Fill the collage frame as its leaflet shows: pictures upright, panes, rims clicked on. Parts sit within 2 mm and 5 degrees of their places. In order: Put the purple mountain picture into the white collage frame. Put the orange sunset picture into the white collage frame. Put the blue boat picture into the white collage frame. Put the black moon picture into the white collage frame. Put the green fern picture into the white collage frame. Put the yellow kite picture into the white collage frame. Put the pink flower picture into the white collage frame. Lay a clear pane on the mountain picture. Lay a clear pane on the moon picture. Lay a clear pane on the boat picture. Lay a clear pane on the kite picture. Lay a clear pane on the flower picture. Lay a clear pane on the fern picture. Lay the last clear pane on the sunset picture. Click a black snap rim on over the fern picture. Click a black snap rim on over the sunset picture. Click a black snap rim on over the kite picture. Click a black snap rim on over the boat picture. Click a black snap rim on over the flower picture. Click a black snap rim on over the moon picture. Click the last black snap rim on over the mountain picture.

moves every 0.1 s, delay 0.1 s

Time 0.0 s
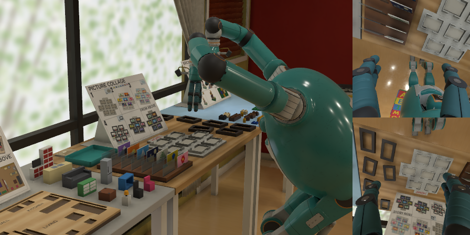C514 R541594807500600500480500402126t500425646i512574647m488574647e583555865 L520605729501600500520500598126t500575645i512426647m488426647e530560656

hold
R500497500e496503501 L500497500e497503501
R501490500e490506502 L500490500e493506502
R501483499e487504501 L500482500500500501500e491503504
R501477499500500501500e487499499 L500476500e492499505
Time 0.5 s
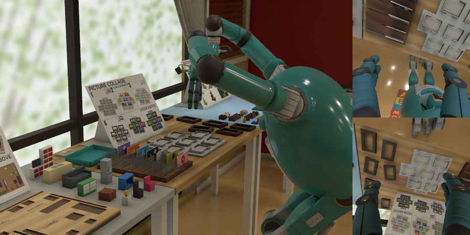C514 R541591807500600500480500402126t500425646i512574647m488574647e581556866 L520602729501600500520499598126t500575645i512426647m488426647e529561656

R501473500e488495498 L501473500e494495506
R501475500e492491497 L501475500e497490505
R500479500e495490497 L500479500500500501500e499489503
R500483500e496491498 L500483500e499491503
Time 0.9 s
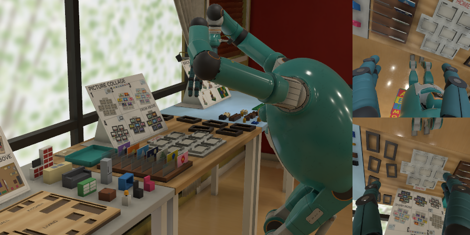C514 R542580807498600500480500402126t500425646i512574647m488574647e576554865 L521591729500600501520499598126t500575645i512426647m488426647e526559659

R500482500e496490497 L500482500e500489503
R500483500e496491497 L500483500e501489503
R499488500500500499500e496494498 L499487500500500499500e500492502
R498494501e500493499 Le500497503
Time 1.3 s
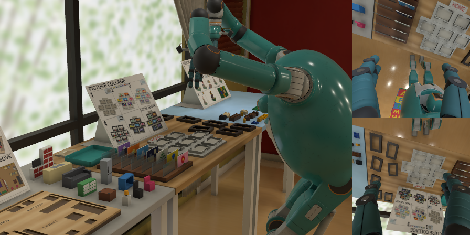C514 R542572807498600500481500402126t500425646i512574647m488574647e574550864 L521583729499600501520499598126t500575645i512426647m488426647e526554660

R498501500500500499500 L498501500499500499500
R499503500 L499503500499500499500
hold
hold
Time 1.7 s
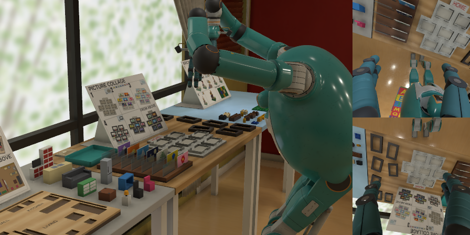C514 R541572807500600500480500402126t500425646i512574647m488574647e574549864 L520583730501600500520500598126t500575645i512426647m488426647e526554661

hold
B501498496
B506493484
B513484467
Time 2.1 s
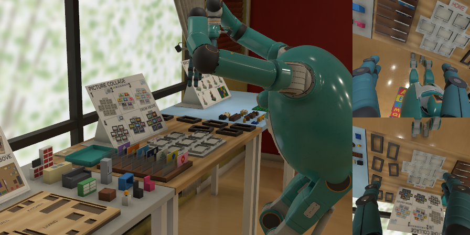C514 R542572808500600501479500402126t500425646i512574647m488574647e575548864 L520583731501600500521500598126t500575645i512426647m488426647e526554661

B519476451
B522472442
B523471440
B520474446
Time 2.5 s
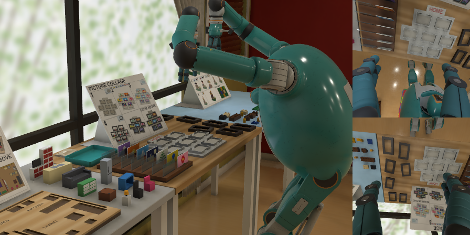C514 R546572834500600500465500406126t500425646i512574647m488574647e586548881 L513583761501600500536500593126t500575645i512426647m488426647e511554687

B516480458
B509489474
hold
hold
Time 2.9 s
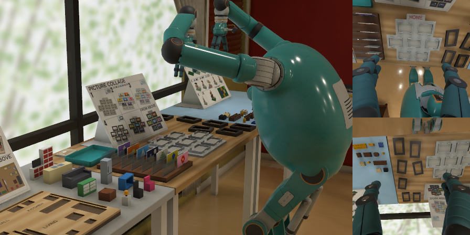C514 R553572852500600500455500411126t500425646i512574647m488574647e600548896 L512583783501600499546500589126t500575645i512426647m488426647e499554714

hold
hold
hold
hold
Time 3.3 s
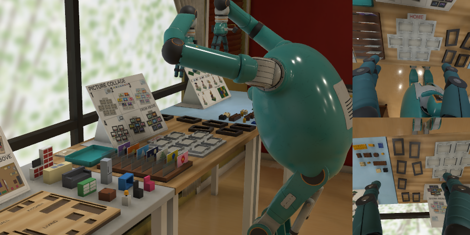C514 R553572850500600500455500411126t500425646i512574647m488574647e600548896 L512583781501600500546500589126t500575645i512426647m488426647e499554713

hold
R507504504e512498504 L495504496500496500500t500497500i500503500m500503500e502496493
R516509510e526494508 L490509494500493500500t500489500i500511500m500511500e503495486
R525513515e540492511 L488512492499491499500t500488500i500512500m500512500e503493484
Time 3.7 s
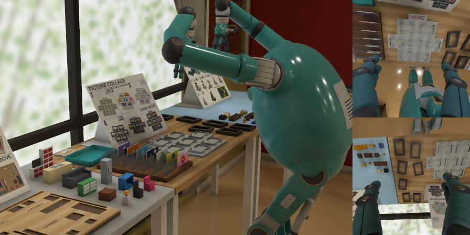C514 R555573851500600501455500411126t500425646i512574647m488574647e602548896 L510584780501600500542500591126t500573646i512428647m488428647e500553712

R531516518e547497512 L486512491499490499500t500489500i500511500m500511500e504493483
R535519520 L485513491500490500500t500492500i500511500m500511500e504494484
R536519521 L485513491500490500500t500494500i500511500m500511500e505494485
R533518520 L486512491499490500500t500495500i500511500m500511500
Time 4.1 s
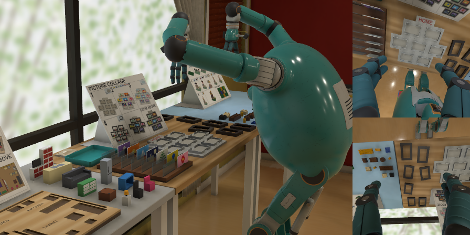C514 R569581859500600500455500411126t500425646i512574647m488574647e622547901 L504590776502600499528501596100t500560646i512443647m488443647e502550705

R529515516 L485512491499490500500t500494500i500511500m500511500
R520511511 L485513490500490500500t500493500i500511500m500511500
R512506507 L485513490500489500500t500492500i500511500m500511500
R506503504 L485513491499489500500t500492500i500511500m500511500
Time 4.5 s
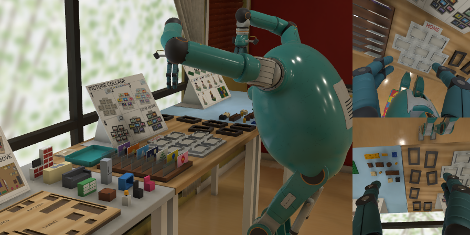C514 R580587865500600500455500411126t500425646i512574647m488574647e641549902 L498595772502600499513501599079t500552646i512456647m488456647e502551700

L485513491499490500500t500491500i500512500m500512500
L485512491500490500500t500491500i500512500m500512500
L485513491500490499500t500491500i500512500m500512500
L485513491499490499500t500489500i500513500m500513500
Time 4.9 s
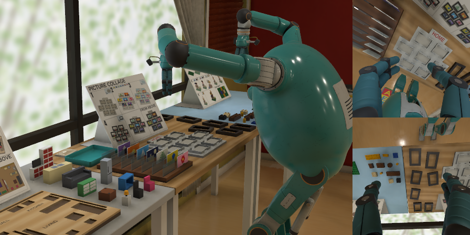C514 R581587866500600500455500411126t500425646i512574647m488574647e643549901 L491601768503600498497502600056t500542646i512469647m488469647e503554696

L486513491499490500500t500488500i500513500m500513500
L486512491499490500500t500488500i500506500m500506500
L485512491500490500500t500487499i500506499m500506499
L485513491500489500500t500486499
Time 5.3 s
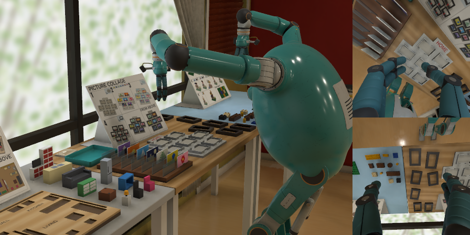C514 R581587866500600500455500411126t500425646i512574647m488574647e643549901 L485607764505600497482504598030t500529646i512481647m488481647e503556694

L486513491499490500500t500495499i500505499m500505499
L485513491499490500500t500486494i500514495m500514495
L485513491500490500500t500498500i500501500m500501500
L485512491500490500500t500488496i500507497m500507497
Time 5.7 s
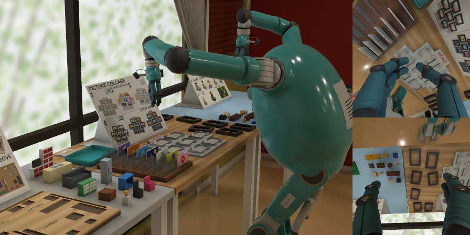C514 R581587866500600500455500411126t500425646i512574647m488574647e643549901 L478613760505600497466505594008t500515643i512490644m488490644e503559692

L486513491499490500500t500503503i500494503m500494503
L485513491499489500500t500498500i500501500m500501500
L485513491499489500500t500505503i500494502m500494502
L486512491499490500500
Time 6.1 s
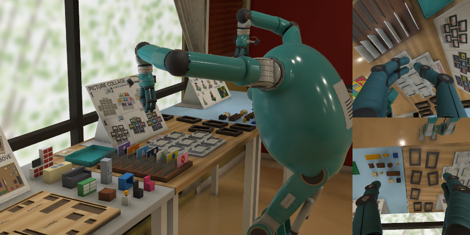C514 R581587866500600500455500411126t500425646i512574647m488574647e643549901 L471618756506600497451506587008t500513644i512489645m488489645e503561691

L486512491500490500500e499501501
L485513491500490500500
L485512491500490500500
L485513491499490500500
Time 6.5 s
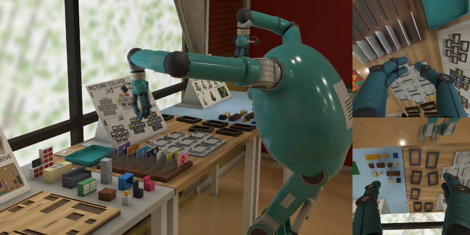C514 R581587866500600500455500411126t500425646i512574647m488574647e643549901 L465624752507600497439507579014t500516646i512485646m488485646e503562691

L485513491499490500500
L485513491499490500500
L486513491500490500500
L486513491500490500500
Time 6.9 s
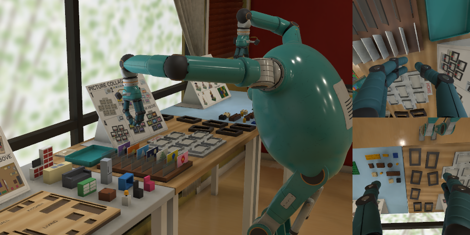C514 R581587866500600500455500411126t500425646i512574647m488574647e643549901 L458630748508600497427508568014t500516646i512485646m488485646e502565692

L485513491499490500500
L485513492499490500500
L487514492499490500500
L490516493500491500500
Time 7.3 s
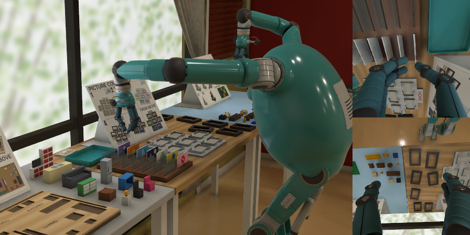C514 R581587866500600500455500411126t500425646i512574647m488574647e643549901 L452636744509600497418509556014t500516646i512485646m488485646e501568694

L492518495500492500500
L495514497500494500500
L499509500
hold
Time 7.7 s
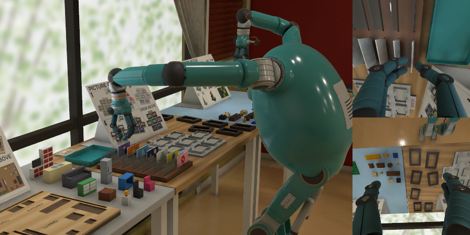C514 R581587866500600500455500411126t500425646i512574647m488574647e643549901 L449642742510599498412510547014t500516646i512485646m488485646e501572696

L500501500
hold
hold
hold
L500505498499499499500
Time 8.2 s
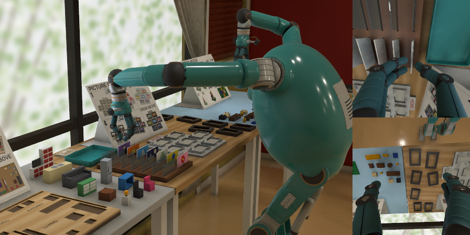C514 R581587866500600500455500411126t500425646i512574647m488574647e643549901 L449643742510600498412509547014t500516646i512485646m488485646e501572696

L500511496
L500514497
L500513499t500496500i500503500m500503500
L500511500t500495500i500504500m500504500
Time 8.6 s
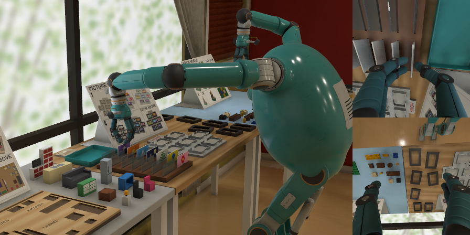C514 R581587866500600500455500411126t500425646i512574647m488574647e643549901 L449647741511599497412511546014t500516646i512485646m488485646e500574696

L500510500t500495500i500504500m500504500
L500507500t500495500i500504500m500504500
Lt500495500i500504500m500504500
L500501501t500495500i500504500m500504500
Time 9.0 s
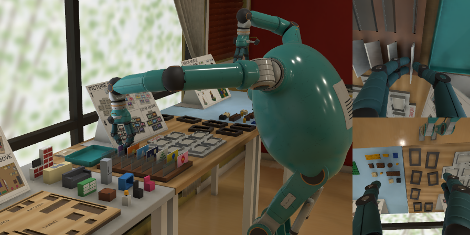C514 R581587866500600500455500411126t500425646i512574647m488574647e643549901 L449651741511599497412511546005t500511646i512489646m488489646e500576696

L500498501t500496500i500505500m500504500
L500488500499500498500t500497498i500501499m500501499
L501476500499500496500t500493496i500505498m500505498
L506468504498500492500t500488494i500508496m500508496
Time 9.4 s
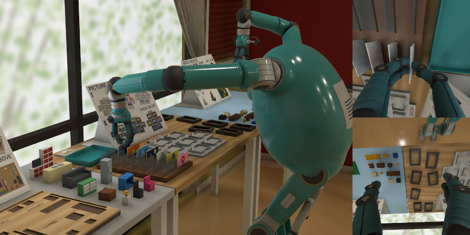C514 R581587866500600500455500411126t500425646i512574647m488574647e643549901 L449649741512599497412512546000t500508646i512491647m488491647e500575697

L514467508498499489500t500487494i500509496m500510496
L528478516498500491500i500510496
L539490521
L545497523499500498500
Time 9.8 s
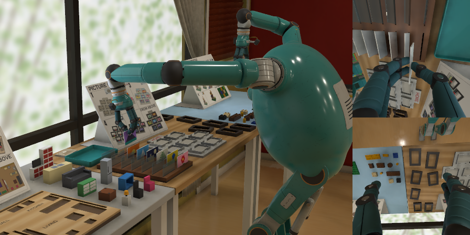C514 R581587866500600500455500411126t500425646i512574647m488574647e643549901 L456637745524597495414524545000t500506645i512491646m488491646e499571700

L546500523500499498500
L546501524500499498500
L546500524500500498500
L546500524500500497500
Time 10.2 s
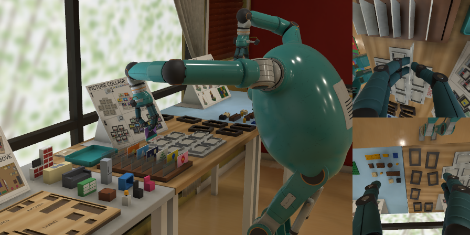C514 R581587866500600500455500411126t500425646i512574647m488574647e643549901 L476636755526596494414526545000t500507645i512492646m488491646e501570696

L546501524500500497500
L546501524
L545500524500500498500
L545500524500500497500
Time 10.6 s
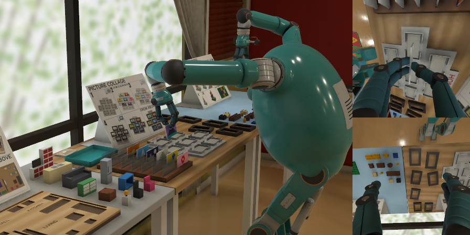C514 R581587866500600500455500411126t500425646i512574647m488574647e643549901 L497636766529596493415529545000t500507645i512492646m488491646e500570698

L546501525e495501519
L545501524500500498500
L545500524500500497500
L546500524
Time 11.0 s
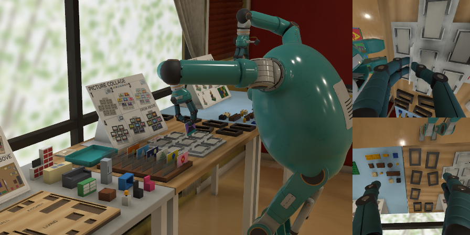C514 R581587866500600500455500411126t500425646i512574647m488574647e643549901 L517636776531595492416531545000t500507645i512492646m488491646e498571706

L545502524500499498500
L539510520500499498500
L531518517500500498500
L519521510500500498500
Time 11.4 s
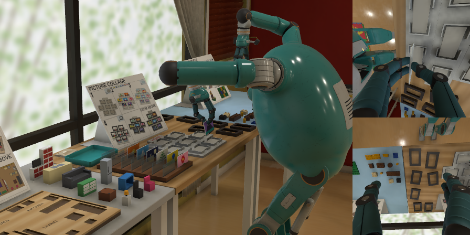C514 R581587866500600500455500411126t500425646i512574647m488574647e643549901 L537638786534594492417534544000t500507645i512492646m488491646e497575719

L507519503
L501512500500500499500
hold
R500500500 L500501500
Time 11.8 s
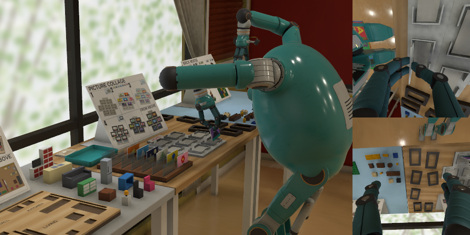C514 R581587866500600500455500411126t500425646i512574647m488574647e643549901 L542645789536593492418536544000t500507645i512492646m488491646e497580723

hold
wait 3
L499501499
L499503498
L500505498
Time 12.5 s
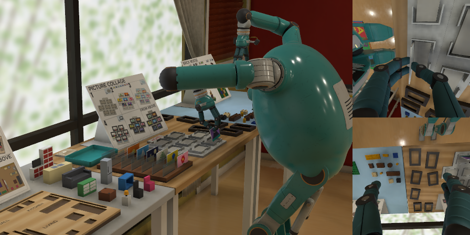C514 R581587866500600500455500411126t500425646i512574647m488574647e643549901 L542646789536593492418536544000t500507645i512492646m488491646e497581723

L501505499499500500500
L501503498
L501501498499500500500
L502502500497500501500
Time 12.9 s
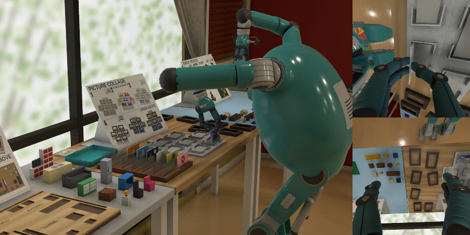C514 R581587866500600500455500411126t500425646i512574647m488574647e643549901 L542648788536593491418536544000t500507645i512492646m488491646e497582723

L503504502495501503500
L502504502
L501504501498501501500t500492496i500508497m500508497
L500503500t500497499i500503499m500503499
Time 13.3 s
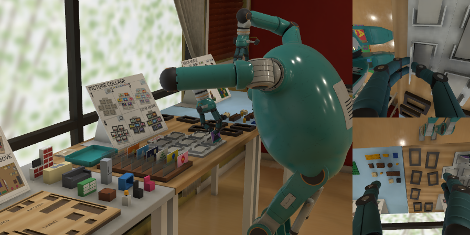C514 R581587866500600500455500411126t500425646i512574647m488574647e643549901 L543649788534593486417536543000t500507645i512492646m488491646e497582726

L500502500t500501500i500499500m500499500
Lt500502500i500498500m500498500
Lt500503500i500496500m500496500
L498502502t500504500i500496500m500496500
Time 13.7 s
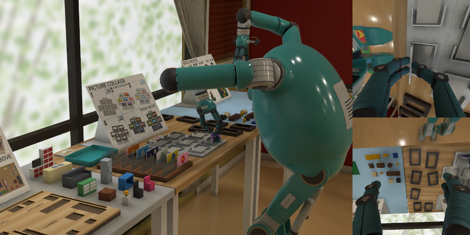C514 R581587866500600500455500411126t500425646i512574647m488574647e643549901 L543650788533593485417536543002t500509646i512490647m488490647e497582727

L495504504t500506500i500496500m500496500
L493506504i500498500m500498500
L492506504
L493506504
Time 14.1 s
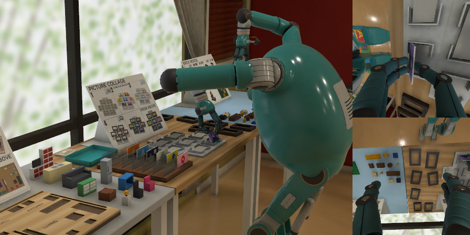C514 R581587866500600500455500411126t500425646i512574647m488574647e643549901 L541652789533593485417536543011t500514646i512486647m488486646e497583728

L493506504t500503500i500497500m500497500
L495506504i500497500e500499502
L496506503t500504500i500496500m500496500
L496506502501501500500
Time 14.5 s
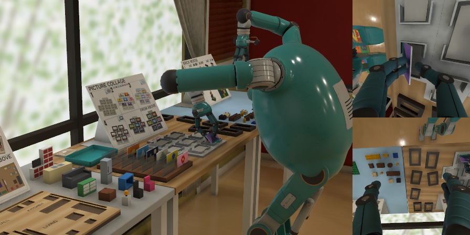C514 R581587866500600500455500411126t500425646i512574647m488574647e643549901 L538654791533593485417537543017t500517646i512483647m488483647e498584729

L495506502
L495504502
L496502502i500501500
Lm500501500
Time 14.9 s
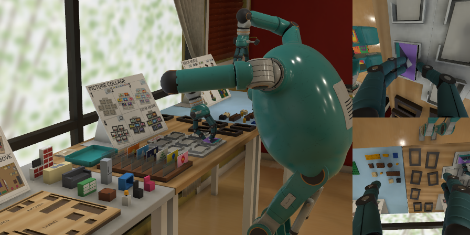C514 R581587866500600500455500411126t500425646i512574647m488574647e643549901 L536656792533593486418536544021t500519646i512481647m488481647e498585729

L499500501
hold
L500500500
L500499500
L500496500
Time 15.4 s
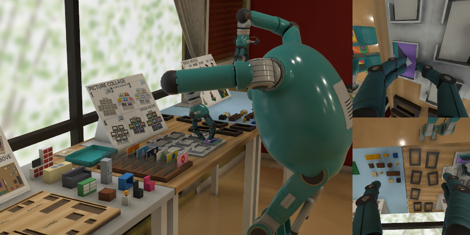C514 R581587866500600500455500411126t500425646i512574647m488574647e643549901 L536657792533593486418536544020t500519646i512482647m488482647e498585730

L499492501499500500500
L499483501
L498474499500500501500t500497500i500503500m500503500
L491467493501500502500t500496499i500503499m500503499
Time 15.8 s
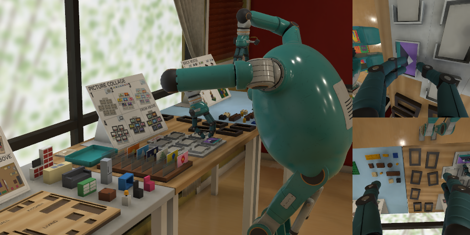C514 R581587866500600500455500411126t500425646i512574647m488574647e643549901 L535653793533593485418537544020t500519646i512482647m488482647e498583730

L482466486502500503500t500497500i500502500m500502500
L471477477502500503500t500496499i500503499m500503499
L462491470501500503500t500501500i500499500m500499500
L458499467501500503500t500501500i500500501m500500501
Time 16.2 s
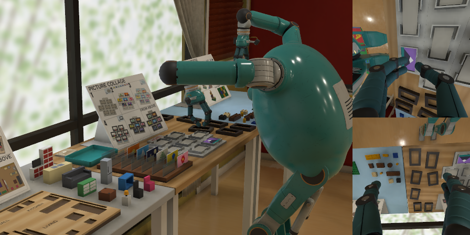C514 R581587866500600500455500411126t500425646i512574647m488574647e643549901 L527640787529595487416532544014t500516645i512485646m488485646e497574721

L457500468502500504500t500501501i500500501m500500501
L458500468502500504500
L458500468501500504500
L458500468501500504500e508491472
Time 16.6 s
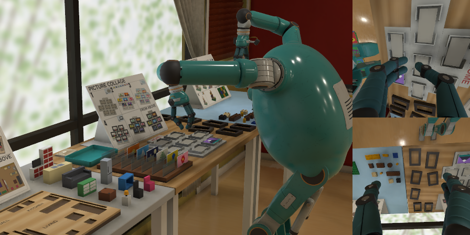C514 R581587866500600500455500411126t500425646i512574647m488574647e643549901 L508639772524596490415526545015t500516646i512485647m488485647e498572704

L457501468501500504500
L457500468502500504500
L458500468502500503500
L457500468502500504500
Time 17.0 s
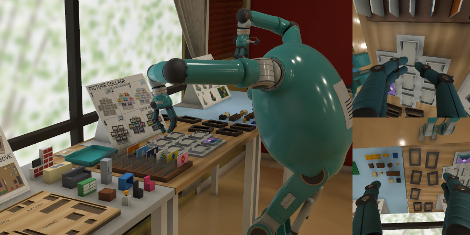C514 R581587866500600500455500411126t500425646i512574647m488574647e643548901 L489640758519598493413520546014t500516646i512485647m488485647e502569692

L458500468501500504500
L458500468501500504500
L459502469501500504500
L467507475501501503500
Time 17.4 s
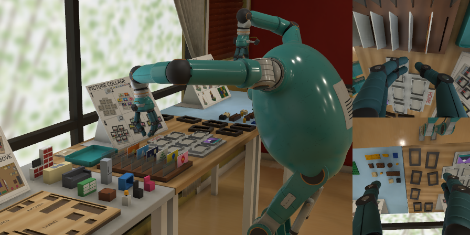C514 R581587866500600500455500411126t500425646i512574647m488574647e643548901 L470640744514599495412515546014t500516646i512485647m488485647e504568686

L476512482501501503500
L488512491501500502500
L496508497
L500504500
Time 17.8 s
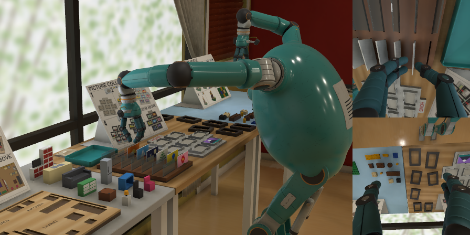C514 R581587866500600500455500411126t500425646i512574647m488574647e643548901 L459644736511599497412511547014t500516646i512485647m488485647e505571685

hold
hold
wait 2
L500501501
L500504502
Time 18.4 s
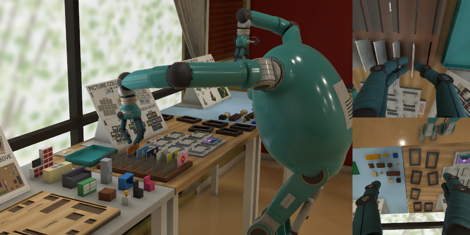C514 R581587866500600500455500411126t500425646i512574647m488574647e643548901 L459645736510599497412510547014t500516646i512485647m488485647e505571685

L500508501
L499511500t500495500i500505500m500505500
L499512500t500494500i500506500m500506500e499501502
L500511500t500494500i500506500m500506500
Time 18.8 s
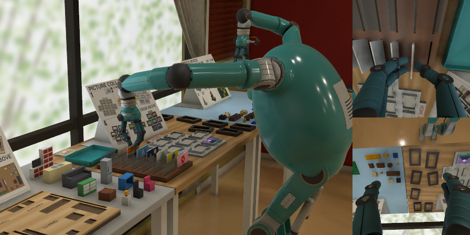C514 R581587866500600500455500411126t500425646i512574647m488574647e643548901 L459648736510599497412511547013t500515646i512486647m488486647e504572686

L500506500t500494499i500506499m500506499
Li500503499m500503499
Lt500495498i500504498m500504498
L500498500t500491496i500507497m500507497
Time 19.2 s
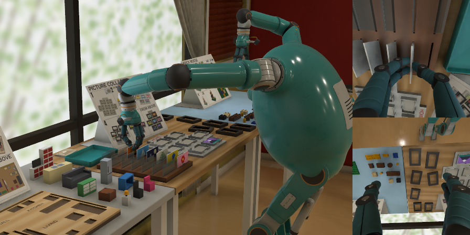C514 R581587866500600500455500411126t500425646i512574647m488574647e643549901 L459651736510599497412510547000t500509646i512492647m488492647e504573686

L500488500500500498500t500487494i500510496m500510496
L500475501499499496500i500510496
L504468507498499492500
L509468517497500489500
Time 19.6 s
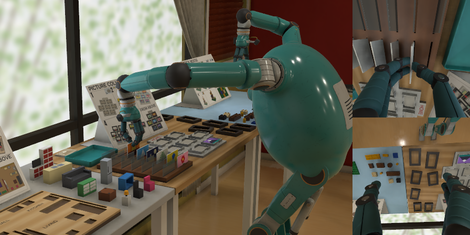C514 R581587866500600500455500411126t500425646i512574647m488574647e643549901 L459645736513599497412513546000t500508645i512493646m488493646e504571687

L516479531498500491500
L522491541499500495500
L526498545499500497500
L527500547499500498500
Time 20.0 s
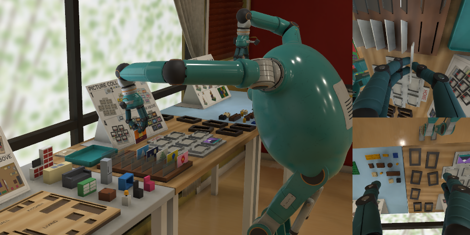C514 R581587866500600500455500411126t500425646i512574647m488574647e643549901 L466636749525597494414525545000t500508645i512493646m488493646e501570696

L526501547500500498500
L526501546500500497500
L526500546e495501532
L526500547500500498500
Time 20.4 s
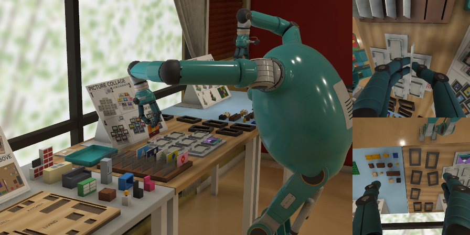C514 R581587866500600500455500411126t500425646i512574647m488574647e643549901 L478636769529596493415529545000t500508645i512493646m488493646e498572708

L526501547500500498500
L526502546500500497500
L526500546500500497500
L526501545500500498500
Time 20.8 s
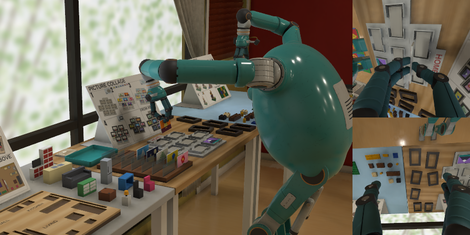C514 R581587866500600500455500411126t500425646i512574647m488574647e643549901 L490636790532595492417532545000t500508645i512493646m488493646e497574724

L523509541500500498500
L519518535500500498500
L511521521500499498500
L504520508
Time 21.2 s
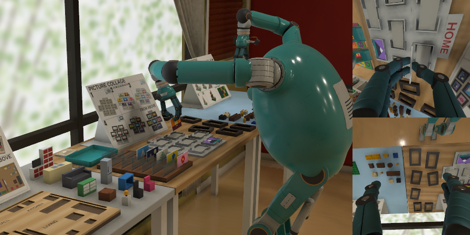C514 R581587866500600500455500411126t500425646i512574647m488574647e643549901 L500640808535593492418535545000t500508645i512493646m488493646e499577740

L500513501
L500505500
hold
hold
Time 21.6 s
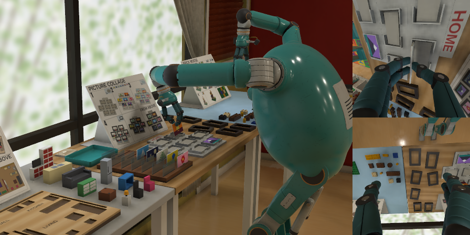C514 R581587866500600500455500411126t500425646i512574647m488574647e643549901 L501646810536593492418536544000t500508645i512493646m488493646e500581743

hold
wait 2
L500501499
L500503499499500500500
L500504498
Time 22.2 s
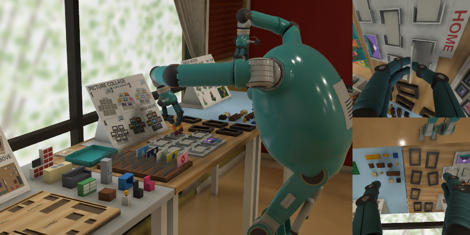C514 R581587866500600500455500411126t500425646i512574647m488574647e643549901 L501646810536593492418536544000t500508645i512493646m488493646e500581743

L501504499
L501503498
L501502498499500501500
L502503499497501502500
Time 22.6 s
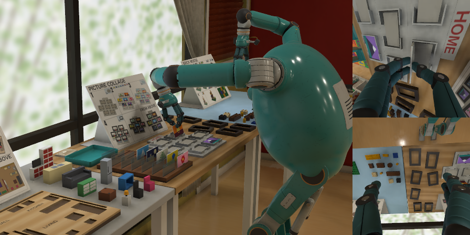C514 R581587866500600500455500411126t500425646i512574647m488574647e643549901 L502648809536593491418536544000t500508645i512493646m488493646e500582742

L503504501495502503500
L502504502496501502500
L501503501t500491496i500507497m500507497
L500503500t500497499i500502499m500502499
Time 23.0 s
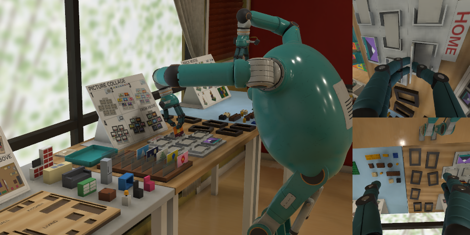C514 R581587866500600500455500411126t500425646i512574647m488574647e643549901 L503649809533593486417536543000t500508645i512493646m488493646e501581745

L500502500t500501500i500499500m500499500
Lt500502500i500498500m500498500
L500501500t500503500i500497500m500497500
L497502502t500504500i500496500m500496500
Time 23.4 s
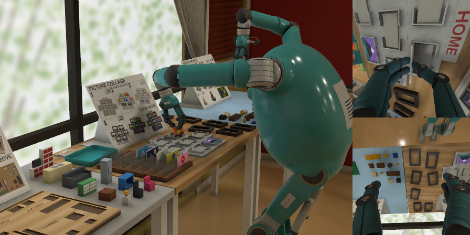C514 R581587866500600500455500411126t500425646i512574647m488574647e643549901 L503650809533593486417536543002t500510646i512491647m488491647e501582746

L493504503t500505500i500496500m500496500
L492506504
L492506504i500498500m500498500
L492506504500501500500
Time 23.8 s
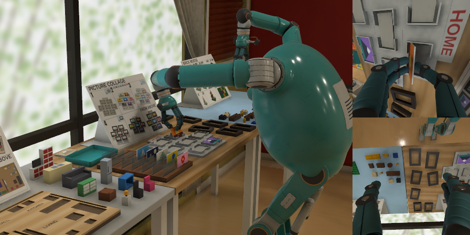C514 R581587866500600500455500411126t500425646i512574647m488574647e643549901 L500652811533593486417536543011t500515646i512487647m488487647e502583748

L493506503t500503500i500496500m500496500
L495506503
L495506502500500500500t500503500i500496500m500496500
L496507502t500502500
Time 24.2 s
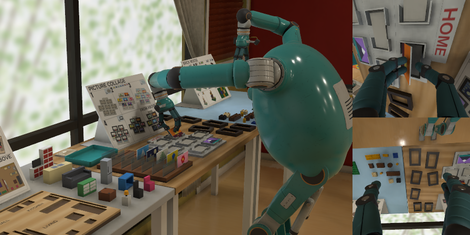C514 R581587866500600500455500411126t500425646i512574647m488574647e643549901 L497654812533593485418536544018t500517646i512483647m488483647e503584751

L496506502m500498500
L496504503m500499500
L496502503m500501500
L497501502i500501500m500501500
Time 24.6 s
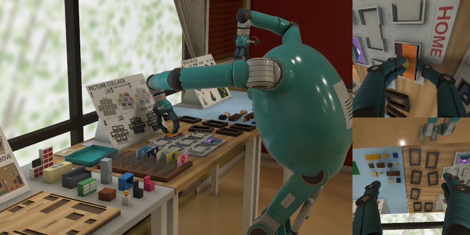C514 R581587866500600500455500411126t500425646i512574647m488574647e643549901 L495657813533593485418536544021t500519646i512481647m488481647e505586754

hold
hold
hold
L499496500500499499500
L498491501
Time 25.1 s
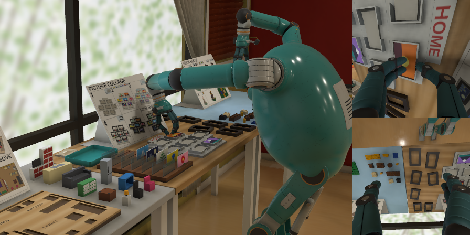C514 R581587866500600500455500411126t500425646i512574647m488574647e643549901 L495657813533593485418536544020t500519646i512482647m488482647e505586755

L498482501
L498473499500500501500t500497500i500503500m500503500
L496466488501500503500t500496499i500503499m500503499
L494466475502500503500t500498500i500502500m500503500
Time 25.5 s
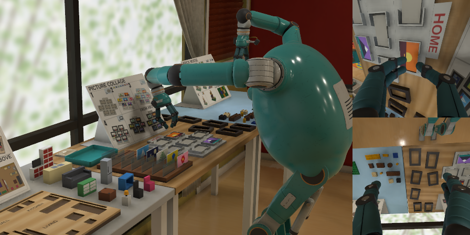C514 R581587866500600500455500411126t500425646i512574647m488574647e643549901 L494647813533593486417536543018t500518646i512483647m488483647e504582754

L489477461502500503500t500495499i500504499m500504499
L486492451502500503500t500500501i500501500m500501500
L485500447502500503500t500501500
L485501447502500504500
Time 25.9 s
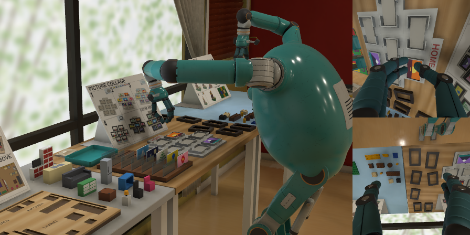C514 R581587866500600500455500411126t500425646i512574647m488574647e643549901 L488639795527596489415529544012t500515645i512486646m488486646e498575734

L485501447501500504500t500501500e500491449
L484500447501500503500i500499500e503490452
L485500448502500503500
L485501447502500504500
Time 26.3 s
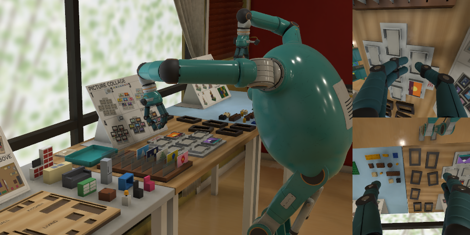C514 R581588866500600500455500411126t500425646i512574647m488574647e643549901 L481640771522597492414523545014t500516645i512485646m488486646e497571710

L484500447502501504500
L485501447501501503500
L485501448501500504500
L485501449502500504500
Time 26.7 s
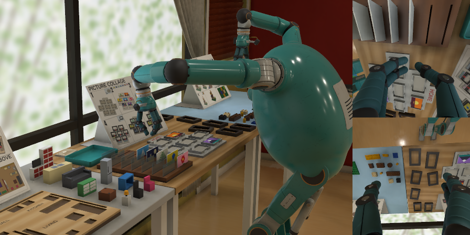C514 R581587866500600500455500411126t500425646i512574647m488574647e643549901 L474640748516599495413517546014t500516646i512485646m488486646e503569690

L488507457502500503500
L491512470501500502500
L495512484
L498508495500500501500
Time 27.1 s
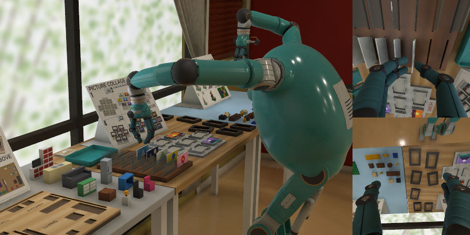C514 R581587866500600500455500411126t500425646i512574647m488574647e643549901 L469644731512599497412512546014t500516646i512485646m488486646e509567678

L500504500
hold
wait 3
L500501500
L500503500
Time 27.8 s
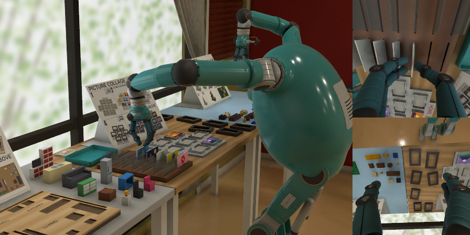C514 R581587866500600500455500411126t500425646i512574647m488574647e643549901 L469645731511599497412511546014t500516646i512485646m488486646e509567677

L500507500
L500511500t500496500i500504500m500503500
L500512500t500495500m500504500
L500511500t500495500i500504500e499500502
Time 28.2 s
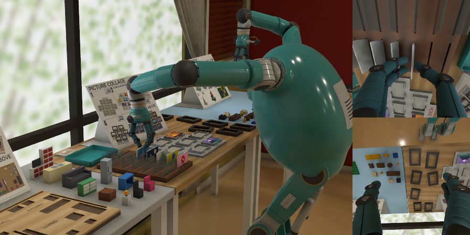C514 R581587866500600500455500411126t500425646i512574647m488574647e643549901 L469648731511599497412511546013t500515646i512485646m488486646e509569677

L500507500t500495500i500505500m500504500
L499502501t500495500i500505500m500504500
Lt500495500i500505500m500504500
L500498500t500499500i500502500m500505500
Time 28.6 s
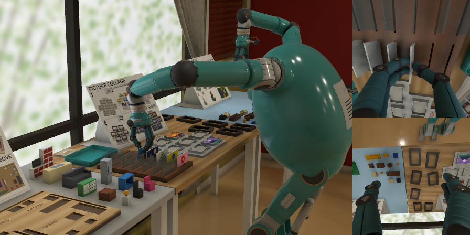C514 R581587866500600500455500411126t500425646i512574647m488574647e643549901 L469651731511599497412511546002t500509646i512491647m488491646e509569678

L500488500500500499500t500497498i500503499m500502499
L501476501499499496500t500492496i500506497m500505497
L504468506498499491500t500486493i500510495m500508496
L510467513497500488500m500508496
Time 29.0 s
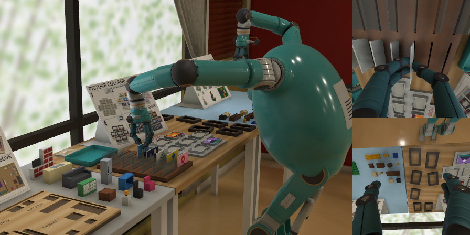C514 R581587866500600500455500411126t500425646i512574647m488574647e643549901 L469646731513599497412514546000t500509646i512492647m488492646e509567678

L520478525498500491500m500509496
L528491535499500495500
L533498539499500497500
L533500541499500498500
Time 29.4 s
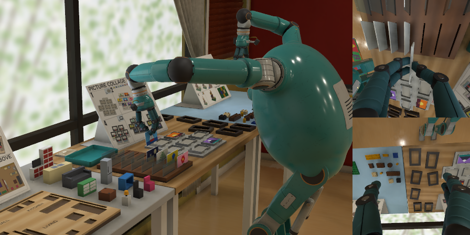C514 R581587866500600500455500411126t500425646i512574647m488574647e643549901 L477636741526596494415526545000t500507645i512492646m488492646e505567685

L533500541500500497500e490501523
L533501540500500497500
L534501540500499497500
L533501541500499497500
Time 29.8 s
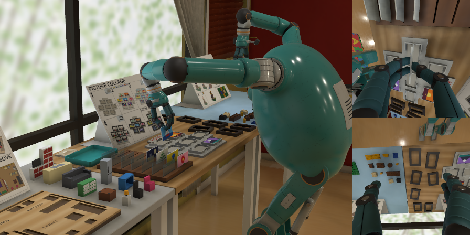C514 R581587866500600500455500411126t500425646i512574647m488574647e643549901 L492636759530595493416530545000t500507645i512492646m488492646e501568694

L533500540500500497500
L533502540500500497500
L529510536499500497500
L523519529499500497500
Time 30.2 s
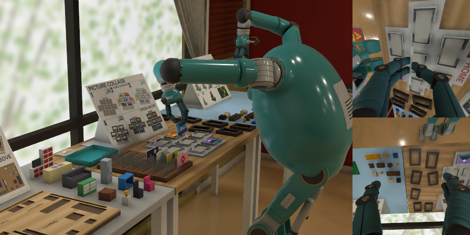C514 R581587866500600500455500411126t500425646i512574647m488574647e643549901 L507637777534594492417533544000t500507645i512492646m488492646e498571708

L514522517
L506519506
L501511501
L499504500
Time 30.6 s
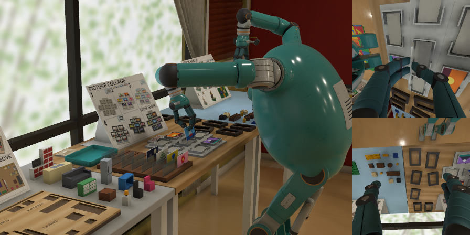C514 R581587866500600500455500411126t500425646i512574647m488574647e643549901 L514645785536593491418536544000t500507645i512492646m488492646e497577716

hold
L500501500500500499500
hold
hold
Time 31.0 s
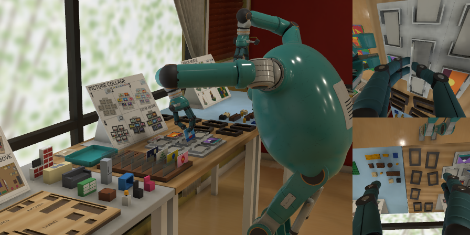C514 R581587866500600500455500411126t500425646i512574647m488574647e643549901 L514646785537593491418537544000t500507645i512492646m488492646e497577717

hold
L500501499500499501500
L500503498
L501504498501499500500
L501504499
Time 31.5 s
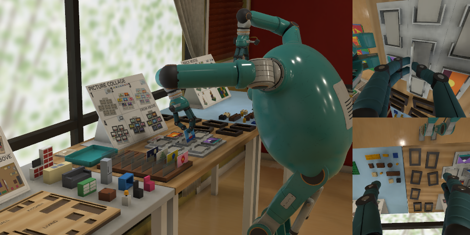C514 R581587866500600500455500411126t500425646i512574647m488574647e643549901 L514647785536593492417536543000t500507645i512492646m488492646e497578716

L501503498500500500500
L501502498499501501500
L502503499497501502500
L502503502495501503500
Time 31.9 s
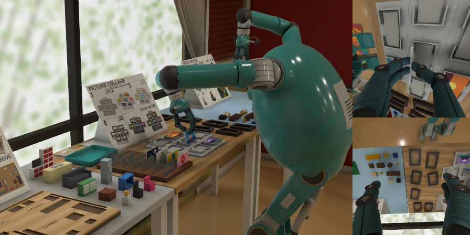C514 R581587866500600500455500411126t500425646i512574647m488574647e643549901 L515648784536593492417536543000t500507645i512492646m488492646e497578715

L501504502496501502500
L501504501t500491496i500507497m500507497
L501503500499500500500t500497499i500502499m500502499
L501502500t500501500i500499500m500499500
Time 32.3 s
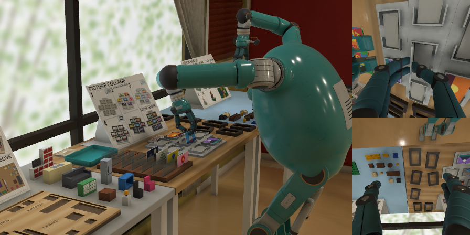C514 R581587866500600500455500411126t500425646i512574647m488574647e643549901 L516650785533593487417536543000t500507645i512492646m488492646e497579719

L500501500t500502500i500498500m500498500
Lt500503500i500497500m500497500
L497502502t500504500i500496500m500496500
L494504503t500505500i500496500m500496500
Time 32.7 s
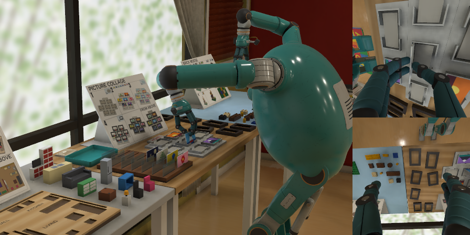C514 R581587866500600500455500411126t500425646i512574647m488574647e643549901 L516650785533593486417536542003t500510645i512490646m488490646e497579719

L492505504
L492506504
L492506504500501500500e500500506
L493506504t500503500i500497500m500497500
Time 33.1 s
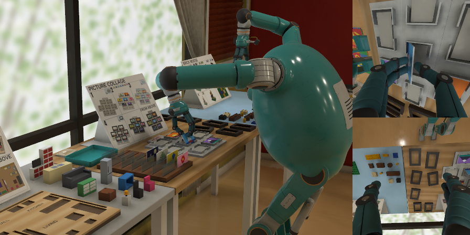C514 R581587866500600500455500411126t500425646i512574647m488574647e643549901 L513652786533593486417536542011t500515646i512487646m488486646e497580721

L495506504t500503500i500497500
L496506502500500499500t500504500i500496500m500496500
L496505502
L496505502500501500500i500499500m500499500
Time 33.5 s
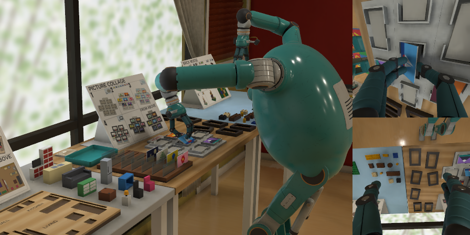C514 R581587866500600500455500411126t500425646i512574647m488574647e643549901 L510655788534593486418537543017t500518646i512483647m488483646e497581723

L496504502
L495503502
hold
hold
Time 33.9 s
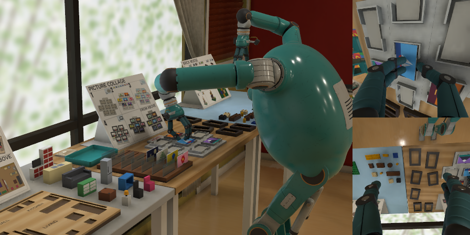C514 R581587866500600500455500411126t500425646i512574647m488574647e643549901 L508657788534593485418537544020t500519646i512482647m488482646e497582725

hold
L498496501
L497491502
L498483502
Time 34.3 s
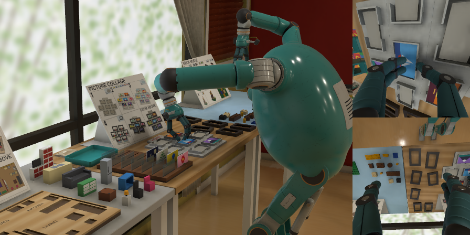C514 R581587866500600500455500411126t500425646i512574647m488574647e643549901 L508656789534593485418537544020t500519645i512482647m488482646e497582725

L499475499501500501500t500497500i500503500m500503500
L497466490502500502500t500496499i500503499m500502499
L492465480502500503500t500497500i500503500m500503500
L486477467502500504500t500496499i500503499m500503499
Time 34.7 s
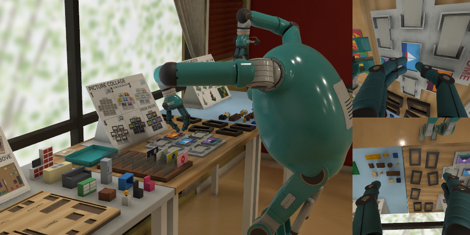C514 R581587866500600500455500411126t500425646i512574647m488574647e643549901 L506644786532594487417534544015t500516645i512484646m488484646e497576722

L481491456502500505500t500500501i500501500m500501500
L479499451502500504500
L479500452502500504500m500499501
L479501452502500505500t500501500e514489457
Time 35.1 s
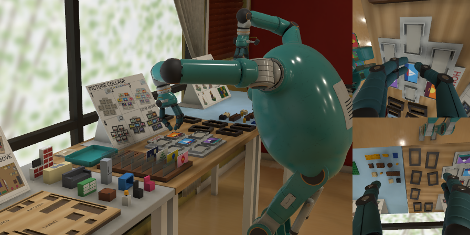C514 R581587866500600500455500411126t500425646i512574647m488574647e643549901 L497640767525596491415527545013t500516646i512486646m488485646e499570703

L479501452502500505500e516487460
L480501451502500504500
L480501451501500504500
L479499452502500505500
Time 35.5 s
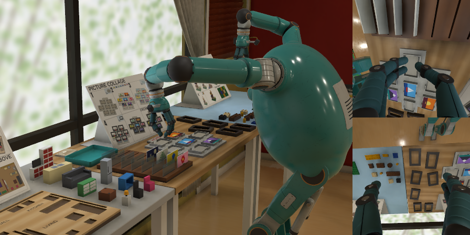C514 R581587866500600500455500411126t500425646i512574647m488574647e643549901 L488640746518598494413519546014t500516646i512486646m488484647e506566684

L480502454502500504500
L484508463502500504500
L489513474501500503500
L494512487500500502500
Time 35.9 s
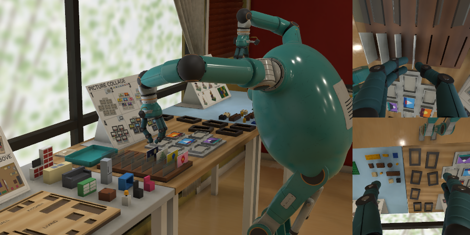C514 R581587866500600500455500411126t500425646i512574647m488574647e643549901 L480642728512599497412512546014t500516646i512486646m488484647e514563672

L498508496
hold
hold
hold
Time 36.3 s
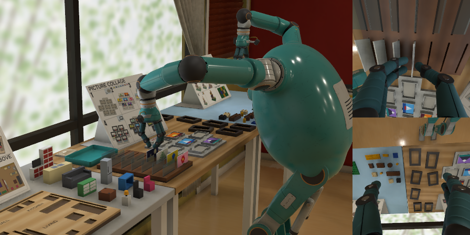C514 R581587866500600500455500411126t500425646i512574647m488574647e643549901 L479645726511599497412511546014t500516646i512486646m488484647e515563670

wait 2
L499501501
L498502501
L499506500
L500510499t500495500i500503501m500505500
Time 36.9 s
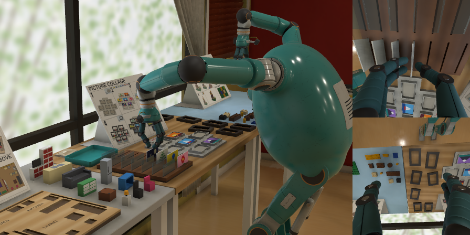C514 R581587866500600500455500411126t500425646i512574647m488574647e643549901 L478646726511599497412511546014t500516646i512486646m488484647e515564671

L500512500i500504501
L500511501t500495500i500505500m500505500
L500507500t500495500i500506500m500506500
Lt500495500i500506500m500506500
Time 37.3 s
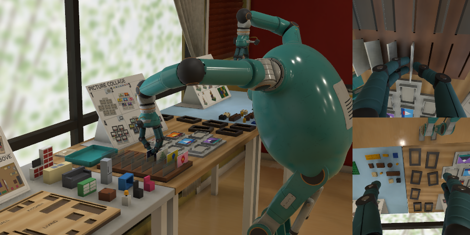C514 R581587866500600500455500411126t500425646i512574647m488574647e643549901 L478651726511599497412511546005t500511646i512489647m488489647e514565671

Lt500495500i500506500m500506500
L500498500t500497499i500502499m500502499
L500488500500500499500t500492496i500505497m500505497
L500476501499500496500t500488493i500509495m500509495
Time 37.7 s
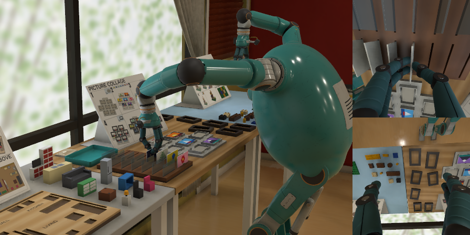C514 R581587866500600500455500411126t500425646i512574647m488574647e643549901 L479650726511599497412511546000t500509646i512492648m488492647e514566671

L505468505498500491500t500488493i500510495
L513467511498500488500t500487493i500511495m500511495
L526478519498500491500e494494509
L537491526498500494500t500488495m500510496
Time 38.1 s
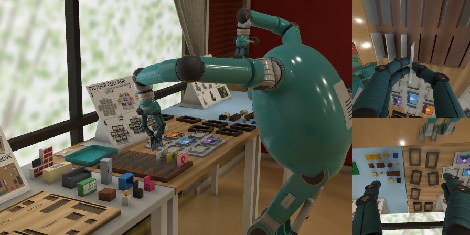C514 R581587866500600500455500411126t500425646i512574647m488574647e643549901 L483637729524597495414523546000t500508645i512493646m488493646e513563673

L543499529499500496500
L543501531499500497500
L542501531499500497500
L543501531500500496500
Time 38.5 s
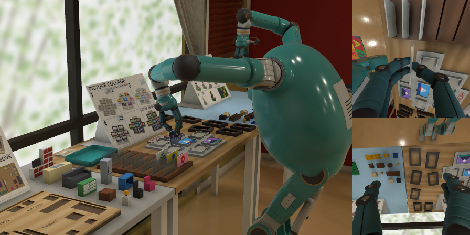C514 R581587866500600500455500411126t500425646i512574647m488574647e643549901 L501636742529596493416529545000t500508645i512493646m488493647e510563677

L544501530500500496500e489502518
L542502530500500496500
L538510527500499496500
L532518523500499497500
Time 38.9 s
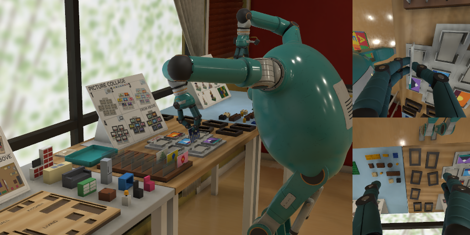C514 R581587866500600500455500411126t500425646i512574647m488574647e643549901 L520637756534594492417534545000t500508645i512493646m488493647e505565685

L519521514500500497500
L507520505
L501512501
L499505500
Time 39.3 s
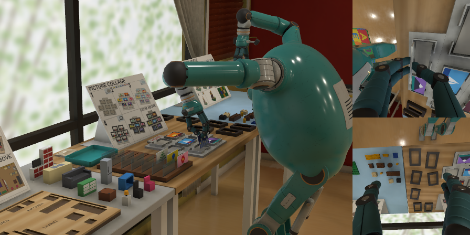C514 R581587866500600500455500411126t500425646i512574647m488574647e643549901 L528645760537593492418537545000t500508645i512493646m488493647e502571693

hold
L500500500
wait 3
L500501500500499500500
L500503499500498500500
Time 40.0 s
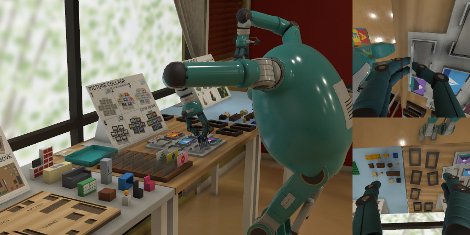C514 R581587866500600500455500411126t500425646i512574647m488574647e643549901 L528646761537593492418536545000t500508645i512493646m488493647e502572693

L500504499
L501504499
L501503498
L501502497499501501500
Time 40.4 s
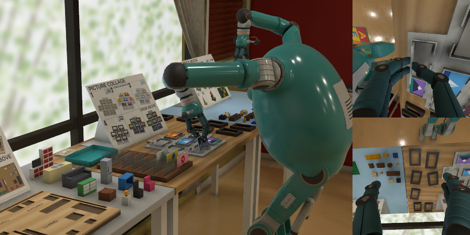C514 R581587866500600500455500411126t500425646i512574647m488574647e643549901 L528647760537593493418537543000t500508645i512493646m488493647e502573692

L502502499496501502500
L502503502495501503500
L501504502496501502500
L501504501t500490496i500508497m500508497
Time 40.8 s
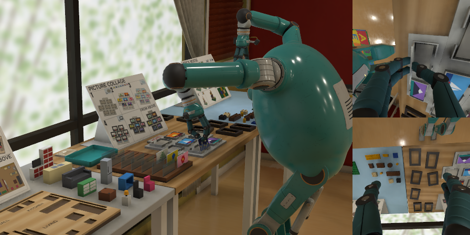C514 R581587866500600500455500411126t500425646i512574647m488574647e643549901 L528648760535593488417536543000t500508645i512493646m488493647e501573695

L501503500t500497499i500503499m500503499
L500502500t500501500i500499500m500499500
L500501500t500502500i500498500m500498500
L500501500t500503500i500497500m500497500
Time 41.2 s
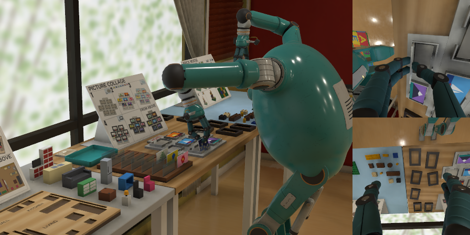C514 R581587866500600500455500411126t500425646i512574647m488574647e643549901 L529650760534593486417536543000t500509646i512492647m488492647e500574696

L497502502t500504500i500496500m500496500
L494503504t500505500i500495500m500495500
L492505504
L492506504
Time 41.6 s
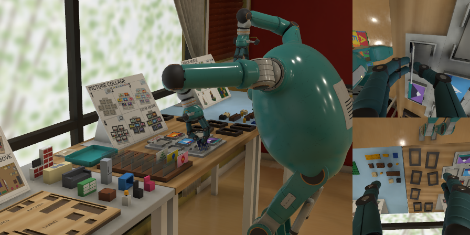C514 R581587866500600500455500411126t500425646i512574647m488574647e643549901 L527651761534593486417537542008t500513646i512488647m488488647e500575697

L492506504
L493506504500501500500t500503500i500497500m500497500
L495506503
L496506502t500503500i500497500m500497500
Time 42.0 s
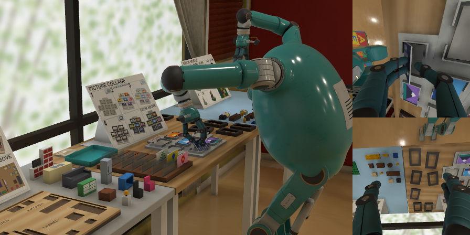C514 R581587866500600500455500411126t500425646i512574647m488574647e643549901 L524653763534593486418537543014t500516646i512485647m488485647e500576699

L496506502i500498499m500498499
L496506502m500498499
L495504502
L495503503m500500501
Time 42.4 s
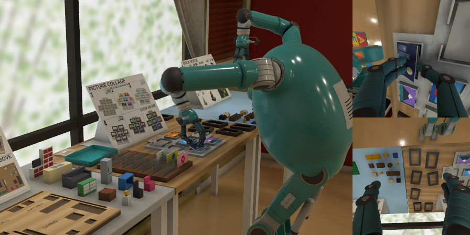C514 R581587866500600500455500411126t500425646i512574647m488574647e643549901 L522656764534593486418537543020t500519646i512482646m488482646e499578700

Lm500501500
Lm500501500
Li500500501
hold
L500499500
L499496501499501501500i500501500
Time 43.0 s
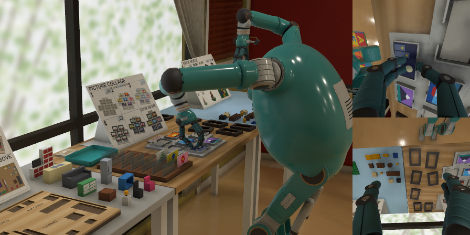C514 R581587866500600500455500411126t500425646i512574647m488574647e643549901 L521657764534593486418537543020t500519646i512481647m488482646e499579701

L497491501
L498483501e499487499
L499476499501500501500t500497500i500503500m500503500
L496468492501500503500t500495499i500503499
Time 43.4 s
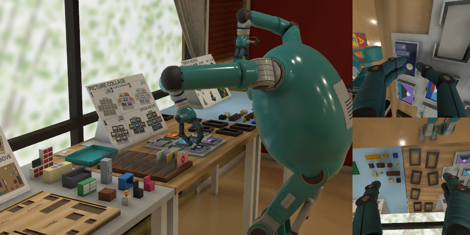C514 R581587866500600500455500411126t500425646i512574647m488574647e643549901 L520652765533593485418536544020t500519646i512482647m488482646e499576701

L489464484502500504500t500498500i500503500
L481476473502500504500
L474491464502500505500t500501500
L471498459503500505500
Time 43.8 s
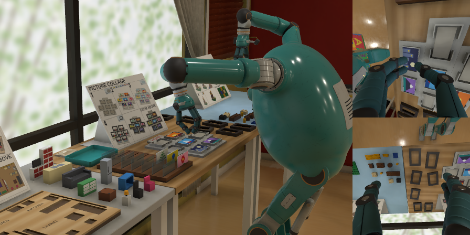C514 R581587866500600500455500411126t500425646i512574647m488574647e643549901 L515640758528595488416530545014t500516646i512485647m488485646e502567691

L471500458503500505500
L471501459502500506500
L470501459502500506500
L470500459503500505500
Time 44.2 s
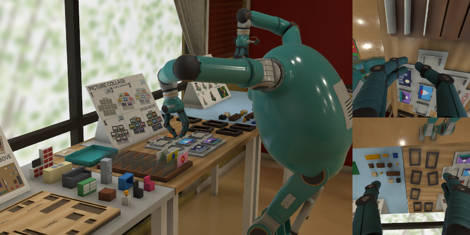C514 R581587866500600500455500411126t500425646i512574647m488574647e643549901 L502639740520598492414521546014t500516645i512485647m488485646e512563675

L472501461502500505500
L478508470502500505500
L486514480501501504500
L493512490
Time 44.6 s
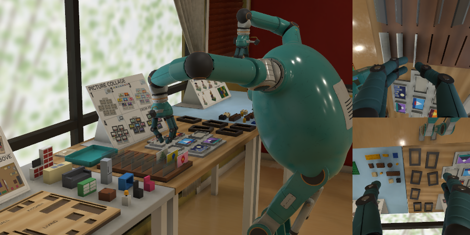C514 R581587866500600500455500411126t500425646i512574647m488574647e643549901 L490641724512599496412513546014t500516645i512485647m488485646e520560665

L498507497500500501500
hold
hold
hold
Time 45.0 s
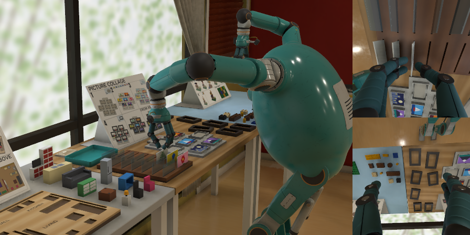C514 R581587866500600500455500411126t500425646i512574647m488574647e643549901 L488645721510599497412511547014t500516645i512485647m488485646e521560664

hold
hold
L500508500
L500514500501499500500t500496500i500505500m500504500e497501503
L500515499t500495500
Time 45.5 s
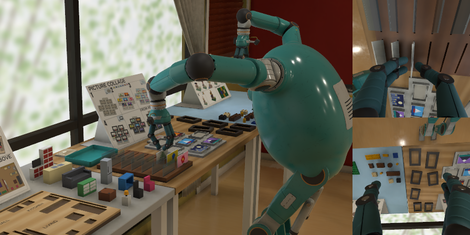C514 R581587866500600500455500411126t500425646i512574647m488574647e643549901 L488647721511599496412511547014t500516645i512485647m488485646e521560664

L500511500t500495500i500506500m500505500
L501508500t500495500i500506500m500505500
Lt500495500i500506500m500505500
Lt500495500m500505500
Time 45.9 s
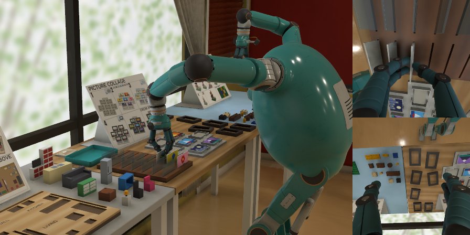C514 R581587866500600500455500411126t500425646i512574647m488574647e643549901 L488651721510599497412510546002t500510646i512492647m488490647e520561665

L500498500500500499500t500499500i500502499m500502500
L499488500500500498500t500495497i500505497m500503498
L499476502499500496500t500490494i500509495m500507496
L499468508498500491500t500486493i500511495m500509495
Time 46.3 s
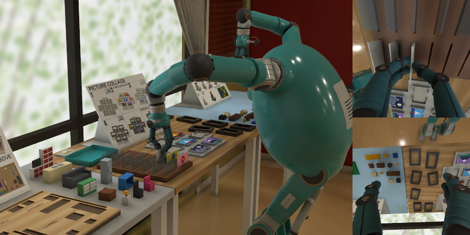C514 R581587866500600500455500411126t500425646i512574647m488574647e643549901 L488647721512599497412512546000t500509646i512493647m488492647e520561665

L498468518497500488500t500487494m500509496
L498479534498500491500
L498491547499500494500
L498498552499500496500e472510540
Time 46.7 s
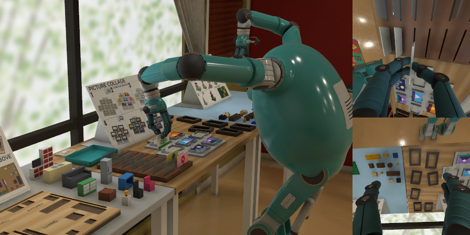C514 R581587866500600500455500411126t500425646i512574647m488574647e643549901 L488636732526596494415526545000t500508645i512493647m488493646e514561672

L497500553499500497500e474508544
L497501554499500497500
L498502554500499497500
L498501554500499498500
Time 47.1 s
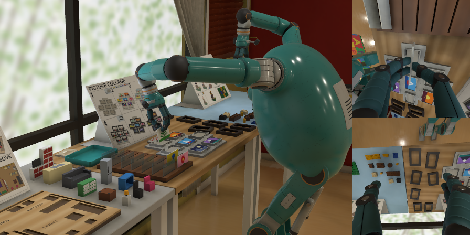C514 R581587866500600500455500411126t500425646i512574647m488574647e643549901 L487636756531595493416531545000t500508645i512493647m488493646e503566691

L498502552499500497500
L498509548500500497500
L498518540500500497500
L499522523
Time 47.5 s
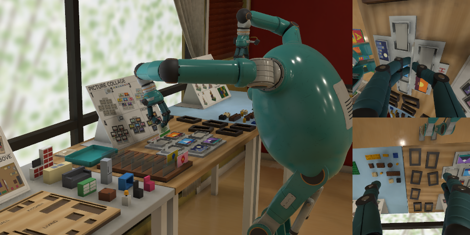C514 R581587866500600500455500411126t500425646i512574647m488574647e643549901 L487639778536593492418535544000t500508645i512493647m488493646e497571712

L500520509500500499500
L500512502
L500505500
hold
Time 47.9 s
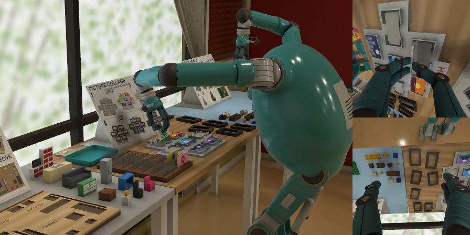C514 R581587866500600500455500411126t500425646i512574647m488574647e643549901 L487646782538592492418537544000t500508645i512493647m488493646e497577720

hold
hold
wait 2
L500502500500498501500
L501504499499496501500
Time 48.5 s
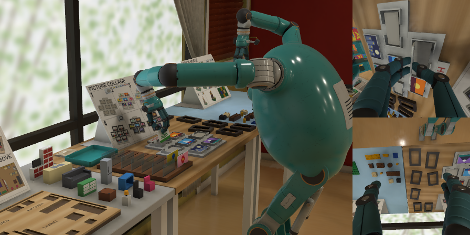C514 R581587866500600500455500411126t500425646i512574647m488574647e643549901 L486646782537592492418537544000t500508645i512493647m488493646e497577720

L501504499499497501500
L501504499
L501503498
L501502497499501500500
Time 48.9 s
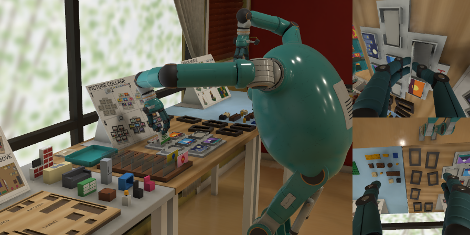C514 R581587866500600500455500411126t500425646i512574647m488574647e643549901 L487648781536593492416536541000t500508645i512493647m488493646e497577719

L502502499497501502500
L503503502495501503500
L502504502496501502500
L501504501t500491496i500508497m500507497
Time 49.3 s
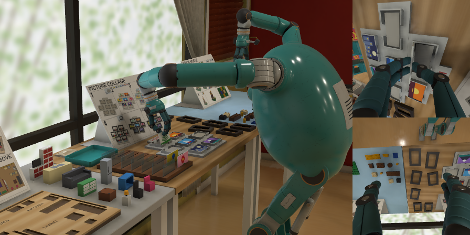C514 R581587866500600500455500411126t500425646i512574647m488574647e643549901 L488649781534593487416536540000t500508645i512493647m488493646e497577721

L500503500t500497499i500503499m500502499
L500502500t500501500i500499500m500499500
Lt500502500i500498500m500498500
L500501500t500503500i500497500m500497500
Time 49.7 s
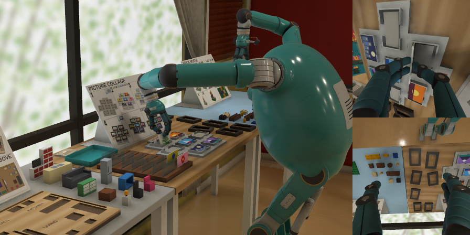C514 R581587866500600500455500411126t500425646i512574647m488574647e643549901 L488650781533593487416536540001t500510645i512492647m488491646e497578722

L497502502t500504500i500496500m500496500
L493504504t500504500i500495500m500496500
L492505504500501500500
L492506504
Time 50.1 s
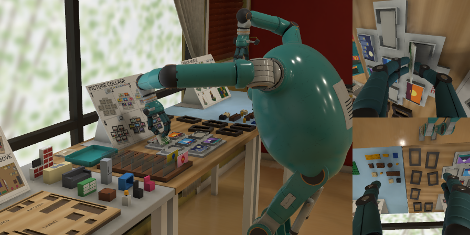C514 R581587866500600500455500411126t500425646i512574647m488574647e643549901 L486652782533593487416536540009t500514645i512488647m488487646e497579723

L492506504500501500500t500501500
L493506504500501500500t500504500i500496499m500496500
L494506503500501500500
L496506502500502500500t500504500i500496499m500496500
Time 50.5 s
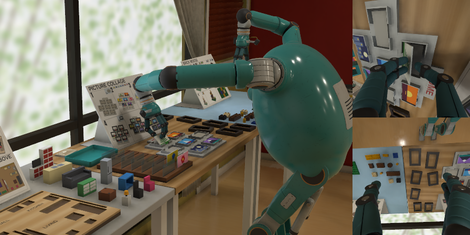C514 R581587866500600500455500411126t500425646i512574647m488574647e643549901 L483654784534593486417536542015t500516645i512484647m488484646e497580727

L496506501i500497500m500497500
L496506502
L496504503m500499500
L495502503i500501500m500501500
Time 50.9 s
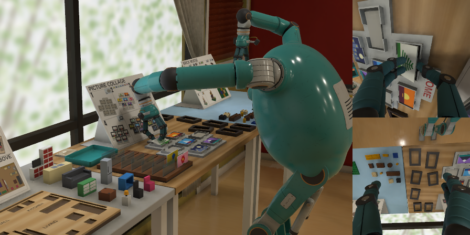C514 R581587866500600500455500411126t500425646i512574647m488574647e643549901 L481657785533593485417536543021t500519645i512481646m488481646e497582730

hold
hold
hold
L499496501501501500500
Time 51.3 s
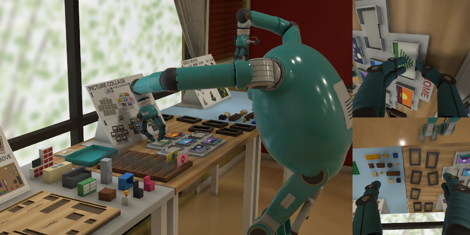C514 R581587866500600500455500411126t500425646i512574647m488574647e643549901 L480657785533593485417536543020t500519645i512482646m488482646e498583731

L498491501
L499484501
L500477499500500501500t500497500i500503500m500503500
L500468491501500503500t500497499i500501500m500502500
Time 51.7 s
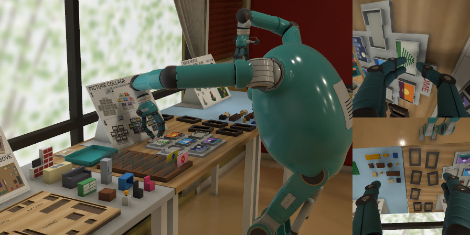C514 R581587866500600500455500411126t500425646i512574647m488574647e643549901 L480652786533593486418536544020t500519645i512482646m488482646e498581731

L501465482502500503500t500497500i500502500m500502500
L502476467502500504500t500497499i500502500m500502500
L502491456502500505500t500493497i500506498m500506498e503484448
L502498450503500504500t500499500i500501500m500501500e507487445
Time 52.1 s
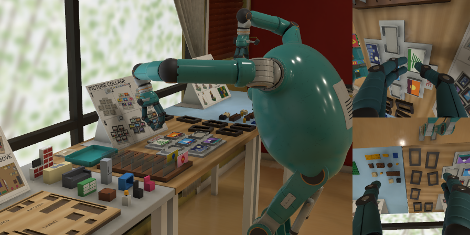C514 R581587866500600500455500411126t500425646i512574647m488574647e643549901 L480640775527596488416529545014t500515645i512485646m488485646e497572718

L502500450503500504500t500495499i500503499m500504499e511489447
L502501450502500504500t500504502i500498501m500498501
L503502450502500504500
L503501450502500505500i500498501
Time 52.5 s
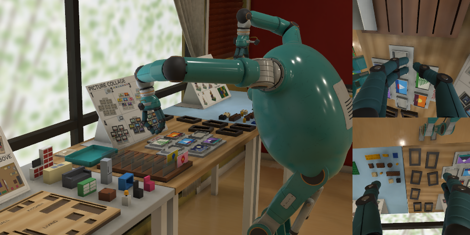C514 R581587866500600500455500411126t500425646i512574647m488574647e643549901 L480640753520598493414521546009t500513644i512487646m488487646e501567695

L502501450502500505500
L502501451502500504500
L502501456502500504500
L501506469502500503500
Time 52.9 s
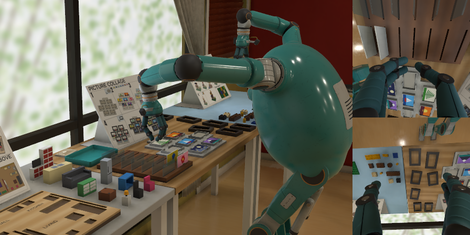C514 R581587866500600500455500411126t500425646i512574647m488574647e643549901 L481641731513599496412513546014t500516645i512485646m488486646e512563675

L501510482
L500508493500500500500
L500503499
hold
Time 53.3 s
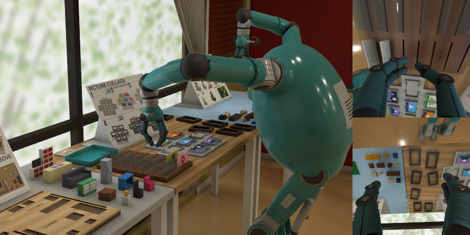C514 R581587866500600500455500411126t500425646i512574647m488574647e643549901 L481644724511599498412511547014t500516645i512485646m488486646e517561668

hold
B499500500
B490500500
B476501500
B463501499
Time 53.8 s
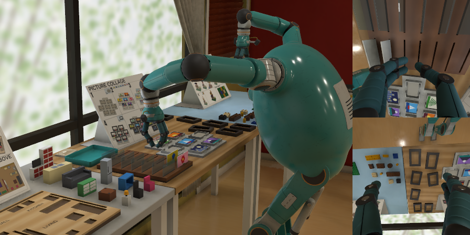C514 R582588865501600500455500411126t500425646i512574647m488574647e644549901 L483644724511599497412511547014t500516645i512485646m488486646e518561668

B459501499
B465501499
B480500499
hold
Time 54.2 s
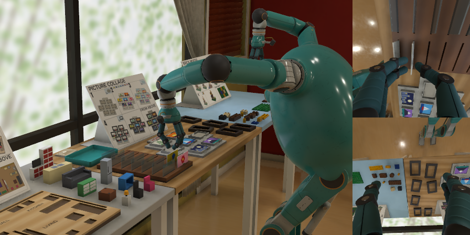C514 R599587856500600500455500411126t500425646i512574647m488574647e659549893 L499643715510599498412510547014t500516645i512485646m488486646e532561660

L496502502
hold
hold
hold
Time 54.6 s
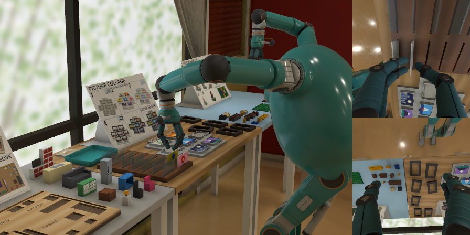C514 R597588857500600500454500411126t500425646i512574647m488574647e660549892 L497644716511599497412511547014t500516645i512485646m488486646e533561660

hold
hold
L501503499
L502506498
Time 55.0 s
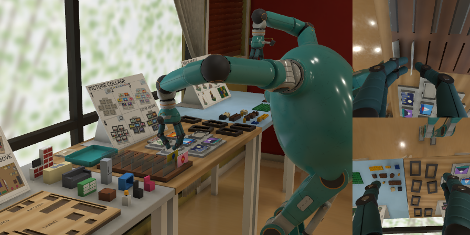C514 R598587857500600500454500411126t500425646i512574647m488574647e660549892 L498644716511599498412511547014t500516645i512485646m488486646e533561660

L502510499
L501512500t500496500i500503500m500503500
L500512500t500495500i500504500m500504500
L500511500i500504500m500504500
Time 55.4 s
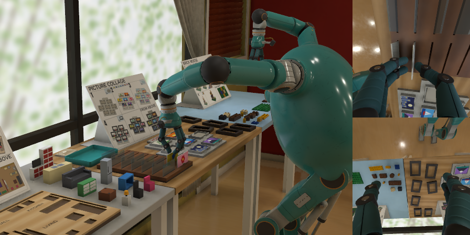C514 R598587857500600500454500411126t500425646i512574647m488574647e660549892 L498648715511599497412511547011t500515645i512486646m488486646e533562660

L500507500t500495500i500504500m500504500
Lt500495500i500504500m500504500
Lt500495500i500504500m500504500
L500498500t500498500i500505500m500505500
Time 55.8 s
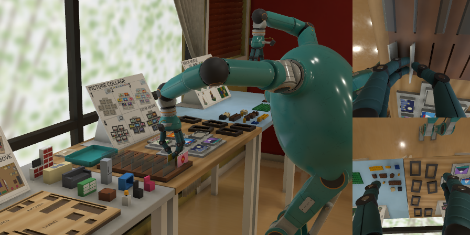C514 R598587857500600500454500411126t500425646i512574647m488574647e660549892 L498651716511599497412511547002t500509646i512491647m488491647e532564660

L500489500499500499500t500497499i500502499m500502499
L500478501499499497500t500492496i500505497m500505497
L499471506498499492500t500487494i500508496m500508496
L499469513497500488500t500487493i500509496m500509496
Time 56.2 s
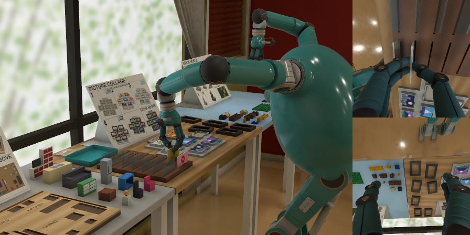C514 R598587857500600500454500411126t500425646i512574647m488574647e660549892 L498644716514599496412514546000t500508646i512492646m488492646e533562660

L500477528498500490500
L500488541499500493500
L501497547499500495500m500510496e476508538
L501501548499499496500
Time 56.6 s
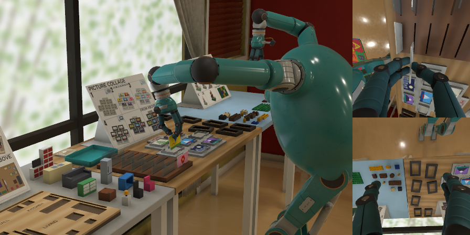C514 R598587857500600500454500411126t500425646i512574647m488574647e660549892 L499636730528596494415528546000t500507645i512492646m488492646e525564670

L501502549499499497500
L502504548499500496500
L501513540499500496500
L501521530500500497500
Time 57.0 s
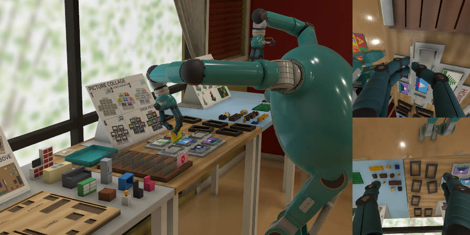C514 R598587857500600500454500411126t500425646i512574647m488574647e660549892 L500637751534594492417534545000t500507645i512492646m488492646e517568688

L500522516500500498500
L500517505500500499500
L500510501
L500504500
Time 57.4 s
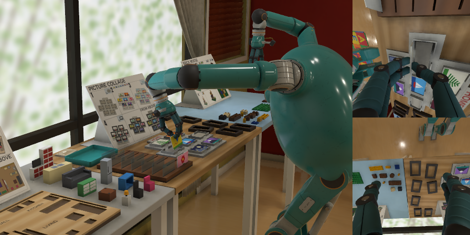C514 R598587857500600500455500411126t500425646i512574647m488574647e660549892 L500646757537593492418536544000t500507645i512492646m488492646e514574697

hold
hold
L500500500
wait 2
L499501501
L499502501501501500500
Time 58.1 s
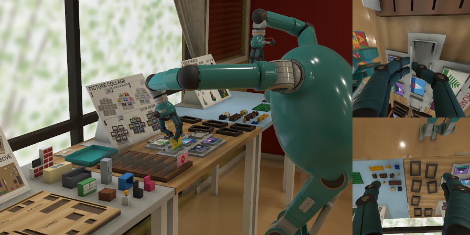C514 R598587857500600500454500411126t500425646i512574647m488574647e660549892 L500646757536593492418536544000t500507645i512492646m488492646e514575697

L500503500
L501504499
L501503498
L501502497499501501500
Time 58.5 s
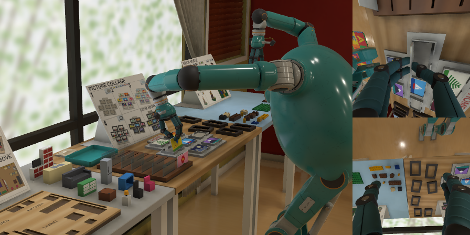C514 R598587857500600500454500411126t500425646i512574647m488574647e660549892 L500648757536593492418536545000t500507645i512492646m488492646e514575697

L502502499497501502500
L502504502495501503500
L502504502496501502500
L501504501498501501500t500491496i500507497m500507497
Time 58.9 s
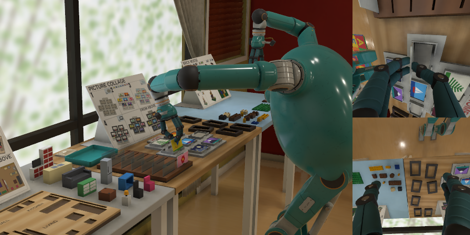C514 R598587857500600500454500411126t500425646i512574647m488574647e660549892 L501649757533593487418535545000t500507645i512492646m488492646e514575698

Lt500497499i500502499m500502499
L500502500t500501500i500499500m500499500
Lt500502500i500498500m500498500
L500501501t500503500i500497500m500497500
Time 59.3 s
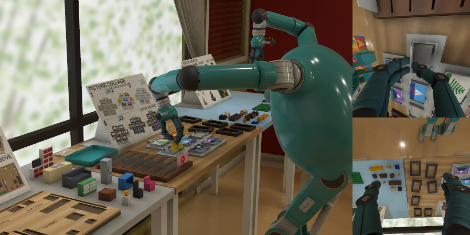C514 R598587857500600500454500411126t500425646i512574647m488574647e660549892 L501650757533594486418535545001t500509645i512491646m488491646e514576699

L497502502t500504500i500496500m500496500
L494505503
L493506503t500503500
L493506504t500502500
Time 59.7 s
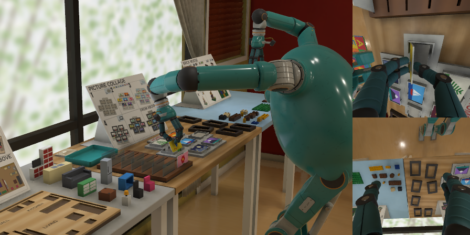C514 R598587857500600500454500411126t500425646i512574647m488574647e660549892 L499652758533593486418535545009t500513645i512487646m488487646e514577701

L493506504499499500500t500502500m500499500
L493506504t500504500i500497500m500496500
L494506503t500504500i500496500
L495507502500500500500t500504500i500496500m500496500
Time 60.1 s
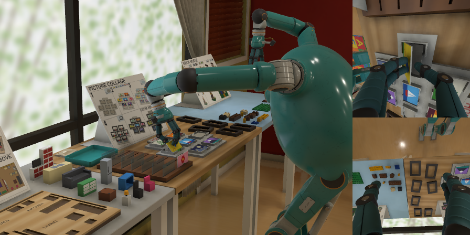C514 R598587857500600500454500411126t500425646i512574647m488574647e660549892 L496654759533593486418536544014t500516645i512484647m488485647e513579705

L496507502i500497500m500497500
L496506502
L495504502m500499500
L496502503i500501500m500501500
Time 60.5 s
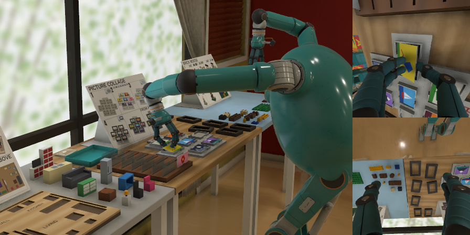C514 R598587857500600500454500411126t500425646i512574647m488574647e660549892 L494657760533593486418536544021t500519646i512481647m488481647e513581707

L498501502m500501500
hold
hold
L498496500
L497491501
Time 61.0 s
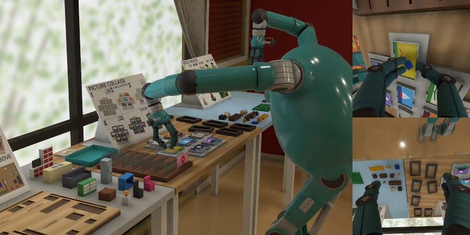C514 R598587857500600500454500411126t500425646i512574647m488574647e660549892 L493657761533593485418536544020t500519645i512482647m488482647e513581709

L497483501
L500476499500500501500t500497500i500503500m500503500
L503468492501500503500t500496499i500503499m500503499
L506465483502500504500t500498500i500503500m500503500e503474471
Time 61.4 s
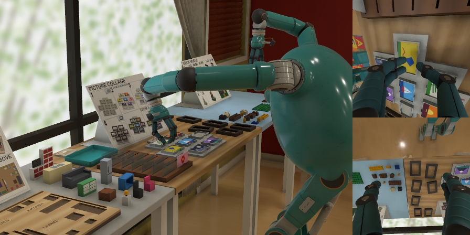C514 R598587857500600500454500411126t500425646i512574647m488574647e660549892 L492650761532594486417535544019t500518645i512482647m488482647e513578708

L510475469503500504500t500496499i500503499m500503499
L514490457503500505500t500501500i500499500m500499500
L516498451502499505500t500501500i500500501m500500501
L516499452503500505500t500501501i500500501
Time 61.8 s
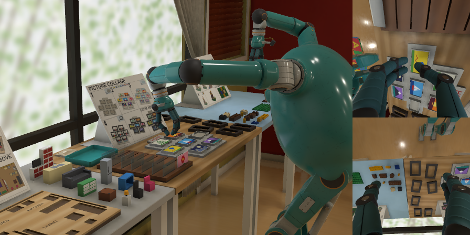C514 R598587857500600500454500411126t500425646i512574647m488574647e660549892 L496640748525596489415527545012t500515645i512485646m488486646e516568689

L516500452503500505500
L516501452502500504500
L515500452502500504500
L515501455503500505500
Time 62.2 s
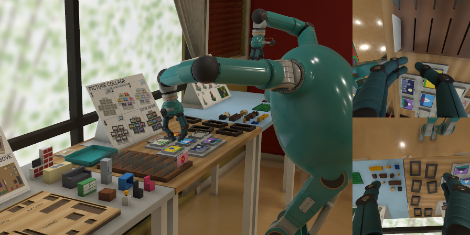C514 R598587857500600500454500411126t500425646i512574647m488574647e660549892 L503640727517598493413518546014t500516646i512485647m488485647e528563667

L512507466502500504500
L508513477501500503500
L503513489
L500508497
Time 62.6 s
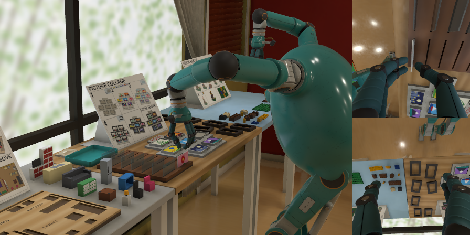C514 R598587857500600500454500411126t500425646i512574647m488574647e660549892 L508643711511599497412511546014t500516646i512485647m488485647e540558654

hold
hold
L500500500
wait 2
L499501500501500500500
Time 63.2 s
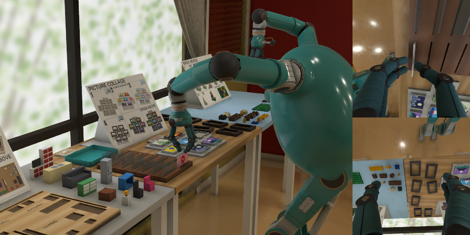C514 R598587857500600500454500411126t500425646i512574647m488574647e660549892 L508645710511599497412511546014t500516646i512485647m488485647e540558654

L499503501
L499507500
L500511500t500495500i500505500m500506500
L500512500t500494500i500506500
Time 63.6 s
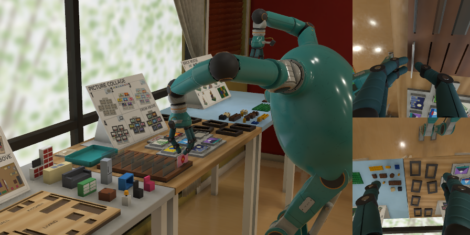C514 R598587857500600500455500411126t500425646i512574647m488574647e660549892 L508647711511599498412511546014t500516646i512485647m488485647e539559654

L500511500t500494500i500506500m500507500
L500507500t500494499i500506499m500507499
Lt500498499i500502499m500502499
L500501500t500494498i500505498m500505498
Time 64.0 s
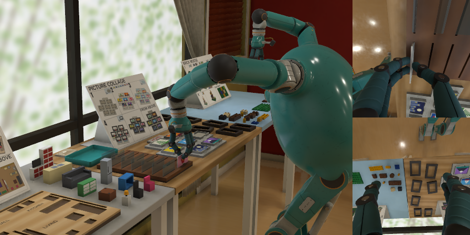C514 R598587857500600500455500411126t500425646i512574647m488574647e660549892 L508651711511599498412511546000t500509646i512492647m488492647e538560655

L500499500t500490495i500508496m500508496
L500488500500500498500t500487494i500510496m500510496
L500476501499500496500m500510495
L500469507498500492500
L502467516498500489500
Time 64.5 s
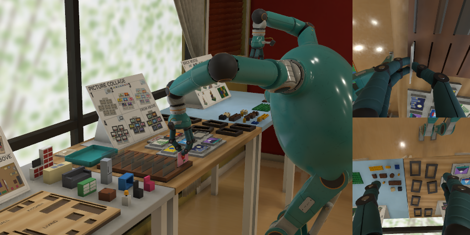C514 R598587857500600500454500411126t500425646i512574647m488574647e660549892 L508646711514599497412513546000t500508645i512493646m488493647e539559655

L505478532498500491500m500509496e480503521
L508490544498500495500e475505528
L510497550e474509532
L511500551500500498500e475509535
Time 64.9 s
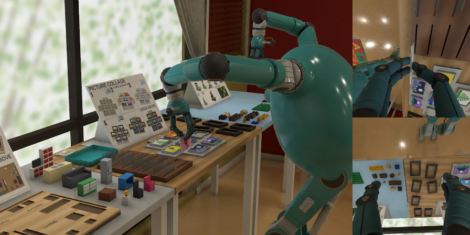C514 R598587857500600500454500411126t500425646i512574647m488574647e660549892 L510636724525597494415525546000t500508645i512493646m488493646e531560663

L511501551500500498500
L510500551500499498500
L510501550
L510500551500500498500
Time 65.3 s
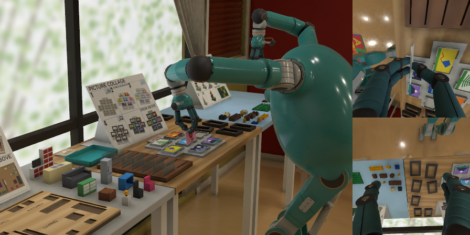C514 R598587857500600500454500411126t500425646i512574647m488574647e660549892 L515636746528596493415528545000t500508645i512493646m488493646e520565679

L510500551
L510500551500500498500
L510500551e492505548
L510501551500500499500e496503548
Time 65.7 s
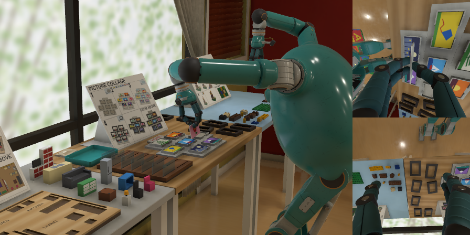C514 R598587857500600500454500411126t500425646i512574647m488574647e660549892 L520636769531595493416531545000t500508645i512493646m488493646e514569700

L510500550500500498500
L510499551
L511501551501500498500
L510502550
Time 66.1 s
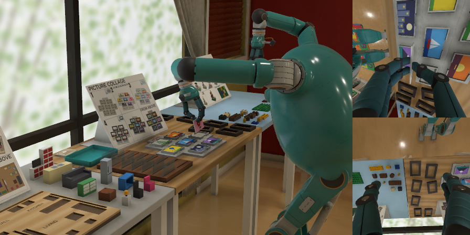C514 R598587857500600500454500411126t500425646i512574647m488574647e660549892 L525636791534594492417534545000t500508645i512493646m488493646e514571722

L509510544500500499500
L507519535500499498500
L504521520500499499500
L501519508
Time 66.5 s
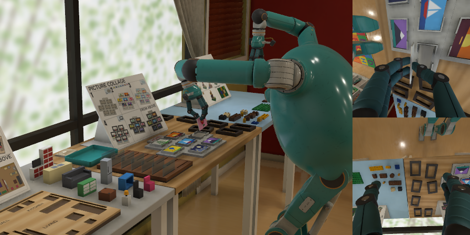C514 R598587857500600500454500411126t500425646i512574647m488574647e660549892 L529640811537593492418536544000t500508645i512493646m488493646e519576741

L500512502
hold
hold
hold
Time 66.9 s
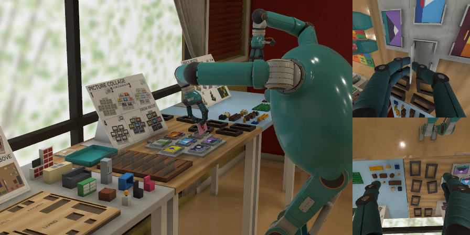C514 R598587857500600500455500411126t500425646i512574647m488574647e660549892 L529645813537593492418536544000t500508645i512493646m488493646e520579744

hold
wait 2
L499501501499501500500
L498502501
L499502501499501500500
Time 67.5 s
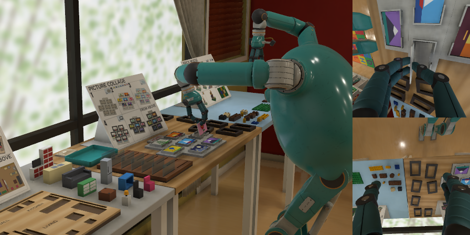C514 R598587857500600500454500411126t500425646i512574647m488574647e660549892 L529646813536593491418536544000t500508645i512493646m488493646e520579745

L500503500
L501504499
L501505498
L501503498
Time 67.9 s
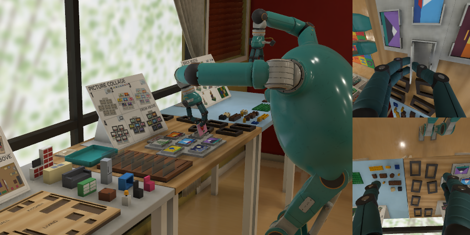C514 R598587857500600500454500411126t500425646i512574647m488574647e660549892 L529647813536593490418537545000t500508645i512493646m488493646e521580745

L501502498499500501500
L502503500497501502500
L503503502495502502500
L502503502496501502500
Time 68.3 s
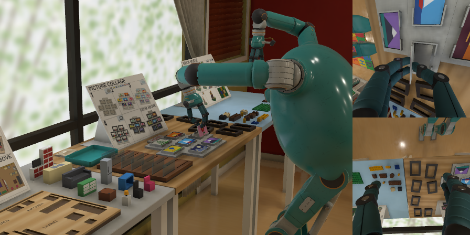C514 R598587857500600500454500411126t500425646i512574647m488574647e660549892 L530649812535593487418537544000t500508645i512493646m488493646e521580746

L501504501t500491496i500508497m500506498
L500503500t500497499i500503499m500502499
L500502500t500501500i500499500m500499500
Lt500502500i500498500m500498500
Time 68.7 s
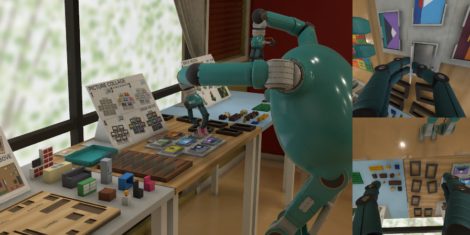C514 R598587857500600500455500411126t500425646i512574647m488574647e660549892 L530650812533593485418536544000t500509645i512492647m488492647e522580749

L500501500t500503500i500497500m500497500
L497503502t500504500i500496500m500496500
L494505503t500505500i500496500m500496500
L493506504t500503500
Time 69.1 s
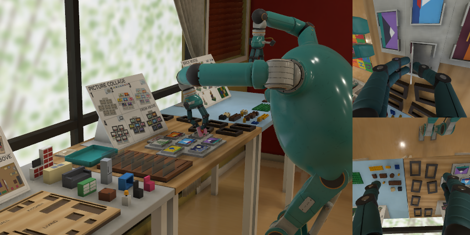C514 R598587857500600500455500411126t500425646i512574647m488574647e660549892 L529651813533593485418536544007t500512645i512489647m488489647e523581749

L492506504t500502500i500498500m500498500
L492506504
L493506503t500503500i500496500m500496500
L495506503t500503500
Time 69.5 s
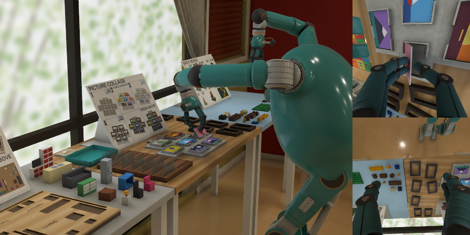C514 R598587857500600500454500411126t500425646i512574647m488574647e660549892 L526653815533593485418537544012t500515645i512486647m488486647e524583752

L496506502t500504500i500496500m500496500
L496506502m500497500
L495506502501499500500
L495505503m500499500
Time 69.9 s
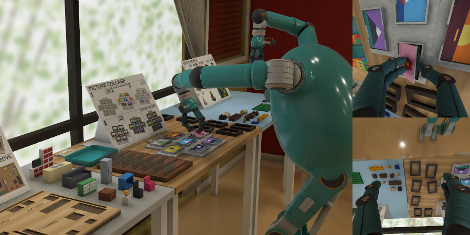C514 R598587857500600500454500411126t500425646i512574647m488574647e660549892 L524656816533593485418536544021t500519645i512481647m488481647e526584754

L496502503500500500500m500501500
Li500501500
L499500500
hold
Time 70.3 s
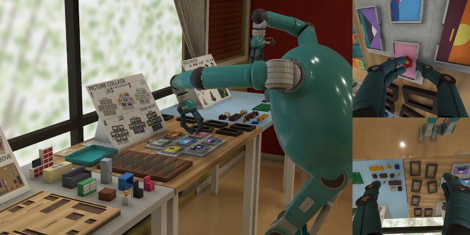C514 R598587857500600500454500411126t500425646i512574647m488574647e660549892 L523657817533593485418537544021t500519645i512481647m488482647e527585756

hold
L499496501
L498490502
L498482502
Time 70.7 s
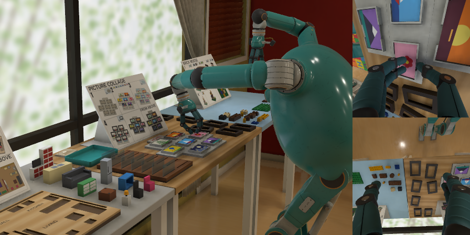C514 R598587857500600500455500411126t500425646i512574647m488574647e660549892 L522656817533593485418536544020t500519645i512482647m488482647e527585756

L499474498501500501500t500497500i500503500m500503500
L498466488501500502500t500496499i500503499m500503499
L495465476501500502500t500497500i500502500m500503500
L492477461501500502500t500496499i500504499m500504499
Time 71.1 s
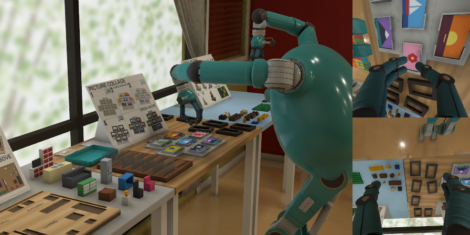C514 R598587857500600500454500411126t500425646i512574647m488574647e660549892 L521643814531594486417534544015t500517645i512484647m488484646e524578752

L491492451501500502500t500501500i500501500m500499500
L490500447501500502500t500501500m500499500
L490500446501500502500m500499500
L490500446501500502500i500499500
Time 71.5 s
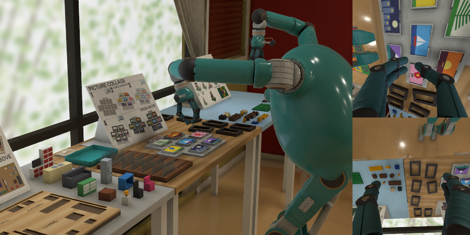C514 R598587857500600500454500411126t500425646i512574647m488574647e660549892 L517640792527596489416530545014t500516645i512486646m488485646e515572729

L490500447501500502500e498490447
L490501446501500502500
L490500447501500502500
L490500446501500502500
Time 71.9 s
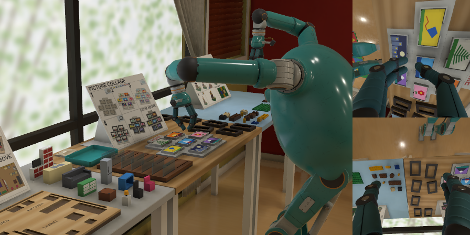C514 R598587857500600500454500411126t500425646i512574647m488574647e660549892 L512640769524597491414525545014t500516645i512485646m488485646e514569705

L490500447501500502500
L490501447501500502500
L490501446500500502500
L490500447500500502500
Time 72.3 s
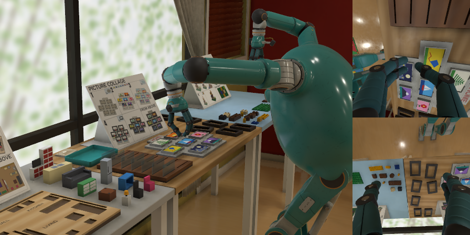C514 R598587857500600500454500411126t500425646i512574647m488574647e660549892 L507640745520598493414521545014t500516645i512485646m488485646e519566683

L489500447501500503500
L489500447
L490500447501500502500
L490500447501500503500
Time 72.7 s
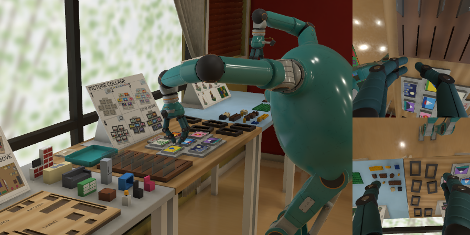C514 R598587857500600500454500411126t500425646i512574647m488574647e660549892 L502640721517598494413518546014t500516645i512485646m488485646e529562665

L490500447501500503500
L490500447501500502500
L490502449501500502500
L492507458501500502500
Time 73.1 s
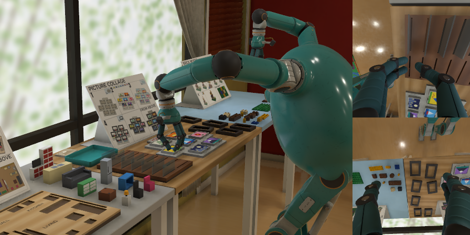C514 R598587857500600500454500411126t500425646i512574647m488574647e660549892 L498640698513599497412513546014t500516645i512485646m488485646e541557653

L495512469501500502500
L497512483
L498508495
L500504500
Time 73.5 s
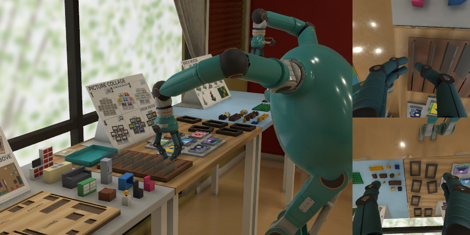C514 R598587857500600500454500411126t500425646i512574647m488574647e660549892 L495645686511599498412510546014t500516645i512485646m488485646e546555649

hold
hold
L500500500
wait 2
L500501501
L499502501499500501500
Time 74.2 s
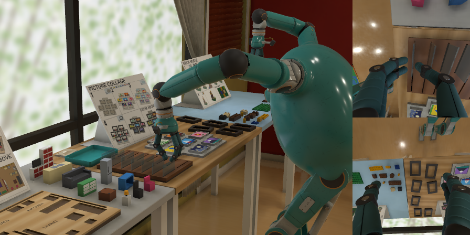C514 R598587857500600500455500411126t500425646i512574647m488574647e660549892 L495645686511599498412511546014t500516645i512485646m488485646e546555649

L499506501
L500510501t500497500i500504500m500503500
L500512500t500496500m500504500
L500511499i500504500m500504500
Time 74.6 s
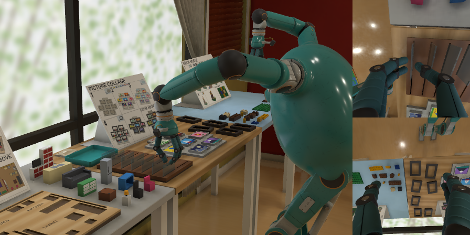C514 R598587857500600500455500411126t500425646i512574647m488574647e660549892 L495648687510599497412510546012t500515645i512486646m488486646e545556650

L500507500t500496500i500505500m500504500
L500503501t500496500i500505500m500504500
Li500505500m500504500
L500498500500500499500t500496500i500505500m500504500
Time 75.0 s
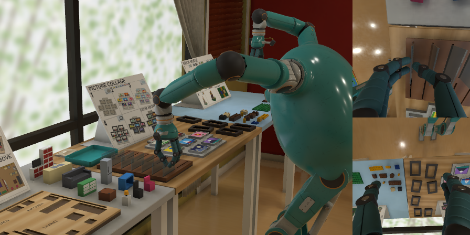C514 R598587857500600500454500411126t500425646i512574647m488574647e660549892 L495651687510599497412510546002t500510645i512492647m488491646e544557650

L500487500500500497500t500501500i500501500m500505500
L500474501499500496500t500498499i500502499m500501499
L503467508498500492500t500493497i500506497m500504498
L507468518497500489500t500487494i500509495m500506496
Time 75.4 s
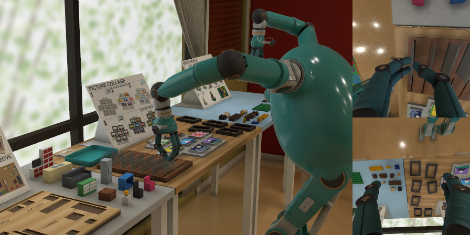C514 R598587857500600500454500411126t500425646i512574647m488574647e660549892 L496643687515599496412515546001t500511645i512493647m488493647e544556650

L514480533498500491500t500487494i500509496m500508496e487500512
L519492544499500495500i500509496m500509496
L522497549
L523500549499500498500
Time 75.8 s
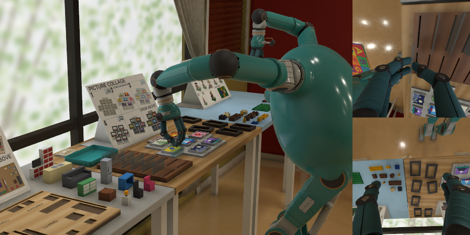C514 R598587857500600500454500411126t500425646i512574647m488574647e660549892 L503636703525596493415526546000t500509645i512494646m488493646e539557655

L523501550500500498500
L523502549500500498500
L523501550500499498500
L522501549500499498500
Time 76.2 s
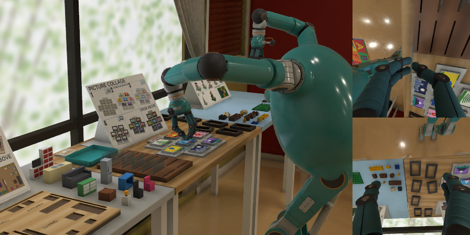C514 R598587857500600500454500411126t500425646i512574647m488574647e660549892 L513636725528596492415528545000t500509645i512494646m488493646e531560663

L522500550500500498500e478506534
L523501550500500498500e479505537
L523501549500500498500e481506539
L523501549500500498500
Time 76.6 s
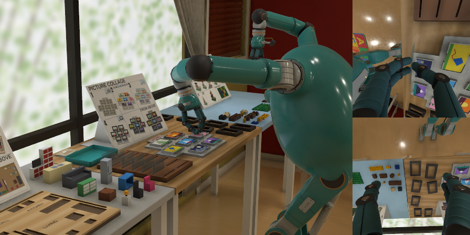C514 R598587857500600500454500411126t500425646i512574647m488574647e660549892 L523636747531595492416531545000t500509645i512494646m488493646e521563678

L522500549501500498500
L522500550501500498500
L522501550500499498500
L523502549500499498500
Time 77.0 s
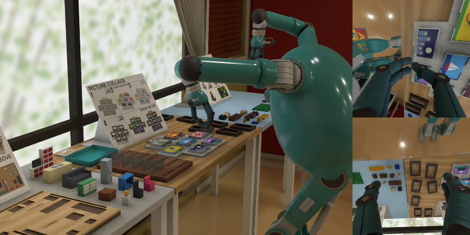C514 R598587857500600500454500411126t500425646i512574647m488574647e660549892 L534636769533594491417534545000t500509645i512494646m488493646e515567697

L521508545500500498500
L517516539500500498500e500511541
L510521523
L504521509501500499500
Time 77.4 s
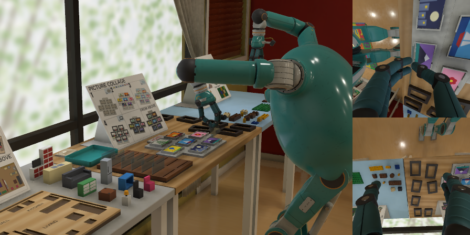C514 R598587857500600500454500411126t500425646i512574647m488574647e660549892 L542641787536593491418536544000t500509645i512494646m488493646e513572718

L501514501
L500505500
hold
hold
hold
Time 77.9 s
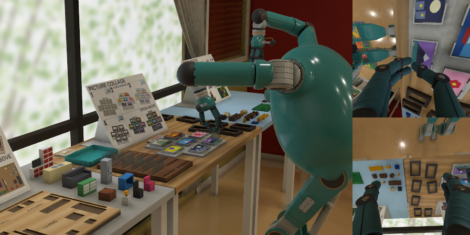C514 R598587857500600500455500411126t500425646i512574647m488574647e660549892 L543646788537593491418537544000t500509645i512494646m488493646e513575720

hold
L500500500
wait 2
L499501501499498501500
L499501501498497502500
L500502501499498501500
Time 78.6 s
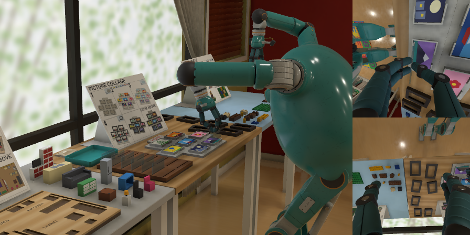C514 R598587857500600500454500411126t500425646i512574647m488574647e660549892 L543647788536593491417537543000t500509645i512494646m488493646e513575720

L500503500
L500503498
L501501497499500501500
L502502499496501502500
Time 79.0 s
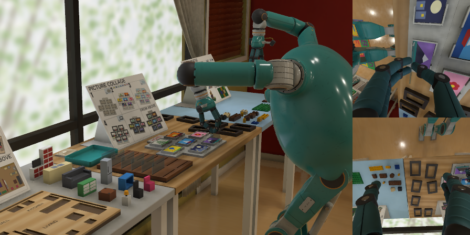C514 R598587857500600500454500411126t500425646i512574647m488574647e660549892 L543647788536593491416536541000t500509645i512494646m488493646e513575721

L503502501495502503500t500491496i500507497m500506497
L502502502496501502500t500497499i500502499m500502499
L501501501t500501500i500499500m500499500
Lt500502500i500498500m500498500
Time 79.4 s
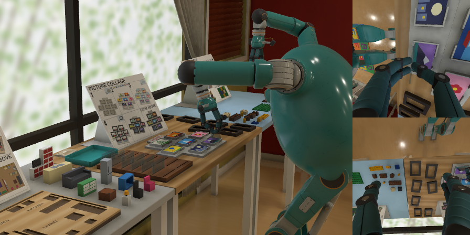C514 R598587857500600500454500411126t500425646i512574647m488574647e660549892 L544648788533593485416536541000t500509645i512493646m488493646e514575725

L500501500t500503500i500497500m500497500
L496503502t500504500i500496500m500496500
L492505505
L490507505t500503500i500495500m500496500
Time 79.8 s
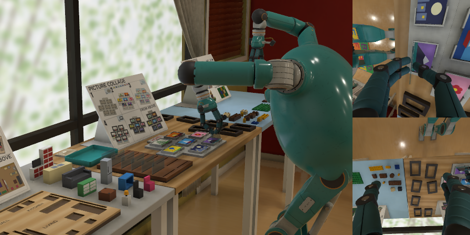C514 R598587857500600500455500411126t500425646i512574647m488574647e660549892 L543649788533593485416536540005t500512645i512490646m488490646e514575725

L490508504500501500500t500504500i500495500m500496500
L492509504501501500500t500505500i500494500m500495500
L493510504501501499500
L494510503
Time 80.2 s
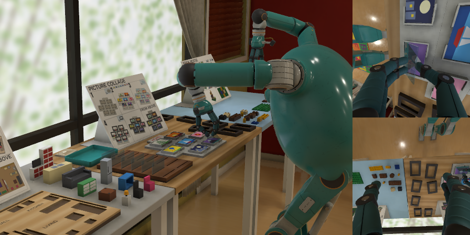C514 R598587857500600500454500411126t500425646i512574647m488574647e660549892 L539652791533593485416536541015t500517645i512485646m488485646e514578727

L494509503500501500500
L494506503501501500500
L495504502501501500500
L499502500m500499500
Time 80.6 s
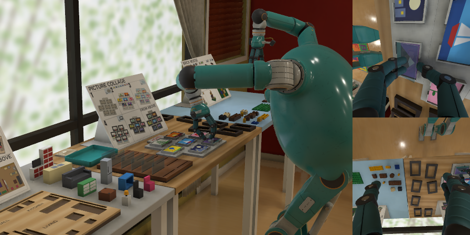C514 R598587857500600500454500411126t500425646i512574647m488574647e660549892 L536656792534593485417537543020t500519645i512482646m488483646e515580728

L502501499
hold
L499499500
hold
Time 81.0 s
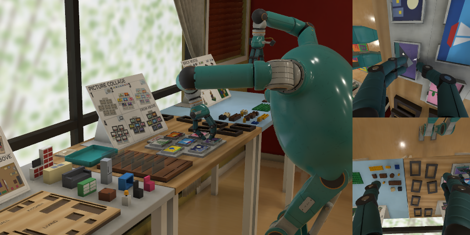C514 R598587857500600500454500411126t500425646i512574647m488574647e660549892 L536657792533593485418536543020t500519645i512482646m488482646e515581728

hold
hold
L498497501
L497492502
L498484501
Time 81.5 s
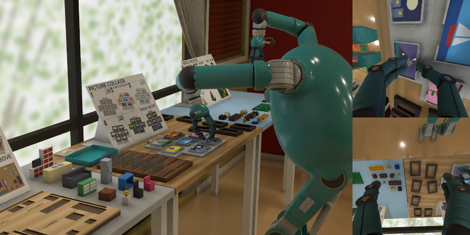C514 R598587857500600500454500411126t500425646i512574647m488574647e660549892 L536656792533593485418536543020t500519645i512482646m488482646e515580728

L499476499500501501500t500497500i500503500m500503500
L496468492501501502500i500502500m500502500
L492465482501500502500i500502500
L486476469501500502500t500497499i500503499m500502499
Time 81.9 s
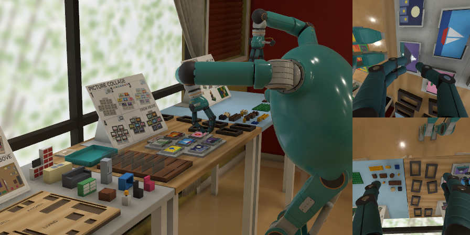C514 R598587857500600500454500411126t500425646i512574647m488574647e660549892 L534646791532594486417535544017t500517645i512484646m488483646e514574726

L481490459501500502500t500493497i500506498m500506498
L478498454501500502500t500499500i500501500m500501500
L478500453501500503500t500496499i500503499m500503499e503490454
L478501453501500503500t500504502i500497501m500498501
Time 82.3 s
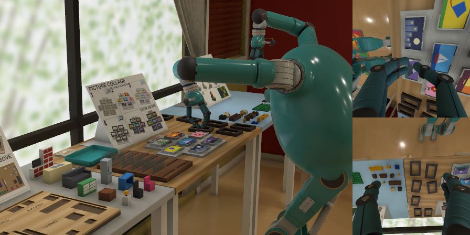C514 R598587857500600500454500411126t500425646i512574647m488574647e660549892 L526639775528595488416531545008t500512643i512488645m488487645e513569708

L478500454501500503500
L478500454501500503500
L478500454501500502500m500499501
L478500454501500502500
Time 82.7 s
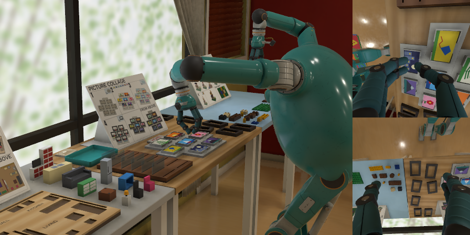C514 R598587857500600500454500411126t500425646i512574647m488574647e660549892 L516640754524597490415525545013t500515645i512485646m488486646e517565688

L478500454501500503500
L478501454501500503500e518491468
L478501455501500503500
L478500454501500503500
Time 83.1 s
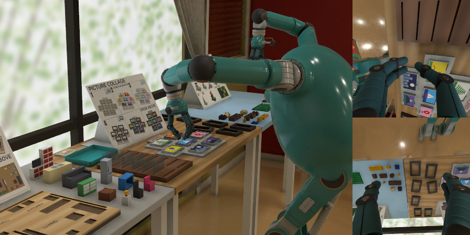C514 R598587857500600500454500411126t500425646i512574647m488574647e660549892 L506640734520598492414521546014t500516645i512485646m488485647e524563672

L478501454501500503500
L477500454501500503500
L478500454501500503500
L478500455501500503500
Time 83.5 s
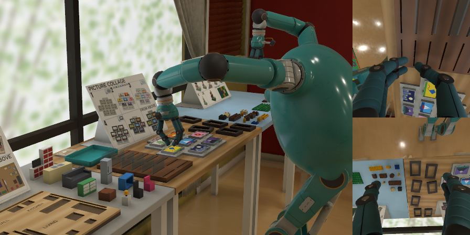C514 R598587857500600500455500411126t500425646i512574647m488574647e660549892 L496640713516599494413517546014t500516645i512485646m488485647e532560661

L478501456501500503500
L483508465501500503500
L489513476501500502500
L494512488
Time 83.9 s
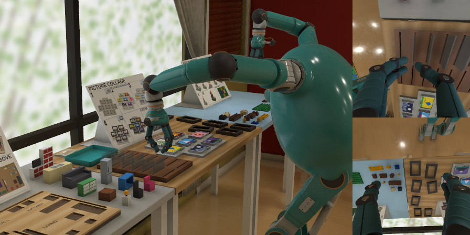C514 R598587857500600500454500411126t500425646i512574647m488574647e660549892 L487641695512599497412512546014t500516645i512485646m488485647e538559655

L498507497500500501500
L500503501
hold
hold
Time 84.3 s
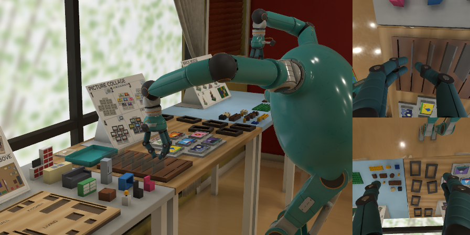C514 R598587857500600500454500411126t500425646i512574647m488574647e660549892 L485645692510599497412511546014t500516645i512485646m488485647e538560655

hold
hold
L501507500
L501513500t500496500i500503500m500504500
L501514499i500504500m500505500
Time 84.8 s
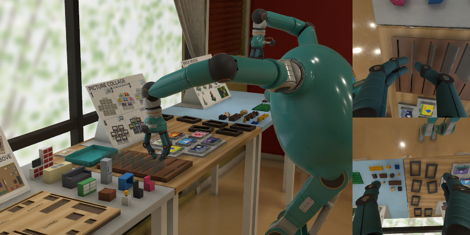C514 R598587857500600500454500411126t500425646i512574647m488574647e660549892 L486647692510599497412511546014t500516645i512485646m488485647e538560655

L500511499t500495500m500505500
L500507500t500495500i500504500m500505500
Lt500495500i500504500m500505500
Lt500495500i500504500m500505500
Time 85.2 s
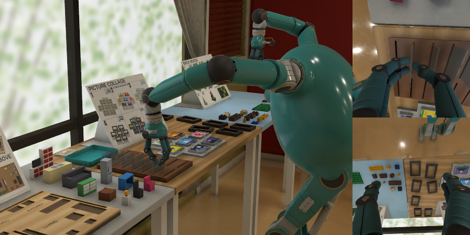C514 R598587857500600500455500411126t500425646i512574647m488574647e660549892 L486651692510599497412511546003t500510645i512489646m488491647e537562656

L500498500t500501500i500504500m500501500
L500488500499500498500t500499499i500501500m500502499
L500477501499500496500t500494497i500503498m500505497
L503469507498500491500t500488495i500506497m500509496
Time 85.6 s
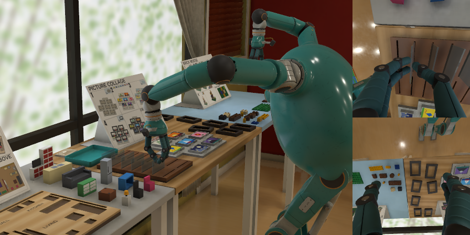C514 R598587857500600500454500411126t500425646i512574647m488574647e660549892 L486647692512599496412513546001t500510646i512492647m488492647e537561656

L507467514498499488500t500486494i500509496m500510496e491495512
L515477527498499491500
L522489538499500495500
L526498543499500497500
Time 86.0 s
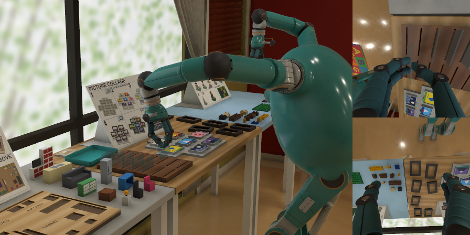C514 R598587857500600500454500411126t500425646i512574647m488574647e660549892 L491636701525597494414525545000t500507645i512492646m488493647e534559659

L527500544499500497500
L526501544
L526501544500500498500
L527500544500500497500e486502519
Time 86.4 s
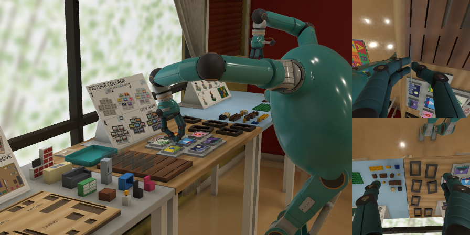C514 R598587857500600500454500411126t500425646i512574647m488574647e660549892 L503636720528596493415529545000t500507645i512492646m488493647e530561664

L527500544500500497500e485502523
L526501544500500497500e485504524
L526501544e485504527
L527501545500499498500
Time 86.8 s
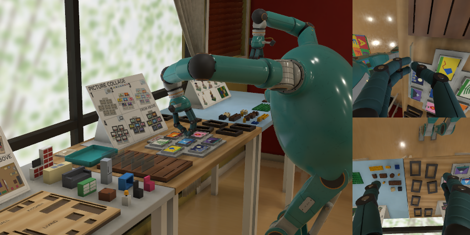C514 R598587857500600500454500411126t500425646i512574647m488574647e660549892 L515636739532594492417532545000t500507645i512492646m488493647e523562674

L526502543500499497500
L523510538500500497500
L518518531500500498500
L510521518500500498500
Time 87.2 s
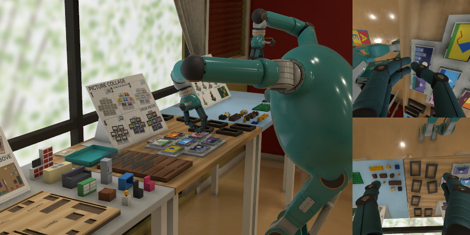C514 R598587857500600500454500411126t500425646i512574647m488574647e660549892 L526639757536593491418536544000t500507645i512492646m488493647e517565688

L504519506
L501512501
L500504500
hold
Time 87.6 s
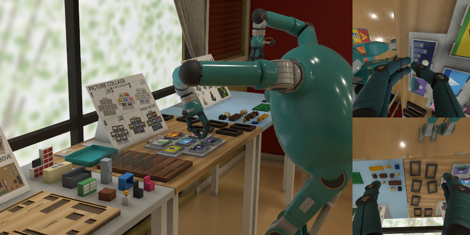C514 R598587857500600500455500411126t500425646i512574647m488574647e660549892 L528646760537593491418537544000t500507645i512492646m488493647e515570694

hold
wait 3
L499501500501502500500
L498501500501503500500
L498502500501502500500
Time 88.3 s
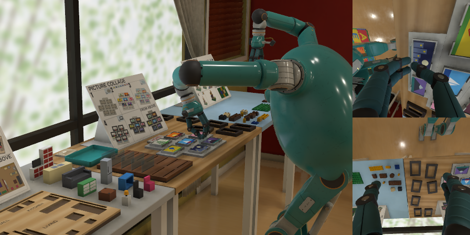C514 R598587857500600500454500411126t500425646i512574647m488574647e660549892 L528646760537593492419536545000t500507645i512492646m488493647e515570694

L499503500500501500500
L501504500
L501504500
L501502498
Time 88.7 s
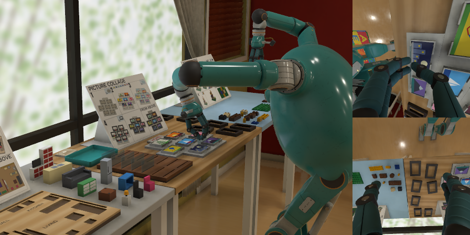C514 R598587857500600500454500411126t500425646i512574647m488574647e660549892 L527647760537593491420536547000t500507645i512492646m488493647e515571694

L501501497499501501500
L502502499497501502500
L503502502495501503500t500491496i500507497m500507497
L503502501496501502500t500497499i500502499m500503499
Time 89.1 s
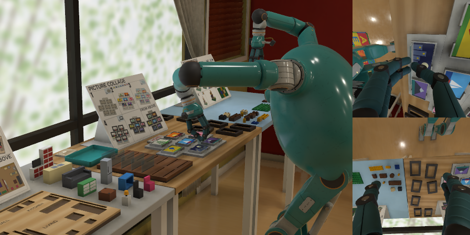C514 R598587857500600500454500411126t500425646i512574647m488574647e660549892 L528648760535593489420536547000t500507645i512492646m488493647e515571695

L501502500t500501500i500499500m500499500
L500501500t500502500i500498500m500498500
L499501500t500503500i500497500m500497500
L496502502t500504500i500496500m500496500
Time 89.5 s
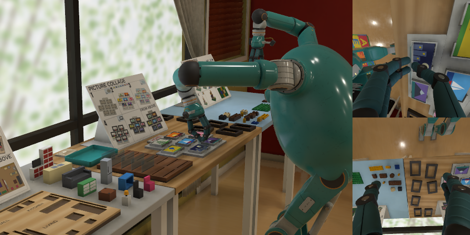C514 R598587857500600500454500411126t500425646i512574647m488574647e660549892 L529649760533593485419536547001t500509645i512490646m488491647e514571697

L492504504t500504500m500496500
L491507505t500505500i500497500m500495500
L491509505499499500500t500504500i500497500
L492509504t500505500i500495500m500495500
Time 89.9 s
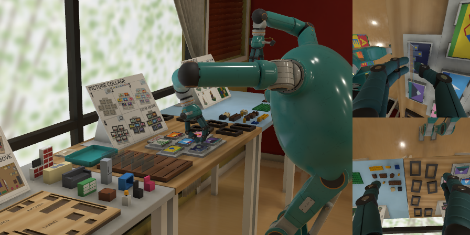C514 R598587857500600500454500411126t500425646i512574647m488574647e660549892 L526650761534593485419536547010t500514645i512487646m488487647e514573699

L494509504500499500500t500504500i500496500
L494510504
L493509503500499501500
L494506503500498501500
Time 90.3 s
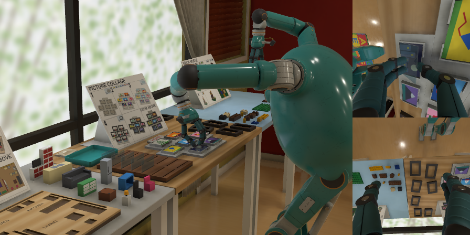C514 R598587857500600500454500411126t500425646i512574647m488574647e660549892 L523655763534593485419537545019t500519646i512482646m488483647e514576702

L496504503500498500500
L500502501
L502500499
hold
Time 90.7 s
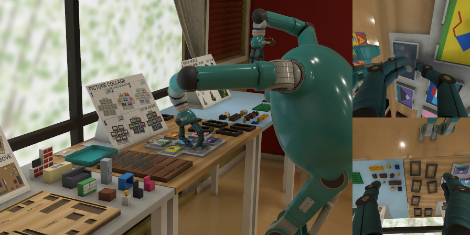C514 R598587857500600500454500411126t500425646i512574647m488574647e660549892 L521657764534593486418537543020t500519646i512482646m488482647e514577703

L499499500
hold
hold
hold
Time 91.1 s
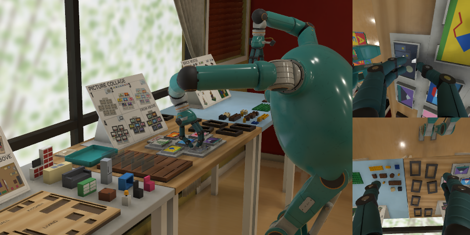C514 R598587857500600500454500411126t500425646i512574647m488574647e660549892 L521656764534593486418537543020t500519646i512482646m488482647e514577702

L499497501
L498492502
L498484501500500501500e500488500
L498476499500500502500t500497500i500503500m500503500
L495467491501500502500t500496499m500503499
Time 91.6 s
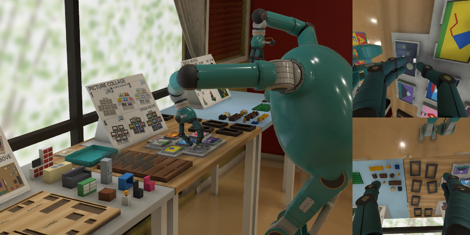C514 R598587857500600500454500411126t500425646i512574647m488574647e660549892 L520653764533593486417536543020t500519646i512482646m488482647e514574702

L489465481501500503500t500497500m500502500
L481476469502500503500t500496499i500503499m500504499
L475491460502500503500t500501500i500499500m500500501
L472499456502500504500t500501500i500500501m500500501
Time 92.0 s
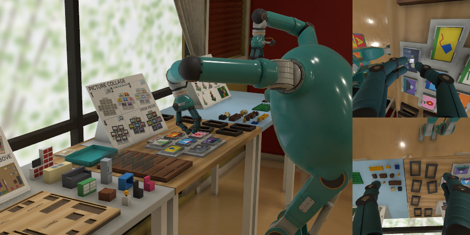C514 R598587857500600500455500411126t500425646i512574647m488574647e660549892 L515640757529595488416531544014t500515645i512485646m488485646e516566693

L471501456502500504500m500499500
L472501456501501504500
L472501455501501504500e514492473
L472500455502500504500i500500499
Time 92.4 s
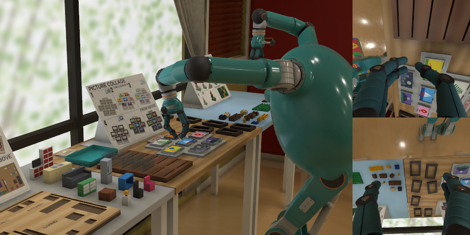C514 R598587857500600500454500411126t500425646i512574647m488574647e660549892 L503640737523597491414525545014t500516645i512485647m488485647e521564677

L472500456502500504500
L471500456502500504500
L471501456501500504500
L472501456501500505500
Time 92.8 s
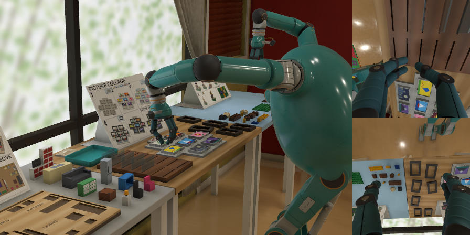C514 R598587857500600500454500411126t500425646i512574647m488574647e660549892 L490640718518598494413519546014t500516645i512485646m488485646e528562667

L473501458502500505500
L478507466502500503500
L485513476501500503500
L492513488
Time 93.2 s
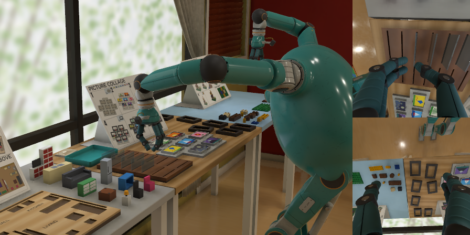C514 R598587857500600500454500411126t500425646i512574647m488574647e660549892 L478641700512599497412512546014t500516645i512485646m488485646e531562662

L498507496
L500503500
hold
hold
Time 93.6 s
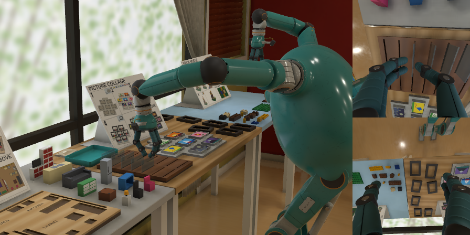C514 R598587857500600500454500411126t500425646i512574647m488574647e660549892 L476645697510599497412511547014t500516645i512485646m488485646e531563662

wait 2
L500501501
L499503502
L499507501
L500510500t500497500i500503500m500504500
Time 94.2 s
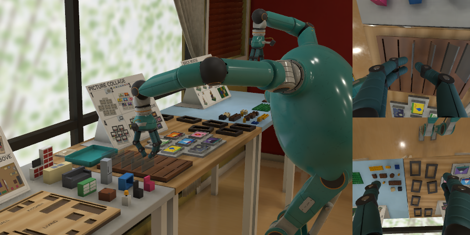C514 R598587857500600500454500411126t500425646i512574647m488574647e660549892 L476646697510599497412511547014t500516645i512485646m488485646e531564662

L500511500t500496500i500504500m500505500
L500511500
L500507500t500496500i500504500m500505500
L500503500t500496500i500504500m500505500e499496502
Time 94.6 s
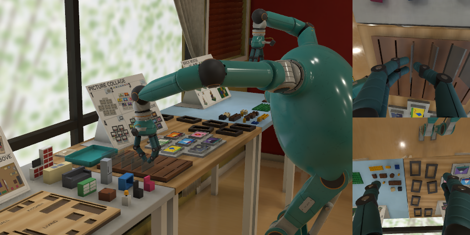C514 R598587857500600500455500411126t500425646i512574647m488574647e660549892 L476651697510599497412511546007t500513645i512488646m488489646e530565663

Lt500496500i500504500m500505500e499497502
L500498501t500496500i500504500m500505500
L500488500500500498500t500501500i500504500m500500499
L500474501500499496500t500499500i500501500m500502499
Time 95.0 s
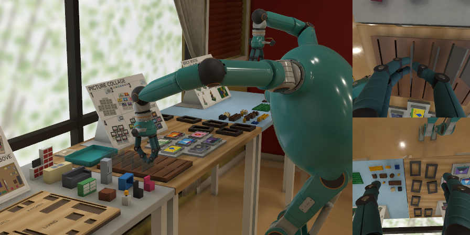C514 R598588857500600500455500411126t500425646i512574647m488574647e660549892 L476650697511599497412511546000t500510646i512492647m488493647e530565663

L503468507498499491500t500494497i500503498m500505497
L506467517497500488500t500488495i500506497m500509497
L512478532498500491500t500486494i500509496m500511496
L518491543499500496500t500488494m500510496
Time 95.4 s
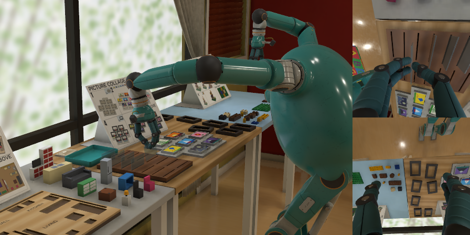C514 R598587857500600500454500411126t500425646i512574647m488574647e660549892 L478637703523597495414523545000t500509645i512492646m488494646e528563667

L521498548499500498500t500488494i500509496
L521499549500500498500e489498519
L521501549500500497500e489499521
L521500549
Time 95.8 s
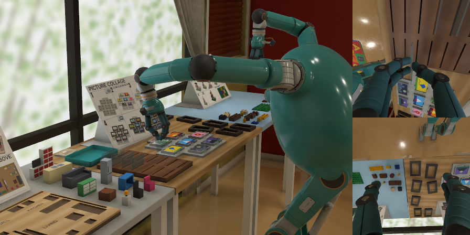C514 R598587857500600500454500411126t500425646i512574647m488574647e660549892 L487636723527596494415527545000t500508645i512493646m488494647e524563674

L521501549500500498500
L520500549500500498500
L521501549500500498500
L521500549500500498500
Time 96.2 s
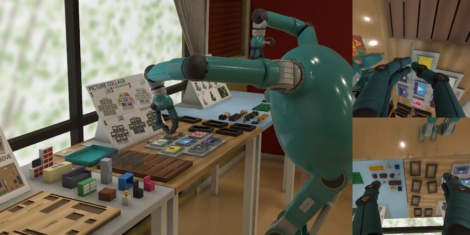C514 R598587857500600500454500411126t500425646i512574647m488574647e660549892 L497636745530595493416530545000t500508645i512493646m488494647e518564685

L521500548500500497500
L520501548
L520501549500499498500e494503539
L520501548500499498500e496502541
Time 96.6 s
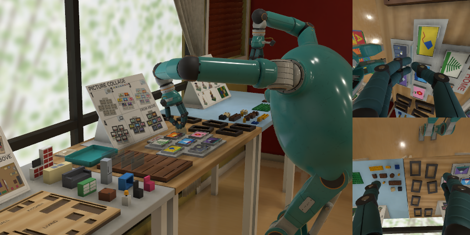C514 R598587857500600500454500411126t500425646i512574647m488574647e660549892 L506636767533594492417533545000t500508645i512493646m488494647e514567700

L519509544500500498500
L515518536500500498500
L509522521500500498500
L503519508
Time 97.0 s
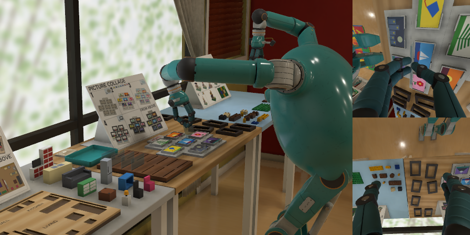C514 R598587857500600500454500411126t500425646i512574647m488574647e660549892 L514641784536593492418536544000t500508645i512493646m488494647e513570717

L500512502
L500505500
hold
hold
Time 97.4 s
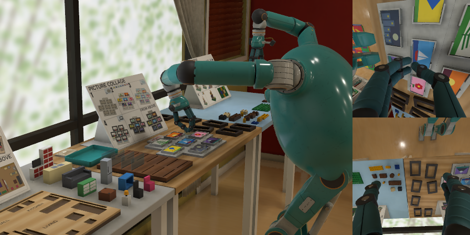C514 R598587857500600500455500411126t500425646i512574647m488574647e660549892 L514646785537593492418536544000t500508645i512493646m488494647e513574720

hold
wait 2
L501502500501502501500
L501503500501504501500
L501504499
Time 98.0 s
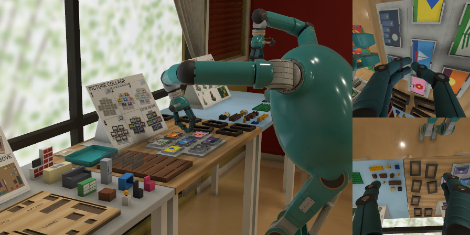C514 R598587857500600500454500411126t500425646i512574647m488574647e660549892 L515646785536593492419535546000t500508645i512493646m488494647e513574719

L501504499
L501503498500500501500
L501501497
L502501499497501502500
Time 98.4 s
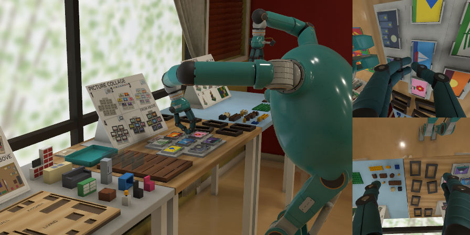C514 R598587857500600500454500411126t500425646i512574647m488574647e660549892 L515648784535593492419534548000t500508645i512493646m488494647e513574719

L503502501494502503500t500491496i500507497m500508497
L503502502t500497499i500502499m500503499
L501502501t500501500i500499500m500499500
L500501500t500502500i500498500m500498500
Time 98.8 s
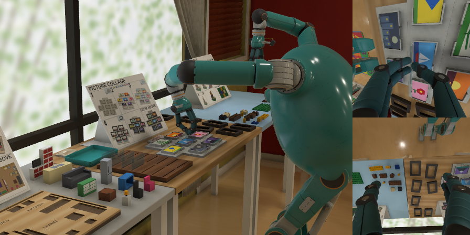C514 R598587857500600500454500411126t500425646i512574647m488574647e660549892 L516648785532594486419535547000t500509645i512492646m488493647e514574722

L499501500t500503500i500497500m500497500
L496502502t500504500i500496500m500496500
L492505504m500495500
L490507505499499500500t500504500i500496500m500494500
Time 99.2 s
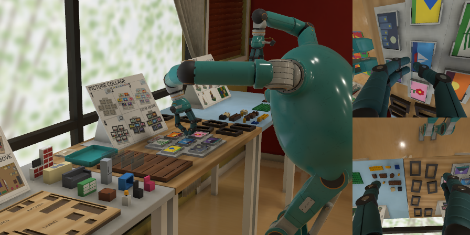C514 R598587857500600500454500411126t500425646i512574647m488574647e660549892 L515649785532594486419535547006t500513645i512489646m488490647e514574722

L490508505t500503500i500497500
L492509504500499500500t500505500i500495500m500494500
L493510503500499500500
L494510504
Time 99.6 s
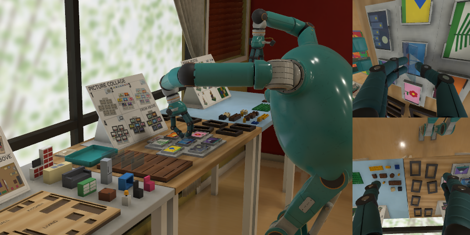C514 R598587857500600500454500411126t500425646i512574647m488574647e660549892 L511653787533593486418535546016t500517646i512484646m488484647e514577726

L494509504499499499500
L495506503i500499500
L495503502500499500500
L499502501
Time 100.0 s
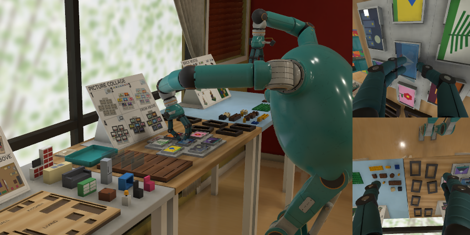C514 R598587857500600500454500411126t500425646i512574647m488574647e660549892 L508656789534593485418537544020t500519646i512482646m488482647e515580730

L502501499
L501500499
L499499501
L499499501
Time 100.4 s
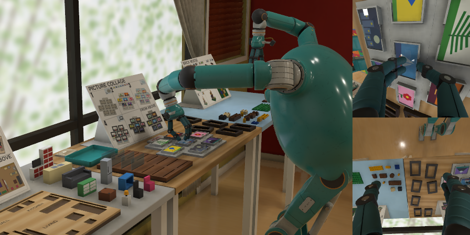C514 R598587857500600500455500411126t500425646i512574647m488574647e660549892 L508657788533593486418536544020t500519646i512482646m488482647e515580730

hold
hold
L498497501
L497493501499499500500
L498483501
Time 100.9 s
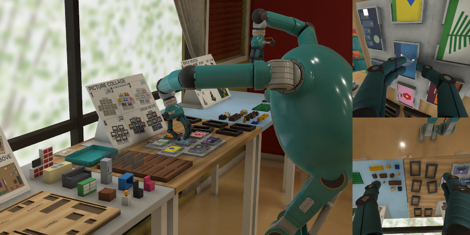C514 R598587857500600500454500411126t500425646i512574647m488574647e660549892 L508656789533593486418536544020t500519646i512482646m488482647e515580730

L499474498500500501500t500497500i500503500m500503500
L495467489502500502500t500496499m500504499
L490465478502500503500t500498500m500503500
L484477465501500503500t500496499i500503499m500504499
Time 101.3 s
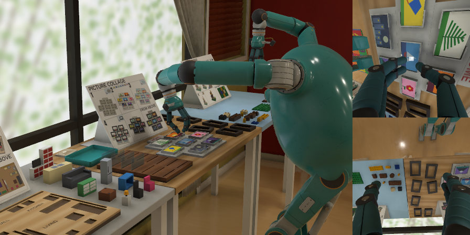C514 R598587857500600500454500411126t500425646i512574647m488574647e660549892 L506645787532594486417535544017t500517645i512484646m488483647e514574727

L480492455501500503500t500500501i500501500m500501500
L478500450502500503500
L478500451502500503500m500499500e503491457
L478500451501500503500
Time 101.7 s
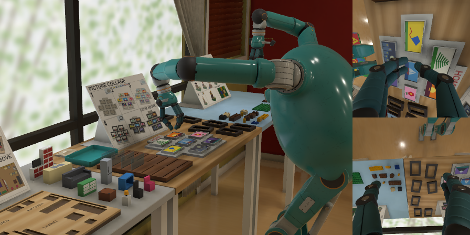C514 R598587857500600500454500411126t500425646i512574647m488574647e660549892 L498640769527596489415529544013t500516646i512485646m488486646e513569708

L478500451501500504500
L478500451501500504500
L477500451502500503500
L477501451502500503500
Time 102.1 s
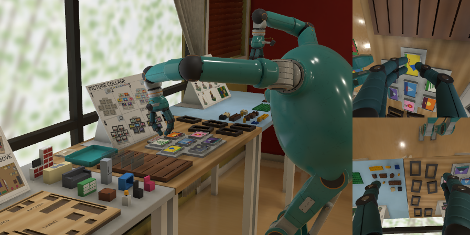C514 R598587857500600500454500411126t500425646i512574647m488574647e660549892 L488640747522597491414523545014t500516646i512485646m488485646e516566691

L478501451501500503500
L478500451501500504500
L478500451501500504500
L478500451502500504500
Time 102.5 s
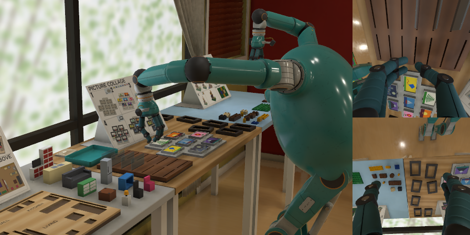C514 R598587857500600500454500411126t500425646i512574647m488574647e660549892 L477640726517598494413518545014t500516646i512485646m488485646e521565679

L478501453502500503500e509498484
L482507461501500503500e507499489
L487513472e503503495
L493512485500500502500
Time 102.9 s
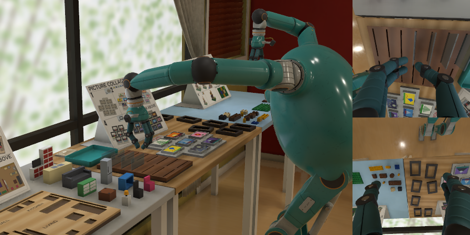C514 R598587857500600500454500411126t500425646i512574647m488574647e660549892 L468641706512599497412512546014t500516646i512485646m488485646e524565671

L498508496
L500503500
hold
hold
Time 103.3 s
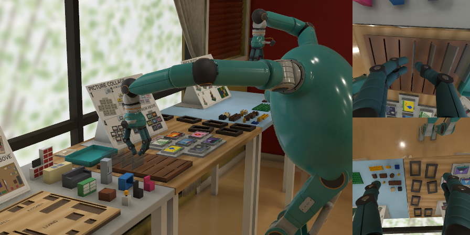C514 R598587857500600500454500411126t500425646i512574647m488574647e660549892 L466645702510599497412511546014t500516646i512485646m488485646e525566671

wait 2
L499502500501501500500
L499504501
L499508501
L500511500t500494499i500504500m500504500
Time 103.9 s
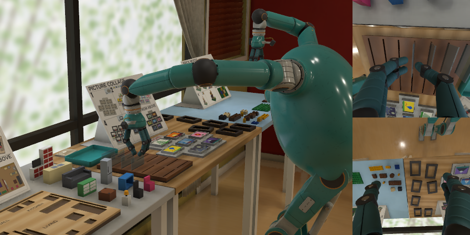C514 R598587857500600500455500411126t500425646i512574647m488574647e660549892 L466646702510599497412510547014t500516646i512485646m488485646e525566671

L500512500m500505500
L500510500t500494500i500505500
L500507500t500495500i500505500m500505500
Lt500496500i500505500m500505500
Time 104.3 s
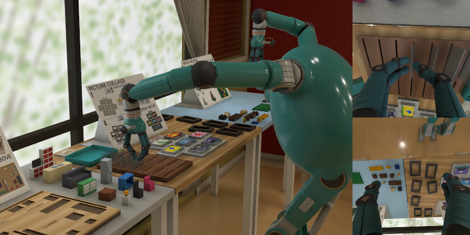C514 R598587857500600500455500411126t500425646i512574647m488574647e660549892 L466650702510599497412510547005t500511645i512489646m488489647e524568672

Lt500496500i500505500m500505500
L500498500t500499499i500501499m500501499
L500489500500500498500t500494497i500504498m500504498
L500478501499500496500t500489494i500507496m500507496
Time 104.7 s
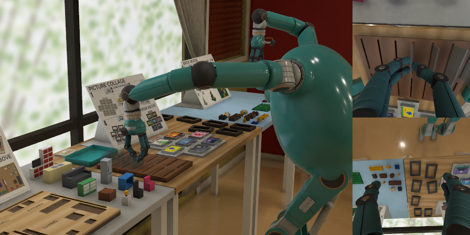C514 R598587857500600500454500411126t500425646i512574647m488574647e660549892 L466651702510599497412510547000t500509646i512492647m488492647e524569672

L502469505498500492500t500486494i500510496m500509496
L506467512498500488500t500488494
L514477525498500490500m500509496
L521489536498500495500
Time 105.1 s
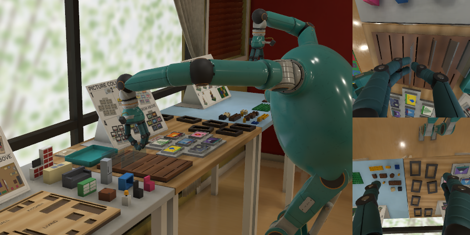C514 R598587857500600500454500411126t500425646i512574647m488574647e660549892 L468639704521598495414521546000t500507645i512492646m488492646e522566676

L525497540499500497500
L525499541499499497500
L526500543500499497500e495497512
L526501543500500497500e494497515
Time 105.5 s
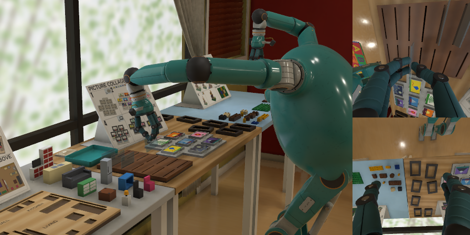C514 R598587857500600500454500411126t500425646i512574647m488574647e660549892 L478636721528596493415528545000t500507645i512492646m488492646e520565680

L525501542500500497500
L525501543500500497500
L526500543500500497500
L525502541499500497500
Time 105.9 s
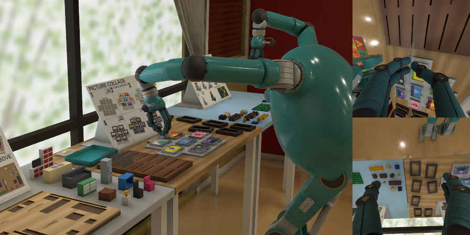C514 R598587857500600500454500411126t500425646i512574647m488574647e660549892 L490636740532595493416531545000t500507645i512492646m488492646e517565687

L521512535499500497500
L516520527500500497500
L509522515
L503517505
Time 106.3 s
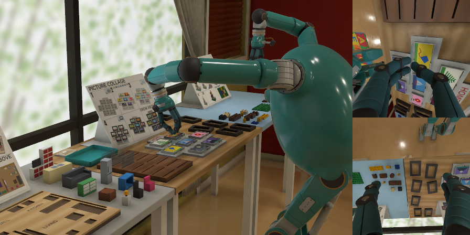C514 R598587857500600500454500411126t500425646i512574647m488574647e660549892 L499641756536593492418535545000t500507645i512492646m488492646e515569697

L501510500500500499500
L500504500
hold
hold
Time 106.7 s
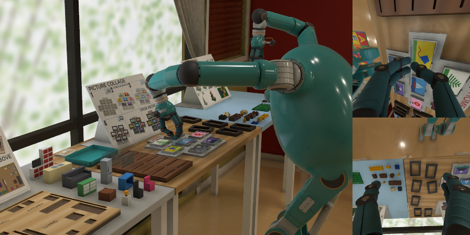C514 R598587857500600500455500411126t500425646i512574647m488574647e660549892 L500646757537593492418537545000t500507645i512492646m488492646e514571699

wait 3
L499501500
L498501501499499500500
L499502501
L500503500
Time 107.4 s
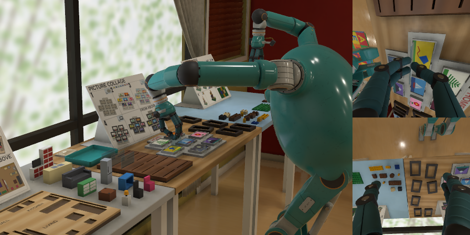C514 R598587857500600500454500411126t500425646i512574647m488574647e660549892 L500646757537593491418537544000t500507645i512492646m488492646e514572699

L501504499
L501504499
L501503498499500501500
L501502497
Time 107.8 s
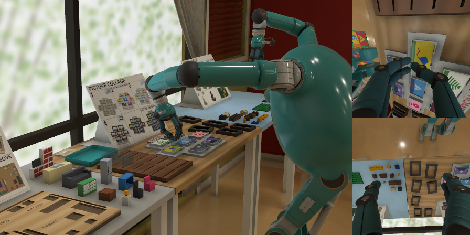C514 R598587857500600500454500411126t500425646i512574647m488574647e660549892 L500648757537593491418537544000t500507645i512492646m488492646e514572699

L502501499497501502500
L503502501494502503500t500492496i500508496m500507497
L502502502t500497499i500503499m500502499
L501502501t500501500i500499500m500499500
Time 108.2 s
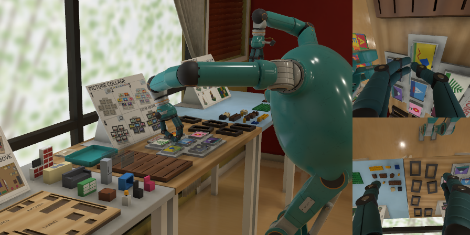C514 R598587857500600500454500411126t500425646i512574647m488574647e660549892 L501648756534593486417537543000t500507645i512492646m488492646e514572701

Lt500502500i500497500m500498500
L500501500t500503500i500496500m500497500
L496502502t500504500i500496500m500496500
L492503504t500504500m500496500e499500509
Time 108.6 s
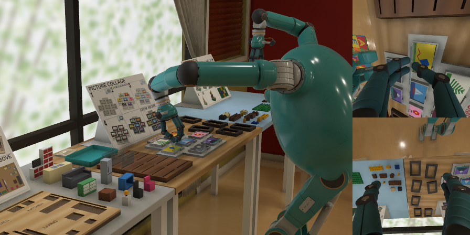C514 R598587857500600500455500411126t500425646i512574647m488574647e660549892 L501649757533593485418537543003t500510645i512490646m488490646e514572701

L491506505t500505500i500497500m500496500
L491508505t500504500i500497500m500497500
L492510503t500505500i500495500m500496500
L493510503t500504500
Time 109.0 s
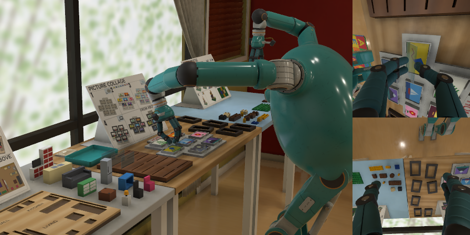C514 R598587857500600500454500411126t500425646i512574647m488574647e660549892 L497651759534593485418537543012t500515645i512486647m488486646e513574705

L493510503501500501500m500497500
L494509504
L494506503
L496503502
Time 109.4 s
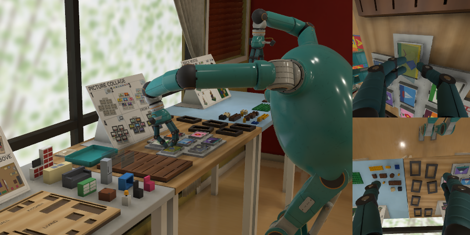C514 R598587857500600500455500411126t500425646i512574647m488574647e660549892 L494656760533593485417536543020t500519645i512482647m488482646e513577709

L499501501
L502501499
L501500499
L499500500
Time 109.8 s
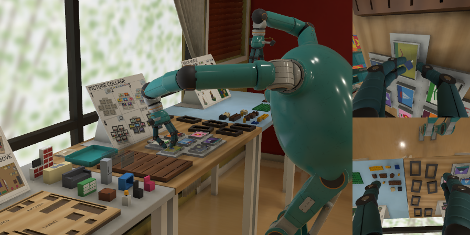C514 R598587857500600500455500411126t500425646i512574647m488574647e660549892 L494657760533593485417536543020t500519645i512482647m488482646e513577709

hold
L500500501
hold
hold
L498496501
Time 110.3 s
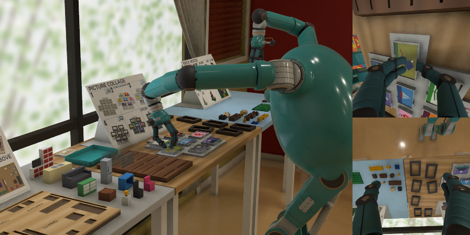C514 R598587857500600500454500411126t500425646i512574647m488574647e660549892 L493657760533593485417536543020t500519645i512482647m488482646e513577710

L498492501501501500500
L499484501
L499476499500500501500t500497500i500503500m500503500
L495467493501500502500t500497499i500503499m500502499
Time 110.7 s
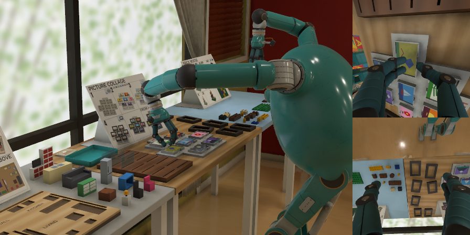C514 R598587857500600500454500411126t500425646i512574647m488574647e660549892 L493653761533593486418535544020t500519645i512482647m488482646e513575709

L490465484502500503500t500498500i500503500m500503500
L482476472502500504500t500496499i500503499m500503499
L476491462502500504500t500500501i500501501m500501501
L473498458502500504500t500496499i500503499m500502499
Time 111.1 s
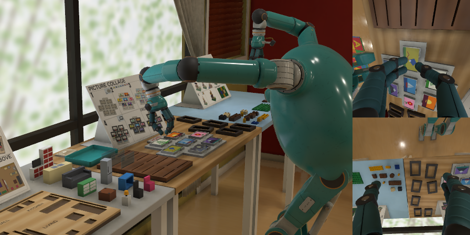C514 R598587857500600500454500411126t500425646i512574647m488574647e660549892 L488640754528595488416530545014t500516645i512485646m488485646e514568701

L472500457502500505500t500501501i500499501m500500501
L472501458502500505500i500499500
L472501457502500505500
L473501458502500504500t500501500e506496484
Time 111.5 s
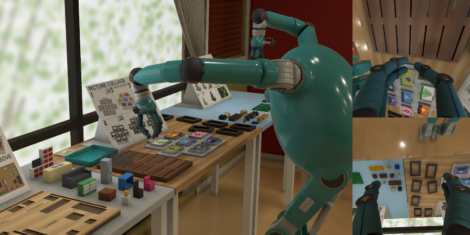C514 R598587857500600500454500411126t500425646i512574647m488574647e660549892 L475640735522597492414523546013t500515645i512486647m488485647e516567690

L472501458502500505500
L472500459502500505500
L474502459502500504500
L480508469502500504500
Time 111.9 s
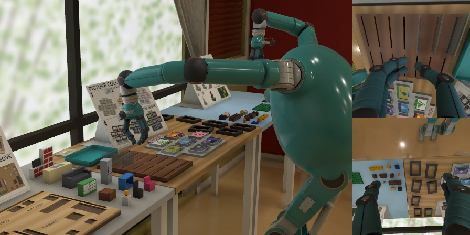C514 R598587857500600500454500411126t500425646i512574647m488574647e660549892 L463640717515599495413515546014t500516645i512485647m488485647e518567684

L486514480501500504500
L493512490
L498507498
L500504500
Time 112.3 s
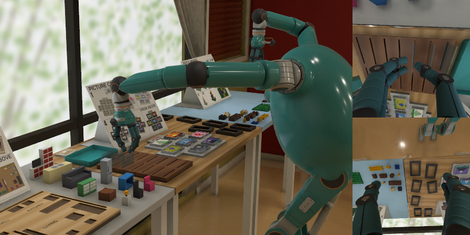C514 R598587857500600500454500411126t500425646i512574647m488574647e660549892 L456644707510599497412511547014t500516645i512485647m488485647e519570682

hold
L500500500
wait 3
L500500501
L500501502501499500500
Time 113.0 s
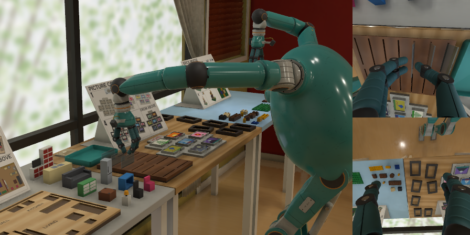C514 R598587857500600500454500411126t500425646i512574647m488574647e660549892 L456645707510599497412511547014t500516645i512485647m488485647e519570682

L500506501
L500511500t500496500i500504500m500505500
L500512500t500495500i500505500m500506500
L500510500t500495500i500505500
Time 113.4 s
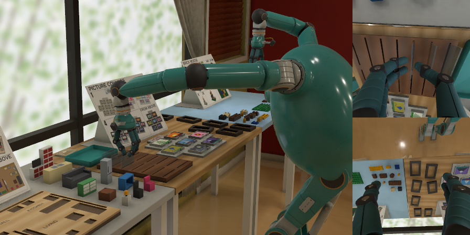C514 R598587857500600500455500411126t500425646i512574647m488574647e660549892 L456648707510599498412510546011t500514645i512486647m488487647e518572683

L500507500t500495500i500505500m500506500
Lt500495500i500505500m500506500
Lt500495500i500505500
L500498500t500499500i500501500m500502499
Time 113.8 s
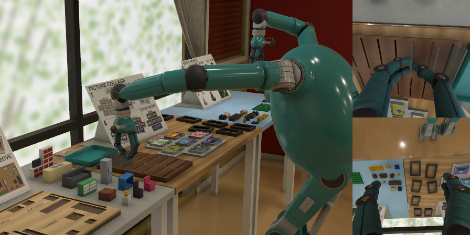C514 R598587857500600500454500411126t500425646i512574647m488574647e660549892 L456651707510599498412510546000t500509646i512492647m488492648e518573683

L500488500499500498500t500494497i500504498m500506497
L500476501499500496500t500489494i500507496m500509495
L504469507498500492500t500487493i500509495m500511495
L509468514498500489500
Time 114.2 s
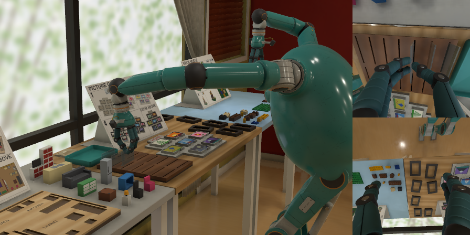C514 R598587857500600500454500411126t500425646i512574647m488574647e660549892 L457644708514599497412514546000t500508645i512492647m488493647e518571684

L517477527498500491500t500488494i500510496m500511495
L525489538
L529497542499500498500
L529499542500499498500
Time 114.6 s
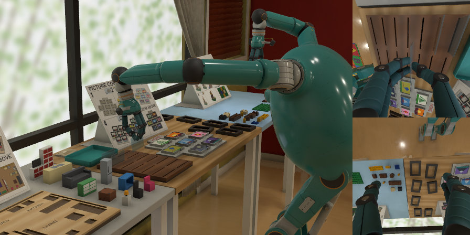C514 R598587857500600500454500411126t500425646i512574647m488574647e660549892 L465635721524597494414524545000t500508645i512492646m488493647e516568689

L529501544500499498500e498495507
L529501543500500498500e498496509
L529500543500500498500e496498514
L528500543500500498500
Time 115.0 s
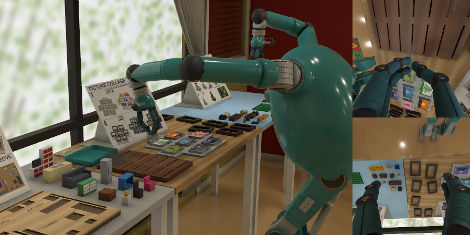C514 R598587857500600500454500411126t500425646i512574647m488574647e660549892 L479636740527596494415527545000t500508645i512493646m488493647e516566691

L529500544500500498500
L529500544
L529500543500500498500
L529500543
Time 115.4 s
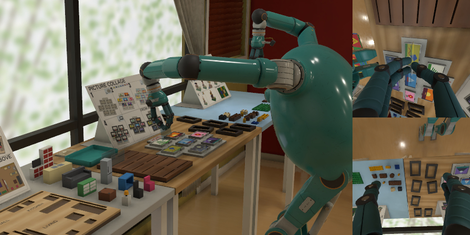C514 R598587857500600500454500411126t500425646i512574647m488574647e660549892 L492636759529595493415529545000t500508645i512493646m488493647e514566699

L528500543500500498500
L529500543
L529501543500500498500e500501532
L529500543e501501535
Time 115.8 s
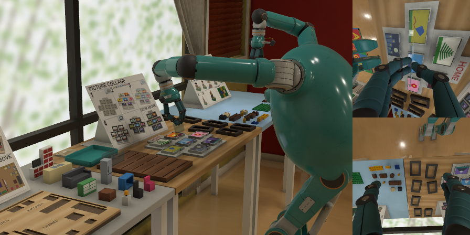C514 R598587857500600500454500411126t500425646i512574647m488574647e660549892 L505636778532595493416531545000t500508645i512493646m488493647e513567712

L529500543500499499500e503501535
L529500543500499498500
L529500543
L528502542500500499500
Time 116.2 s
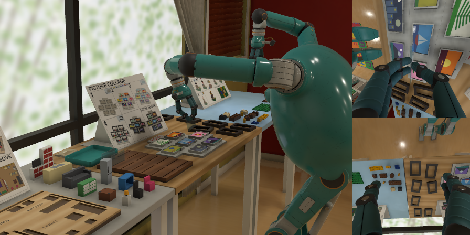C514 R598587857500600500454500411126t500425646i512574647m488574647e660549892 L518636797534594492417534544000t500508645i512493646m488493647e515568727

L525510538500500498500
L520518531
L512521519501500499500
L505519507
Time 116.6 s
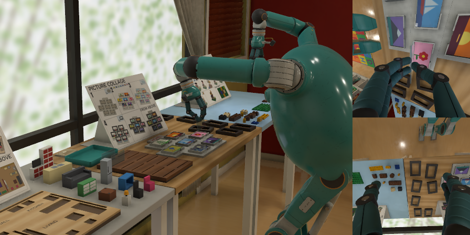C514 R598587857500600500454500411126t500425646i512574647m488574647e660549892 L528641813536593492418536544000t500508645i512493646m488493647e519572743

L501512501
hold
hold
hold
hold
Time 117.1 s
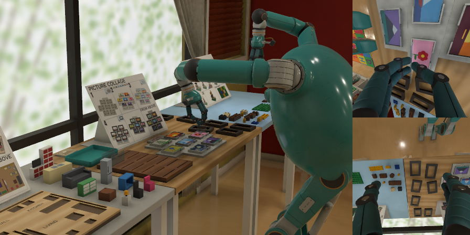C514 R598587857500600500455500411126t500425646i512574647m488574647e660549892 L529645813536593493418536544000t500508645i512493646m488493647e520575745

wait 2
L500503500499501499500
L501506500499503499500
L502506500
L501504499
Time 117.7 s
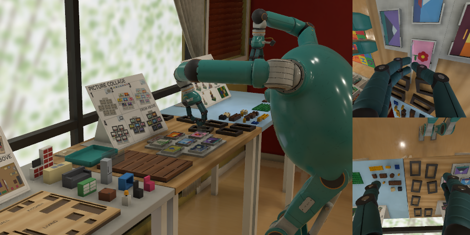C514 R598587857500600500454500411126t500425646i512574647m488574647e660549892 L529646813537592491419537546000t500508645i512493646m488493647e521576746

L501503497
L501501497499500500500
L502501499497501502500
L503502502495502503500t500491496i500507497m500508497
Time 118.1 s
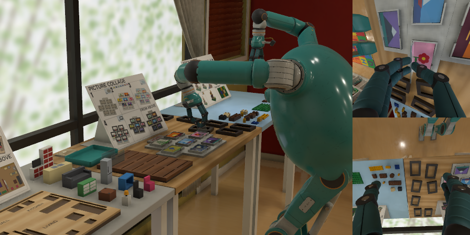C514 R598587857500600500454500411126t500425646i512574647m488574647e660549892 L529648812537592490419537546000t500508645i512493646m488493647e520577746

L502503502496501502500t500497499i500502499m500503499
Lt500501500i500499500m500499500
Lt500502500i500498500m500498500
L499501500t500503500i500497500m500497500
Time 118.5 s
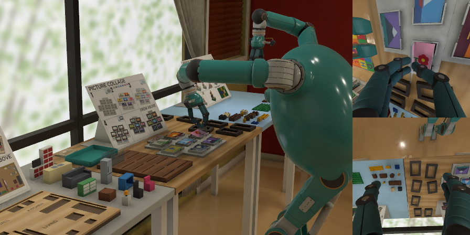C514 R598587857500600500454500411126t500425646i512574647m488574647e660549892 L530648813534593485419537545000t500509645i512492647m488493647e522577749

L496503502t500504500i500496500m500496500
L492505503m500495500
L491507504t500504500i500496500m500495500
L491509505t500503500
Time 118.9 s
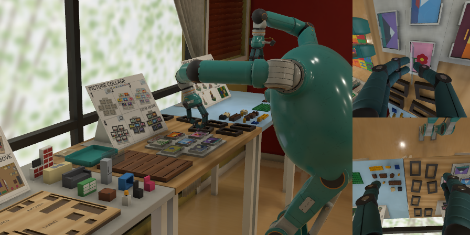C514 R598587857500600500454500411126t500425646i512574647m488574647e660549892 L528650813534593485419537545008t500513646i512488647m488489647e523578750

L492510504499499500500t500505500i500495500m500495500
L493510503t500504500
L494509503500499501500
L494509503
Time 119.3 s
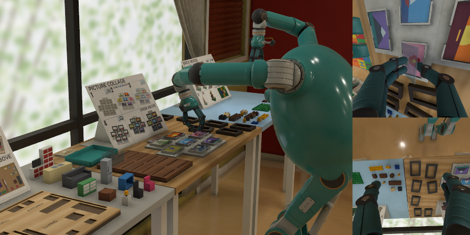C514 R598587857500600500454500411126t500425646i512574647m488574647e660549892 L525654815534593485419538544017t500518646i512484647m488484647e525581754

L494507503
L496504503
L499501501
L502500499
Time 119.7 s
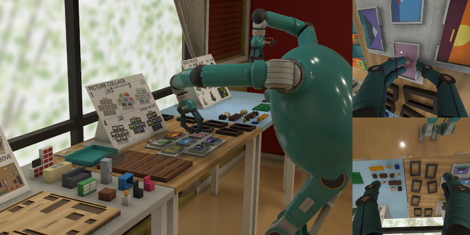C514 R598587857500600500454500411126t500425646i512574647m488574647e660549892 L523657816534593485418537544020t500519646i512482647m488482647e527583757

L501500499
L499500501500499500500
hold
hold
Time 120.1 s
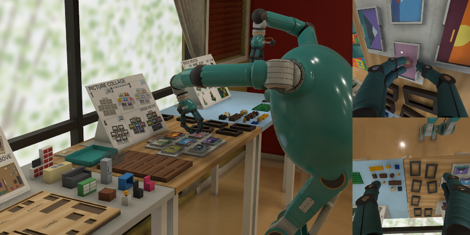C514 R598587857500600500455500411126t500425646i512574647m488574647e660549892 L523657816534593485418537543020t500519646i512482647m488482647e527583756

hold
L498496500
L497491501500501501500
L499482501
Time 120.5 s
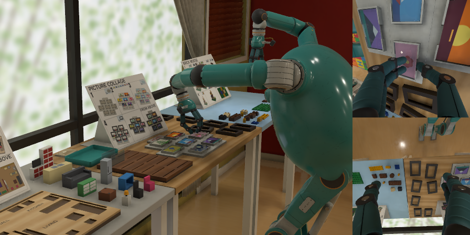C514 R598587857500600500454500411126t500425646i512574647m488574647e660549892 L522656817534593485418537543020t500519646i512482647m488482647e527583757

L500475499500500501500t500499500m500502499
L498467490501500502500t500496499i500503499m500504499
L497465479501500502500t500497500i500503500m500502500
L494476465501500502500t500495499i500504499m500504499
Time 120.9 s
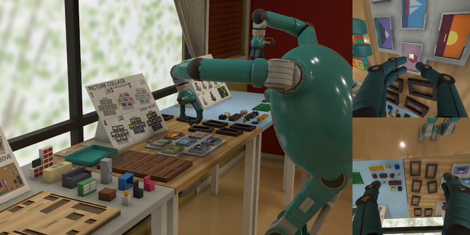C514 R598587857500600500454500411126t500425646i512574647m488574647e660549892 L521644814531594486417534544016t500517645i512483646m488484646e524576753

L491491453501500503500t500500501i500501500m500501500
L490499448501500503500t500501500m500499500
L491500449502500502500m500499500e488489448
L491500449501500502500
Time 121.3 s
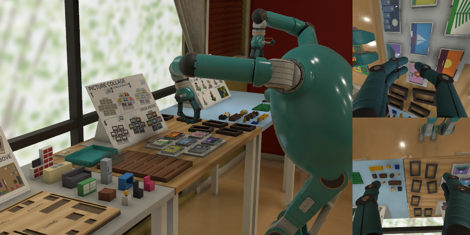C514 R598587857500600500455500411126t500425646i512574647m488574647e660549892 L517639794526596488415529545014t500516645i512485646m488485646e515568731

L491500448501500502500
L491501448501500502500
L491501449501500503500
L491500449501500503500
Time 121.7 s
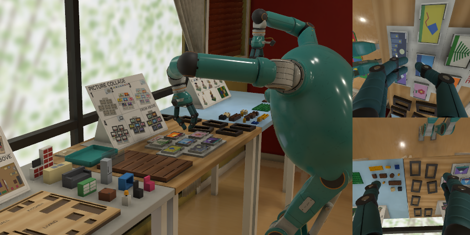C514 R598587857500600500454500411126t500425646i512574647m488574647e660549892 L513640771523597491414524545014t500516645i512485646m488485646e514565707

L490500448501500502500
L490500449501500502500e514492455
L491500449501500503500e518489455
L491500449501500503500
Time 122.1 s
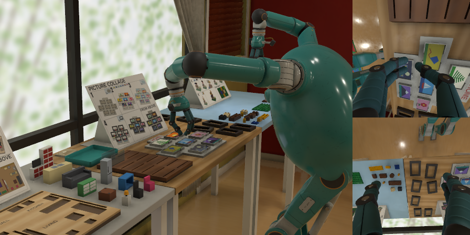C514 R598587857500600500454500411126t500425646i512574647m488574647e660549892 L509640748519598493413520546014t500516645i512485646m488485646e518562686

L491501449501500503500
L491501449501500503500
L490500448501500503500
L491500450501500502500
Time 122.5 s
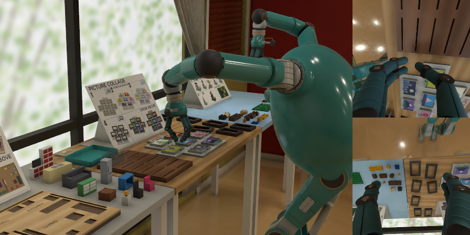C514 R598587857500600500455500411126t500425646i512574647m488574647e660549892 L504640725514599495412514546014t500516645i512485646m488485646e528558667

L491501453501500502500
L494506465501500502500
L496510479
L498507491500500501500
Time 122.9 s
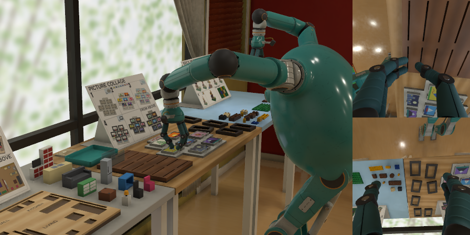C514 R598587857500600500454500411126t500425646i512574647m488574647e660549892 L501642707511599497412511546014t500516645i512485646m488485646e539556655

L499503498
hold
hold
B501500500
B507503500
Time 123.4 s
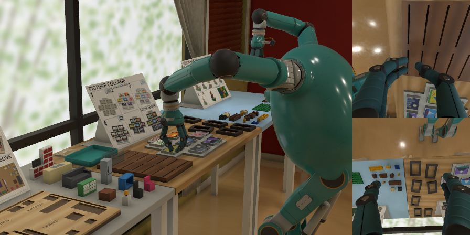C514 R598587857500600500454500411126t500425646i512574647m488574647e660549892 L500643706510599497412510546014t500516645i512485646m488485646e540556654

B518507500
B531512500
B543517500
B551520499
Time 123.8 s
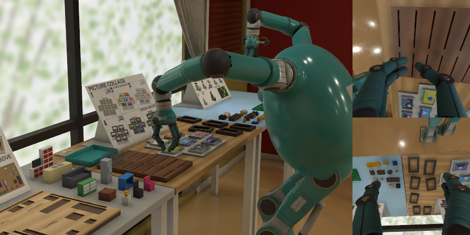C514 R588587858500600500455500411126t500425646i512574647m488574647e652549893 L491643707510599497412510546014t500516645i512485646m488485646e532556655

B555522499
B556522499
B553521500
B548519500
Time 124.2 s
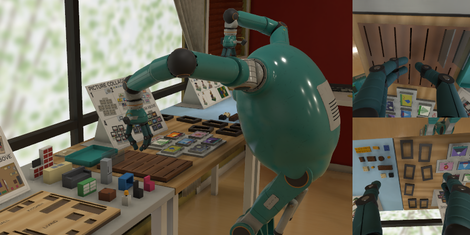C514 R562587861500600500454500411126t500425646i512574647m488574647e627549896 L464643710510599497412510546014t500516645i512485646m488485646e506556658

B540516500
B529511499
B517506500
hold
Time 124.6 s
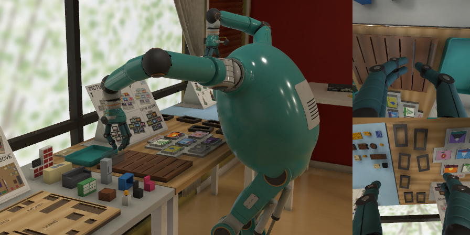C514 R544588863501600500454500411126t500425646i512574647m488574647e608549898 L446643712510599497412511546014t500516645i512485646m488485646e487556660

hold
hold
hold
hold
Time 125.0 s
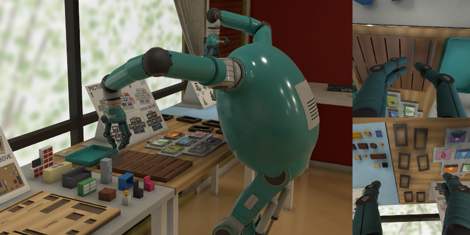C514 R545587863500600500454500411126t500425646i512574647m488574647e607549898 L447643712510599497412510546014t500516645i512485646m488485646e486556661

hold
hold
L500505500
L499510499
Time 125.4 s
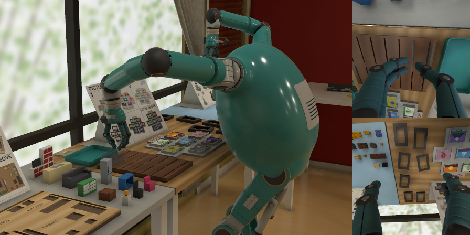C514 R544587863500600500454500411126t500425646i512574647m488574647e607549898 L446643712510599497412510546014t500516645i512485646m488485646e485556660

L499512499
L499512500t500496500i500503500m500503500
L500512500i500504500m500504500
L500511500t500496500m500504500
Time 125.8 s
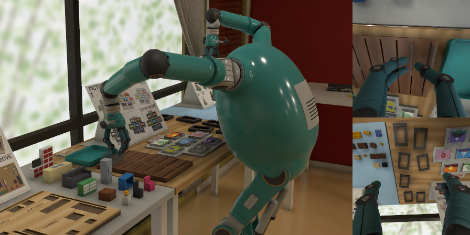C514 R544587863500600500454500411126t500425646i512574647m488574647e606549898 L446648712510599497412510546012t500515645i512486646m488486646e484558661

L500507500t500496500i500504500m500504500
L500503500t500496500i500504500m500504500
Lt500496500i500504500m500504500
L500498500500500499500t500496500i500504500m500504500
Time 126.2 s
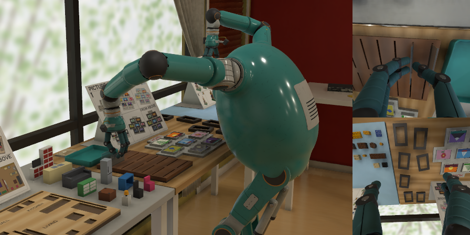C514 R544587863500600500454500411126t500425646i512574647m488574647e606549898 L446651712510599497412510546002t500510645i512491646m488491646e483559662

L500488500500500498500t500501500i500499500m500505500
L500476502499500496500t500496498i500503499m500503499
L502468506498500492500t500491496i500506497m500506497
L507468514497500489500t500486494i500510496m500507496
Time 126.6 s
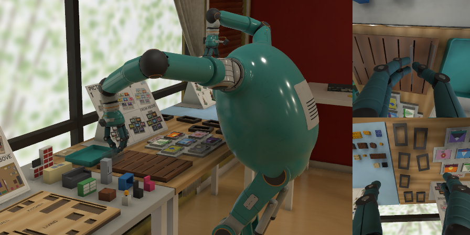C514 R544587863500600500454500411126t500425646i512574647m488574647e606549898 L446644713515599496413515546000t500510645i512491647m488493647e483558662

L515478527498500491500
L521490539499500495500i500510496m500509496
L525497543499500497500e483502521
L525500545499500497500e482502523
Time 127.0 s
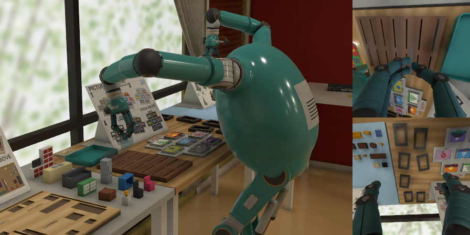C514 R544587863500600500454500411126t500425646i512574647m488574647e606549898 L454636726526596494415526546000t500508645i512492646m488493646e479558667

L525501545500499497500e481503526
L525501545500499497500
L525500544500500498500
L526501545500500498500
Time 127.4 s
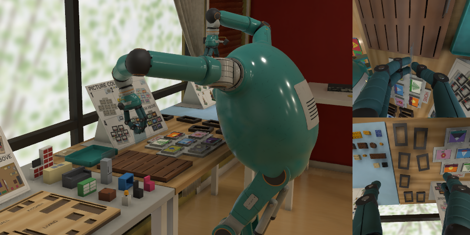C514 R544587863500600500454500411126t500425646i512574647m488574647e606549898 L465636746530595493416530545000t500508645i512492646m488493646e470559679

L526500545500500497500
L525500545500500497500e485505540
L525501545500500498500e487504542
L524502544500500498500e490504542
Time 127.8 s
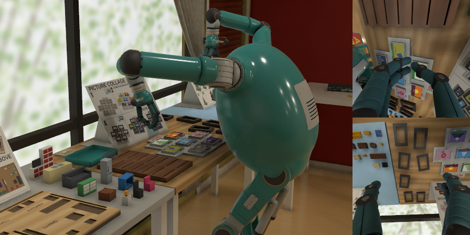C514 R544588863500600500454500411126t500425646i512574647m488574647e606549898 L477636766533594492417533545000t500508645i512492646m488493646e463562695

L521509539500500497500
L517518531
L511523518500499498500
L504519507
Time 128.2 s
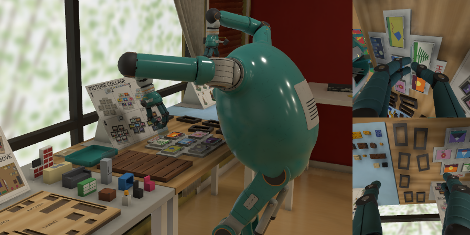C514 R544588863500600500454500411126t500425646i512574647m488574647e606549898 L486642781536593491418536544000t500508645i512492646m488493646e460566713

L500511501
L500504500
hold
hold
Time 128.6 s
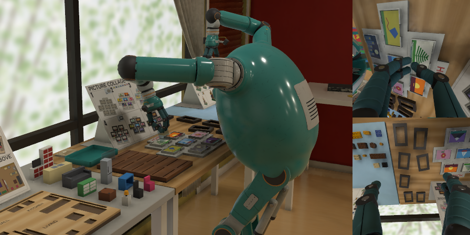C514 R544587863500600500454500411126t500425646i512574647m488574647e606549898 L486646782537593492418537544000t500508645i512492646m488493646e459570715

hold
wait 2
L500502499501501500500
L501504498501502501500
L501504498
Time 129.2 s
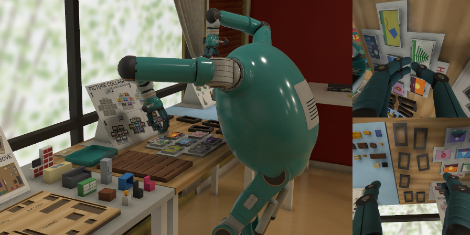C514 R544587863500600500454500411126t500425646i512574647m488574647e607549898 L486646782536593492418536545000t500508645i512492646m488493646e459570715

L501504499
L501503498
L501501497
L502501499497501502500
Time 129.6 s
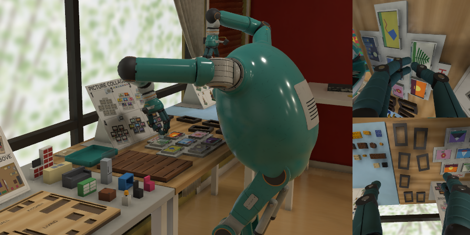C514 R544587863500600500454500411126t500425646i512574647m488574647e607549898 L487648781536593492418535546000t500508645i512492646m488493646e459570714

L503502502494502503500t500491496i500507497m500508496
L502502502t500497499i500502499m500503499
L501502501t500501500i500499500m500499500
Lt500502500i500498500m500498500
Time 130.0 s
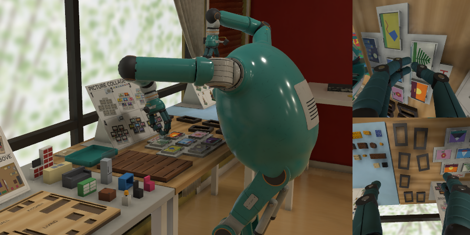C514 R544587863500600500454500411126t500425646i512574647m488574647e607549898 L488648781533593486418536545000t500508645i512492646m488492647e459570718

L500501500t500503500i500497500m500497500
L496502502t500504500i500496500m500496500
L492504504t500504500m500496500
L490506505t500504500i500496500m500496500
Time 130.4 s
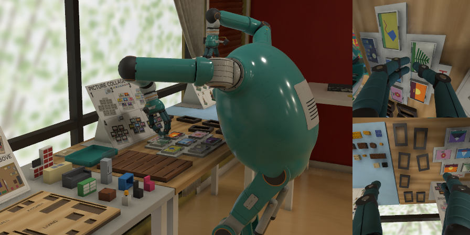C514 R544587863500600500454500411126t500425646i512574647m488574647e606549898 L487649782533593486418536545006t500512645i512488646m488489647e459571718

L490508505t500504500i500497500m500496500
L492510504499500500500t500505500i500495500m500495500
L494510504
L494509504500499500500m500497500
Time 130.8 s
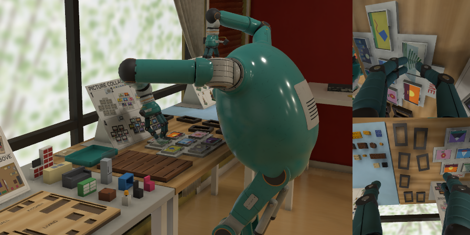C514 R544587863500600500454500411126t500425646i512574647m488574647e606549898 L483653784533593485418536545016t500517645i512484646m488484647e459573721

L493509503500499500500
L494507503
L496503502
L499501501
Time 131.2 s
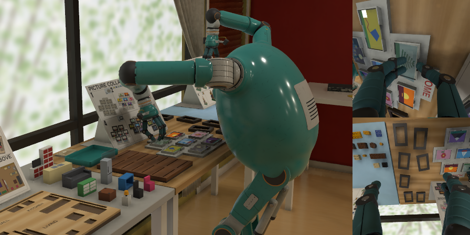C514 R544587863500600500454500411126t500425646i512574647m488574647e606549898 L480656785534593485418537544020t500519645i512482647m488482647e459576723

L502500499
hold
L499499501
hold
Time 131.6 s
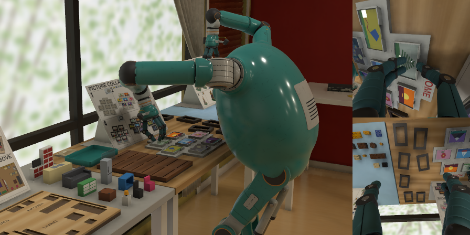C514 R544587863500600500454500411126t500425646i512574647m488574647e607549898 L481656785533593486418536544020t500519645i512482647m488482647e459576723

hold
hold
L499497500499499500500
L498493501
L498484501
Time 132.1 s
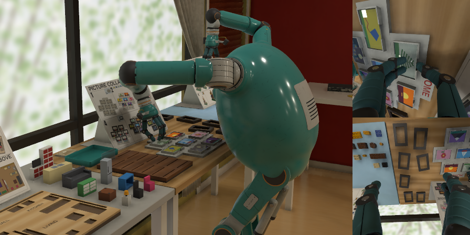C514 R544587863500600500454500411126t500425646i512574647m488574647e607549898 L480656785534593485418537543020t500519645i512482647m488482647e459575723

L498476499501500501500t500497500i500503500m500503500
L495468491501500502500t500496499i500503499m500503499
L489465481501500503500t500498500i500503500m500503500
L481476469502500504500t500496499i500503499m500503499e503478465
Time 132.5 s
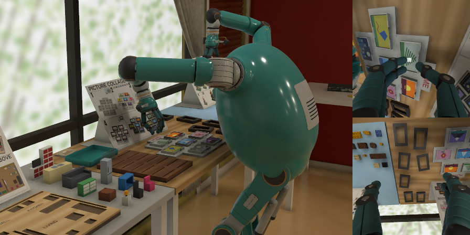C514 R544587863500600500454500411126t500425646i512574647m488574647e607549898 L479646784532594486417535543016t500517645i512484646m488484646e459570720

L476491460502500504500t500501500i500499500m500499500
L473499455502500503500t500501500i500500501m500500501
L472501454501500503500m500499501
L472500455501500504500
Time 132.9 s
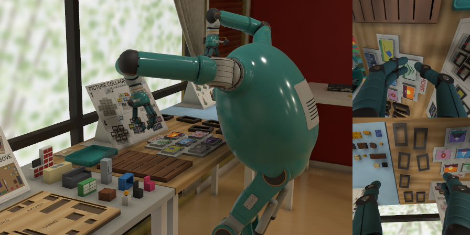C514 R544587863500600500454500411126t500425646i512574647m488574647e607549898 L469640768527596489415529544014t500516645i512485646m488485646e461563702

L473500456502500504500
L473500455502500504500
L472501455501500504500
L472500455501500504500
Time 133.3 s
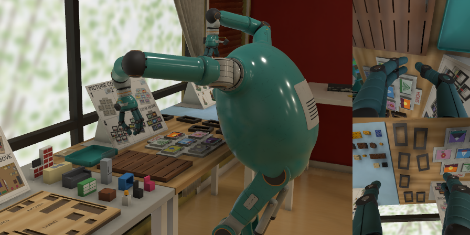C514 R544587863500600500454500411126t500425646i512574647m488574647e607549898 L456640748521597492414522545015t500516645i512485647m488484647e467561684

L473500456502500504500e517493473
L473501456502500504500e518492476
L474502457502500504500
L479508465501500504500
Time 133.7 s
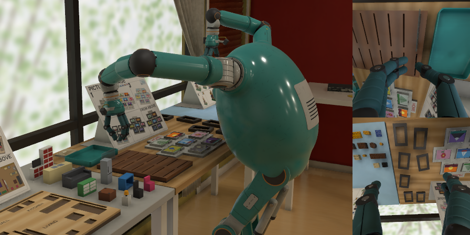C514 R544587863500600500454500411126t500425646i512574647m488574647e607548898 L443640728515599495412516546015t500516645i512485647m488484647e475559672

L485511476501500503500
L492512488
L498508497500500501500
L500504500
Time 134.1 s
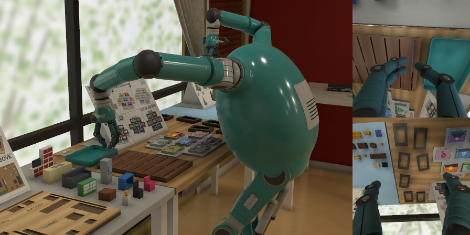C514 R544587863500600500454500411126t500425646i512574647m488574647e606549898 L436644717512599497412512546015t500516645i512485647m488484647e478559667

hold
hold
hold
hold
L501506501500501501500
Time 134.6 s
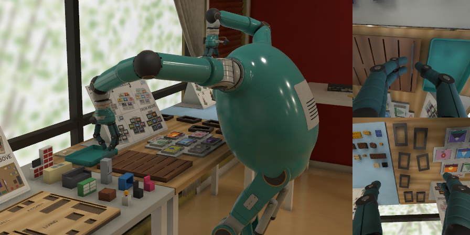C514 R544587863500600500454500411126t500425646i512574647m488574647e606549898 L436645717511599497412511546015t500516645i512485647m488484647e478560667

L501512501t500497501i500505500m500505500
L501513501t500496501i500506500m500506500
L500511500t500496500i500506499
L500507500t500494500i500506500m500506500
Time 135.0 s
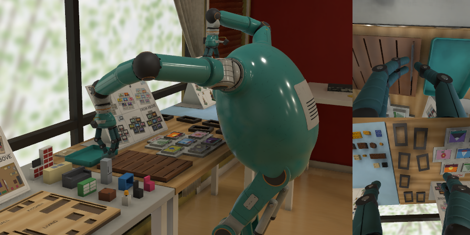C514 R544587863500600500454500411126t500425646i512574647m488574647e606549898 L437650717510599497412510547008t500514646i512489647m488489647e477561668

Lt500494500i500506500m500506500
Lt500495500i500505500m500506500
L500498500t500498499i500503499m500502499
L500487500499500498500t500493496i500506497m500505497
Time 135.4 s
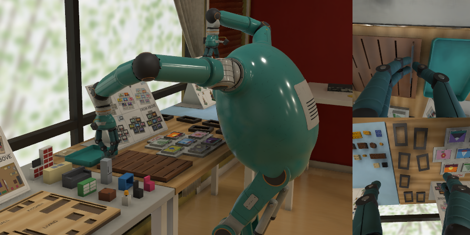C514 R544587863500600500454500411126t500425646i512574647m488574647e606549898 L437651717510599497412510547000t500510647i512493648m488493648e477561668

L500475502499500495500t500488494i500509495m500509495
L504467508498500491500t500487493i500510495m500510495
L511467517498500489500t500487493i500510495
L520479531498499492500t500487494
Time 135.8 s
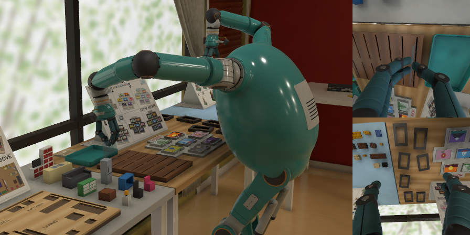C514 R544587863500600500454500411126t500425646i512574647m488574647e606549898 L438639720519598495414519546000t500509645i512494647m488494646e477560669

L527492540499499496500e488499517
L530499545499500498500e487498519
L531501545500500498500
L531501545500500497500
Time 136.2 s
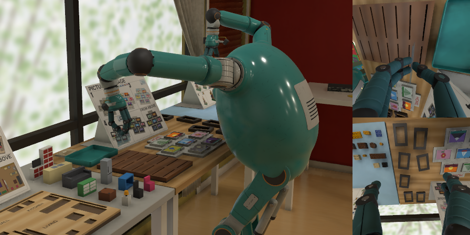C514 R544588863500600500454500411126t500425646i512574647m488574647e607548898 L451636737525597493415526545000t500509645i512494647m488494646e472559677

L530499546
L531501546500500498500
L531501545500500498500e487501533
L531501545500500498500
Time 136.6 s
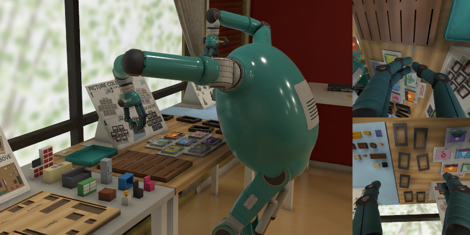C514 R544587863500600500454500411126t500425646i512574647m488574647e606549898 L464636757528596493415529545000t500509645i512494647m488494646e466561689

L531500545500500498500
L531501545500500498500
L530500546500500498500
L530500546
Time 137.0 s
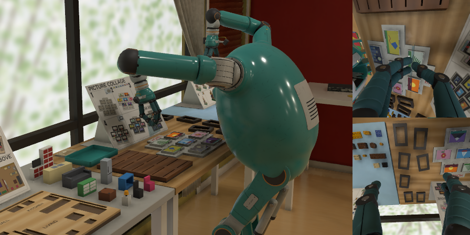C514 R544587863500600500454500411126t500425646i512574647m488574647e606548898 L478636777531595492416531545000t500509645i512494647m488494646e461562706

L531501545500500498500e499502546
L531501545
L530502544500499498500
L528508542
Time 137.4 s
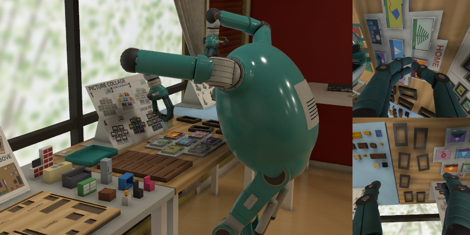C514 R544587863500600500454500411126t500425646i512574647m488574647e606548898 L492636797533594491417534545000t500509645i512494647m488494646e460564727

L524516536501500498500
L514520521501500498500
L505520508
L501513502
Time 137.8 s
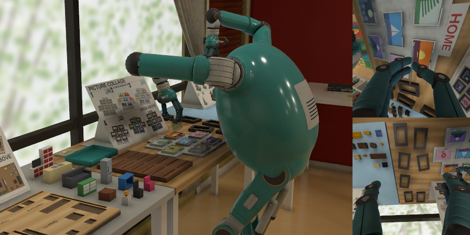C514 R544587863500600500454500411126t500425646i512574647m488574647e606548898 L501643810536593491418536544000t500509645i512494647m488494646e463570743

L500506500500500500500
hold
hold
hold
L500500500
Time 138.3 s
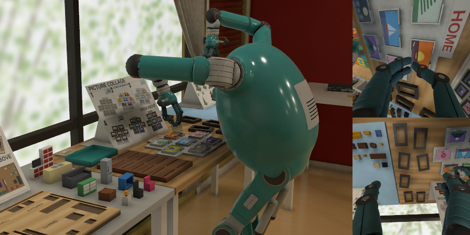C514 R544587863500600500454500411126t500425646i512574647m488574647e607548898 L501646810536593491418536544000t500509645i512494647m488494646e464572744

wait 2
L501501499499499499500
L502502499498498499500
L502504499
L502504499499499500500
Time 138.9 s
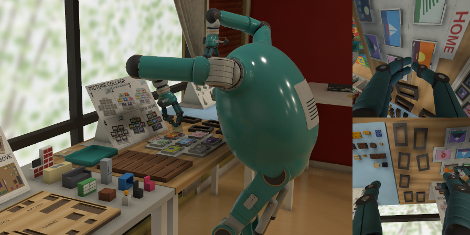C514 R544587863500600500454500411126t500425646i512574647m488574647e607548898 L502647810537593491417537542000t500509645i512494647m488494646e464572744

L501502498
L501501498499500500500
L502502499497501502500
L504502501495502503500t500490496i500508497m500507497
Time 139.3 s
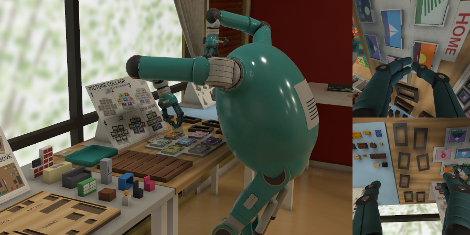C514 R544587863500600500454500411126t500425646i512574647m488574647e607548898 L502648809537592489417538541000t500509645i512494647m488494646e464573744

L503502502496501502500t500497499i500503499m500502499
Lt500501500i500499500m500499500
L500501500t500502500i500498500m500498500
L499501500t500503500i500497500m500497500
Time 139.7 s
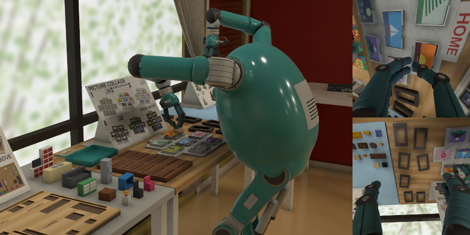C514 R544587863500600500454500411126t500425646i512574647m488574647e607548898 L503648809534593485417537541001t500510646i512493647m488492647e465573748

L496503503t500504500i500496500m500496500
L492505505i500495500m500496500
L490507505500501500500t500503500i500494500m500495500
L490508504t500502500
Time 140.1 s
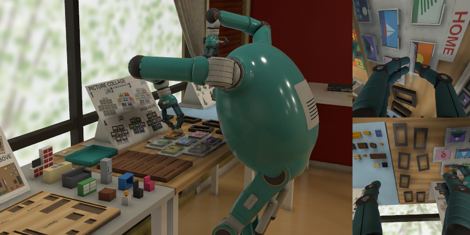C514 R544587863500600500454500411126t500425646i512574647m488574647e607548898 L501650811534593485417537541009t500514646i512489647m488488647e465574749

L492509504t500505500i500494500m500494500
L493510503501501500500t500504500
L493510503
L493509503
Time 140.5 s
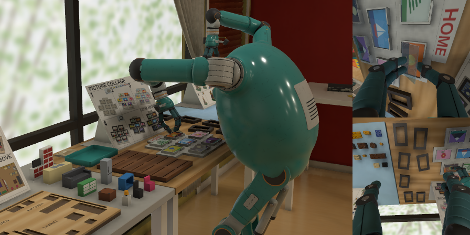C514 R544587863500600500454500411126t500425646i512574647m488574647e607548898 L497654812534593485417537542019t500519646i512483647m488483647e466576750

L495506503
L496504502501501500500
L499502501
L502500499
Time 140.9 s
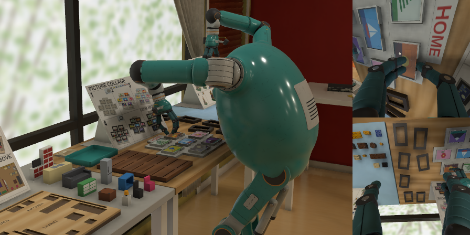C514 R544587863500600500454500411126t500425646i512574647m488574647e607548898 L495657813534593485418537543020t500519646i512482647m488482647e466578751

hold
L499499501
hold
hold
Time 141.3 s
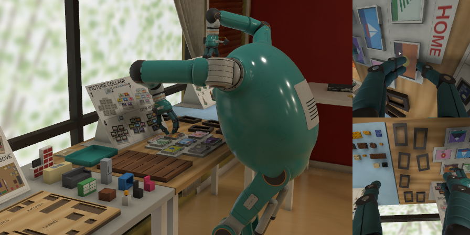C514 R544587863500600500454500411126t500425646i512574647m488574647e607548898 L495656813534593485418537543020t500519646i512482647m488482647e466578751

hold
R495505504t500508500i500492500m500492500 L499497500
R489511508t500512500i500488500m500488500 L498493500499500500500
R481519513t500511500i500489500m500489500 L498484500
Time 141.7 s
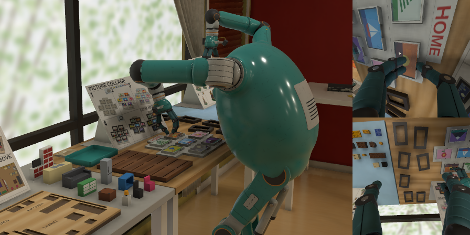C514 R543589864500600500454500411123t500429646i512569647m488569647e606549898 L495655813534593485418537543020t500519646i512482647m488482647e466578751

R475525518t500509499i500490499m500490499 L499475499
R471530521t500507500i500489500m500489500 L496464494
R468532522500499501500t500506500i500496500m500496500 L493458486
R467534523501499501500t500506500i500495500m500495500 L488459476
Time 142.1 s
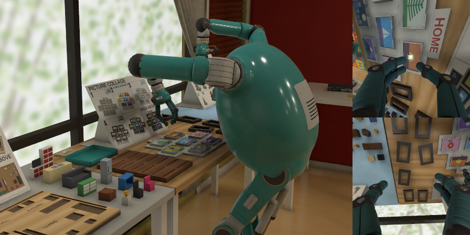C514 R531600872500600500455500411097t500441646i512555647m488555647e600553900 L493643812534593485418537543020t500519646i512482647m488482647e465572749

R467534523t500499500i500497500m500497500 L483465467
R467533523t500513501i500485500m500485500 L480472461e492479459
R467532523t500502500i500499500m500499500 L479476458
R467533523501499501500t500508500i500494500m500494500e476517500 L479477458
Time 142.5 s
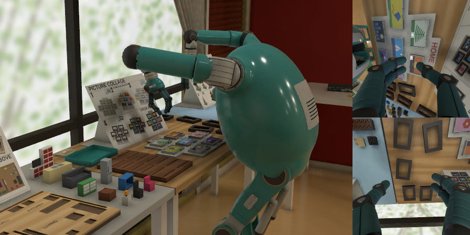C514 R517615882500600500455500411082t500448647i512547647m488547647e589561902 L486628796534593485418537543020t500519646i512482647m488482647e461562734

R467533523t500497499i500506500m500506500e474515498 L479477458
R467533523 L479478458500500500500
R467532523 L478477458
R467532523500499501500 L478477457
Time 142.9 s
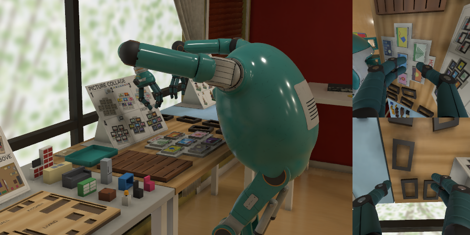C514 R502629893500600500456500410086t500448646i512551647m488551647e577569901 L476618778534593486418536543020t500519646i512482647m488482647e461556714

R466533523 L479477457
R467534523 L479478458
R469532522 L479478458
R476530516501499501500 L478477458e514491468
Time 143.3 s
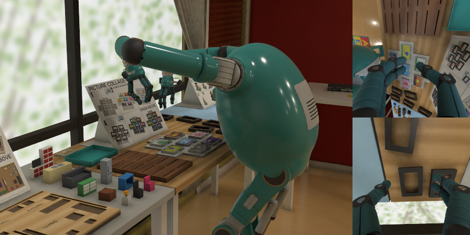C514 R487644903500600499457499410088t500447646i512552647m488552647e563578897 L466608759534593486418537543020t500519646i512482647m488482647e465552696

R484527510 L478477458e514490473
R492518505 L479477458
R497508502 L479477459
R500504500 L480478459
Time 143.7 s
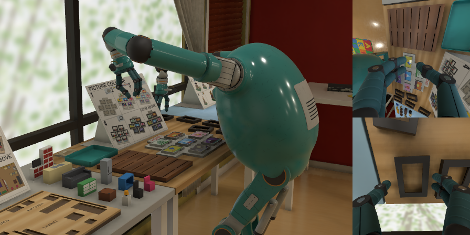C514 R481653907499600499457499410088t500447646i512552647m488552647e554585892 L457597740534593486418537543020t500519646i512482647m488482647e471549683

R500501500 L482480463
L486485472
L490490481e506495494
L493494488e505493497
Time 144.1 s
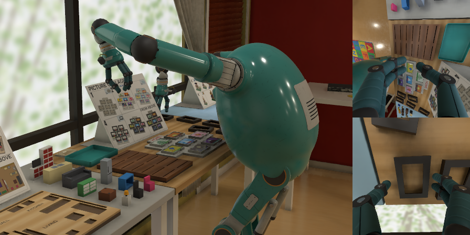C514 R481654907499600500457499410088t500447646i512552647m488552647e554585892 L449590726534593486418537543020t500519646i512482647m488482647e475548676

L496496492e504494498
L498498496e503495499
Le501498500
hold
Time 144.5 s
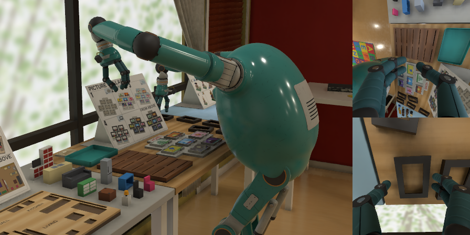C514 R481654907499600500457499410088t500447646i512552647m488552647e554586892 L448588723534593485418536543020t500519646i512482647m488482647e477545675

hold
hold
R499499498
R497500496500501501500
R498504497
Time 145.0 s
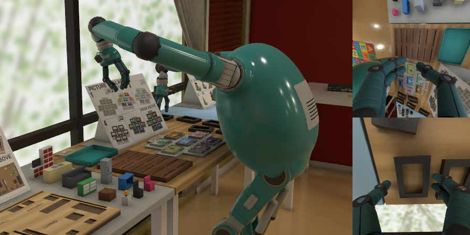C514 R481654906499600500457499410088t500447646i512552647m488552647e554585892 L448588723534593485418537543020t500519646i512482647m488482647e477545676

R500509499t500507500i500497500m500497500
R500510500t500508500i500496500m500496500
R500509500
R500506500t500502500i500496500m500496500
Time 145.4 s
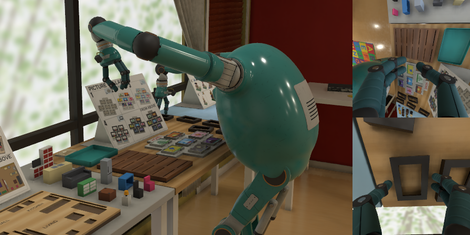C514 R481657906498600500456499410081t500452646i512550647m488550647e554587891 L448588723534593485418537543020t500519646i512482647m488482647e477545676

R500503500t500499500i500496500m500496500
Rt500499500i500496500m500496500
Rt500501500i500496500m500496500
Rt500503500
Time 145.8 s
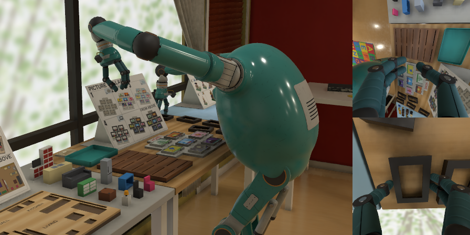C514 R481658906498600500457499410076t500453646i512546647m488546647e554588891 L448588723534593485418537543020t500519646i512482647m488482647e477545676

R500498499t500513499i500490499m500490499e500495501
R502490498500499500500t500528495i500479497m500479497
R506481494500497500500t500533493i500474496m500474496
R517482483500493500500t500526495i500480497m500480497
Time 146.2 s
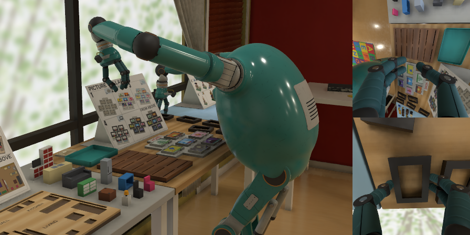C514 R481657905498600500457499410071t500456646i512543647m488543647e554586892 L447588723534593485418537543020t500519646i512482647m488482647e477545676

R528489471500488500500t500522497i500482498m500482498
R534493465499485499500t500515498i500487499m500487499
R536494463498485499500t500511499i500490499m500490499
R536494462499485499500t500508500i500492500m500492500e527489509
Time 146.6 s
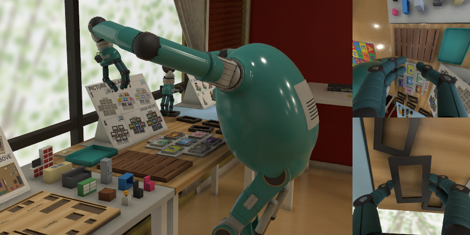C514 R492651894498600500472499404071t500456645i512543647m488543647e566582898 L448588723534593485418537543020t500519646i512482647m488482647e477545676

R536494462499484498500t500507500i500494500m500494500e523488507
R536494462498484498500t500506500i500495500m500495500e519490505
R535495461498484498500
R528493458499484499500t500509500i500494500m500493500
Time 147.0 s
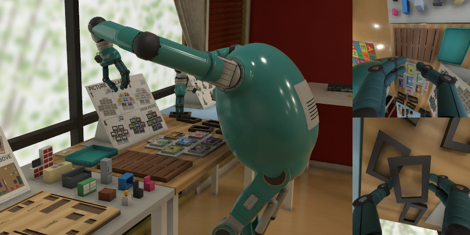C514 R508649877500600499496499400072t500454645i512543647m488543647e577577901 L448588723534593485418537543020t500519646i512482647m488482647e477545676

R520495453499483499500t500510499i500493499
R508496450498482499500t500511499i500492499m500492499
R496497449498482498500
R486499450499483498500t500509500 L500500500
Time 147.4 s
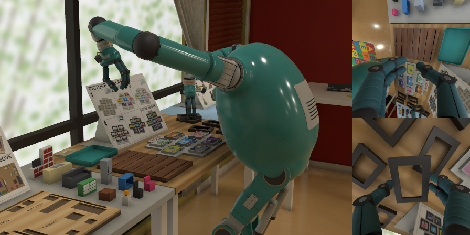C514 R517647857502600498522497402072t500455645i512543646m488543647e576577901 L448588723534593485418537543020t500519646i512482647m488482647e477545676

R480500451499484499500i500493500m500493500e451510480
R477499451499485499500t500508500i500494500m500494500
R477499452499485499500t500508500
R477500452499484499500t500509499
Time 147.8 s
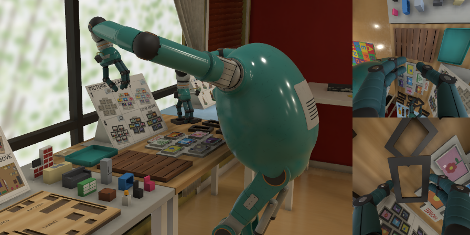C514 R510646836505600498545496411072t500455646i512543646m488543647e556582893 L448588723534593485418537543020t500519646i512482647m488482647e477545676

R477500452499485500500t500510499i500492500m500492500
R477500452499485500500
R476500452499484500500
R477500452499485499500
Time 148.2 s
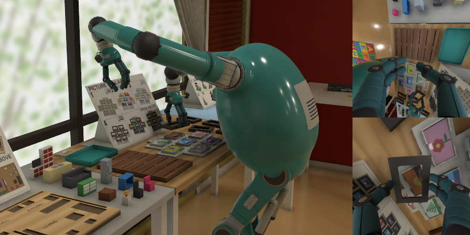C514 R499646815506600498565494424072t500455645i512544647m488544647e537586878 L448588723534593485418537543020t500519646i512482647m488482647e477545676

R477500452499485499500t500508500i500493500m500493500e469498455
R477499452499485500500
R478501454499485500500
R483507464499487500500t500509499
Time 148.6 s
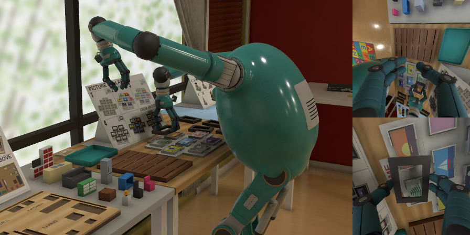C514 R489646793509600498580492441072t500455646i512543647m488543647e523586858 L448588723533593485418537543020t500519646i512482647m488482647e477545675

R488512475500490500500t500511499i500492499m500492499
R494512488500494501500
R499508497
Rt500510500i500493500m500493500
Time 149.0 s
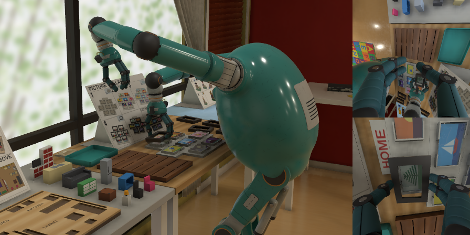C514 R483650782510600500589491455072t500455645i512543647m488543647e518588844 L448588723534593485418537543020t500519646i512482647m488482647e477545675

Rt500509500
Rt500508500i500494500m500494500
hold
Rt500510499i500492499m500492499
Rt500511499i500491499m500491499
hold
Ri500492500m500492500
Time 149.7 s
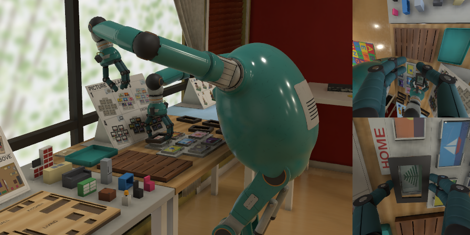C514 R483651782509600499589492455072t500455646i512543647m488543647e518588845 L448588723534593485418537543020t500519646i512482647m488482647e477545675

Rt500509499i500493500m500493500
R502500501i500494500m500494500
R503500502500500501500
R502502501t500508500
R501504500
R500505500
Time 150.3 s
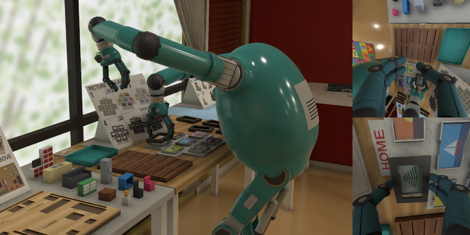C514 R484651782508600499589493455072t500455645i512543647m488544647e518588846 L448588723534593485418537543020t500519646i512482647m488482647e477545675

R500505500
R502503500t500510499i500492499m500492499
R503501501500500501500
R503503501500500505500t500511499
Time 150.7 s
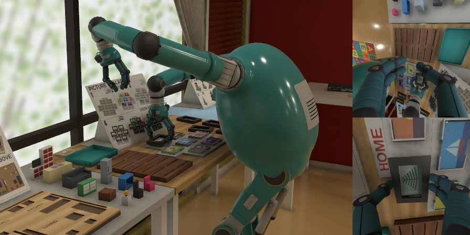C514 R485653782508600499589493455072t500455646i512543647m488543647e519590846 L448588723534593485418537543020t500519646i512482647m488482647e477545675

R503505500499500509500t500510500i500493500m500493500
R502506500499500507500t500509500i500494500m500494500
R500505500t500508500
R499503500
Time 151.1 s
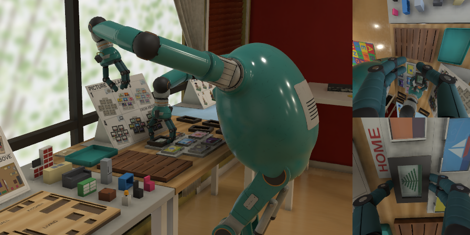C514 R486655783499600499589500455072t500455646i512543647m488543647e520591849 L448588723534593485418537543020t500519646i512482647m488482647e477545675

Rt500510499i500492500m500492500
hold
hold
R500503500t500519498i500485499m500485499
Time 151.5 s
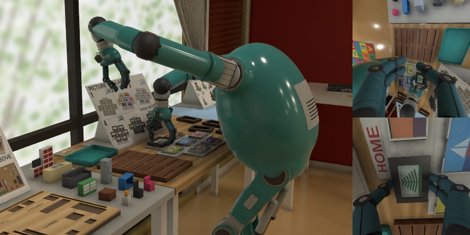C514 R485656783499600498589501455072t500455646i512543647m488543647e520591849 L448588723534593485418537543020t500519646i512482647m488482647e477545675

R500507500t500531493i500476496m500476496
R500511500t500536491i500472495m500472495
R501514500t500534491
R501513500t500531493i500475496m500475496
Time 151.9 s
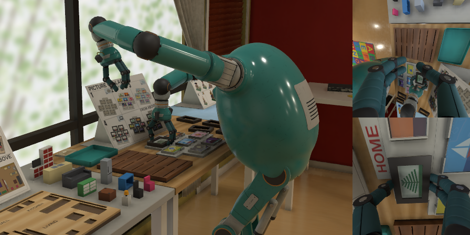C514 R485657783498600498589501455070t500456645i512543646m488543646e520592849 L448588723533593485418536543020t500519646i512482647m488482647e477545676

Rt500529494i500477497m500477497
R500507500t500527496i500479498m500479498
R501501500t500525496i500481498m500480498
R500499500t500524497m500481498
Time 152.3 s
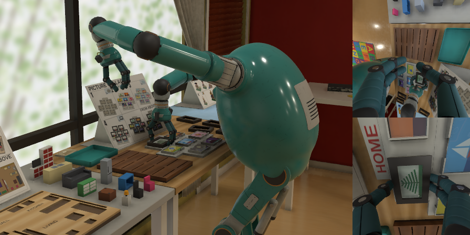C514 R485657783499600498589500455070t500456645i512543646m488543646e520592849 L448588723534593485418537543020t500519646i512482647m488482647e477545676

R500498500t500523497i500482498m500482498
R500497500
R500498500
Rt500525496i500481498m500481498
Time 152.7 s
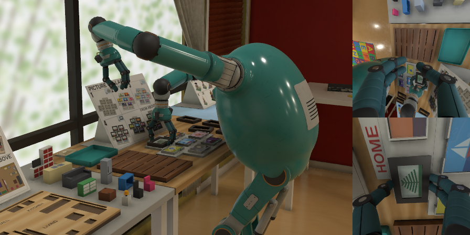C514 R485657783499600498589500455070t500456645i512543646m488543646e520592849 L448588723534593485418537543020t500519646i512482647m488482647e477545675

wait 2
R500499500t500513499i500490499m500490499
R500500500t500499500i500499500m500499500
Rt500498500i500501500m500501500
R500499500t500497500i500503500m500503500
Rt500497500i500504500m500504500
R500498500t500496500i500505500m500505500
R500494500t500497500m500503500
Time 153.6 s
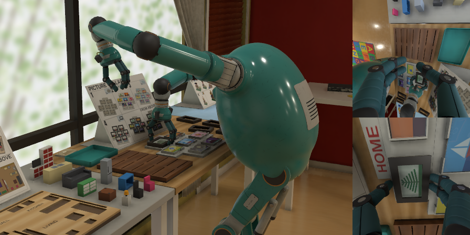C514 R485656783499600498589501455077t500452645i512546646m488546646e520591849 L448588723534593485418537543020t500519646i512482647m488482647e477545675

R500489500t500497500i500503500m500503500
R501482502500502500500t500497500i500503500m500504500
R502477506500505500500m500503500e500485508
R506481520500510500500e506486520
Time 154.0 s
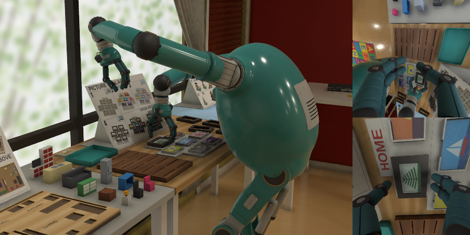C514 R485651783498600498589501454085t500448645i512550646m488550647e520589850 L448588723534593485418537543020t500519646i512482647m488482647e477545675

R511487535500514499500
R516495545500516499500
R517500549500516500500
R516501550500516500500
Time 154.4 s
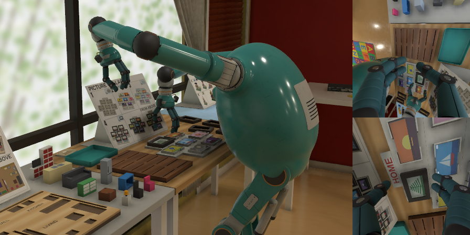C514 R490645796498600499578501438087t500447645i512551646m488551647e525585863 L448588723534593485418537543020t500519646i512482647m488482647e477545675

R517501549500516499500
R517502549500516499500
R517502550500516499500
R516501550500516499500e538492532
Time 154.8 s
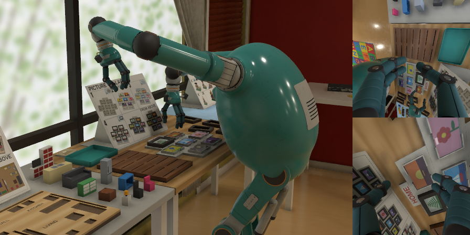C514 R498646818498600499560500420087t500447645i512551646m488551647e540585881 L448588723534593485418537543020t500519646i512482647m488482647e477545675

R517501550500516500500
R516501549500516500500
R514501549500516499500
R508501551500517499500
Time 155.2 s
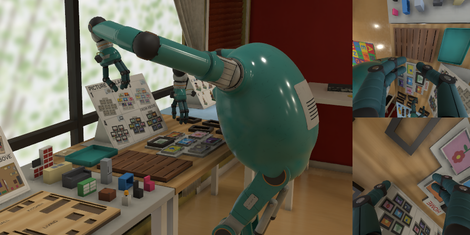C514 R505646840498600499539500408087t500447645i512551646m488551647e558582894 L448588723534593485418537543020t500519646i512482647m488482647e477545675

R501502551500518500500
R491502549501517500500
R482502547501517499500
R474503543500517500500
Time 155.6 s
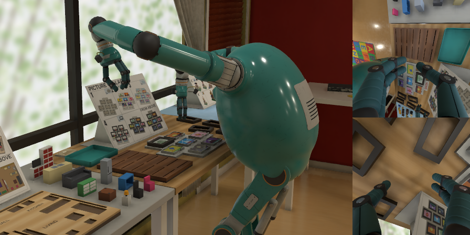C514 R506647862498600499514499401087t500447645i512551646m488551647e571579899 L448588723534593485418537543020t500519646i512482647m488482647e477545675

R469503541500517500500e487501496
R467503539501516500500e480501493
R465503536501516500500
R463504526501516500500
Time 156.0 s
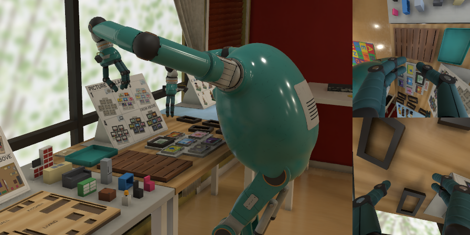C514 R493648881499600499488499401087t500447645i512551646m488551647e565580898 L448588723534593485418537543020t500519646i512482647m488482647e477545675

R462507514501516500500
R463509500501514501500
R465509491501512501500
R472508488501510500500
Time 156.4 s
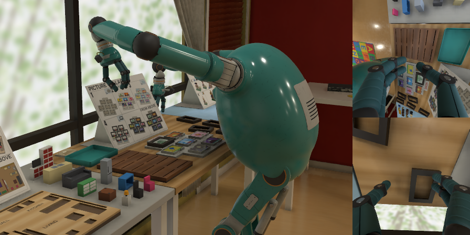C514 R476651888499600499464499407088t500447645i512551646m488551647e551584890 L448588723534593485418537543020t500519646i512482647m488482647e477545676

R480506490501507500500
R488503494501504501500
hold
R499501499
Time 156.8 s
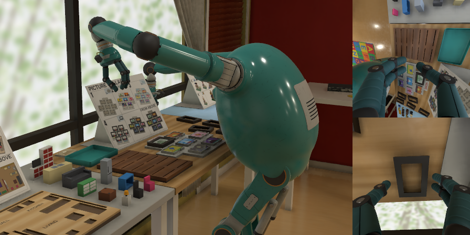C514 R467653884499600500454499411088t500447645i512551646m488551647e542586883 L448588723534593485418537543020t500519646i512482647m488482647e477545675

hold
hold
R500500500
hold
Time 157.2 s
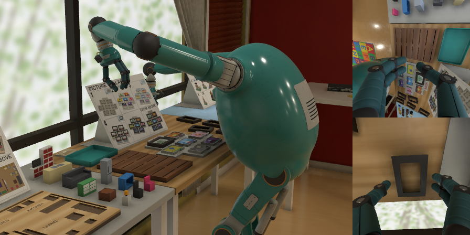C514 R466653884498600500454499411088t500447645i512551646m488551647e542586882 L448588723534593485418537543020t500519646i512482647m488482647e477545676

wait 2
R500505500499501500500
R501510500t500506500i500495500m500496500
R501512500t500507500i500494500m500495500
R500509500m500495500
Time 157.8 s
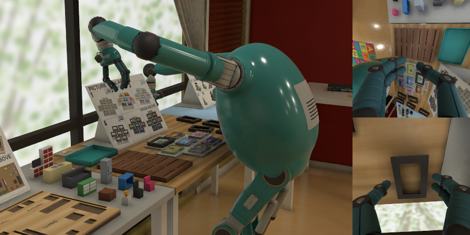C514 R467656884498600499453499412086t500448645i512551646m488551647e542588882 L448588723534593485418537543020t500519646i512482647m488482647e477545675

R499505500i500495500m500495500
R500502500m500495500
R500501500
Rt500498500i500499500m500499500
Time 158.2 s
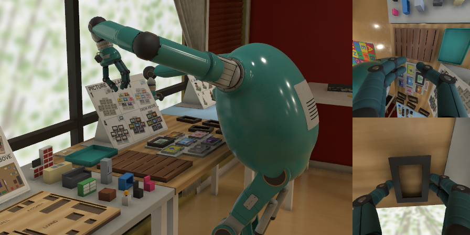C514 R467658884498600499453498412075t500453645i512545646m488545646e541589882 L448588723534593485418537543020t500519646i512482647m488482647e477545675

Rt500513499i500488499m500489499
R501499500t500528496i500478498m500479498
R504490502500498501500t500531495i500476497m500476497
R509481505500496500500t500527495i500478497m500478497
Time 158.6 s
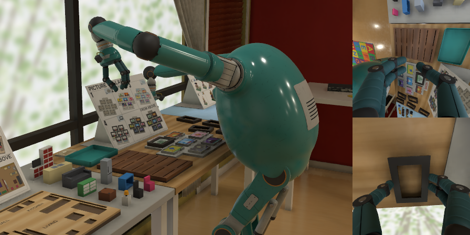C514 R467658884498600499454498411070t500455645i512542646m488542646e542589882 L448588723534593485418537543020t500519646i512482647m488482647e477545675

R518477508500492500500t500520497i500484498m500484498e517484517
R526479508499487499500t500514499i500488499m500489499
R532483503499485499500t500510500i500491500m500491500
R537489494499484499500t500508500i500493500m500493500
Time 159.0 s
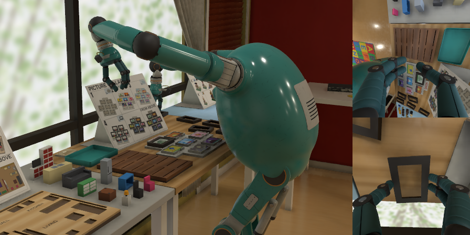C514 R476649887498600499467498406071t500454645i512542646m488542646e550583889 L448588723534593485418537543020t500519646i512482647m488482647e477545675

R539493485499483499500t500506500i500494500m500495500
R541497478499482499500i500495500
R542499475499482498500t500508500i500494500m500494500e530492513
R542500475498482498500t500510499i500492499m500493499e527491510
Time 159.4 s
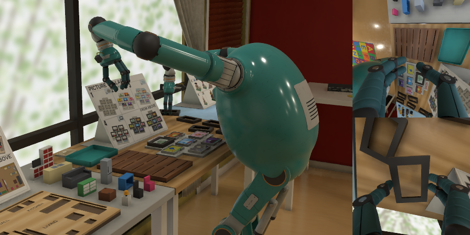C514 R494646879500600498493498400072t500453646i512542647m488542647e564580897 L448588723534593485418537543020t500519646i512482647m488482647e477545675

R541500474498482498500t500511499m500492499
R539499474499483499500i500491499
R532500472499483499500t500510500i500492500
R524500470498482498500t500508500i500493500m500494500
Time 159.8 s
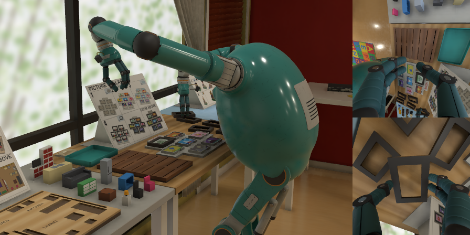C514 R512646868502600498520497402072t500454645i512542646m488542647e576577901 L448588723534593485418537543020t500519646i512482647m488482647e477545675

R514499467499482498500t500507500i500494500
R505499463499482499500m500495500
R494500460499483499500t500508500m500494500
R487500457499483498500t500510500i500493500m500493500e460508486
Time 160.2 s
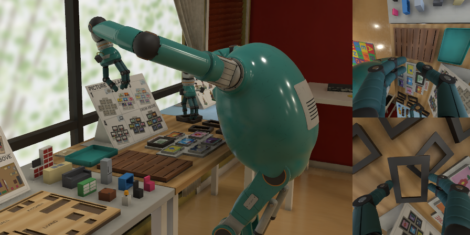C514 R517646853504600497546496411072t500453645i512542647m488542647e574578900 L448588723534593485418537543020t500519646i512482647m488482647e477545675

R482500455499482498500i500492499
R479499455499482499500m500492499
R479499455498482499500t500510499
R479499455499483500500
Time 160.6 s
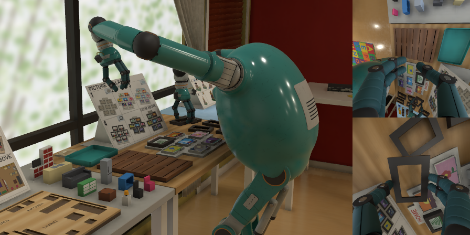C514 R509646833507600498568493427072t500454646i512542647m488542647e555582892 L448588723534593485418537543020t500519646i512482647m488482647e477545676

R479500455499483500500
R480501456499483499500t500509500i500493500m500493500
R485507467499486499500t500508500m500494500
R490513478499489500500i500494500
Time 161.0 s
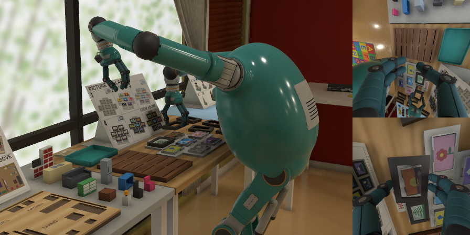C514 R500646814509600498584491447072t500454645i512542647m488542647e538586878 L448588723534593485418537543020t500519646i512482647m488482647e477545676

R495512489499493501500
R499507497t500509500i500493500
R500503500
Rt500510499i500492499m500493499
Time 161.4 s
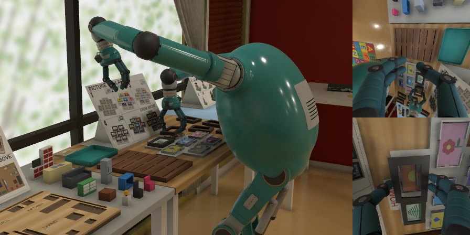C514 R498651810509600498589491455072t500454646i512542647m488542647e533589873 L448588723534593485418537543020t500519646i512482647m488482647e477545676

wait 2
Rt500509500m500493500
Rt500508500i500494500m500494500
Rt500507500m500495500
Rt500507500i500495500
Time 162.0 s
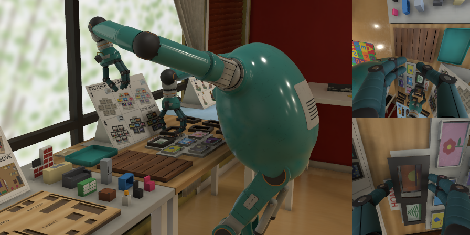C514 R498651810509600498589491454072t500453645i512542647m488542647e533589873 L448588723534593485418537543020t500519646i512482647m488482647e477545675

R501500500501500500500t500508500i500494500m500494500
R502500500502499500500t500509500
R504501500503499499500i500493500
R503502500m500493500
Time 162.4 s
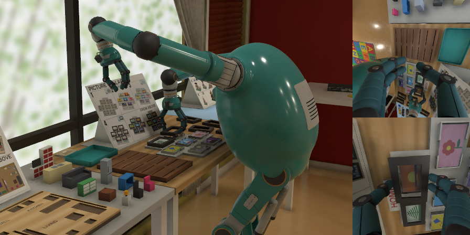C514 R499651810509600500589492455072t500454645i512543647m488543647e533589873 L448588723534593485418537543020t500519646i512482647m488482647e477545675

R501503500i500492499e499498500
R500505500t500509499
R500505500
R501503501
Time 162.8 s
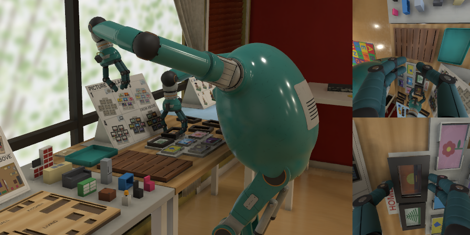C514 R499653810510599501589492455072t500454645i512542647m488542647e533588872 L448588723534593485418537543020t500519646i512482647m488482647e477545676

R503501501500500501500
R503503501500500505500t500508500i500494500m500494500
R503505501499500509500t500507500
R502506500499500507500m500495499
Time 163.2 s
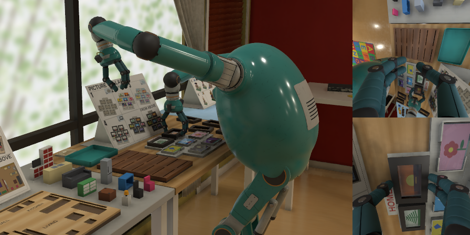C514 R500654810505600501589496455072t500453645i512542647m488542647e534589874 L448588723534593485418537543020t500519646i512482647m488482647e477545675

R501505500
R500503500t500508500
hold
hold
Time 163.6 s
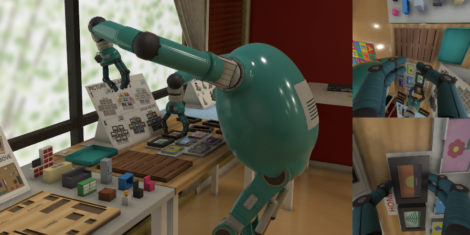C514 R500656810500600501589500455072t500453645i512542647m488542646e535590875 L448588723534593485418537543020t500519646i512482647m488482647e477545675

hold
R500504500t500516499i500488499m500488500
R500508500t500528496i500479497m500480498
R500510501t500536492i500473494m500473495
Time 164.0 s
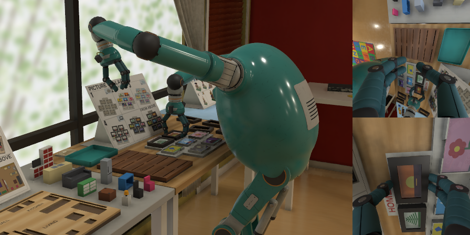C514 R500656810500600501589500455071t500454645i512542647m488542646e535591875 L448588723534593485418537543020t500519646i512482647m488482647e477545675

R501513501t500534493i500474495m500474496
R501513501t500532494i500475496m500475496
R501511501t500529495i500477497m500477497
R501506501t500527495i500479497m500479497
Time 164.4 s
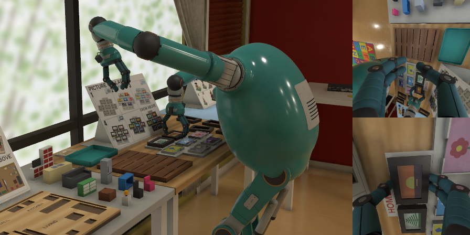C514 R500657810500600500589500455070t500455645i512542646m488542646e536591875 L448588723534593485418537543020t500519646i512482647m488482647e477545675

R501501501t500525496i500480498m500480498
R501498501m500481498
R501497501t500524497i500481498
Rt500525497
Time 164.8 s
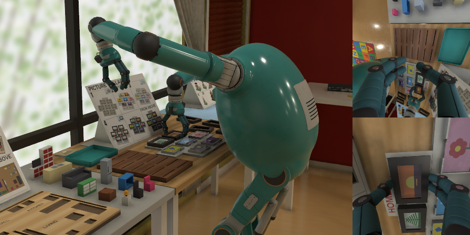C514 R500657810501600500589500455070t500455645i512542646m488542646e535591875 L447588723534593485418537543020t500519646i512482647m488482647e477545676

Rt500525496i500480497
Rt500527496m500480497
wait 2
Rt500514499i500489499m500490499
R500499501t500499500i500499500m500499500
Rt500498500i500501500m500501500
Rt500497500i500503500m500503500
R500498500t500497500i500504500m500504500
R500497500t500496500i500506500m500506500
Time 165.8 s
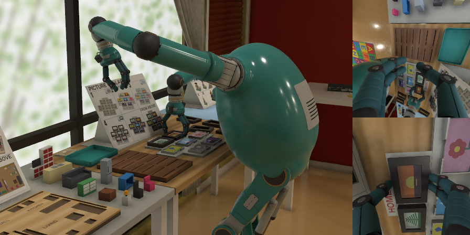C514 R500656811501600501589500455075t500452645i512544646m488544647e536591875 L448588723534593485418537543020t500519646i512482647m488482647e477545675

R500494500t500499500
R500489500t500499500i500504500m500504500
R500482501500503500500t500498500i500504500m500504500
R500477504500507500500
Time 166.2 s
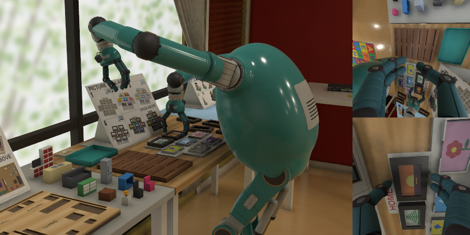C514 R500653811501600501589500455083t500449645i512549647m488549647e535589875 L448588723534593485418537543020t500519646i512482647m488482647e477545676

R502480514500511500500
R503487525499515500500
R504495534499518500500
R505500539500518500500
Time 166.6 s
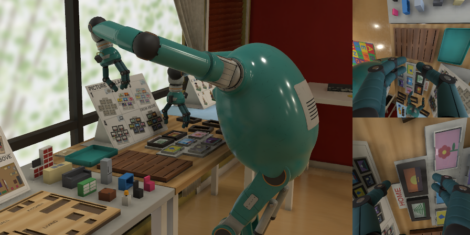C514 R501645817500600500581500441088t500447645i512552647m488552647e539585880 L448588723534593485418537543020t500519646i512482647m488482647e477545675

R505502540500518500500
R504501540500518500500e528492521
R505501540501518500500
R505501540501518500500
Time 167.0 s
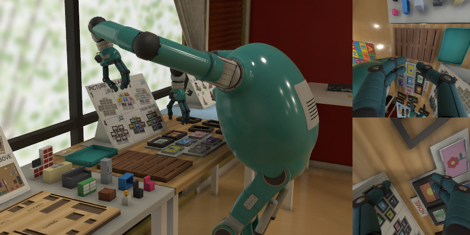C514 R503645834500600500561500421088t500447645i512552647m488552647e552583890 L448588723534593485418537543020t500519646i512482647m488482647e477545675

R505501540500518500500
R504502540500518500500
R501502540500518501500
R499502538500518501500
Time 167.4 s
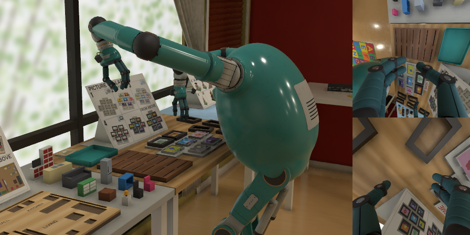C514 R505646852500600500537500407088t500447645i512552647m488552647e564581897 L448588723534593485418537543020t500519646i512482647m488482647e477545675

R496502537500518500500
R492503536500518500500
R488503536501518500500
R485504536501518500500
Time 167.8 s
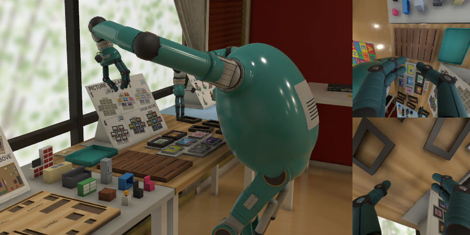C514 R503647868499600499510499401088t500447645i512552647m488552647e571580900 L448588723534593485418537543020t500519646i512482647m488482647e477545675

R482504534500518500500
R480504533500518501500e489501496
R478504533501518501500
R478504532501518501500
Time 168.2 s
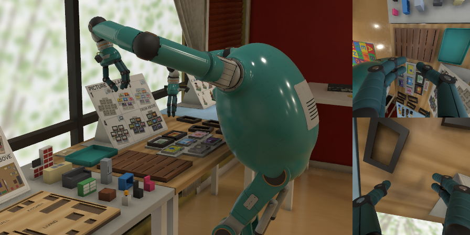C514 R496648883499600499482499402088t500447645i512552647m488552647e568581899 L448588723534593485418537543020t500519646i512482647m488482647e477545675

R478504533501519500500
R478503533501518500500
R479504531501517501500
R481504528501516501500
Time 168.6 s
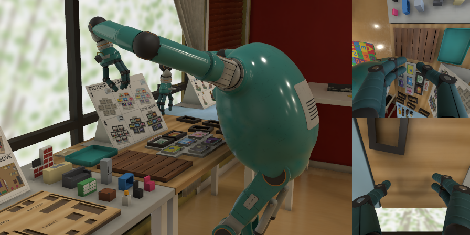C514 R486650898499600500456500410088t500447645i512552647m488552647e560583895 L448588723534593485418537543020t500519646i512482647m488482647e477545675

R485502522501512501500
R490501514501507500500
R496501506501504500500
hold
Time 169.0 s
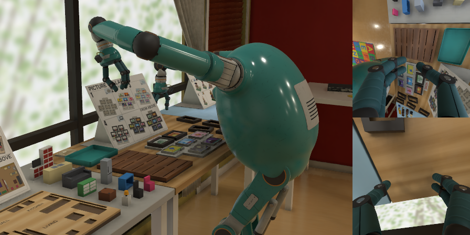C514 R479651908499600501440500420088t500447645i512552647m488552647e552585890 L448588723534593485418537543020t500519646i512482647m488482647e477545675

hold
B499500500
R500500501 B491499500
B478497500
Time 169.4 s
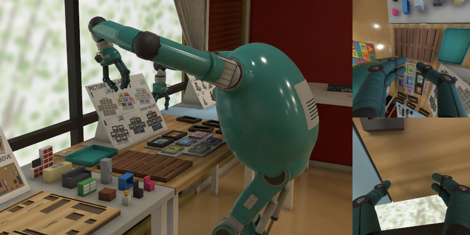C514 R479651908498600501439500421088t500447645i512552647m488552647e552585890 L448588723534593485418537543020t500519646i512482647m488482647e477545675

B463496500
B451495501
L504498498501500501500 B445494501
L501500499 B444494501
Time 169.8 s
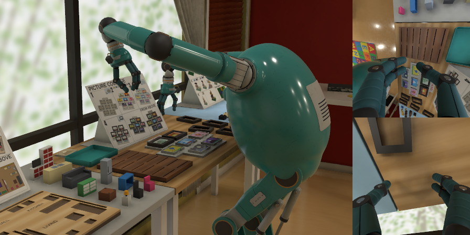C514 R492651903499600501439500421088t500447645i512552647m488552647e565585885 L461588718534593485418537543020t500519646i512482647m488482647e491545670

B448495500
R499501500 B457495500
B470496500
B485498501
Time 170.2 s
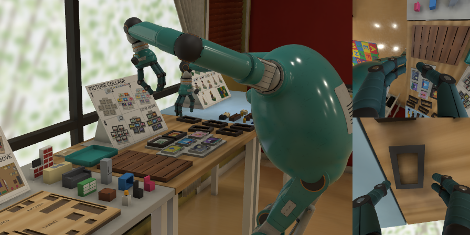C514 R514651894498600501439500421088t500447645i512552647m488552647e587585876 L484588709533593486417536543020t500519646i512482647m488482647e513545661

hold
hold
hold
hold
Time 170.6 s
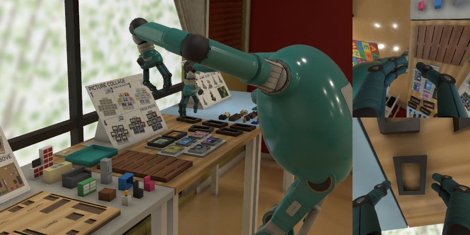C514 R517651893498600501439500421088t500447645i512552647m488552647e590585875 L486588707533593486417536543020t500519646i512482647m488482647e516545660

hold
hold
hold
R500505500499500500500
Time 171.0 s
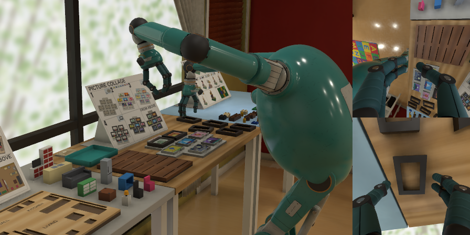C514 R517651893498600501439500421088t500447645i512552647m488552647e590585875 L487588707533593486417536543020t500519646i512482647m488482647e516545660

R502509501499500501500
R502511501
R501511500t500507500i500496500m500496500
R499511500i500495500m500495500
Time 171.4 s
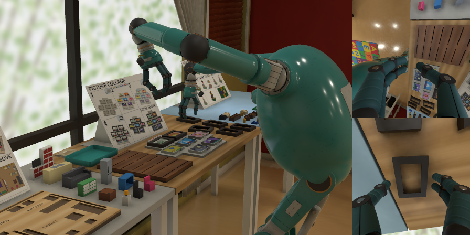C514 R517654893498600500439499421088t500447645i512552647m488552647e591587875 L487588707533593486417536543020t500519646i512482647m488482647e516545660

R500509500i500495500
R500506500t500502500i500495500m500495500
Ri500495500m500495500
R500501500
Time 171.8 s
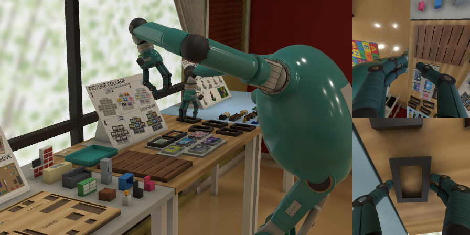C514 R517658893497600500439499421076t500453645i512547647m488547647e590589874 L487588707533593486417536543020t500519646i512482647m488482647e516545660

Rt500502500
Rt500513499i500490499m500490499
R500498500t500527496i500479498m500479498
R500488500499498500500t500531494i500475496m500476496
R499477498499495500500t500524497i500481498m500481498
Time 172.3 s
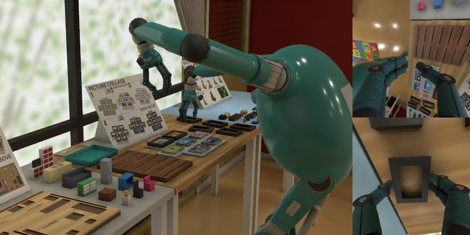C514 R517658893498600500439499420071t500455645i512543646m488543646e590589874 L487588707533593486417536543020t500519646i512482647m488482647e516545660

R498473489500491499500t500520497i500484498m500484498
R496475476500487499500t500514499i500488499m500488499
R494484464499484499500t500510500i500491500m500491500
R493494454499483499500t500508500i500493500m500493500e495496497
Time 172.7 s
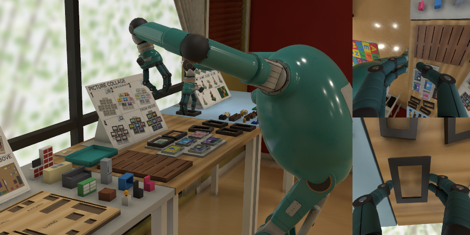C514 R516647886498600500453499412071t500455645i512543646m488542646e591584876 L487588707533593486417536543020t500519646i512482647m488482647e516545660

R492499450499482499500t500506500i500495500m500495500e492498495
R492499449499482499500e489501493
R492501448498482499500t500508500i500493500m500494500e487503490
R492499449498482499500t500510499m500492499
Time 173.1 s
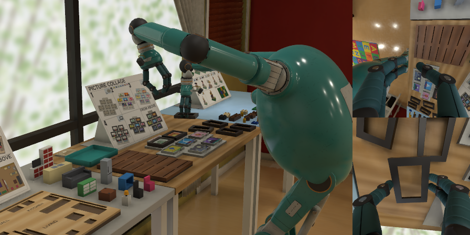C514 R513646863500600498479498402072t500454646i512543647m488543647e587583874 L487588707533593486417536543020t500519646i512482647m488482647e516545660

R492500449499483499500t500511499i500492499
R493501449499483499500
R492499449499482499500t500510499
R492499449499482499500t500509500i500493500m500493500
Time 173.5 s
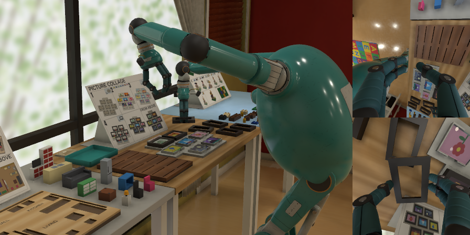C514 R510646841502600497506497400072t500454645i512543646m488543646e580585867 L487588707533593486417536543020t500519646i512482647m488482647e516545660

R493500448499482499500t500508500m500494500e479500478
R493500449499482499500t500507500i500494500e479499476
R492499449498482500500e479500473
R492500449499482500500t500509500i500493500m500493500
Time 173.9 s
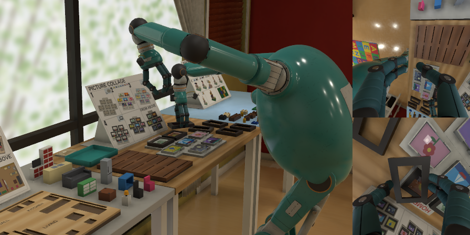C514 R506646818504600497533496406072t500454646i512543647m488543647e570585857 L487588707533593486417536543020t500519646i512482647m488482647e516545660

R493500449499482499500t500510499
R493500449499483499500i500492499
R492499449499483500500m500492499
R493500449499482500500
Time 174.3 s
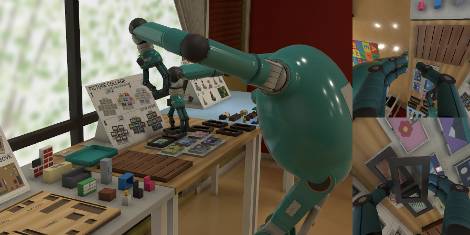C514 R503646796506600497557494418072t500454645i512543647m488543647e561586842 L487588707533593486417536543020t500519646i512482647m488482647e516545660

R493500449499482500500t500508500i500493500m500493500
R493500449499482499500t500508500i500494500m500494500
R493499449499482499500t500507500i500495500m500495500
R494501451499483500500
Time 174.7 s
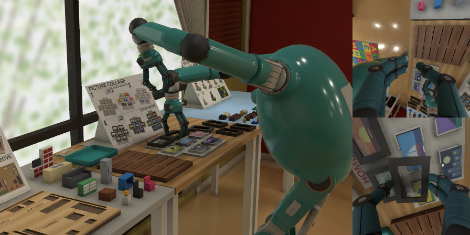C514 R500646773509600498577492437072t500454645i512543647m488543647e554586823 L487588707533593486417536543020t500519646i512482647m488482647e516545660

R495507461500486500500t500509500i500494500m500494500
R496513473500489500500i500493500
R498512487500493500500m500493500
R499507496500497501500t500509499
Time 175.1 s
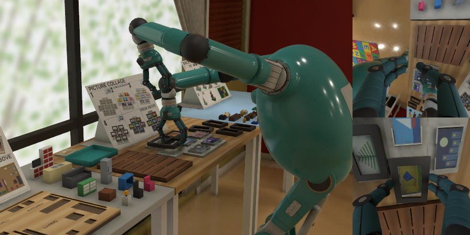C514 R498650758510600499588491454072t500454646i512543647m488543647e553586802 L487588707533593486417536543020t500519646i512482647m488482647e516545660

R499503500t500510499i500492499m500492499
hold
hold
Rt500508500i500493500m500493500
Ri500494500m500494500
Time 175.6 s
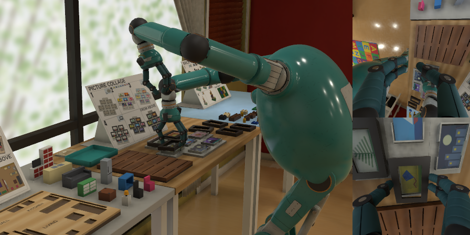C514 R497651758509600499589492455072t500454645i512543647m488543647e553587800 L487588707533593486417536543020t500519646i512482647m488482647e516545660

Rt500507500i500495500m500495500
Ri500494500
Rt500509500i500493500m500493500
Rt500510499m500493499
R500501500
R500502501
R500504500t500509500
R500504500499500501500
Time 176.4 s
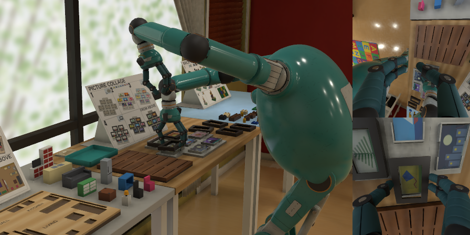C514 R497652758509600499589492455072t500454645i512543647m488543647e553587800 L487588707533593486417536543020t500519646i512482647m488482647e516545660

R502503500t500507500m500494500
R503502501500500501500i500494499e499498508
R502503501500500505500
R502504500499500509500t500509500i500493500m500493500
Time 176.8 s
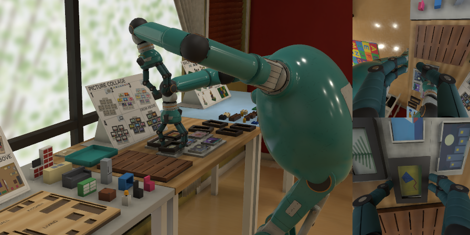C514 R498653758508600499589493455072t500454645i512543647m488543647e553588803 L487588707533593486417536543020t500519646i512482647m488482647e516545660

R502506500i500493500
R501505500499500502500
R500503500
Rt500510499i500492499
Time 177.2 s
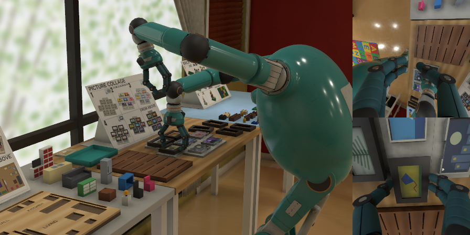C514 R499655758499600498589500455072t500454646i512543647m488543647e553589810 L487588707533593486417536543020t500519646i512482647m488482647e516545660

R500500500m500492499
hold
hold
R500503500t500518498i500487499m500487499
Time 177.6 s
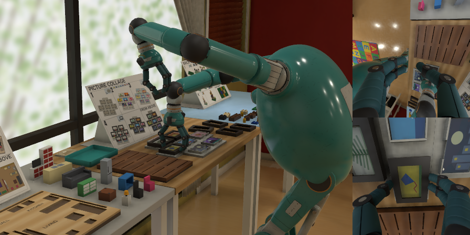C514 R499656758499600498589500455072t500454645i512543647m488542647e553589810 L487588707533593486417536543020t500519646i512482647m488482647e516545660

R500507500t500529495i500478497m500479497
R500510500t500534493i500474496m500474496
R501513500t500533493m500475496
R501513500t500530494i500476496m500476496
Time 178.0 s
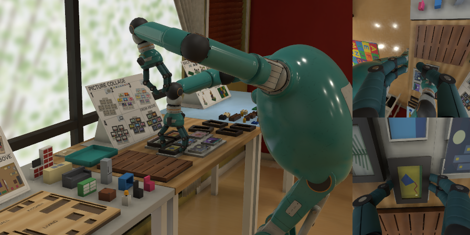C514 R498657758499600497589500455070t500455645i512542646m488542646e554590809 L487588707533593486417536543020t500519646i512482647m488482647e516545660

R501511500t500528495i500477497m500478497
R501506500t500526496i500479498m500479498
R500501500t500525497i500480498m500480498
R500499500t500524497i500481498m500481498
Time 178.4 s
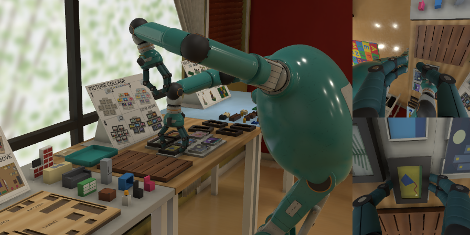C514 R498657758499600497589500455070t500455645i512542646m488542646e554590809 L487588707533593486417536543020t500519646i512482647m488482647e516545660

R500497500
hold
Rt500526496i500479497m500480497
R500498500
hold
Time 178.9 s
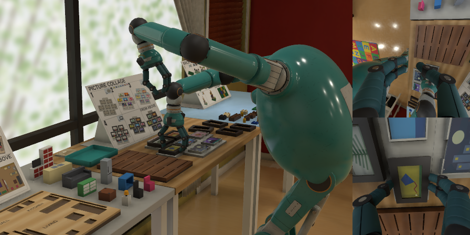C514 R498656758499600498589500455071t500455645i512542647m488542646e554590809 L487588707533593486417536543020t500519646i512482647m488482647e516545660

hold
R500499500t500514499i500489499m500489499
R500500500t500499500i500499500m500499500
Rt500498500i500501500m500501500
R500499500t500497500i500503500m500503500
Rt500497500i500504500m500504500
R500498500t500496500i500505500m500506500
R500494500t500498500m500504500
R500489501
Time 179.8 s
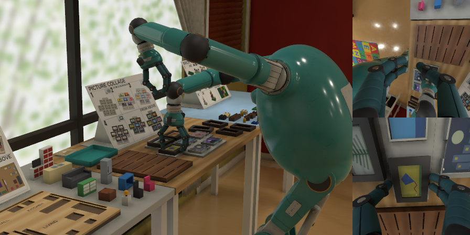C514 R498656758499600498589500455080t500450645i512547647m488547647e554589809 L487588707533593486417536543020t500519646i512482647m488482647e516545660

R500481501500503500500
R502476504500507499500t500498500i500503500m500502500
R506481516500511499500
R510489529500515500500i500502500m500502500e503494536
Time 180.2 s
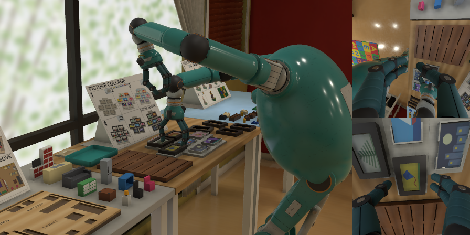C514 R499648759499600498587499450083t500449645i512549647m488549647e553586812 L487588707533593486417536543020t500519646i512482647m488482647e516545660

R513496537500518500500e507498544
R515501542500518499500e510502545
R516503543500518499500e514504545
R516502543500519500500e516502542
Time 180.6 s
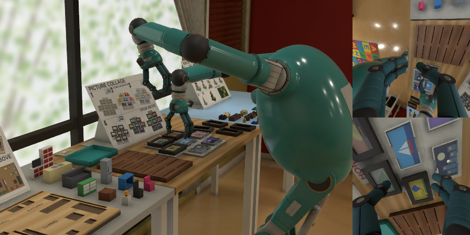C514 R504645774499600498572500430086t500448645i512551647m488551647e556585830 L487588707533593486417536543020t500519646i512482647m488482647e516545660

R516502543500518499500
R516502543500518499500
R515502543500518499500
R515502543500518499500
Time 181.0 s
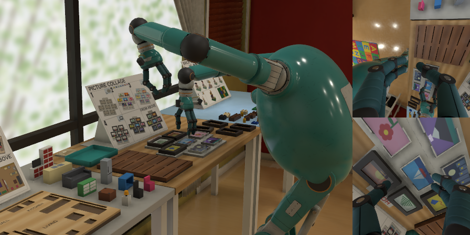C514 R512646793498600498549499413086t500448645i512551647m488551647e564586848 L487588707533593486417536543020t500519646i512482647m488482647e516545660

R516502542500518499500
R516502542500518500500
R516502543500518500500
R516502543500518499500e527495527
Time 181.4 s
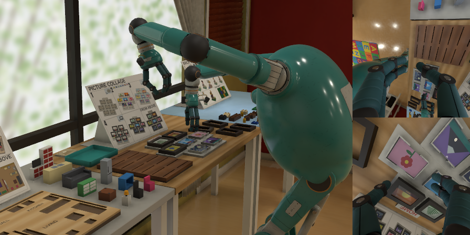C514 R519647812498600498523499403086t500448645i512551647m488551647e575587863 L487588707533593486417536543020t500519646i512482647m488482647e516545660

R515502543500518499500
R515502544501519499500
R516502544501519500500
R516504542500518500500
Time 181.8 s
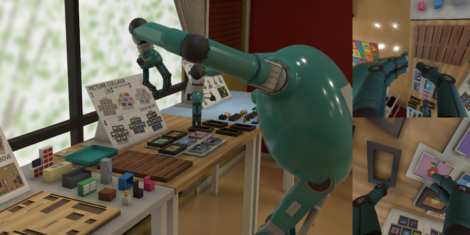C514 R526648831498600499495499400086t500448645i512551647m488551647e588585874 L487588707533593486417536543020t500519646i512482647m488482647e516545660

R513509533500515500500
R509514524500512500500
R504512512500507499500
R501508504500503499500
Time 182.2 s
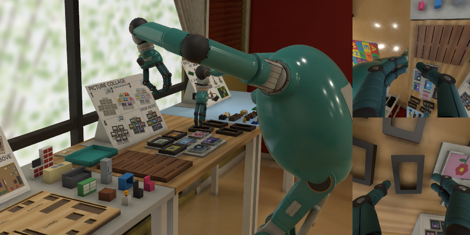C514 R531652846498600499472499404086t500448645i512551647m488551647e599586880 L487588707533593486417536543020t500519646i512482647m488482647e516545660

R500504500500501500500
hold
hold
hold
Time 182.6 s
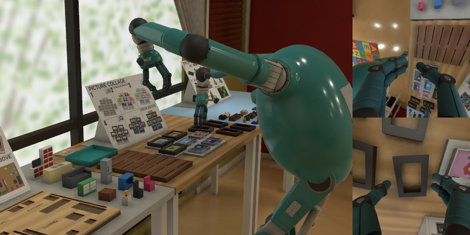C514 R532654847498600499469499405086t500448645i512551647m488551647e599587880 L487588707533593486417536543020t500519646i512482647m488482647e516545660

hold
R500505499501500500500
R500510499t500506500i500496500m500496500
R500512500t500507500i500495500m500495500
R500510500t500506500i500495500m500495500
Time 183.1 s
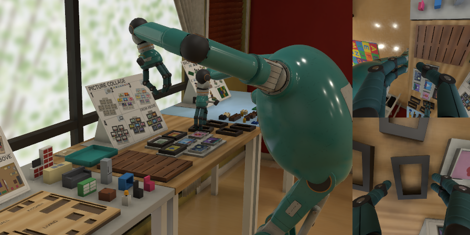C514 R532656847498600500469499405082t500450645i512549647m488549647e599588879 L487588707533593486417536543020t500519646i512482647m488482647e516545660

R500506499t500502500i500495500m500495500
Ri500496500
R500501499t500501500
Rt500505500i500495500m500495500
Rt500521498i500484499m500484499
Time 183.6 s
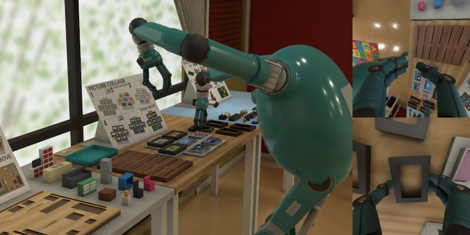C514 R531658846498600500469500405074t500453645i512544647m488544647e598589879 L487588707533593486417536543020t500519646i512482647m488482647e516545660

R500498500t500534493i500475496m500474496
R500488500500497500500t500527495i500480497m500479497
R499477499500493500500t500523497i500481498m500481498
R497473493499488499500t500516499i500486499m500486499e495484500
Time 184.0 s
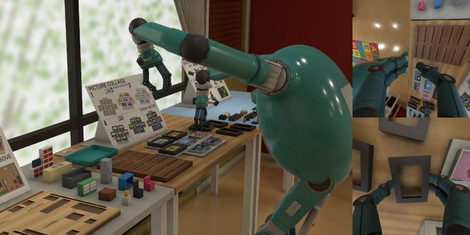C514 R531655846498600500472499404070t500456645i512543647m488543647e598588879 L487588707533593486417536543020t500519646i512482647m488482647e516545660

R495476487499485499500t500511499i500490499m500489499
R493485479500483499500t500508500i500492500m500492500
R491494473499482499500t500507500i500494500m500494500
R490498470499482498500t500506500i500495500m500495500
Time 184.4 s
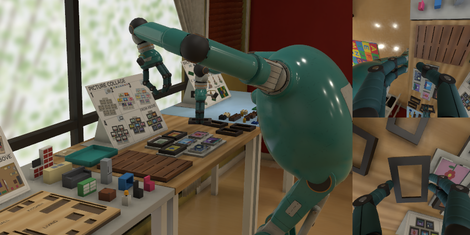C514 R529647839500600499496499400072t500454646i512543647m488543647e595583878 L487588707533593486417536543020t500519646i512482647m488482647e516545660

R490499470499482498500t500507500i500494500m500494500
R490500469499482499500t500510499i500492499m500492499
R490500469499482499500t500512499m500491499
R490500469499482499500i500491499
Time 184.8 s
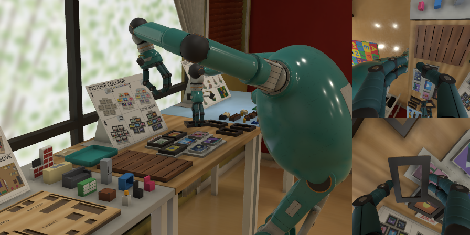C514 R525647826503600498523497403072t500454646i512543647m488543647e585585871 L487588707533593486417536543020t500519646i512482647m488482647e516545660

R490500469499482499500t500510499i500492499m500492499
R490500469499482499500t500509500i500493500m500493500
R490499469499482499500t500508500i500494500m500494500e479497478
R490500469499482499500t500507500
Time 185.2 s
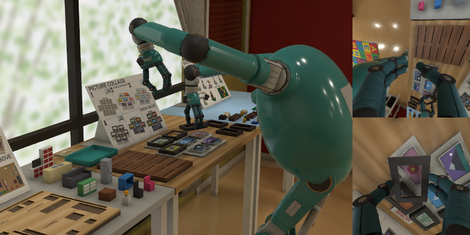C514 R520646812505600498549495413072t500454645i512543647m488543647e575586863 L487588707533593486417536543020t500519646i512482647m488482647e516545660

R490499469499482500500t500508500
R491500470499482500500t500510499i500493499m500493499
R490499470500482499500t500511499i500492499m500492499
R490500469500482499500
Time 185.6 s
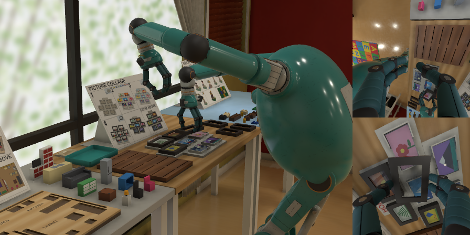C514 R516646799507600498571494430072t500454645i512543647m488543647e567586852 L487588707533593486417536543020t500519646i512482647m488482647e516545660

R491501470499483499500t500509500i500493500
R493507476499485499500t500508500m500493500
R495513483499487500500t500507500i500494500m500494500
R497512491499491500500
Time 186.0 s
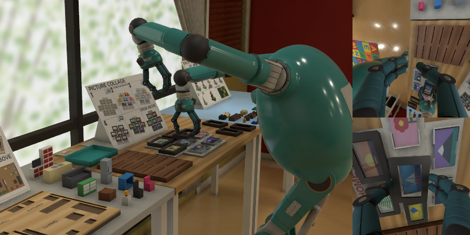C514 R512648787509600499586492450072t500454646i512543647m488543647e560586840 L487588707533593486417536543020t500519646i512482647m488482647e516545660

R499507498t500509500
R500503500t500510500i500493500m500493500
Rt500510499
Rt500510499m500492499
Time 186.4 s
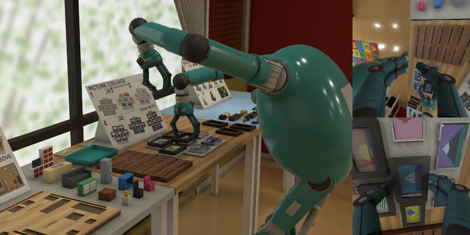C514 R512651786509600499589491455072t500454646i512543647m488543647e559588838 L487588707533593486417536543020t500519646i512482647m488482647e516545660

Ri500492499
hold
Rt500509500
Rt500508500i500494500m500493500
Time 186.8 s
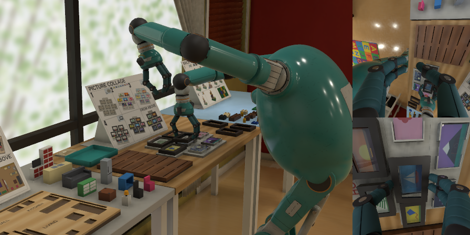C514 R512651786509600499589491455072t500454645i512543646m488543646e559588838 L487588707533593486417536543020t500519646i512482647m488482647e516545660

Rt500507500m500494500
Ri500495500m500495500
R501501500501499501500t500509500i500494500m500494500
R501502500t500510500i500493500m500493500
R500503500501499501500t500510499
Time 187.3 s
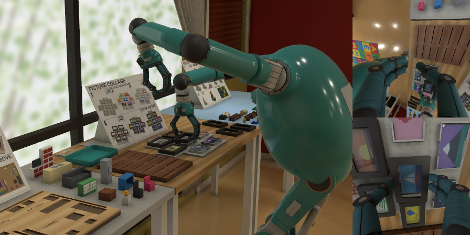C514 R512651786508600500589492455072t500454646i512543647m488543647e560588838 L487588707533593486417536543020t500519646i512482647m488482647e516545660

R500505500t500510499i500492499m500492499
R502504500
R503502501500500501500
R503502501499500505500t500509500i500493500m500493500
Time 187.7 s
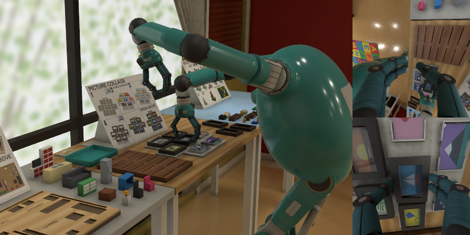C514 R513653786508600501589493456072t500454645i512543646m488543646e560589838 L487588707533593486417536543020t500519646i512482647m488482647e516545660

R503505500499500509500t500508500i500494500m500494500
R501506500t500507500
R500505500499500502500
Rt500509500i500493500m500493500
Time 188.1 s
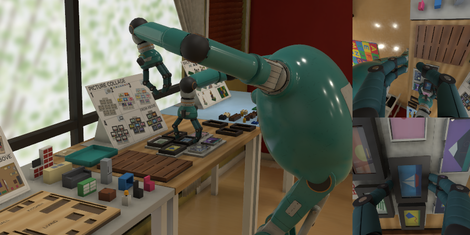C514 R513655786499600500590501456072t500454646i512543647m488543647e562590842 L487588707533593486417536543020t500519646i512482647m488482647e516545660

Rt500510500
Rt500510499
Ri500492499m500492499
Rt500511499
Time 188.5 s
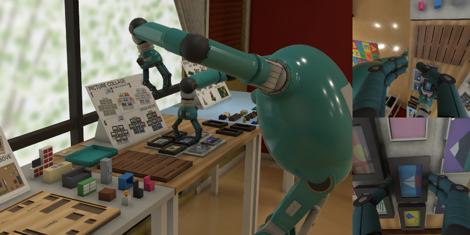C514 R513656786499600499590501456072t500454646i512543647m488543647e562591843 L487588707533593486417536543020t500519646i512482647m488482647e516545660

Rt500510499
R500501500t500513499i500491499m500491499
R500504500t500523497i500483498m500483498
R500507500t500534493i500475496m500474496
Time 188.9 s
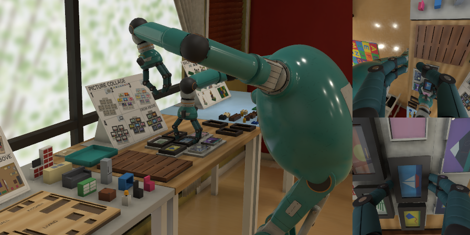C514 R513656786499600499590501456071t500454645i512543646m488542646e562591843 L487588707533593486417536543020t500519646i512482647m488482647e516545660

R500510500t500533493m500475496
R501513500t500532493
R501513500t500529495i500476497m500476497
Rt500527495i500478497m500478497
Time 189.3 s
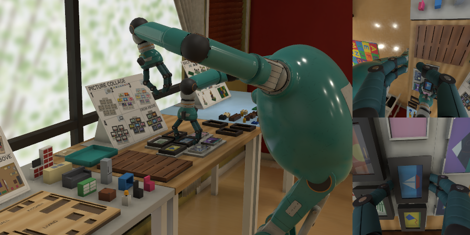C514 R513657786498600499590501456070t500456645i512542646m488542646e562592842 L487588707533593486417536543020t500519646i512482647m488482647e516545660

R501506500t500525496i500479498m500479498
R501501500i500480498m500480498e499496500
R500499500t500524497
R500498500
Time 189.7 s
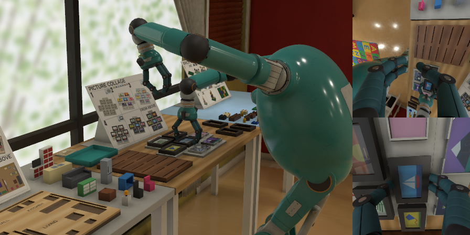C514 R513656786499600499590500456070t500455645i512542646m488542646e562591842 L487588707533593486417536543020t500519646i512482647m488482647e516545660

R501498500
R500498500
Rt500527495i500480497m500480497
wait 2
R500499500t500514499i500489499m500489499
R500500500t500499500i500499500m500499500
Rt500498500i500501500m500501500
Rt500497500i500503500m500503500
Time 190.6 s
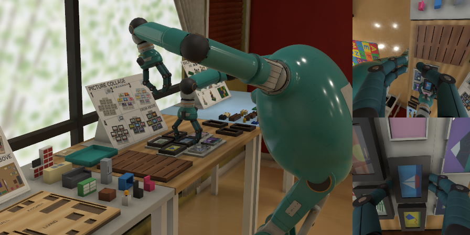C514 R513656786499600499590501456073t500453645i512543647m488543647e562590842 L487588707533593486417536543020t500519646i512482647m488482647e516545660

R500499500t500497500i500504500m500504500
R500498500t500496500i500505500m500506500
R500494500t500498500m500504500
R500489500500501500500
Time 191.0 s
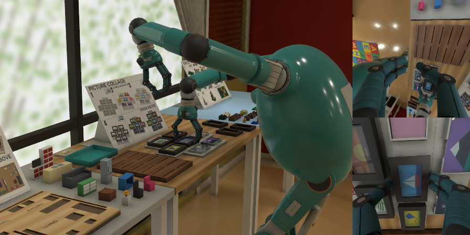C514 R513655786499600499590501456081t500450645i512547647m488548647e562590842 L487588707533593486417536543020t500519646i512482647m488482647e516545660

R501481501500504500500
R502477503500508500500t500497500i500504500m500503500
R505481512500512500500
R509488523500516500500t500498500i500503500m500503500
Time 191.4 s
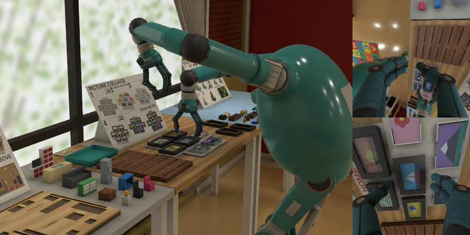C514 R514647787498600499585501448085t500448645i512550647m488550647e562586844 L487588707533593486417536543020t500519646i512482647m488482647e516545660

R512495530500518499500
R514500533500518499500
R515502535500519500500
R514502535500519500500
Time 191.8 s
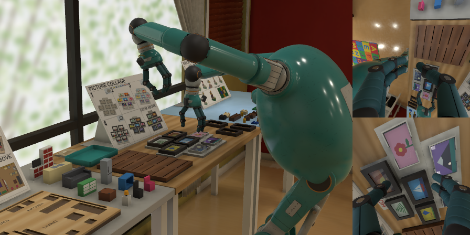C514 R519645800499600500568501427088t500447645i512552647m488552647e568585855 L487588707533593486417536543020t500519646i512482647m488482647e516545660

R514501535500519500500e523497526
R514501535500518500500e524496525
R514502535499518500500e525497524
R515502535499519499500
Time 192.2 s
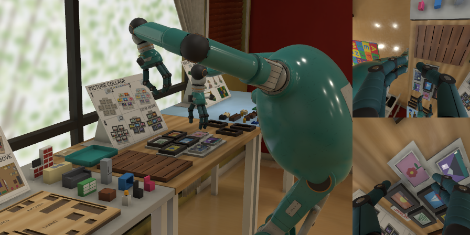C514 R526646816498600500545501411088t500447645i512552647m488552647e579585866 L487588707533593486417536543020t500519646i512482647m488482647e516545660

R514501535500519499500
R514501535500518500500
R514501535500518500500
R515502535500519500500
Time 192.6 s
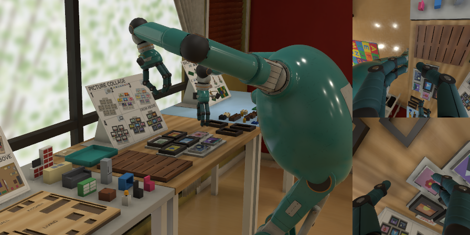C514 R532646831498600499517500402088t500447645i512552647m488552647e591584876 L487588707533593486417536543020t500519646i512482647m488482647e516545660

R514502535500519500500
R514501535500518500500
R515501535500518500500
R515501535500519500500
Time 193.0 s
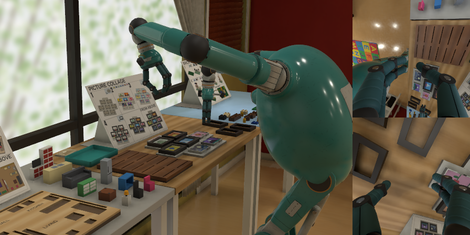C514 R538647847498600500489499401088t500447645i512552647m488552647e603583882 L487588707533593486417536543020t500519646i512482647m488482647e516545660

R514501535500519500500
R514502535500518500500e523491507
R514502535500518500500
R514502533500518500500
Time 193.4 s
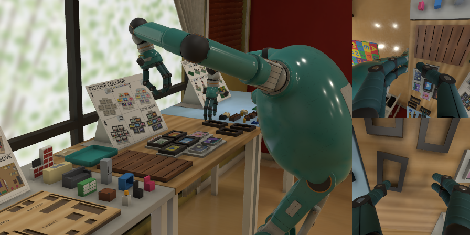C514 R545647862497600500461499408088t500447645i512552647m488552647e615580886 L487588707533593486417536543020t500519646i512482647m488482647e516545660

R512508527500516499500
R509513520500514499500
R505512511500509500500
R501508504
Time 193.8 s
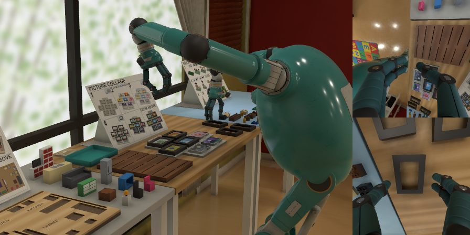C514 R549651873498600500441499419088t500447645i512552647m488552647e622579887 L487588707533593486417536543020t500519646i512482647m488482647e516545660

R500504500
hold
hold
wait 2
R500507499500501500500
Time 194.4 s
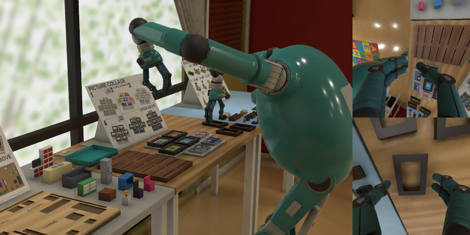C514 R550653873498600500440499420088t500447645i512552647m488552647e622579887 L487588707533593486417536543020t500519646i512482647m488482647e516545660

R501514499t500506500i500496500m500496500
R501515499t500507500i500495500m500495500
R501510499m500495500
R500506500t500502500i500495500m500495500
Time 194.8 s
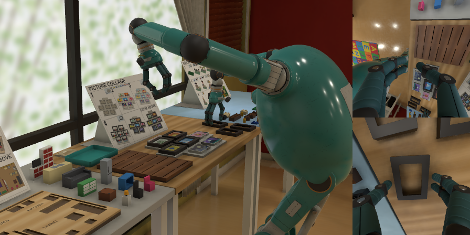C514 R550657873498600500439499421081t500451645i512549647m488549647e622582887 L487588707533593486417536543020t500519646i512482647m488482647e516545660

Ri500495500m500495500
hold
Rt500502500
Rt500506500i500495500m500495500
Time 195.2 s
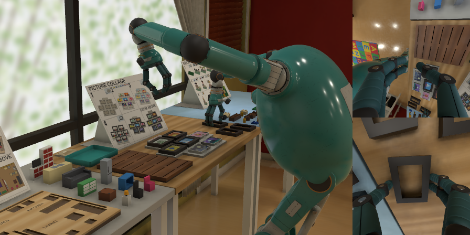C514 R550659873498600500439499420075t500453645i512544647m488544647e622582887 L487588707533593486417536543020t500519646i512482647m488482647e516545660

R500498500501499500500t500521498i500484499m500484499
R500488500500495500500t500533494i500475496m500475496
R499477499499491500500t500527496i500479497m500479497
R497473494499487499500t500522497i500481498m500481498
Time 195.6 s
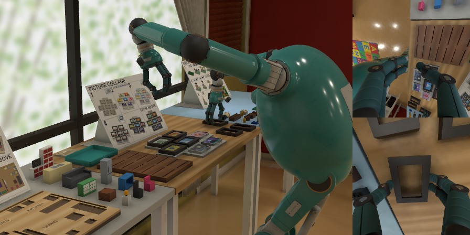C514 R550655873498600500443499418070t500456646i512543647m488543647e622581887 L487588707533593486417536543020t500519646i512482647m488482647e516545660

R496477488500484499500t500516498i500486498m500486498
R493485483500482499500t500511499i500490499m500490499
R491493479499481499500t500508499i500492499m500492499e485498497
R490498477499482499500t500507500i500494500m500494500
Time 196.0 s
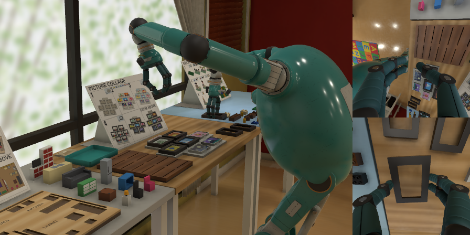C514 R547647867499600499466499406071t500454645i512542647m488542647e620578887 L487588707533593486417536543020t500519646i512482647m488482647e516545660

R490500476499482499500t500506500i500495500m500495500
R491501475499482498500t500506500i500496500m500496500
R490499476499482499500t500508500i500495500m500495500
R490499476499482499500t500510500i500493500m500493500
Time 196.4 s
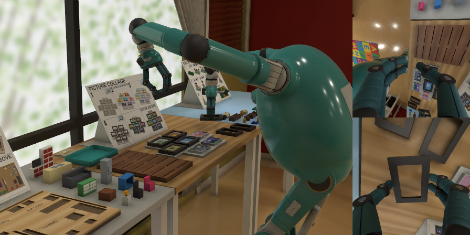C514 R543647856502600498493498400072t500453645i512543647m488543647e612580885 L487588707533593486417536543020t500519646i512482647m488482647e516545660

R490500475499482499500
R490500475499482499500i500492499m500492499
R490500476499482499500
R490500476499482499500
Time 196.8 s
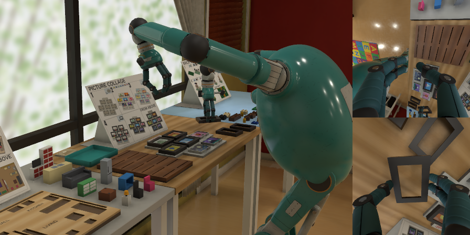C514 R539646845504600498521497402072t500454646i512543647m488543647e603582882 L487588707533593486417536543020t500519646i512482647m488482647e516545660

R490499475499482500500
R491499475499482500500
R491500476499482499500
R490500476499481499500t500509500i500494500m500494500
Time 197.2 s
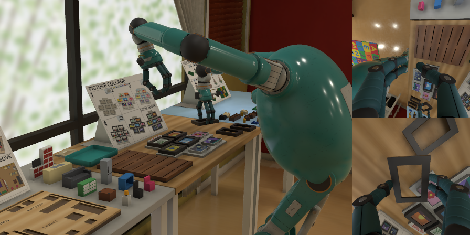C514 R535646835505600498547495412072t500454646i512542647m488542646e595584878 L487588707533593486417536543020t500519646i512482647m488482647e516545660

R490500475499481499500e478499486
R490499475499482499500
R490499475499482499500t500510499i500493499m500492499
R491500476500482500500t500511499i500491499
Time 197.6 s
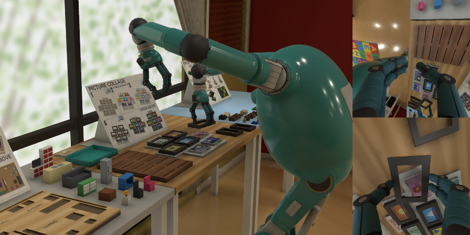C514 R530646824508600498570493429072t500454646i512543647m488543647e585584872 L487588707533593486417536543020t500519646i512482647m488482647e516545660

R491502477500482500500m500491499
R492507481499484499500t500510499
R494512486499486499500i500493500m500493500
R497511493499491500500t500508500
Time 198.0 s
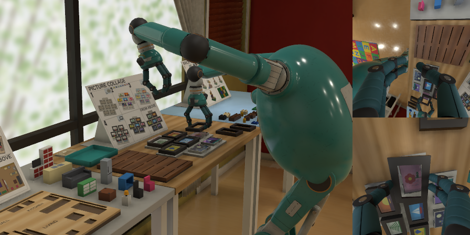C514 R527648815509600500586492449072t500454646i512542646m488542646e577586865 L487588707533593486417536543020t500519646i512482647m488482647e516545660

R500507497500496500500i500494500m500494500
R501503500t500507500
R500501500t500508500
Rt500510500i500493500m500493500
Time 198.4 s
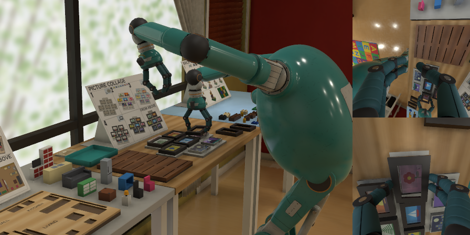C514 R526651814509600500589492455072t500454646i512543647m488543647e576588863 L487588707533593486417536543020t500519646i512482647m488482647e516545660

Rt500510499
R500500500i500492499m500492499
Rt500510499
hold
Rt500509500i500493500m500493500
Rt500507500i500495500m500494500
R501501500499499501500m500495500
R501503499499499502500
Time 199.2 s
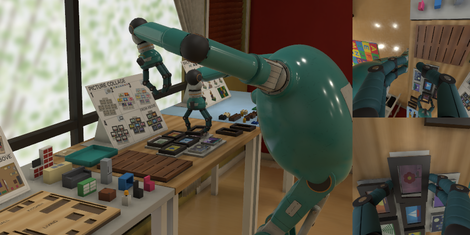C514 R526651813509600500589492454072t500454645i512543647m488543647e576588863 L487588707533593486417536543020t500519646i512482647m488482647e516545660

R501505500t500509500i500493500m500493500
R501505500
R502503501
R503502501500500501500t500510499
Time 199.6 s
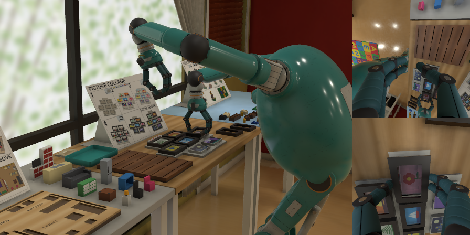C514 R527653813508600499589493455072t500454646i512543647m488543647e577589864 L487588707533593486417536543020t500519646i512482647m488482647e516545660

R503503501499500505500
R502505500499500509500i500492499m500492499
R501506500
R501505500500500502500t500508499i500493499m500493499
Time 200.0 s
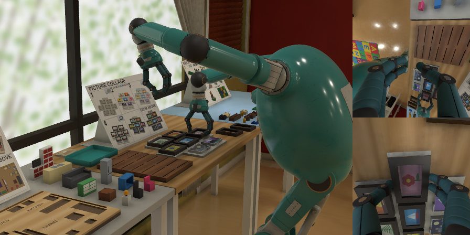C514 R528654814500600498589499455072t500454645i512543647m488543647e580590866 L487588707533593486417536543020t500519646i512482647m488482647e516545660

R500503500t500508500i500494500m500494500
R500501500t500507500i500495500m500495500
Rt500506500
Ri500495500
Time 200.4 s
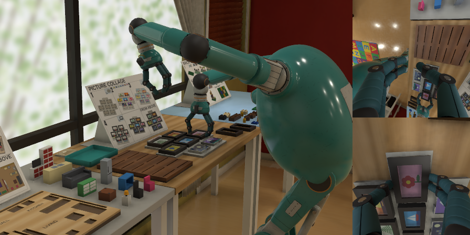C514 R528656814499600498589501455072t500454645i512543647m488543647e581591867 L487588707533593486417536543020t500519646i512482647m488482647e516545660

Rt500508500i500494500m500494500
Rt500509500
Rt500512499i500491499m500491499
R500504500t500523497i500483498m500482498
R500507500t500535492i500473495m500473495
R500510500t500535492m500473495
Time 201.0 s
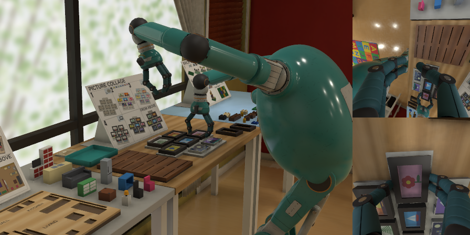C514 R528656814499600498590501455071t500455645i512542646m488542646e581591867 L487588707533593486417536543020t500519646i512482647m488482647e516545660

R500514500t500533493m500474496
Rt500530494i500476496m500476496
Rt500527495i500478497m500478497
R501507500t500525496i500479498m500479497
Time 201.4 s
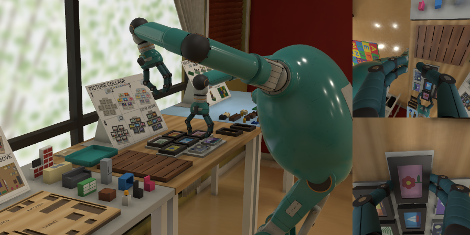C514 R527657814499600498590500455070t500456645i512542646m488542646e581592867 L487588707533593486417536543020t500519646i512482647m488482647e516545660

R501502500t500524497i500480498m500480498
R501499500t500523497i500481498m500481498
R500498500
R500498500
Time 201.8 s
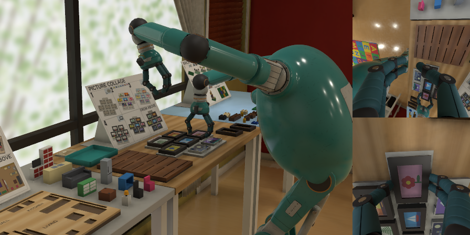C514 R528657814499600498590500455070t500455645i512542646m488542646e581591867 L486588707533593486417536543020t500519646i512482647m488482647e516545660

R500498500t500525496i500480498m500480498
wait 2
R500499500t500513499i500490499m500490499
R500500500t500500501i500500499m500500499
Rt500498500i500502500m500501500
Rt500497500i500503500m500503500
R500499500t500497499i500503500m500503500
R500498500t500496500i500505500m500505500
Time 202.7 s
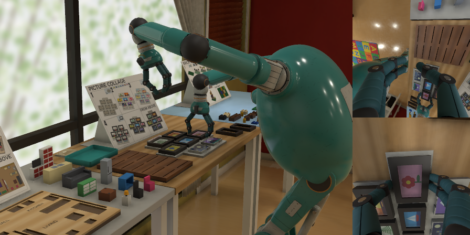C514 R528656814499600498590501455075t500452645i512545646m488544646e581591867 L487588707533593486417536543020t500519646i512482647m488482647e516545660

R500494500t500498500i500504500
R501489500500501500500
R501481501500505500500
R502477502500509500500t500498500i500503500m500503500
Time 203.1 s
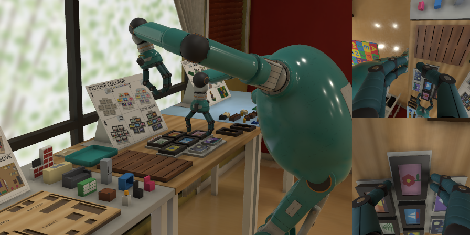C514 R528654813499600498589501455082t500449645i512549646m488549646e581590867 L487588707533593486417536543020t500519646i512482647m488482647e516545660

R508481507499513500500m500503500e507487509
R515488512499516500500
R520495516500517499500
R523500519500518499500t500499500i500501500
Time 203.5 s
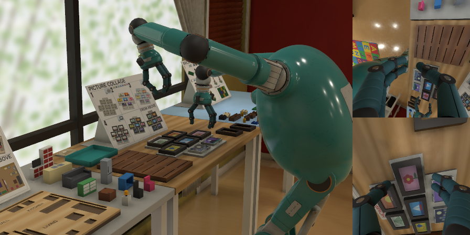C514 R531646816498600498579500439086t500448645i512551646m488551646e584585871 L486588707533593486417536543020t500519646i512482647m488482647e516545660

R524502520500519500500
R525502519500519500500
R524502519500518499500
R524502519500518499500
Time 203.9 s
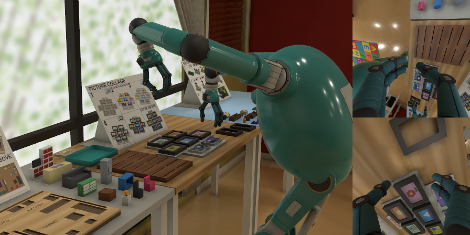C514 R542646825498600499559500419088t500447645i512552646m488551646e596584878 L487588707533593486417536543020t500519646i512482647m488482647e516545660

R524502519500518500500
R524502520500518500500
R524502520499518499500
R524502519499518499500
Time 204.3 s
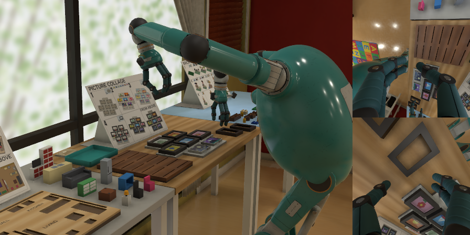C514 R553647833497600499534500406088t500447645i512552646m488551646e609582884 L487588707533593486417536543020t500519646i512482647m488482647e516545660

R524501519500518500500
R524501519500518500500
R524502519500518500500
R525502520500518499500
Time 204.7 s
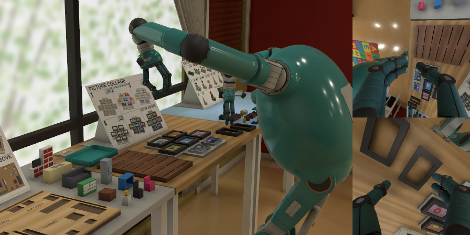C514 R563647842497600499507499400088t500447645i512552646m488551646e623578888 L487588707533593486417536543020t500519646i512482647m488482647e516545660

R524502520500518499500
R524502519500518500500
R524502519500518500500
R523503519500518500500
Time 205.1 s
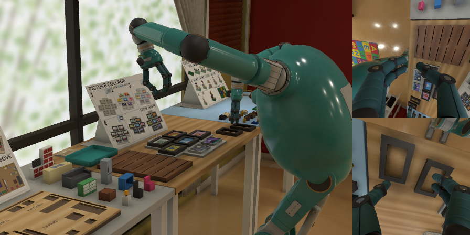C514 R574648850498600499479499402088t500447645i512552646m488551646e637572888 L487588707533593486417536543020t500519646i512482647m488482647e516545660

R519508516500516500500
R514513511500513500500
R507512505500509499500
R502508501
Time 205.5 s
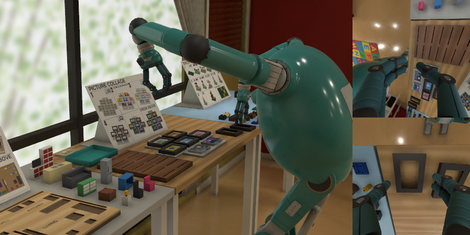C514 R582652857497600500456499410088t500447645i512552646m488551646e647567887 L487588707533593486417536543020t500519646i512482647m488482647e516545660

R500504500500501500500
hold
hold
hold
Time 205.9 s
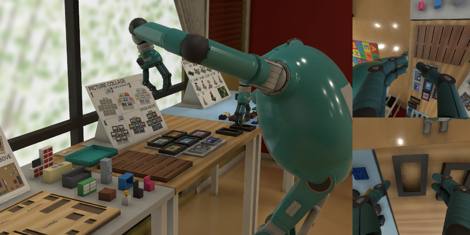C514 R583654857498600500453499412088t500447645i512552646m488551646e647568887 L487588707533593486417536543020t500519646i512482647m488482647e516545660

hold
R501506500
R501512499t500505500i500495500m500495500
R501512499t500506500
R500509500i500494500m500495500e497501501
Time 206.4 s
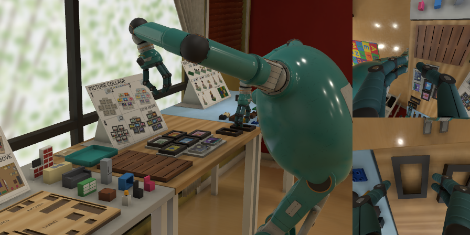C514 R583656857498600500453499412087t500448645i512551646m488551646e646569887 L487588707533593486417536543020t500519646i512482647m488482647e516545660

R500506499i500495500m500495500
Ri500496500m500496500
R500501500t500501500
Rt500503500
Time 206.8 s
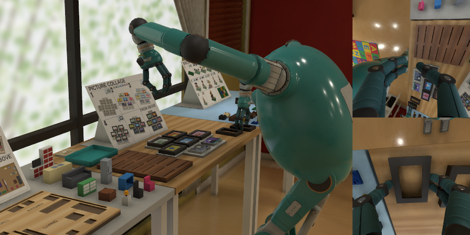C514 R583659857498600500453499412075t500452645i512545646m488545646e645570887 L487588707533593486417536543020t500519646i512482647m488482647e516545660

R500500500t500504500i500495500m500495500
R500498500t500518499i500485499m500485499
R500487500500498500500t500529496i500477497m500477497
R498475498500494500500t500524497i500482498m500482498
R493472489500489499500t500520497i500484498m500484498
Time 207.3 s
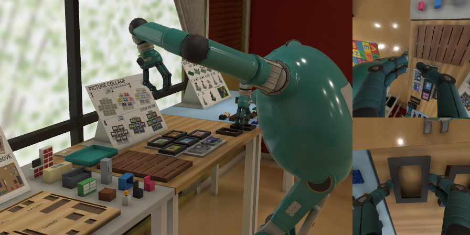C514 R583657857498600500454499411071t500455646i512542646m488542647e646569887 L487588707533593486417536543020t500519646i512482647m488482647e516545660

R487476479499486499500t500514499i500488499m500488499
R480486468499483499500t500510499i500491499m500491499
R476495460499482499500t500508500i500493500m500493500
R474499457499481499500t500506500i500494500m500494500
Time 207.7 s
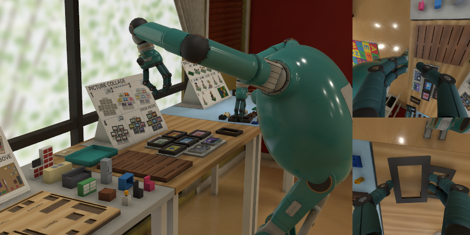C514 R578647848499600499473499404071t500454645i512542646m488542647e639570888 L487588707533593486417536543020t500519646i512482647m488482647e516545660

R474500457499481499500t500506500i500495500m500495500
R474500456499481499500t500507500i500494500m500494500e444522489
R474500457499481499500t500510499i500493499m500493499e444517484
R474500457499481499500t500511499i500492499m500492499
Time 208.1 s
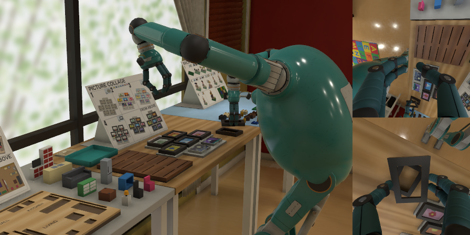C514 R567647829501600498502498400072t500453646i512542647m488542647e615582886 L487588707533593486417536543020t500519646i512482647m488482647e516545660

R474500456499481499500
R474499457499482500500t500509500
R475499457499482500500t500508500i500493500m500493500
R475499458499481499500t500507500i500494500m500494500
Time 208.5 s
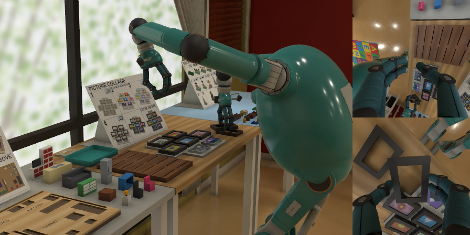C514 R555647810504600497531496405072t500454645i512542646m488542646e592588875 L486588707533593486417536543020t500519646i512482647m488482647e516545660

R475499458499481499500t500507500i500495500m500495500
R475500457499481499500i500494500m500494500
R475500457499481500500t500509500i500493500m500493500
R475499457499481500500t500510500
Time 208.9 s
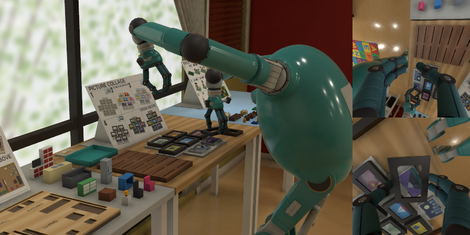C514 R544646792506600498557494418072t500453646i512542647m488542647e573590859 L487588707533593486417536543020t500519646i512482647m488482647e516545660

R474499457499482500500i500492499
R474500457499482499500m500492499
R476501460499482499500t500510499
R480506466499483500500
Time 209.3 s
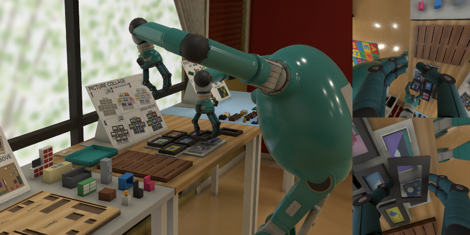C514 R532646773509600499577492437072t500454646i512542647m488542647e561590840 L487588707533593486417536543020t500519646i512482647m488482647e516545660

R485512475499486501500i500493500
R492512487499492501500t500509500m500493500
R498507496499497500500t500508500i500494500m500494500
R500504500
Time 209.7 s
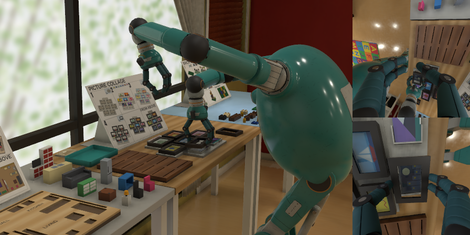C514 R525650761509600499589491454072t500454645i512542647m488542647e556591827 L487588707533593486417536543020t500519646i512482647m488482647e516545660

hold
Rt500509500i500493500
Rm500493499
hold
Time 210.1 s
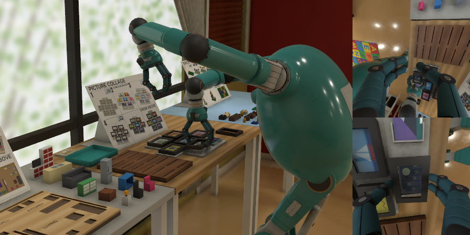C514 R525651761510600499589491455072t500453646i512542647m488542647e556592827 L487588707533593486417536543020t500519646i512482647m488482647e516545660

Rt500510499
hold
hold
R500501500501500501500
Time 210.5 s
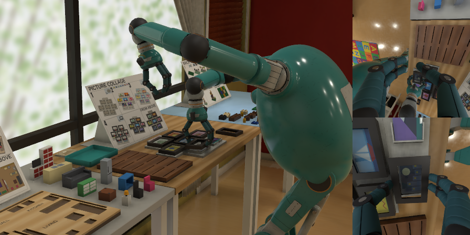C514 R525651761510600499589491455072t500454645i512542647m488542646e556592827 L487588707533593486417536543020t500519646i512482647m488482647e516545660

R500502499502499501500t500508500m500493500
R500504499502499500500t500507500i500494499m500494500
R500505500501500500500
R501504500
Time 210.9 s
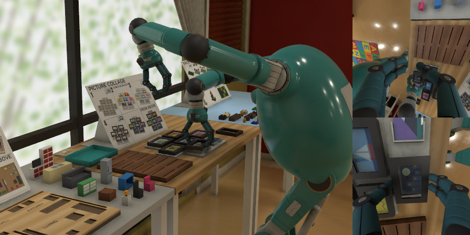C514 R525652761509600501589492455072t500454645i512542647m488542647e556592826 L487588707533593486417536543020t500519646i512482647m488482647e516545660

R503502501500500501500t500508500e500497503
R503503501500500505500i500493500m500493500
R503505500499500509500
R502505500499500506500
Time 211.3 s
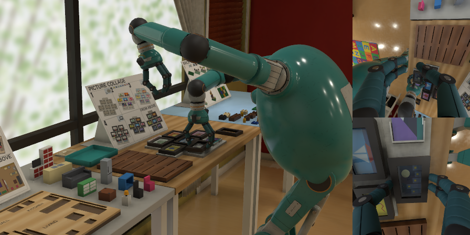C514 R526654761505600501589496455072t500453645i512542646m488542647e556591827 L487588707533593486417536543020t500519646i512482647m488482647e516545660

R500505500499500502500t500509500
hold
R500501500t500510499
hold
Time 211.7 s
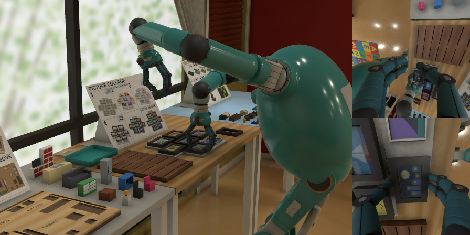C514 R527656761500600500589500455072t500453646i512542647m488542647e557593829 L487588707533593486417536543020t500519646i512482647m488482647e516545660

hold
R500503500t500518498i500486498m500486498
R500507500t500530495i500477496m500477496
R500510500t500534493i500473495m500473495
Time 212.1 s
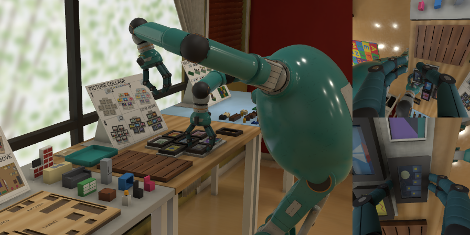C514 R527656761500600500589500455071t500454645i512542647m488542647e557593829 L487588707533593486417536543020t500519646i512482647m488482647e516545660

R500513500t500533493i500475496m500475496
R500513500t500530494i500477496m500477496
R500511500t500528495i500479497m500479497
R500506500t500526496i500480497m500480497
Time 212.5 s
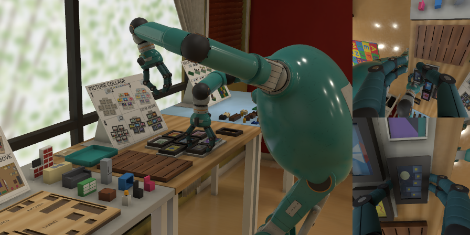C514 R526657761500600500589500455070t500455645i512541646m488541646e558593829 L487588707533593486417536543020t500519646i512482647m488482647e516545660

R500501500t500525497i500481498m500481498
R500498500t500524497i500482498m500482498
R500497500t500523497
R500497500t500524497
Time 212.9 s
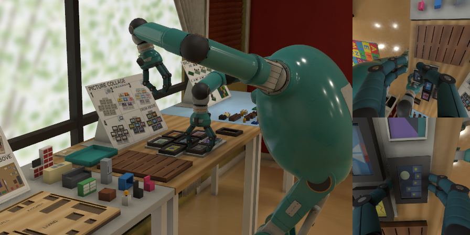C514 R526657761500600500589500455070t500454645i512542646m488541646e557593829 L486588707533593486417536543020t500519646i512482647m488482647e516545660

Rt500525497i500481498m500481498
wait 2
R500499500t500513499i500490499m500490499
Rt500500499i500500499m500500499
Rt500498500i500501500m500501500
Rt500497500i500502500m500502500
R500499500t500497500i500503500m500503500
R500498500t500496500i500506500m500506500
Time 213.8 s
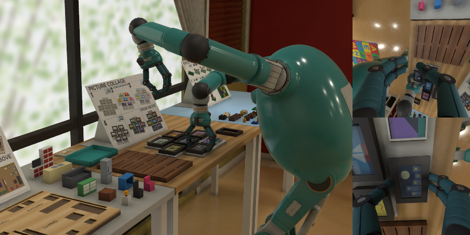C514 R526656761500600500589500455075t500452645i512544646m488544646e557593829 L487588707533593486417536543020t500519646i512482647m488482647e516545660

R501494500t500498500i500505500m500505500
R501489500500501500500i500503500
R501481501500504500500t500501500
R502476504500508500500t500498500i500503500m500503500
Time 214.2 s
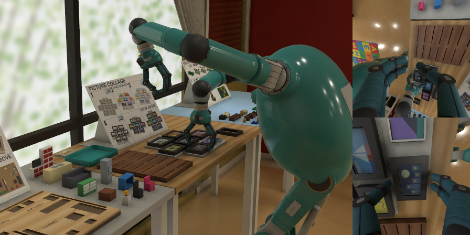C514 R527653761500600500589500455083t500449645i512549646m488549646e557592829 L487588707533593486417536543020t500519646i512482647m488482647e516545660

R505481512500513500500m500503500
R510488521500517500500i500503500
R514496528500519500500
R516500531500519500500
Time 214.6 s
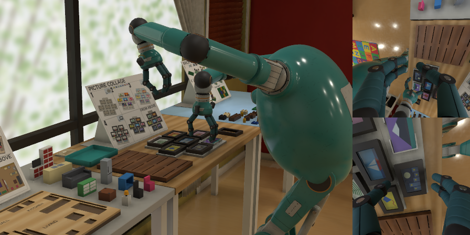C514 R529645766499600500579501439087t500447645i512551647m488551647e558588835 L487588707533593486417536543020t500519646i512482647m488482647e516545660

R517502532500519500500
R516502532500519500500
R516502532500519499500e519500531
R516502532500519499500
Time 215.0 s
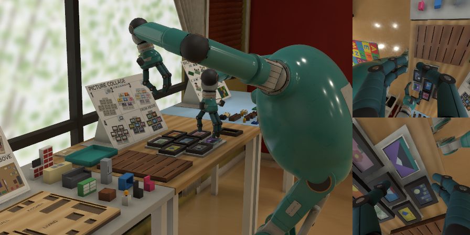C514 R536646780498600500558501419087t500447645i512552647m488551646e566590849 L487588707533593486417536543020t500519646i512482647m488482647e516545660

R516501532500519500500
R517501532500519500500
R516502533500519500500
R516502533500519500500
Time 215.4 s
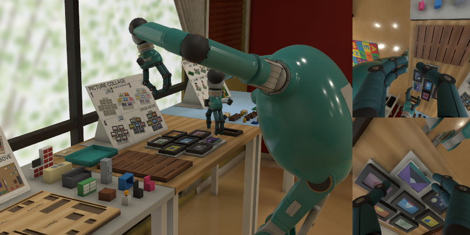C514 R544646794498600500532500405087t500447645i512552647m488551646e576590862 L487588707533593486417536543020t500519646i512482647m488482647e516545660

R516502532500518500500
R516501532500518500500
R517502532500519500500
R517502532500519500500
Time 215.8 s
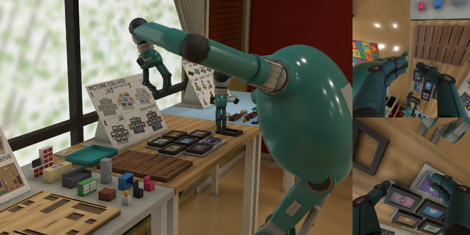C514 R551647809498600500504500400087t500447645i512552647m488551646e589590874 L487588707533593486417536543020t500519646i512482647m488482647e516545660

R516502532500519499500
R516501532500519499500
R517501532500519500500
R516503531500519500500
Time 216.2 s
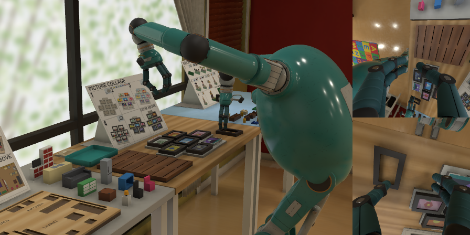C514 R558648823498600500475500403088t500447645i512552647m488551646e605587882 L487588707533593486417536543020t500519646i512482647m488482647e516545660

R513508526500517500500
R510513519500514500500
R505513511500509500500e512498503
R501509504
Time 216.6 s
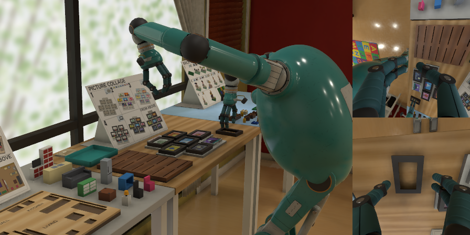C514 R564651834498600500451499413088t500447645i512552647m488551646e618585886 L487588707533593486417536543020t500519646i512482647m488482647e516545660

hold
R500501499500500500500
hold
hold
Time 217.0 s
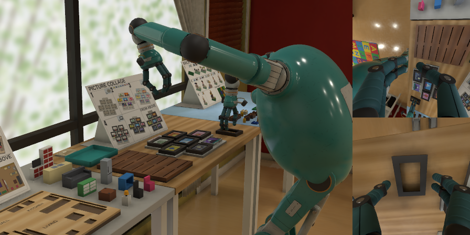C514 R564653835498600500448499415088t500447645i512552647m488551646e619585886 L487588707533593486417536543020t500519646i512482647m488482647e516545660

hold
R501507500
R501513500t500506500i500496500m500496500
R500513501t500507500i500495500m500495500
R500510501i500495500m500495500
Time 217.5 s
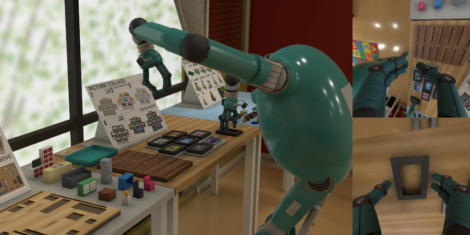C514 R565657835498600500448499415084t500450645i512550646m488550646e619587886 L487588707533593486417536543020t500519646i512482647m488482647e516545660

R500506500t500502500i500495500m500495500
Ri500495500m500495500
Rt500501500
Rt500502500m500498500
Rt500513500i500490500m500490500
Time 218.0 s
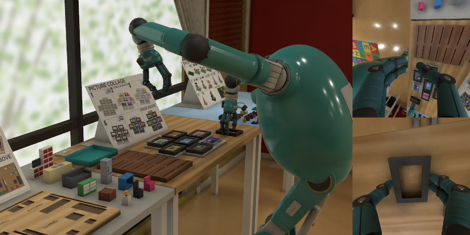C514 R565659835498600500448499415074t500453645i512544646m488544646e619588886 L487588707533593486417536543020t500519646i512482647m488482647e516545660

R500498500t500527496i500479497m500479497
R500488500500495499500t500530495i500476497m500476497
R499477499499490499500t500523497i500482498m500482498
R496474495499485499500t500519497i500484498m500484498
R494478490499483499500t500513499i500489499m500488499
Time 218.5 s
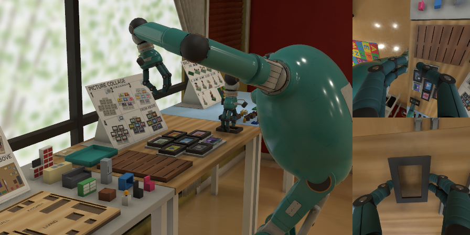C514 R564654835498600499455499411070t500455645i512542646m488542646e619585886 L487588707533593486417536543020t500519646i512482647m488482647e516545660

R492485485499482499500t500510499i500491499m500491499
R491492482499481499500t500507500i500493500m500493500
R490498480499481499500t500506500i500495500m500495500
R489500480499482499500t500505500i500496500m500496500
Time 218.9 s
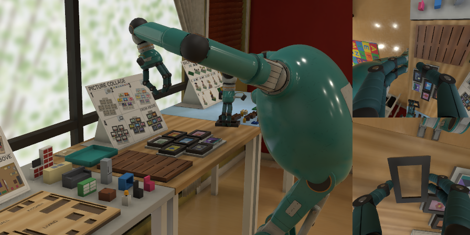C514 R561647829500600498481498402072t500454645i512542647m488542647e612584885 L487588707533593486417536543020t500519646i512482647m488482647e516545660

R488500479499482499500t500507500i500495500m500495500
R489499479500481499500t500509500i500493500m500493500
R489499479500481500500t500510499
R489500479499482500500t500511499i500492499m500492499
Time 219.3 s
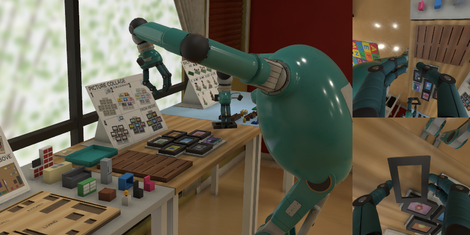C514 R557647820503600498509497400072t500454645i512543647m488543647e600587880 L487588707533593486417536543020t500519646i512482647m488482647e516545660

R488500479499482499500t500510499
R489499479499482499500
R489499479499482499500t500508500i500493500m500493500
R489500479499481499500t500507500i500495500m500495500
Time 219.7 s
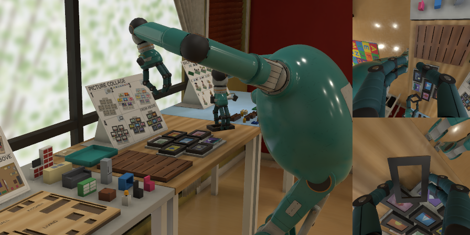C514 R552646811504600497536496407072t500454645i512542646m488542646e590589874 L487588707533593486417536543020t500519646i512482647m488482647e516545660

R489500478499481499500t500506500
R489499479499482500500
R489499479499482500500t500508500i500494500m500494500
R489500479499482499500t500509500m500493500
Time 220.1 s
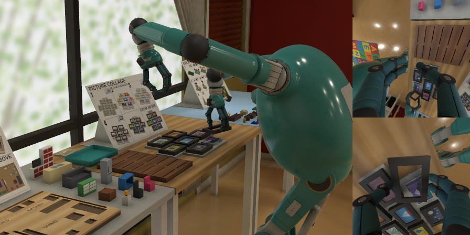C514 R547646801507600498561494421072t500453645i512543647m488543647e581590867 L487588707533593486417536543020t500519646i512482647m488482647e516545660

R489500479499481499500i500493500
R489501480499482500500
R492507484499483500500
R494512488500485499500
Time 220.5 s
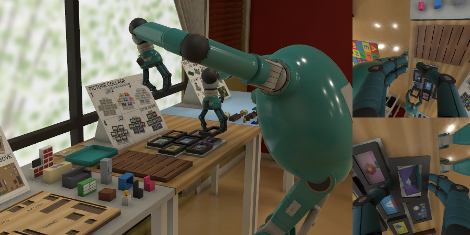C514 R542646792508600498581492441072t500454646i512543647m488543647e573590859 L487588707533593486417536543020t500519646i512482647m488482647e516545660

R496511493500491500500t500510499
R499507498500496500500
hold
R500501500
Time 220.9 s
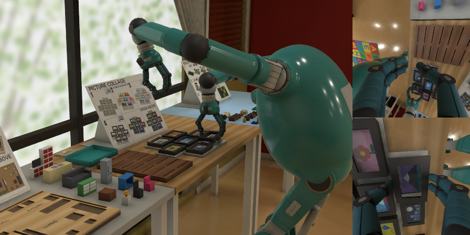C514 R540651789510600500589491455072t500454645i512543647m488543647e570592855 L487588707533593486417536543020t500519646i512482647m488482647e516545660

Rt500508500
Rt500507500
Ri500494499m500494499
hold
Rt500509499i500493499m500493499
Rt500509500
Rt500508500i500494500m500494500
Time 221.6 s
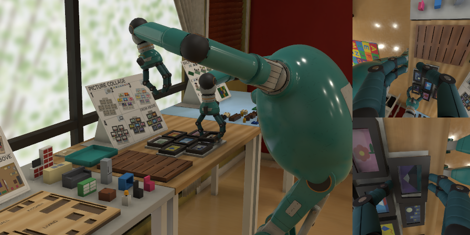C514 R540651789509600500589491455072t500454645i512542646m488542646e570592855 L487588707533593486417536543020t500519646i512482647m488482647e516545660

R500501501500499501500
R500503501499499502500t500507500i500495500
R500505500t500508500i500494500
R500505500500500500500t500509500i500493500m500493500
R501503500t500510500
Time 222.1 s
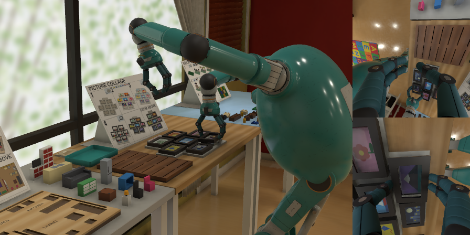C514 R540652789508600499589493455072t500454646i512543647m488543647e571593855 L487588707533593486417536543020t500519646i512482647m488482647e516545660

R503502501500500501500
R504503501499500505500t500510499
R503505501499500509500i500492499m500492499e507500509
R502505500
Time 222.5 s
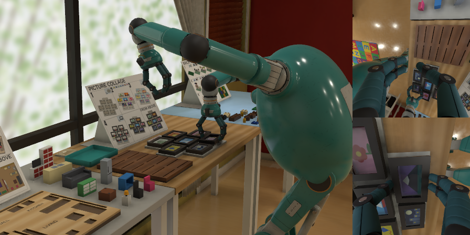C514 R541654789505600499589495456072t500454646i512543647m488543647e572594857 L487588707533593486417536543020t500519646i512482647m488482647e516545660

R500505500500500502500
Rt500509500i500493500m500493500
Rt500508500i500494500m500494500
R500500500t500507500i500495500
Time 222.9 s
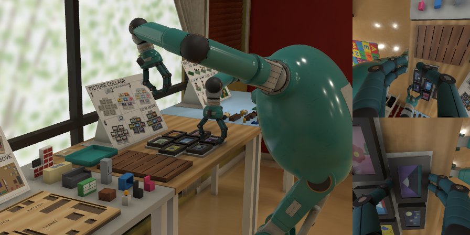C514 R541656790499600498590500455072t500454645i512542647m488542647e573594858 L487588707533593486417536543020t500519646i512482647m488482647e516545660

Ri500494500
Rt500509500i500493500
Rm500493499
Rt500514499i500490499m500490499
R500504500t500525496i500481497m500481497
R500507500t500537491i500472495m500472495
R500510500i500472495
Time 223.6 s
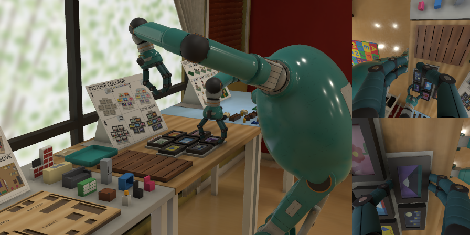C514 R541656789499600498590500455070t500455645i512542646m488542646e573595858 L487588707533593486417536543020t500519646i512482647m488482647e516545660

R501513500t500533493i500474496m500474496
R501513500t500530494i500476496m500476496
R501511501t500527495i500478497m500478497
R501506501t500526496i500479498m500479498
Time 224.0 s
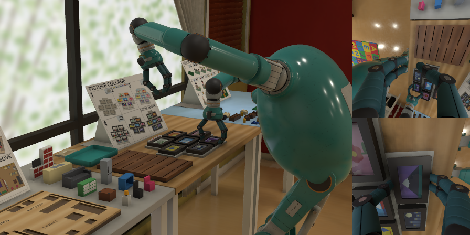C514 R541657789499600498590500456070t500455645i512542646m488542646e573595858 L487588707533593486417536543020t500519646i512482647m488482647e516545660

R501501501t500524497i500480498m500480498
R501499500t500524497i500481498m500481498
R501497500t500523497
Rt500525496
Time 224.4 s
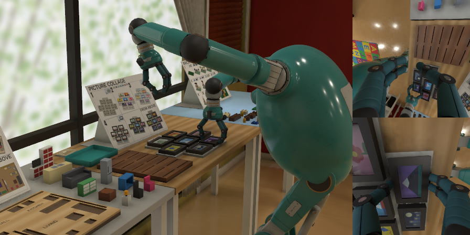C514 R541657789499600498590500455070t500455645i512542646m488542646e573595858 L486588707533593486417536543020t500519646i512482647m488482647e516545660

hold
Rt500527495i500480497m500480497
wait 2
R500499500t500514499i500490499m500490499
Rt500499500i500499500m500499500
Rt500498500i500501500m500501500
Rt500497500i500503500m500503500
R500499501t500497500i500504500m500504500
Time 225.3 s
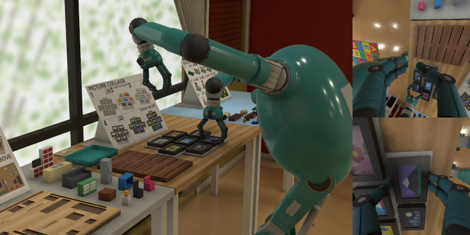C514 R541656789499600498590500455074t500452645i512543647m488543646e573595858 L487588707533593486417536543020t500519646i512482647m488482647e516545660

R500498501t500496500i500506500m500506500
R500494500t500498500i500504500m500504500
R500489500
R500481501t500501500
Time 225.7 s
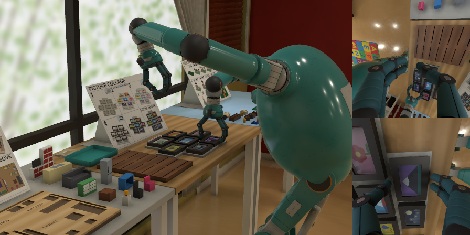C514 R541654790499600498590500456082t500449645i512548647m488548646e573594858 L487588707533593486417536543020t500519646i512482647m488482647e516545660

R500474504
R501469516
R503467531
R505474543
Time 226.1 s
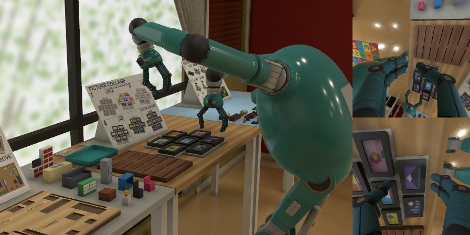C514 R541642795499600498590500456082t500450645i512549647m488548646e574588861 L486588707533593486417536543020t500519646i512482647m488482647e516545660

R506484550
R506488553
R506489554
R507488554
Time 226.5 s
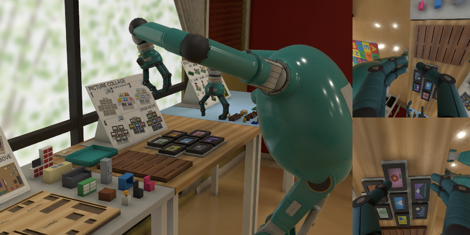C514 R544635816499600498590500456082t500450645i512549647m488548646e589581875 L487588707533593486417536543020t500519646i512482647m488482647e516545660

R507489553
R505490547e534485515
R504491540
R503493528
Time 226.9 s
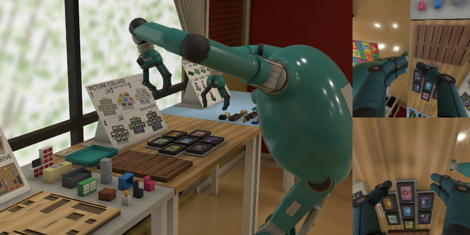C514 R547630838499600498590500456082t500450645i512549647m488548646e606575883 L487588707533593486417536543020t500519646i512482647m488482647e516545660

R502496516
R501499507
hold
hold
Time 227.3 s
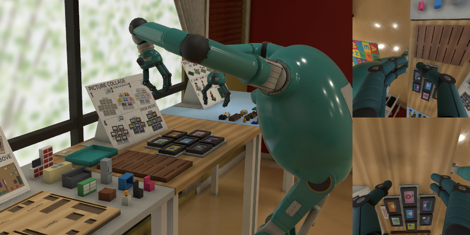C514 R548628844499600498590500456082t500450645i512549647m488548646e611572885 L487588707533593486417536543020t500519646i512482647m488482647e516545660

hold
hold
hold
hold
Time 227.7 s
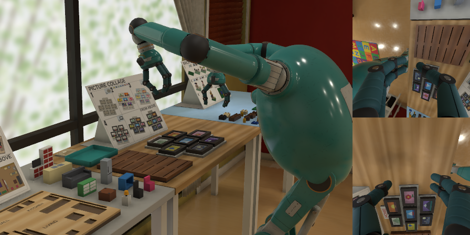C514 R548628844499600498590500456082t500450645i512549647m488548646e611572885 L487588707533593486417536543020t500519646i512482647m488482647e516545660

hold
hold
hold
hold
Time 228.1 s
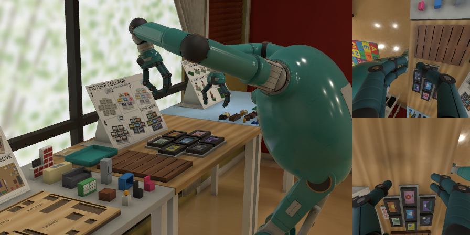C514 R548628844499600498590500456082t500450645i512549647m488548646e611572885 L487588707533593486417536543020t500519646i512482647m488482647e516545660

done
